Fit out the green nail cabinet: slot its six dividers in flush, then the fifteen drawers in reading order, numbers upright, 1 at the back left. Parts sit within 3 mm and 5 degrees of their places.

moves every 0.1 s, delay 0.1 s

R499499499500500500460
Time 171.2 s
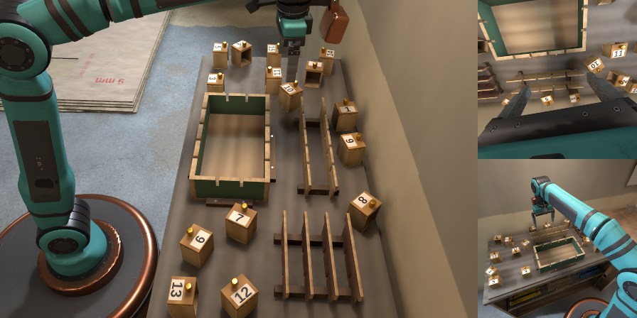C546 R530630454500600500494500600110

R501502498500498500460
R503507495500495500460
R507516490500485500460
R512525485500472500461
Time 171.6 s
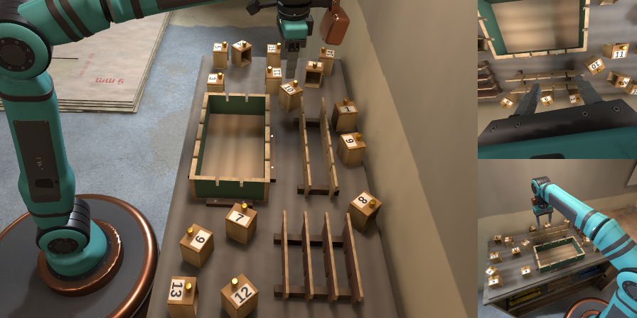C546 R530632454500600500491500600059

R515532481500459500500
R517535479500450500500
R517536479500446500500
R517536478500444500500
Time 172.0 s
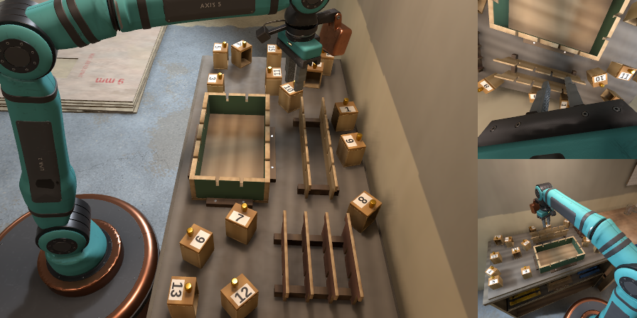C546 R535642448500600500450500587030

R517537479500443500500
R517538479500443500500
R516538481500448499500
R513540483500455500500
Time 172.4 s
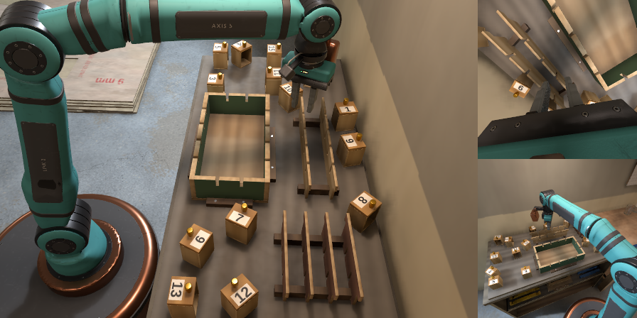C546 R541654442500600500409500542030

R509535488500467500500
R505528492500480500500
R502517497
hold
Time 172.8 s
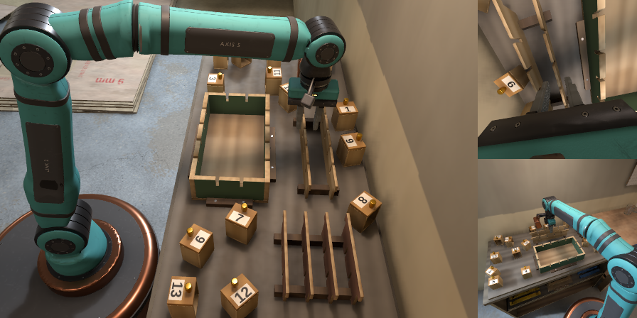C546 R544665438500600500400500508030

hold
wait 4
R498498499
R498497499
hold
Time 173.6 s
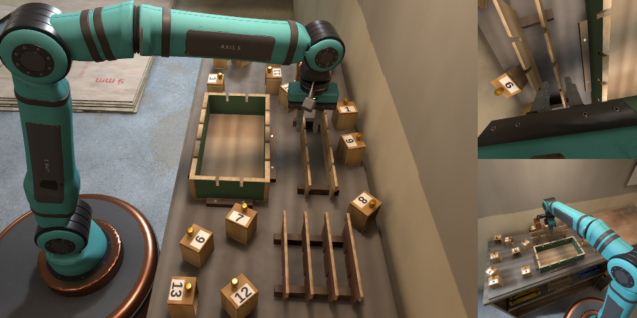C546 R544666438500600500400500506030

hold
hold
R499500500
R499505500
R500512501
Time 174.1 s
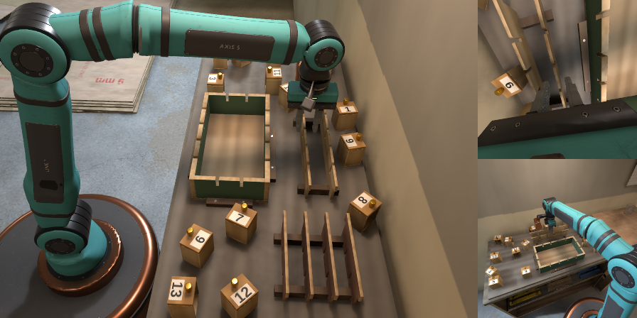C546 R544666438500600500400500506030

R500521501
R500528500
R499527500
R499521500
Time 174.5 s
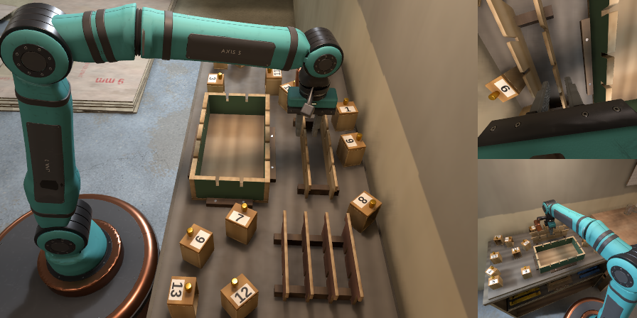C546 R544671438500600500400500506030

R499512500
hold
hold
R499499500500500500484
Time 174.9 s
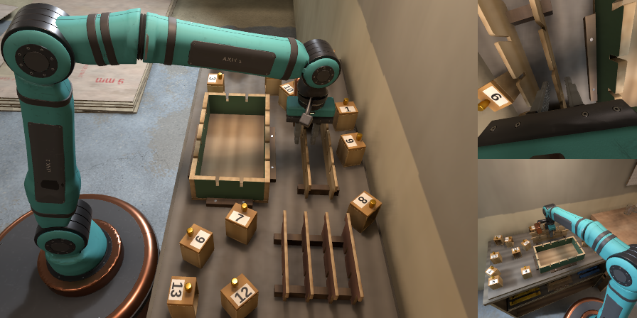C546 R544677438500600500400500506030

hold
hold
hold
R499499499500500500486
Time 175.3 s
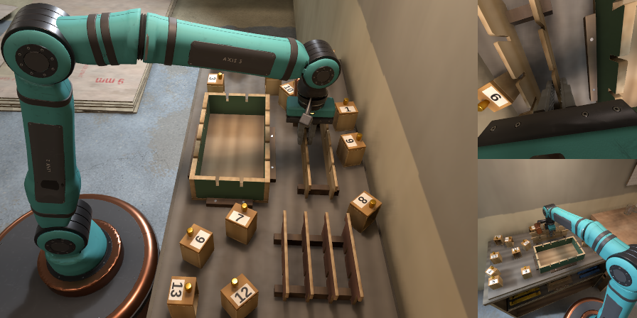C546 R544677438500600500400500506014

hold
hold
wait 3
R499492500
R499483500
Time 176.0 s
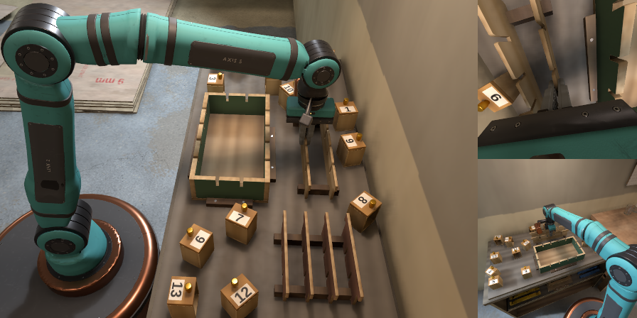C546 R544677438500600500400500506005

R497465500
R491450500
R474444501
R455446503
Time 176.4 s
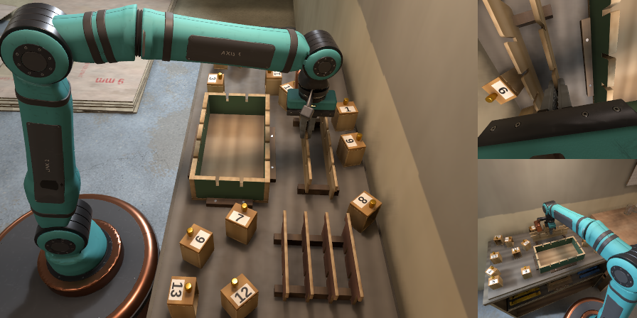C546 R543669438500600500400500506005

R438457504
R428466504
R424475504
R424481504
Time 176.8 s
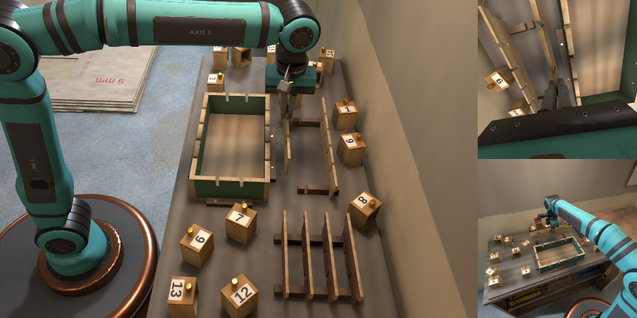C546 R527655439500600499400500506005

R425487504
R429494504
R438504503
R450513503
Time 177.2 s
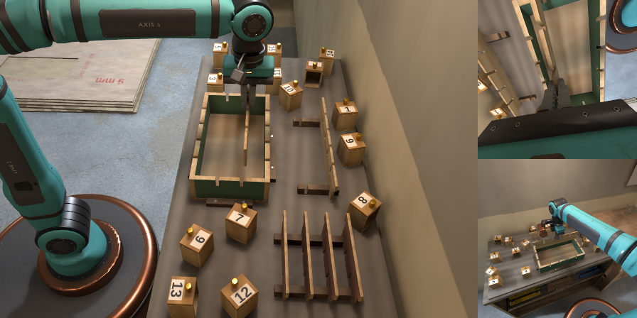C546 R504650441500600499400500506005

R467517502
R482516501
R492511500
hold
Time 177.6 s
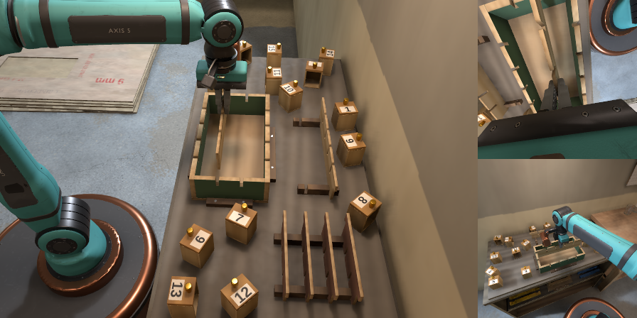C546 R491655441500600499400500506005

hold
hold
hold
R500501500
R500504500499499500500
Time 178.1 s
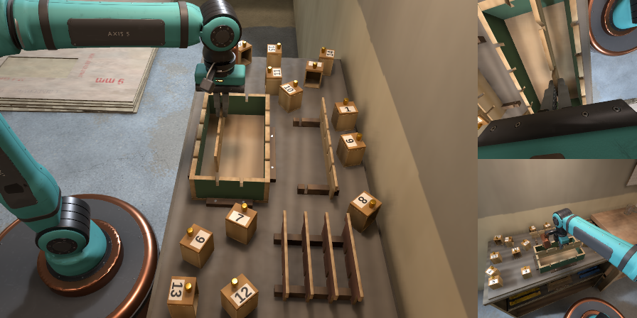C546 R491656441500600500400500506005

R500511500497499500500
R499516499496499500500
R499519499
R499518500
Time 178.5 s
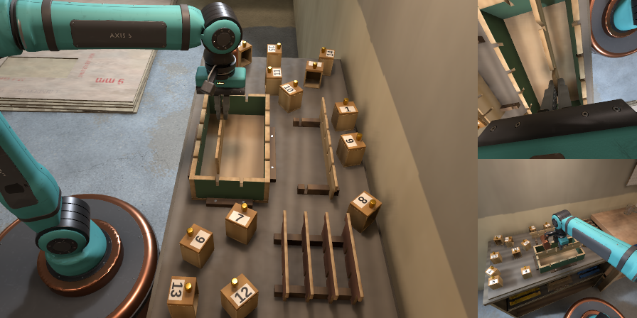C546 R491659441500600497400500506005

R499514501
R499509502
R499507501502500500500
R499507500503500499500
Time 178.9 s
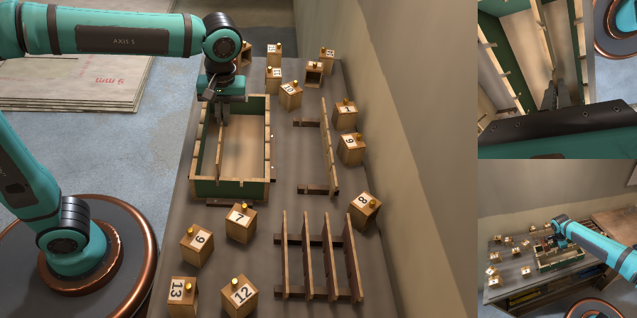C546 R491665442500600496400500505005

R499511499504500499500
R499515499
R499521499
R499524499
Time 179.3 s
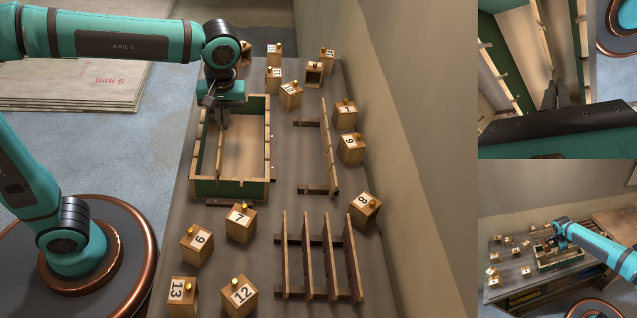C546 R491668441500600499400500505005

R499522499
R499517500
R499510500501500500500
hold
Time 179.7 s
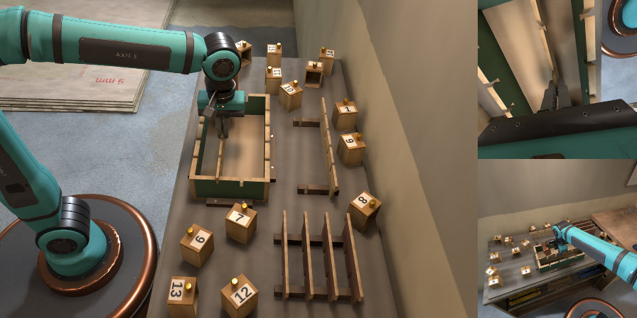C546 R491675441500600499400500506005

hold
R499502500500500500500
hold
hold
R499502500500500500525
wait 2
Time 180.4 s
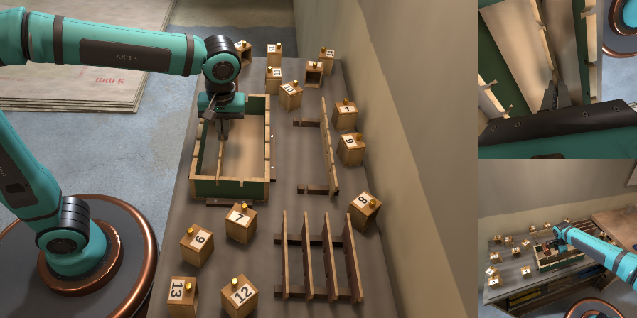C546 R491676441500600500400500506005

hold
hold
hold
R500492499
R500483499
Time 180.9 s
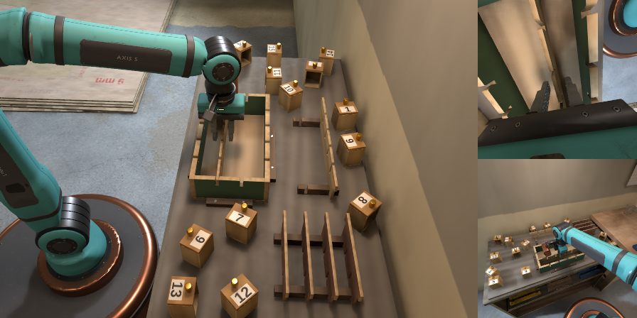C546 R491677441500600500400500506030

R500465499
R504451500
R523449499
R545459497
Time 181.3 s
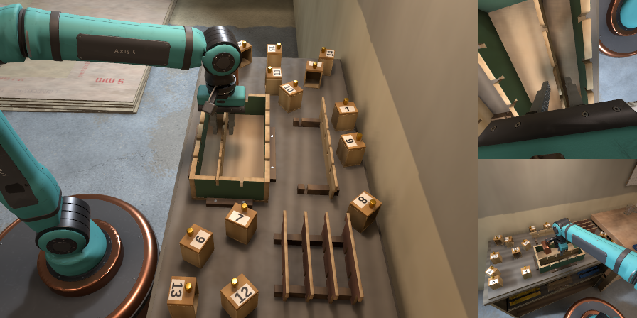C546 R491669441500600500400500506030

R565475496
R575488495
R579496495
R580500495
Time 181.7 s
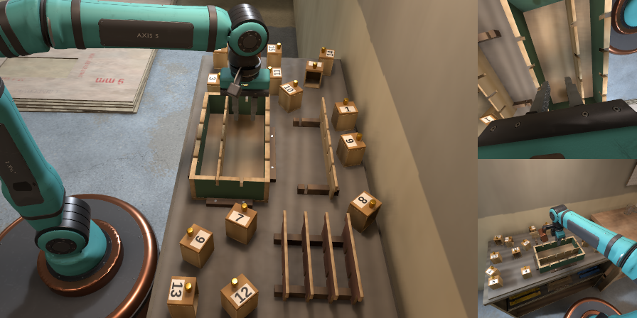C546 R508658440500600500400500506030

R579503495
R578504495
R574506495
R570508495
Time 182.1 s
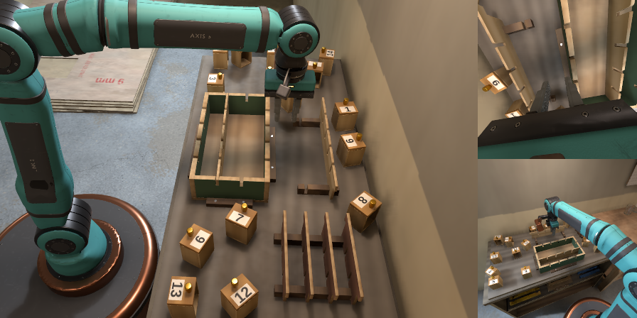C546 R533659439500600500400500506030

R562512496
R552515497
R535516498
R519514498
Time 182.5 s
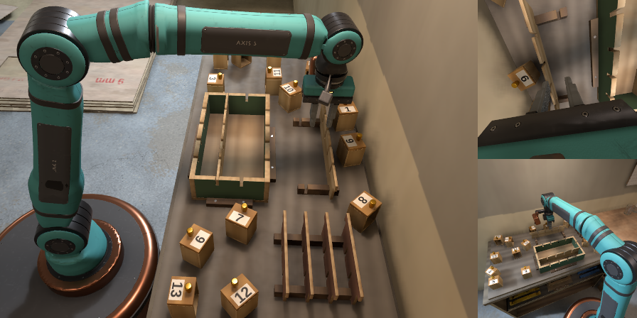C546 R554662437500600500400500506030

R507509499
hold
hold
hold
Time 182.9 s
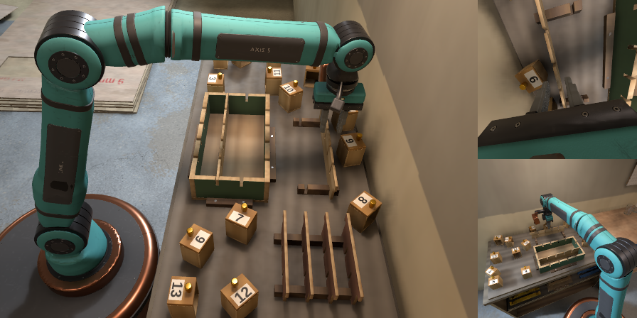C546 R559666437500600500400500506030

hold
R499505499500501500500
R499512499
R499521499
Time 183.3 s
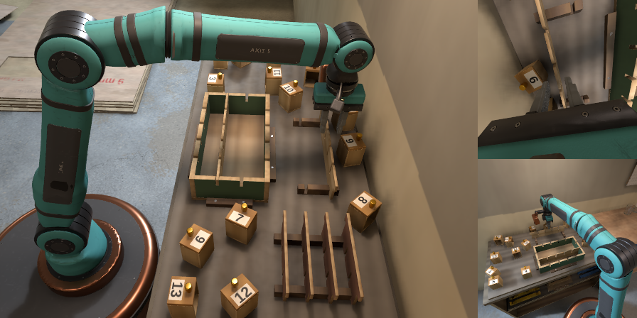C546 R559667437500600500400500506030

R500527500
R499526500
R499520500
R499511500
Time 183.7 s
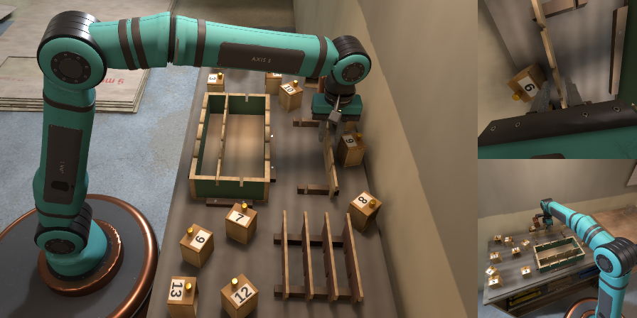C546 R559675437500600500400500507030

hold
hold
R499500499500500500484
hold
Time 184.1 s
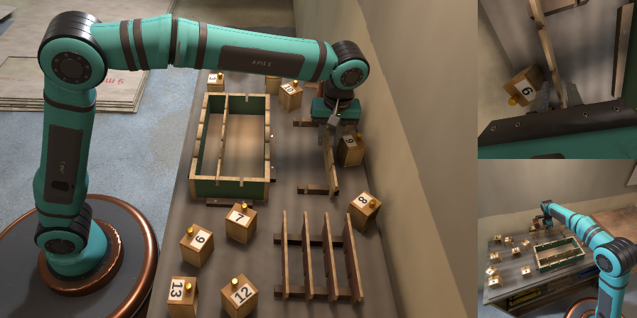C546 R559677437500600500400500507027

hold
hold
R499498500500500500486
hold
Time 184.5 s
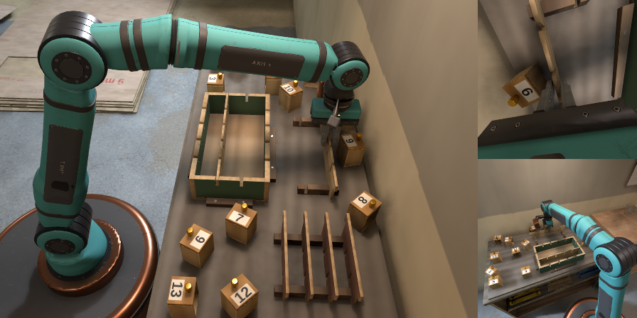C546 R559677437500600500400500507006

hold
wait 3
R499490500
R498480500
R491461500
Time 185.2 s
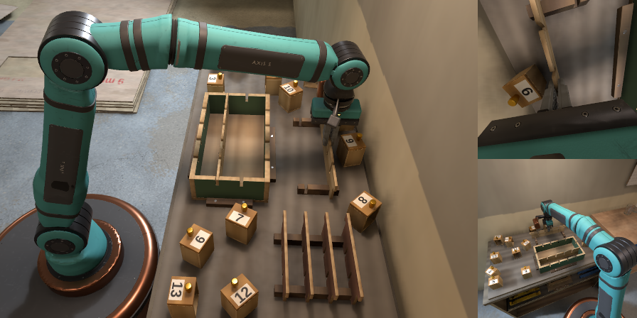C546 R559677437500600500400500507005

R480448501
R459446502
R439453503
R423466504
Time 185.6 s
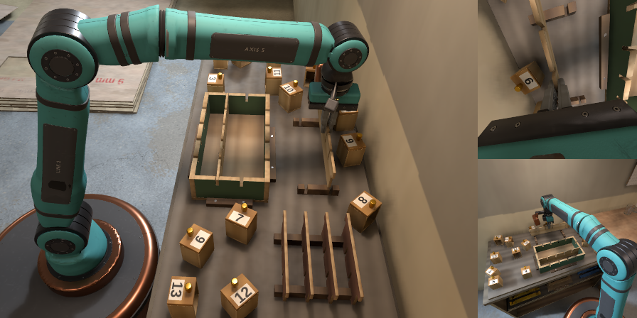C546 R554664437500600500400500506005

R416474504
R415481505
R417486504
R423493504
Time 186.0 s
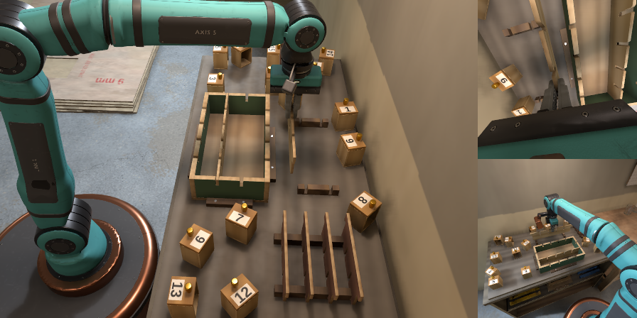C546 R530655439501600499400501506005

R432499503
R452506502
R471510501
R487509500
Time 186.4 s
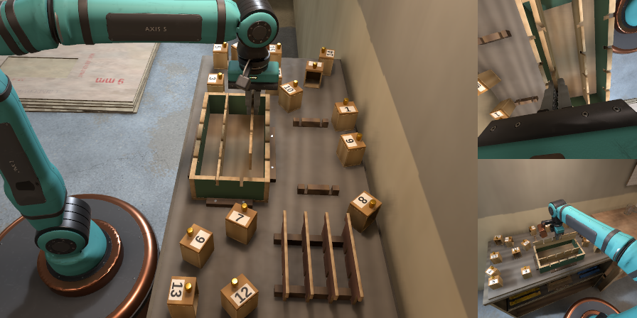C546 R508654440500600499400501506005

R495505500
hold
hold
hold
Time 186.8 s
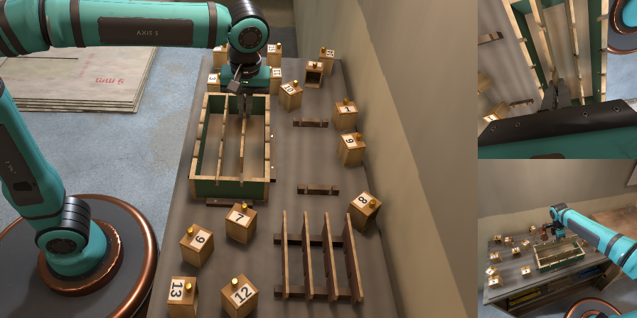C546 R505656440500600500400500507005

R499501500
R499505500499499500500
R499511500497499500500
R499516500496499500500
R499519500
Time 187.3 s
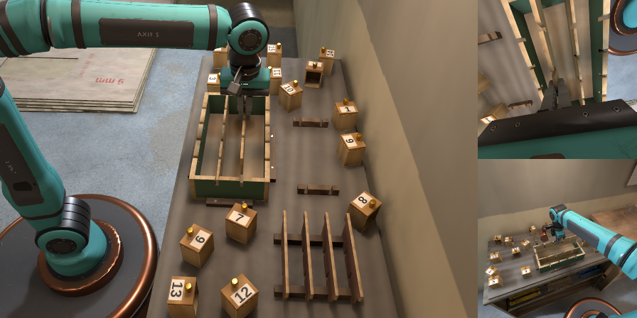C546 R505659440500600498400500506005

R499519500
R499514501
R499509502
R499507501502500500500
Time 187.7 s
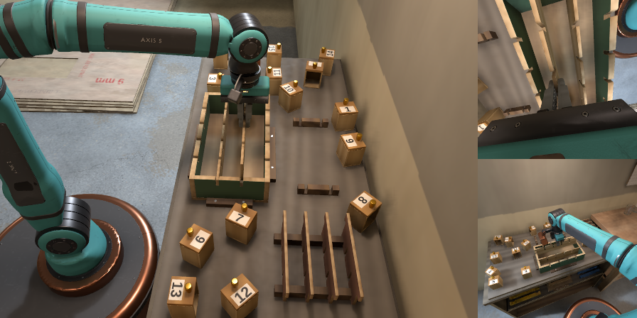C546 R505664440500600496400500506005

R499508500503500500500
R499511499504500500500
R499515499
R499520499
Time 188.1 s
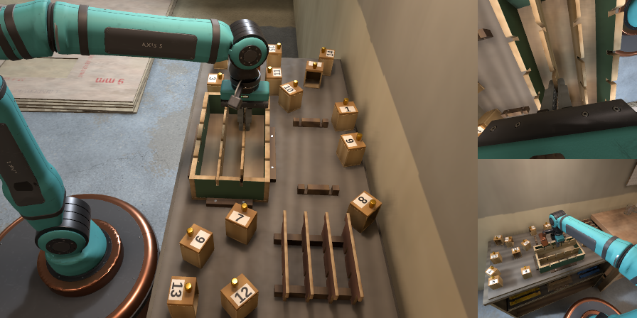C546 R505668440500600499400500505005

R499523499
R499522499
R499517499
R499511500
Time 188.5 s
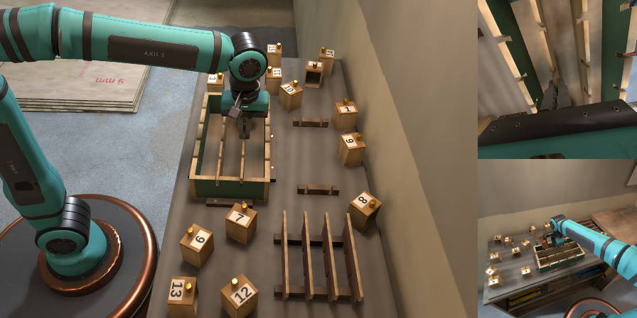C546 R505675440500600500400500506005

hold
hold
hold
R500501500500500500525
hold
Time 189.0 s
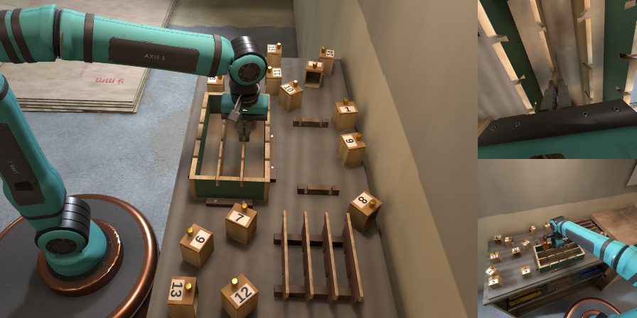C546 R505676440500600500400500506005

hold
hold
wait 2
R499492500
R499482499
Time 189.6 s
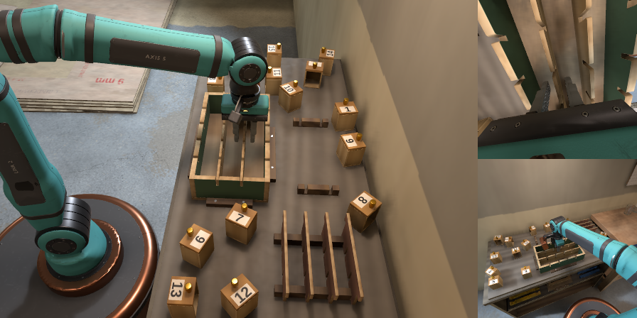C546 R505677440500600500400500506030

R499463498
R501449492
R505449473
R510459450
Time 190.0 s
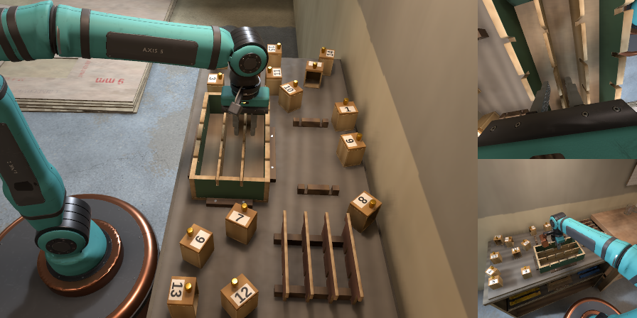C546 R505668440500600500400500506030

R515475432
R517487422
R518496419
R518500417
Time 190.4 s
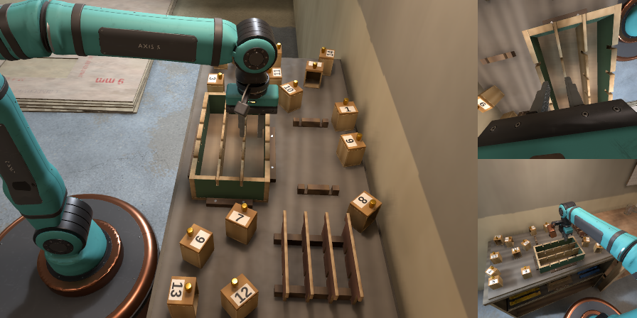C546 R509658422500600500400500506030

R518502417
R519503417
R518503417
R518504419
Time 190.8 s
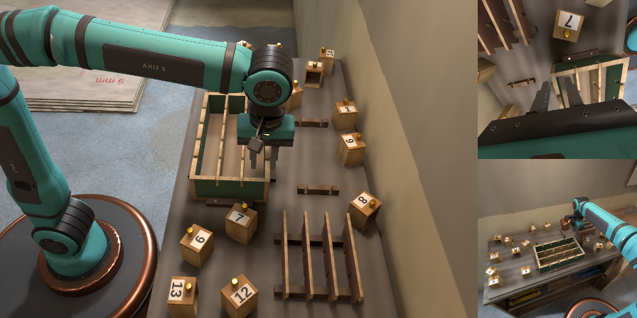C546 R515658397500600500400500506030

R517505421
R517507426
R515511433
R513515443
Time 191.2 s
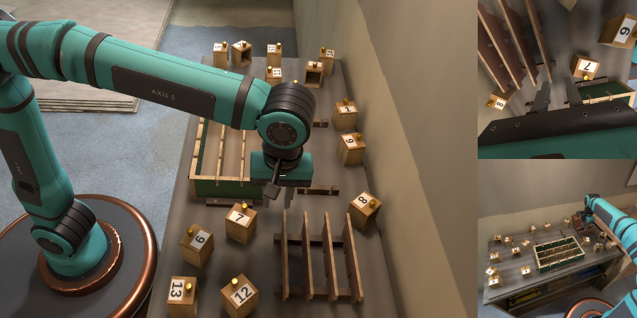C546 R521660372500600500400500506030

R508517461
R504515479
R501510492
hold
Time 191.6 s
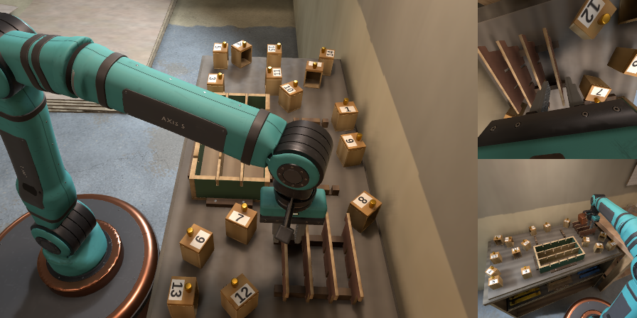C546 R524665357500600500400500506030

hold
hold
hold
hold
hold
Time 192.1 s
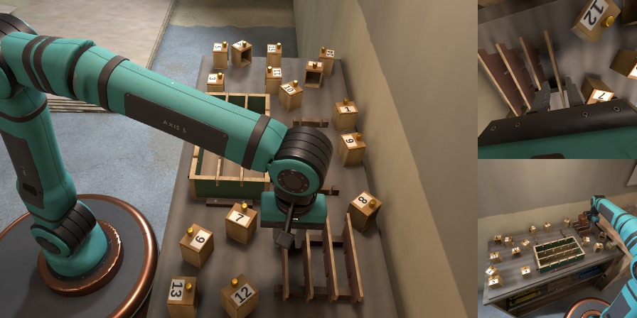C546 R524666356500600500400500506030

hold
R499499502
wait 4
R498497496
R498496492
R498497490
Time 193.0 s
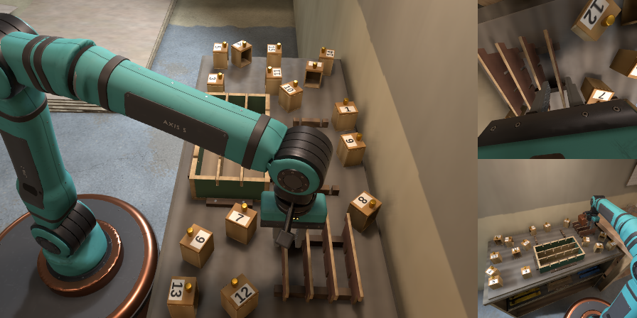C546 R524666356500600500400500506030

R498499490
hold
hold
hold
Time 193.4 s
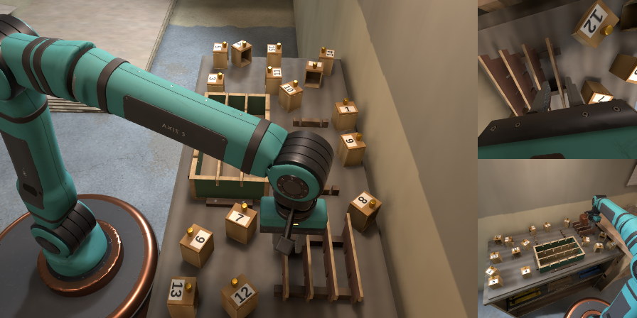C546 R524666353500600500400500506030

hold
R499505501
R499512501500501500500
R499521501
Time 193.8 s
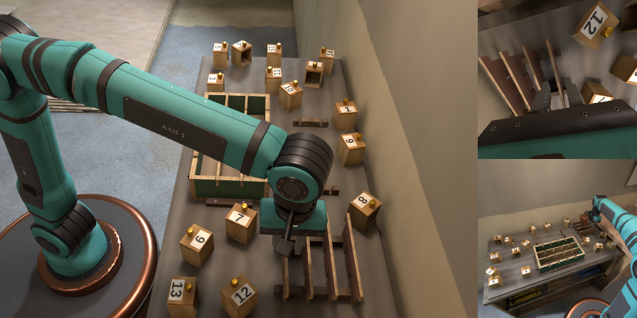C546 R524667353500600500400500506030

R499527500
R499526500
R499520500
R499512501
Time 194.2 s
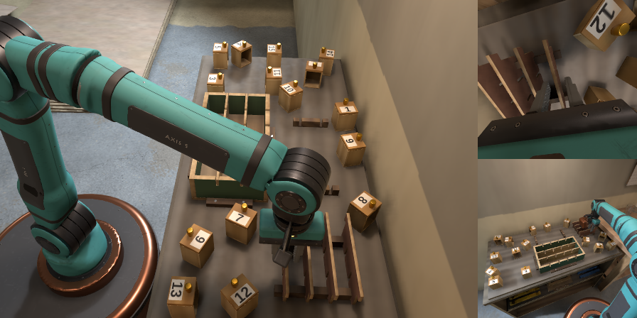C546 R524675353500600500400500507030

hold
hold
R499499501500500499484
hold
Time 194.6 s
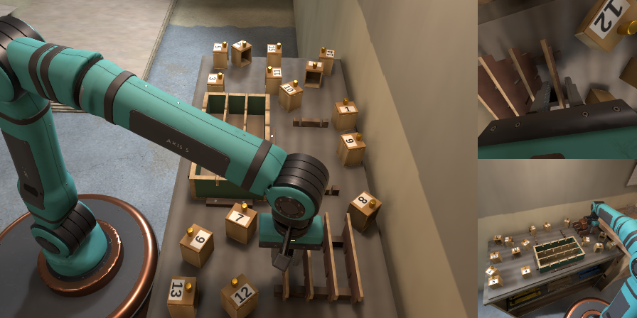C546 R524677353500600500400500507030

hold
hold
R499499501500500500486
hold
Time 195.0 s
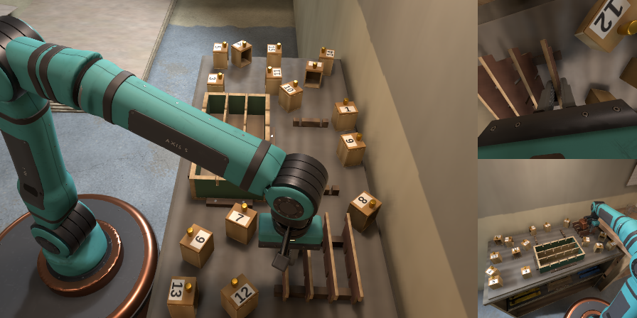C546 R524677353500600500400500507006

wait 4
R499491501
R499481502
R498462507500503500500
R495447517500507500500
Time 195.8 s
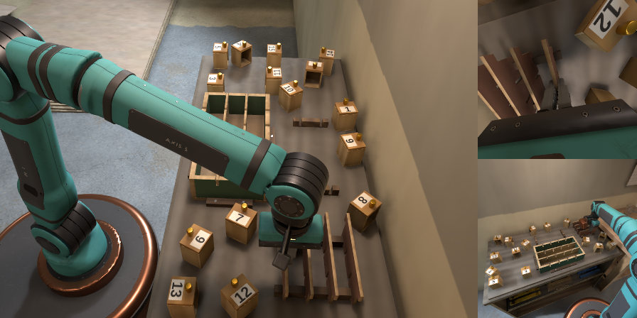C546 R524676353500600500400500507005

R491443535500514500500
R487448553500522500500
R484462569500528500500
R482473577500533500500
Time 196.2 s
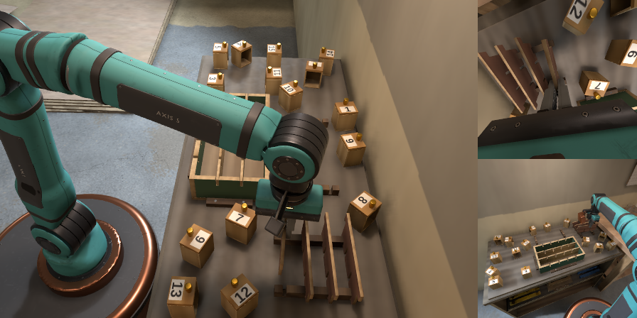C546 R522660361500600500402500519005

R480482582501535500500
R480487584501536500500
R479490585501536500500
R480491585501536500500
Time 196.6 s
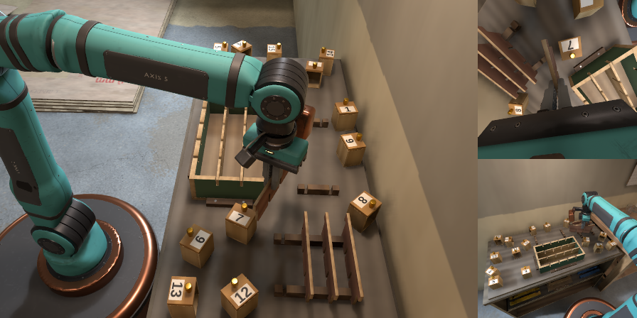C546 R517653386500600499415500553005

R479492584501536500500
R480492584501536499500
R480492585501536499500
R480492585501537499500
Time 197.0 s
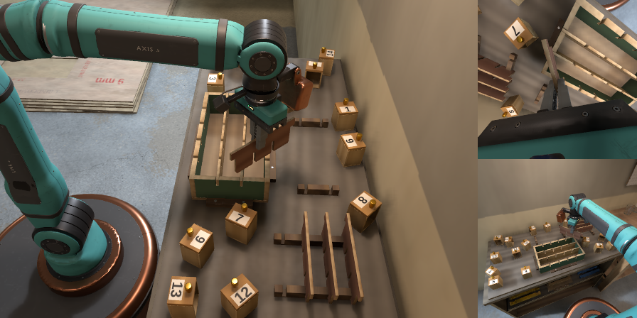C546 R511650412500600499442500581005

R480493584501536500500
R480494582501535500500
R481497579501532500500
R482502575501528500500
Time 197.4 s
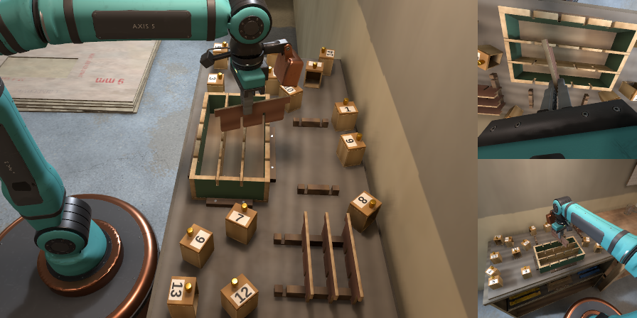C546 R505648438500600499477501597005

R485512565501521500500
R487520553501514500500
R492523535
R495520519
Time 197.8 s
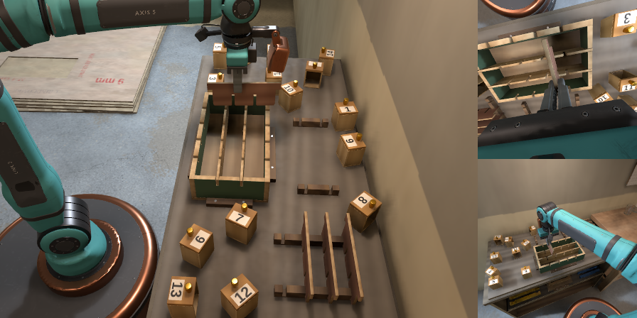C546 R500651460500600499503500600005

R497513507
R499506501500501500500
hold
hold
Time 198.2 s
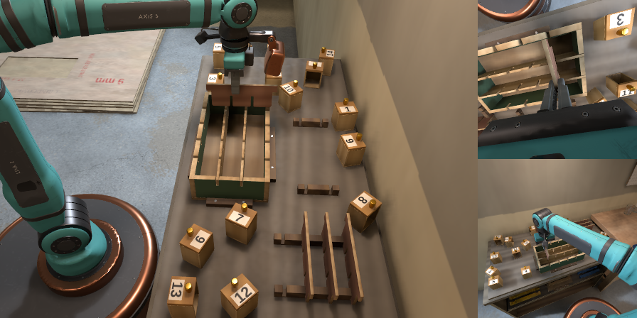C546 R499656464500600500506500600005

hold
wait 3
R499499498
hold
hold
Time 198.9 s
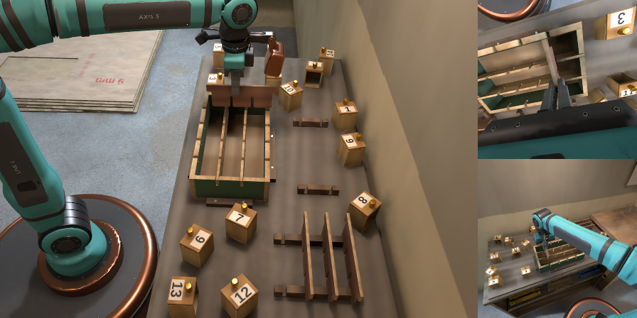C546 R499656464500600500507500600005

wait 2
R499502500
R499506500
R499515500
R499523500
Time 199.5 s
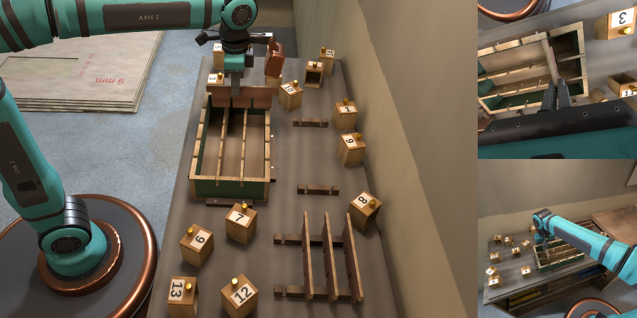C546 R499657464500600500507500600005

R499531500
R499537499
R499537499
R499536499
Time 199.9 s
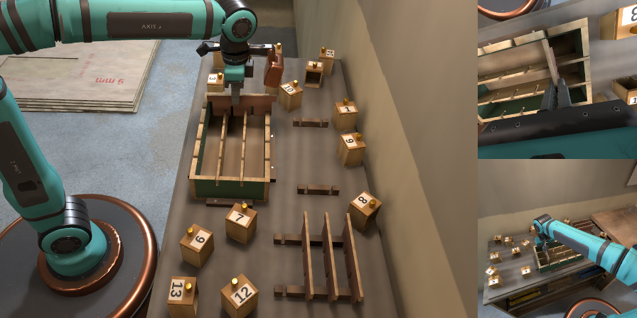C546 R499666464501600500507500600006

R500533499500500501500
R500531499
hold
R499516499
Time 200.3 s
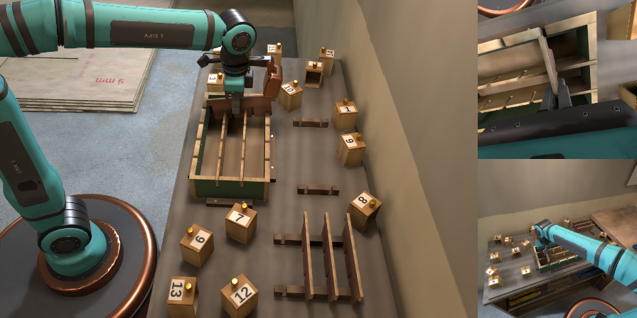C546 R499673464501600500506500600006

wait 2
R499506500
R499501500
R499494500
R499486500
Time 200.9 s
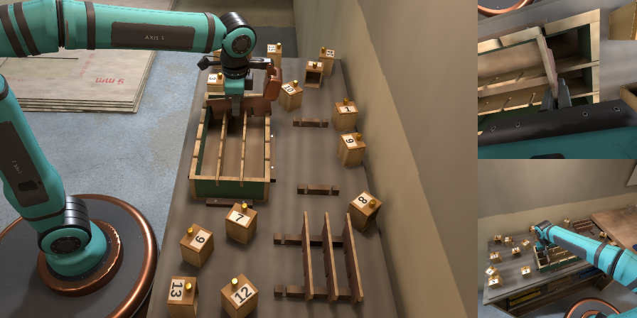C546 R499674464501600500506500600005

R499477500
R498471499
R498470499
R498471499
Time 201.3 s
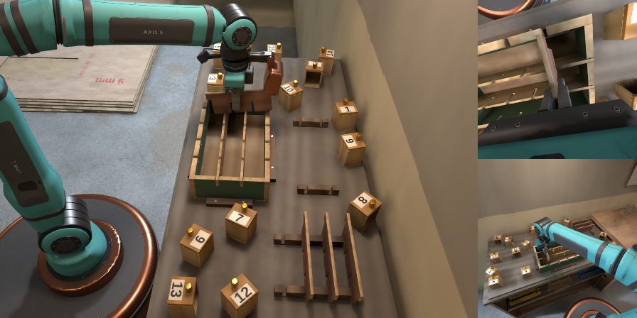C546 R499668464500600500506500600005

R499471499
R499473500
R500477500
R499483500
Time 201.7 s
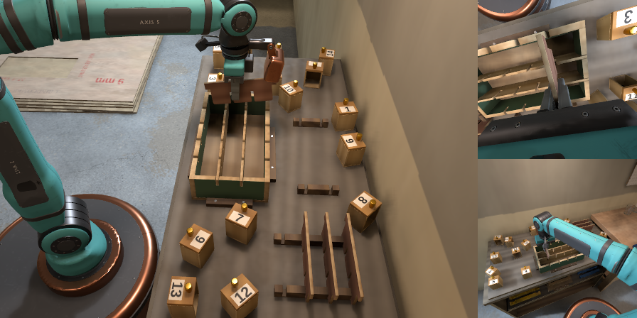C546 R499659464500600500506500600005

hold
R499494499
hold
hold
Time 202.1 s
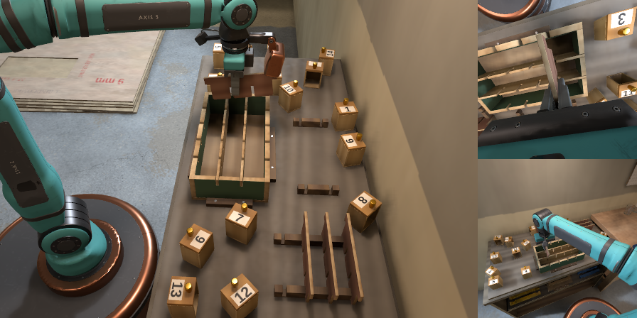C546 R499656464500600500506500600005

hold
R498502497500500501500
R498505495500500503500
R496510490500500506500
R496514487500500508500
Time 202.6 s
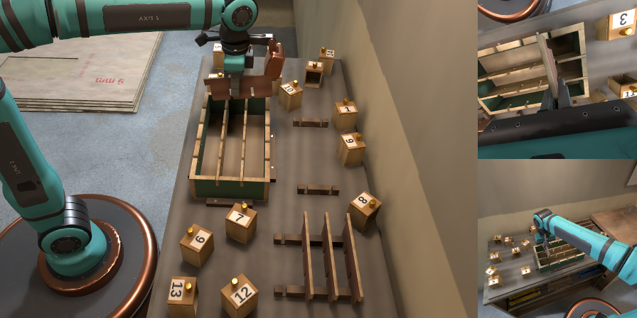C546 R499657463499600500506500600005

R495516486500500509500
R495516487500500508500
R496515490
R497514493500500503500
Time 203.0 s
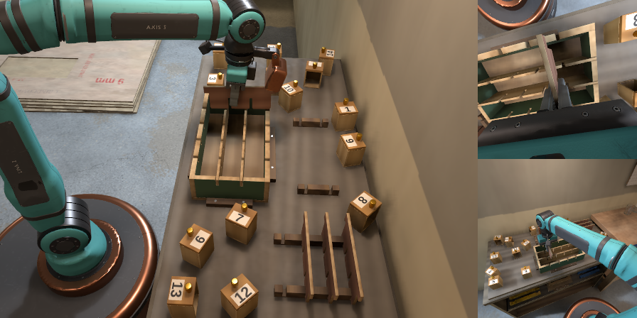C546 R498663459489599500506500600005

R498511497
R499507498
hold
hold
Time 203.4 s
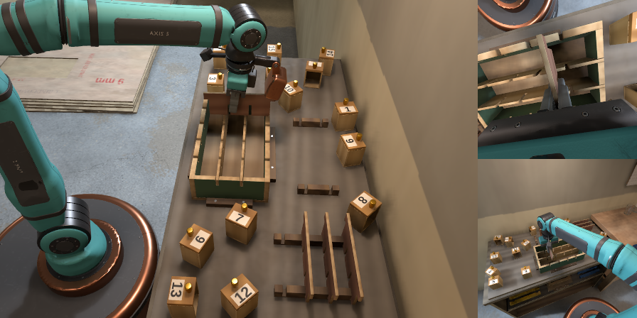C546 R497666458488599500506501600005

hold
R499500500500500500510
R499500500500500500509
hold
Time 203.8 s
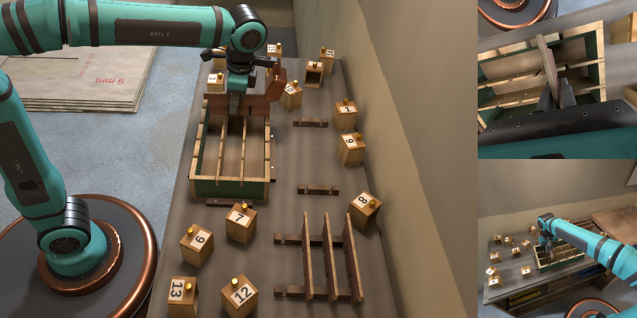C546 R498666458487599500506501600015

hold
R500497499
R501495499500500498500
R503491499500500497500
R506487499500500494500
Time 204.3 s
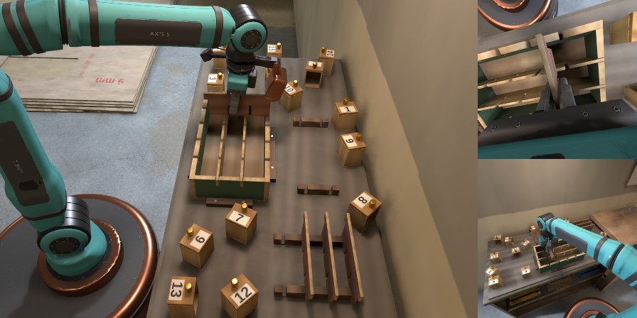C546 R498666458488599500506501600014

R508483500500500493500
R509481500500500491500
R508483500500500492500
R506486499500499494500
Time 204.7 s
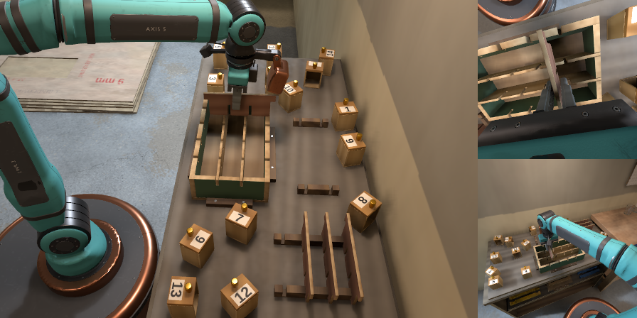C546 R500662458494600500506500600014

R503490499500499496500
R502494499
hold
hold
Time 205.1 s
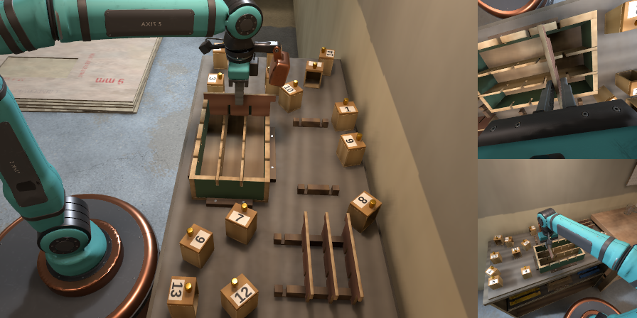C546 R502659458500600500506500600014

R499499500500500500486
hold
hold
hold
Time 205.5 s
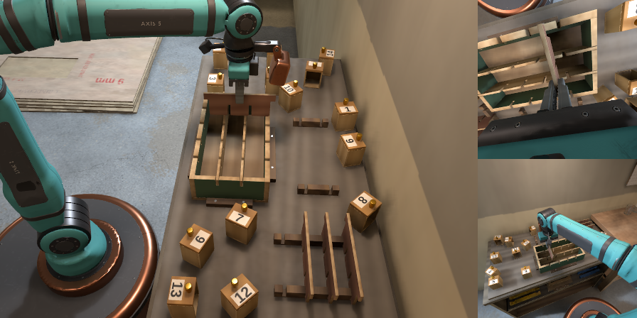C546 R502658458500600500506500600005

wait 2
R499495500
R498491501
R496491508
R493493515
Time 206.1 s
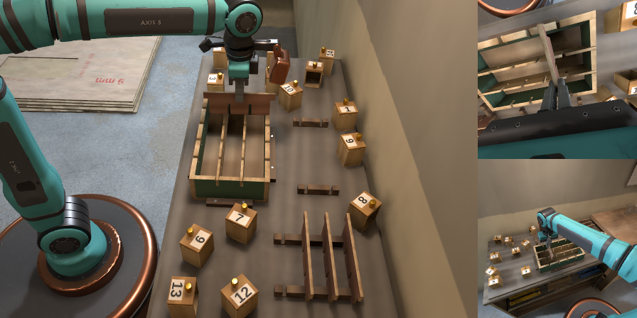C546 R502657458500600500506500600005

R492496518
R493498516
R495499510
hold
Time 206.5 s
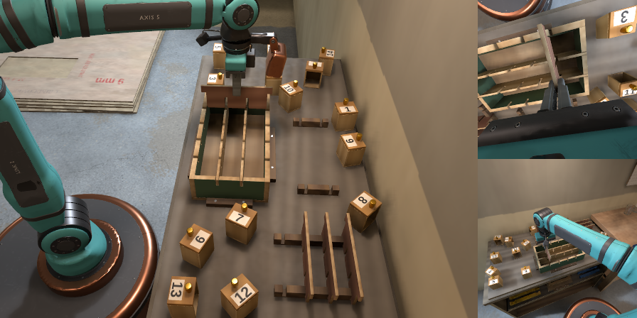C546 R500656463500600500505500600005

hold
hold
R498502500
R498506500
R498515500
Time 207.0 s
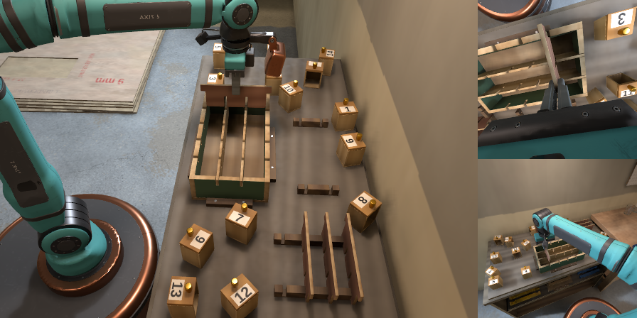C546 R500656464500600500506500600005

R499523500
R499531500
R499536500
R499537499
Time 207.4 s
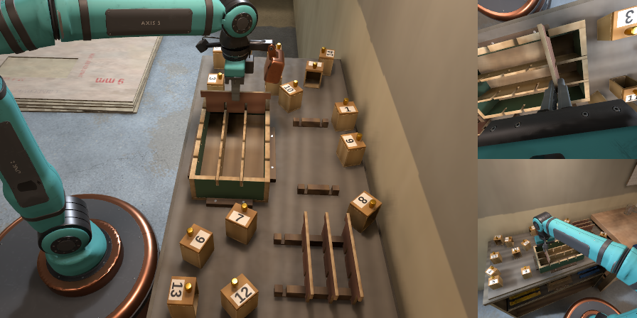C546 R499663464500600500505500600005

R499534499
R499526499
R499518500
hold
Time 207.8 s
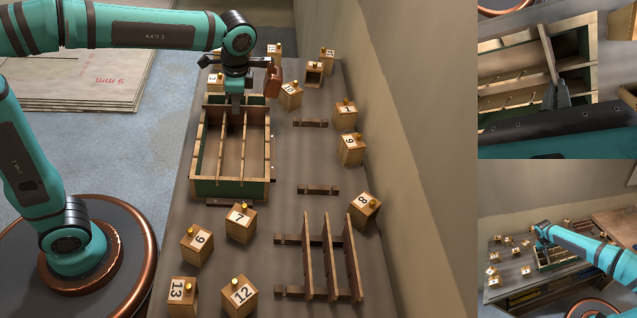C546 R499674464500600500506500600005

hold
hold
R499502499500500500525
hold
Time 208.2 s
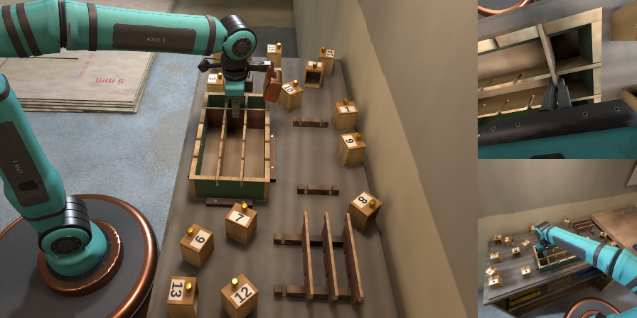C546 R499676464500600500506500600005

hold
hold
R499498500
hold
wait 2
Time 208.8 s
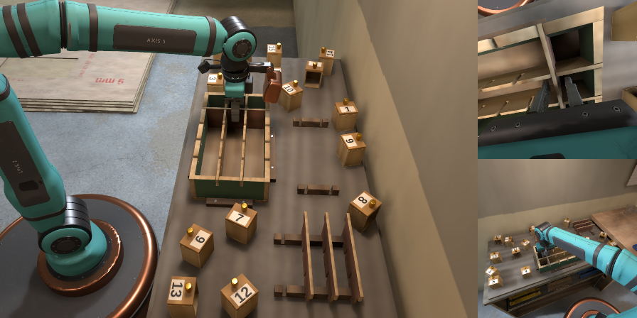C546 R499677464500600500506500600030

R499491499
R499481499
R500462497
R502448492500498500500
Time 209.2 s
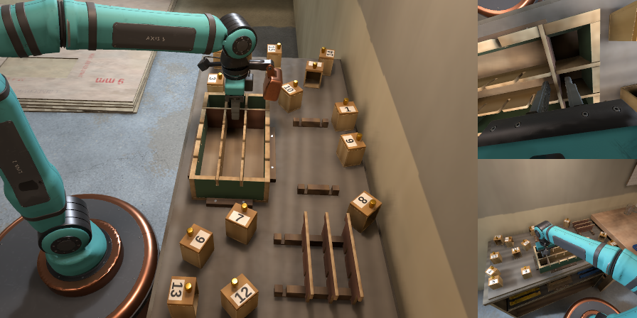C546 R499674464500600500506500600030

R509448472500492500500
R516459450500486500500
R522475432500477500500
R524487423500470500500
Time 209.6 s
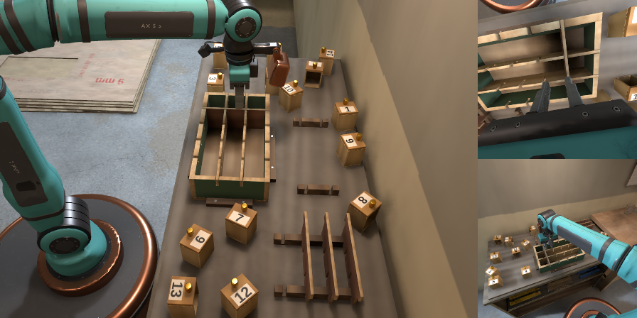C546 R503659455500600500497500600030

R525495420500465500500
R526499418500463499500
R526501418499462499500
R527502418499461499500
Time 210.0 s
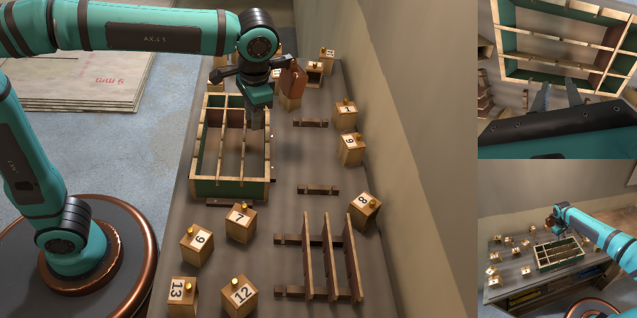C546 R511657431500600501461499592030

R527502418499461500500
R527502418499461500500
R526502418499461500500
R526502418499461500500
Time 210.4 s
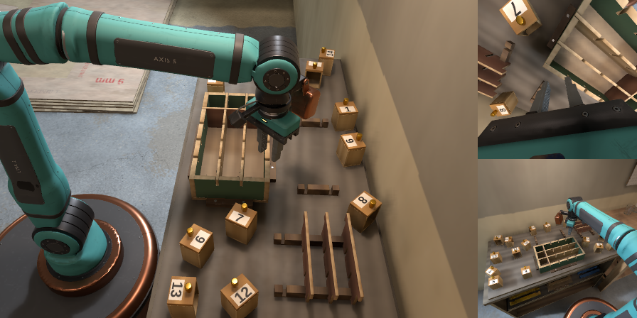C546 R519658405500600501427499568030

R526503418499461500500
R526503419499462500500
R525504422499465499500
R524506426499470499500
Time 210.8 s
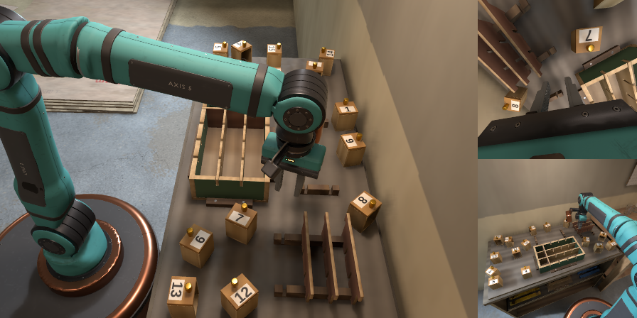C546 R527659380500600501405499533030

R521510434499477500500
R518515444499484500500
R512517462
R506515479
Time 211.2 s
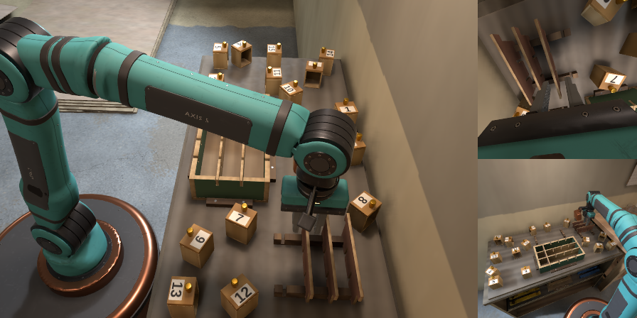C546 R534662359500600501400500508030

R502510492
hold
hold
hold
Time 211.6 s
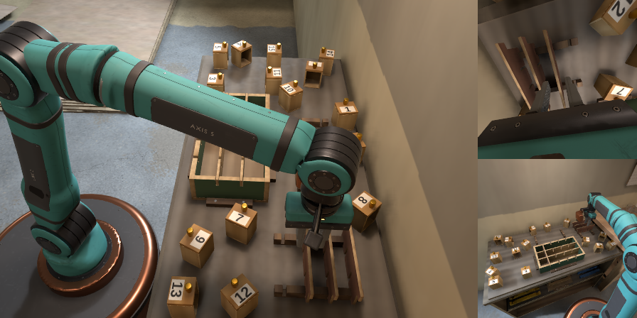C546 R535666356500600500400500506030

hold
hold
hold
R499498502
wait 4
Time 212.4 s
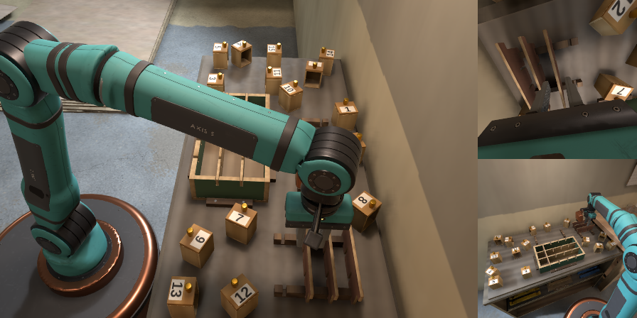C546 R535666356500600500400500506030

R499505501
R499512501
R499521501
R499527501
R499525501500499500500
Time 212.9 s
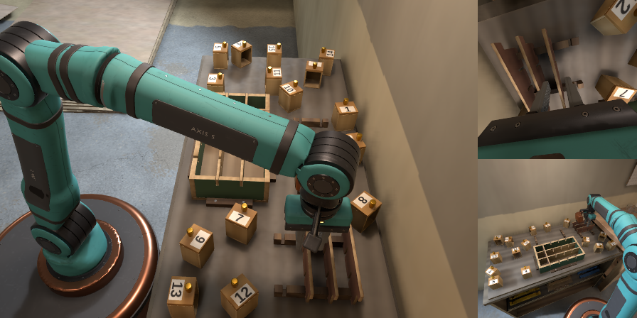C546 R535669356500600500400500506030

R499520501
R499511501
hold
hold
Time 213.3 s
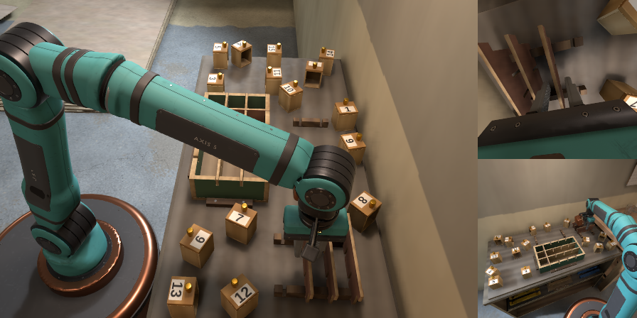C546 R535676356500600500400500505030

R499500501500500500484
hold
hold
hold
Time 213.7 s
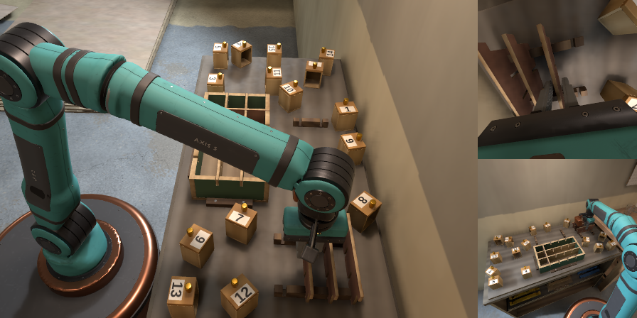C546 R535677356500600500400500505014

R499498501500500500486
hold
hold
hold
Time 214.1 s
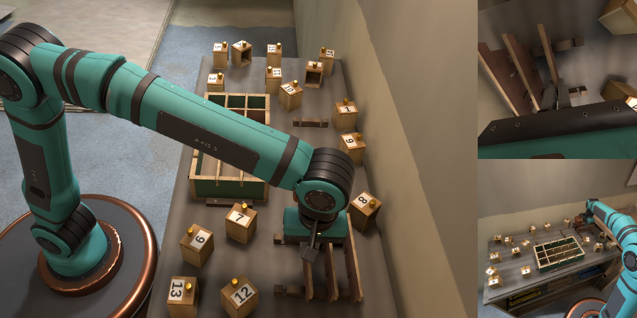C546 R535677356500600500400500506005

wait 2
R499491500
R498481502500501500500
R496463507500503500500
R493449516500507500500
R485445534500515500500
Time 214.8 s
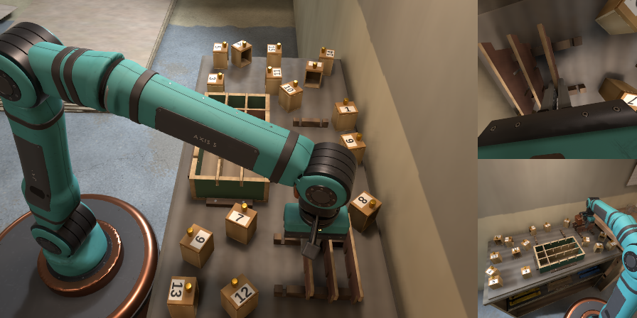C546 R535673356500600500400500506005

R478450551500524500500
R473463566500532500500
R469473574500537500500
R468481577500540500500
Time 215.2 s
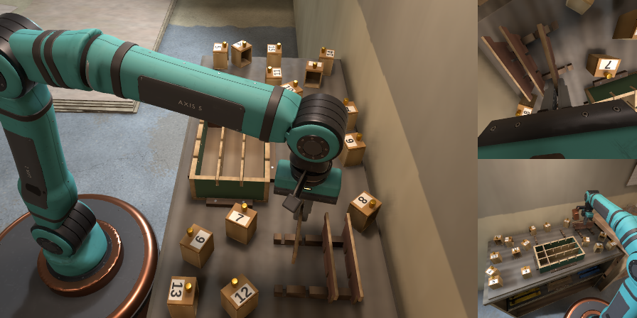C546 R530657369500600500404500528005

R467486579500541500500
R467487579501541500500
R467488580501541499500
R467489580501542499500
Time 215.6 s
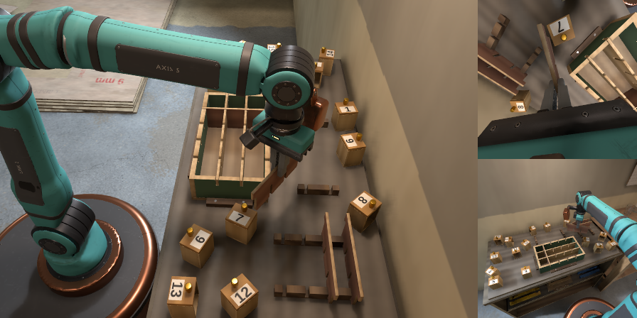C546 R520652394500600499425500566005

R467489579501542500500
R467490578501541500500
R468491577501540500500
R469495575501537500500
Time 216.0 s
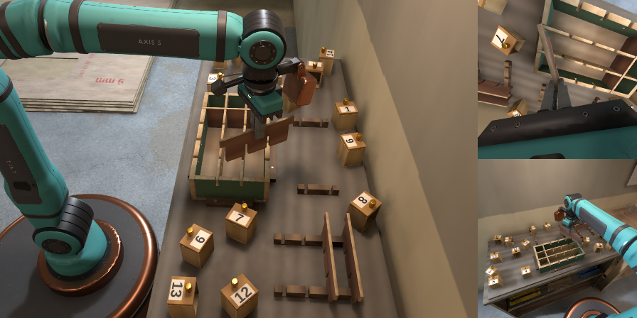C546 R511649418500600500461500592005

R471500570501533500500
R475510560501525500500
R479519549501517500500
R486522532
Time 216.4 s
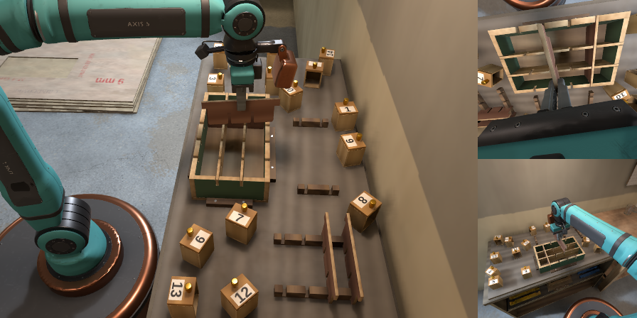C546 R502649441500600500497500600005

R492520517500505500500
R497513506500502500500
hold
hold
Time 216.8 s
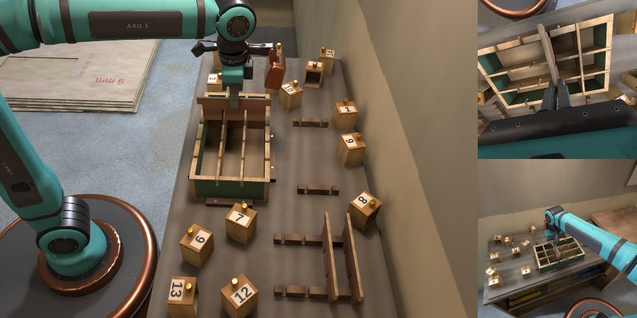C546 R499655449500600500506500600005

hold
hold
R499499500
hold
R499499499
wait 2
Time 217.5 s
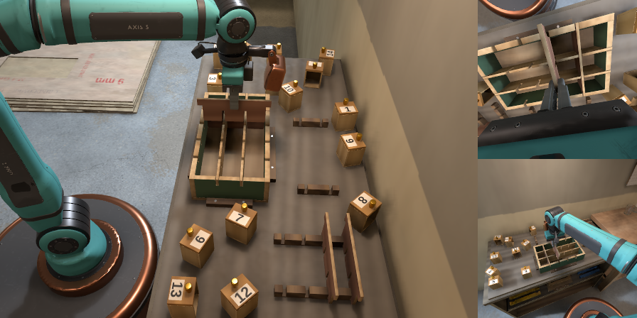C546 R499656449500600500506500600005

R499501499
R499504499
R499510499
R499516499
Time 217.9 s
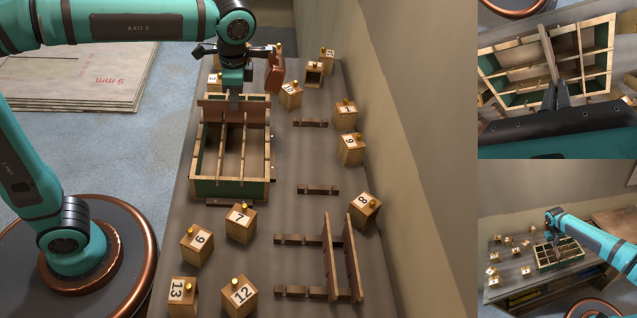C546 R499657449500600500506500600005

R499523499
R499529500
R498532500
R499533500
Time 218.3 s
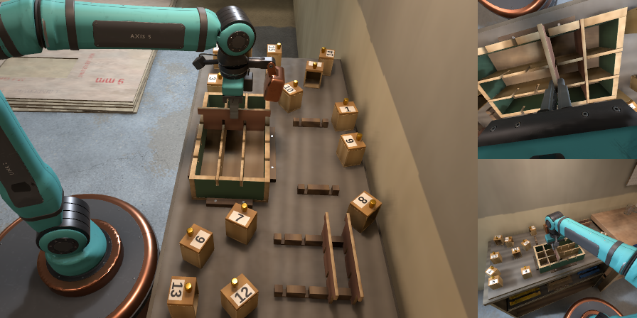C546 R499665449500600500506500600005

R499530499
R499526499
R499519500
R499512500
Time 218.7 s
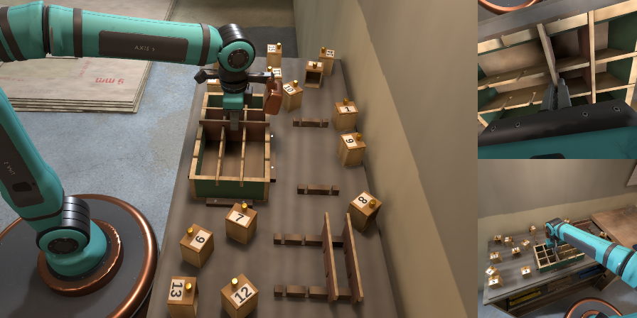C546 R499674449500600500506500600005

R499506500
hold
hold
R499502500500500500525
hold
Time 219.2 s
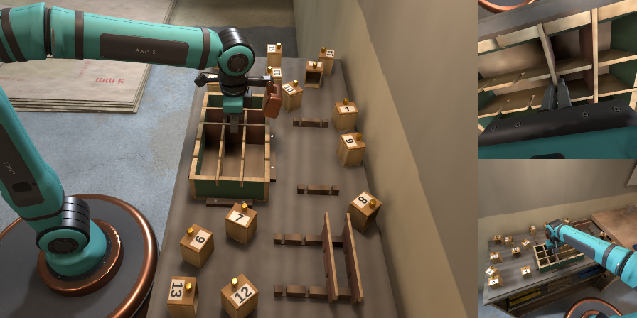C546 R498676449500600500506500600005

hold
hold
hold
hold
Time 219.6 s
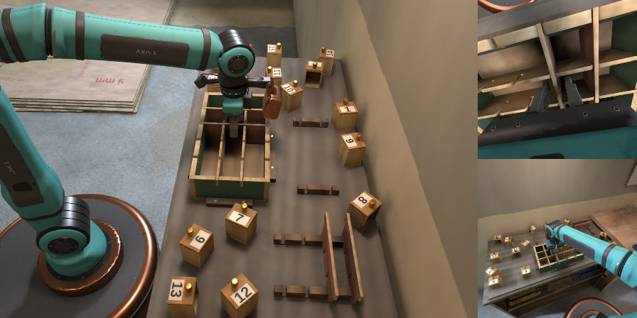C546 R498677449500600500506500600030

R499491499
R499480499
R500460498
R503445493500498500500
R513445474500491500500
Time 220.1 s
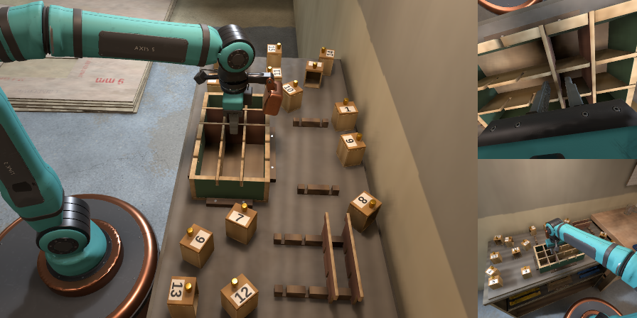C546 R498672449500600500506500600030

R523457453500483500500
R533475435500473500500
R538488425500465500500
R540496422500460500500
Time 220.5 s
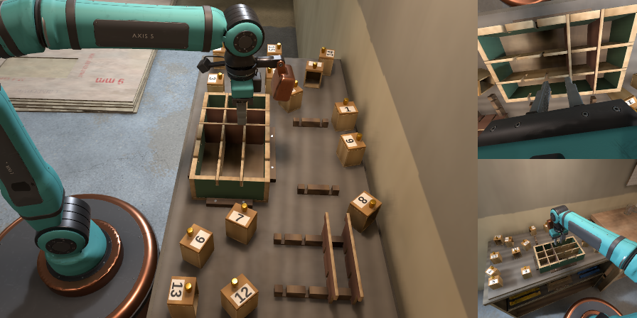C546 R504658438500600500491500600030

R540500420499458500500
R540503420499457500500
R540504420499456500500
R540504420499456500500
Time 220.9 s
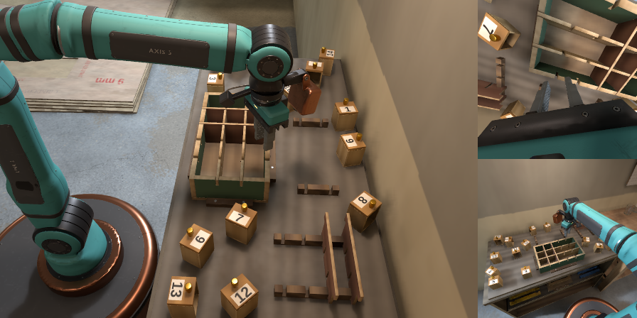C546 R517657413500600501450500586030

R540504420499456500500
R539504420499457500500
R539504421499458500500
R538505424499460500500
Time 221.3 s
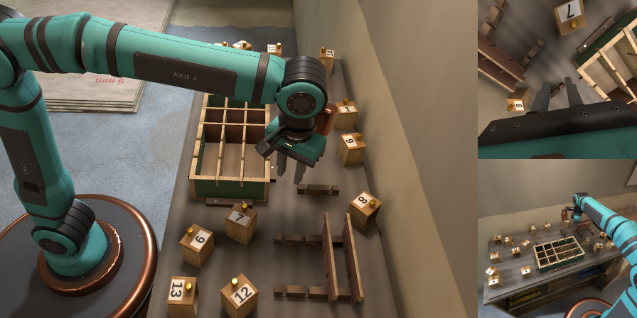C546 R530658388500600500416500554030

R536507428500464500500
R533511435500472500500
R528515444499480499500
R519516462499488499500
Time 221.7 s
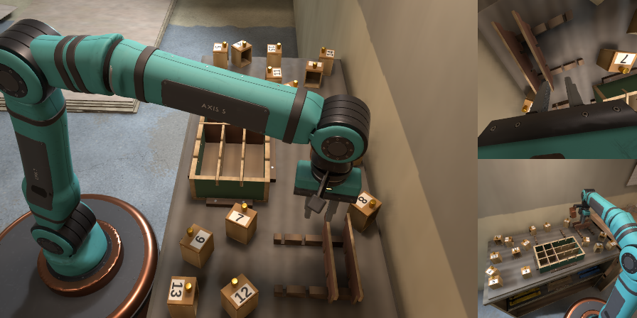C546 R541660365499600501401499516030

R510515479
R503510492
hold
hold
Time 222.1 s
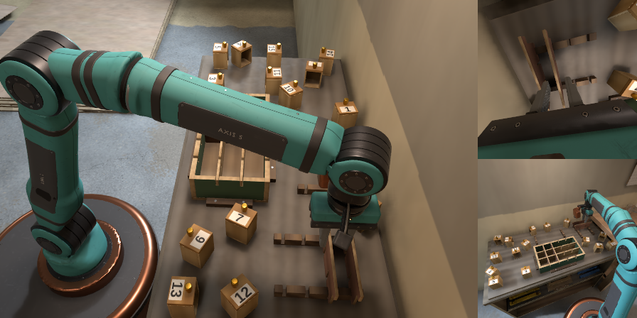C546 R546666355500600500400500506030

hold
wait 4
R499498502
hold
hold
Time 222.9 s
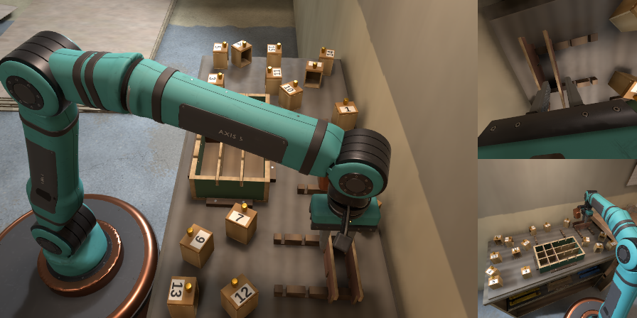C546 R546666355500600500400500506030

hold
hold
R499505501
R500511501
R500521501
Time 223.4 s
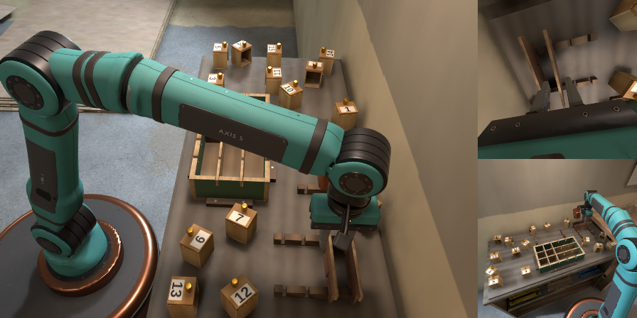C546 R546666355500600500400500506030

R500526500
R499525500
R498520501
R499511501
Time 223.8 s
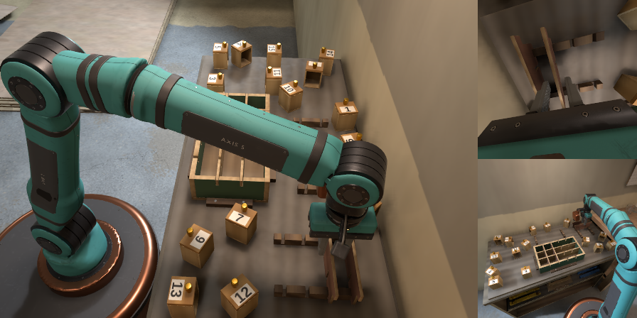C546 R547674355500600500400500506030

hold
hold
R499499501500500500484
hold
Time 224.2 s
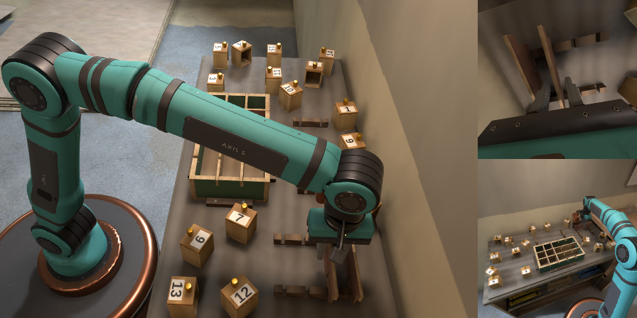C546 R547677355500600500400500506030

hold
hold
R499498501500500500486
hold
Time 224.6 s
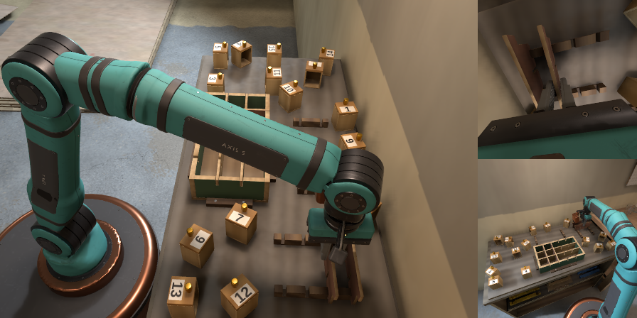C546 R547677355500600500400500506014

hold
hold
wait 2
R499490500
R498480501500501500500
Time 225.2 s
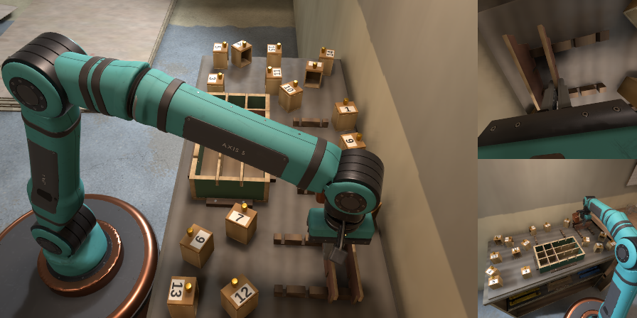C546 R547677355500600500400500506005

R495461506500503500500
R490446515500507500500
R478444533500516500500
R467452551500526500500
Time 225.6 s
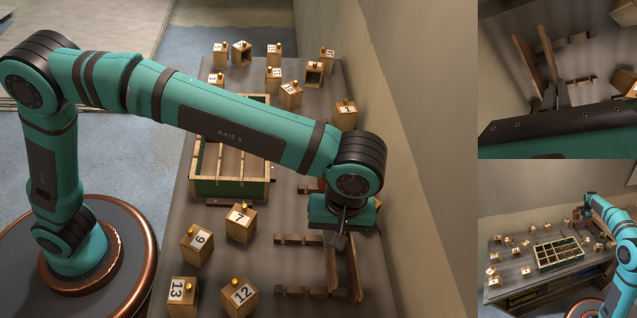C546 R545666357500600500400500510005

R458465565500536500500
R454475572500542500500
R452481574500546500500
R451484575500547500500
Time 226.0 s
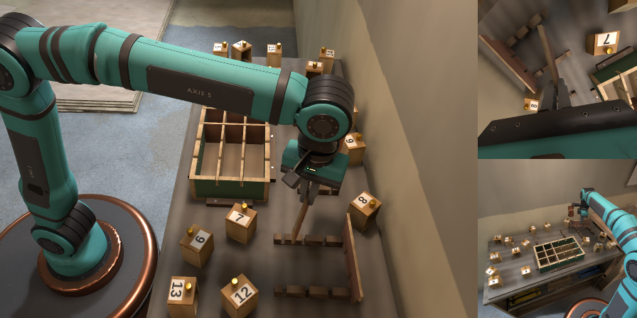C546 R533655377500600500411500546005

R450486575501548500500
R450486575501548500500
R451487575501548500500
R452488574501547500500
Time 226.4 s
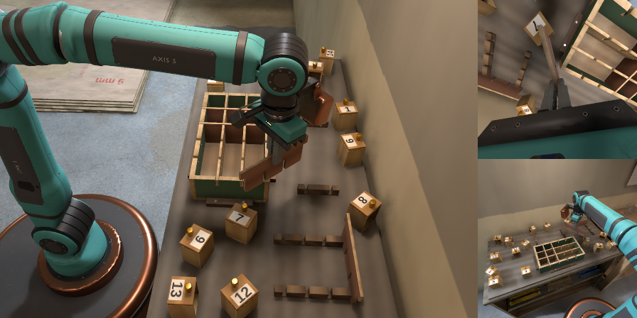C546 R518650400500600500446500584005

R453492572501544500500
R456497568501540500500
R461508559500531500500
R468517548500523500500
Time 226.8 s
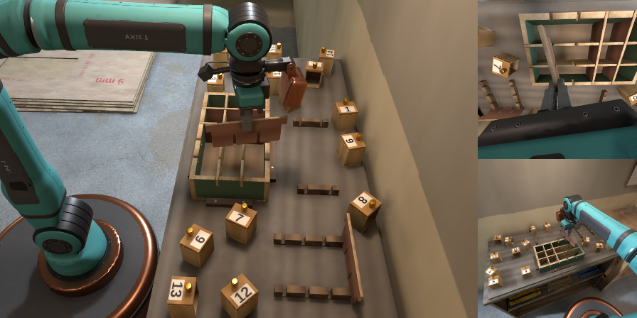C546 R504648423500600500490500600005

R478521532
R488520518501507500500
R495513507
hold
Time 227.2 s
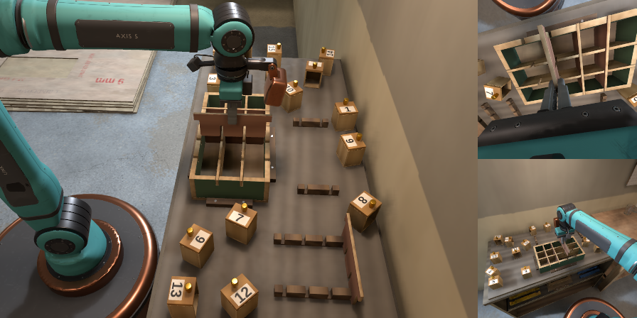C546 R497655433500600500506500600005

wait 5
R499499499
hold
hold
R499501499
R499504499
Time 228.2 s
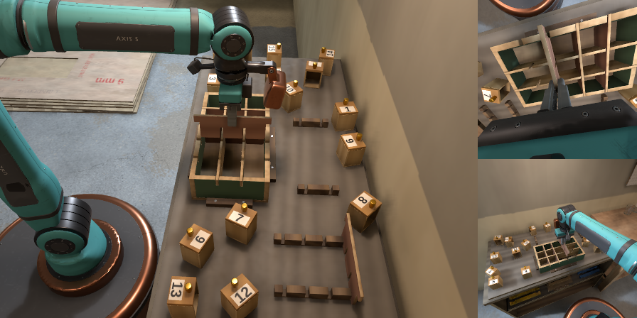C546 R497656433500600500506500600005

R499510499
R499517500
R499523500
R499528500
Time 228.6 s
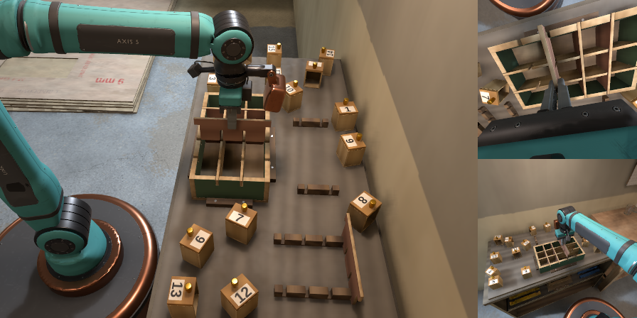C546 R497659433500600500506500600005

R499532500
R499532500
R499530500
R499526500
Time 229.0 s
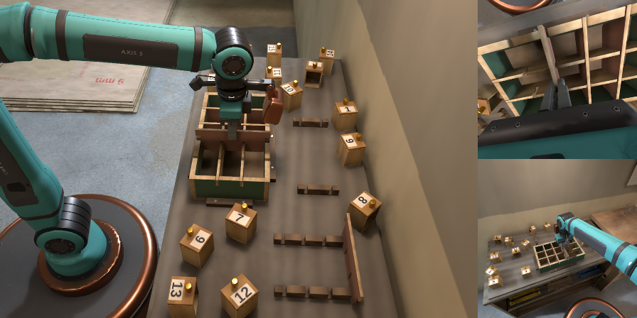C546 R497669433500600500506500600005

R499519500
R499513499
hold
hold
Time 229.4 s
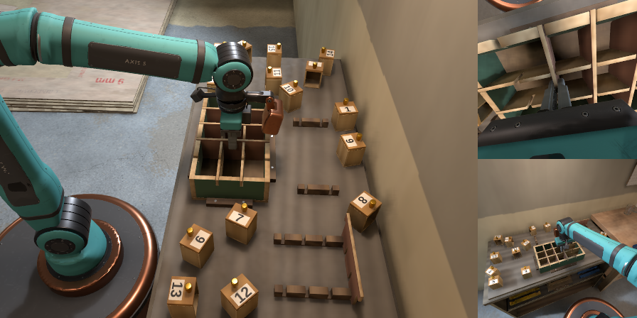C546 R497676433500600500506500600005

hold
R499502499500500500525
hold
hold
hold
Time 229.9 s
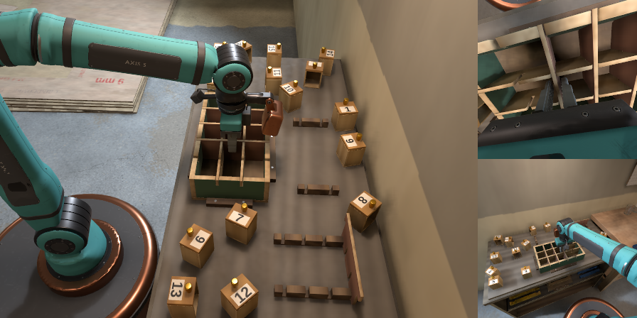C546 R497677433500600500506500600028

hold
hold
R499492500
R499482500
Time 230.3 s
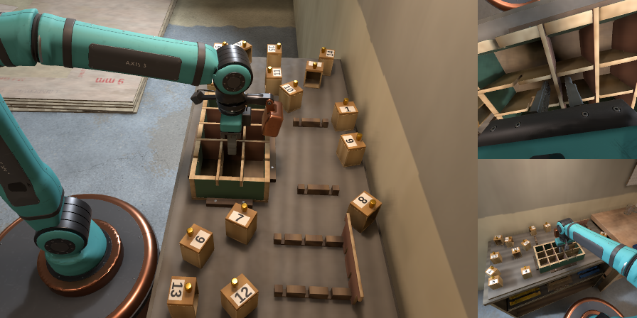C546 R497677433500600500506500600030

R500463499500499499500
R504449494500497499500
R516449478500490500500
R530459460500483500500
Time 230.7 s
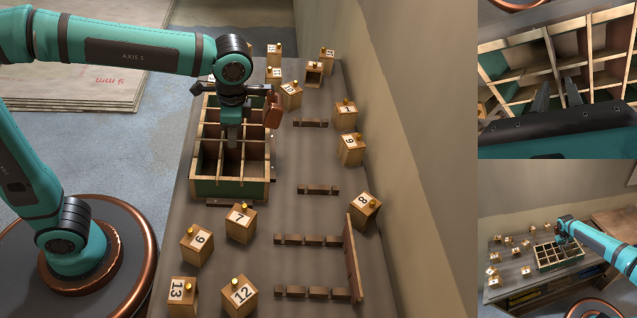C546 R498668433501600500505500600030

R542475445500473501500
R548487437499465500500
R550495434499460500500
R551499433499457500500
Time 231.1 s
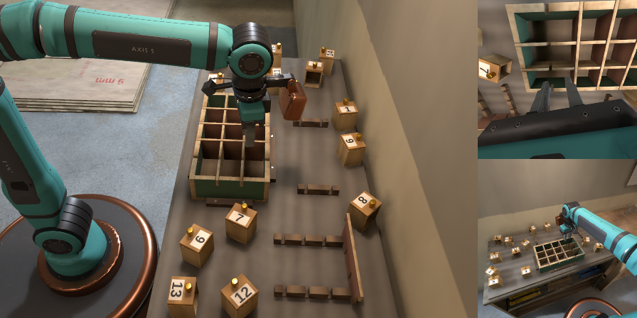C546 R509658419500600501481499598030

R551501432500457500500
R551502432500456500500
R550502432500456500500
R550502433499456499500
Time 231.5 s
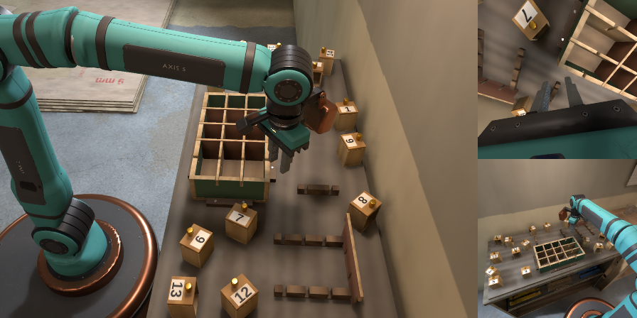C546 R525658397500600501439499579030

R550502434499457499500
R549503435499458499500
R548504437499460500500
R545506440499465500500
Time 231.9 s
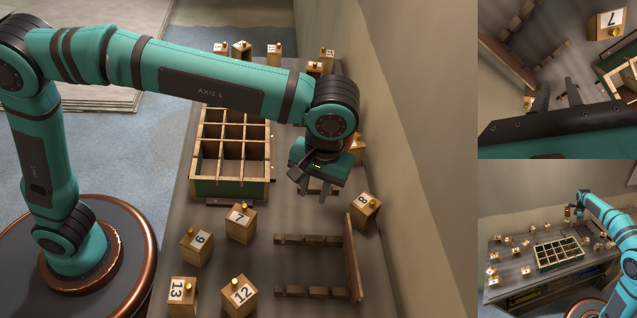C546 R541659376500600501410500543030

R540510447499473500500
R534514455499481500500
R523516470
R513514483
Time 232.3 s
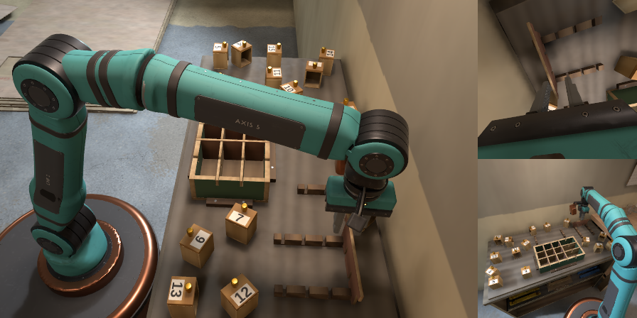C546 R554662359500600500401500510030

R504509494
R500504499500499499500
hold
hold
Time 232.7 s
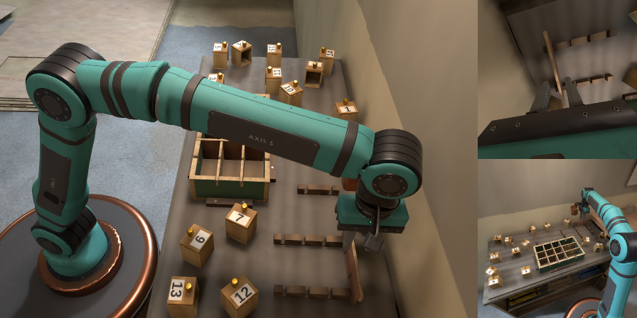C546 R558666354500600500400500506030

hold
hold
hold
R499498502
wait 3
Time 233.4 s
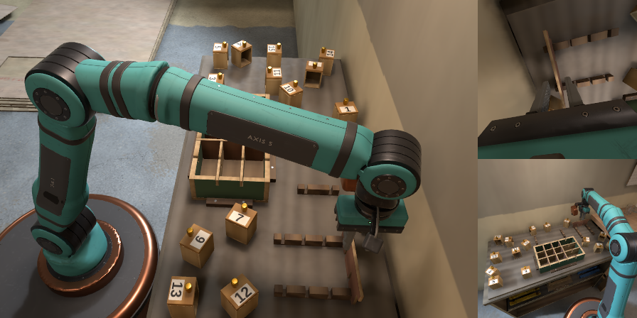C546 R558666354500600500400500506030

hold
R499504501
R499511501500501500500
R499521501
R499527501
R500525501
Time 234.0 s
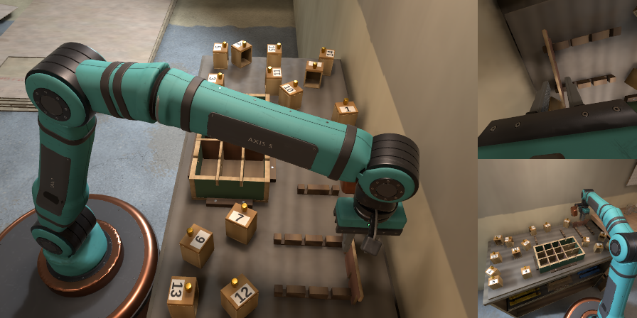C546 R558669354500600500400500506030

R499519501
R499511501
hold
R499501501
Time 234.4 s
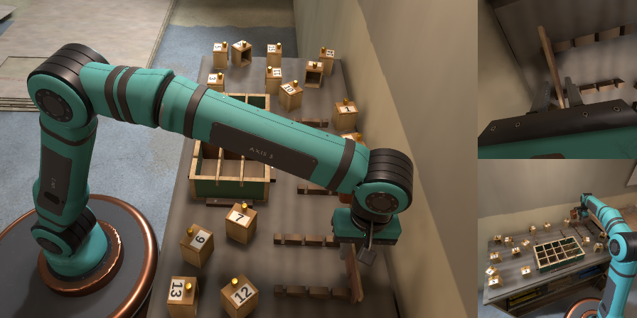C546 R558676354500600500400500507030

R499499501500500500484
hold
hold
hold
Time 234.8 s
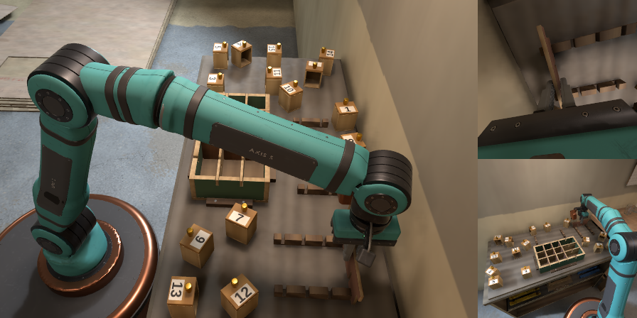C546 R558677354500600500400500507014

R499499501499500500486
hold
hold
R499499501500500500500
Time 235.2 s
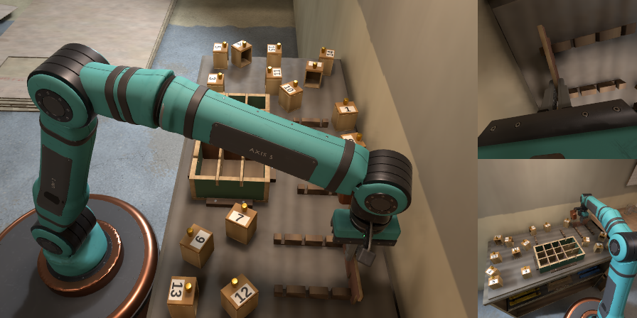C546 R558677355500600500400500506005

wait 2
R499491501
R498481501
R494462505500502500500
R488448512500506500500
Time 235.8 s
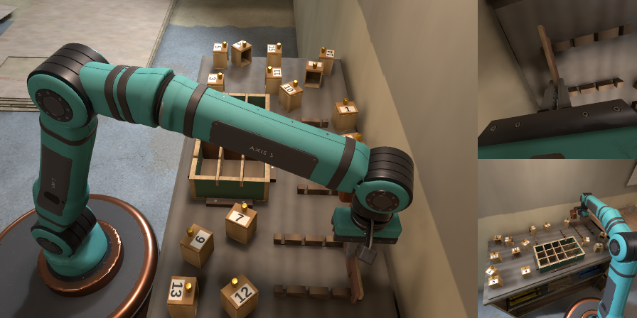C546 R558674355500600500400500506005

R473446527500516500500
R459455542500526500500
R448466553500536500500
R442474558500542500500
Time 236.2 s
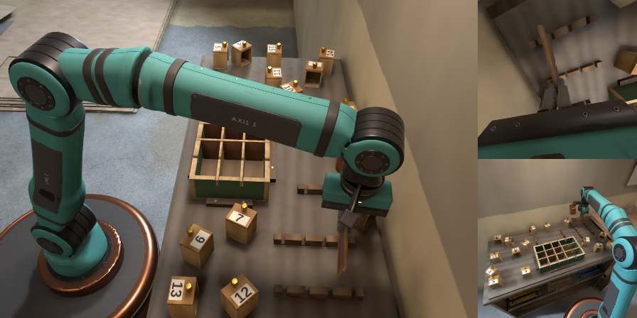C546 R550659363500600500403500524005

R440480560500546500500
R439483561500547500500
R439485562501548500500
R438485562501548500500
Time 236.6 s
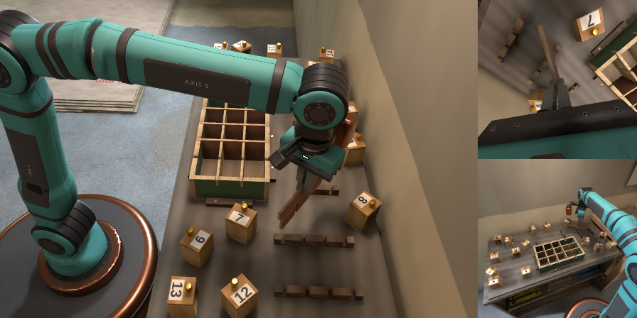C546 R531653382500600499426500567005

R439485561501548500500
R440486560500547500500
R442490558500544500500
R445496554500540500500
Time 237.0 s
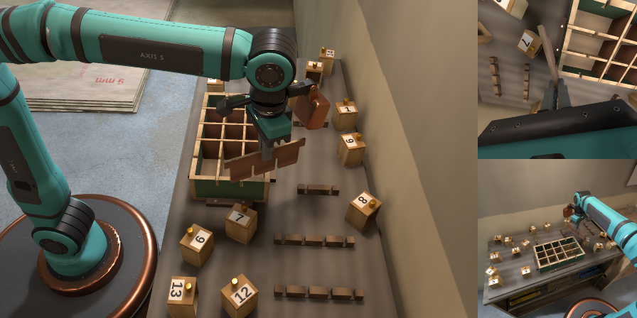C546 R513649401500600500469500595005

R452507547501532500500
R461517538501523500500
R474521525
R486519514500506500500
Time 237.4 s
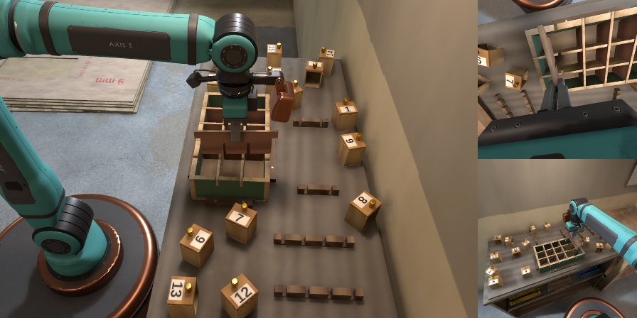C546 R498652416500600500503500600005

R494512506
R498506502500501500500
hold
hold
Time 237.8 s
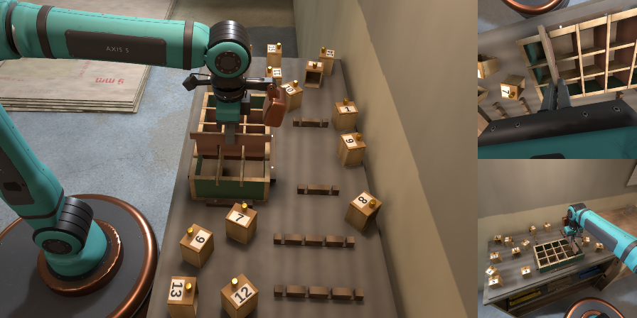C546 R496656418500600500506500600005

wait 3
R499499499
hold
hold
R499498499
hold
hold
R500501500
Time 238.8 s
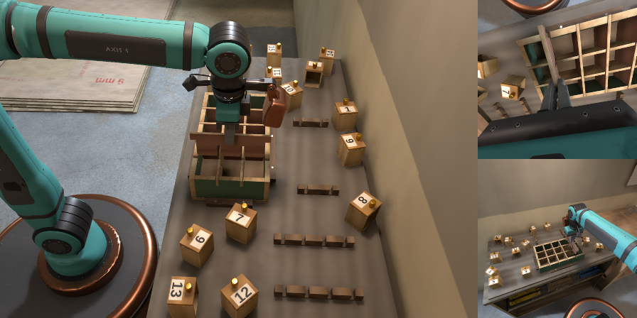C546 R496656418500600500506500600005

R500505500
R500511500
R500517500
R499523500
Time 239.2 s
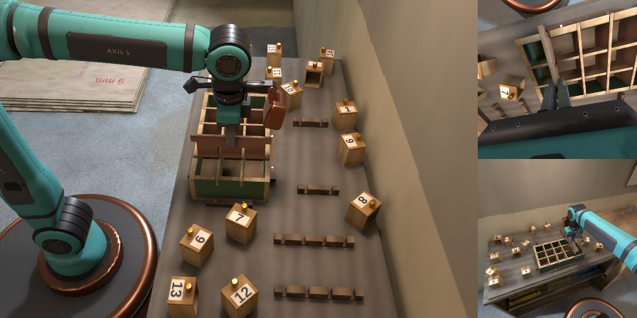C546 R496658418500600500506500600005

R499528500
R499531500
R499532500
R499530500
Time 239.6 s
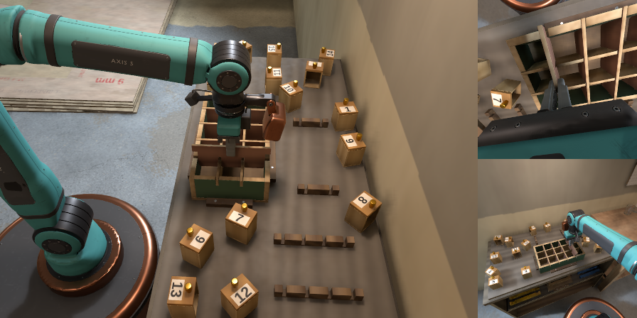C546 R497667418500600500506500600005

R499526500
R499519500
R499513500
R499506500
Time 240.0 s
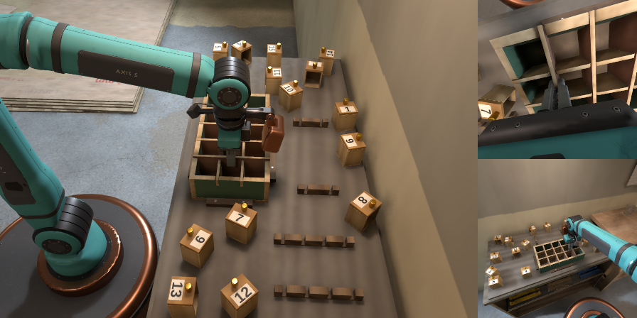C546 R497675418500600500506500600005

hold
hold
R499501500500500500525
hold
hold
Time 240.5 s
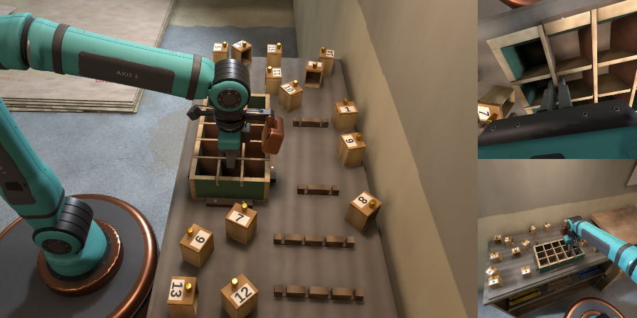C546 R496676418500600500506500600017

hold
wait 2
R499491500
R499480500
R501460501500499500500
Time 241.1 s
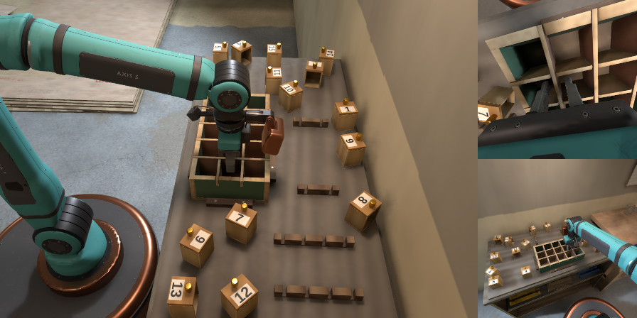C546 R496676418500600500506500600030

R505445504500496500500
R520445515500485502500
R536456527500473504500
R548473536499460507500
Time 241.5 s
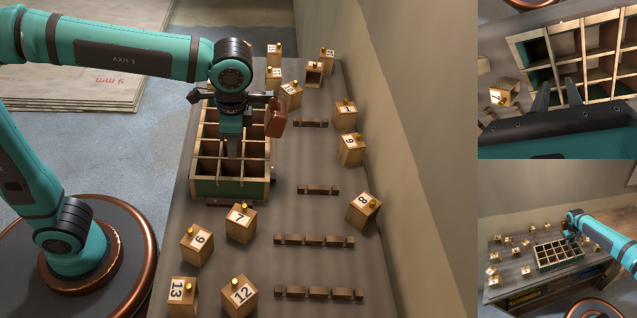C546 R498662419500600500502500600030

R553485539498451508500
R553493539496446508500
R552497537495444508500
R552499537494443507500
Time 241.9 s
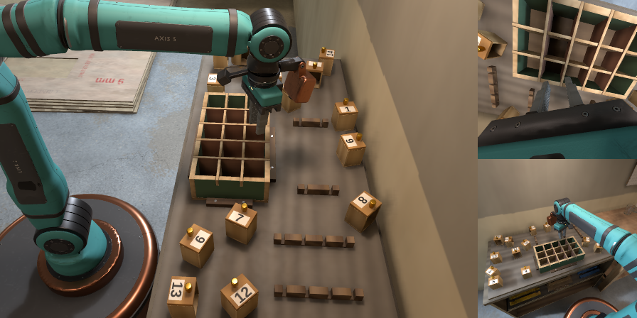C546 R514655430493600496456501590030

R553499536493443506500
R554499536493443505500
R554499536492443504500
R555500536491443503500
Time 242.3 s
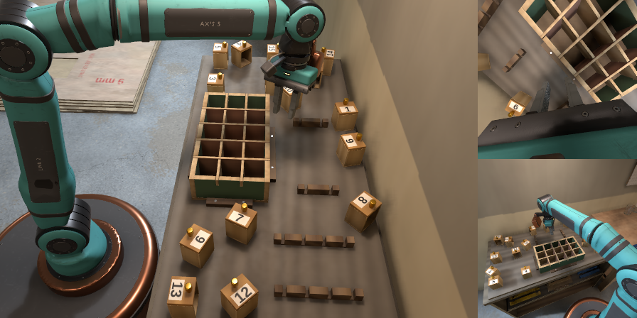C546 R531655441492598484412501547030

R556500536491443501500
R557500536491443499500
R557500537491443498500
R558500538491444496500
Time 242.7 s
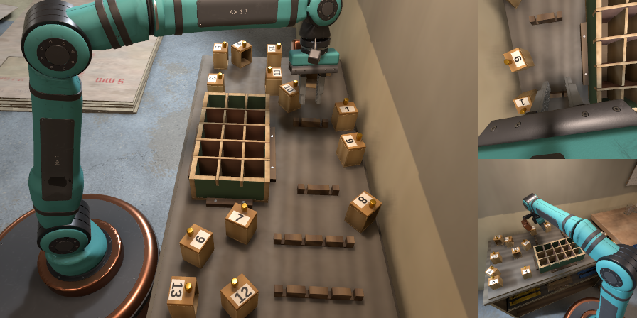C546 R549655453504596473401500487030

R558502539492447495500
R555507538494457495500
R549511534496468496500
R535514525498481497500
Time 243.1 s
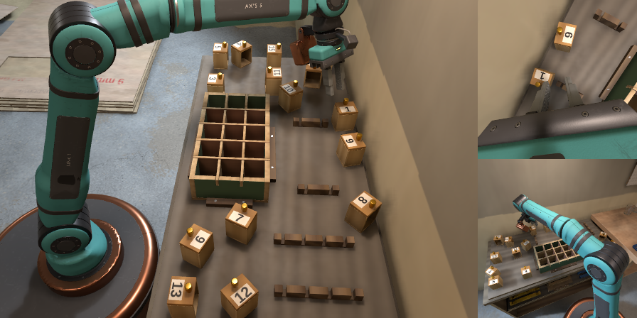C546 R567656465524593472424499435030

R520514514
R508509505500496499500
hold
hold
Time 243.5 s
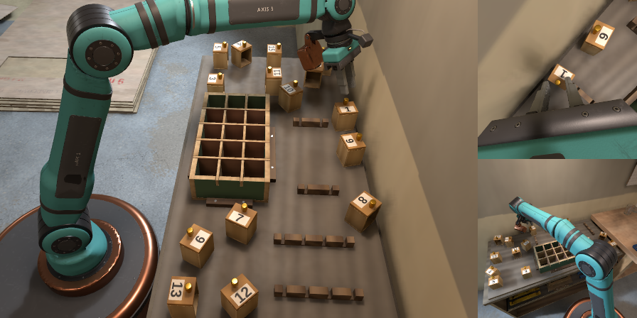C546 R576661471530592475436499423030

hold
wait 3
R499499498
hold
hold
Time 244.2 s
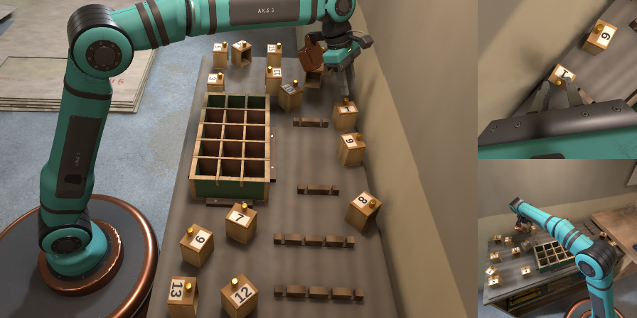C546 R576662471530592475437500423030

R500503498
R500509498
R500518498
R500523498
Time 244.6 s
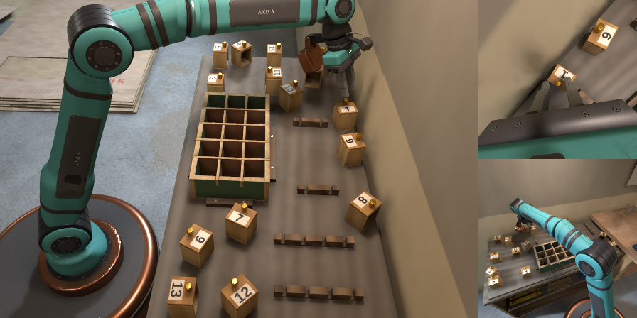C546 R577663471530592475437500423030

R499522499
R499517499
hold
R499504499
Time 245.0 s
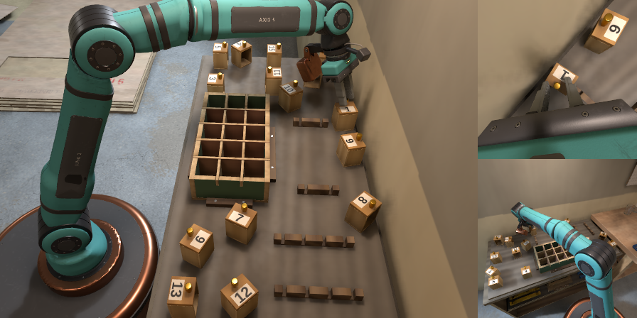C546 R577670471530592475437499423030

hold
R499499499501500500492
hold
R499498499
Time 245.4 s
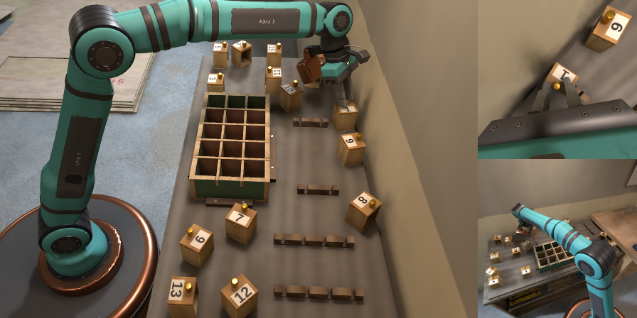C546 R577671471530592475437500423022

hold
R500498499500500500478
hold
hold
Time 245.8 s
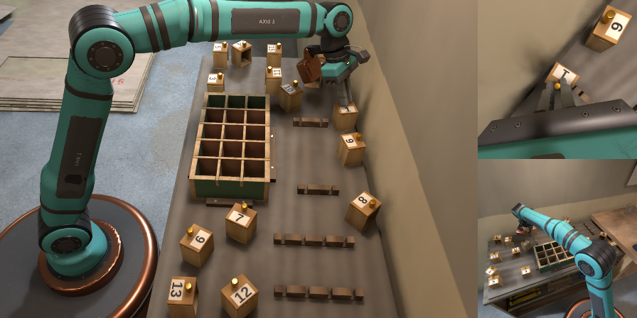C546 R577671471530592475437500423013

hold
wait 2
R499490499
R497480499500502500500
R487464498500510500500
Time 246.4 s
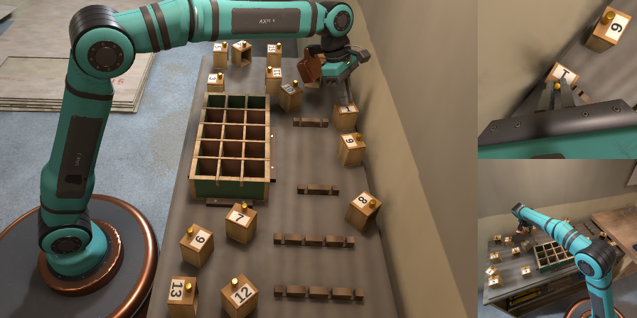C546 R577670471530592475437500423012

R474454497500520500500
R457454496500535500500
R444460496500548500500
R436470496500557500500
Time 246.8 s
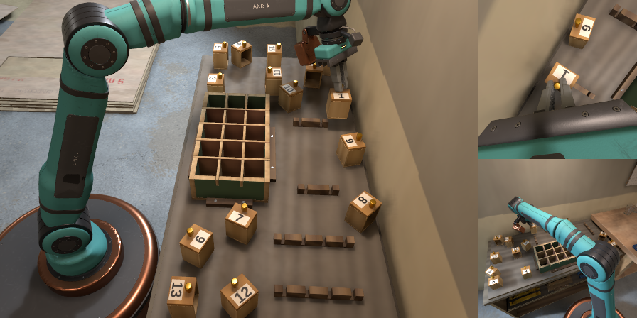C546 R569658470523592469420500440012

R432475496499562500500
R430480496499563501500
R429482498500564501500
R428484499500564501500
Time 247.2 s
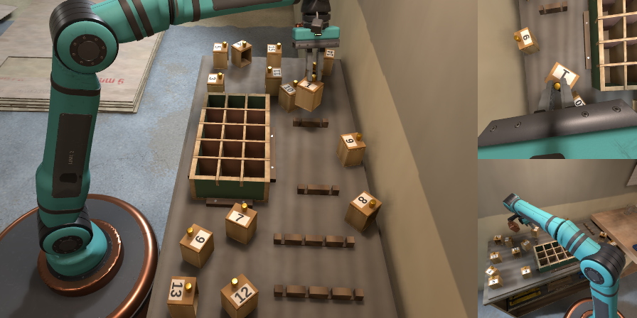C546 R548650469500592461400500501012

R428486500500562501500
R430491501500555501500
R435497501500545501500
R451504501500530501500
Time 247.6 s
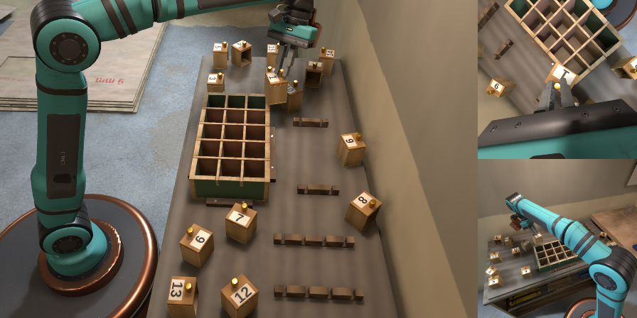C546 R526646470477592469420500561012

R470509500500517501500
R486508500
R495505499500503500500
hold
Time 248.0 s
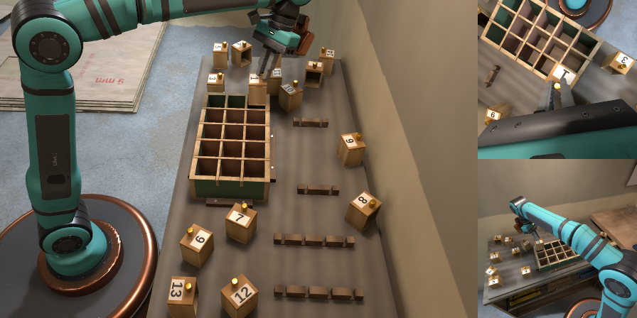C546 R517649470470592474434500575012

hold
hold
hold
R499505500
R499511500
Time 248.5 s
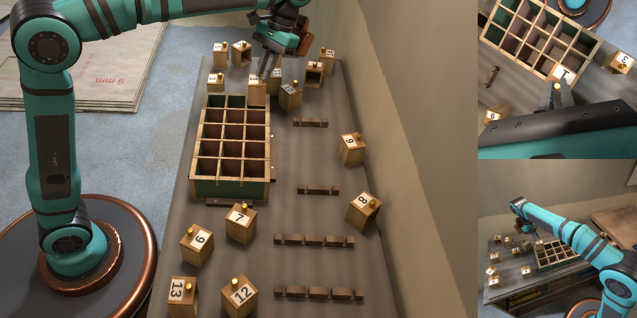C546 R517649470471592475435500576012

R499518500
R499521499
R499516499
hold
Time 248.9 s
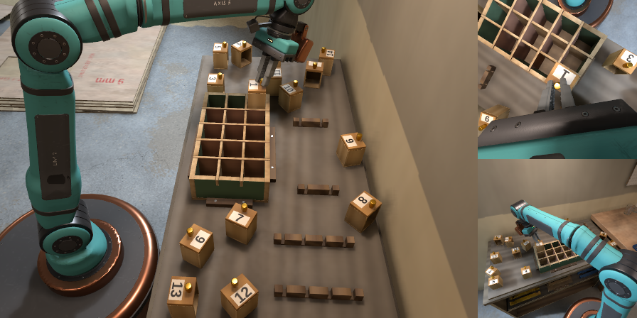C546 R516655470470592474435500576012

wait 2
R499499499
hold
R499500499
R499507499
R499516499
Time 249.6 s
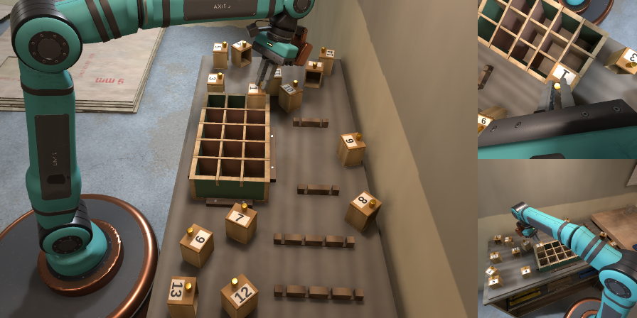C546 R516657470471592475435500576012

R499526499
R499531499
R499528499
R499521499
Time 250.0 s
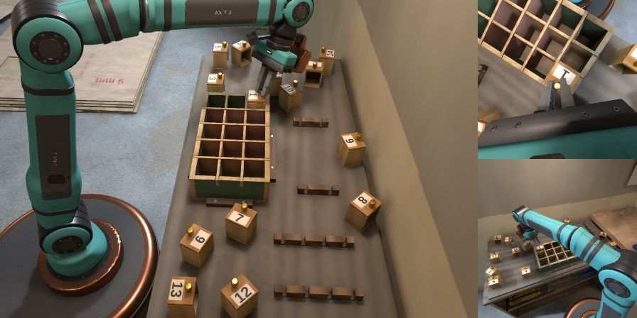C546 R516664470470592474435500576012

R499512499
hold
hold
hold
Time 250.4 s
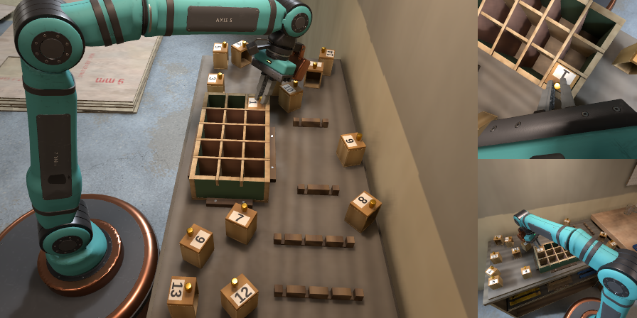C546 R516669470470592475435500576012

R499501499500500500518
hold
hold
hold
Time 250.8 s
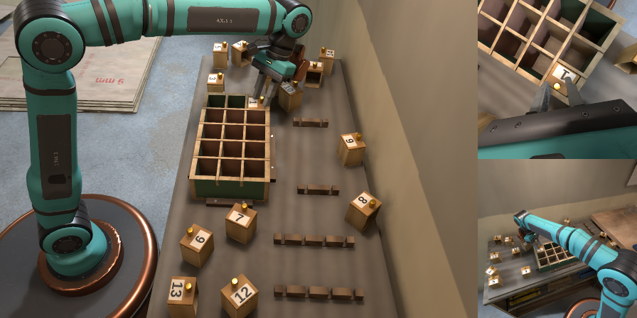C546 R516669470470592474435500576030

hold
R499499499
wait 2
R499492499501501500500
R501485501501503499500
R507477509502512498500
R516475519502522496500
R523479527503535494500
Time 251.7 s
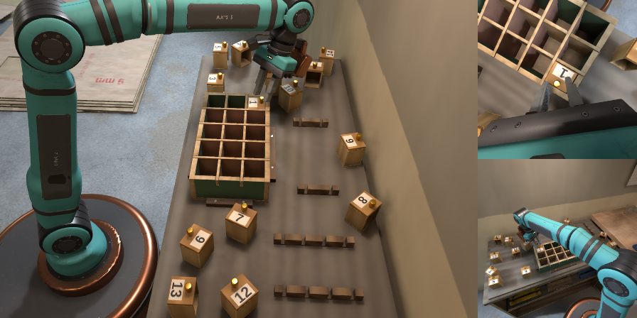C546 R518665472470593477440500580030

R526484531503543492500
R526489532503549491500
R527491531502551490500
R527493531501552490500
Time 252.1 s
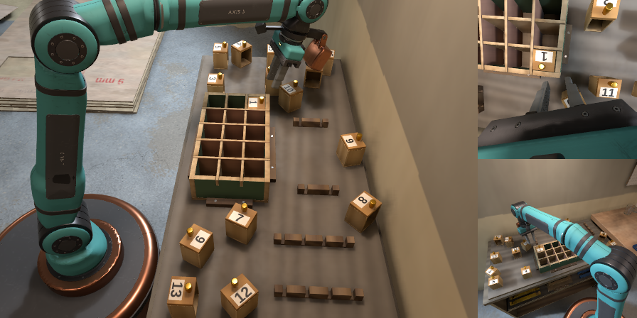C546 R526660481471596494481501598030

R528494531500552490500
R529496530499552490500
R530496529497552490500
R529495528496553491500
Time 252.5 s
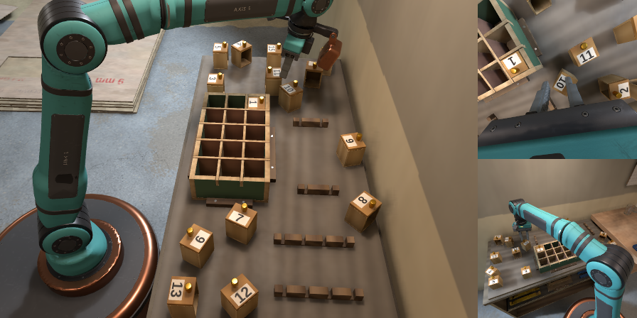C546 R535659491482598506537501593030

R529495528494553492500
R529496528493552493500
R530497528492551494500
R532498531493546495500
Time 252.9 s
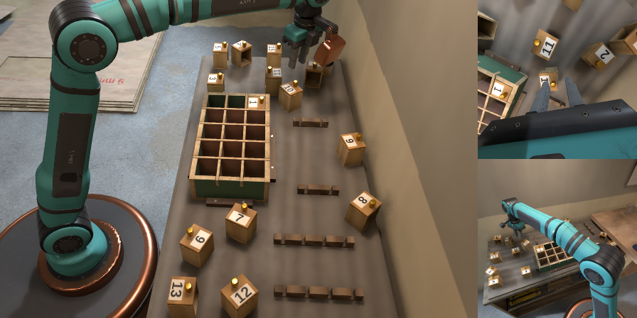C546 R545658500495600506581501558030

R535499534494538496500
R536503536496526497500
R534508535
R524511526499506500500
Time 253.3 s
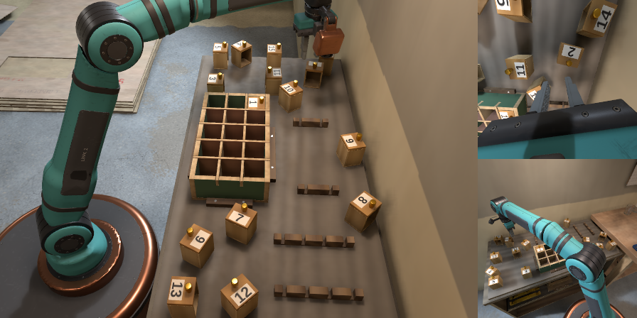C546 R556659511500600500598500522030

R513512515500502500500
R505508505
hold
hold
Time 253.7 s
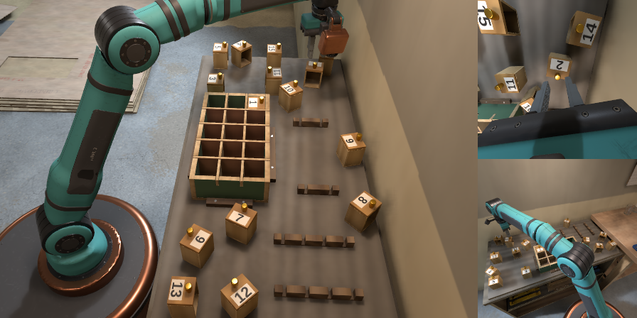C546 R561662516500600500598500519030

hold
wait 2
R499503499
R499509499
R499517499
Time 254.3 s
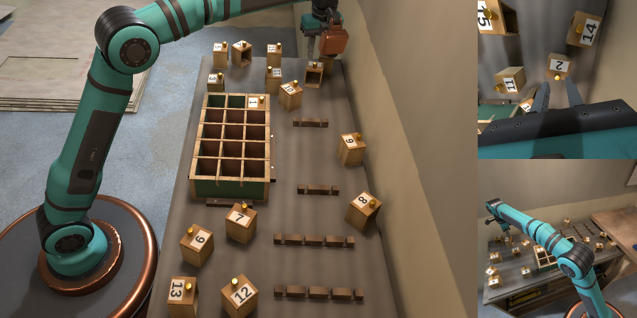C546 R561663516500600500598500519030

R499523499
R500522499
R500517499
hold
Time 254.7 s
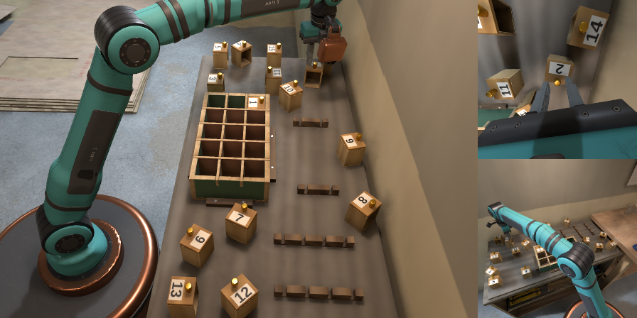C546 R561669516500600500598500519030

R499503499
hold
R499499499500500500492
hold
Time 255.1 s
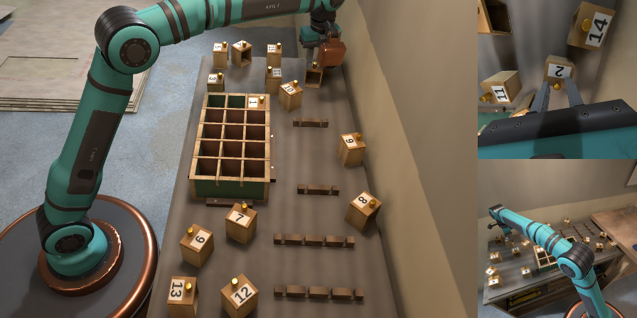C546 R561672516500600500598500519030

hold
hold
R499498499500500500478
hold
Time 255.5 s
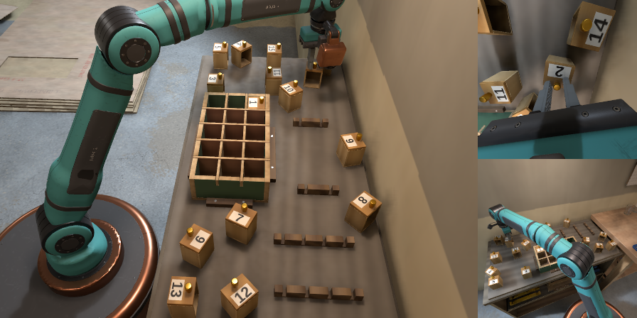C546 R561672516500600500598500519022

hold
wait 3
R499490499
R498479498
R495459493500499500500
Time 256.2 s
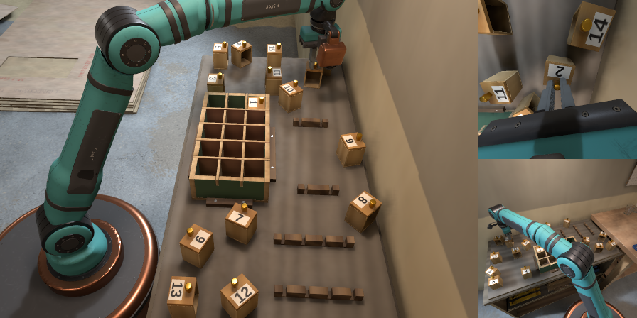C546 R561672516500600499598500519012

R489443485500495500500
R478437470500483500500
R467440456501469500500
R459453443501456500500
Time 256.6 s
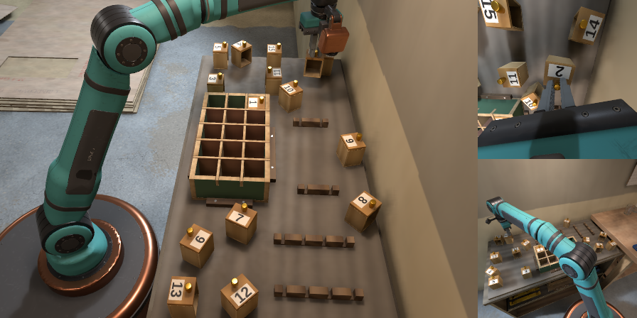C546 R559658513500600499597500524012

R453466436500446500500
R450477432500441499500
R449484430500438499500
R448487429500437500500
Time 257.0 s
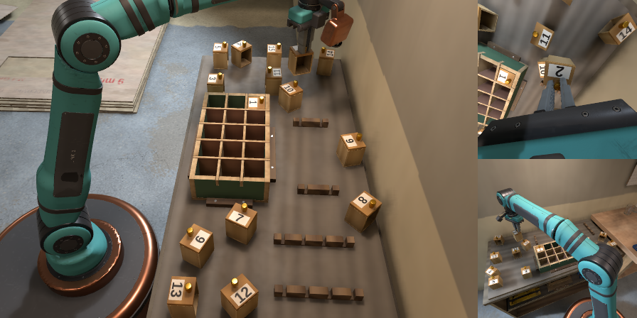C546 R545645494500600500572500570012

R449489429500438500500
R450493431499440500500
R452498435500445500500
R458509443500455500500
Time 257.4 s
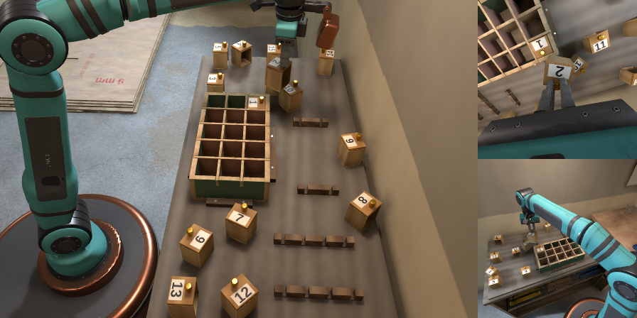C546 R529642473500600500513500599012

R465519453500466500500
R477523469500479500500
R487520482
R494513493
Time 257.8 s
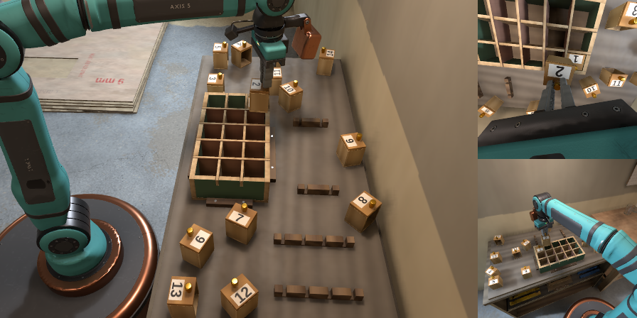C546 R517646457500600501470499596012

hold
hold
hold
hold
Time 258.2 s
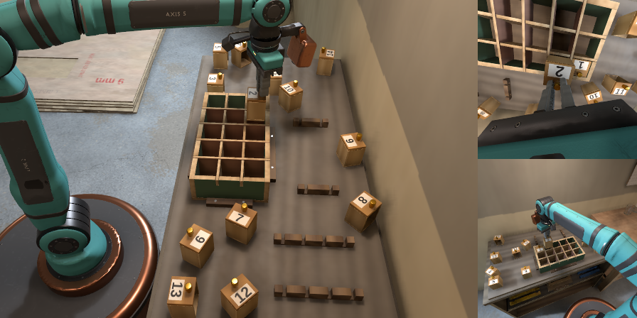C546 R516650455500600501467499594012

hold
hold
R500499500
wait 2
R499504500
R499511500500499500500
R500518500
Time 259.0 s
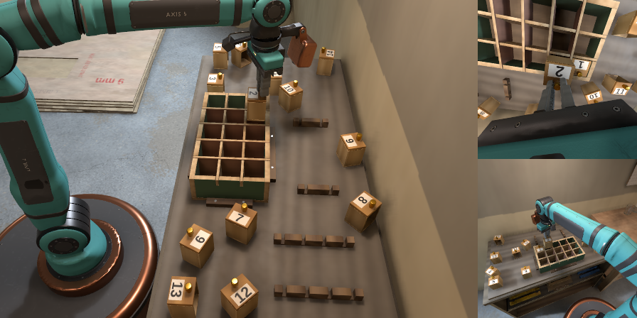C546 R516650455500600501467499594012

R500521500
R500516500
R499509500
hold
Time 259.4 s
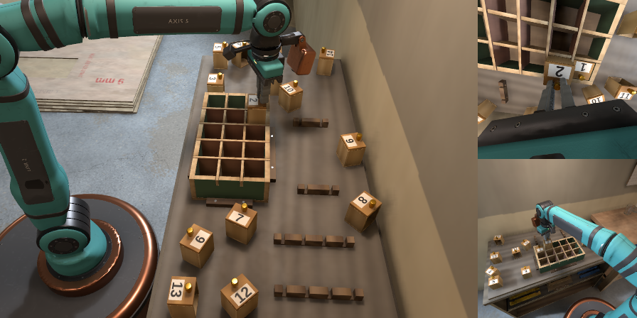C546 R517656455500600501466499594012

hold
hold
R499507499
R499516499
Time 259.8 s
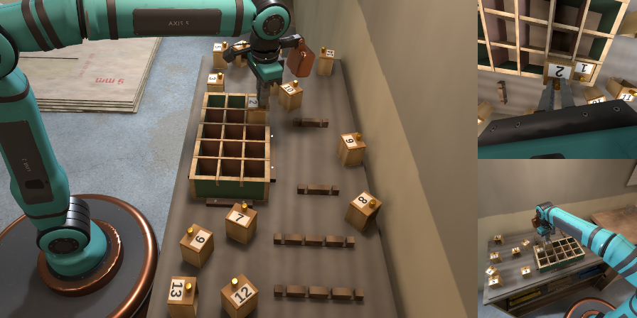C546 R517658456500600501466499594012

R499527499
R499531500
R499528500
R499521500
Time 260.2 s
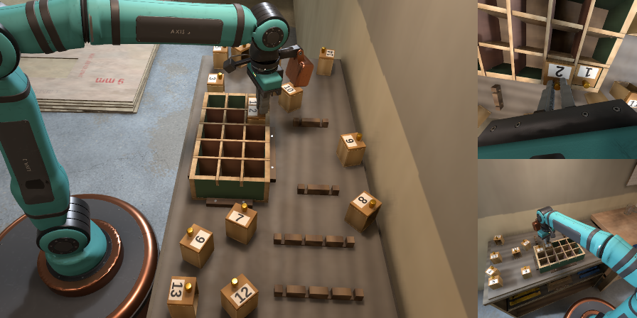C546 R517666455500600501466499594012

hold
R499505499
hold
hold
R499500499500500500518
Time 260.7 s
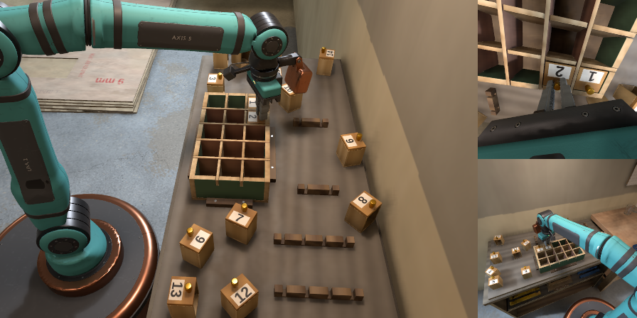C546 R517670456500600501466499594012

hold
hold
R499499500
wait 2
R499491500
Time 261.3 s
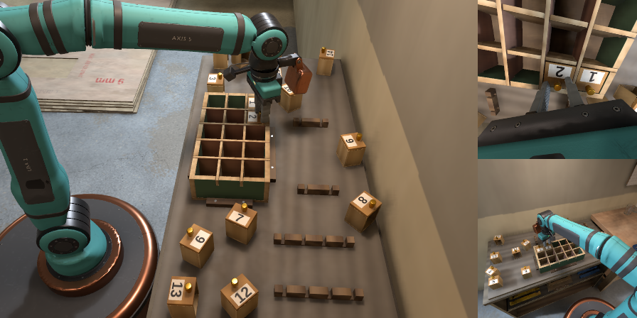C546 R517670455500600501466499594030

R498481501
R492466510500503500500
R485456522500505500500
R473460541500511500500
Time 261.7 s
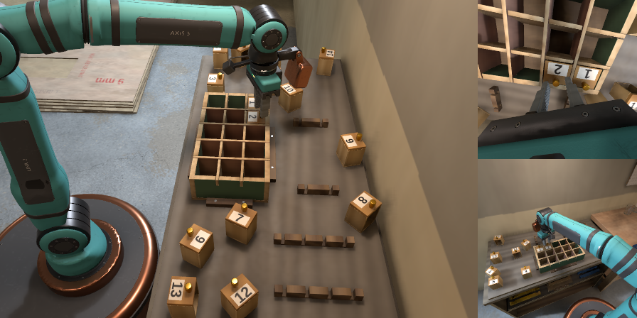C546 R516664457500600501468499595030

R464472557500515500500
R457486567500518500500
R454495571500520500500
R453501571500520500500
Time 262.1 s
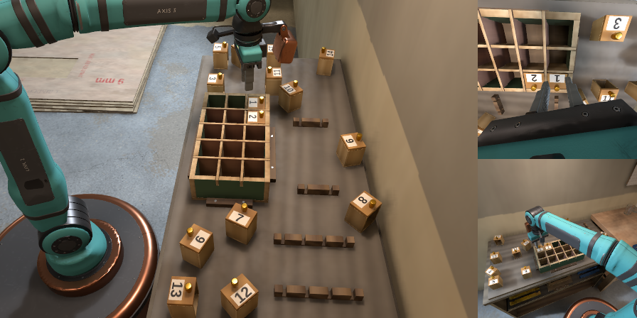C546 R505656474500600500483500598030

R455505568500519501500
R459510562500516501500
R465514553501512501500
R475516537501508500500
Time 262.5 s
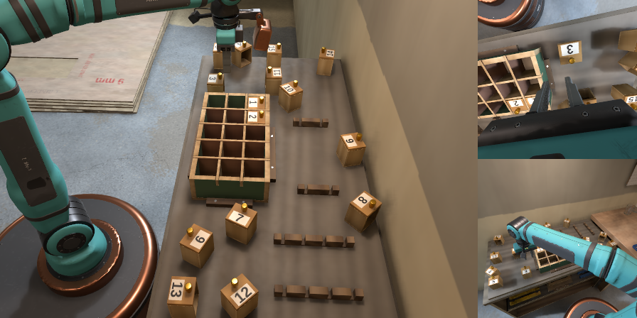C546 R492657495500600499502501600030

R485516521
R493511509
hold
R499501500
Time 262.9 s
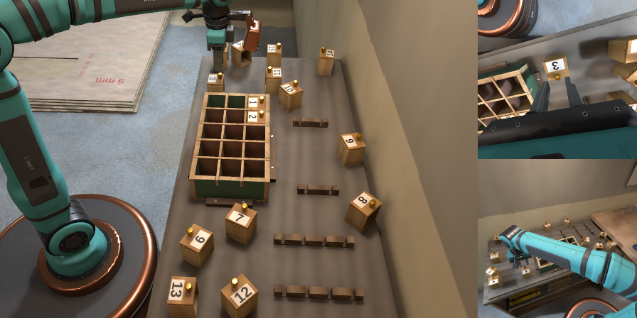C546 R487662503500600500508500600030

hold
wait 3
R499504499
R500510499
R500518499
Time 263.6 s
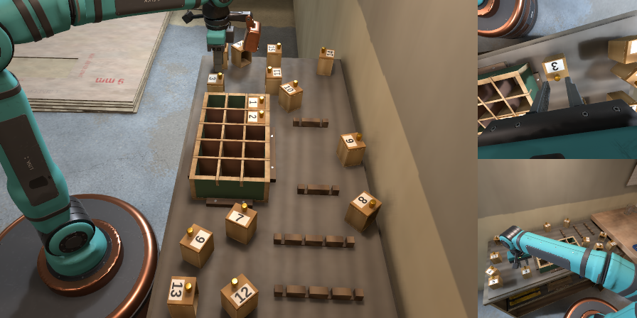C546 R487663503500600500507500600030

R500523499
R499522499
R499517499
R499510499
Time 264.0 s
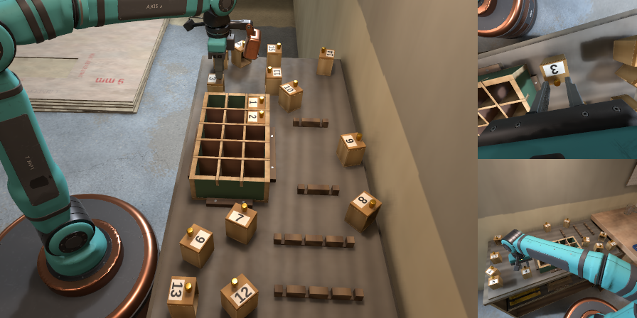C546 R488669503500600500507500600030

hold
hold
R499499499500500500492
hold
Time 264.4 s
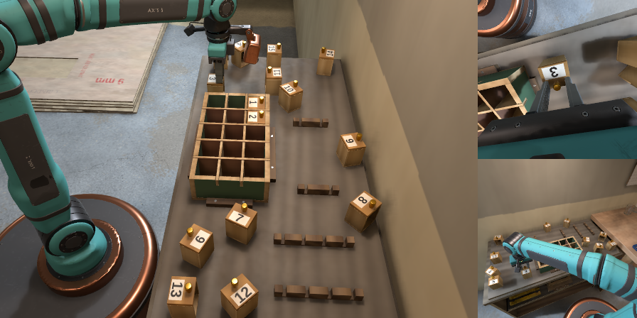C546 R488672503500600500507500600030

hold
hold
R499498499500500500478
hold
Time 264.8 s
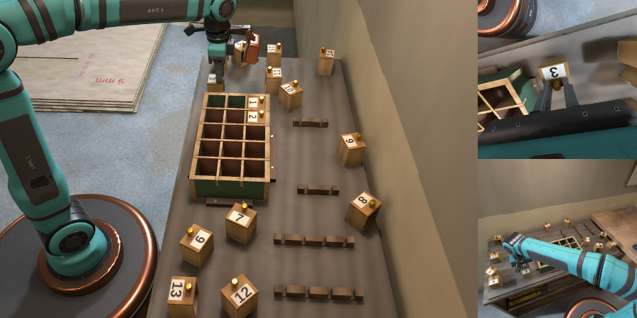C546 R487672503500600500507500600014

hold
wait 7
R499491499
R499482498
R501464494
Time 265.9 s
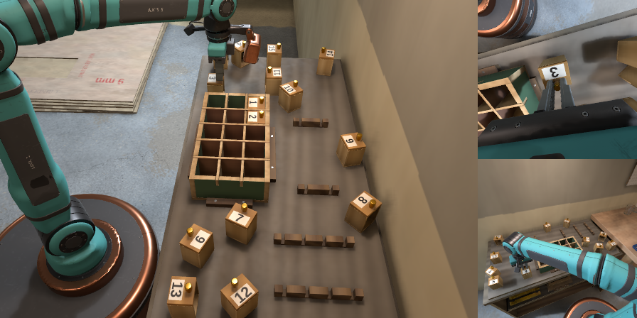C546 R487671503500600500507500600012

R504449487
R511441473
R517442458
R524453444
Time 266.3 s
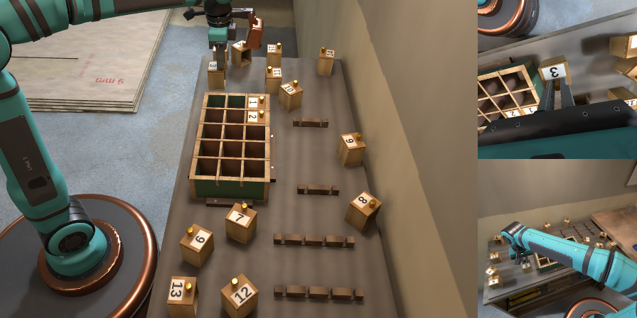C546 R489657498500600500508500600012

R528465434
R531476428
R532484425
R532488424
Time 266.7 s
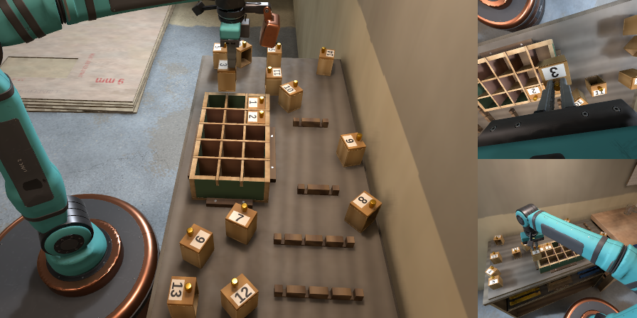C546 R498646478500600500508500600012

R532491425
R531495428
R529500431500501499500
R525509440
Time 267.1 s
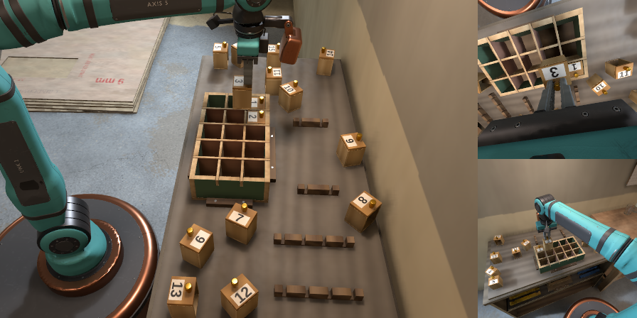C546 R508643456500600501508499600012

R521516450
R514519467499500500500
R508518481
R502512492
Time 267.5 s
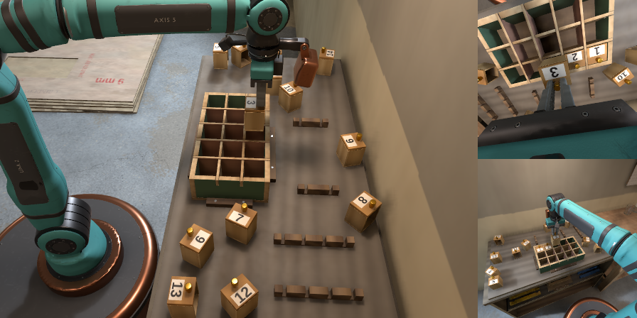C546 R515648441500600501508499600012

hold
hold
hold
hold
hold
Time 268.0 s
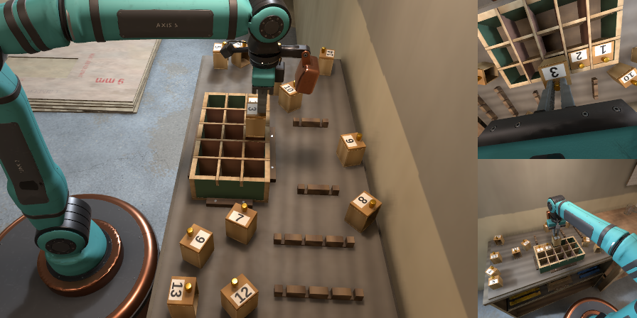C546 R515650439500600500508500600012

hold
R499499501
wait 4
R499505500
R499511500
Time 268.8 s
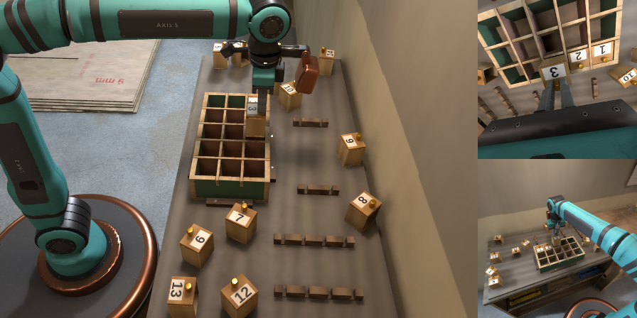C546 R515650440500600500508500600012

R499518500
R499521500
R499516500
hold
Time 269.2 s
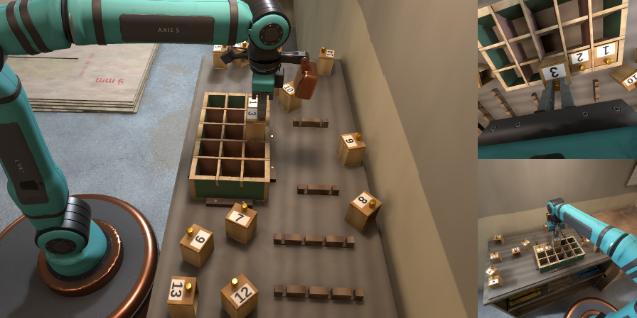C546 R515655440500600500508500600012

hold
hold
hold
R500507499
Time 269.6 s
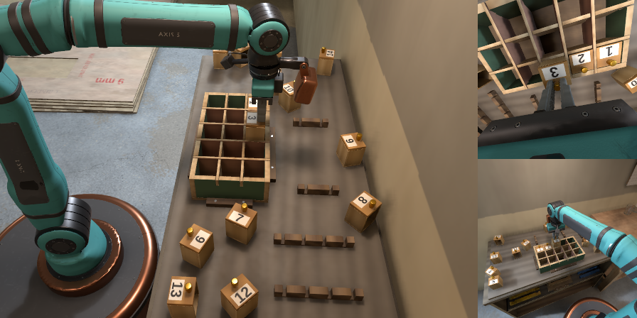C546 R515658440500600500508500600012

R500516499
R500527499
R499532500
R498529500
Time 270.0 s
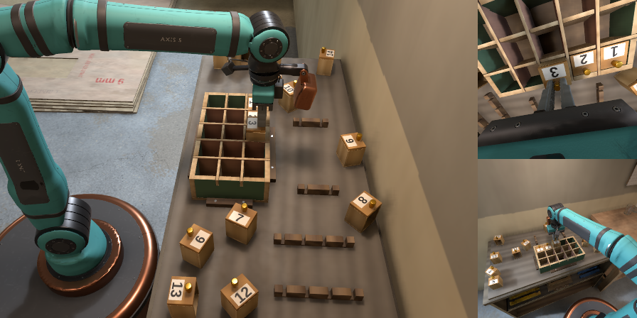C546 R515663440500600500508500600012

R499521500
R499511500
hold
hold
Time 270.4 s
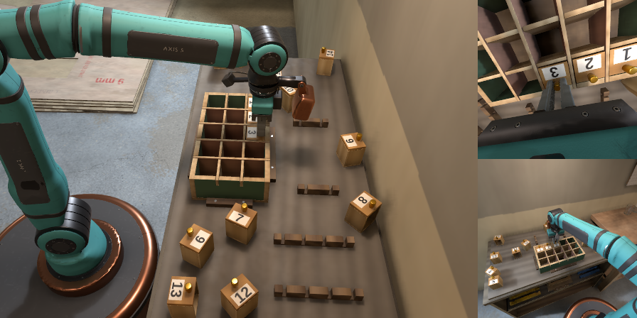C546 R515670440500600500508500600012

R499500500
hold
hold
R499500500500500500518
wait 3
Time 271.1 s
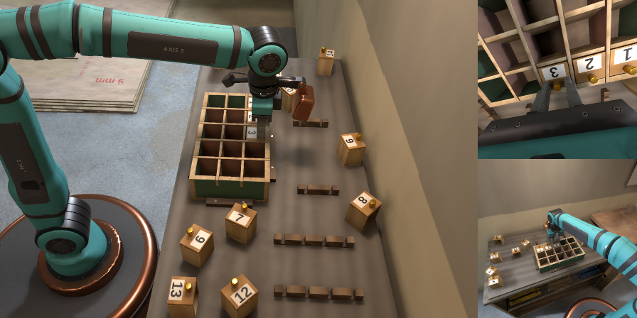C546 R515670440500600500508500600030

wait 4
R499491500
R499482502
R498469513500502499500
R496460528500504499500
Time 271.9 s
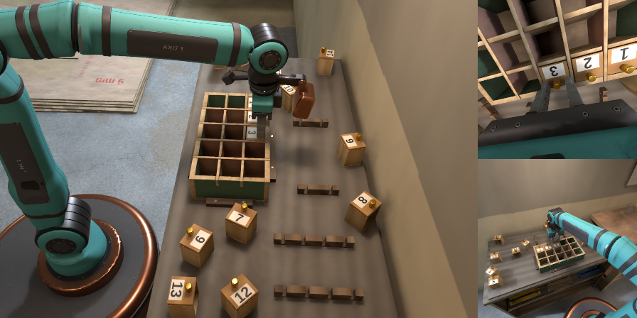C546 R515668440500600500508500600030

R495464549500508500500
R493473567500512500500
R492486578500515500500
R492493584500518500500
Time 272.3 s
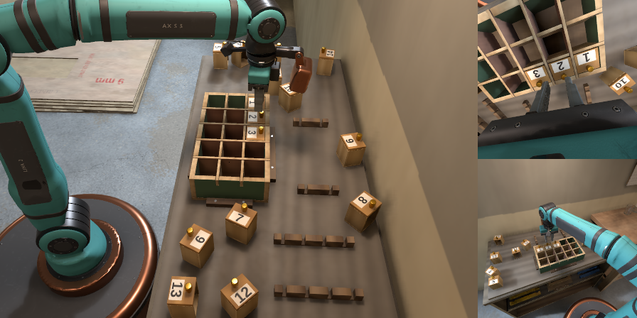C546 R514657455500600500517500599030

R491497586501519500500
R491498586501520500500
R491499586501520500500
R491499586501520500500
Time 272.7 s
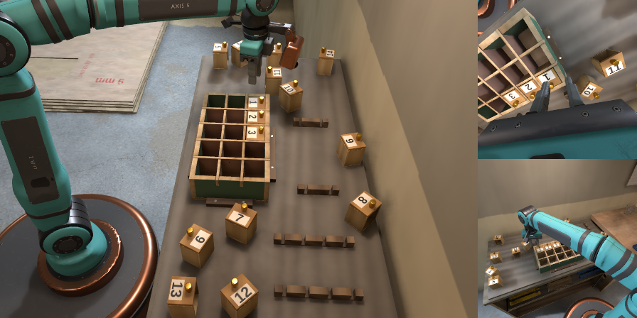C546 R512656482501600500537500593030

R491500586501520501500
R491500586501520501500
R491500586501520500500
R492500585501520500500
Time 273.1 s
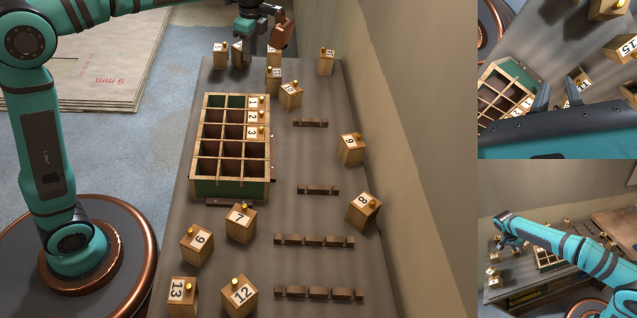C546 R510656509500600499556500583030

R492501581500518500500
R492503577501516500500
R493508569501512500500
R493512559501509500500
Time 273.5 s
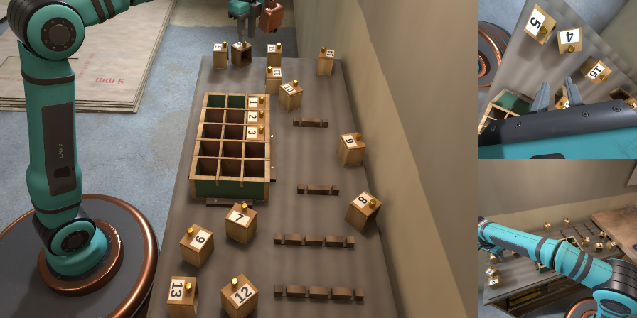C546 R508657535501600499571500570030

R495514541
R497514523
R499510509
hold
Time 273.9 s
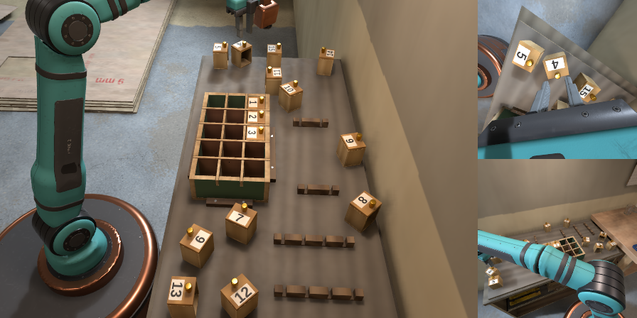C546 R507662548500600499575500566030

R499501500
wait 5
R499498498
hold
hold
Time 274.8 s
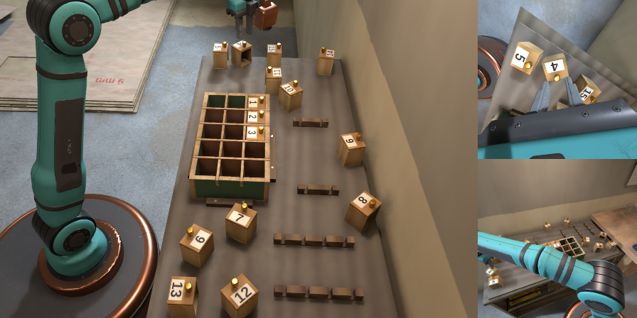C546 R507663548500600500575500566030

R499503499
R499508499
R500517499
R500522499
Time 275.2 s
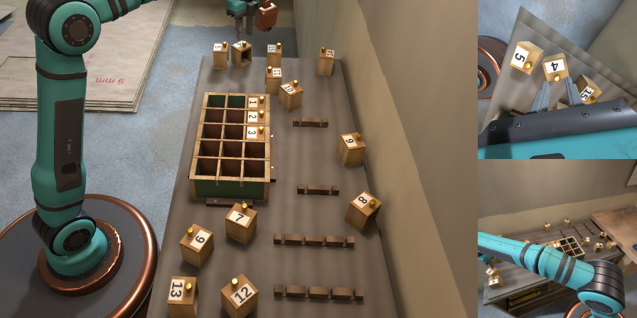C546 R507664548500600500575500566030

R499521499
R499516499
R499509499
hold
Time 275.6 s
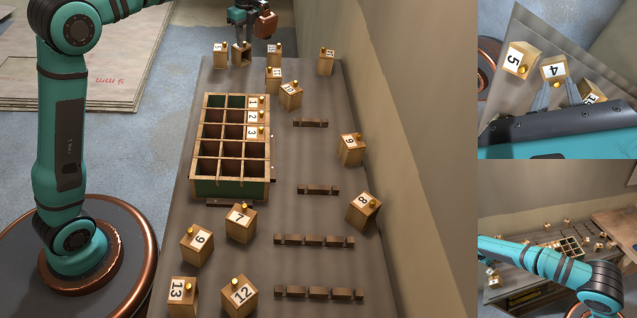C546 R507670548500600500575500566030

hold
R499499499500500500492
hold
hold
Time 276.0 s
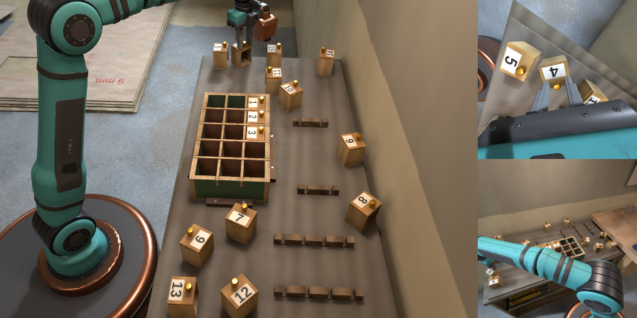C546 R507672548500600500575500566025

hold
R499498499500500500478
hold
hold
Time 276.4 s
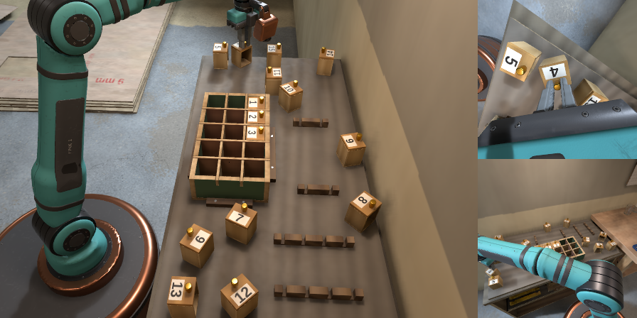C546 R507672548500600500575500566013

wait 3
R499491499
R499480499
R499461497
R500445491500499500500
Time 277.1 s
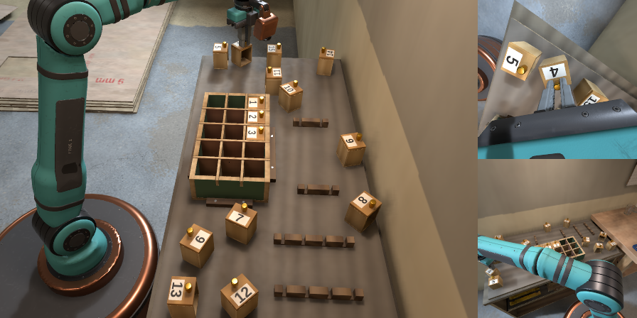C546 R507670548500600500575500566012

R501442471500497500500
R503450448500494500500
R504463429500490500500
R504474419500487500500
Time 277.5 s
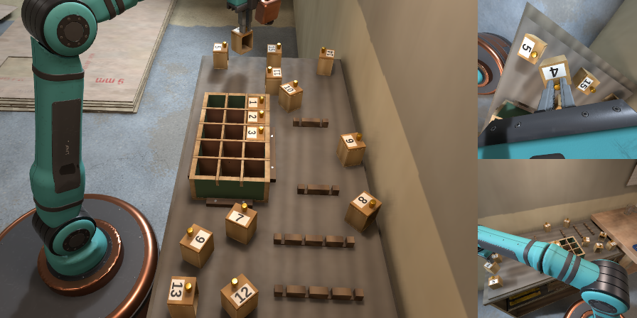C546 R507654542500600500573500568012

R505482415500485500500
R505486414500483500500
R505488413500483500500
R504488413500482499500
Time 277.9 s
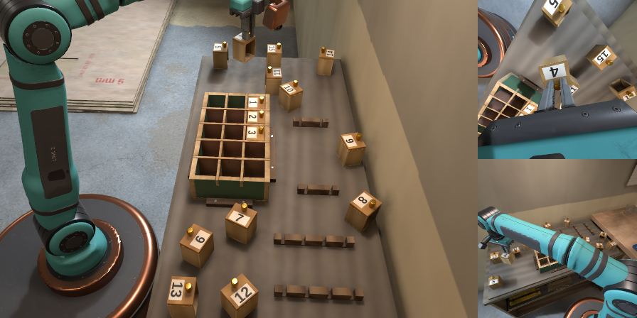C546 R509647516500600500562500578012

R504488413499483499500
R505488413499483499500
R505488413499483500500
R505489413500482500500
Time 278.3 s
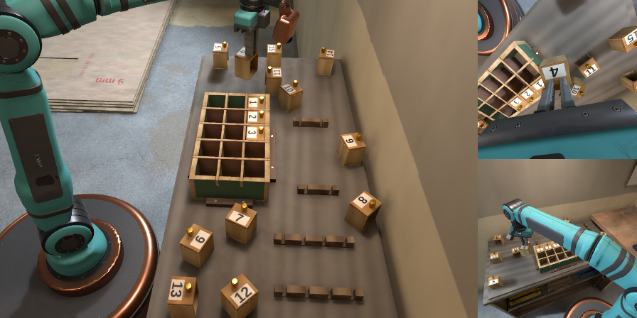C546 R510644489500600501546499589012

R505489412500482500500
R505489413500482499500
R505489414499483499500
R505492416499484499500
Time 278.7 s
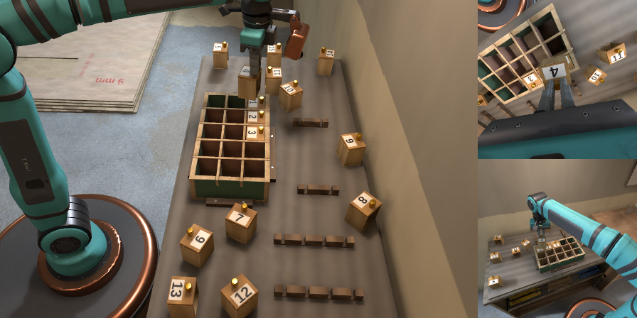C546 R512641462500600501528499596012

R505497419499485500500
R504505425499487500500
R504517437499491500500
R503526452499494500500
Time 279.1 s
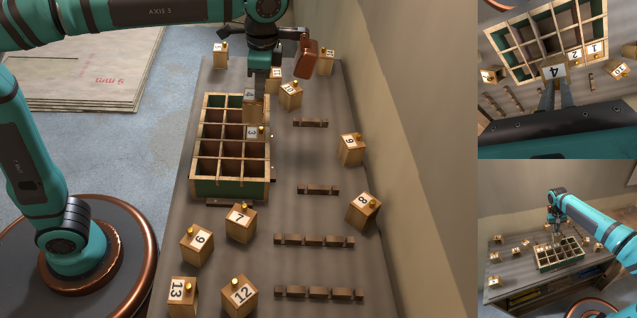C546 R514640437500600501512499599012

R501528470
R500523484
R499514494
R499506498
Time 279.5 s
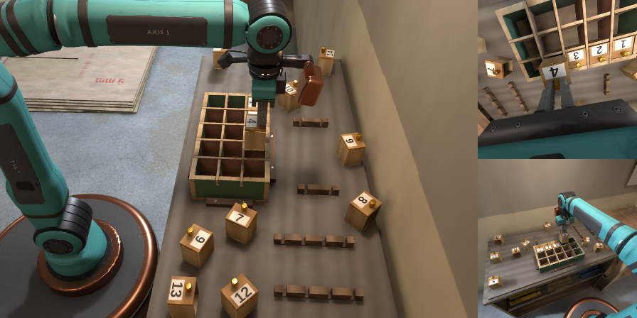C546 R514648425500600501507499600012

hold
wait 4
R499499501
hold
hold
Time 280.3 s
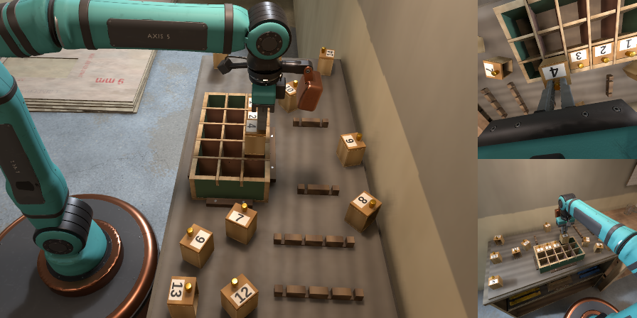C546 R514650424500600500507500600012

hold
R499505500
R499511501500499500500
R499518501
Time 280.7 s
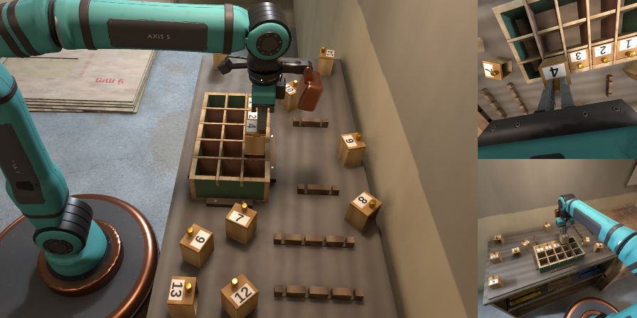C546 R514651424500600500507500600012

R499521500
R499517500
hold
hold
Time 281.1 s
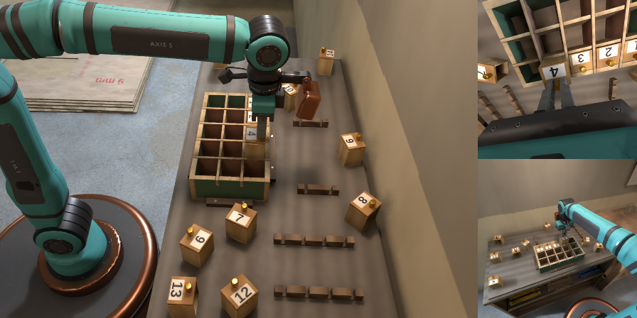C546 R514657424500600500506500600012

hold
hold
R499507500
R499516500
R499527500
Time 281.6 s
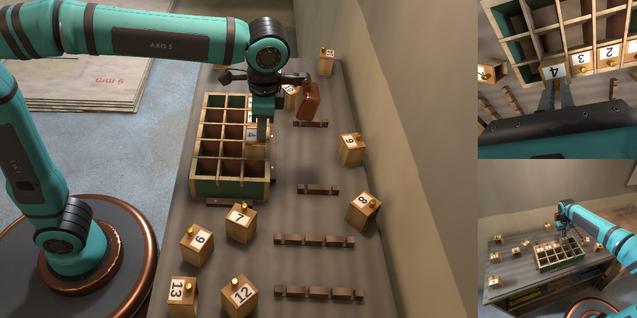C546 R514658424500600500506500600012

R499532500
R499528500
R499521500
R499512500
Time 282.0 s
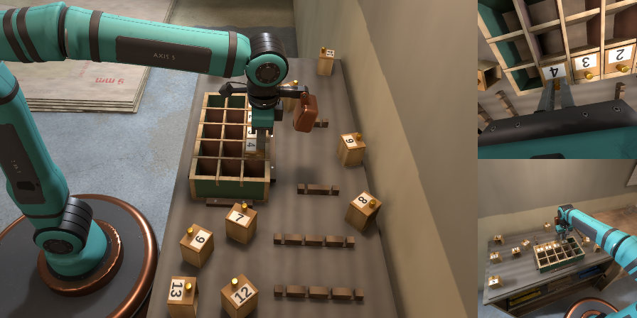C546 R514667424500600500506500600012

hold
hold
hold
R499500500500500500518
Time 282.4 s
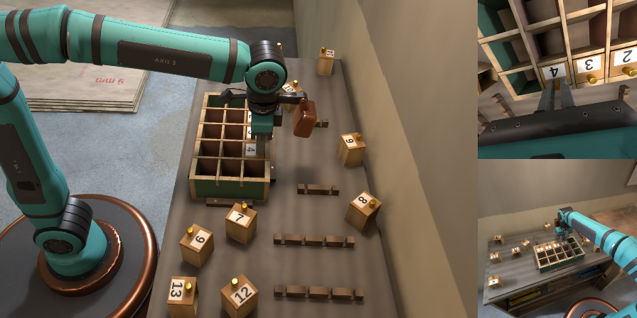C546 R514670424500600500506500600012

hold
hold
hold
hold
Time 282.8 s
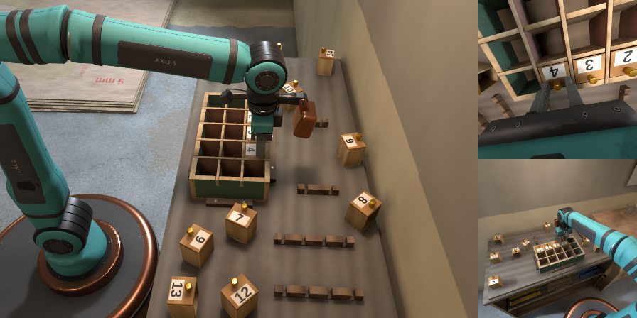C546 R514670424500600500506500600030

hold
R500491500
R499481502
R496468514
R493460530
R488464551
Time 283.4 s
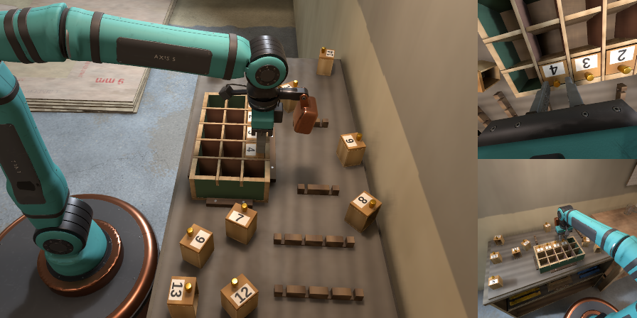C546 R514666425500600500506500600030

R485474568
R482486579
R482493585
R481497586
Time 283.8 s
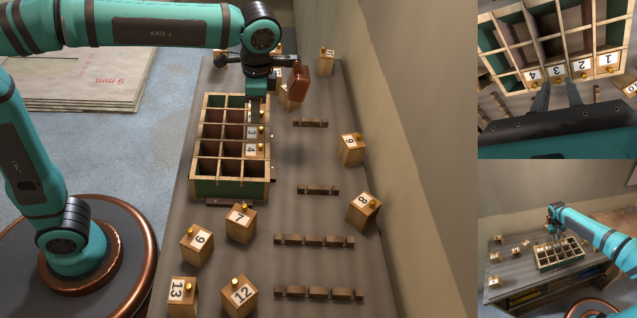C546 R511657444500600500506500600030

R481499587
R481499587
R481499587
R481500587
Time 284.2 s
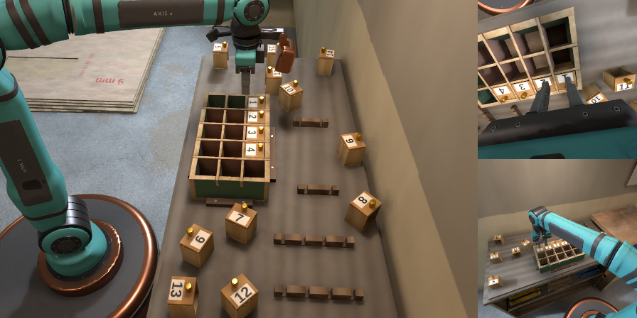C546 R505656471500600499506501600030

R481500587
R481500587
R481500586
R481500586
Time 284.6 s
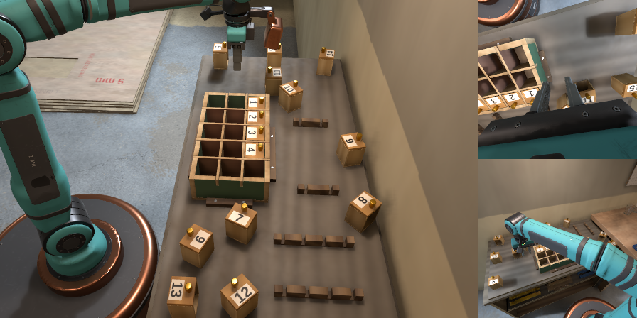C546 R500656498500600499506501600030

R481500585
R482501583
R483503579
R484508571
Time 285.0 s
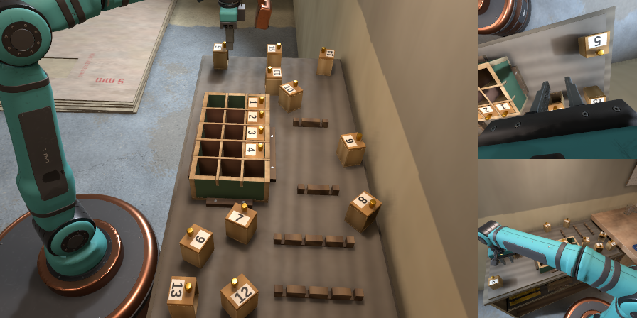C546 R495656525500600499506501600030

R486513561
R490515543
R494515525
R497510510
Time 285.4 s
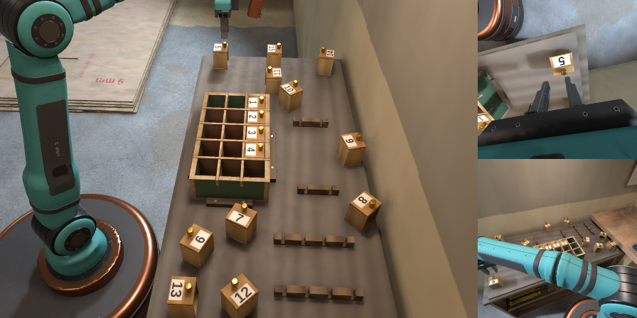C546 R491660545500600500506500600030

hold
hold
R499499499500500500500
hold
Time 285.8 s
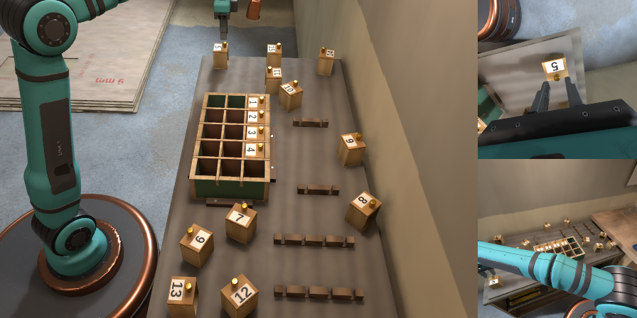C546 R490663548500600500506500600030

hold
hold
hold
hold
R500498498
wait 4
R499504499
R499510499
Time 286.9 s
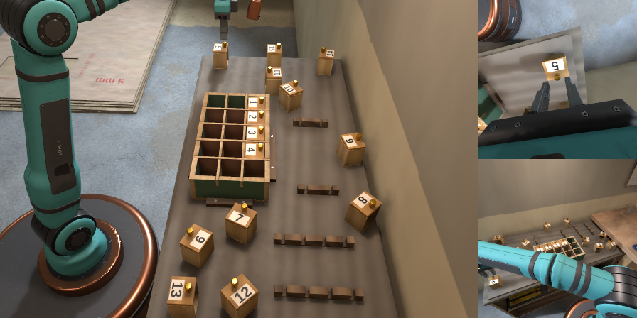C546 R490662548500600500506500600030

R499518499
R499523499
R499522499
R499517499
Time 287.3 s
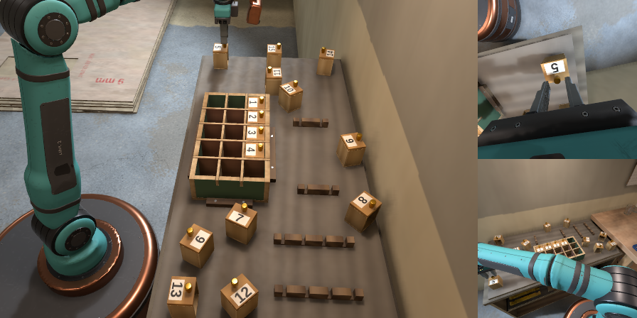C546 R490667548500600500506500600030

hold
R499504499
hold
R499499499500500500492
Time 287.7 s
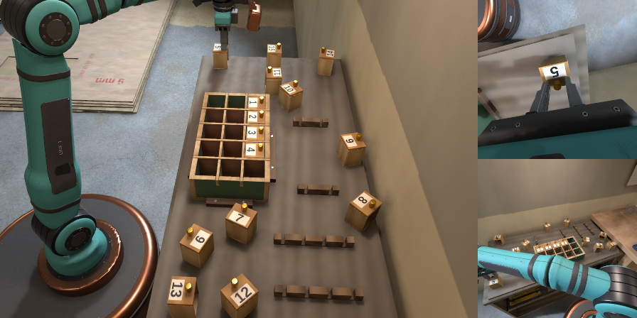C546 R490672548500600500506500600030

hold
hold
hold
R499498499500500500478
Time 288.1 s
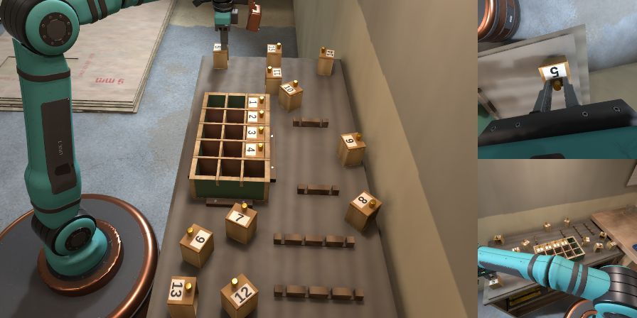C546 R490672548500600500506500600022

hold
hold
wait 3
R499491499
R500482498
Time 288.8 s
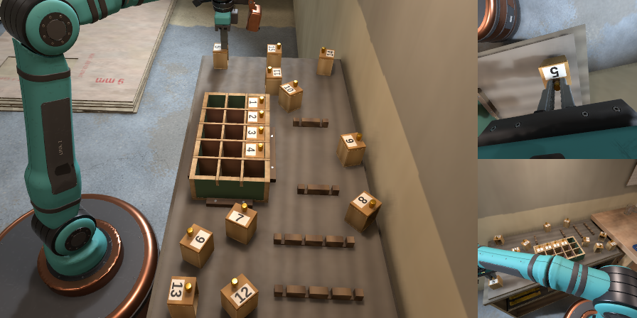C546 R490672548500600500506500600012

R501466489
R503454476
R506452457
R509457440
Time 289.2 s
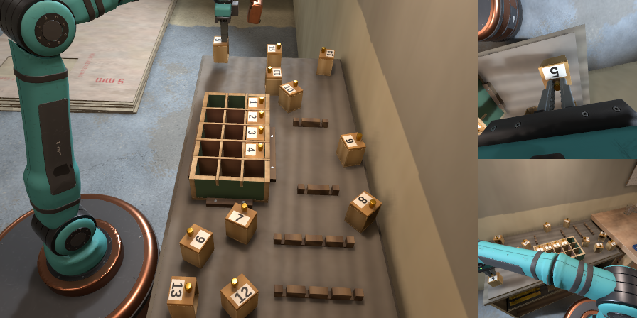C546 R491662544500600500506500600012

R512469427
R513478420
R513484418
R513488417
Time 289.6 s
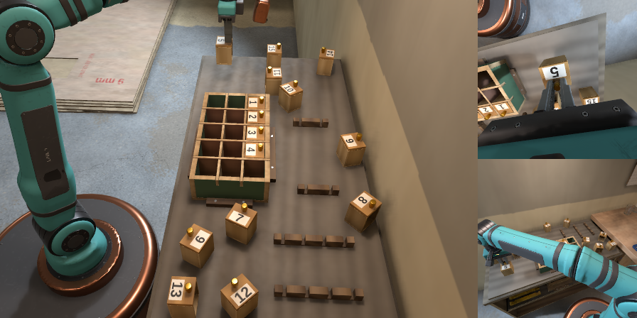C546 R495653522500600500506500600012

R513489416
R513490416
R513489416
R514490416
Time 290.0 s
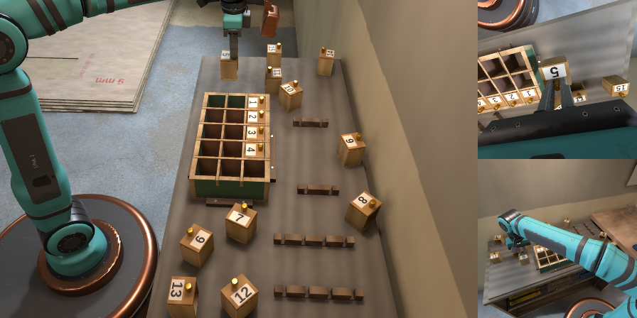C546 R499649496500600500506500600012

R514490416
R514490415
R513490415
R513490416
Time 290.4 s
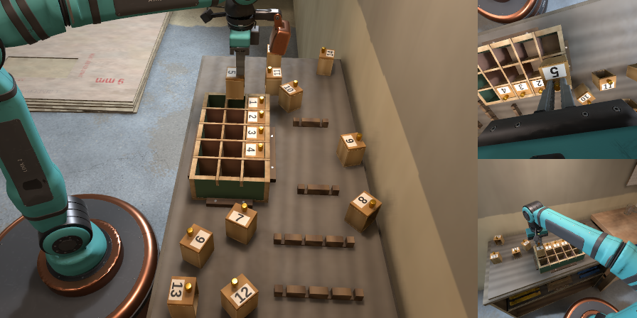C546 R503647470500600500506500600012

R514490416
R514490416
R514491417
R513492418
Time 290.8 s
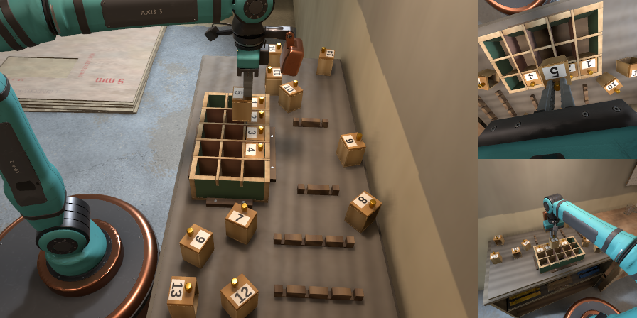C546 R507644444500600501506500600012

R513495421
R512500426
R511510436
R509519448
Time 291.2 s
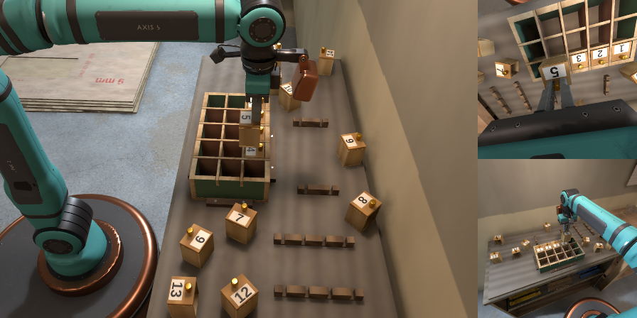C546 R511643420500600500506500600012

R506521465
R503519481
hold
R499506498
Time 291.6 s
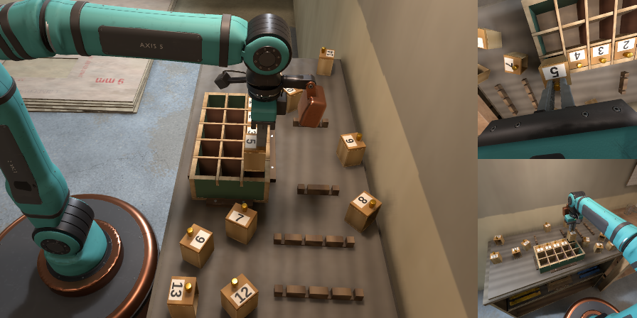C546 R513649409500600500506500600012

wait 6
R499499501
hold
hold
R499504501
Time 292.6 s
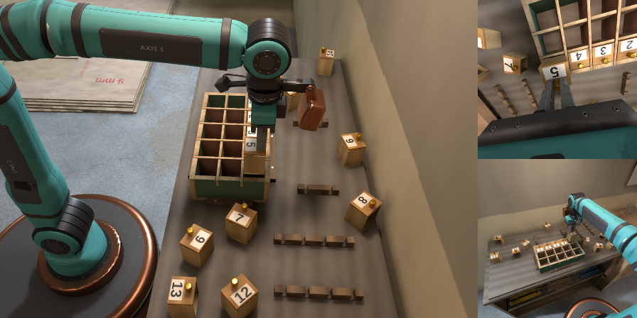C546 R513650409500600500506500600012

R499511501
R499518501
R499521500
R498517500
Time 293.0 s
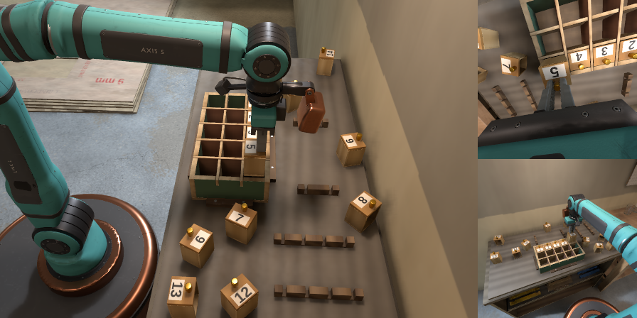C546 R514653409500600500506500600012

hold
hold
hold
hold
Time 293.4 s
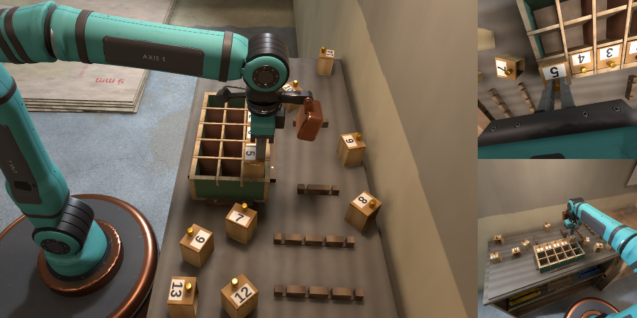C546 R513657409500600500506500600012

R500507500
R500516500
R499527500
R499531500
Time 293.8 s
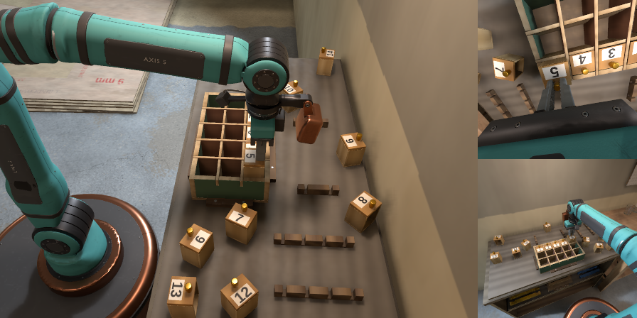C546 R513660409500600500506500600012

R498528500
R499521500
R499512500
hold
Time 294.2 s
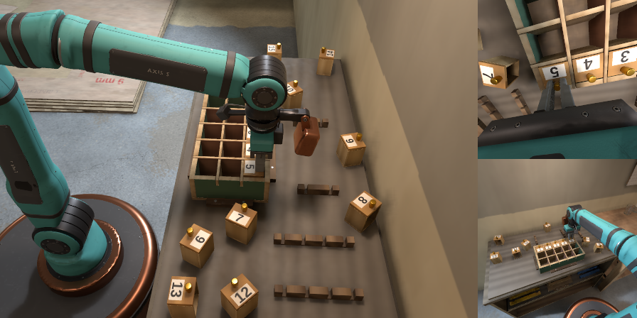C546 R513669409500600500506500600012

hold
hold
R499500500500500500518
hold
hold
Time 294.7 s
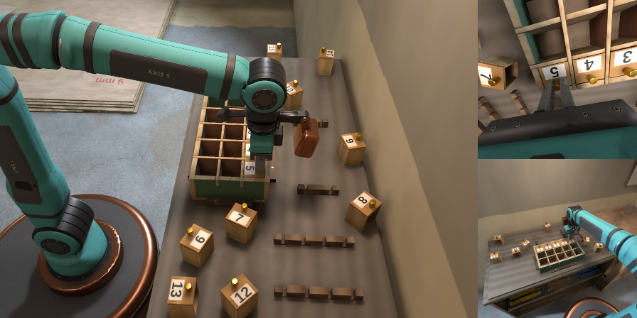C546 R513670409500600500506500600018

hold
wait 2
R499492500
R498484499500499500500
R493471493500494500500
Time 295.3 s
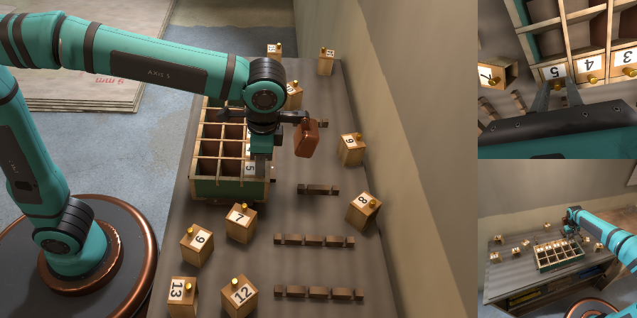C546 R513669409500600500506500600030

R485462484500486500500
R474463470500473500500
R463472458500461500500
R456483450500452500500
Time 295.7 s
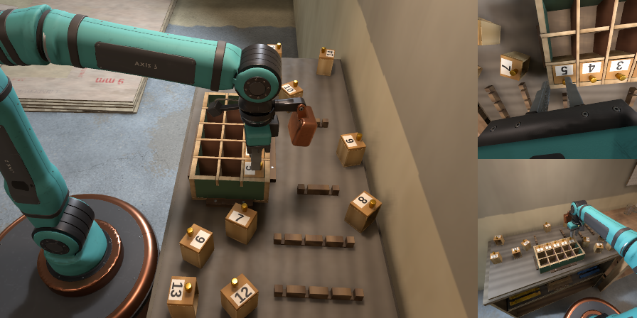C546 R509659403500600500488500599030

R453491447500447500500
R452496446500445500500
R452499445500444500500
R453501446499446500500
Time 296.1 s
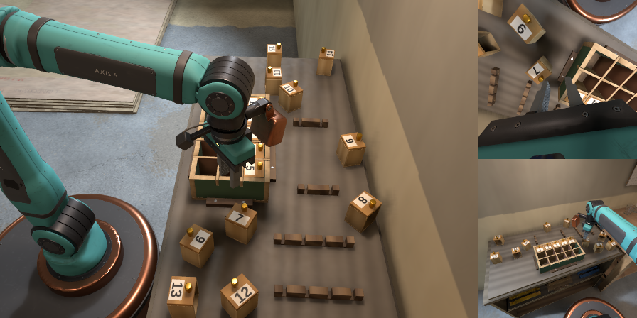C546 R494656387500600500437500577030

R454504448499449500500
R458508453499458500500
R464513460499469501500
R475515472499481501500
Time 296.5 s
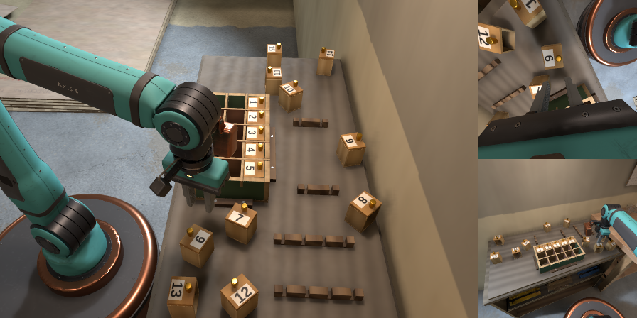C546 R480658371501600501406501535030

R486514484
R494510494
hold
hold
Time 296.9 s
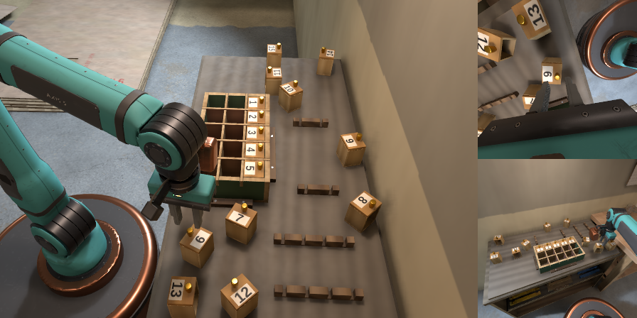C546 R476662366500600500403500523030

R499499500500500500500
hold
hold
R499504500
R499510500
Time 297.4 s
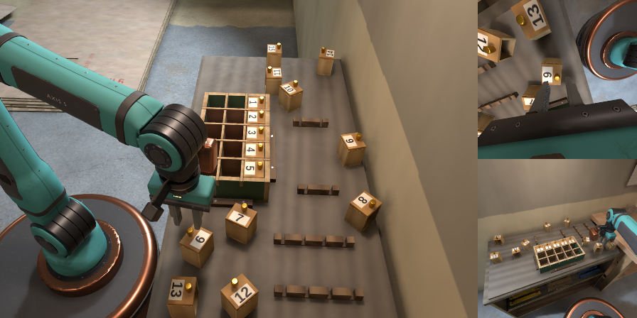C546 R476662365500600500403500523030

R500519500
R500524500
R500523501
R499517501
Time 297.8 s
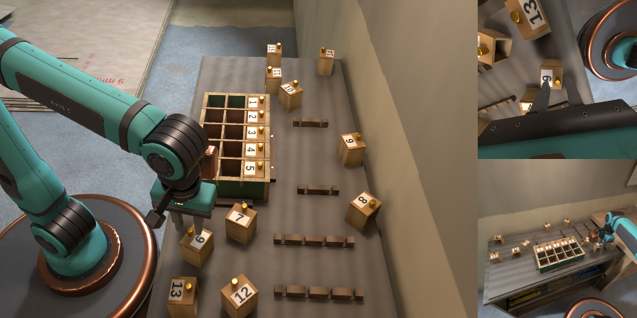C546 R476668365500600500403500523030

R499510501
hold
hold
R499499500500500500492
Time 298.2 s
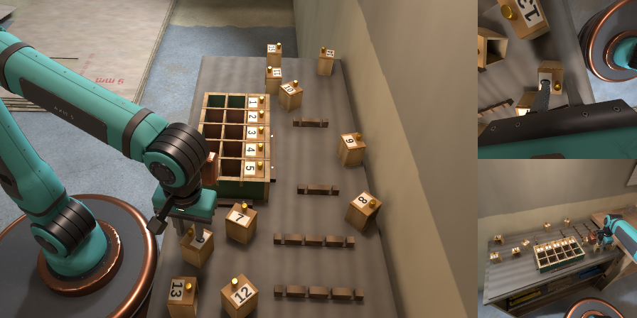C546 R476672365500600500403500523030

hold
hold
hold
R499499500500500500478
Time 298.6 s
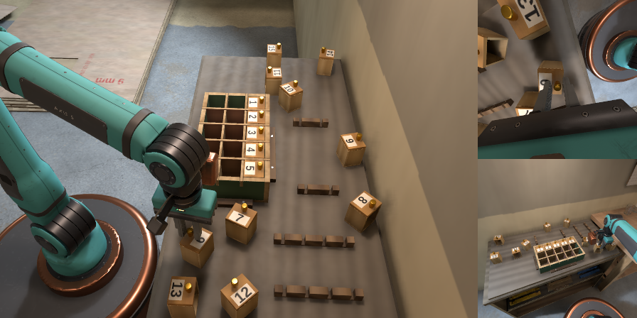C546 R476672365500600500403500523022

hold
hold
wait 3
R499491501
R499482502500501500500
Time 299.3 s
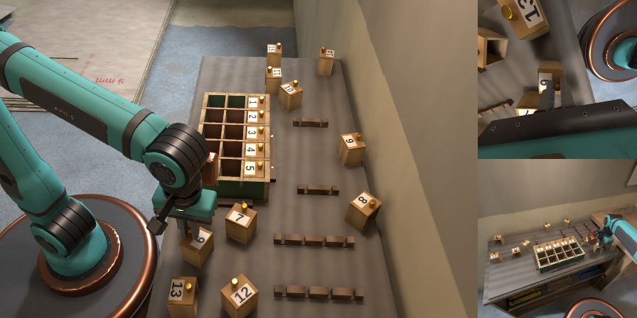C546 R476672365500600500403500523012

R501464509500507500500
R504450520500514500500
R508447537500527499500
R512453554500539500500
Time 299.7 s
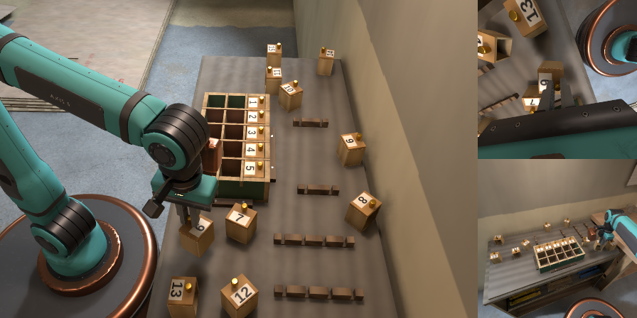C546 R477661369500600500405500532012

R515465565500549500500
R517475571501554500500
R517483573501556499500
R517487574501557499500
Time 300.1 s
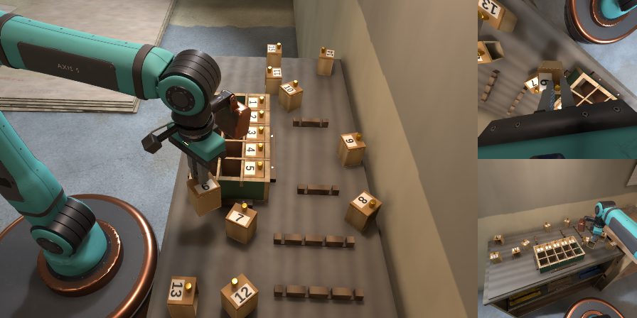C546 R482650388499600500433500574012

R516490574501557499500
R517491574501558499500
R517491574501558499500
R517492575501558499500
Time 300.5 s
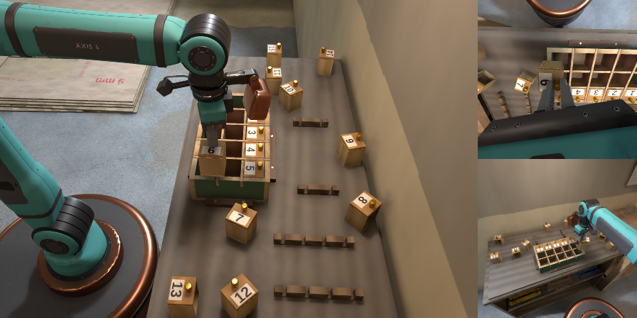C546 R488647411500600500489500599012

R517492575501557500500
R518491575501557500500
R518491575501557500500
R518492576501558500500
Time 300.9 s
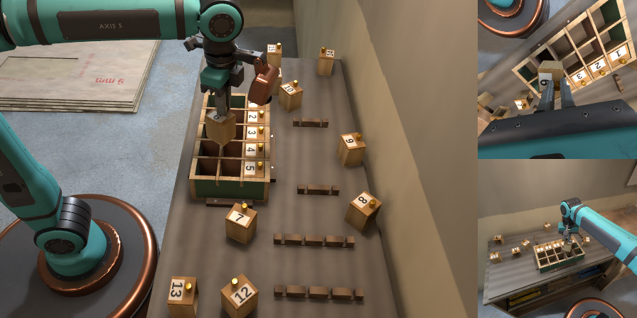C546 R493645434500600500549500587012

R517494576501557499500
R517497575501553500500
R516504570501543500500
R515513561501531500500
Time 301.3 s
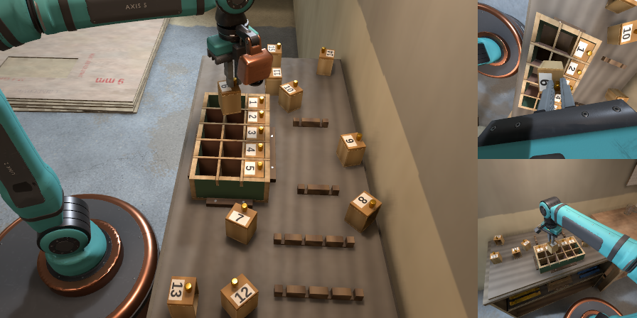C546 R499643457501600500590499544012

R511519546500519500500
R506520527500510500500
R502515513
R500508504501502500500
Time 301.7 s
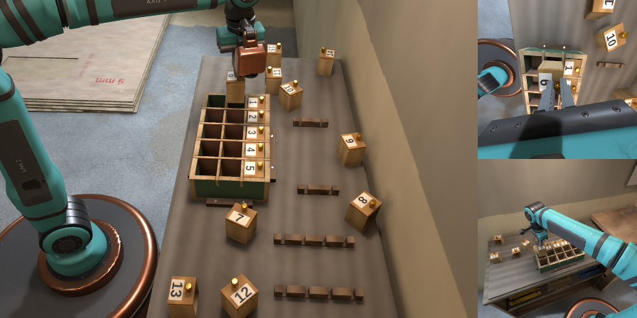C546 R503648471501600499597500523012

hold
hold
hold
R499499499
hold
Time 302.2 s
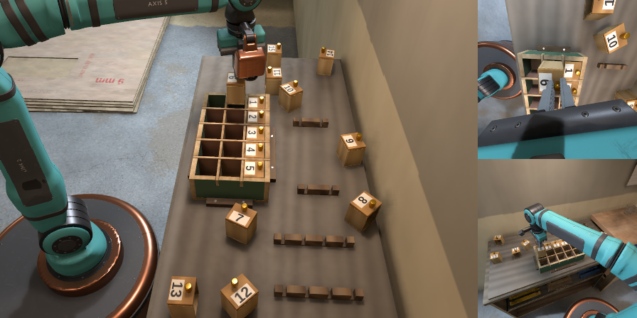C546 R503650472501600500598499522012

R499499499
hold
R499499498
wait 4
R499504500
R500511500501500500500
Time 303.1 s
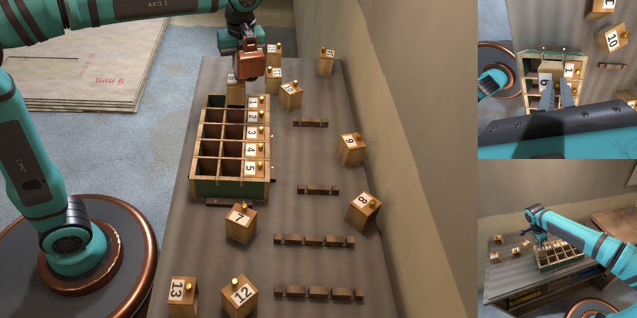C546 R503650472501600500598499522012

R500518500
R500521499
R499517499
hold
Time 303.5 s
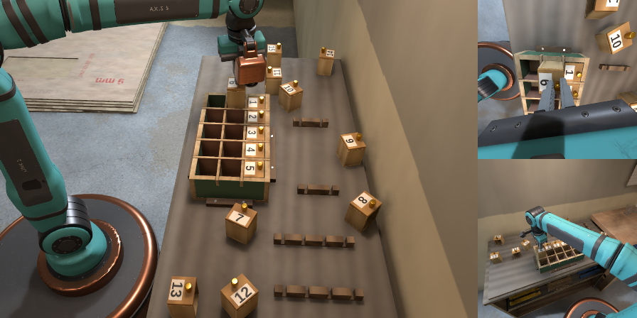C546 R503655472501600501598499522012

hold
hold
hold
R499507499
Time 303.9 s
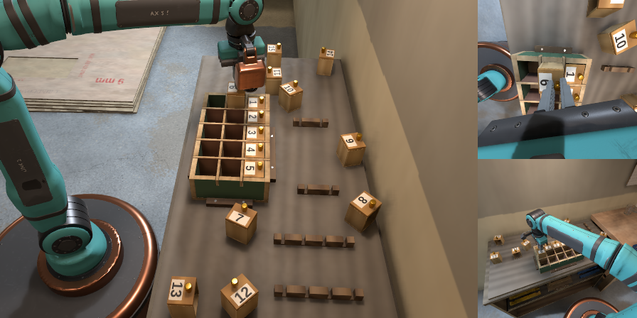C546 R503658472501600501598499522012

R499516499
R499527499
R499531500
R499528500
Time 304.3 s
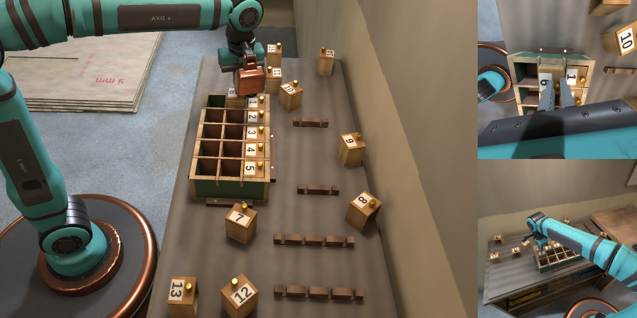C546 R503663472501600501598499522012

R499521500
R499512499
hold
hold
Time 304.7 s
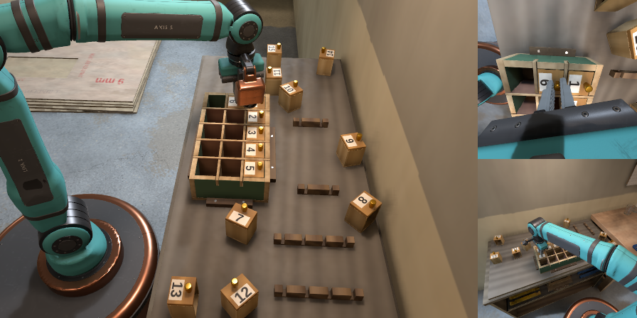C546 R503670472501600501598499522012

hold
R499500499500500500518
hold
hold
hold
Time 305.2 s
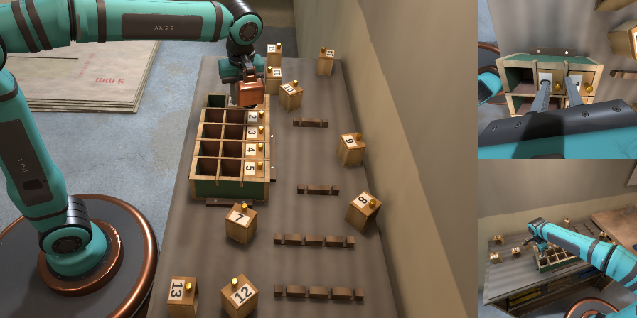C546 R503670472500600501598499522030

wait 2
R499491500
R499482497500499500500
R500470483500492500500
R500464464500482500500
R500468445500467500500
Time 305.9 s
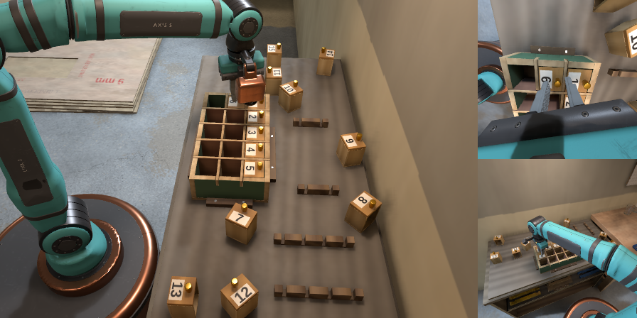C546 R503666471500600501597499524030

R499476432500455500500
R500486426500447500500
R500493424499443500500
R500496425499441499500
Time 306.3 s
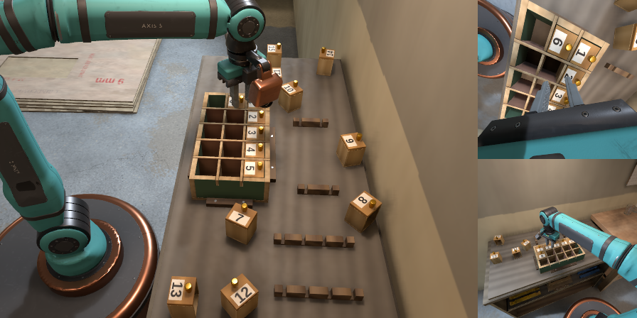C546 R503658452500600501579499561030

R500497425499441499500
R499498425499441499500
R499498425499441500500
R499499426499441500500
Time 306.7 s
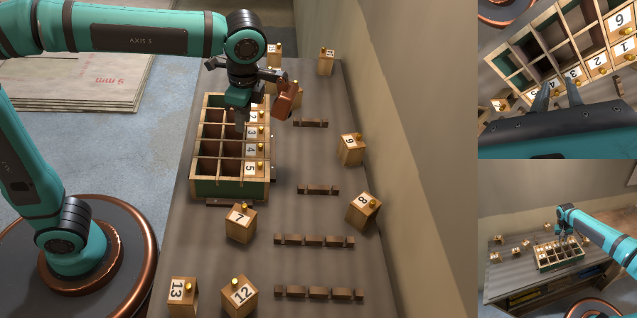C546 R504657429500600501528499596030

R500499426499441500500
R500500426499441499500
R500500425499443499500
R500504428499450499500
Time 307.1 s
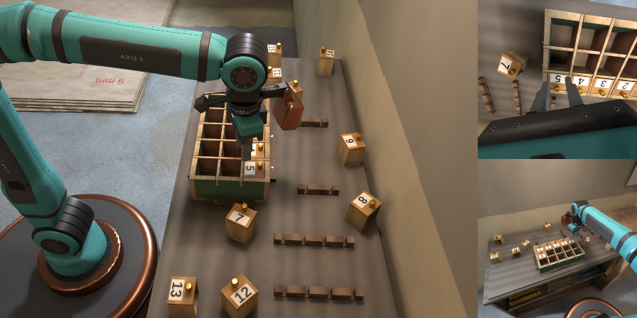C546 R504657406500600501465499594030

R500509433499461500500
R500513448499475500500
R500515467499486500500
R499512484
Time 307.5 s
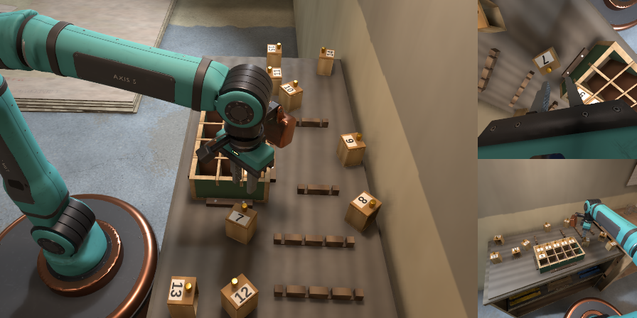C546 R504659384500600500426500567030

hold
R499503499
R499500500500500500500
hold
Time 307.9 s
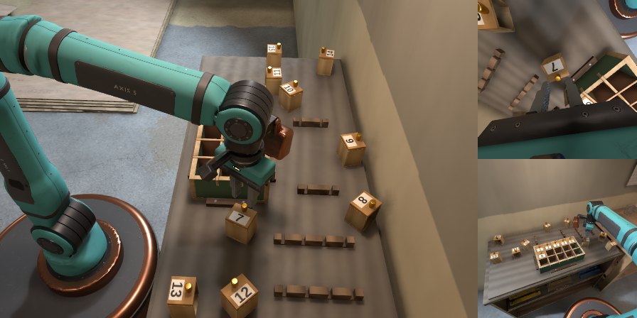C546 R504662380500600500422500563030

R499499501
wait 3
R499499502
hold
hold
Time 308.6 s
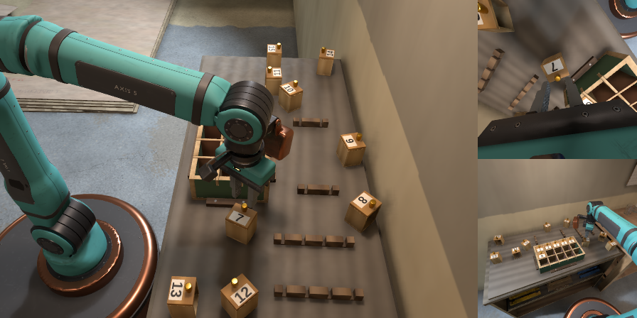C546 R504663380500600500422500563030

hold
hold
R499503500
R499509500
R499518500
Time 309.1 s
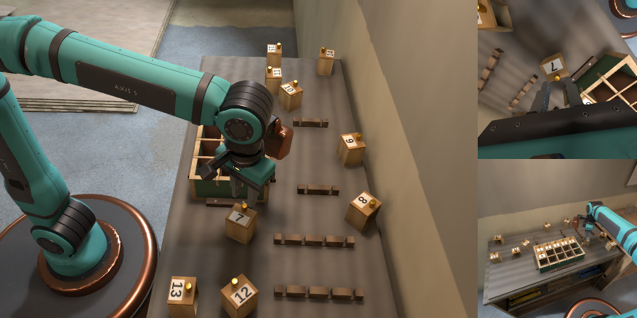C546 R504663381500600500422500563030

R499523500
R499522501
R499517501
R499510501
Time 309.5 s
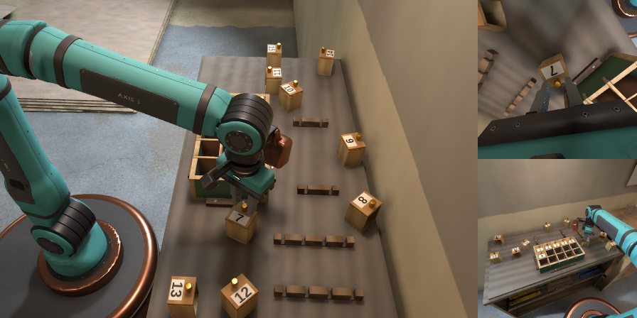C546 R504670381500600500422500563030

hold
hold
R499499500500500500492
hold
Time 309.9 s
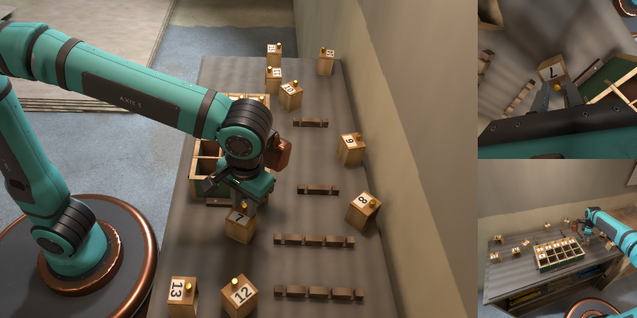C546 R504672381500600500422500563030

hold
hold
R499499500500500500478
hold
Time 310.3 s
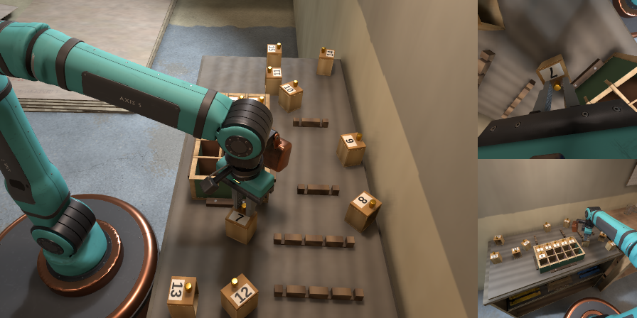C546 R504672381500600500422500563014

hold
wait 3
R499491501
R499480502500501500500
R499459507500506500500
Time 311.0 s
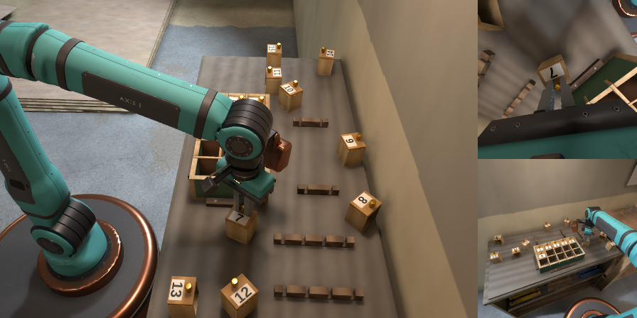C546 R504672381500600500422500563012

R499443514500512500500
R498435531500520500500
R498439549500528500500
R497452567500533500500
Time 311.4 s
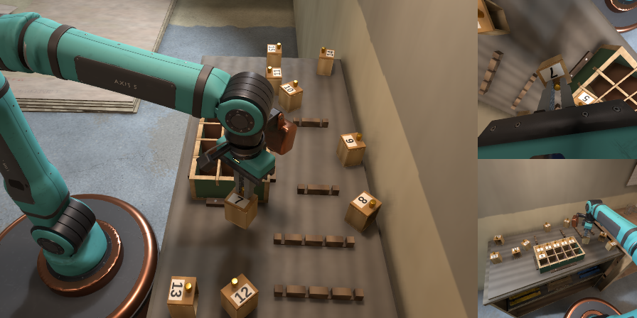C546 R504657384500600500429500571012

R497466578500536500500
R496480585500537500500
R496487588501537500500
R496492589501537500500
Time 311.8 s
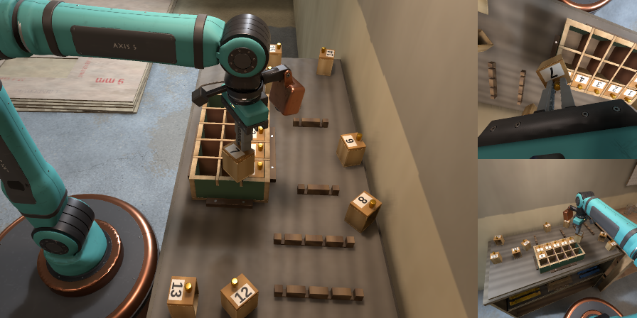C546 R503645406500600499460500592012

R496495588501537500500
R496498585501535500500
R496502581501532500500
R497509572501525499500
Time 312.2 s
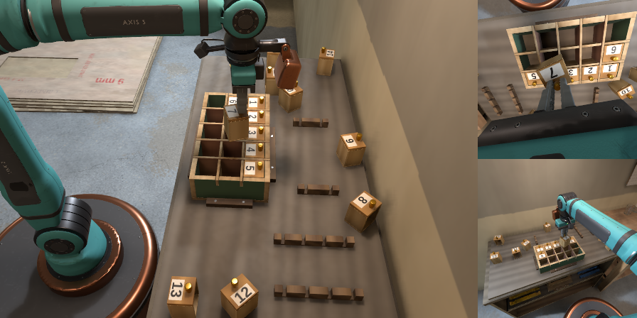C546 R503643434500600500499500600012

R497516561501519500500
R498520542501511500500
R499519524
R499513510
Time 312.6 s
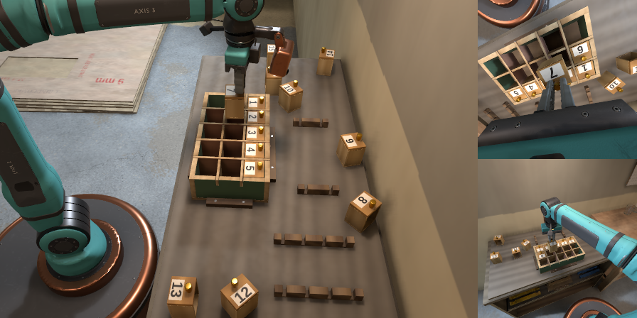C546 R502646454500600500523500597012

hold
hold
hold
hold
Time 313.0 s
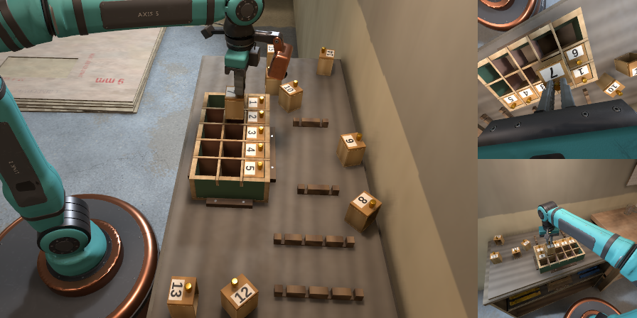C546 R502650457500600501524499597012

hold
R499499499
R499499498
hold
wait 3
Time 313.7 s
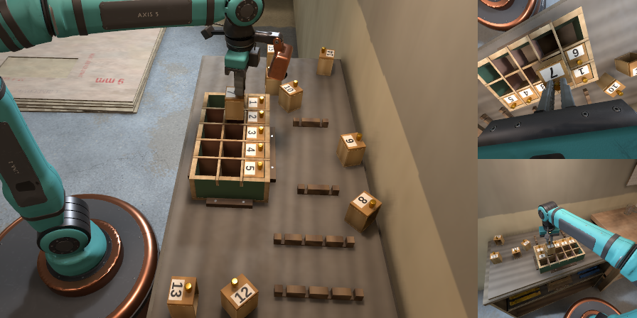C546 R502650456500600501524499597012

R499504499
R500511499500501500500
R500518499
R499521499
R499516499
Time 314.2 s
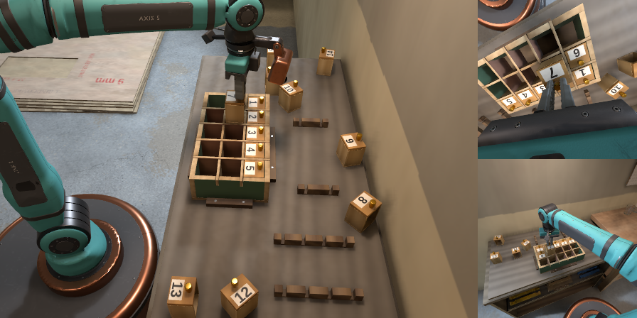C546 R502654456500600501525500597012

hold
hold
hold
R499499500
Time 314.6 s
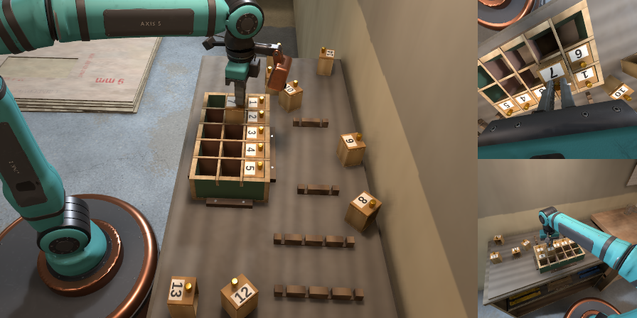C546 R502657456500600501525500597012

hold
R499500500
R499507500
R499516499
R499526499
R499531499
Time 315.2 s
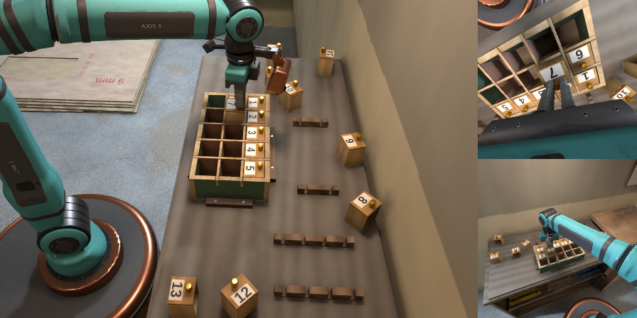C546 R502660456500600501525500597012

R499529500
R499521500
R499512500
hold
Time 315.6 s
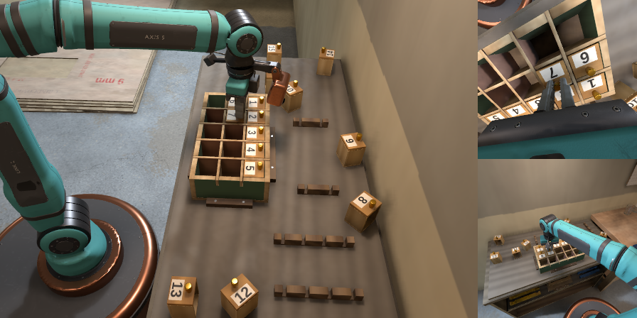C546 R502669456500600501525500597012

hold
hold
R499500499500500500518
hold
hold
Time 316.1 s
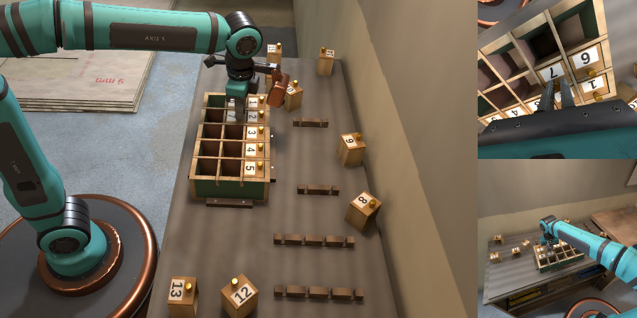C546 R502670456500600501525500597016

R499499500
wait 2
R499492500
R501483498500501500500
R508471489501507501500
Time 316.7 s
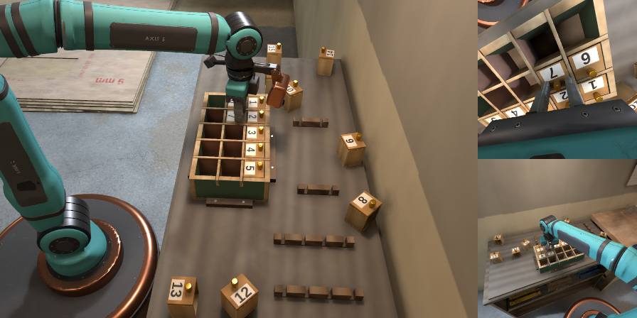C546 R502670456500600500525500597030

R518464478501514502500
R529468467502527504500
R536477460503538506500
R539486458505547507500
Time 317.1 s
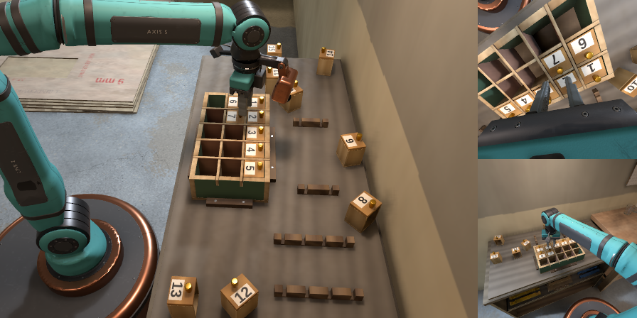C546 R507660451498600502537499593030

R539492458506551508500
R539495459507552507500
R539497459507553506500
R540497459508553504500
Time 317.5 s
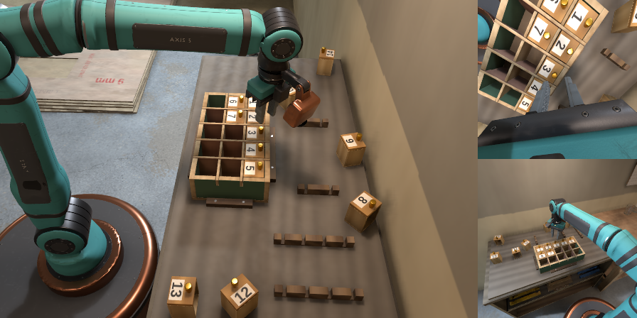C546 R519657438493599511579499561030

R541497459509553503500
R541497459509553501500
R542497459509553500500
R542497459509553499500
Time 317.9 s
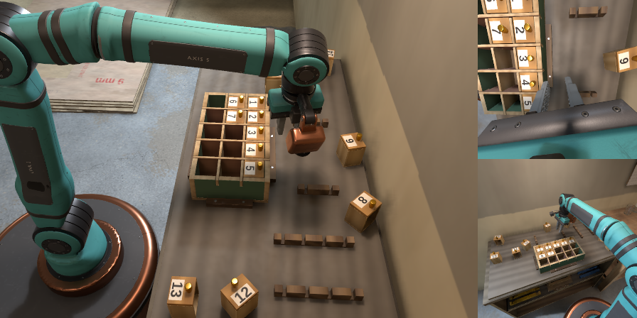C546 R532657425499597523600499508030

R543497459509553497500
R544498458509553496500
R544497457508553494500
R544497456507553493500
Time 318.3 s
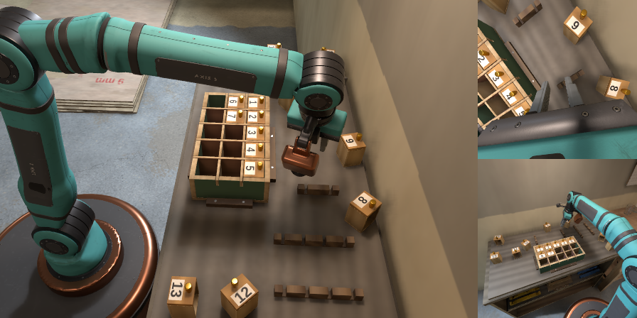C546 R546656412516595528588500452030

R544498454506553492500
R545499453505552492500
R545501452504549491500
R543505454502539492500
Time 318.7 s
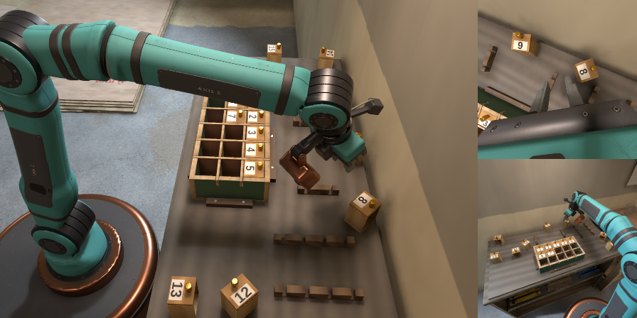C546 R560656398537591520547500412030

R537510459501528494500
R526513471500516496500
R514513483500508498500
R505508493
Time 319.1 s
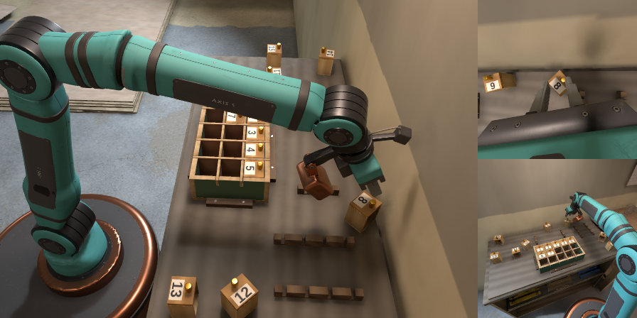C546 R572659384547588507513501401030

hold
hold
hold
hold
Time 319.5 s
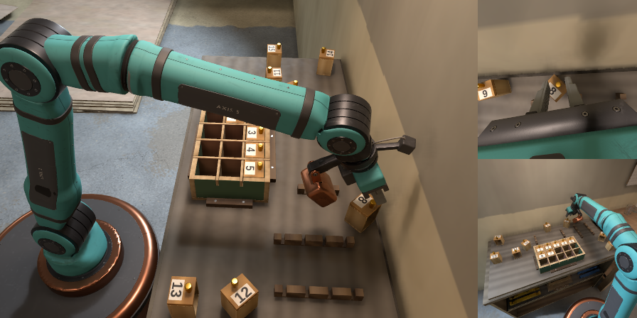C546 R574661382548587505510500401030

hold
hold
R499498502
R499498503
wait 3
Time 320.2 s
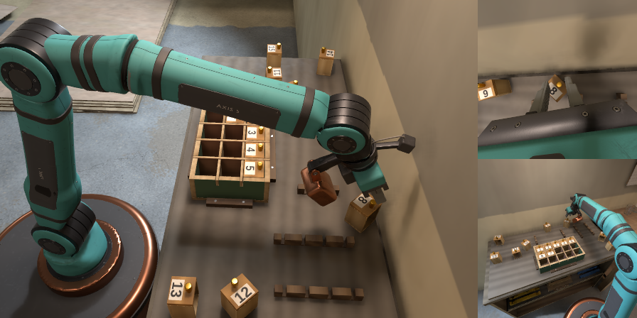C546 R574661383548587505510500401030

hold
R499504500
R499510500
R499519500
R499524500
R499522500
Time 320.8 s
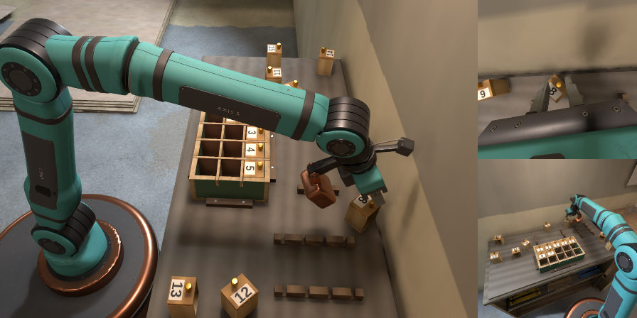C546 R574664383548587505510500401030

R499517500
hold
R499504501
hold
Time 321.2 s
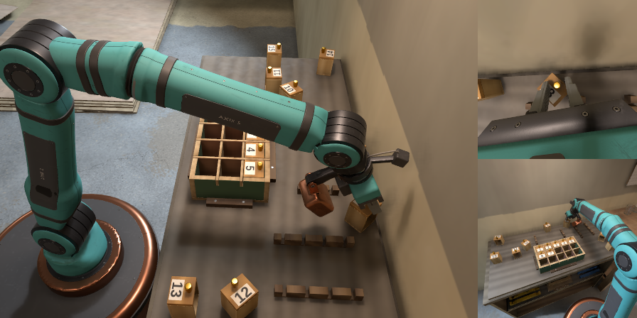C546 R574670383548587505510500401030

R499499501500500500492
hold
hold
hold
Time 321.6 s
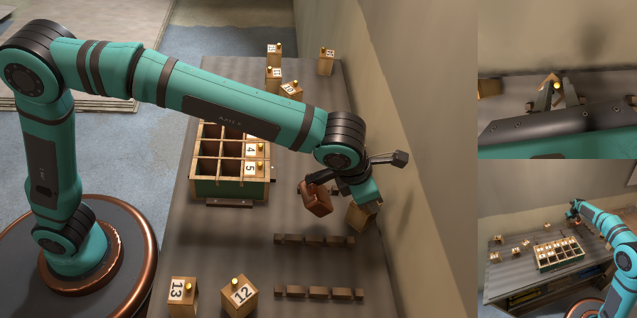C546 R574671383548587505510500401022

R499498501500500500478
hold
hold
hold
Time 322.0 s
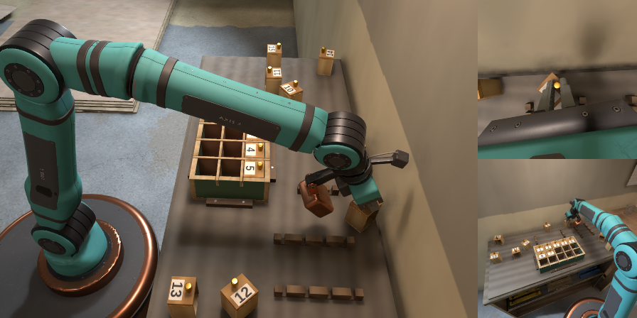C546 R574671383548587505510500401012

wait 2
R499491500
R497481502
R487466509500497500500
R475455520500494500500
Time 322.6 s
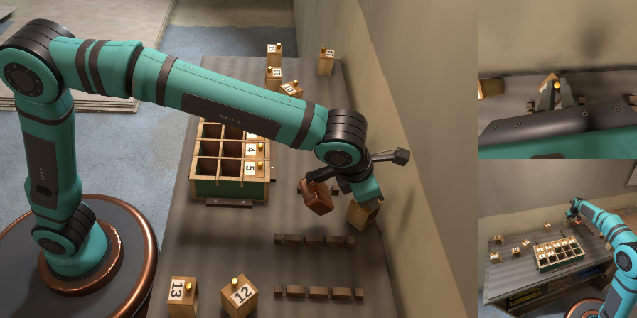C546 R574668383548588505510500401012

R459453533500488500500
R447457543500484500500
R438466550500479500500
R434472554500477500500
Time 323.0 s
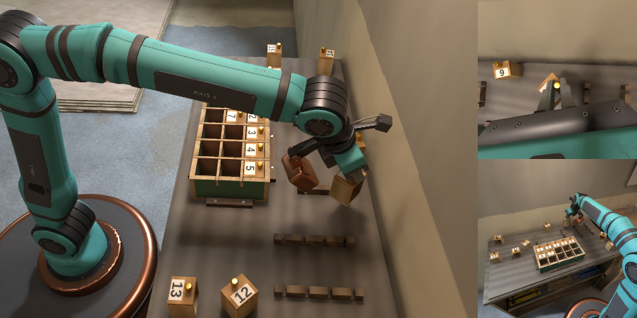C546 R562655393547588511522500403012

R432476556500476500500
R431478556500476500500
R431479556500476500500
R430480556500476500500
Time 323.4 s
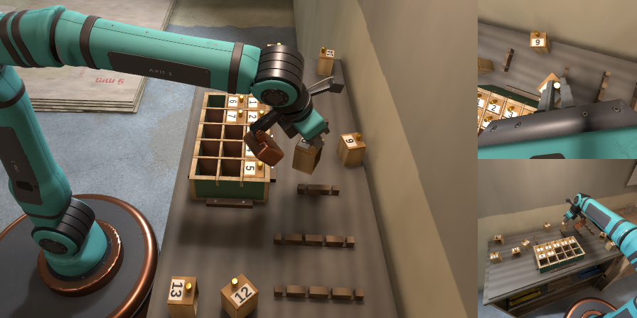C546 R541647410543587522546499411012

R431481555500476500500
R431482554501477500500
R434488552501478501500
R437495549501480501500
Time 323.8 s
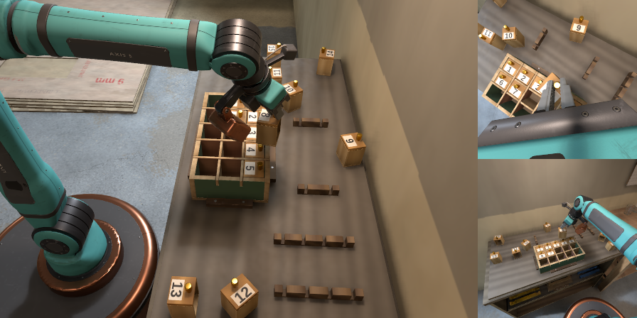C546 R520641427537587532567499425012

R447509541500484501500
R458521532500489500500
R473525520
R485522511
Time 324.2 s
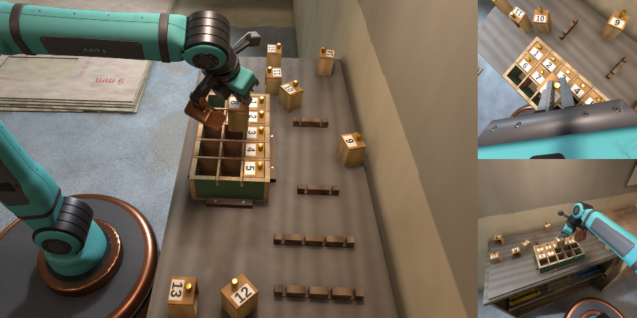C546 R504644440531587538578499437012

hold
R497506501
hold
hold
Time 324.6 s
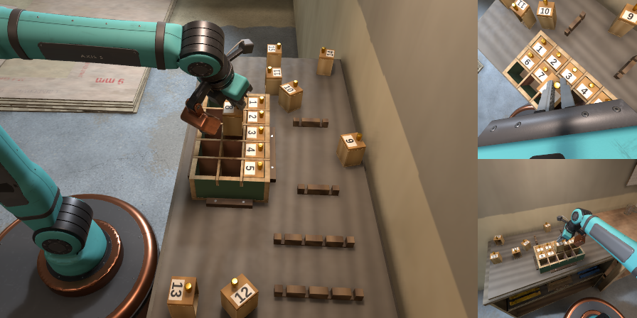C546 R502649442530587538579500438012

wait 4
R500499499
hold
hold
R499505499500499500500
R499511499
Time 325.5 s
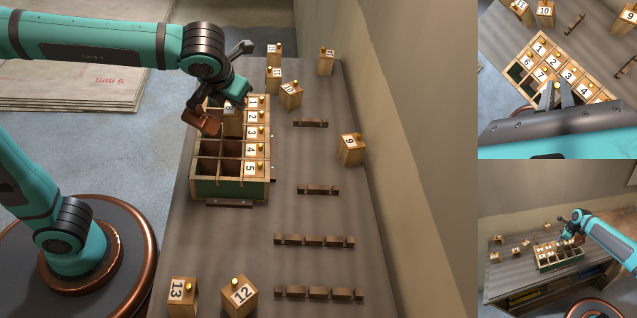C546 R502649441530587538579500438012

R499518500
R499521500
R499516500
hold
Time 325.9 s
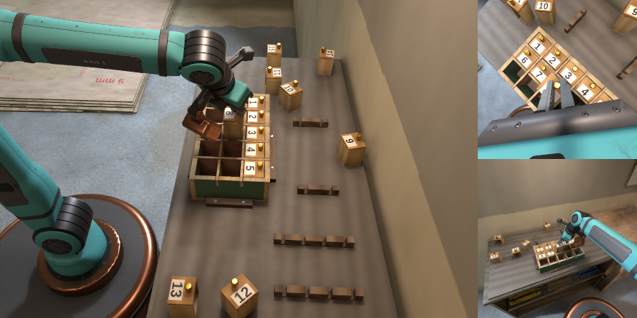C546 R502654441530587538579500439012

hold
hold
hold
R499508500
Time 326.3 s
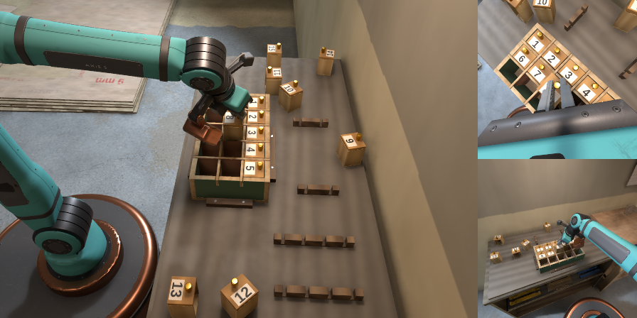C546 R502656441530587538579500439012

R499517500
R499527500
R499531500
R498528500
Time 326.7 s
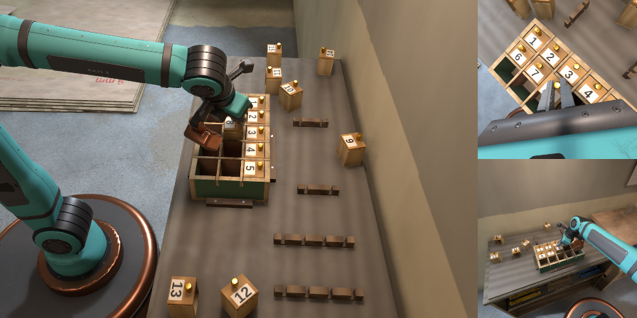C546 R502662441530587538579500439012

R498521500
R498512499
R499505499
hold
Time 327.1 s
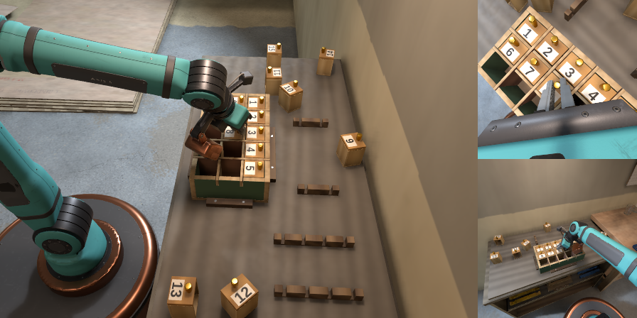C546 R502669441530587538579500439012

hold
R499501500500500500518
hold
hold
hold
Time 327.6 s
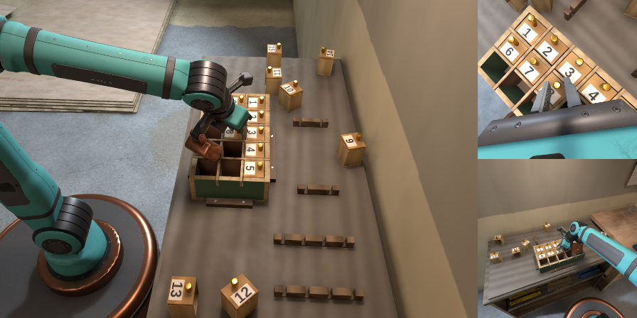C546 R502669441530587539579500439030

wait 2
R499491500
R501483500500497500500
R508472501500487500500
R517467501500475500500
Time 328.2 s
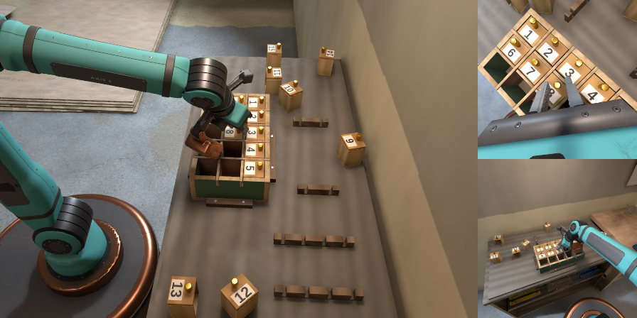C546 R502666441529587539580500440030

R523472501500461500500
R525480501500450500500
R523488501500443500500
R521491500500440500500
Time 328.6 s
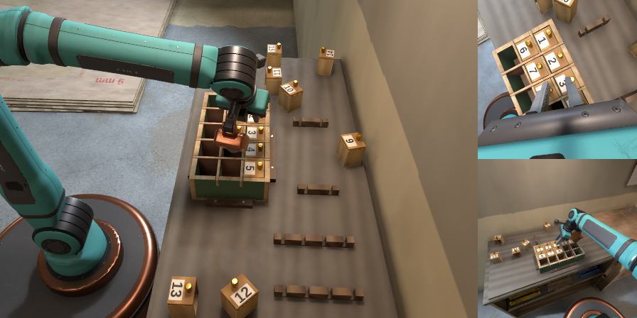C546 R509658442511588547597500477030

R520494498500439500500
R519495497501439500500
R520497496501439501500
R520497496501439501500
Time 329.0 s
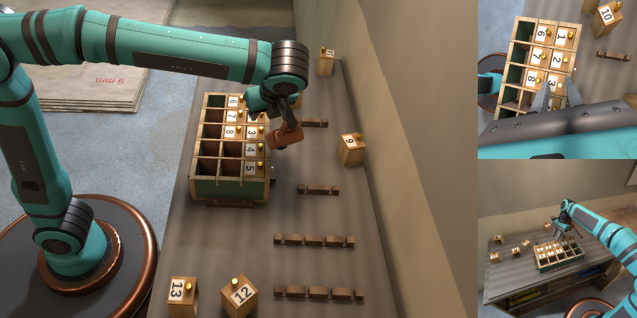C546 R515657441480588543591499542030

R521497495500439501500
R522498494500439500500
R523498493500439500500
R524498492500439501500
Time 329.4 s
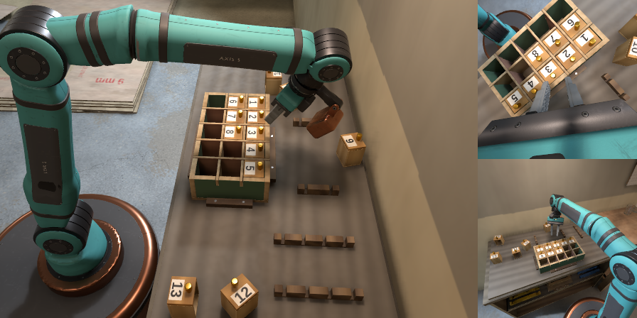C546 R522656439457588522545500589030

R526498492500439501500
R527498492500439501500
R528498492500439500500
R529498493500439500500
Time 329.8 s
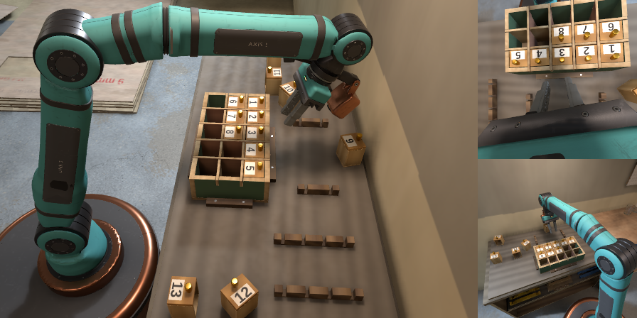C546 R531656437453588491481500598030

R531498493500439500500
R532498494499439500500
R533498494499439500500
R533497495499439500500
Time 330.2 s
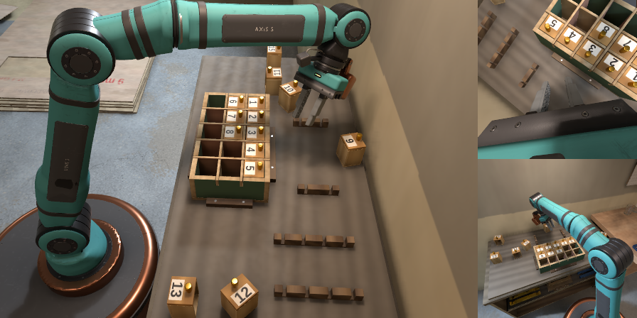C546 R541656435468588464424500565030

R533498496500439500500
R534498497500439500500
R535499498500438500500
R535498499500438499500
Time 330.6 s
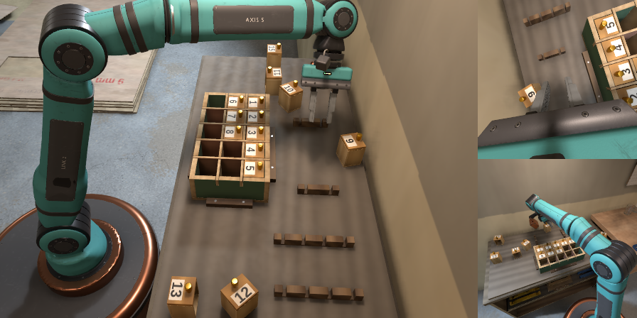C546 R552656433497588452400499505030

R534499501500438499500
R534499503500439499500
R534500504500439499500
R536502504501440499500
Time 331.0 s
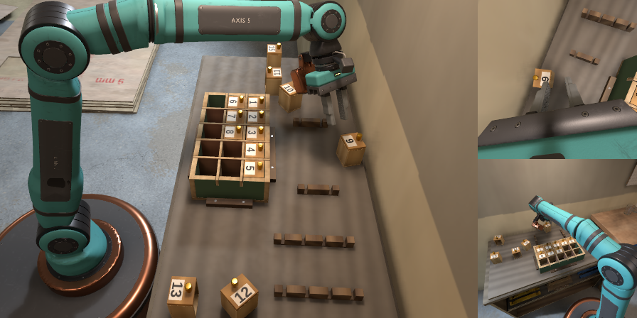C546 R563656434527588460419499442030

R539505503501446499500
R540508503501454499500
R531512502501469499500
R519513501500482499500
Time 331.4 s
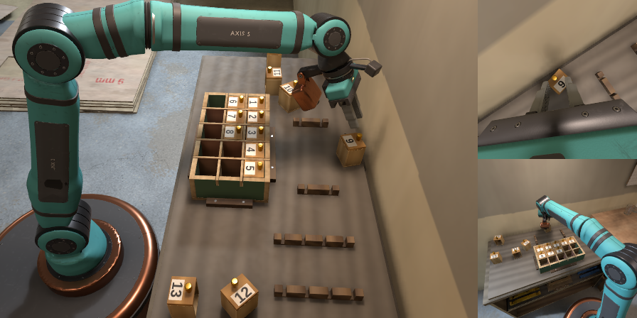C546 R575658435544588482463499407030

R507509500
hold
R500501500
hold
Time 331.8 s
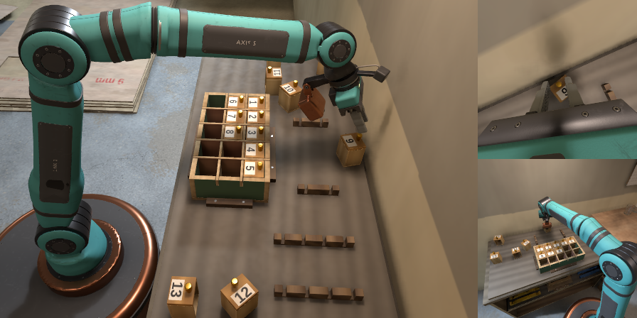C546 R578661435547588487473499404030

hold
R499504500
R499510500
R499518500
R499524500
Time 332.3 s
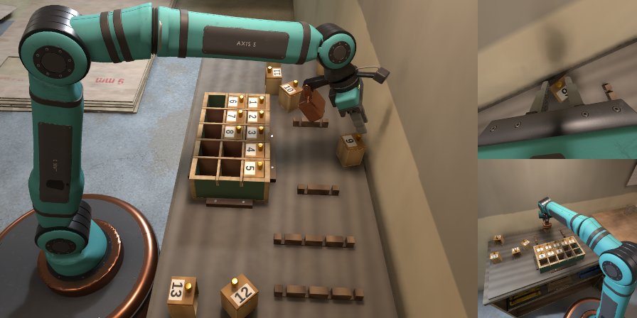C546 R578662435547587487473500404030

R499522499
R499517499
R499510499
R499504500
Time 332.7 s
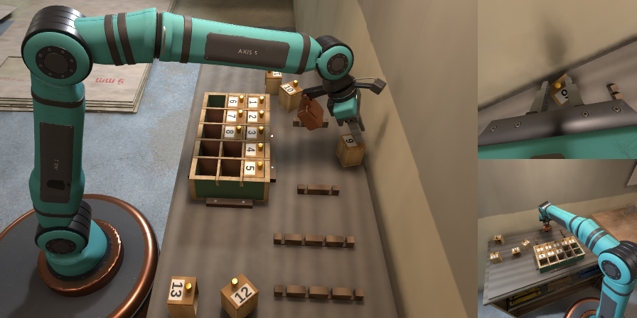C546 R578670435546588487473500404030

hold
R499499500500500500492
hold
hold
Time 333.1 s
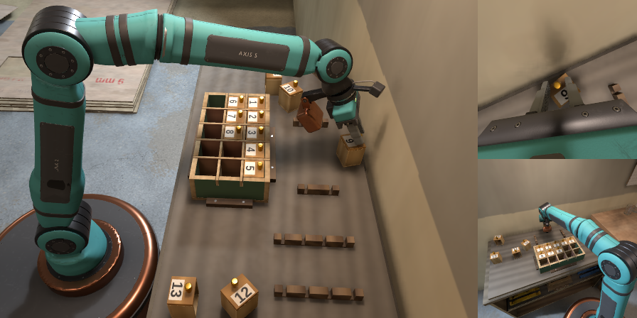C546 R578671435547588487473500404027

hold
R499498500500500500478
hold
hold
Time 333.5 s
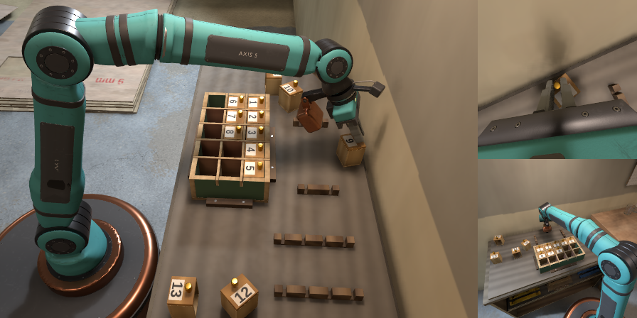C546 R578671435546588487473500404013

hold
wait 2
R499491499
R496481499
R485465497500501499500
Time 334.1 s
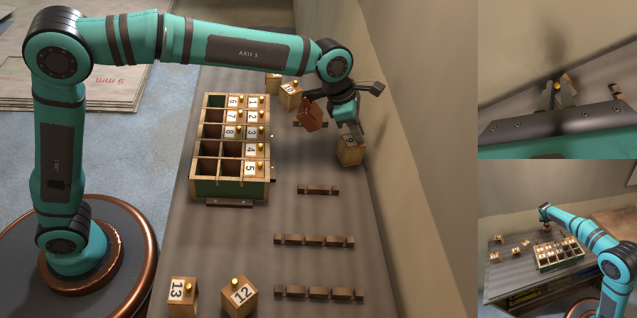C546 R578670435546588487473500404012

R469453496500503499500
R449451493500505500500
R434455491500507500500
R424464489500508500500
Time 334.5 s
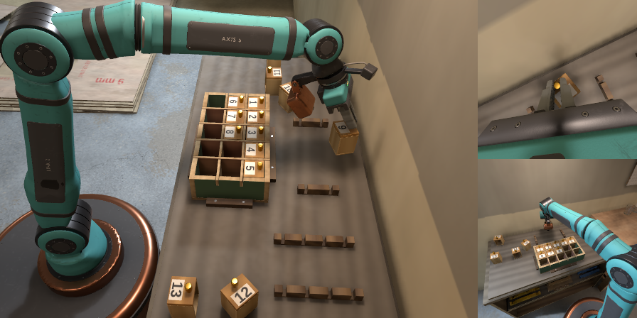C546 R569657434546587485470500405012

R418470488500509500500
R416474488500509501500
R415475487500509501500
R416477488500509501500
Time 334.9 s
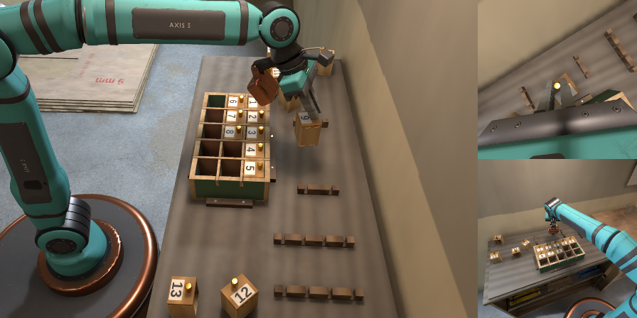C546 R544648431545587481461500408012

R416478488500509501500
R419484488500508501500
R423492489500508501500
R435506491500506500500
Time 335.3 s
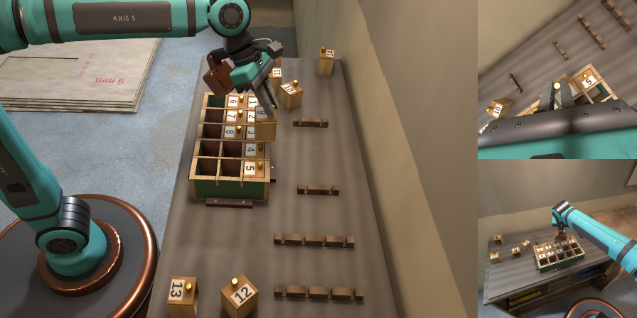C546 R518641427543587477453500412012

R448519493500505500500
R467524495
R482521498
R492513499
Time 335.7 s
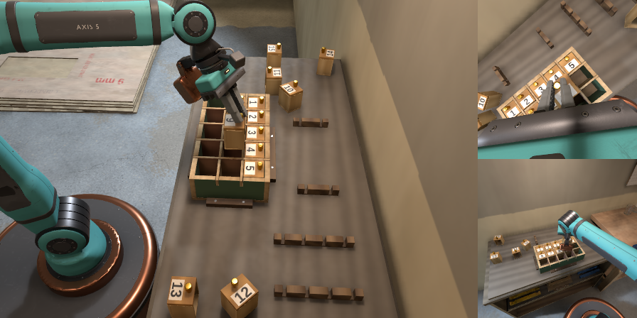C546 R502647425542587475449500414012

hold
hold
hold
hold
R499505500
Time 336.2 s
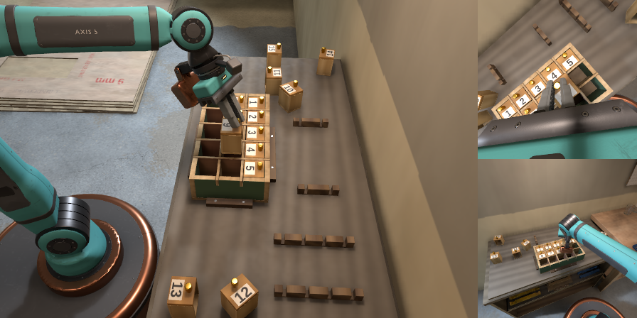C546 R501649425542587475448500414012

R499511501
R499518501
R499521500
R499516500
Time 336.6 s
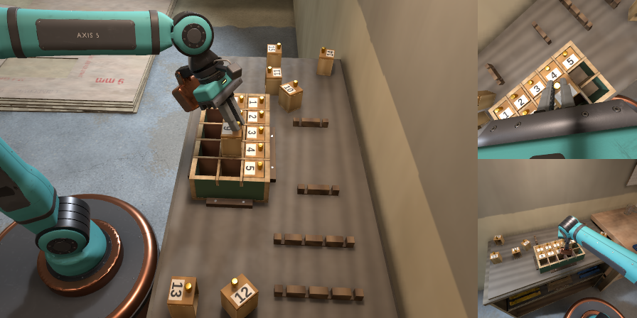C546 R501653425542587475448500414012

R499509500
hold
hold
hold
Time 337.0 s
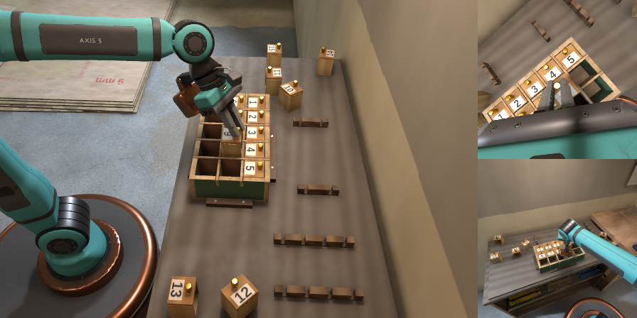C546 R501657425542587475448500414012

hold
R499507499
R499516499
R499527500
R499531500
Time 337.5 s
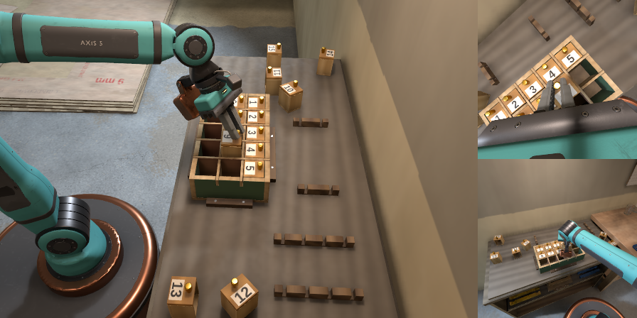C546 R501659425542587475448500414012

R498529500
R499521500
R498512500
hold
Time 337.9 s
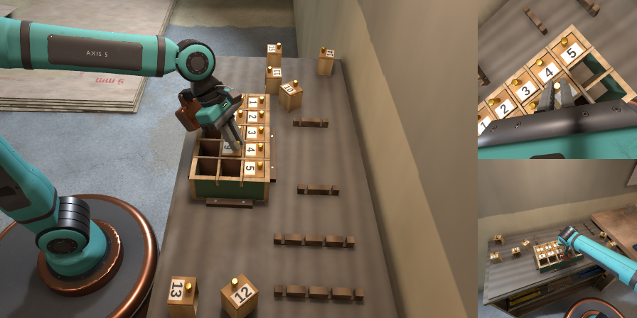C546 R501668425542587475448500414012

R499501500
hold
hold
R499501500500500501518
hold
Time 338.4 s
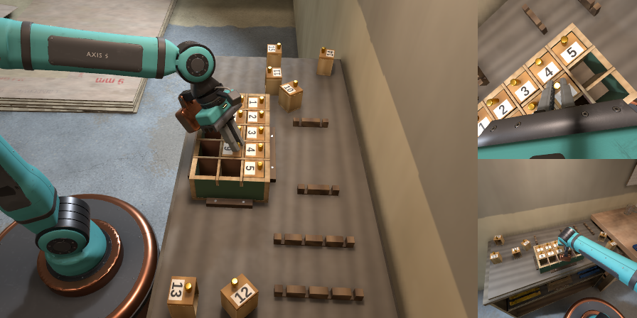C546 R501669425542587475448500414012

hold
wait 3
R499492500
R500483502501501500500
R507471512501507501500
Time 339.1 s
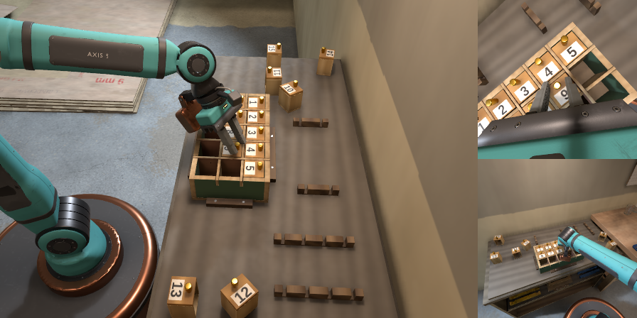C546 R501669425541588475448499414030

R515464524503515503500
R523469538505527506500
R528478547507537508500
R530488553509544508500
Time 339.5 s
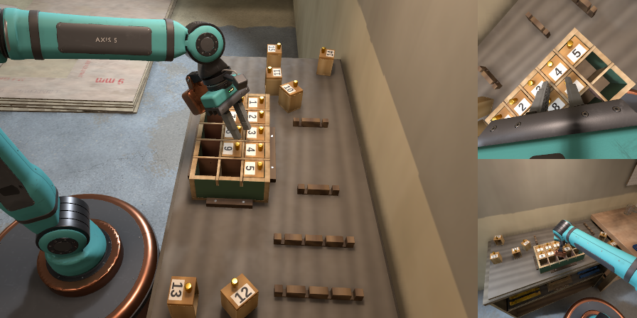C546 R505660431535589472438500422030

R531494555511547507500
R531497556512549506500
R532498557513549505500
R533499558513549503500
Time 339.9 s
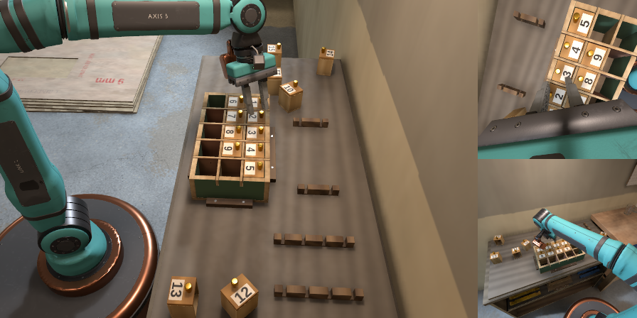C546 R515657447513595471408501460030

R534499558514549501500
R534499558514549499500
R535499558514549498500
R536500558513548496500
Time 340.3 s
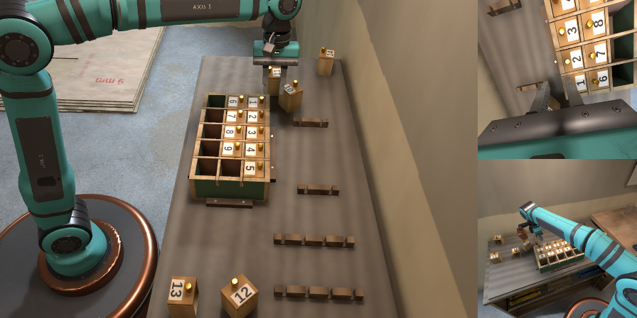C546 R526657466498598482401501513030

R537503558512546495500
R535507555510538494500
R532511548508529495500
R522513534505517496500
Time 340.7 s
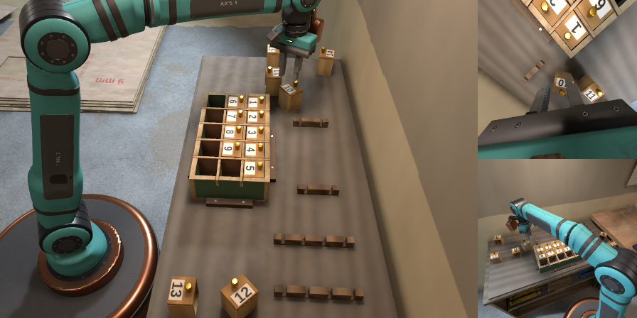C546 R537658484497600496419500559030

R513514519
hold
R501505501
hold
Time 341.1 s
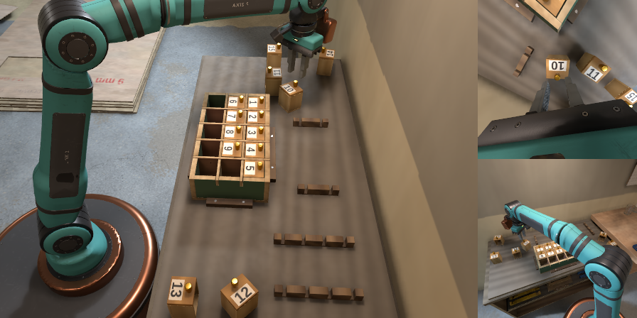C546 R543662493500600500429500570030

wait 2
R499498499
R499498499500501500500
hold
R499501499
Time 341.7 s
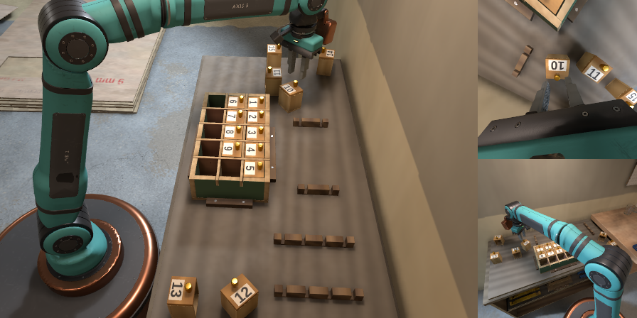C546 R543663493500600500429500570030

R499506499
R499513499
R499520499
R499523499
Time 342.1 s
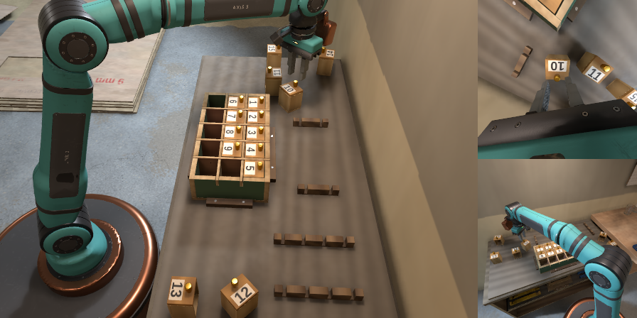C546 R543664493500600500430500571030

R499520499
R499513499
hold
hold
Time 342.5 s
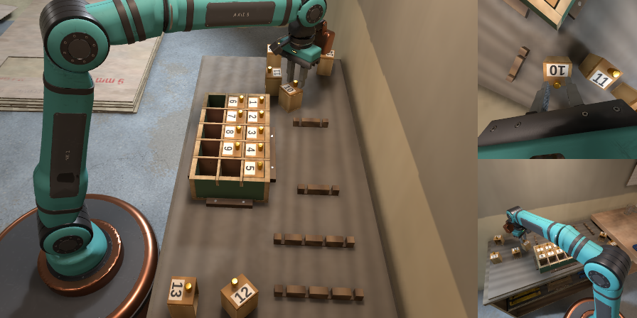C546 R543671493500600500430500571030

hold
R499499499500500500492
hold
hold
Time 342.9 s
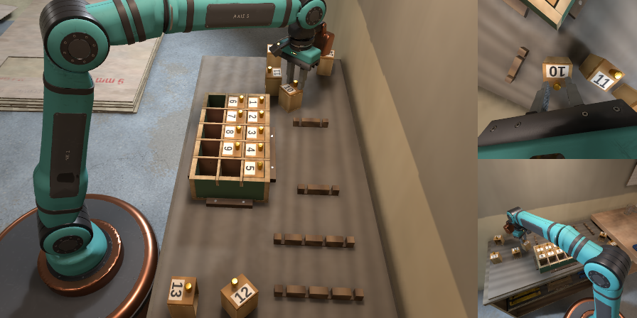C546 R543672493500600500430500571025

hold
R499498499500500500478
hold
hold
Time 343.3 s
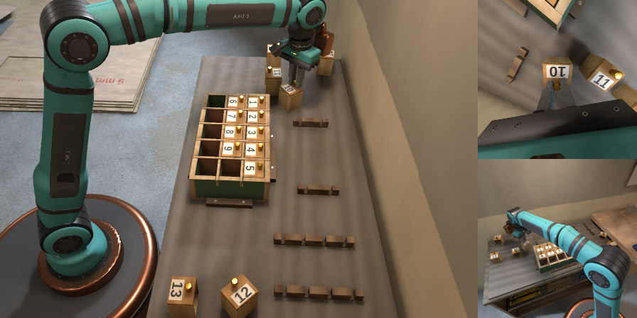C546 R543672493500600500430500571013

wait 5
R499498498
hold
hold
R499491498
R499481498
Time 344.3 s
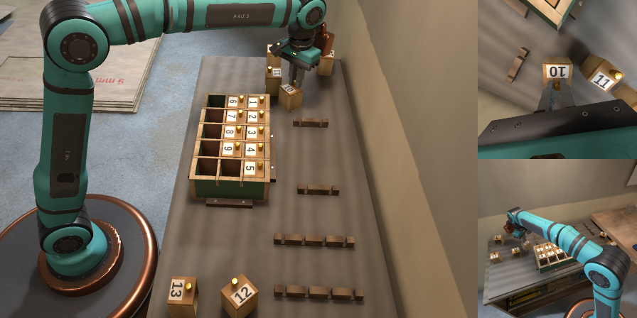C546 R543672493500600500430500571012

R497463495501501500500
R494447490500503500500
R487438477500507500500
R480438463500510500500
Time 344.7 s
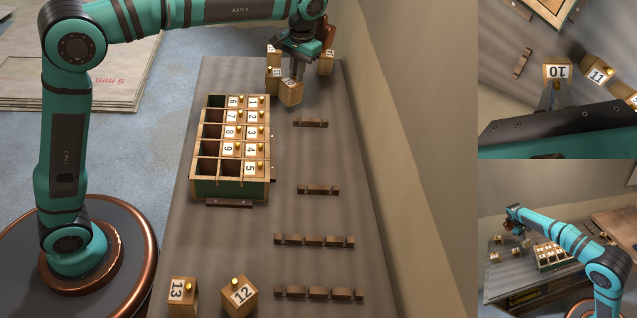C546 R543663492500600500430500572012

R473449447500513500500
R467461437500514500500
R463475430500515500500
R461485427500515500500
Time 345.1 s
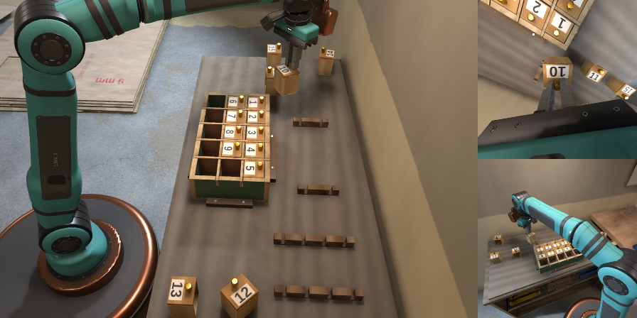C546 R536647478500600500440500580012

R460491425500515500500
R460493425500515500500
R460494425499515500500
R461494425499515500500
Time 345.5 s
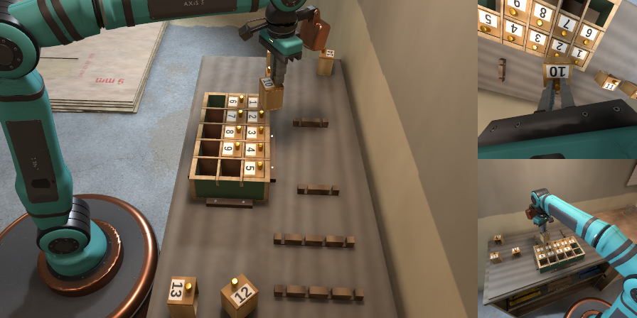C546 R524643455500600501453499588012

R461495426499515501500
R462496427499515501500
R463500430499514500500
R465505435499512500500
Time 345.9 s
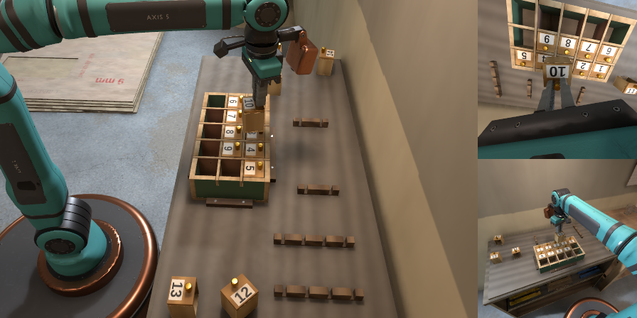C546 R511641432500600501469499595012

R470514444499509500500
R476521455
R485523471500503500500
R491520484
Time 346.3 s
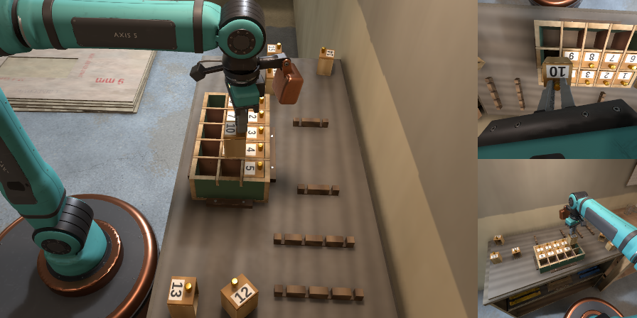C546 R502645414500600501480499598012

R496513494
hold
hold
hold
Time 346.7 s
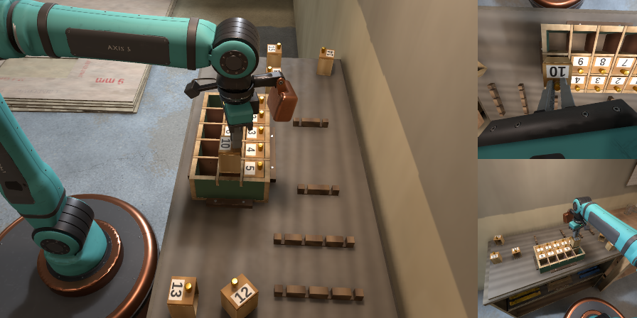C546 R500650410500600501481499598012

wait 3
R499499501
hold
hold
R499504501
R499510501
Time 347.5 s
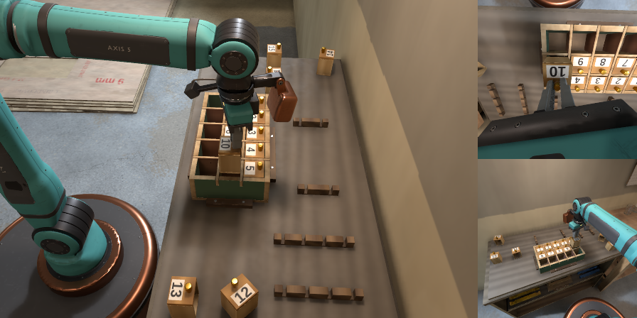C546 R500650410500600501481499598012

R499518501
R499521500
R498517500
hold
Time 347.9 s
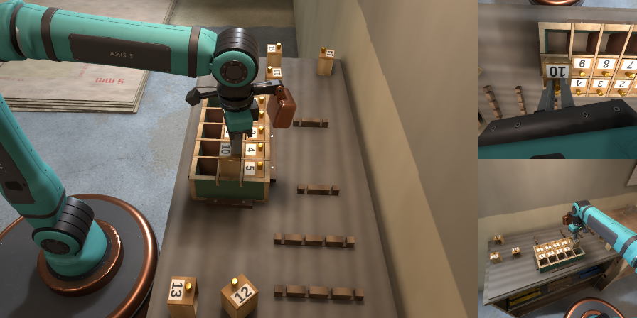C546 R500656410500600501481499598012

hold
R499500500
hold
hold
R499507500
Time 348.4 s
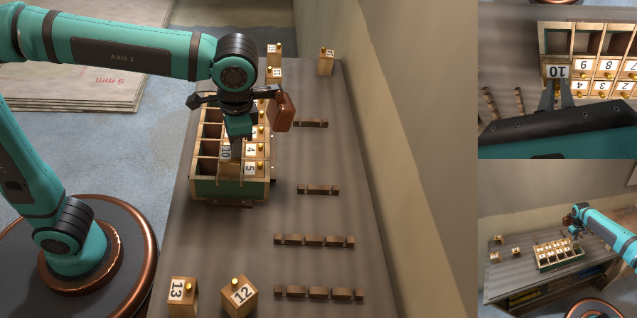C546 R500657410500600501481499598012

R499516500
R499527500
R499532500
R499529500
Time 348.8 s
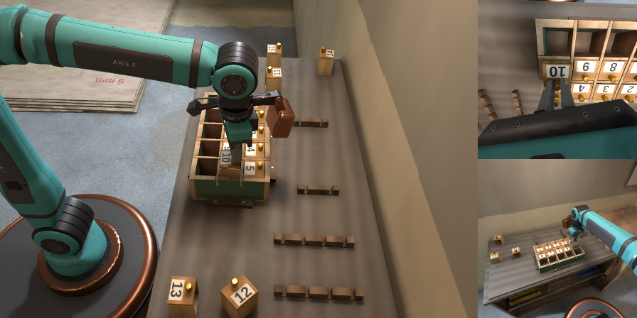C546 R500663410500600501481499598012

R499521500
R499512500
hold
hold
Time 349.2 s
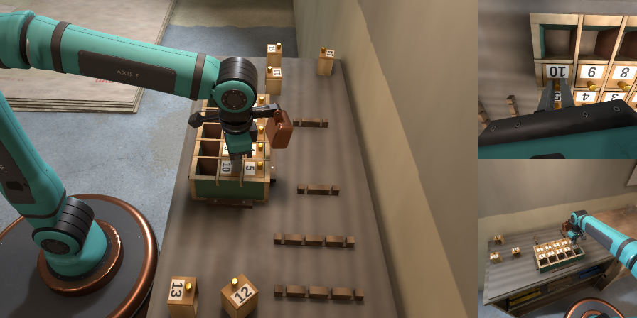C546 R500670410500600501481499598012

hold
R499500500500500500518
hold
hold
hold
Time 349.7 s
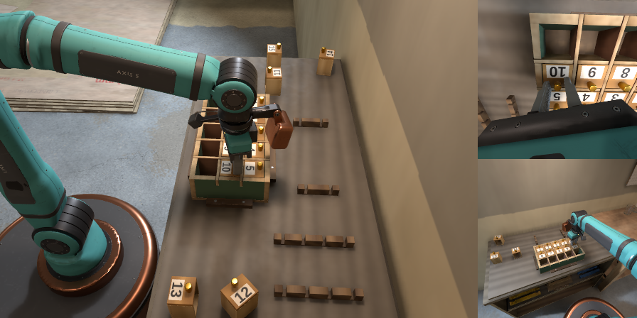C546 R500670410500600501481499598030

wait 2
R499491500
R500481502
R502466513500495500500
R506456527500488500500
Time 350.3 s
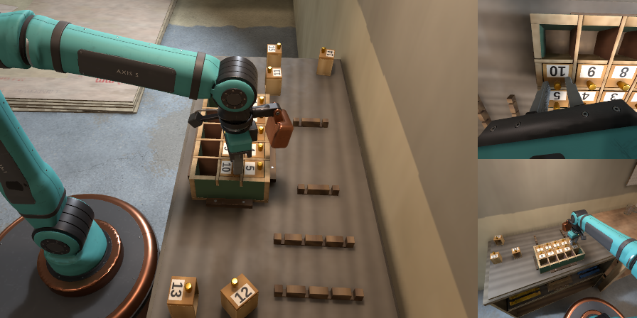C546 R500668410500600501481499598030

R511460547500474500500
R515472563500460500500
R517485573500449500500
R518494577500442500500
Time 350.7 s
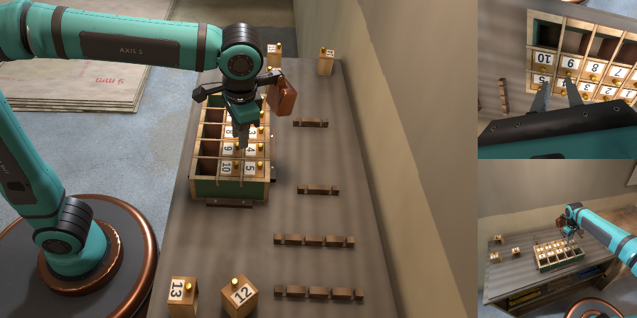C546 R503657421500600500460500592030

R518497578500439500500
R518500578500437500500
R518500578501437500500
R518501578501437500500
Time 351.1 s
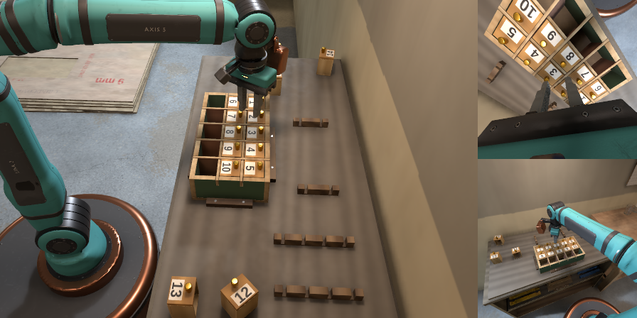C546 R509655445500600499413500549030

R518501578501437500500
R518501578501436500500
R518501578501436500500
R519501578501437500500
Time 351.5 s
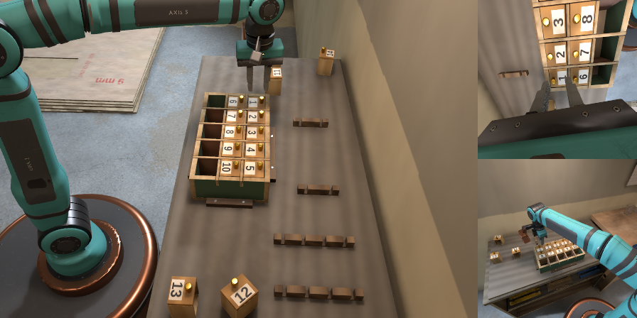C546 R515656470500600499401500483030

R519503577501439500500
R518505575501444500500
R516509570501455500500
R514512562501468500500
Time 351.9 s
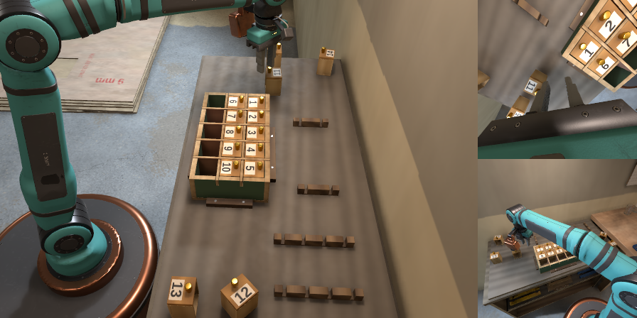C546 R521656494500600499433500425030

R510515544500481500500
R505515525
hold
R499504502501499500500
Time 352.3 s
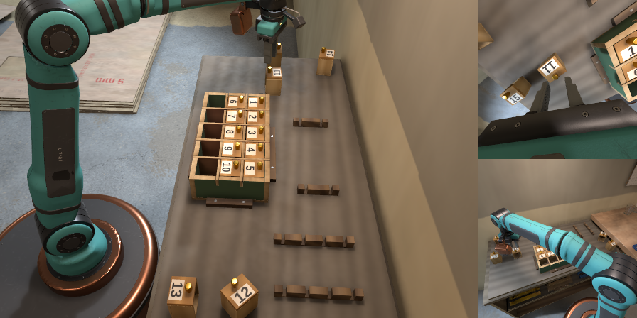C546 R525661510500600499457499410030

R499501500
hold
hold
hold
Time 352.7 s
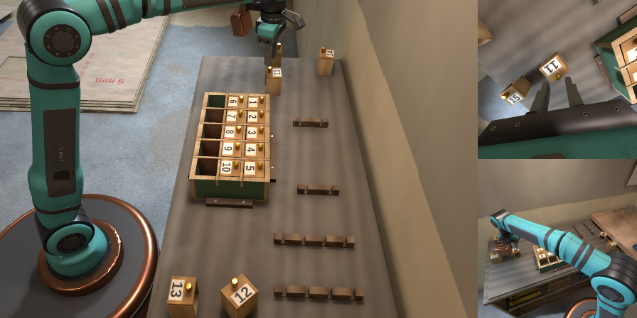C546 R525663511500600500458500409030

hold
hold
R499498498
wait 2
R499503498
R499509497
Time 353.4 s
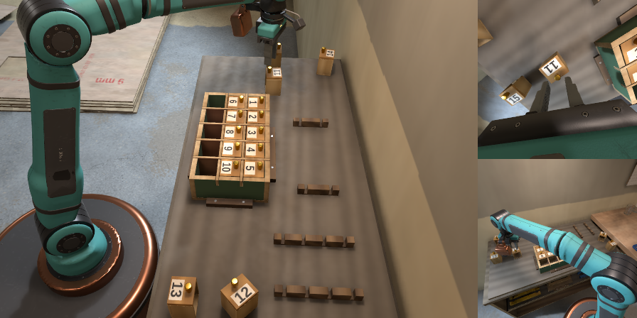C546 R525663511500600500458500409030

R500518497
R500523498
R500522499
R499517499
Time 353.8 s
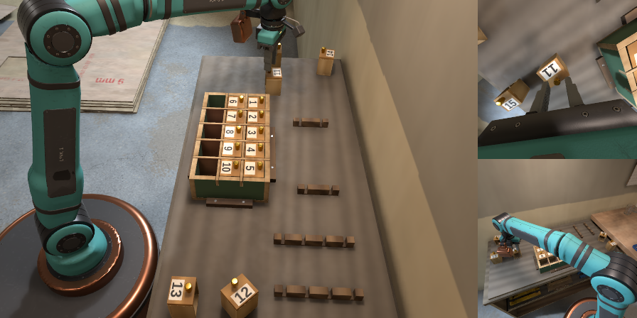C546 R525668510500600500458500409030

hold
hold
R499500499
R499499499500500500492
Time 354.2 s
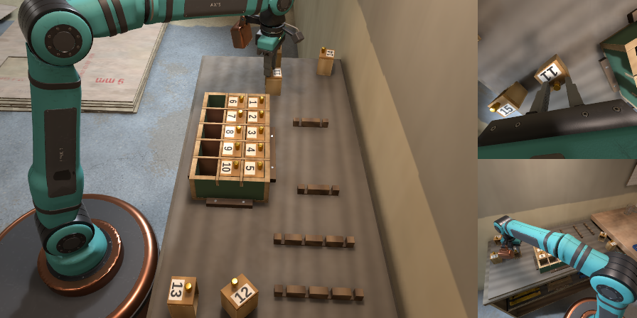C546 R525672510500600500458500409030

hold
hold
hold
R499499499500500500478
hold
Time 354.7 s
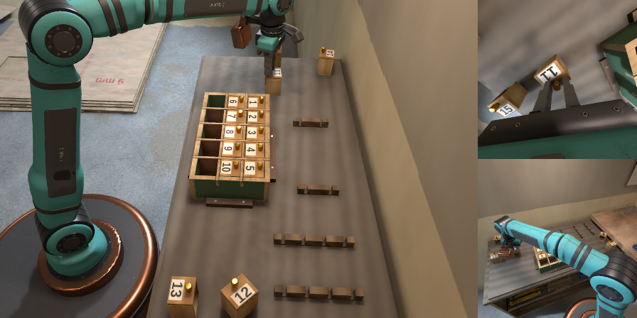C546 R525672510500600500458500409022

hold
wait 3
R499491499500501500500
R498481498500504500500
R494468494500515500500
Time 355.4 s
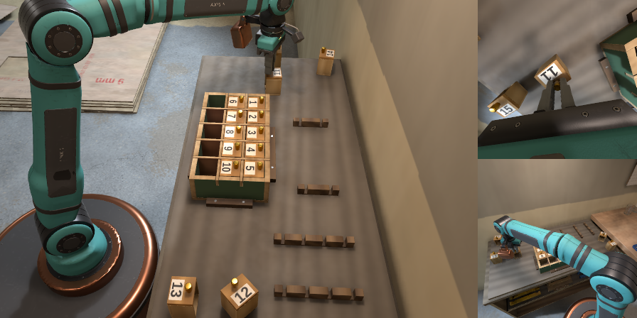C546 R525671510500600500458499409012

R489459488500528499500
R484460483500542499500
R481465479500553499500
R479472477500558500500
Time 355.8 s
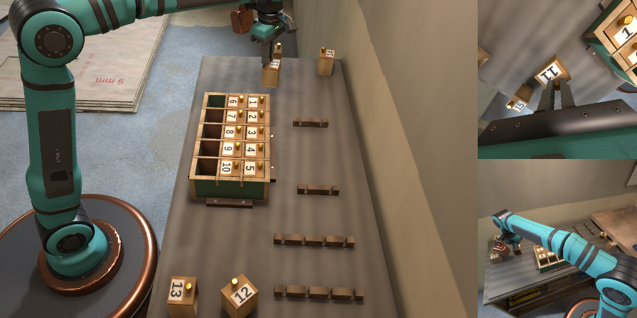C546 R522660507500600500432500427012

R478477476500561500500
R477479476501562500500
R476481475500562500500
R476482475500562500500
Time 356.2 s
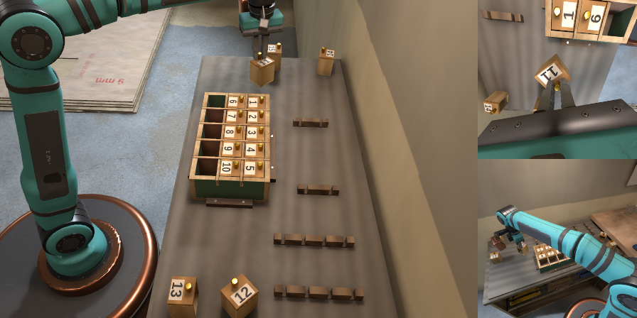C546 R516653500500600500401500484012

R476483475500562500500
R476484474500562500500
R475485474500562500500
R475485473500562500500
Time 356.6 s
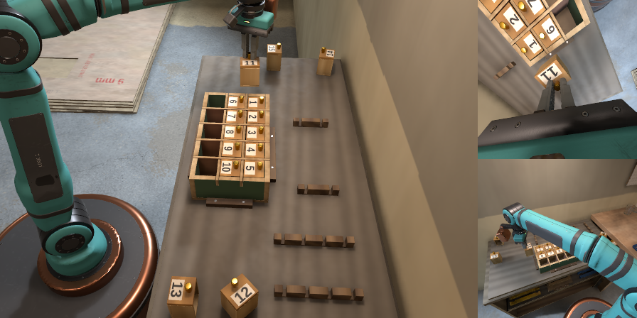C546 R508648492499600500413499549012

R475486474500562500500
R475487473500562500500
R475488473500562500500
R474491472500562500500
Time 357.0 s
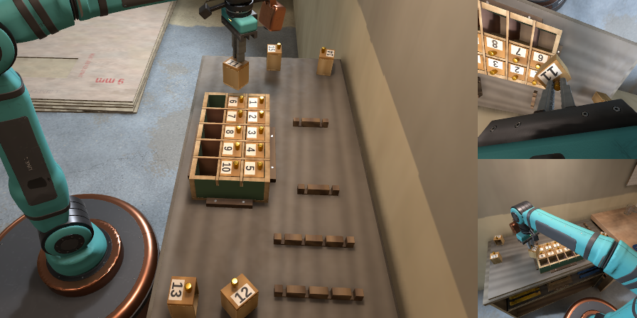C546 R501644485500600501463499593012

R474495472500561500500
R474505472500556500500
R476515474500547500500
R482520481500532500500
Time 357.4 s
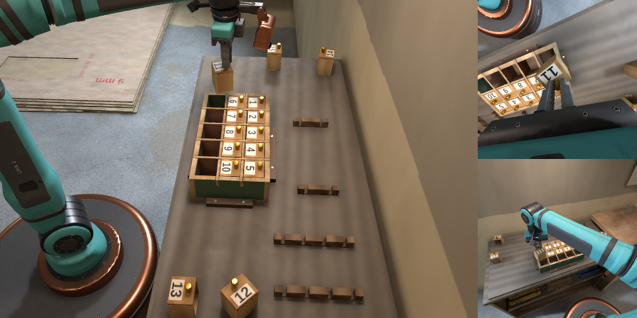C546 R493644476500600501526499596012

R489519489500518500500
R495513495
hold
hold
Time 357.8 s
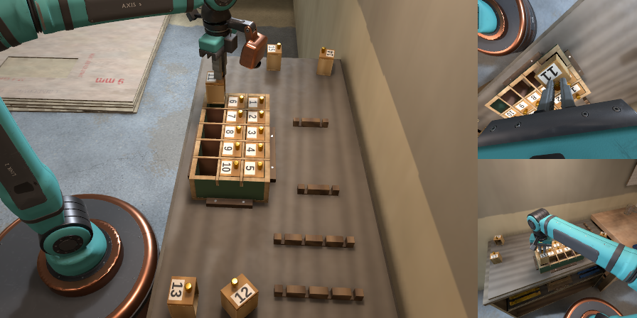C546 R489650472500600501547499588012

hold
R499499500500501500500
hold
hold
hold
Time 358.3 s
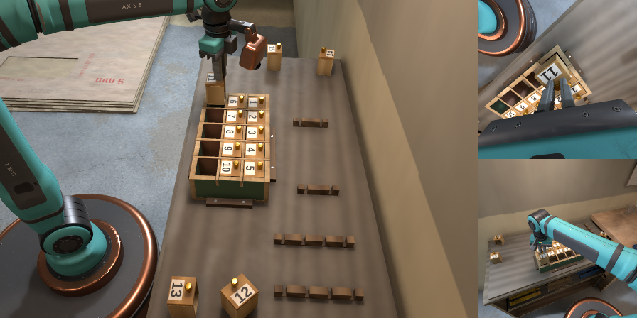C546 R489650472500600501547499588012

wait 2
R498504499
R498510499
R498517499
R499520500
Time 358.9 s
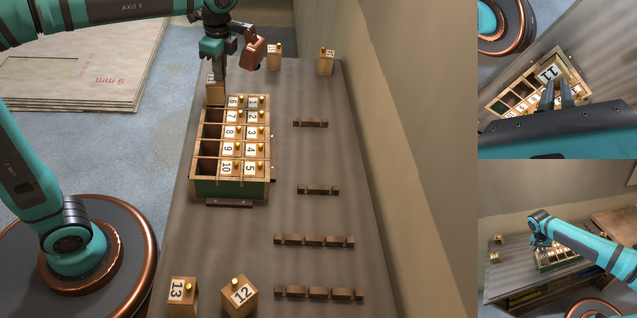C546 R489651472500600501548499588012

R499516500
hold
hold
hold
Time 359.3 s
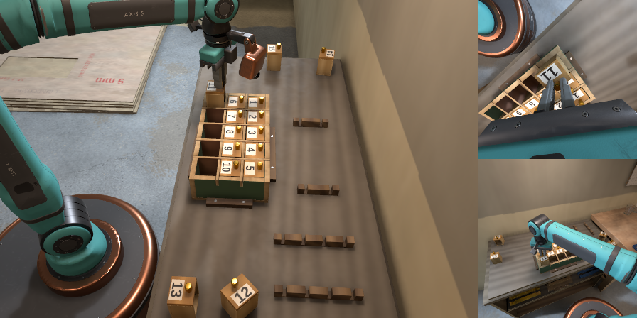C546 R489657472500600501548499588012

hold
R500507499
R499516499
R499527499
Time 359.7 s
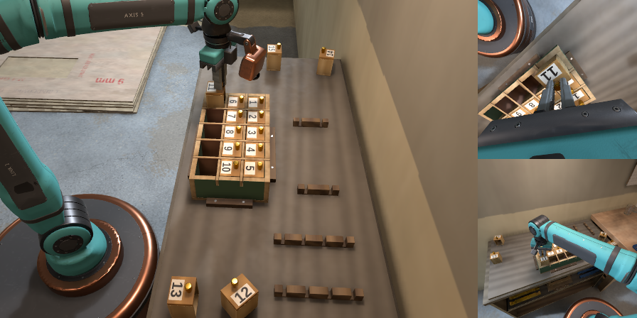C546 R489658472500600501548499588012

R499532499
R499528500
R499521500
R499511500
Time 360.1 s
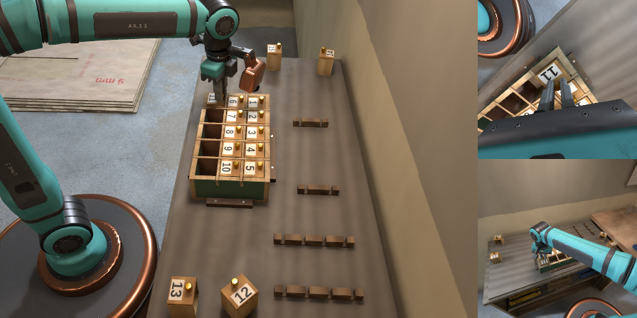C546 R489668472500600501548499588012

R499505499
hold
hold
R499500499500500500518
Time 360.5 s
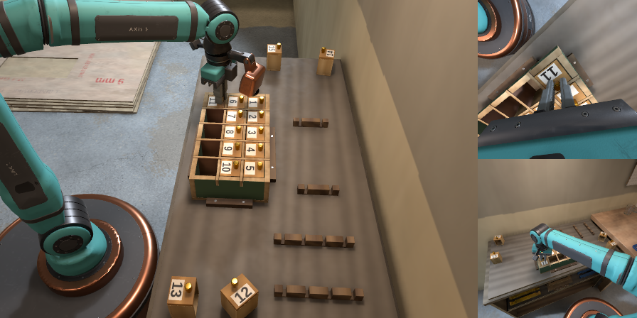C546 R489670472500600501548499588012

hold
hold
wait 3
R499491500
R500482498500499499500
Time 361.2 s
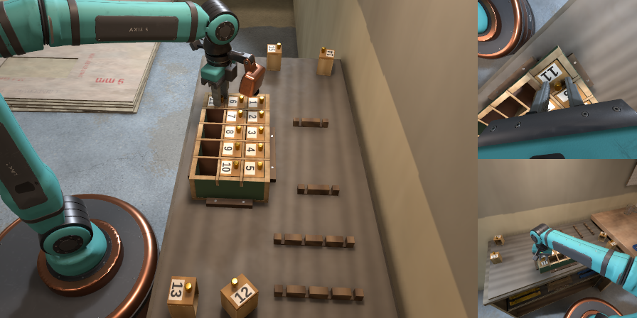C546 R489670472500600501548499588030

R500468487500496499500
R501460471500492500500
R503464450500481500500
R504473433500470500500
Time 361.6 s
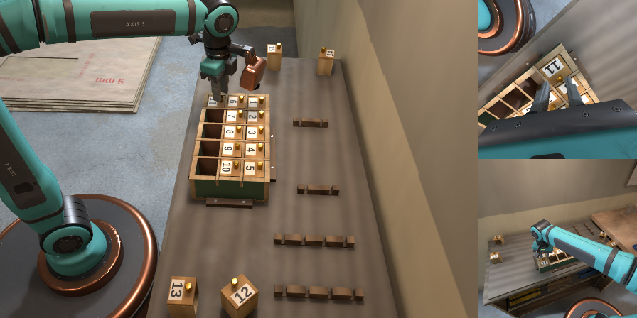C546 R489663469501600501545499590030

R505485422499459500500
R505492418499452500500
R505497417499448500500
R505499417499446500500
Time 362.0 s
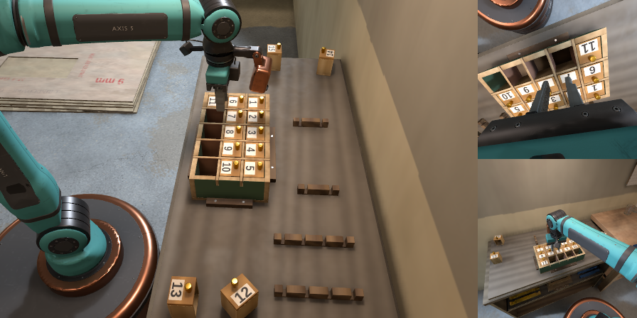C546 R491656448500600501509499600030

R505499417499446499500
R505500417499445499500
R505500417499445499500
R505500417499445500500
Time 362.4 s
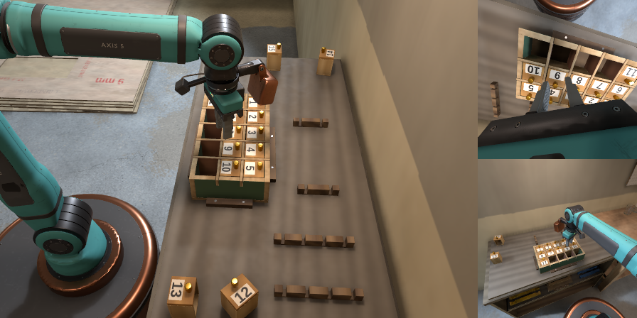C546 R493656422500600501452499588030

R506500416499445500500
R506500415499444500500
R506500414499443499500
R506500413499443499500
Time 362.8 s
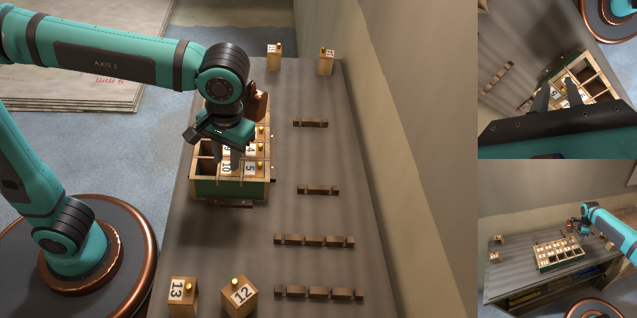C546 R495656396500600501411499545030

R506500413499443499500
R505500414498444500500
R505501416498448500500
R505503419498454500500
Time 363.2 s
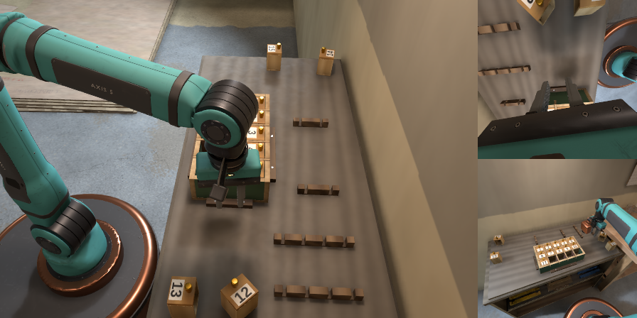C546 R497656369500600501401500485030

R505507426499464500500
R505511434499474500500
R503514451499484500500
R502515469
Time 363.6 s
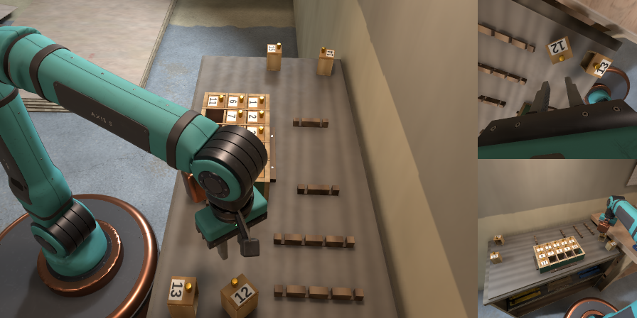C546 R498658345500600501417501445030

R500512486
hold
R499503500
hold
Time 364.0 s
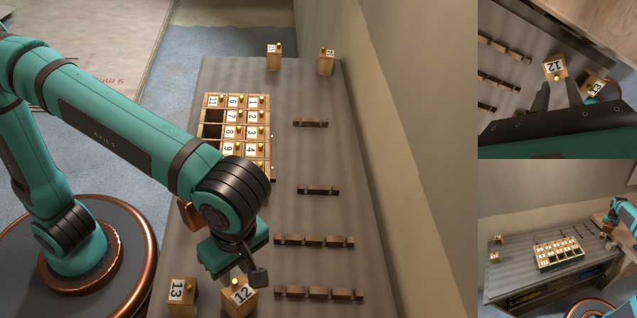C546 R499662337500600500421500439030

hold
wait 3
R500499502
hold
hold
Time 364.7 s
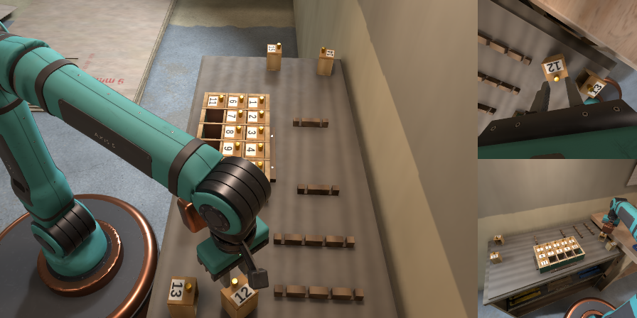C546 R499662337500600500421500439030

R499499502
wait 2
R499498501
hold
R499501501
R499507501
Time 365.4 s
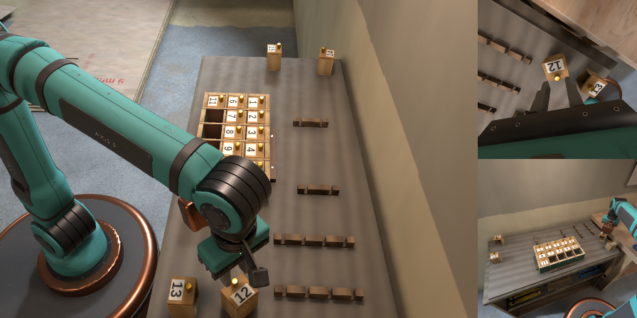C546 R499662338500600500421500439030

R499515501
R499522501
R498523501
R498519501
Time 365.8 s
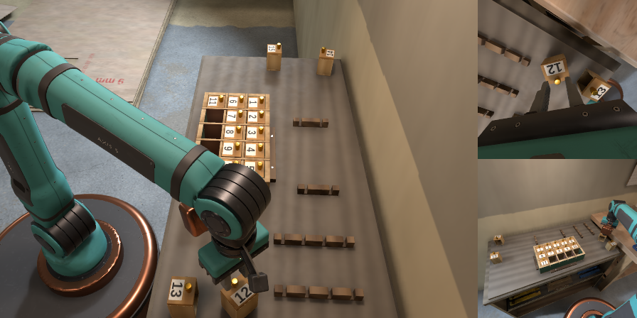C546 R499668338500600500421500439030

R498512501
R499506501
hold
R499500500500500500492
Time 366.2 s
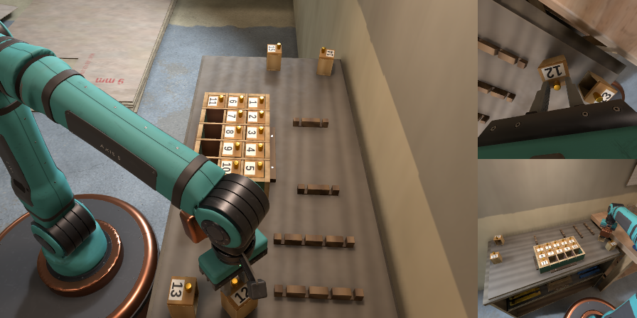C546 R499672338500600500421500439030

R499499501
R499499501500500500478
R499498501
hold
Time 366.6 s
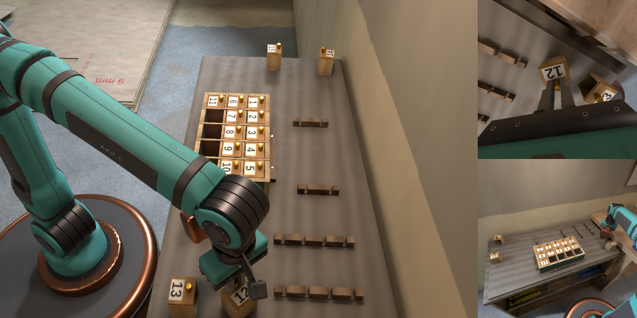C546 R499672338500600500421500439012

hold
R499490501
R499480503500501500500
R498464514500506500500
R496453529500512500500
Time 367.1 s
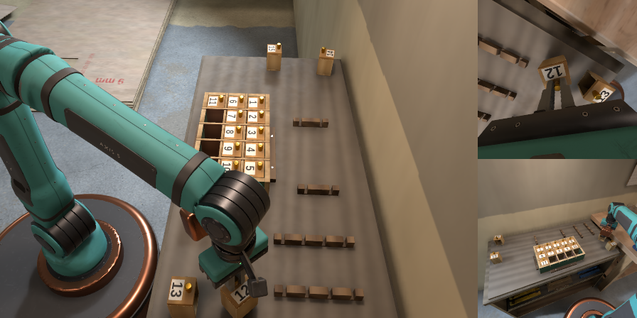C546 R499669338500600500421500439012

R494451550500524500500
R493457566500534500500
R492468579500543500500
R491476584500549500500
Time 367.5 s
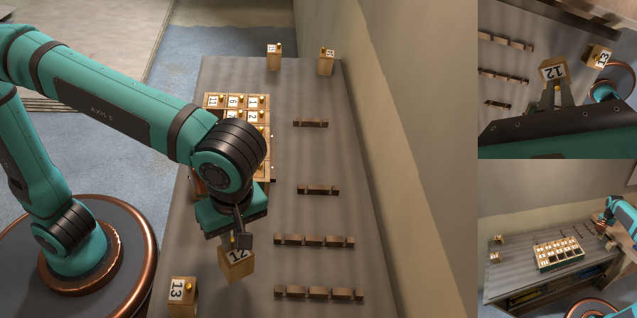C546 R497655353500600500408500462012

R490482587501552499500
R490484588501553499500
R490485588501553499500
R491486589501553500500
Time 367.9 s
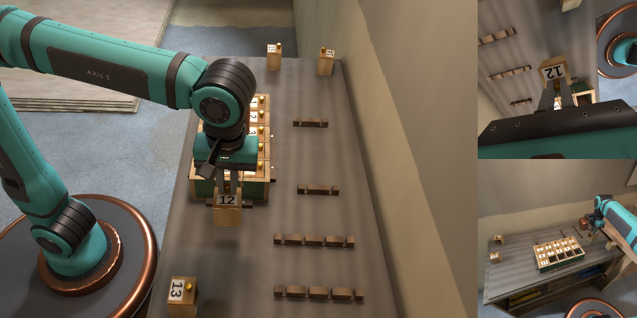C546 R495649380500600499401500517012

R491486589501553500500
R491486589501553500500
R491486588501553499500
R490486588501553499500
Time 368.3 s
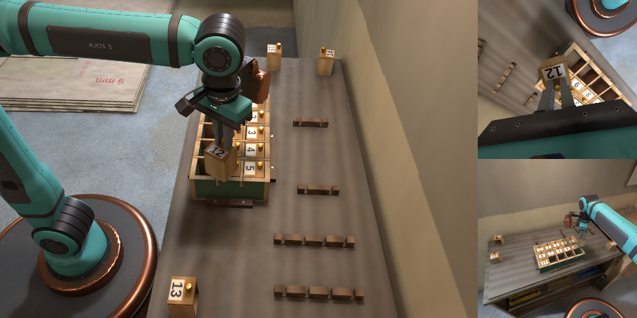C546 R493645407500600499426500568012

R490486587501553499500
R491488586501552500500
R491493583501547500500
R492501578501541500500
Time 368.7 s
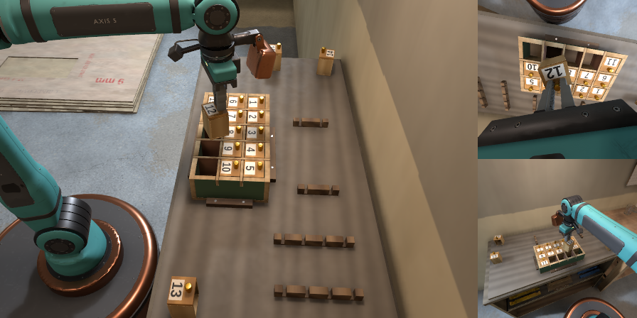C546 R490641434500600499474501597012

R493513567501530500500
R494524553501520500500
R496527534501511500500
R497524518501506500500
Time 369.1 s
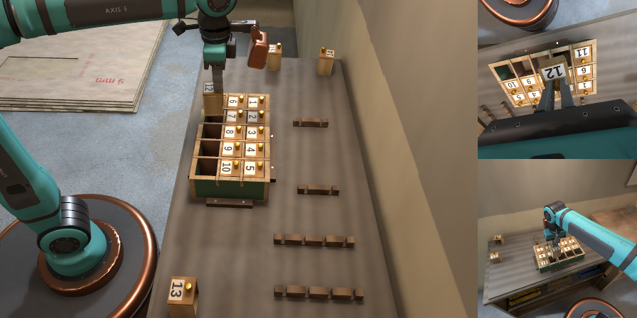C546 R489645455500600499507500600012

hold
R499507502
R499502500
hold
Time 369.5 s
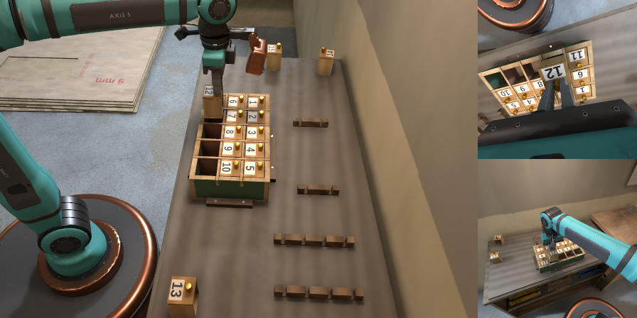C546 R488650458500600500510500599012

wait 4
R499499499
hold
hold
R499505498
R499511498
R499518498
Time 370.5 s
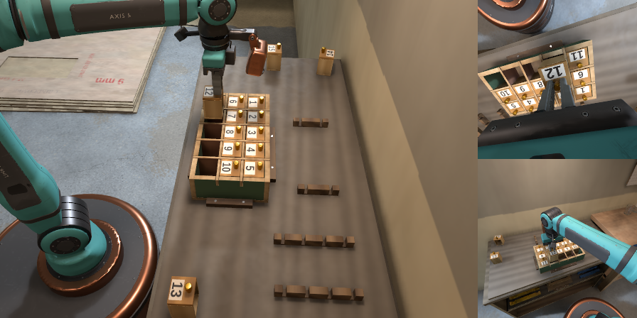C546 R488650457500600500510500599012

R499521499
R499517499
hold
hold
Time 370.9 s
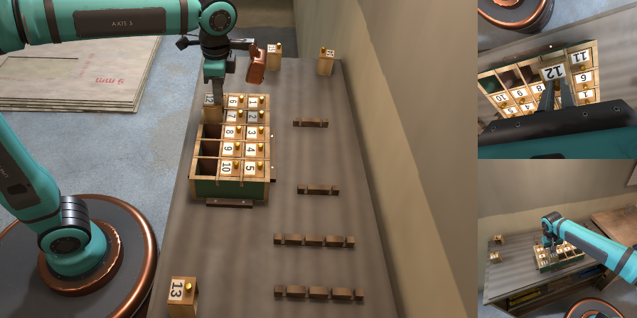C546 R488657457500600500510500599012

hold
hold
R499508500
R499517500
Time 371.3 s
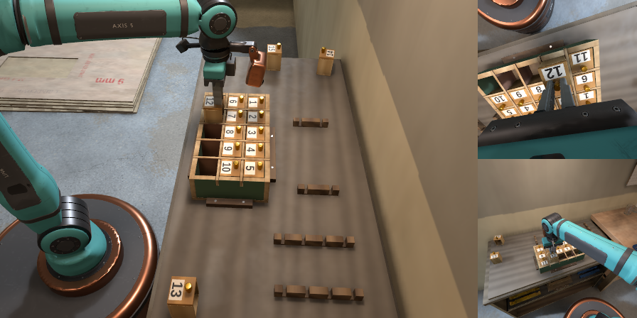C546 R488658457500600500510500599012

R499527500
R499531500
R499528500
R499521500
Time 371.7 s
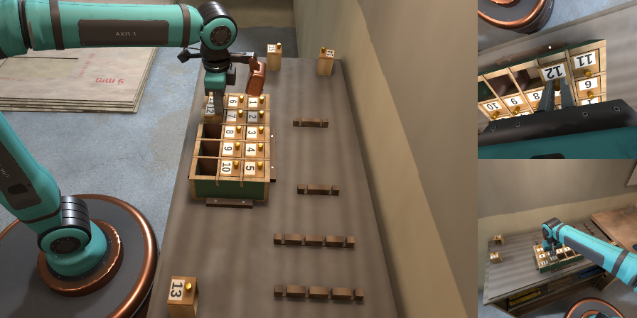C546 R488666457500600500510500599012

R499512500
hold
hold
hold
R499500499500501500518
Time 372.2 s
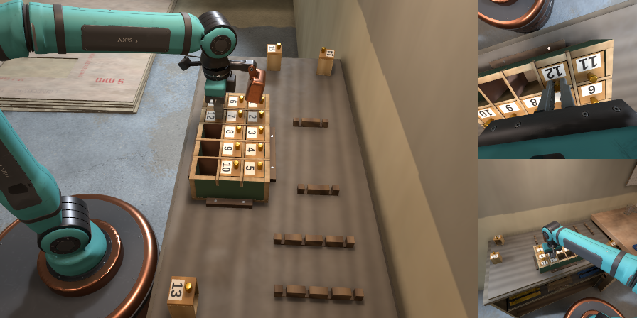C546 R488670457500600500510500599012

hold
hold
R499499500
hold
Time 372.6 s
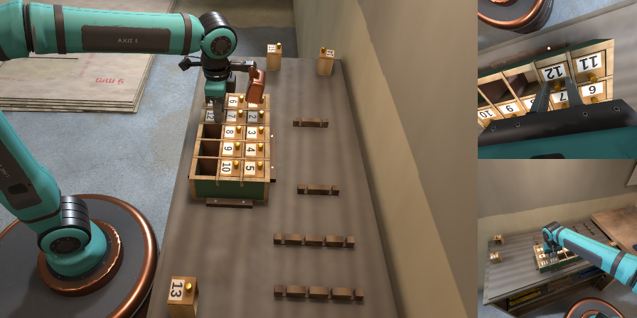C546 R488670457500600500511500599030

hold
R499492500
R499483497
R498469486
R497460471
R495463450
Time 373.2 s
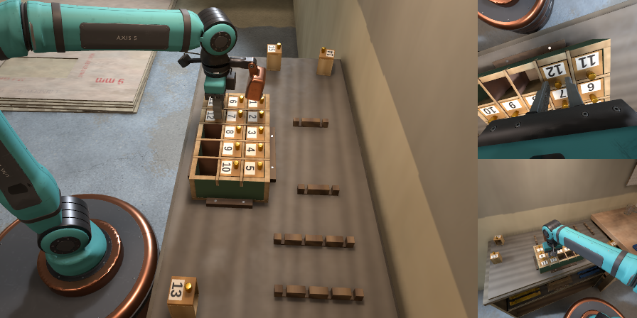C546 R488666456500600500511500599030

R494473433
R492485421
R492493416
R491497414
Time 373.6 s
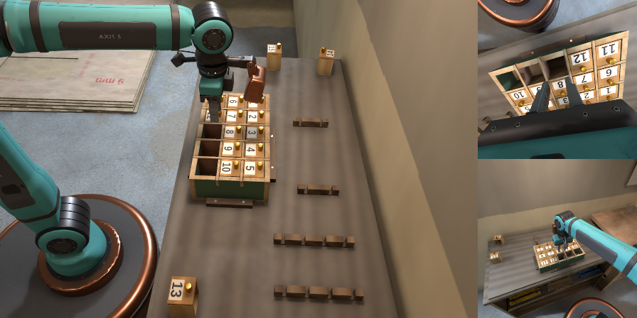C546 R487657438500600501511499599030

R492499413
R492499413
R492499413
R491499413
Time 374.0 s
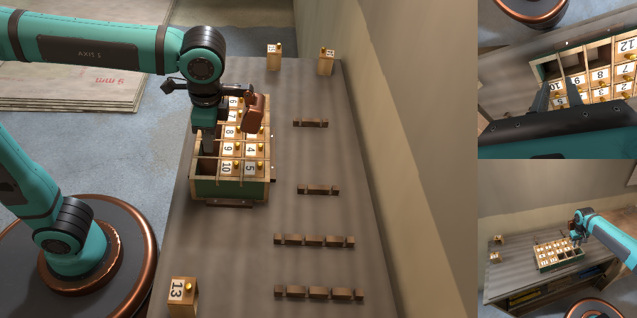C546 R484656412500600502511498599030

R491499413
R492499413
R492500413
R492500413
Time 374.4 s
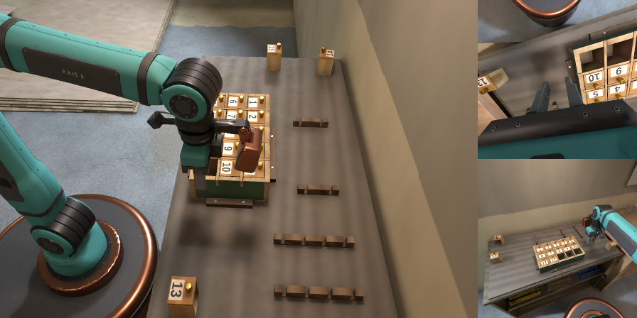C546 R482656385500600502511498599030

R492501414
R492501417
R492504421
R493509428
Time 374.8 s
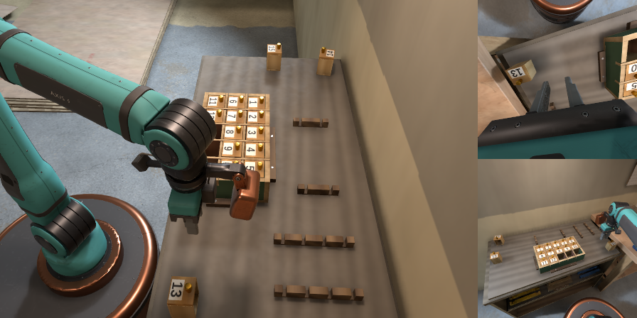C546 R480656358500600502511498599030

R494513438
R495515457
R497515475
R498510490
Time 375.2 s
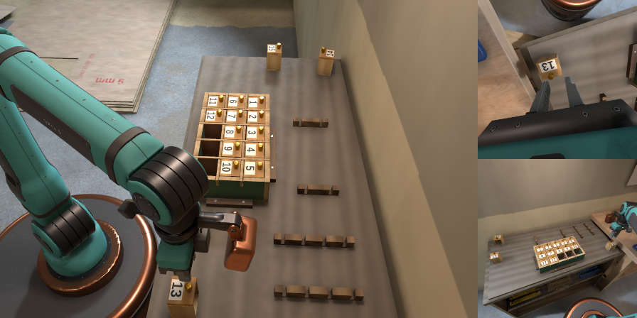C546 R478660338500600501511499599030

hold
R499502500499500500500
hold
hold
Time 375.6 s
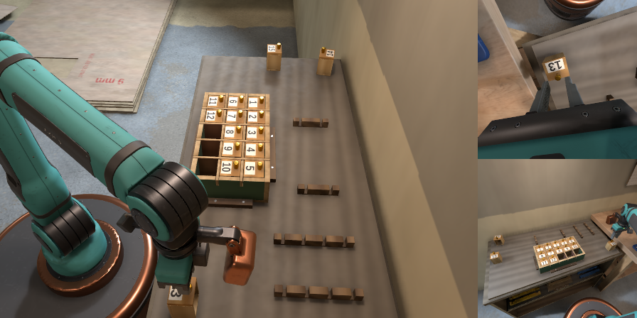C546 R477662335500600501511499599030

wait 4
R499498502
hold
hold
hold
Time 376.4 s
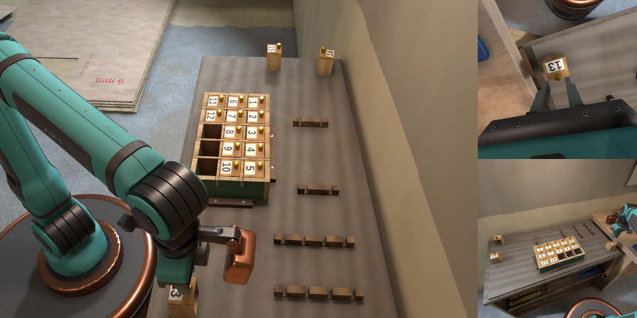C546 R477662335500600500511500599030

R499499501
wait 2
R499504501
R499510501
R499518501
R499523501
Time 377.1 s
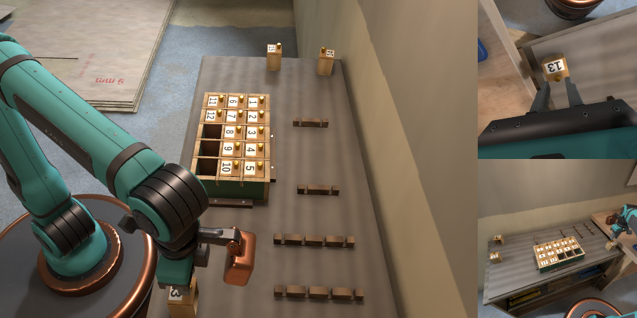C546 R477664335500600500511500599030

R499522501
R499518501
R499510501
hold
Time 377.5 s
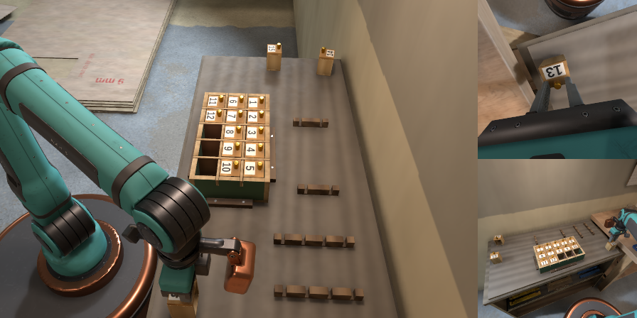C546 R477671336500600500511500599030

hold
R499499501500500500492
R499499501
hold
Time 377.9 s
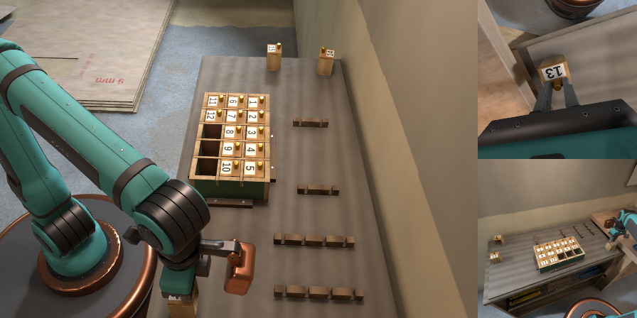C546 R477672336500600500511500599022

hold
R499499501500500500478
hold
hold
hold
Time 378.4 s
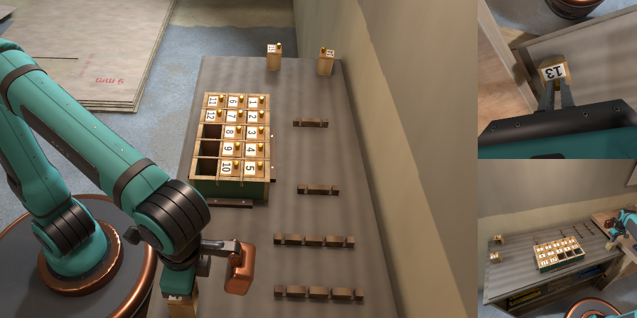C546 R477672336500600500511500599012

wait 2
R499491501
R499482503
R500468516
R501459532
R503459552
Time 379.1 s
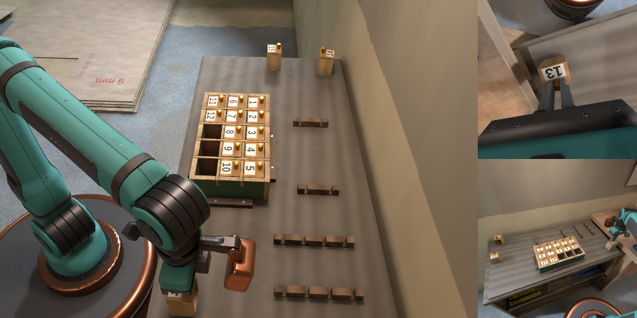C546 R478668336500600500511500599012

R504465567
R506473577
R506479582
R506482585
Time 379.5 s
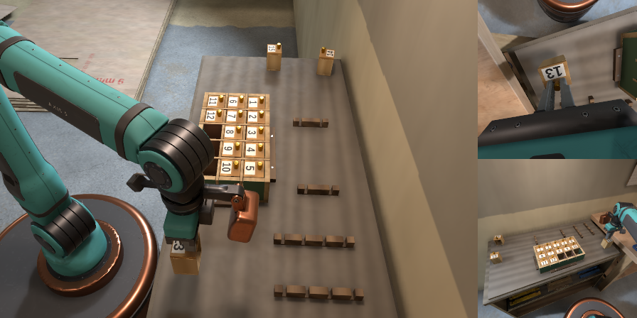C546 R479657354500600500511500599012

R506484585
R506485586
R506486585
R506486585
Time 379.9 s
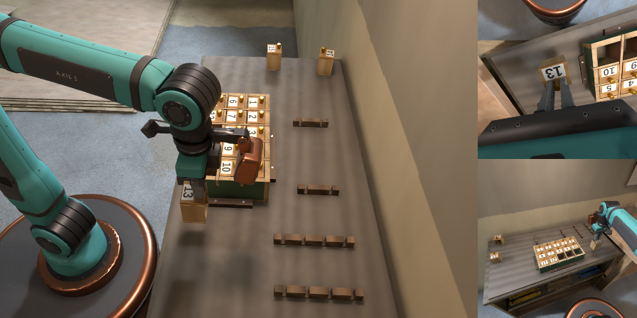C546 R482652381500600499511501599012

R506486585
R506485585
R506486584
R506489581
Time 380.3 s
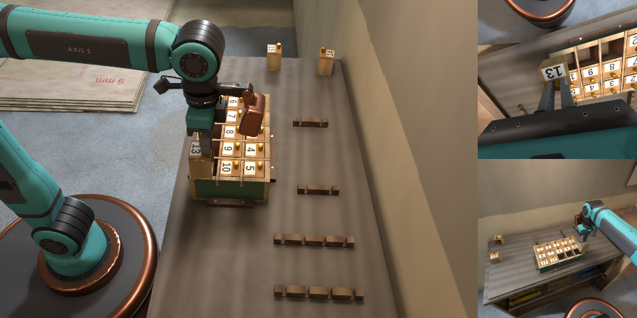C546 R484648407500600499511501599012

R506493577
R505501569
R504509559
R502514541
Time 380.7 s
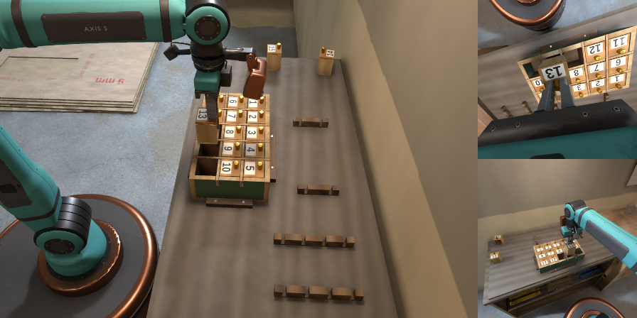C546 R486645431500600499511501599012

R501515523
R500511510
hold
hold
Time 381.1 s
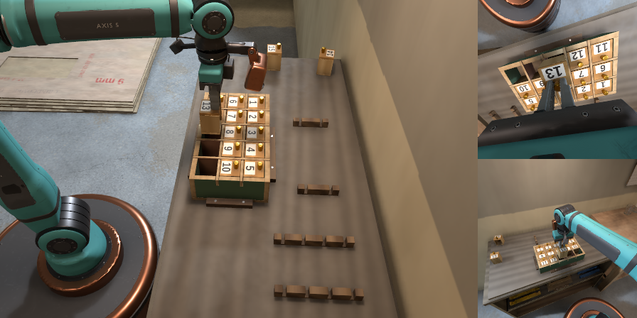C546 R487650442500600500511500599012

hold
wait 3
R499499499
R499499498
hold
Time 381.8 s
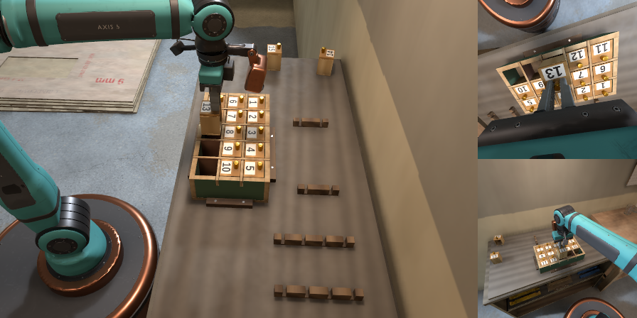C546 R487650442500600500511500599012

hold
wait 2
R499504500
R499510500
R499517500
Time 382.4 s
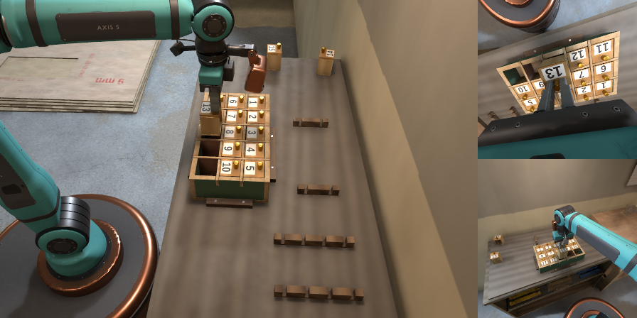C546 R487651441500600500511500599012

R499520500
R499516500
R499510500
hold
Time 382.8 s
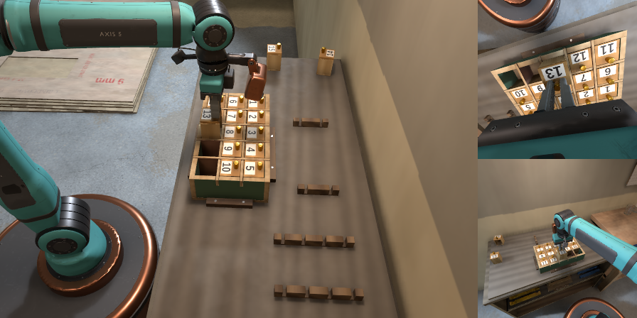C546 R487656442500600500511500599012

hold
hold
hold
R499507500
R499516500
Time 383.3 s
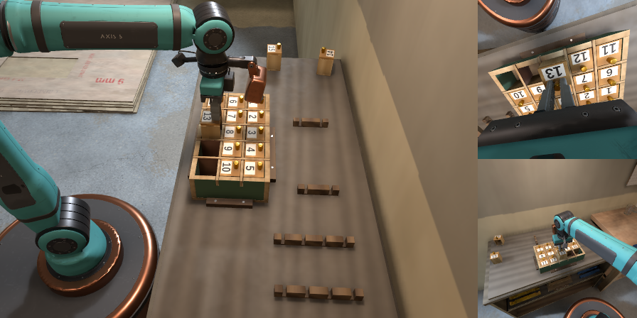C546 R487658442500600500511500599012

R499527500
R499531499
R499528499
R499521499
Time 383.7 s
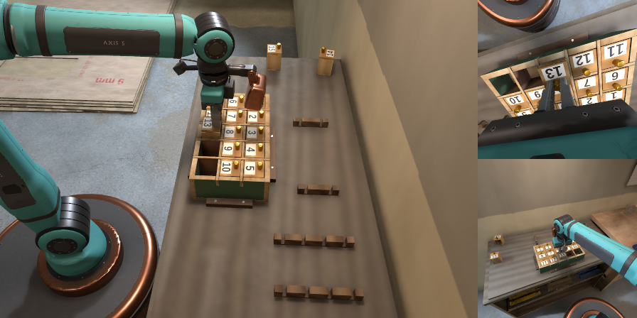C546 R487664442500600500511500599012

R499512500
hold
hold
hold
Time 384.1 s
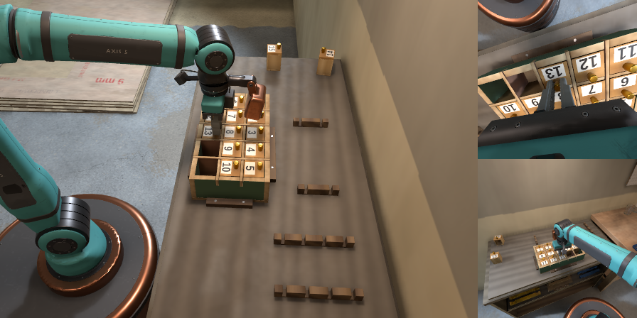C546 R487670442500600500511500599012

R499500500500500500518
hold
hold
hold
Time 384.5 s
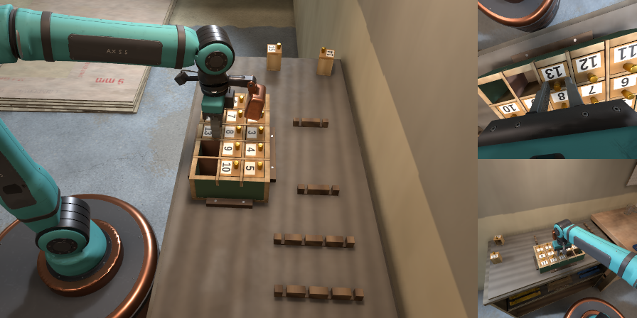C546 R487670442500600500511500599030

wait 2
R499490500
R501481502
R509467511500503500500
R520460524500507500500
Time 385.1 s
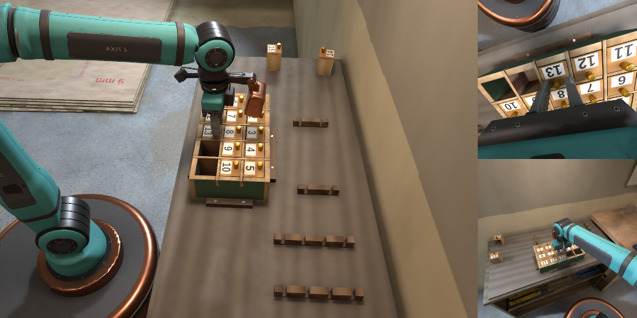C546 R488667442500600500511500599030

R534465541500516500500
R546475554500524500500
R553486563500532500500
R556494567500538500500
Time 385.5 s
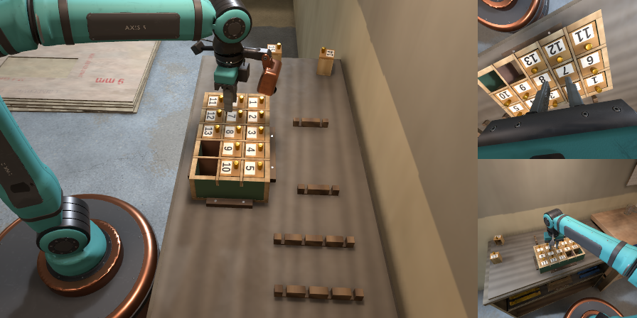C546 R498657454500600500528500596030

R557497568500541500500
R557499568501542500500
R557499568501542499500
R557500568501542499500
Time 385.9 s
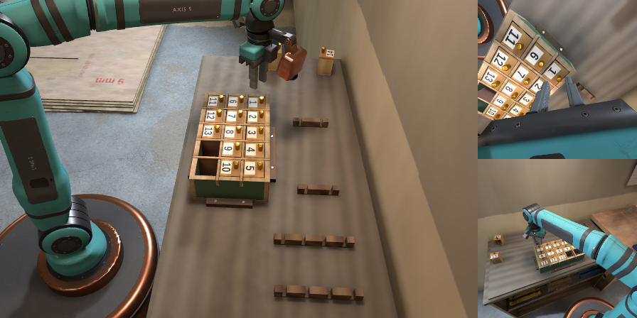C546 R517656475500600500566501575030

R557500568500542499500
R557500568500541500500
R557499568501541500500
R557499568501542500500
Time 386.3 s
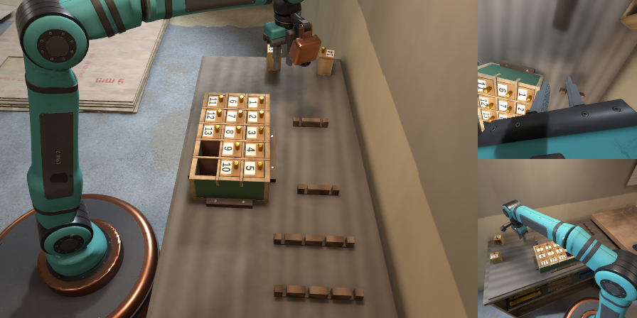C546 R535656497500600499592500538030

R556499567501542500500
R556500566501541500500
R555501564501538500500
R552503561501533499500
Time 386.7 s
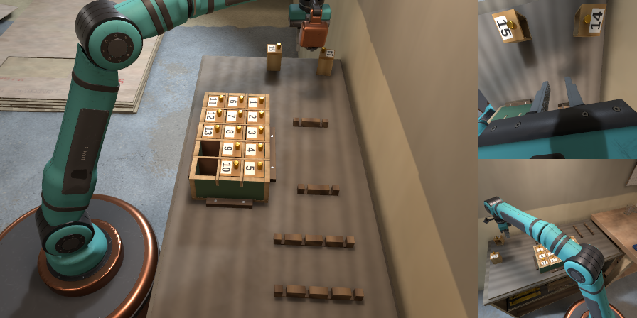C546 R553656518500600500600500494030

R547507555500525499500
R540512548500517500500
R528514533
R517515518501504500500
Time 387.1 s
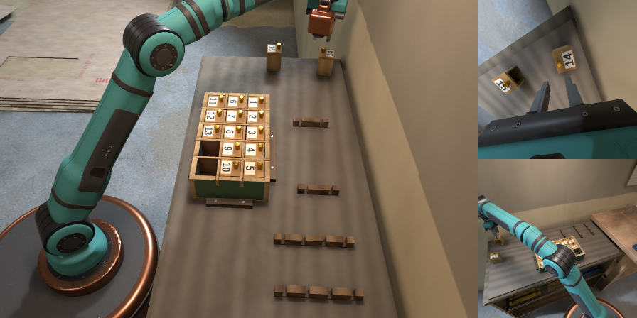C546 R568659536500600499594500467030

R506509506
hold
hold
hold
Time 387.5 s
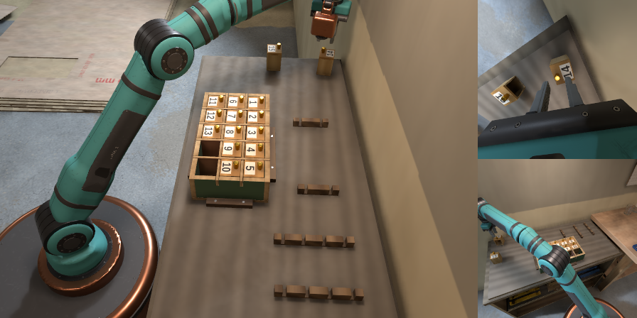C546 R571662539500600500594500465030

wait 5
R499498498
hold
hold
R499503499
R499509499
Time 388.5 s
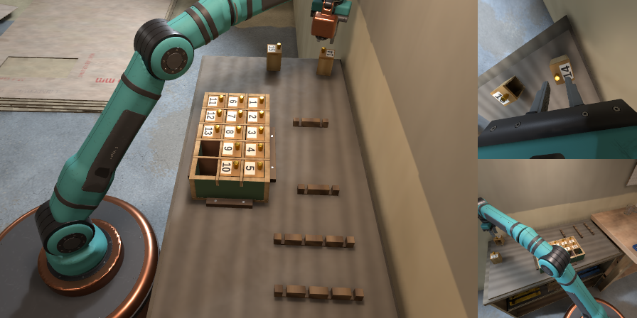C546 R571663539500600500594500465030

R499517499
R499522499
R499522499
R499517499
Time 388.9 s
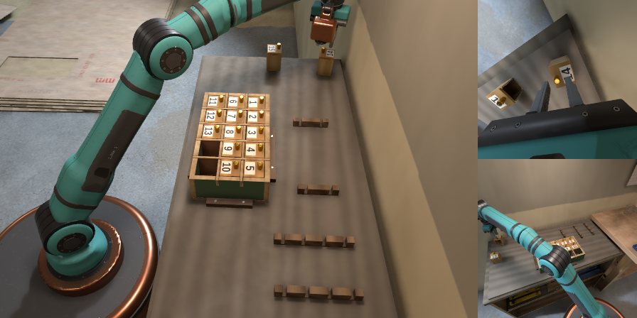C546 R571667539500600500594500465030

hold
R499503499
hold
R499499499500500500492
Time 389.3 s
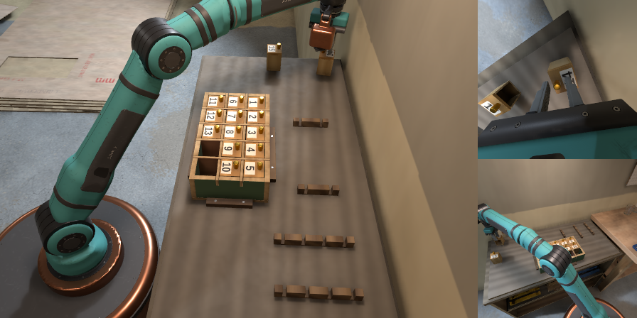C546 R571672539500600500594500465030

hold
hold
hold
R500498499500500500478
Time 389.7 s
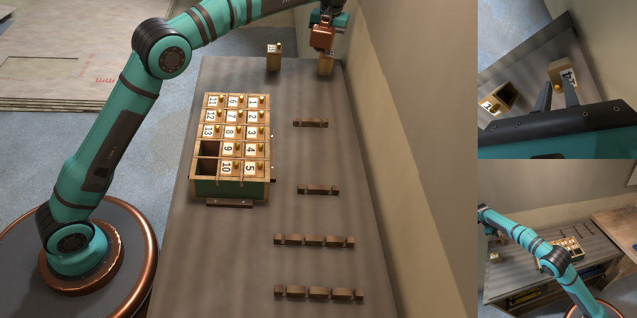C546 R571672539500600500594500465022

hold
hold
hold
hold
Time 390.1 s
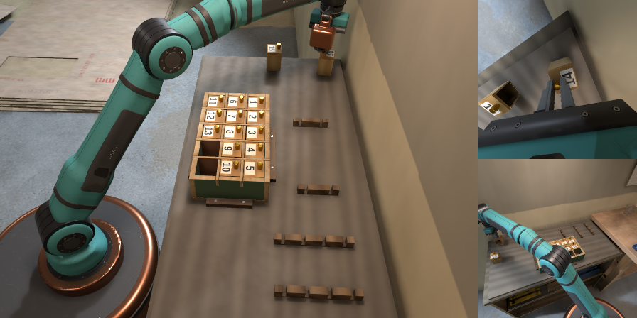C546 R571672539500600500594500465012

hold
R499490499
R497480497500499500500
R491464489500495500500
R482451477500488500500
R471449460500475499500
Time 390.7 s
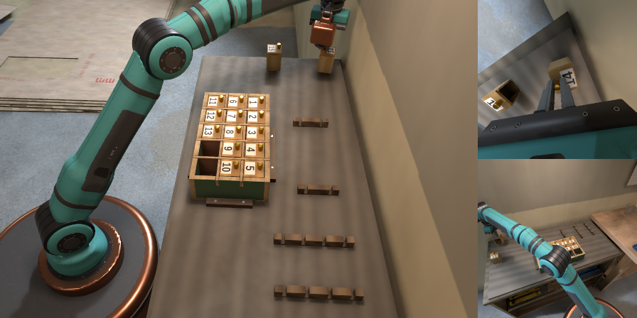C546 R571668538499600500594500467012

R460455447500462499500
R454467438500451500500
R450476435500444500500
R450483433500440500500
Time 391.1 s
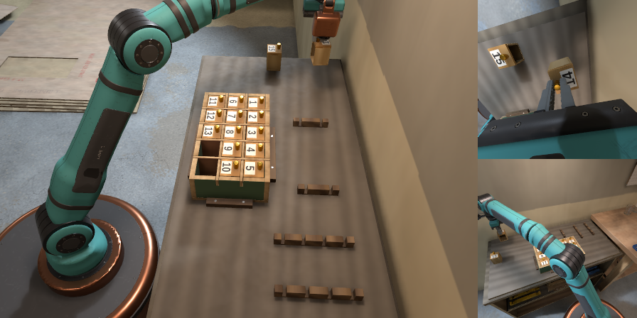C546 R560654524500600500600500500012

R449486432500439500500
R449486432500438500500
R449486432499438500500
R449486432499438500500
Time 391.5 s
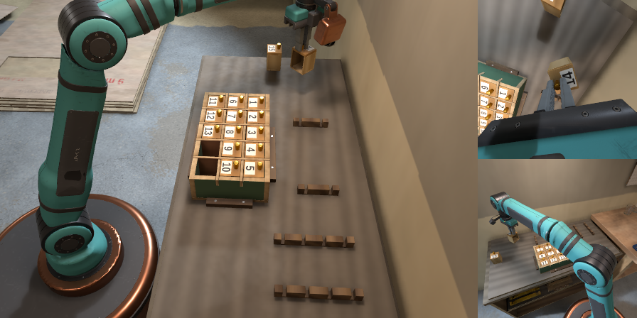C546 R545649503500600500579500561012

R449487432500438499500
R449487433500438500500
R449487433500438500500
R449486433500438500500
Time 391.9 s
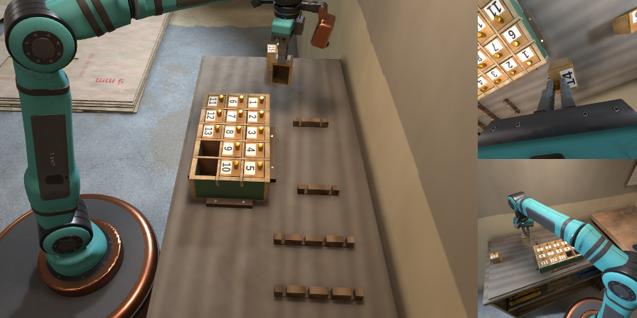C546 R529645482500600500524500597012

R449486432500438500500
R449486432500438500500
R449487433500438500500
R449488433499438500500
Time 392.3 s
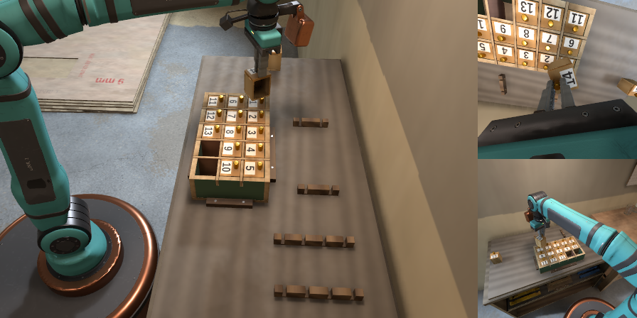C546 R513641462500600500458500591012

R450490434499440500500
R451496436499447500500
R455505440500455500500
R462518450500468500500
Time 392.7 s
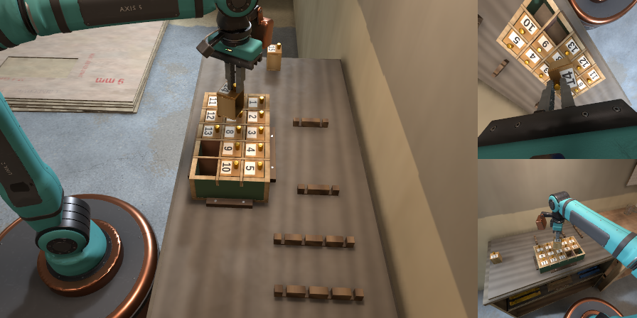C546 R497639441501600500411500546012

R471528462500478500500
R482529476
R491524488499494500500
R496514495
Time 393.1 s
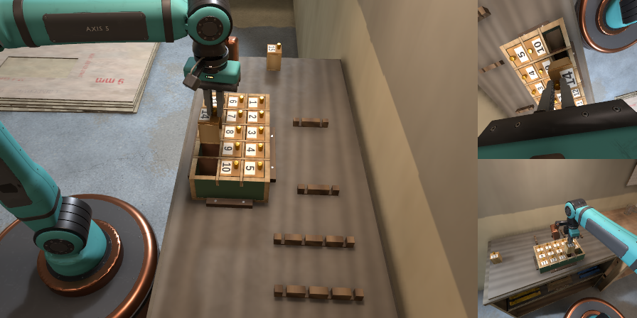C546 R487646427501600501402500518012

hold
hold
hold
hold
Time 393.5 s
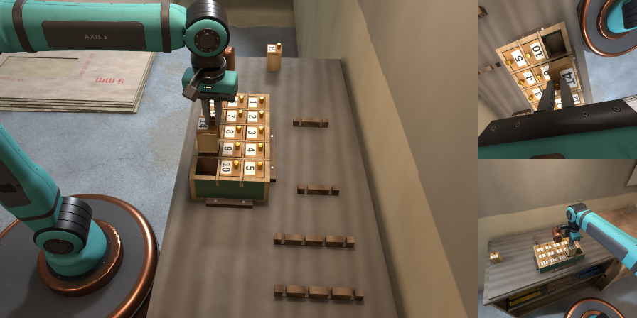C546 R486649426501600500401500516012

hold
R499499501
R499500501
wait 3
R499502500
R499506500
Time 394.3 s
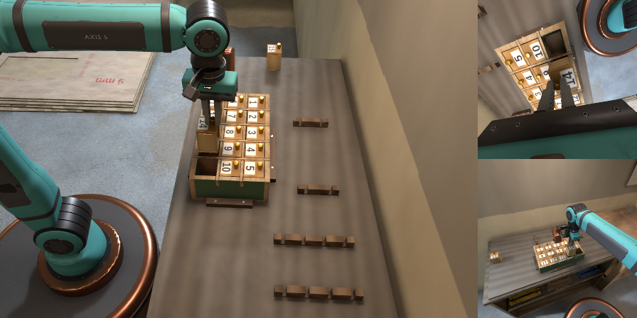C546 R486650426500600500401500516012

R499511500
R499515500
R499517500
R499516500
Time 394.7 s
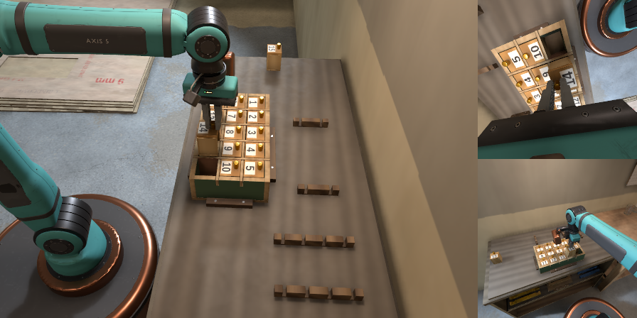C546 R486654426500600500401500516012

R499511500
hold
hold
hold
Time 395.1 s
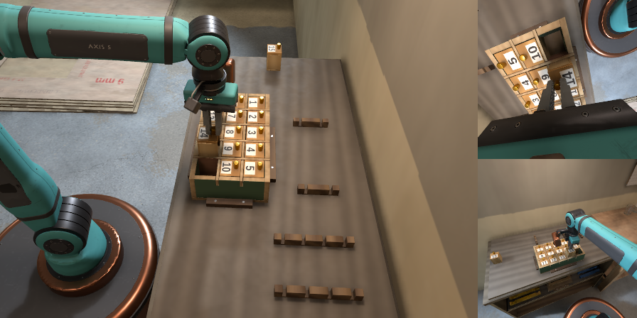C546 R486657426500600500401500516012

hold
R499507500
R499516500
R499527500
R499532500
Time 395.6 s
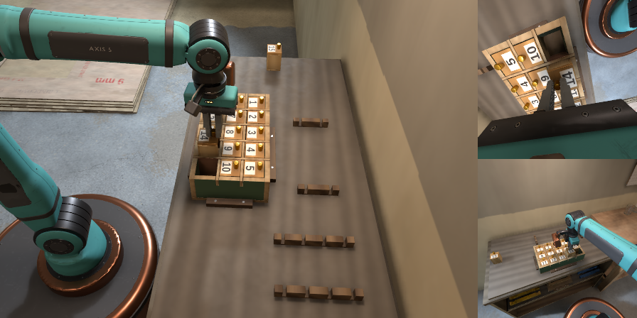C546 R486660426500600500401500516012

R499529500
R499521500
R499512500
hold
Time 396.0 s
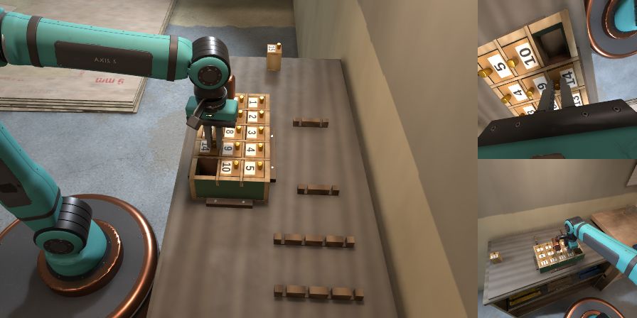C546 R486669426500600500401500516012

hold
hold
R499501500500500500518
hold
hold
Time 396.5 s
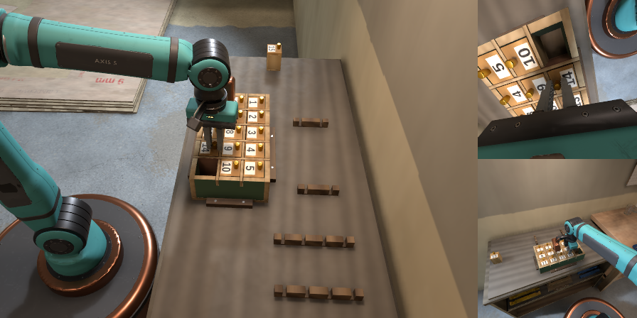C546 R486670426500600500401500516027

hold
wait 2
R499490500
R500481502500501500500
R506470516500503500500
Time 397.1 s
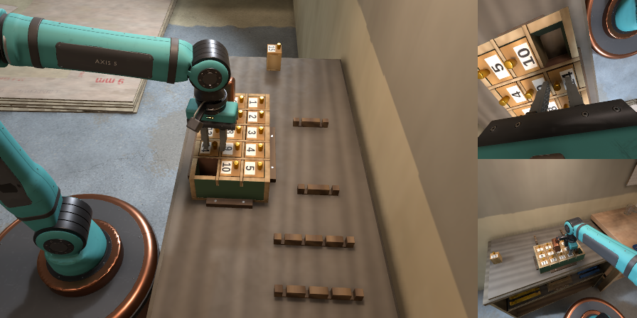C546 R486670426500600500401500516030

R513464533500507500500
R521469554500514500500
R527477568500521500500
R530487577500527500500
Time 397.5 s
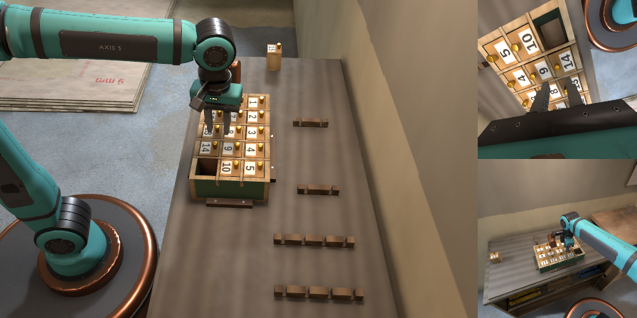C546 R490660434500600500403500522030

R532493581501530500500
R532497583501532500500
R532498583501533500500
R532499584501534500500
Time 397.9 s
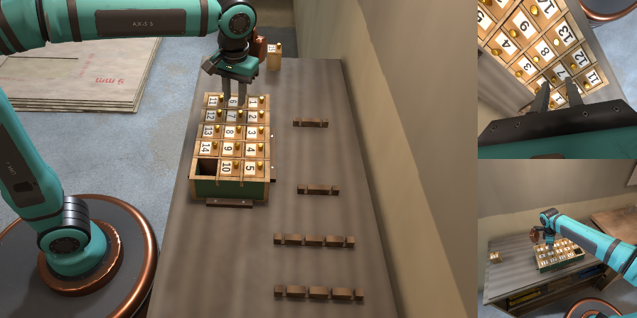C546 R500657458500600499414500550030

R532499583501534500500
R532499583501534500500
R532499583501534499500
R532499583500534499500
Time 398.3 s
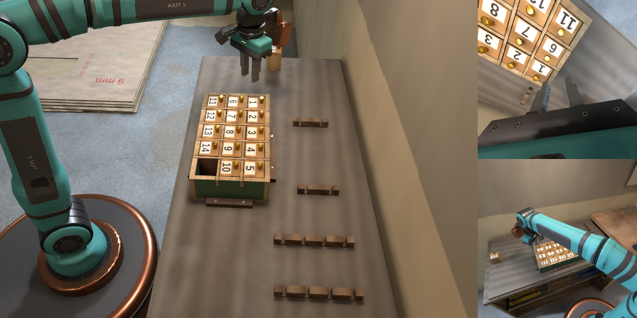C546 R510657484500600500437500578030

R532499582500533499500
R532498582501533500500
R532499580501532500500
R531500578501530500500
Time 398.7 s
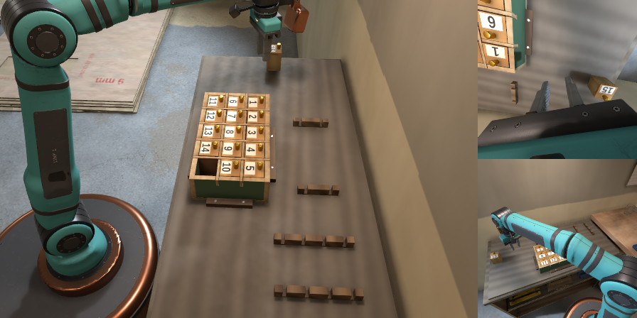C546 R521657511500600499470501595030

R529502574501526500500
R526506567501520500500
R522511558501514500500
R515514540
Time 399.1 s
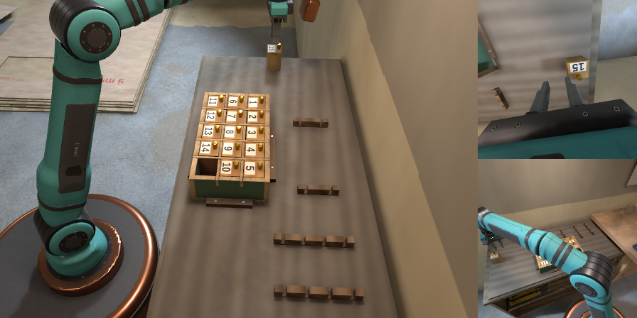C546 R531657535500600500499500600030

R508514523
R503509509
R501504502
hold
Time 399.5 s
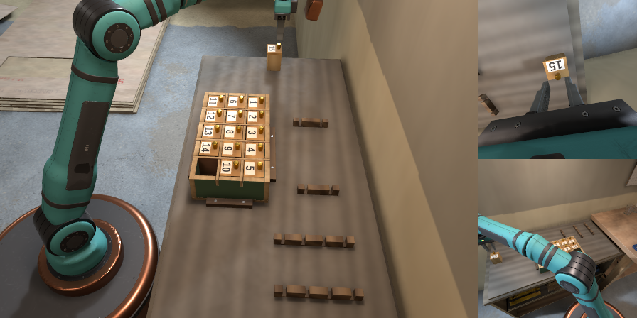C546 R535662545500600500506500600030

hold
R499499499
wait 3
R499498498
hold
hold
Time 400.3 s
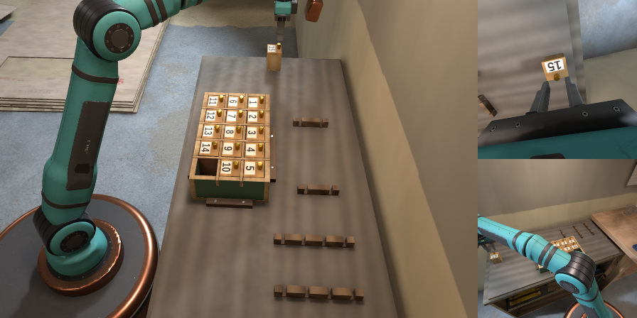C546 R535663545500600500506500600030

R499503498
R498509498
R498517498
R498522498
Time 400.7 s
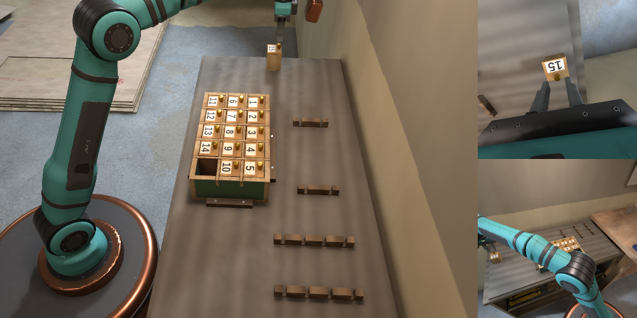C546 R535664545500600500506500600030

R499521499
R499517499
R499510499
hold
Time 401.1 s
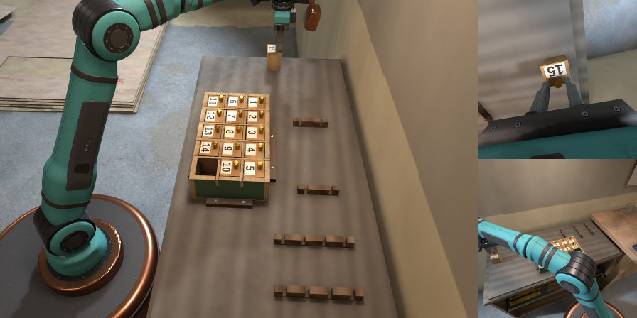C546 R535671545500600500506500600030

hold
R499499499500500500492
hold
hold
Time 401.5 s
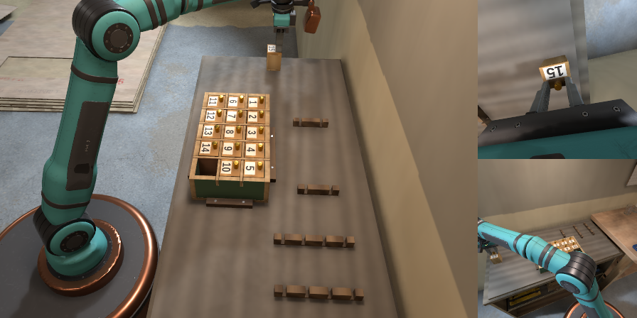C546 R535672545500600500506500600030

hold
R499498499500500499478
hold
hold
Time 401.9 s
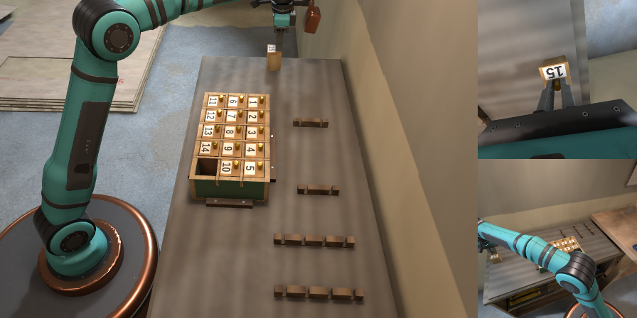C546 R535672545500600500506500600013

R499498499500500500500
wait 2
R499490499
R499480497
R496462490
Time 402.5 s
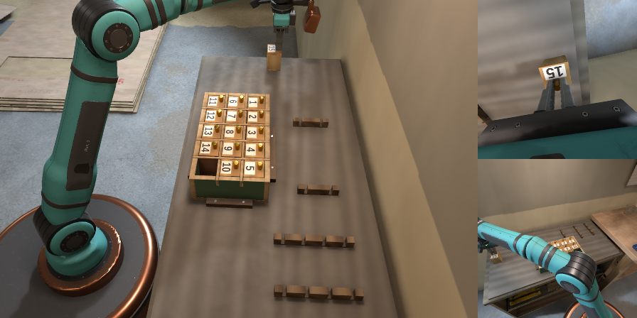C546 R535672545500600500506500600012

R492448479
R485445460
R478451443
R473463430
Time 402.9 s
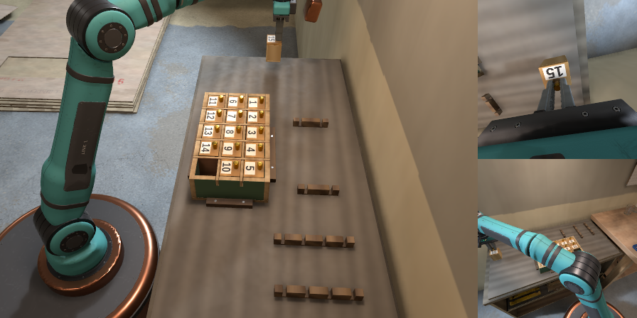C546 R533659540500600500506500600012

R471474422
R470482419
R470487418
R469488418
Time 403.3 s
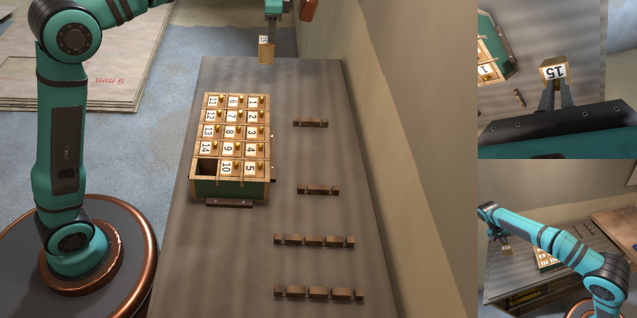C546 R525649517500600500506500600012

R469489417
R469489417
R469489417
R469489417
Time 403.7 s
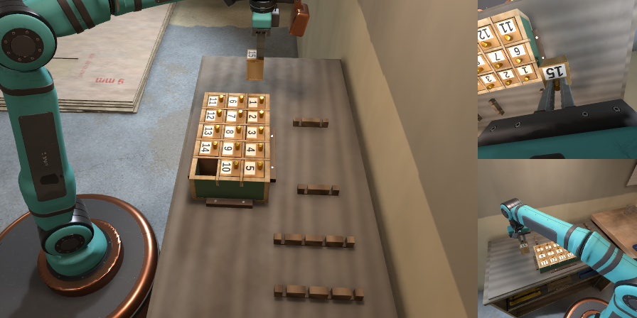C546 R515646492500600501506499600012

R469489417
R469489417
R470489417499499500500
R470489417
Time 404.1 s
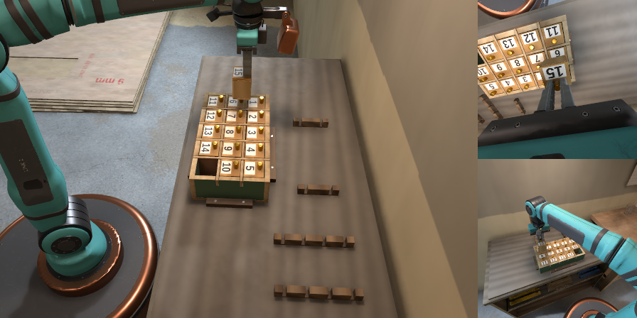C546 R506643466500600501506499600012

R470489418
R470490419
R470492420
R471498423
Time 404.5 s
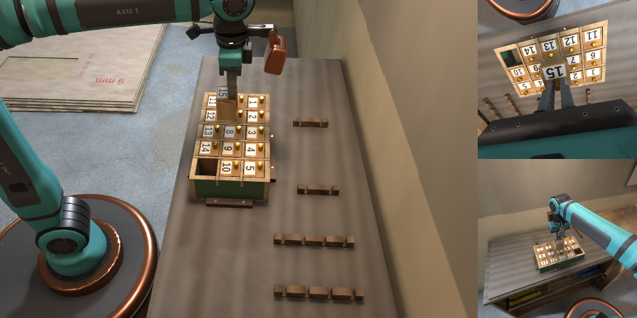C546 R496640440500600501505499600012

R473505429
R478517441
R483526455
R490528471
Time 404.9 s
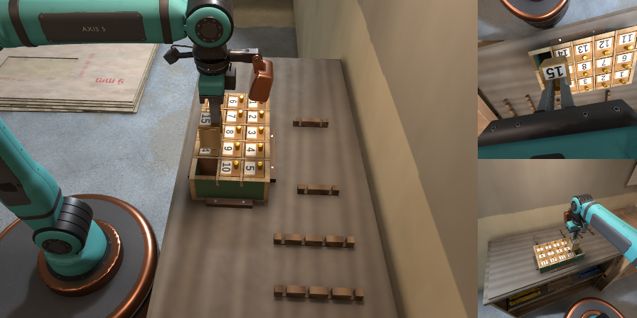C546 R488641418500600501505499600012

R495523485
R498514494499500500500
hold
hold
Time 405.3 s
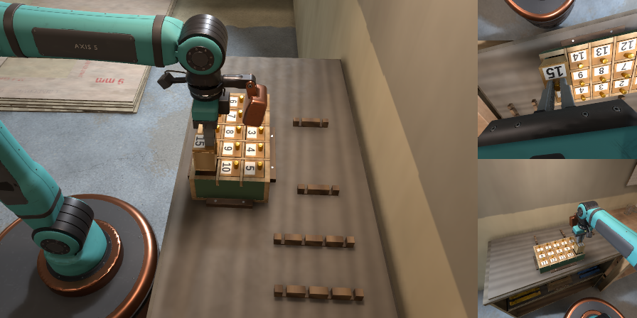C546 R485649410500600500505500600012

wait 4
R499499501
hold
hold
hold
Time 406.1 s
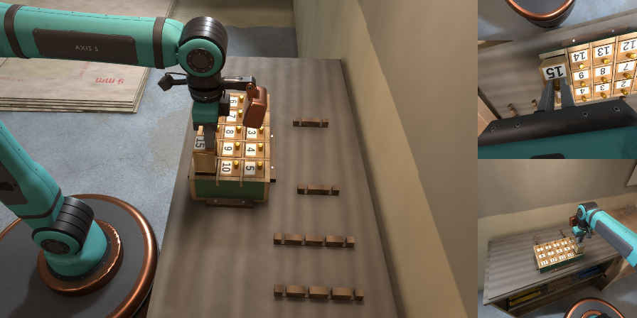C546 R485650410500600499505501600012

R499505500
R499512500
R499519500
R499521500
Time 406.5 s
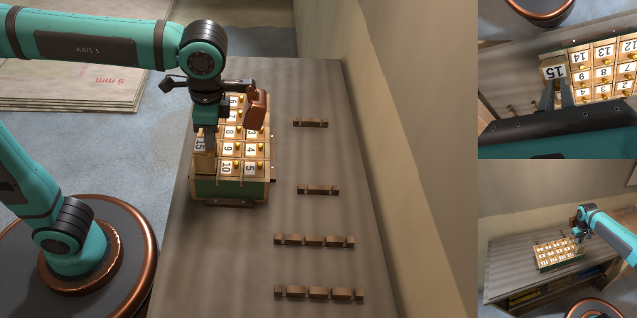C546 R485652411500600499505501600012

R499516500
hold
R499503500
hold
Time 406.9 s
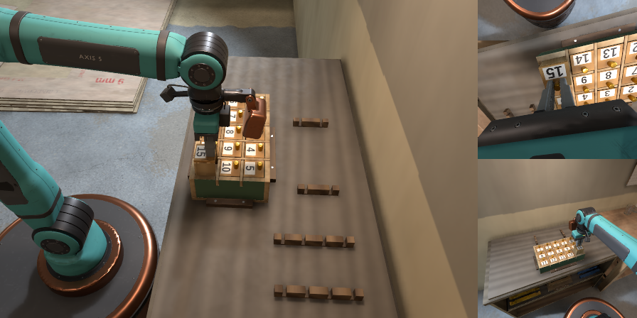C546 R485657411500600499505501600012

hold
hold
R499507500
R499516500
R499527500
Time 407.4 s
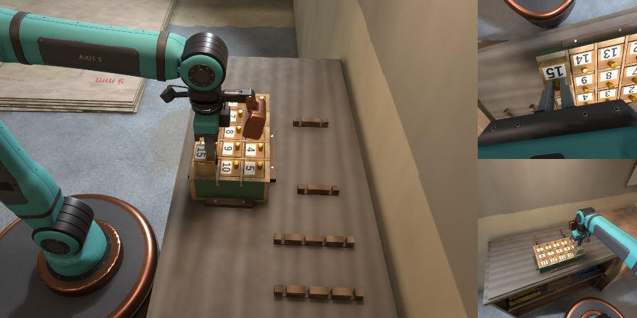C546 R485658411500600499505501600012

R499532500
R499528500
R499521500
R499512500
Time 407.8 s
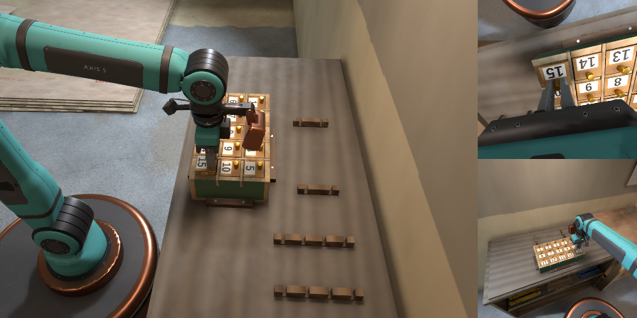C546 R485667411500600499505501600012

hold
hold
hold
R499501500500500500518
hold
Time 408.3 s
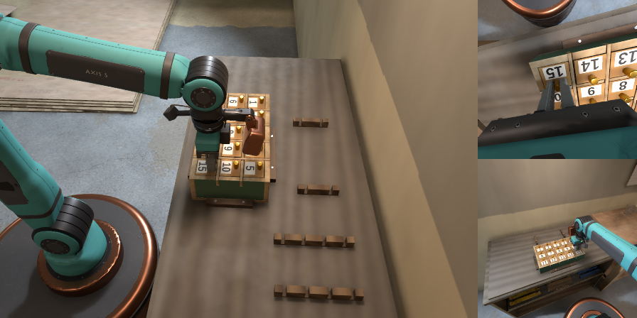C546 R485670411500600499505501600012

hold
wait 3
R499493500
R499485500500500500540
R498469500500500500540
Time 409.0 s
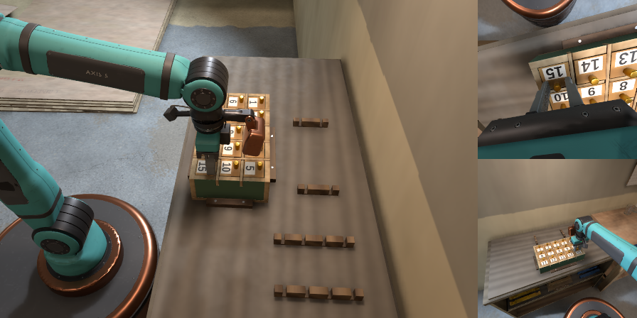C546 R485670411500600500505500600030

R496455500500500500540
R486446501500500500540
R476443502500500500536
R461448502
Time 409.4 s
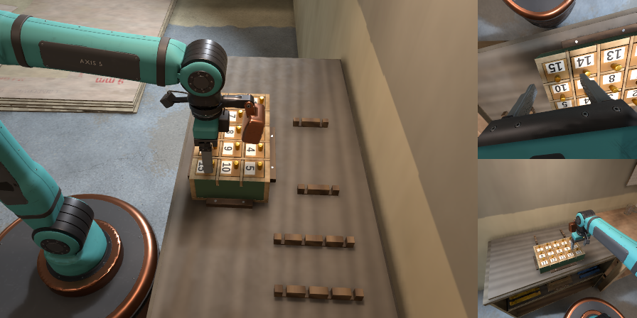C546 R484659411500600500505500600095

R451456503
R446467503
R449477503
R460486502
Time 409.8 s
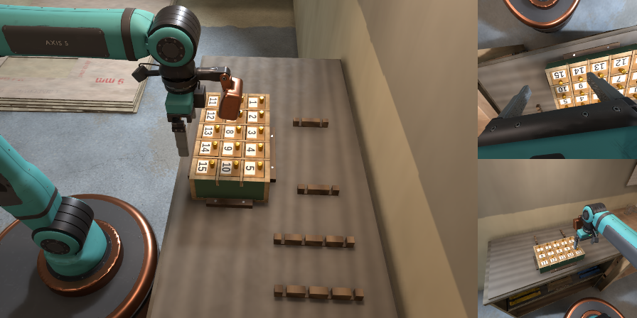C546 R471644412500600500505500600110

R473491501
R485495501
hold
hold
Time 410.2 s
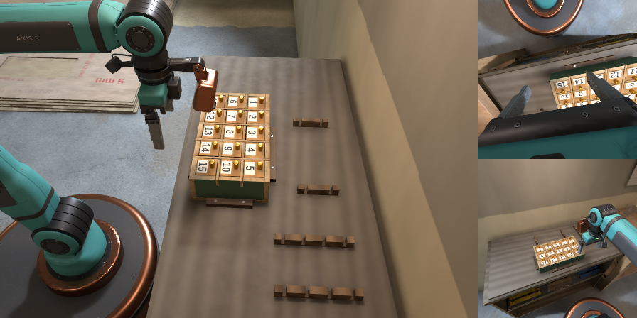C546 R461641412500600500505500600110

hold
hold
hold
hold
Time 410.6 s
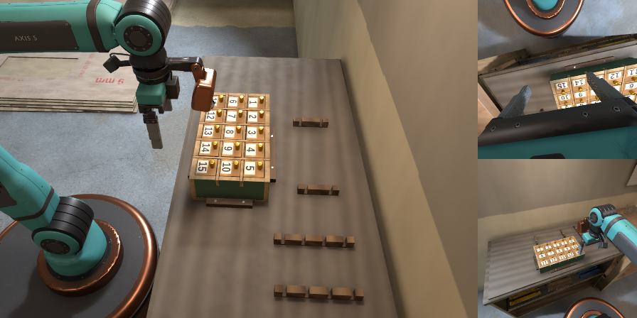C546 R460640412500600500505500600110

hold
hold
hold
hold
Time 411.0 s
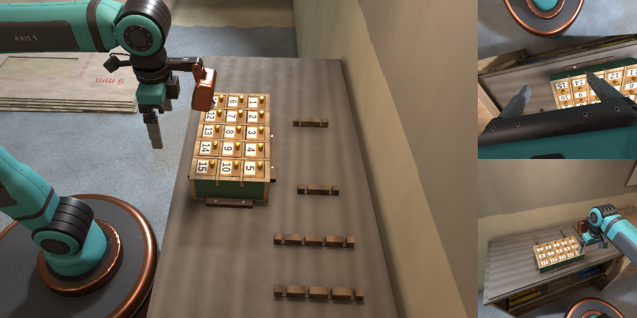C546 R460640412500600500505500600110

done
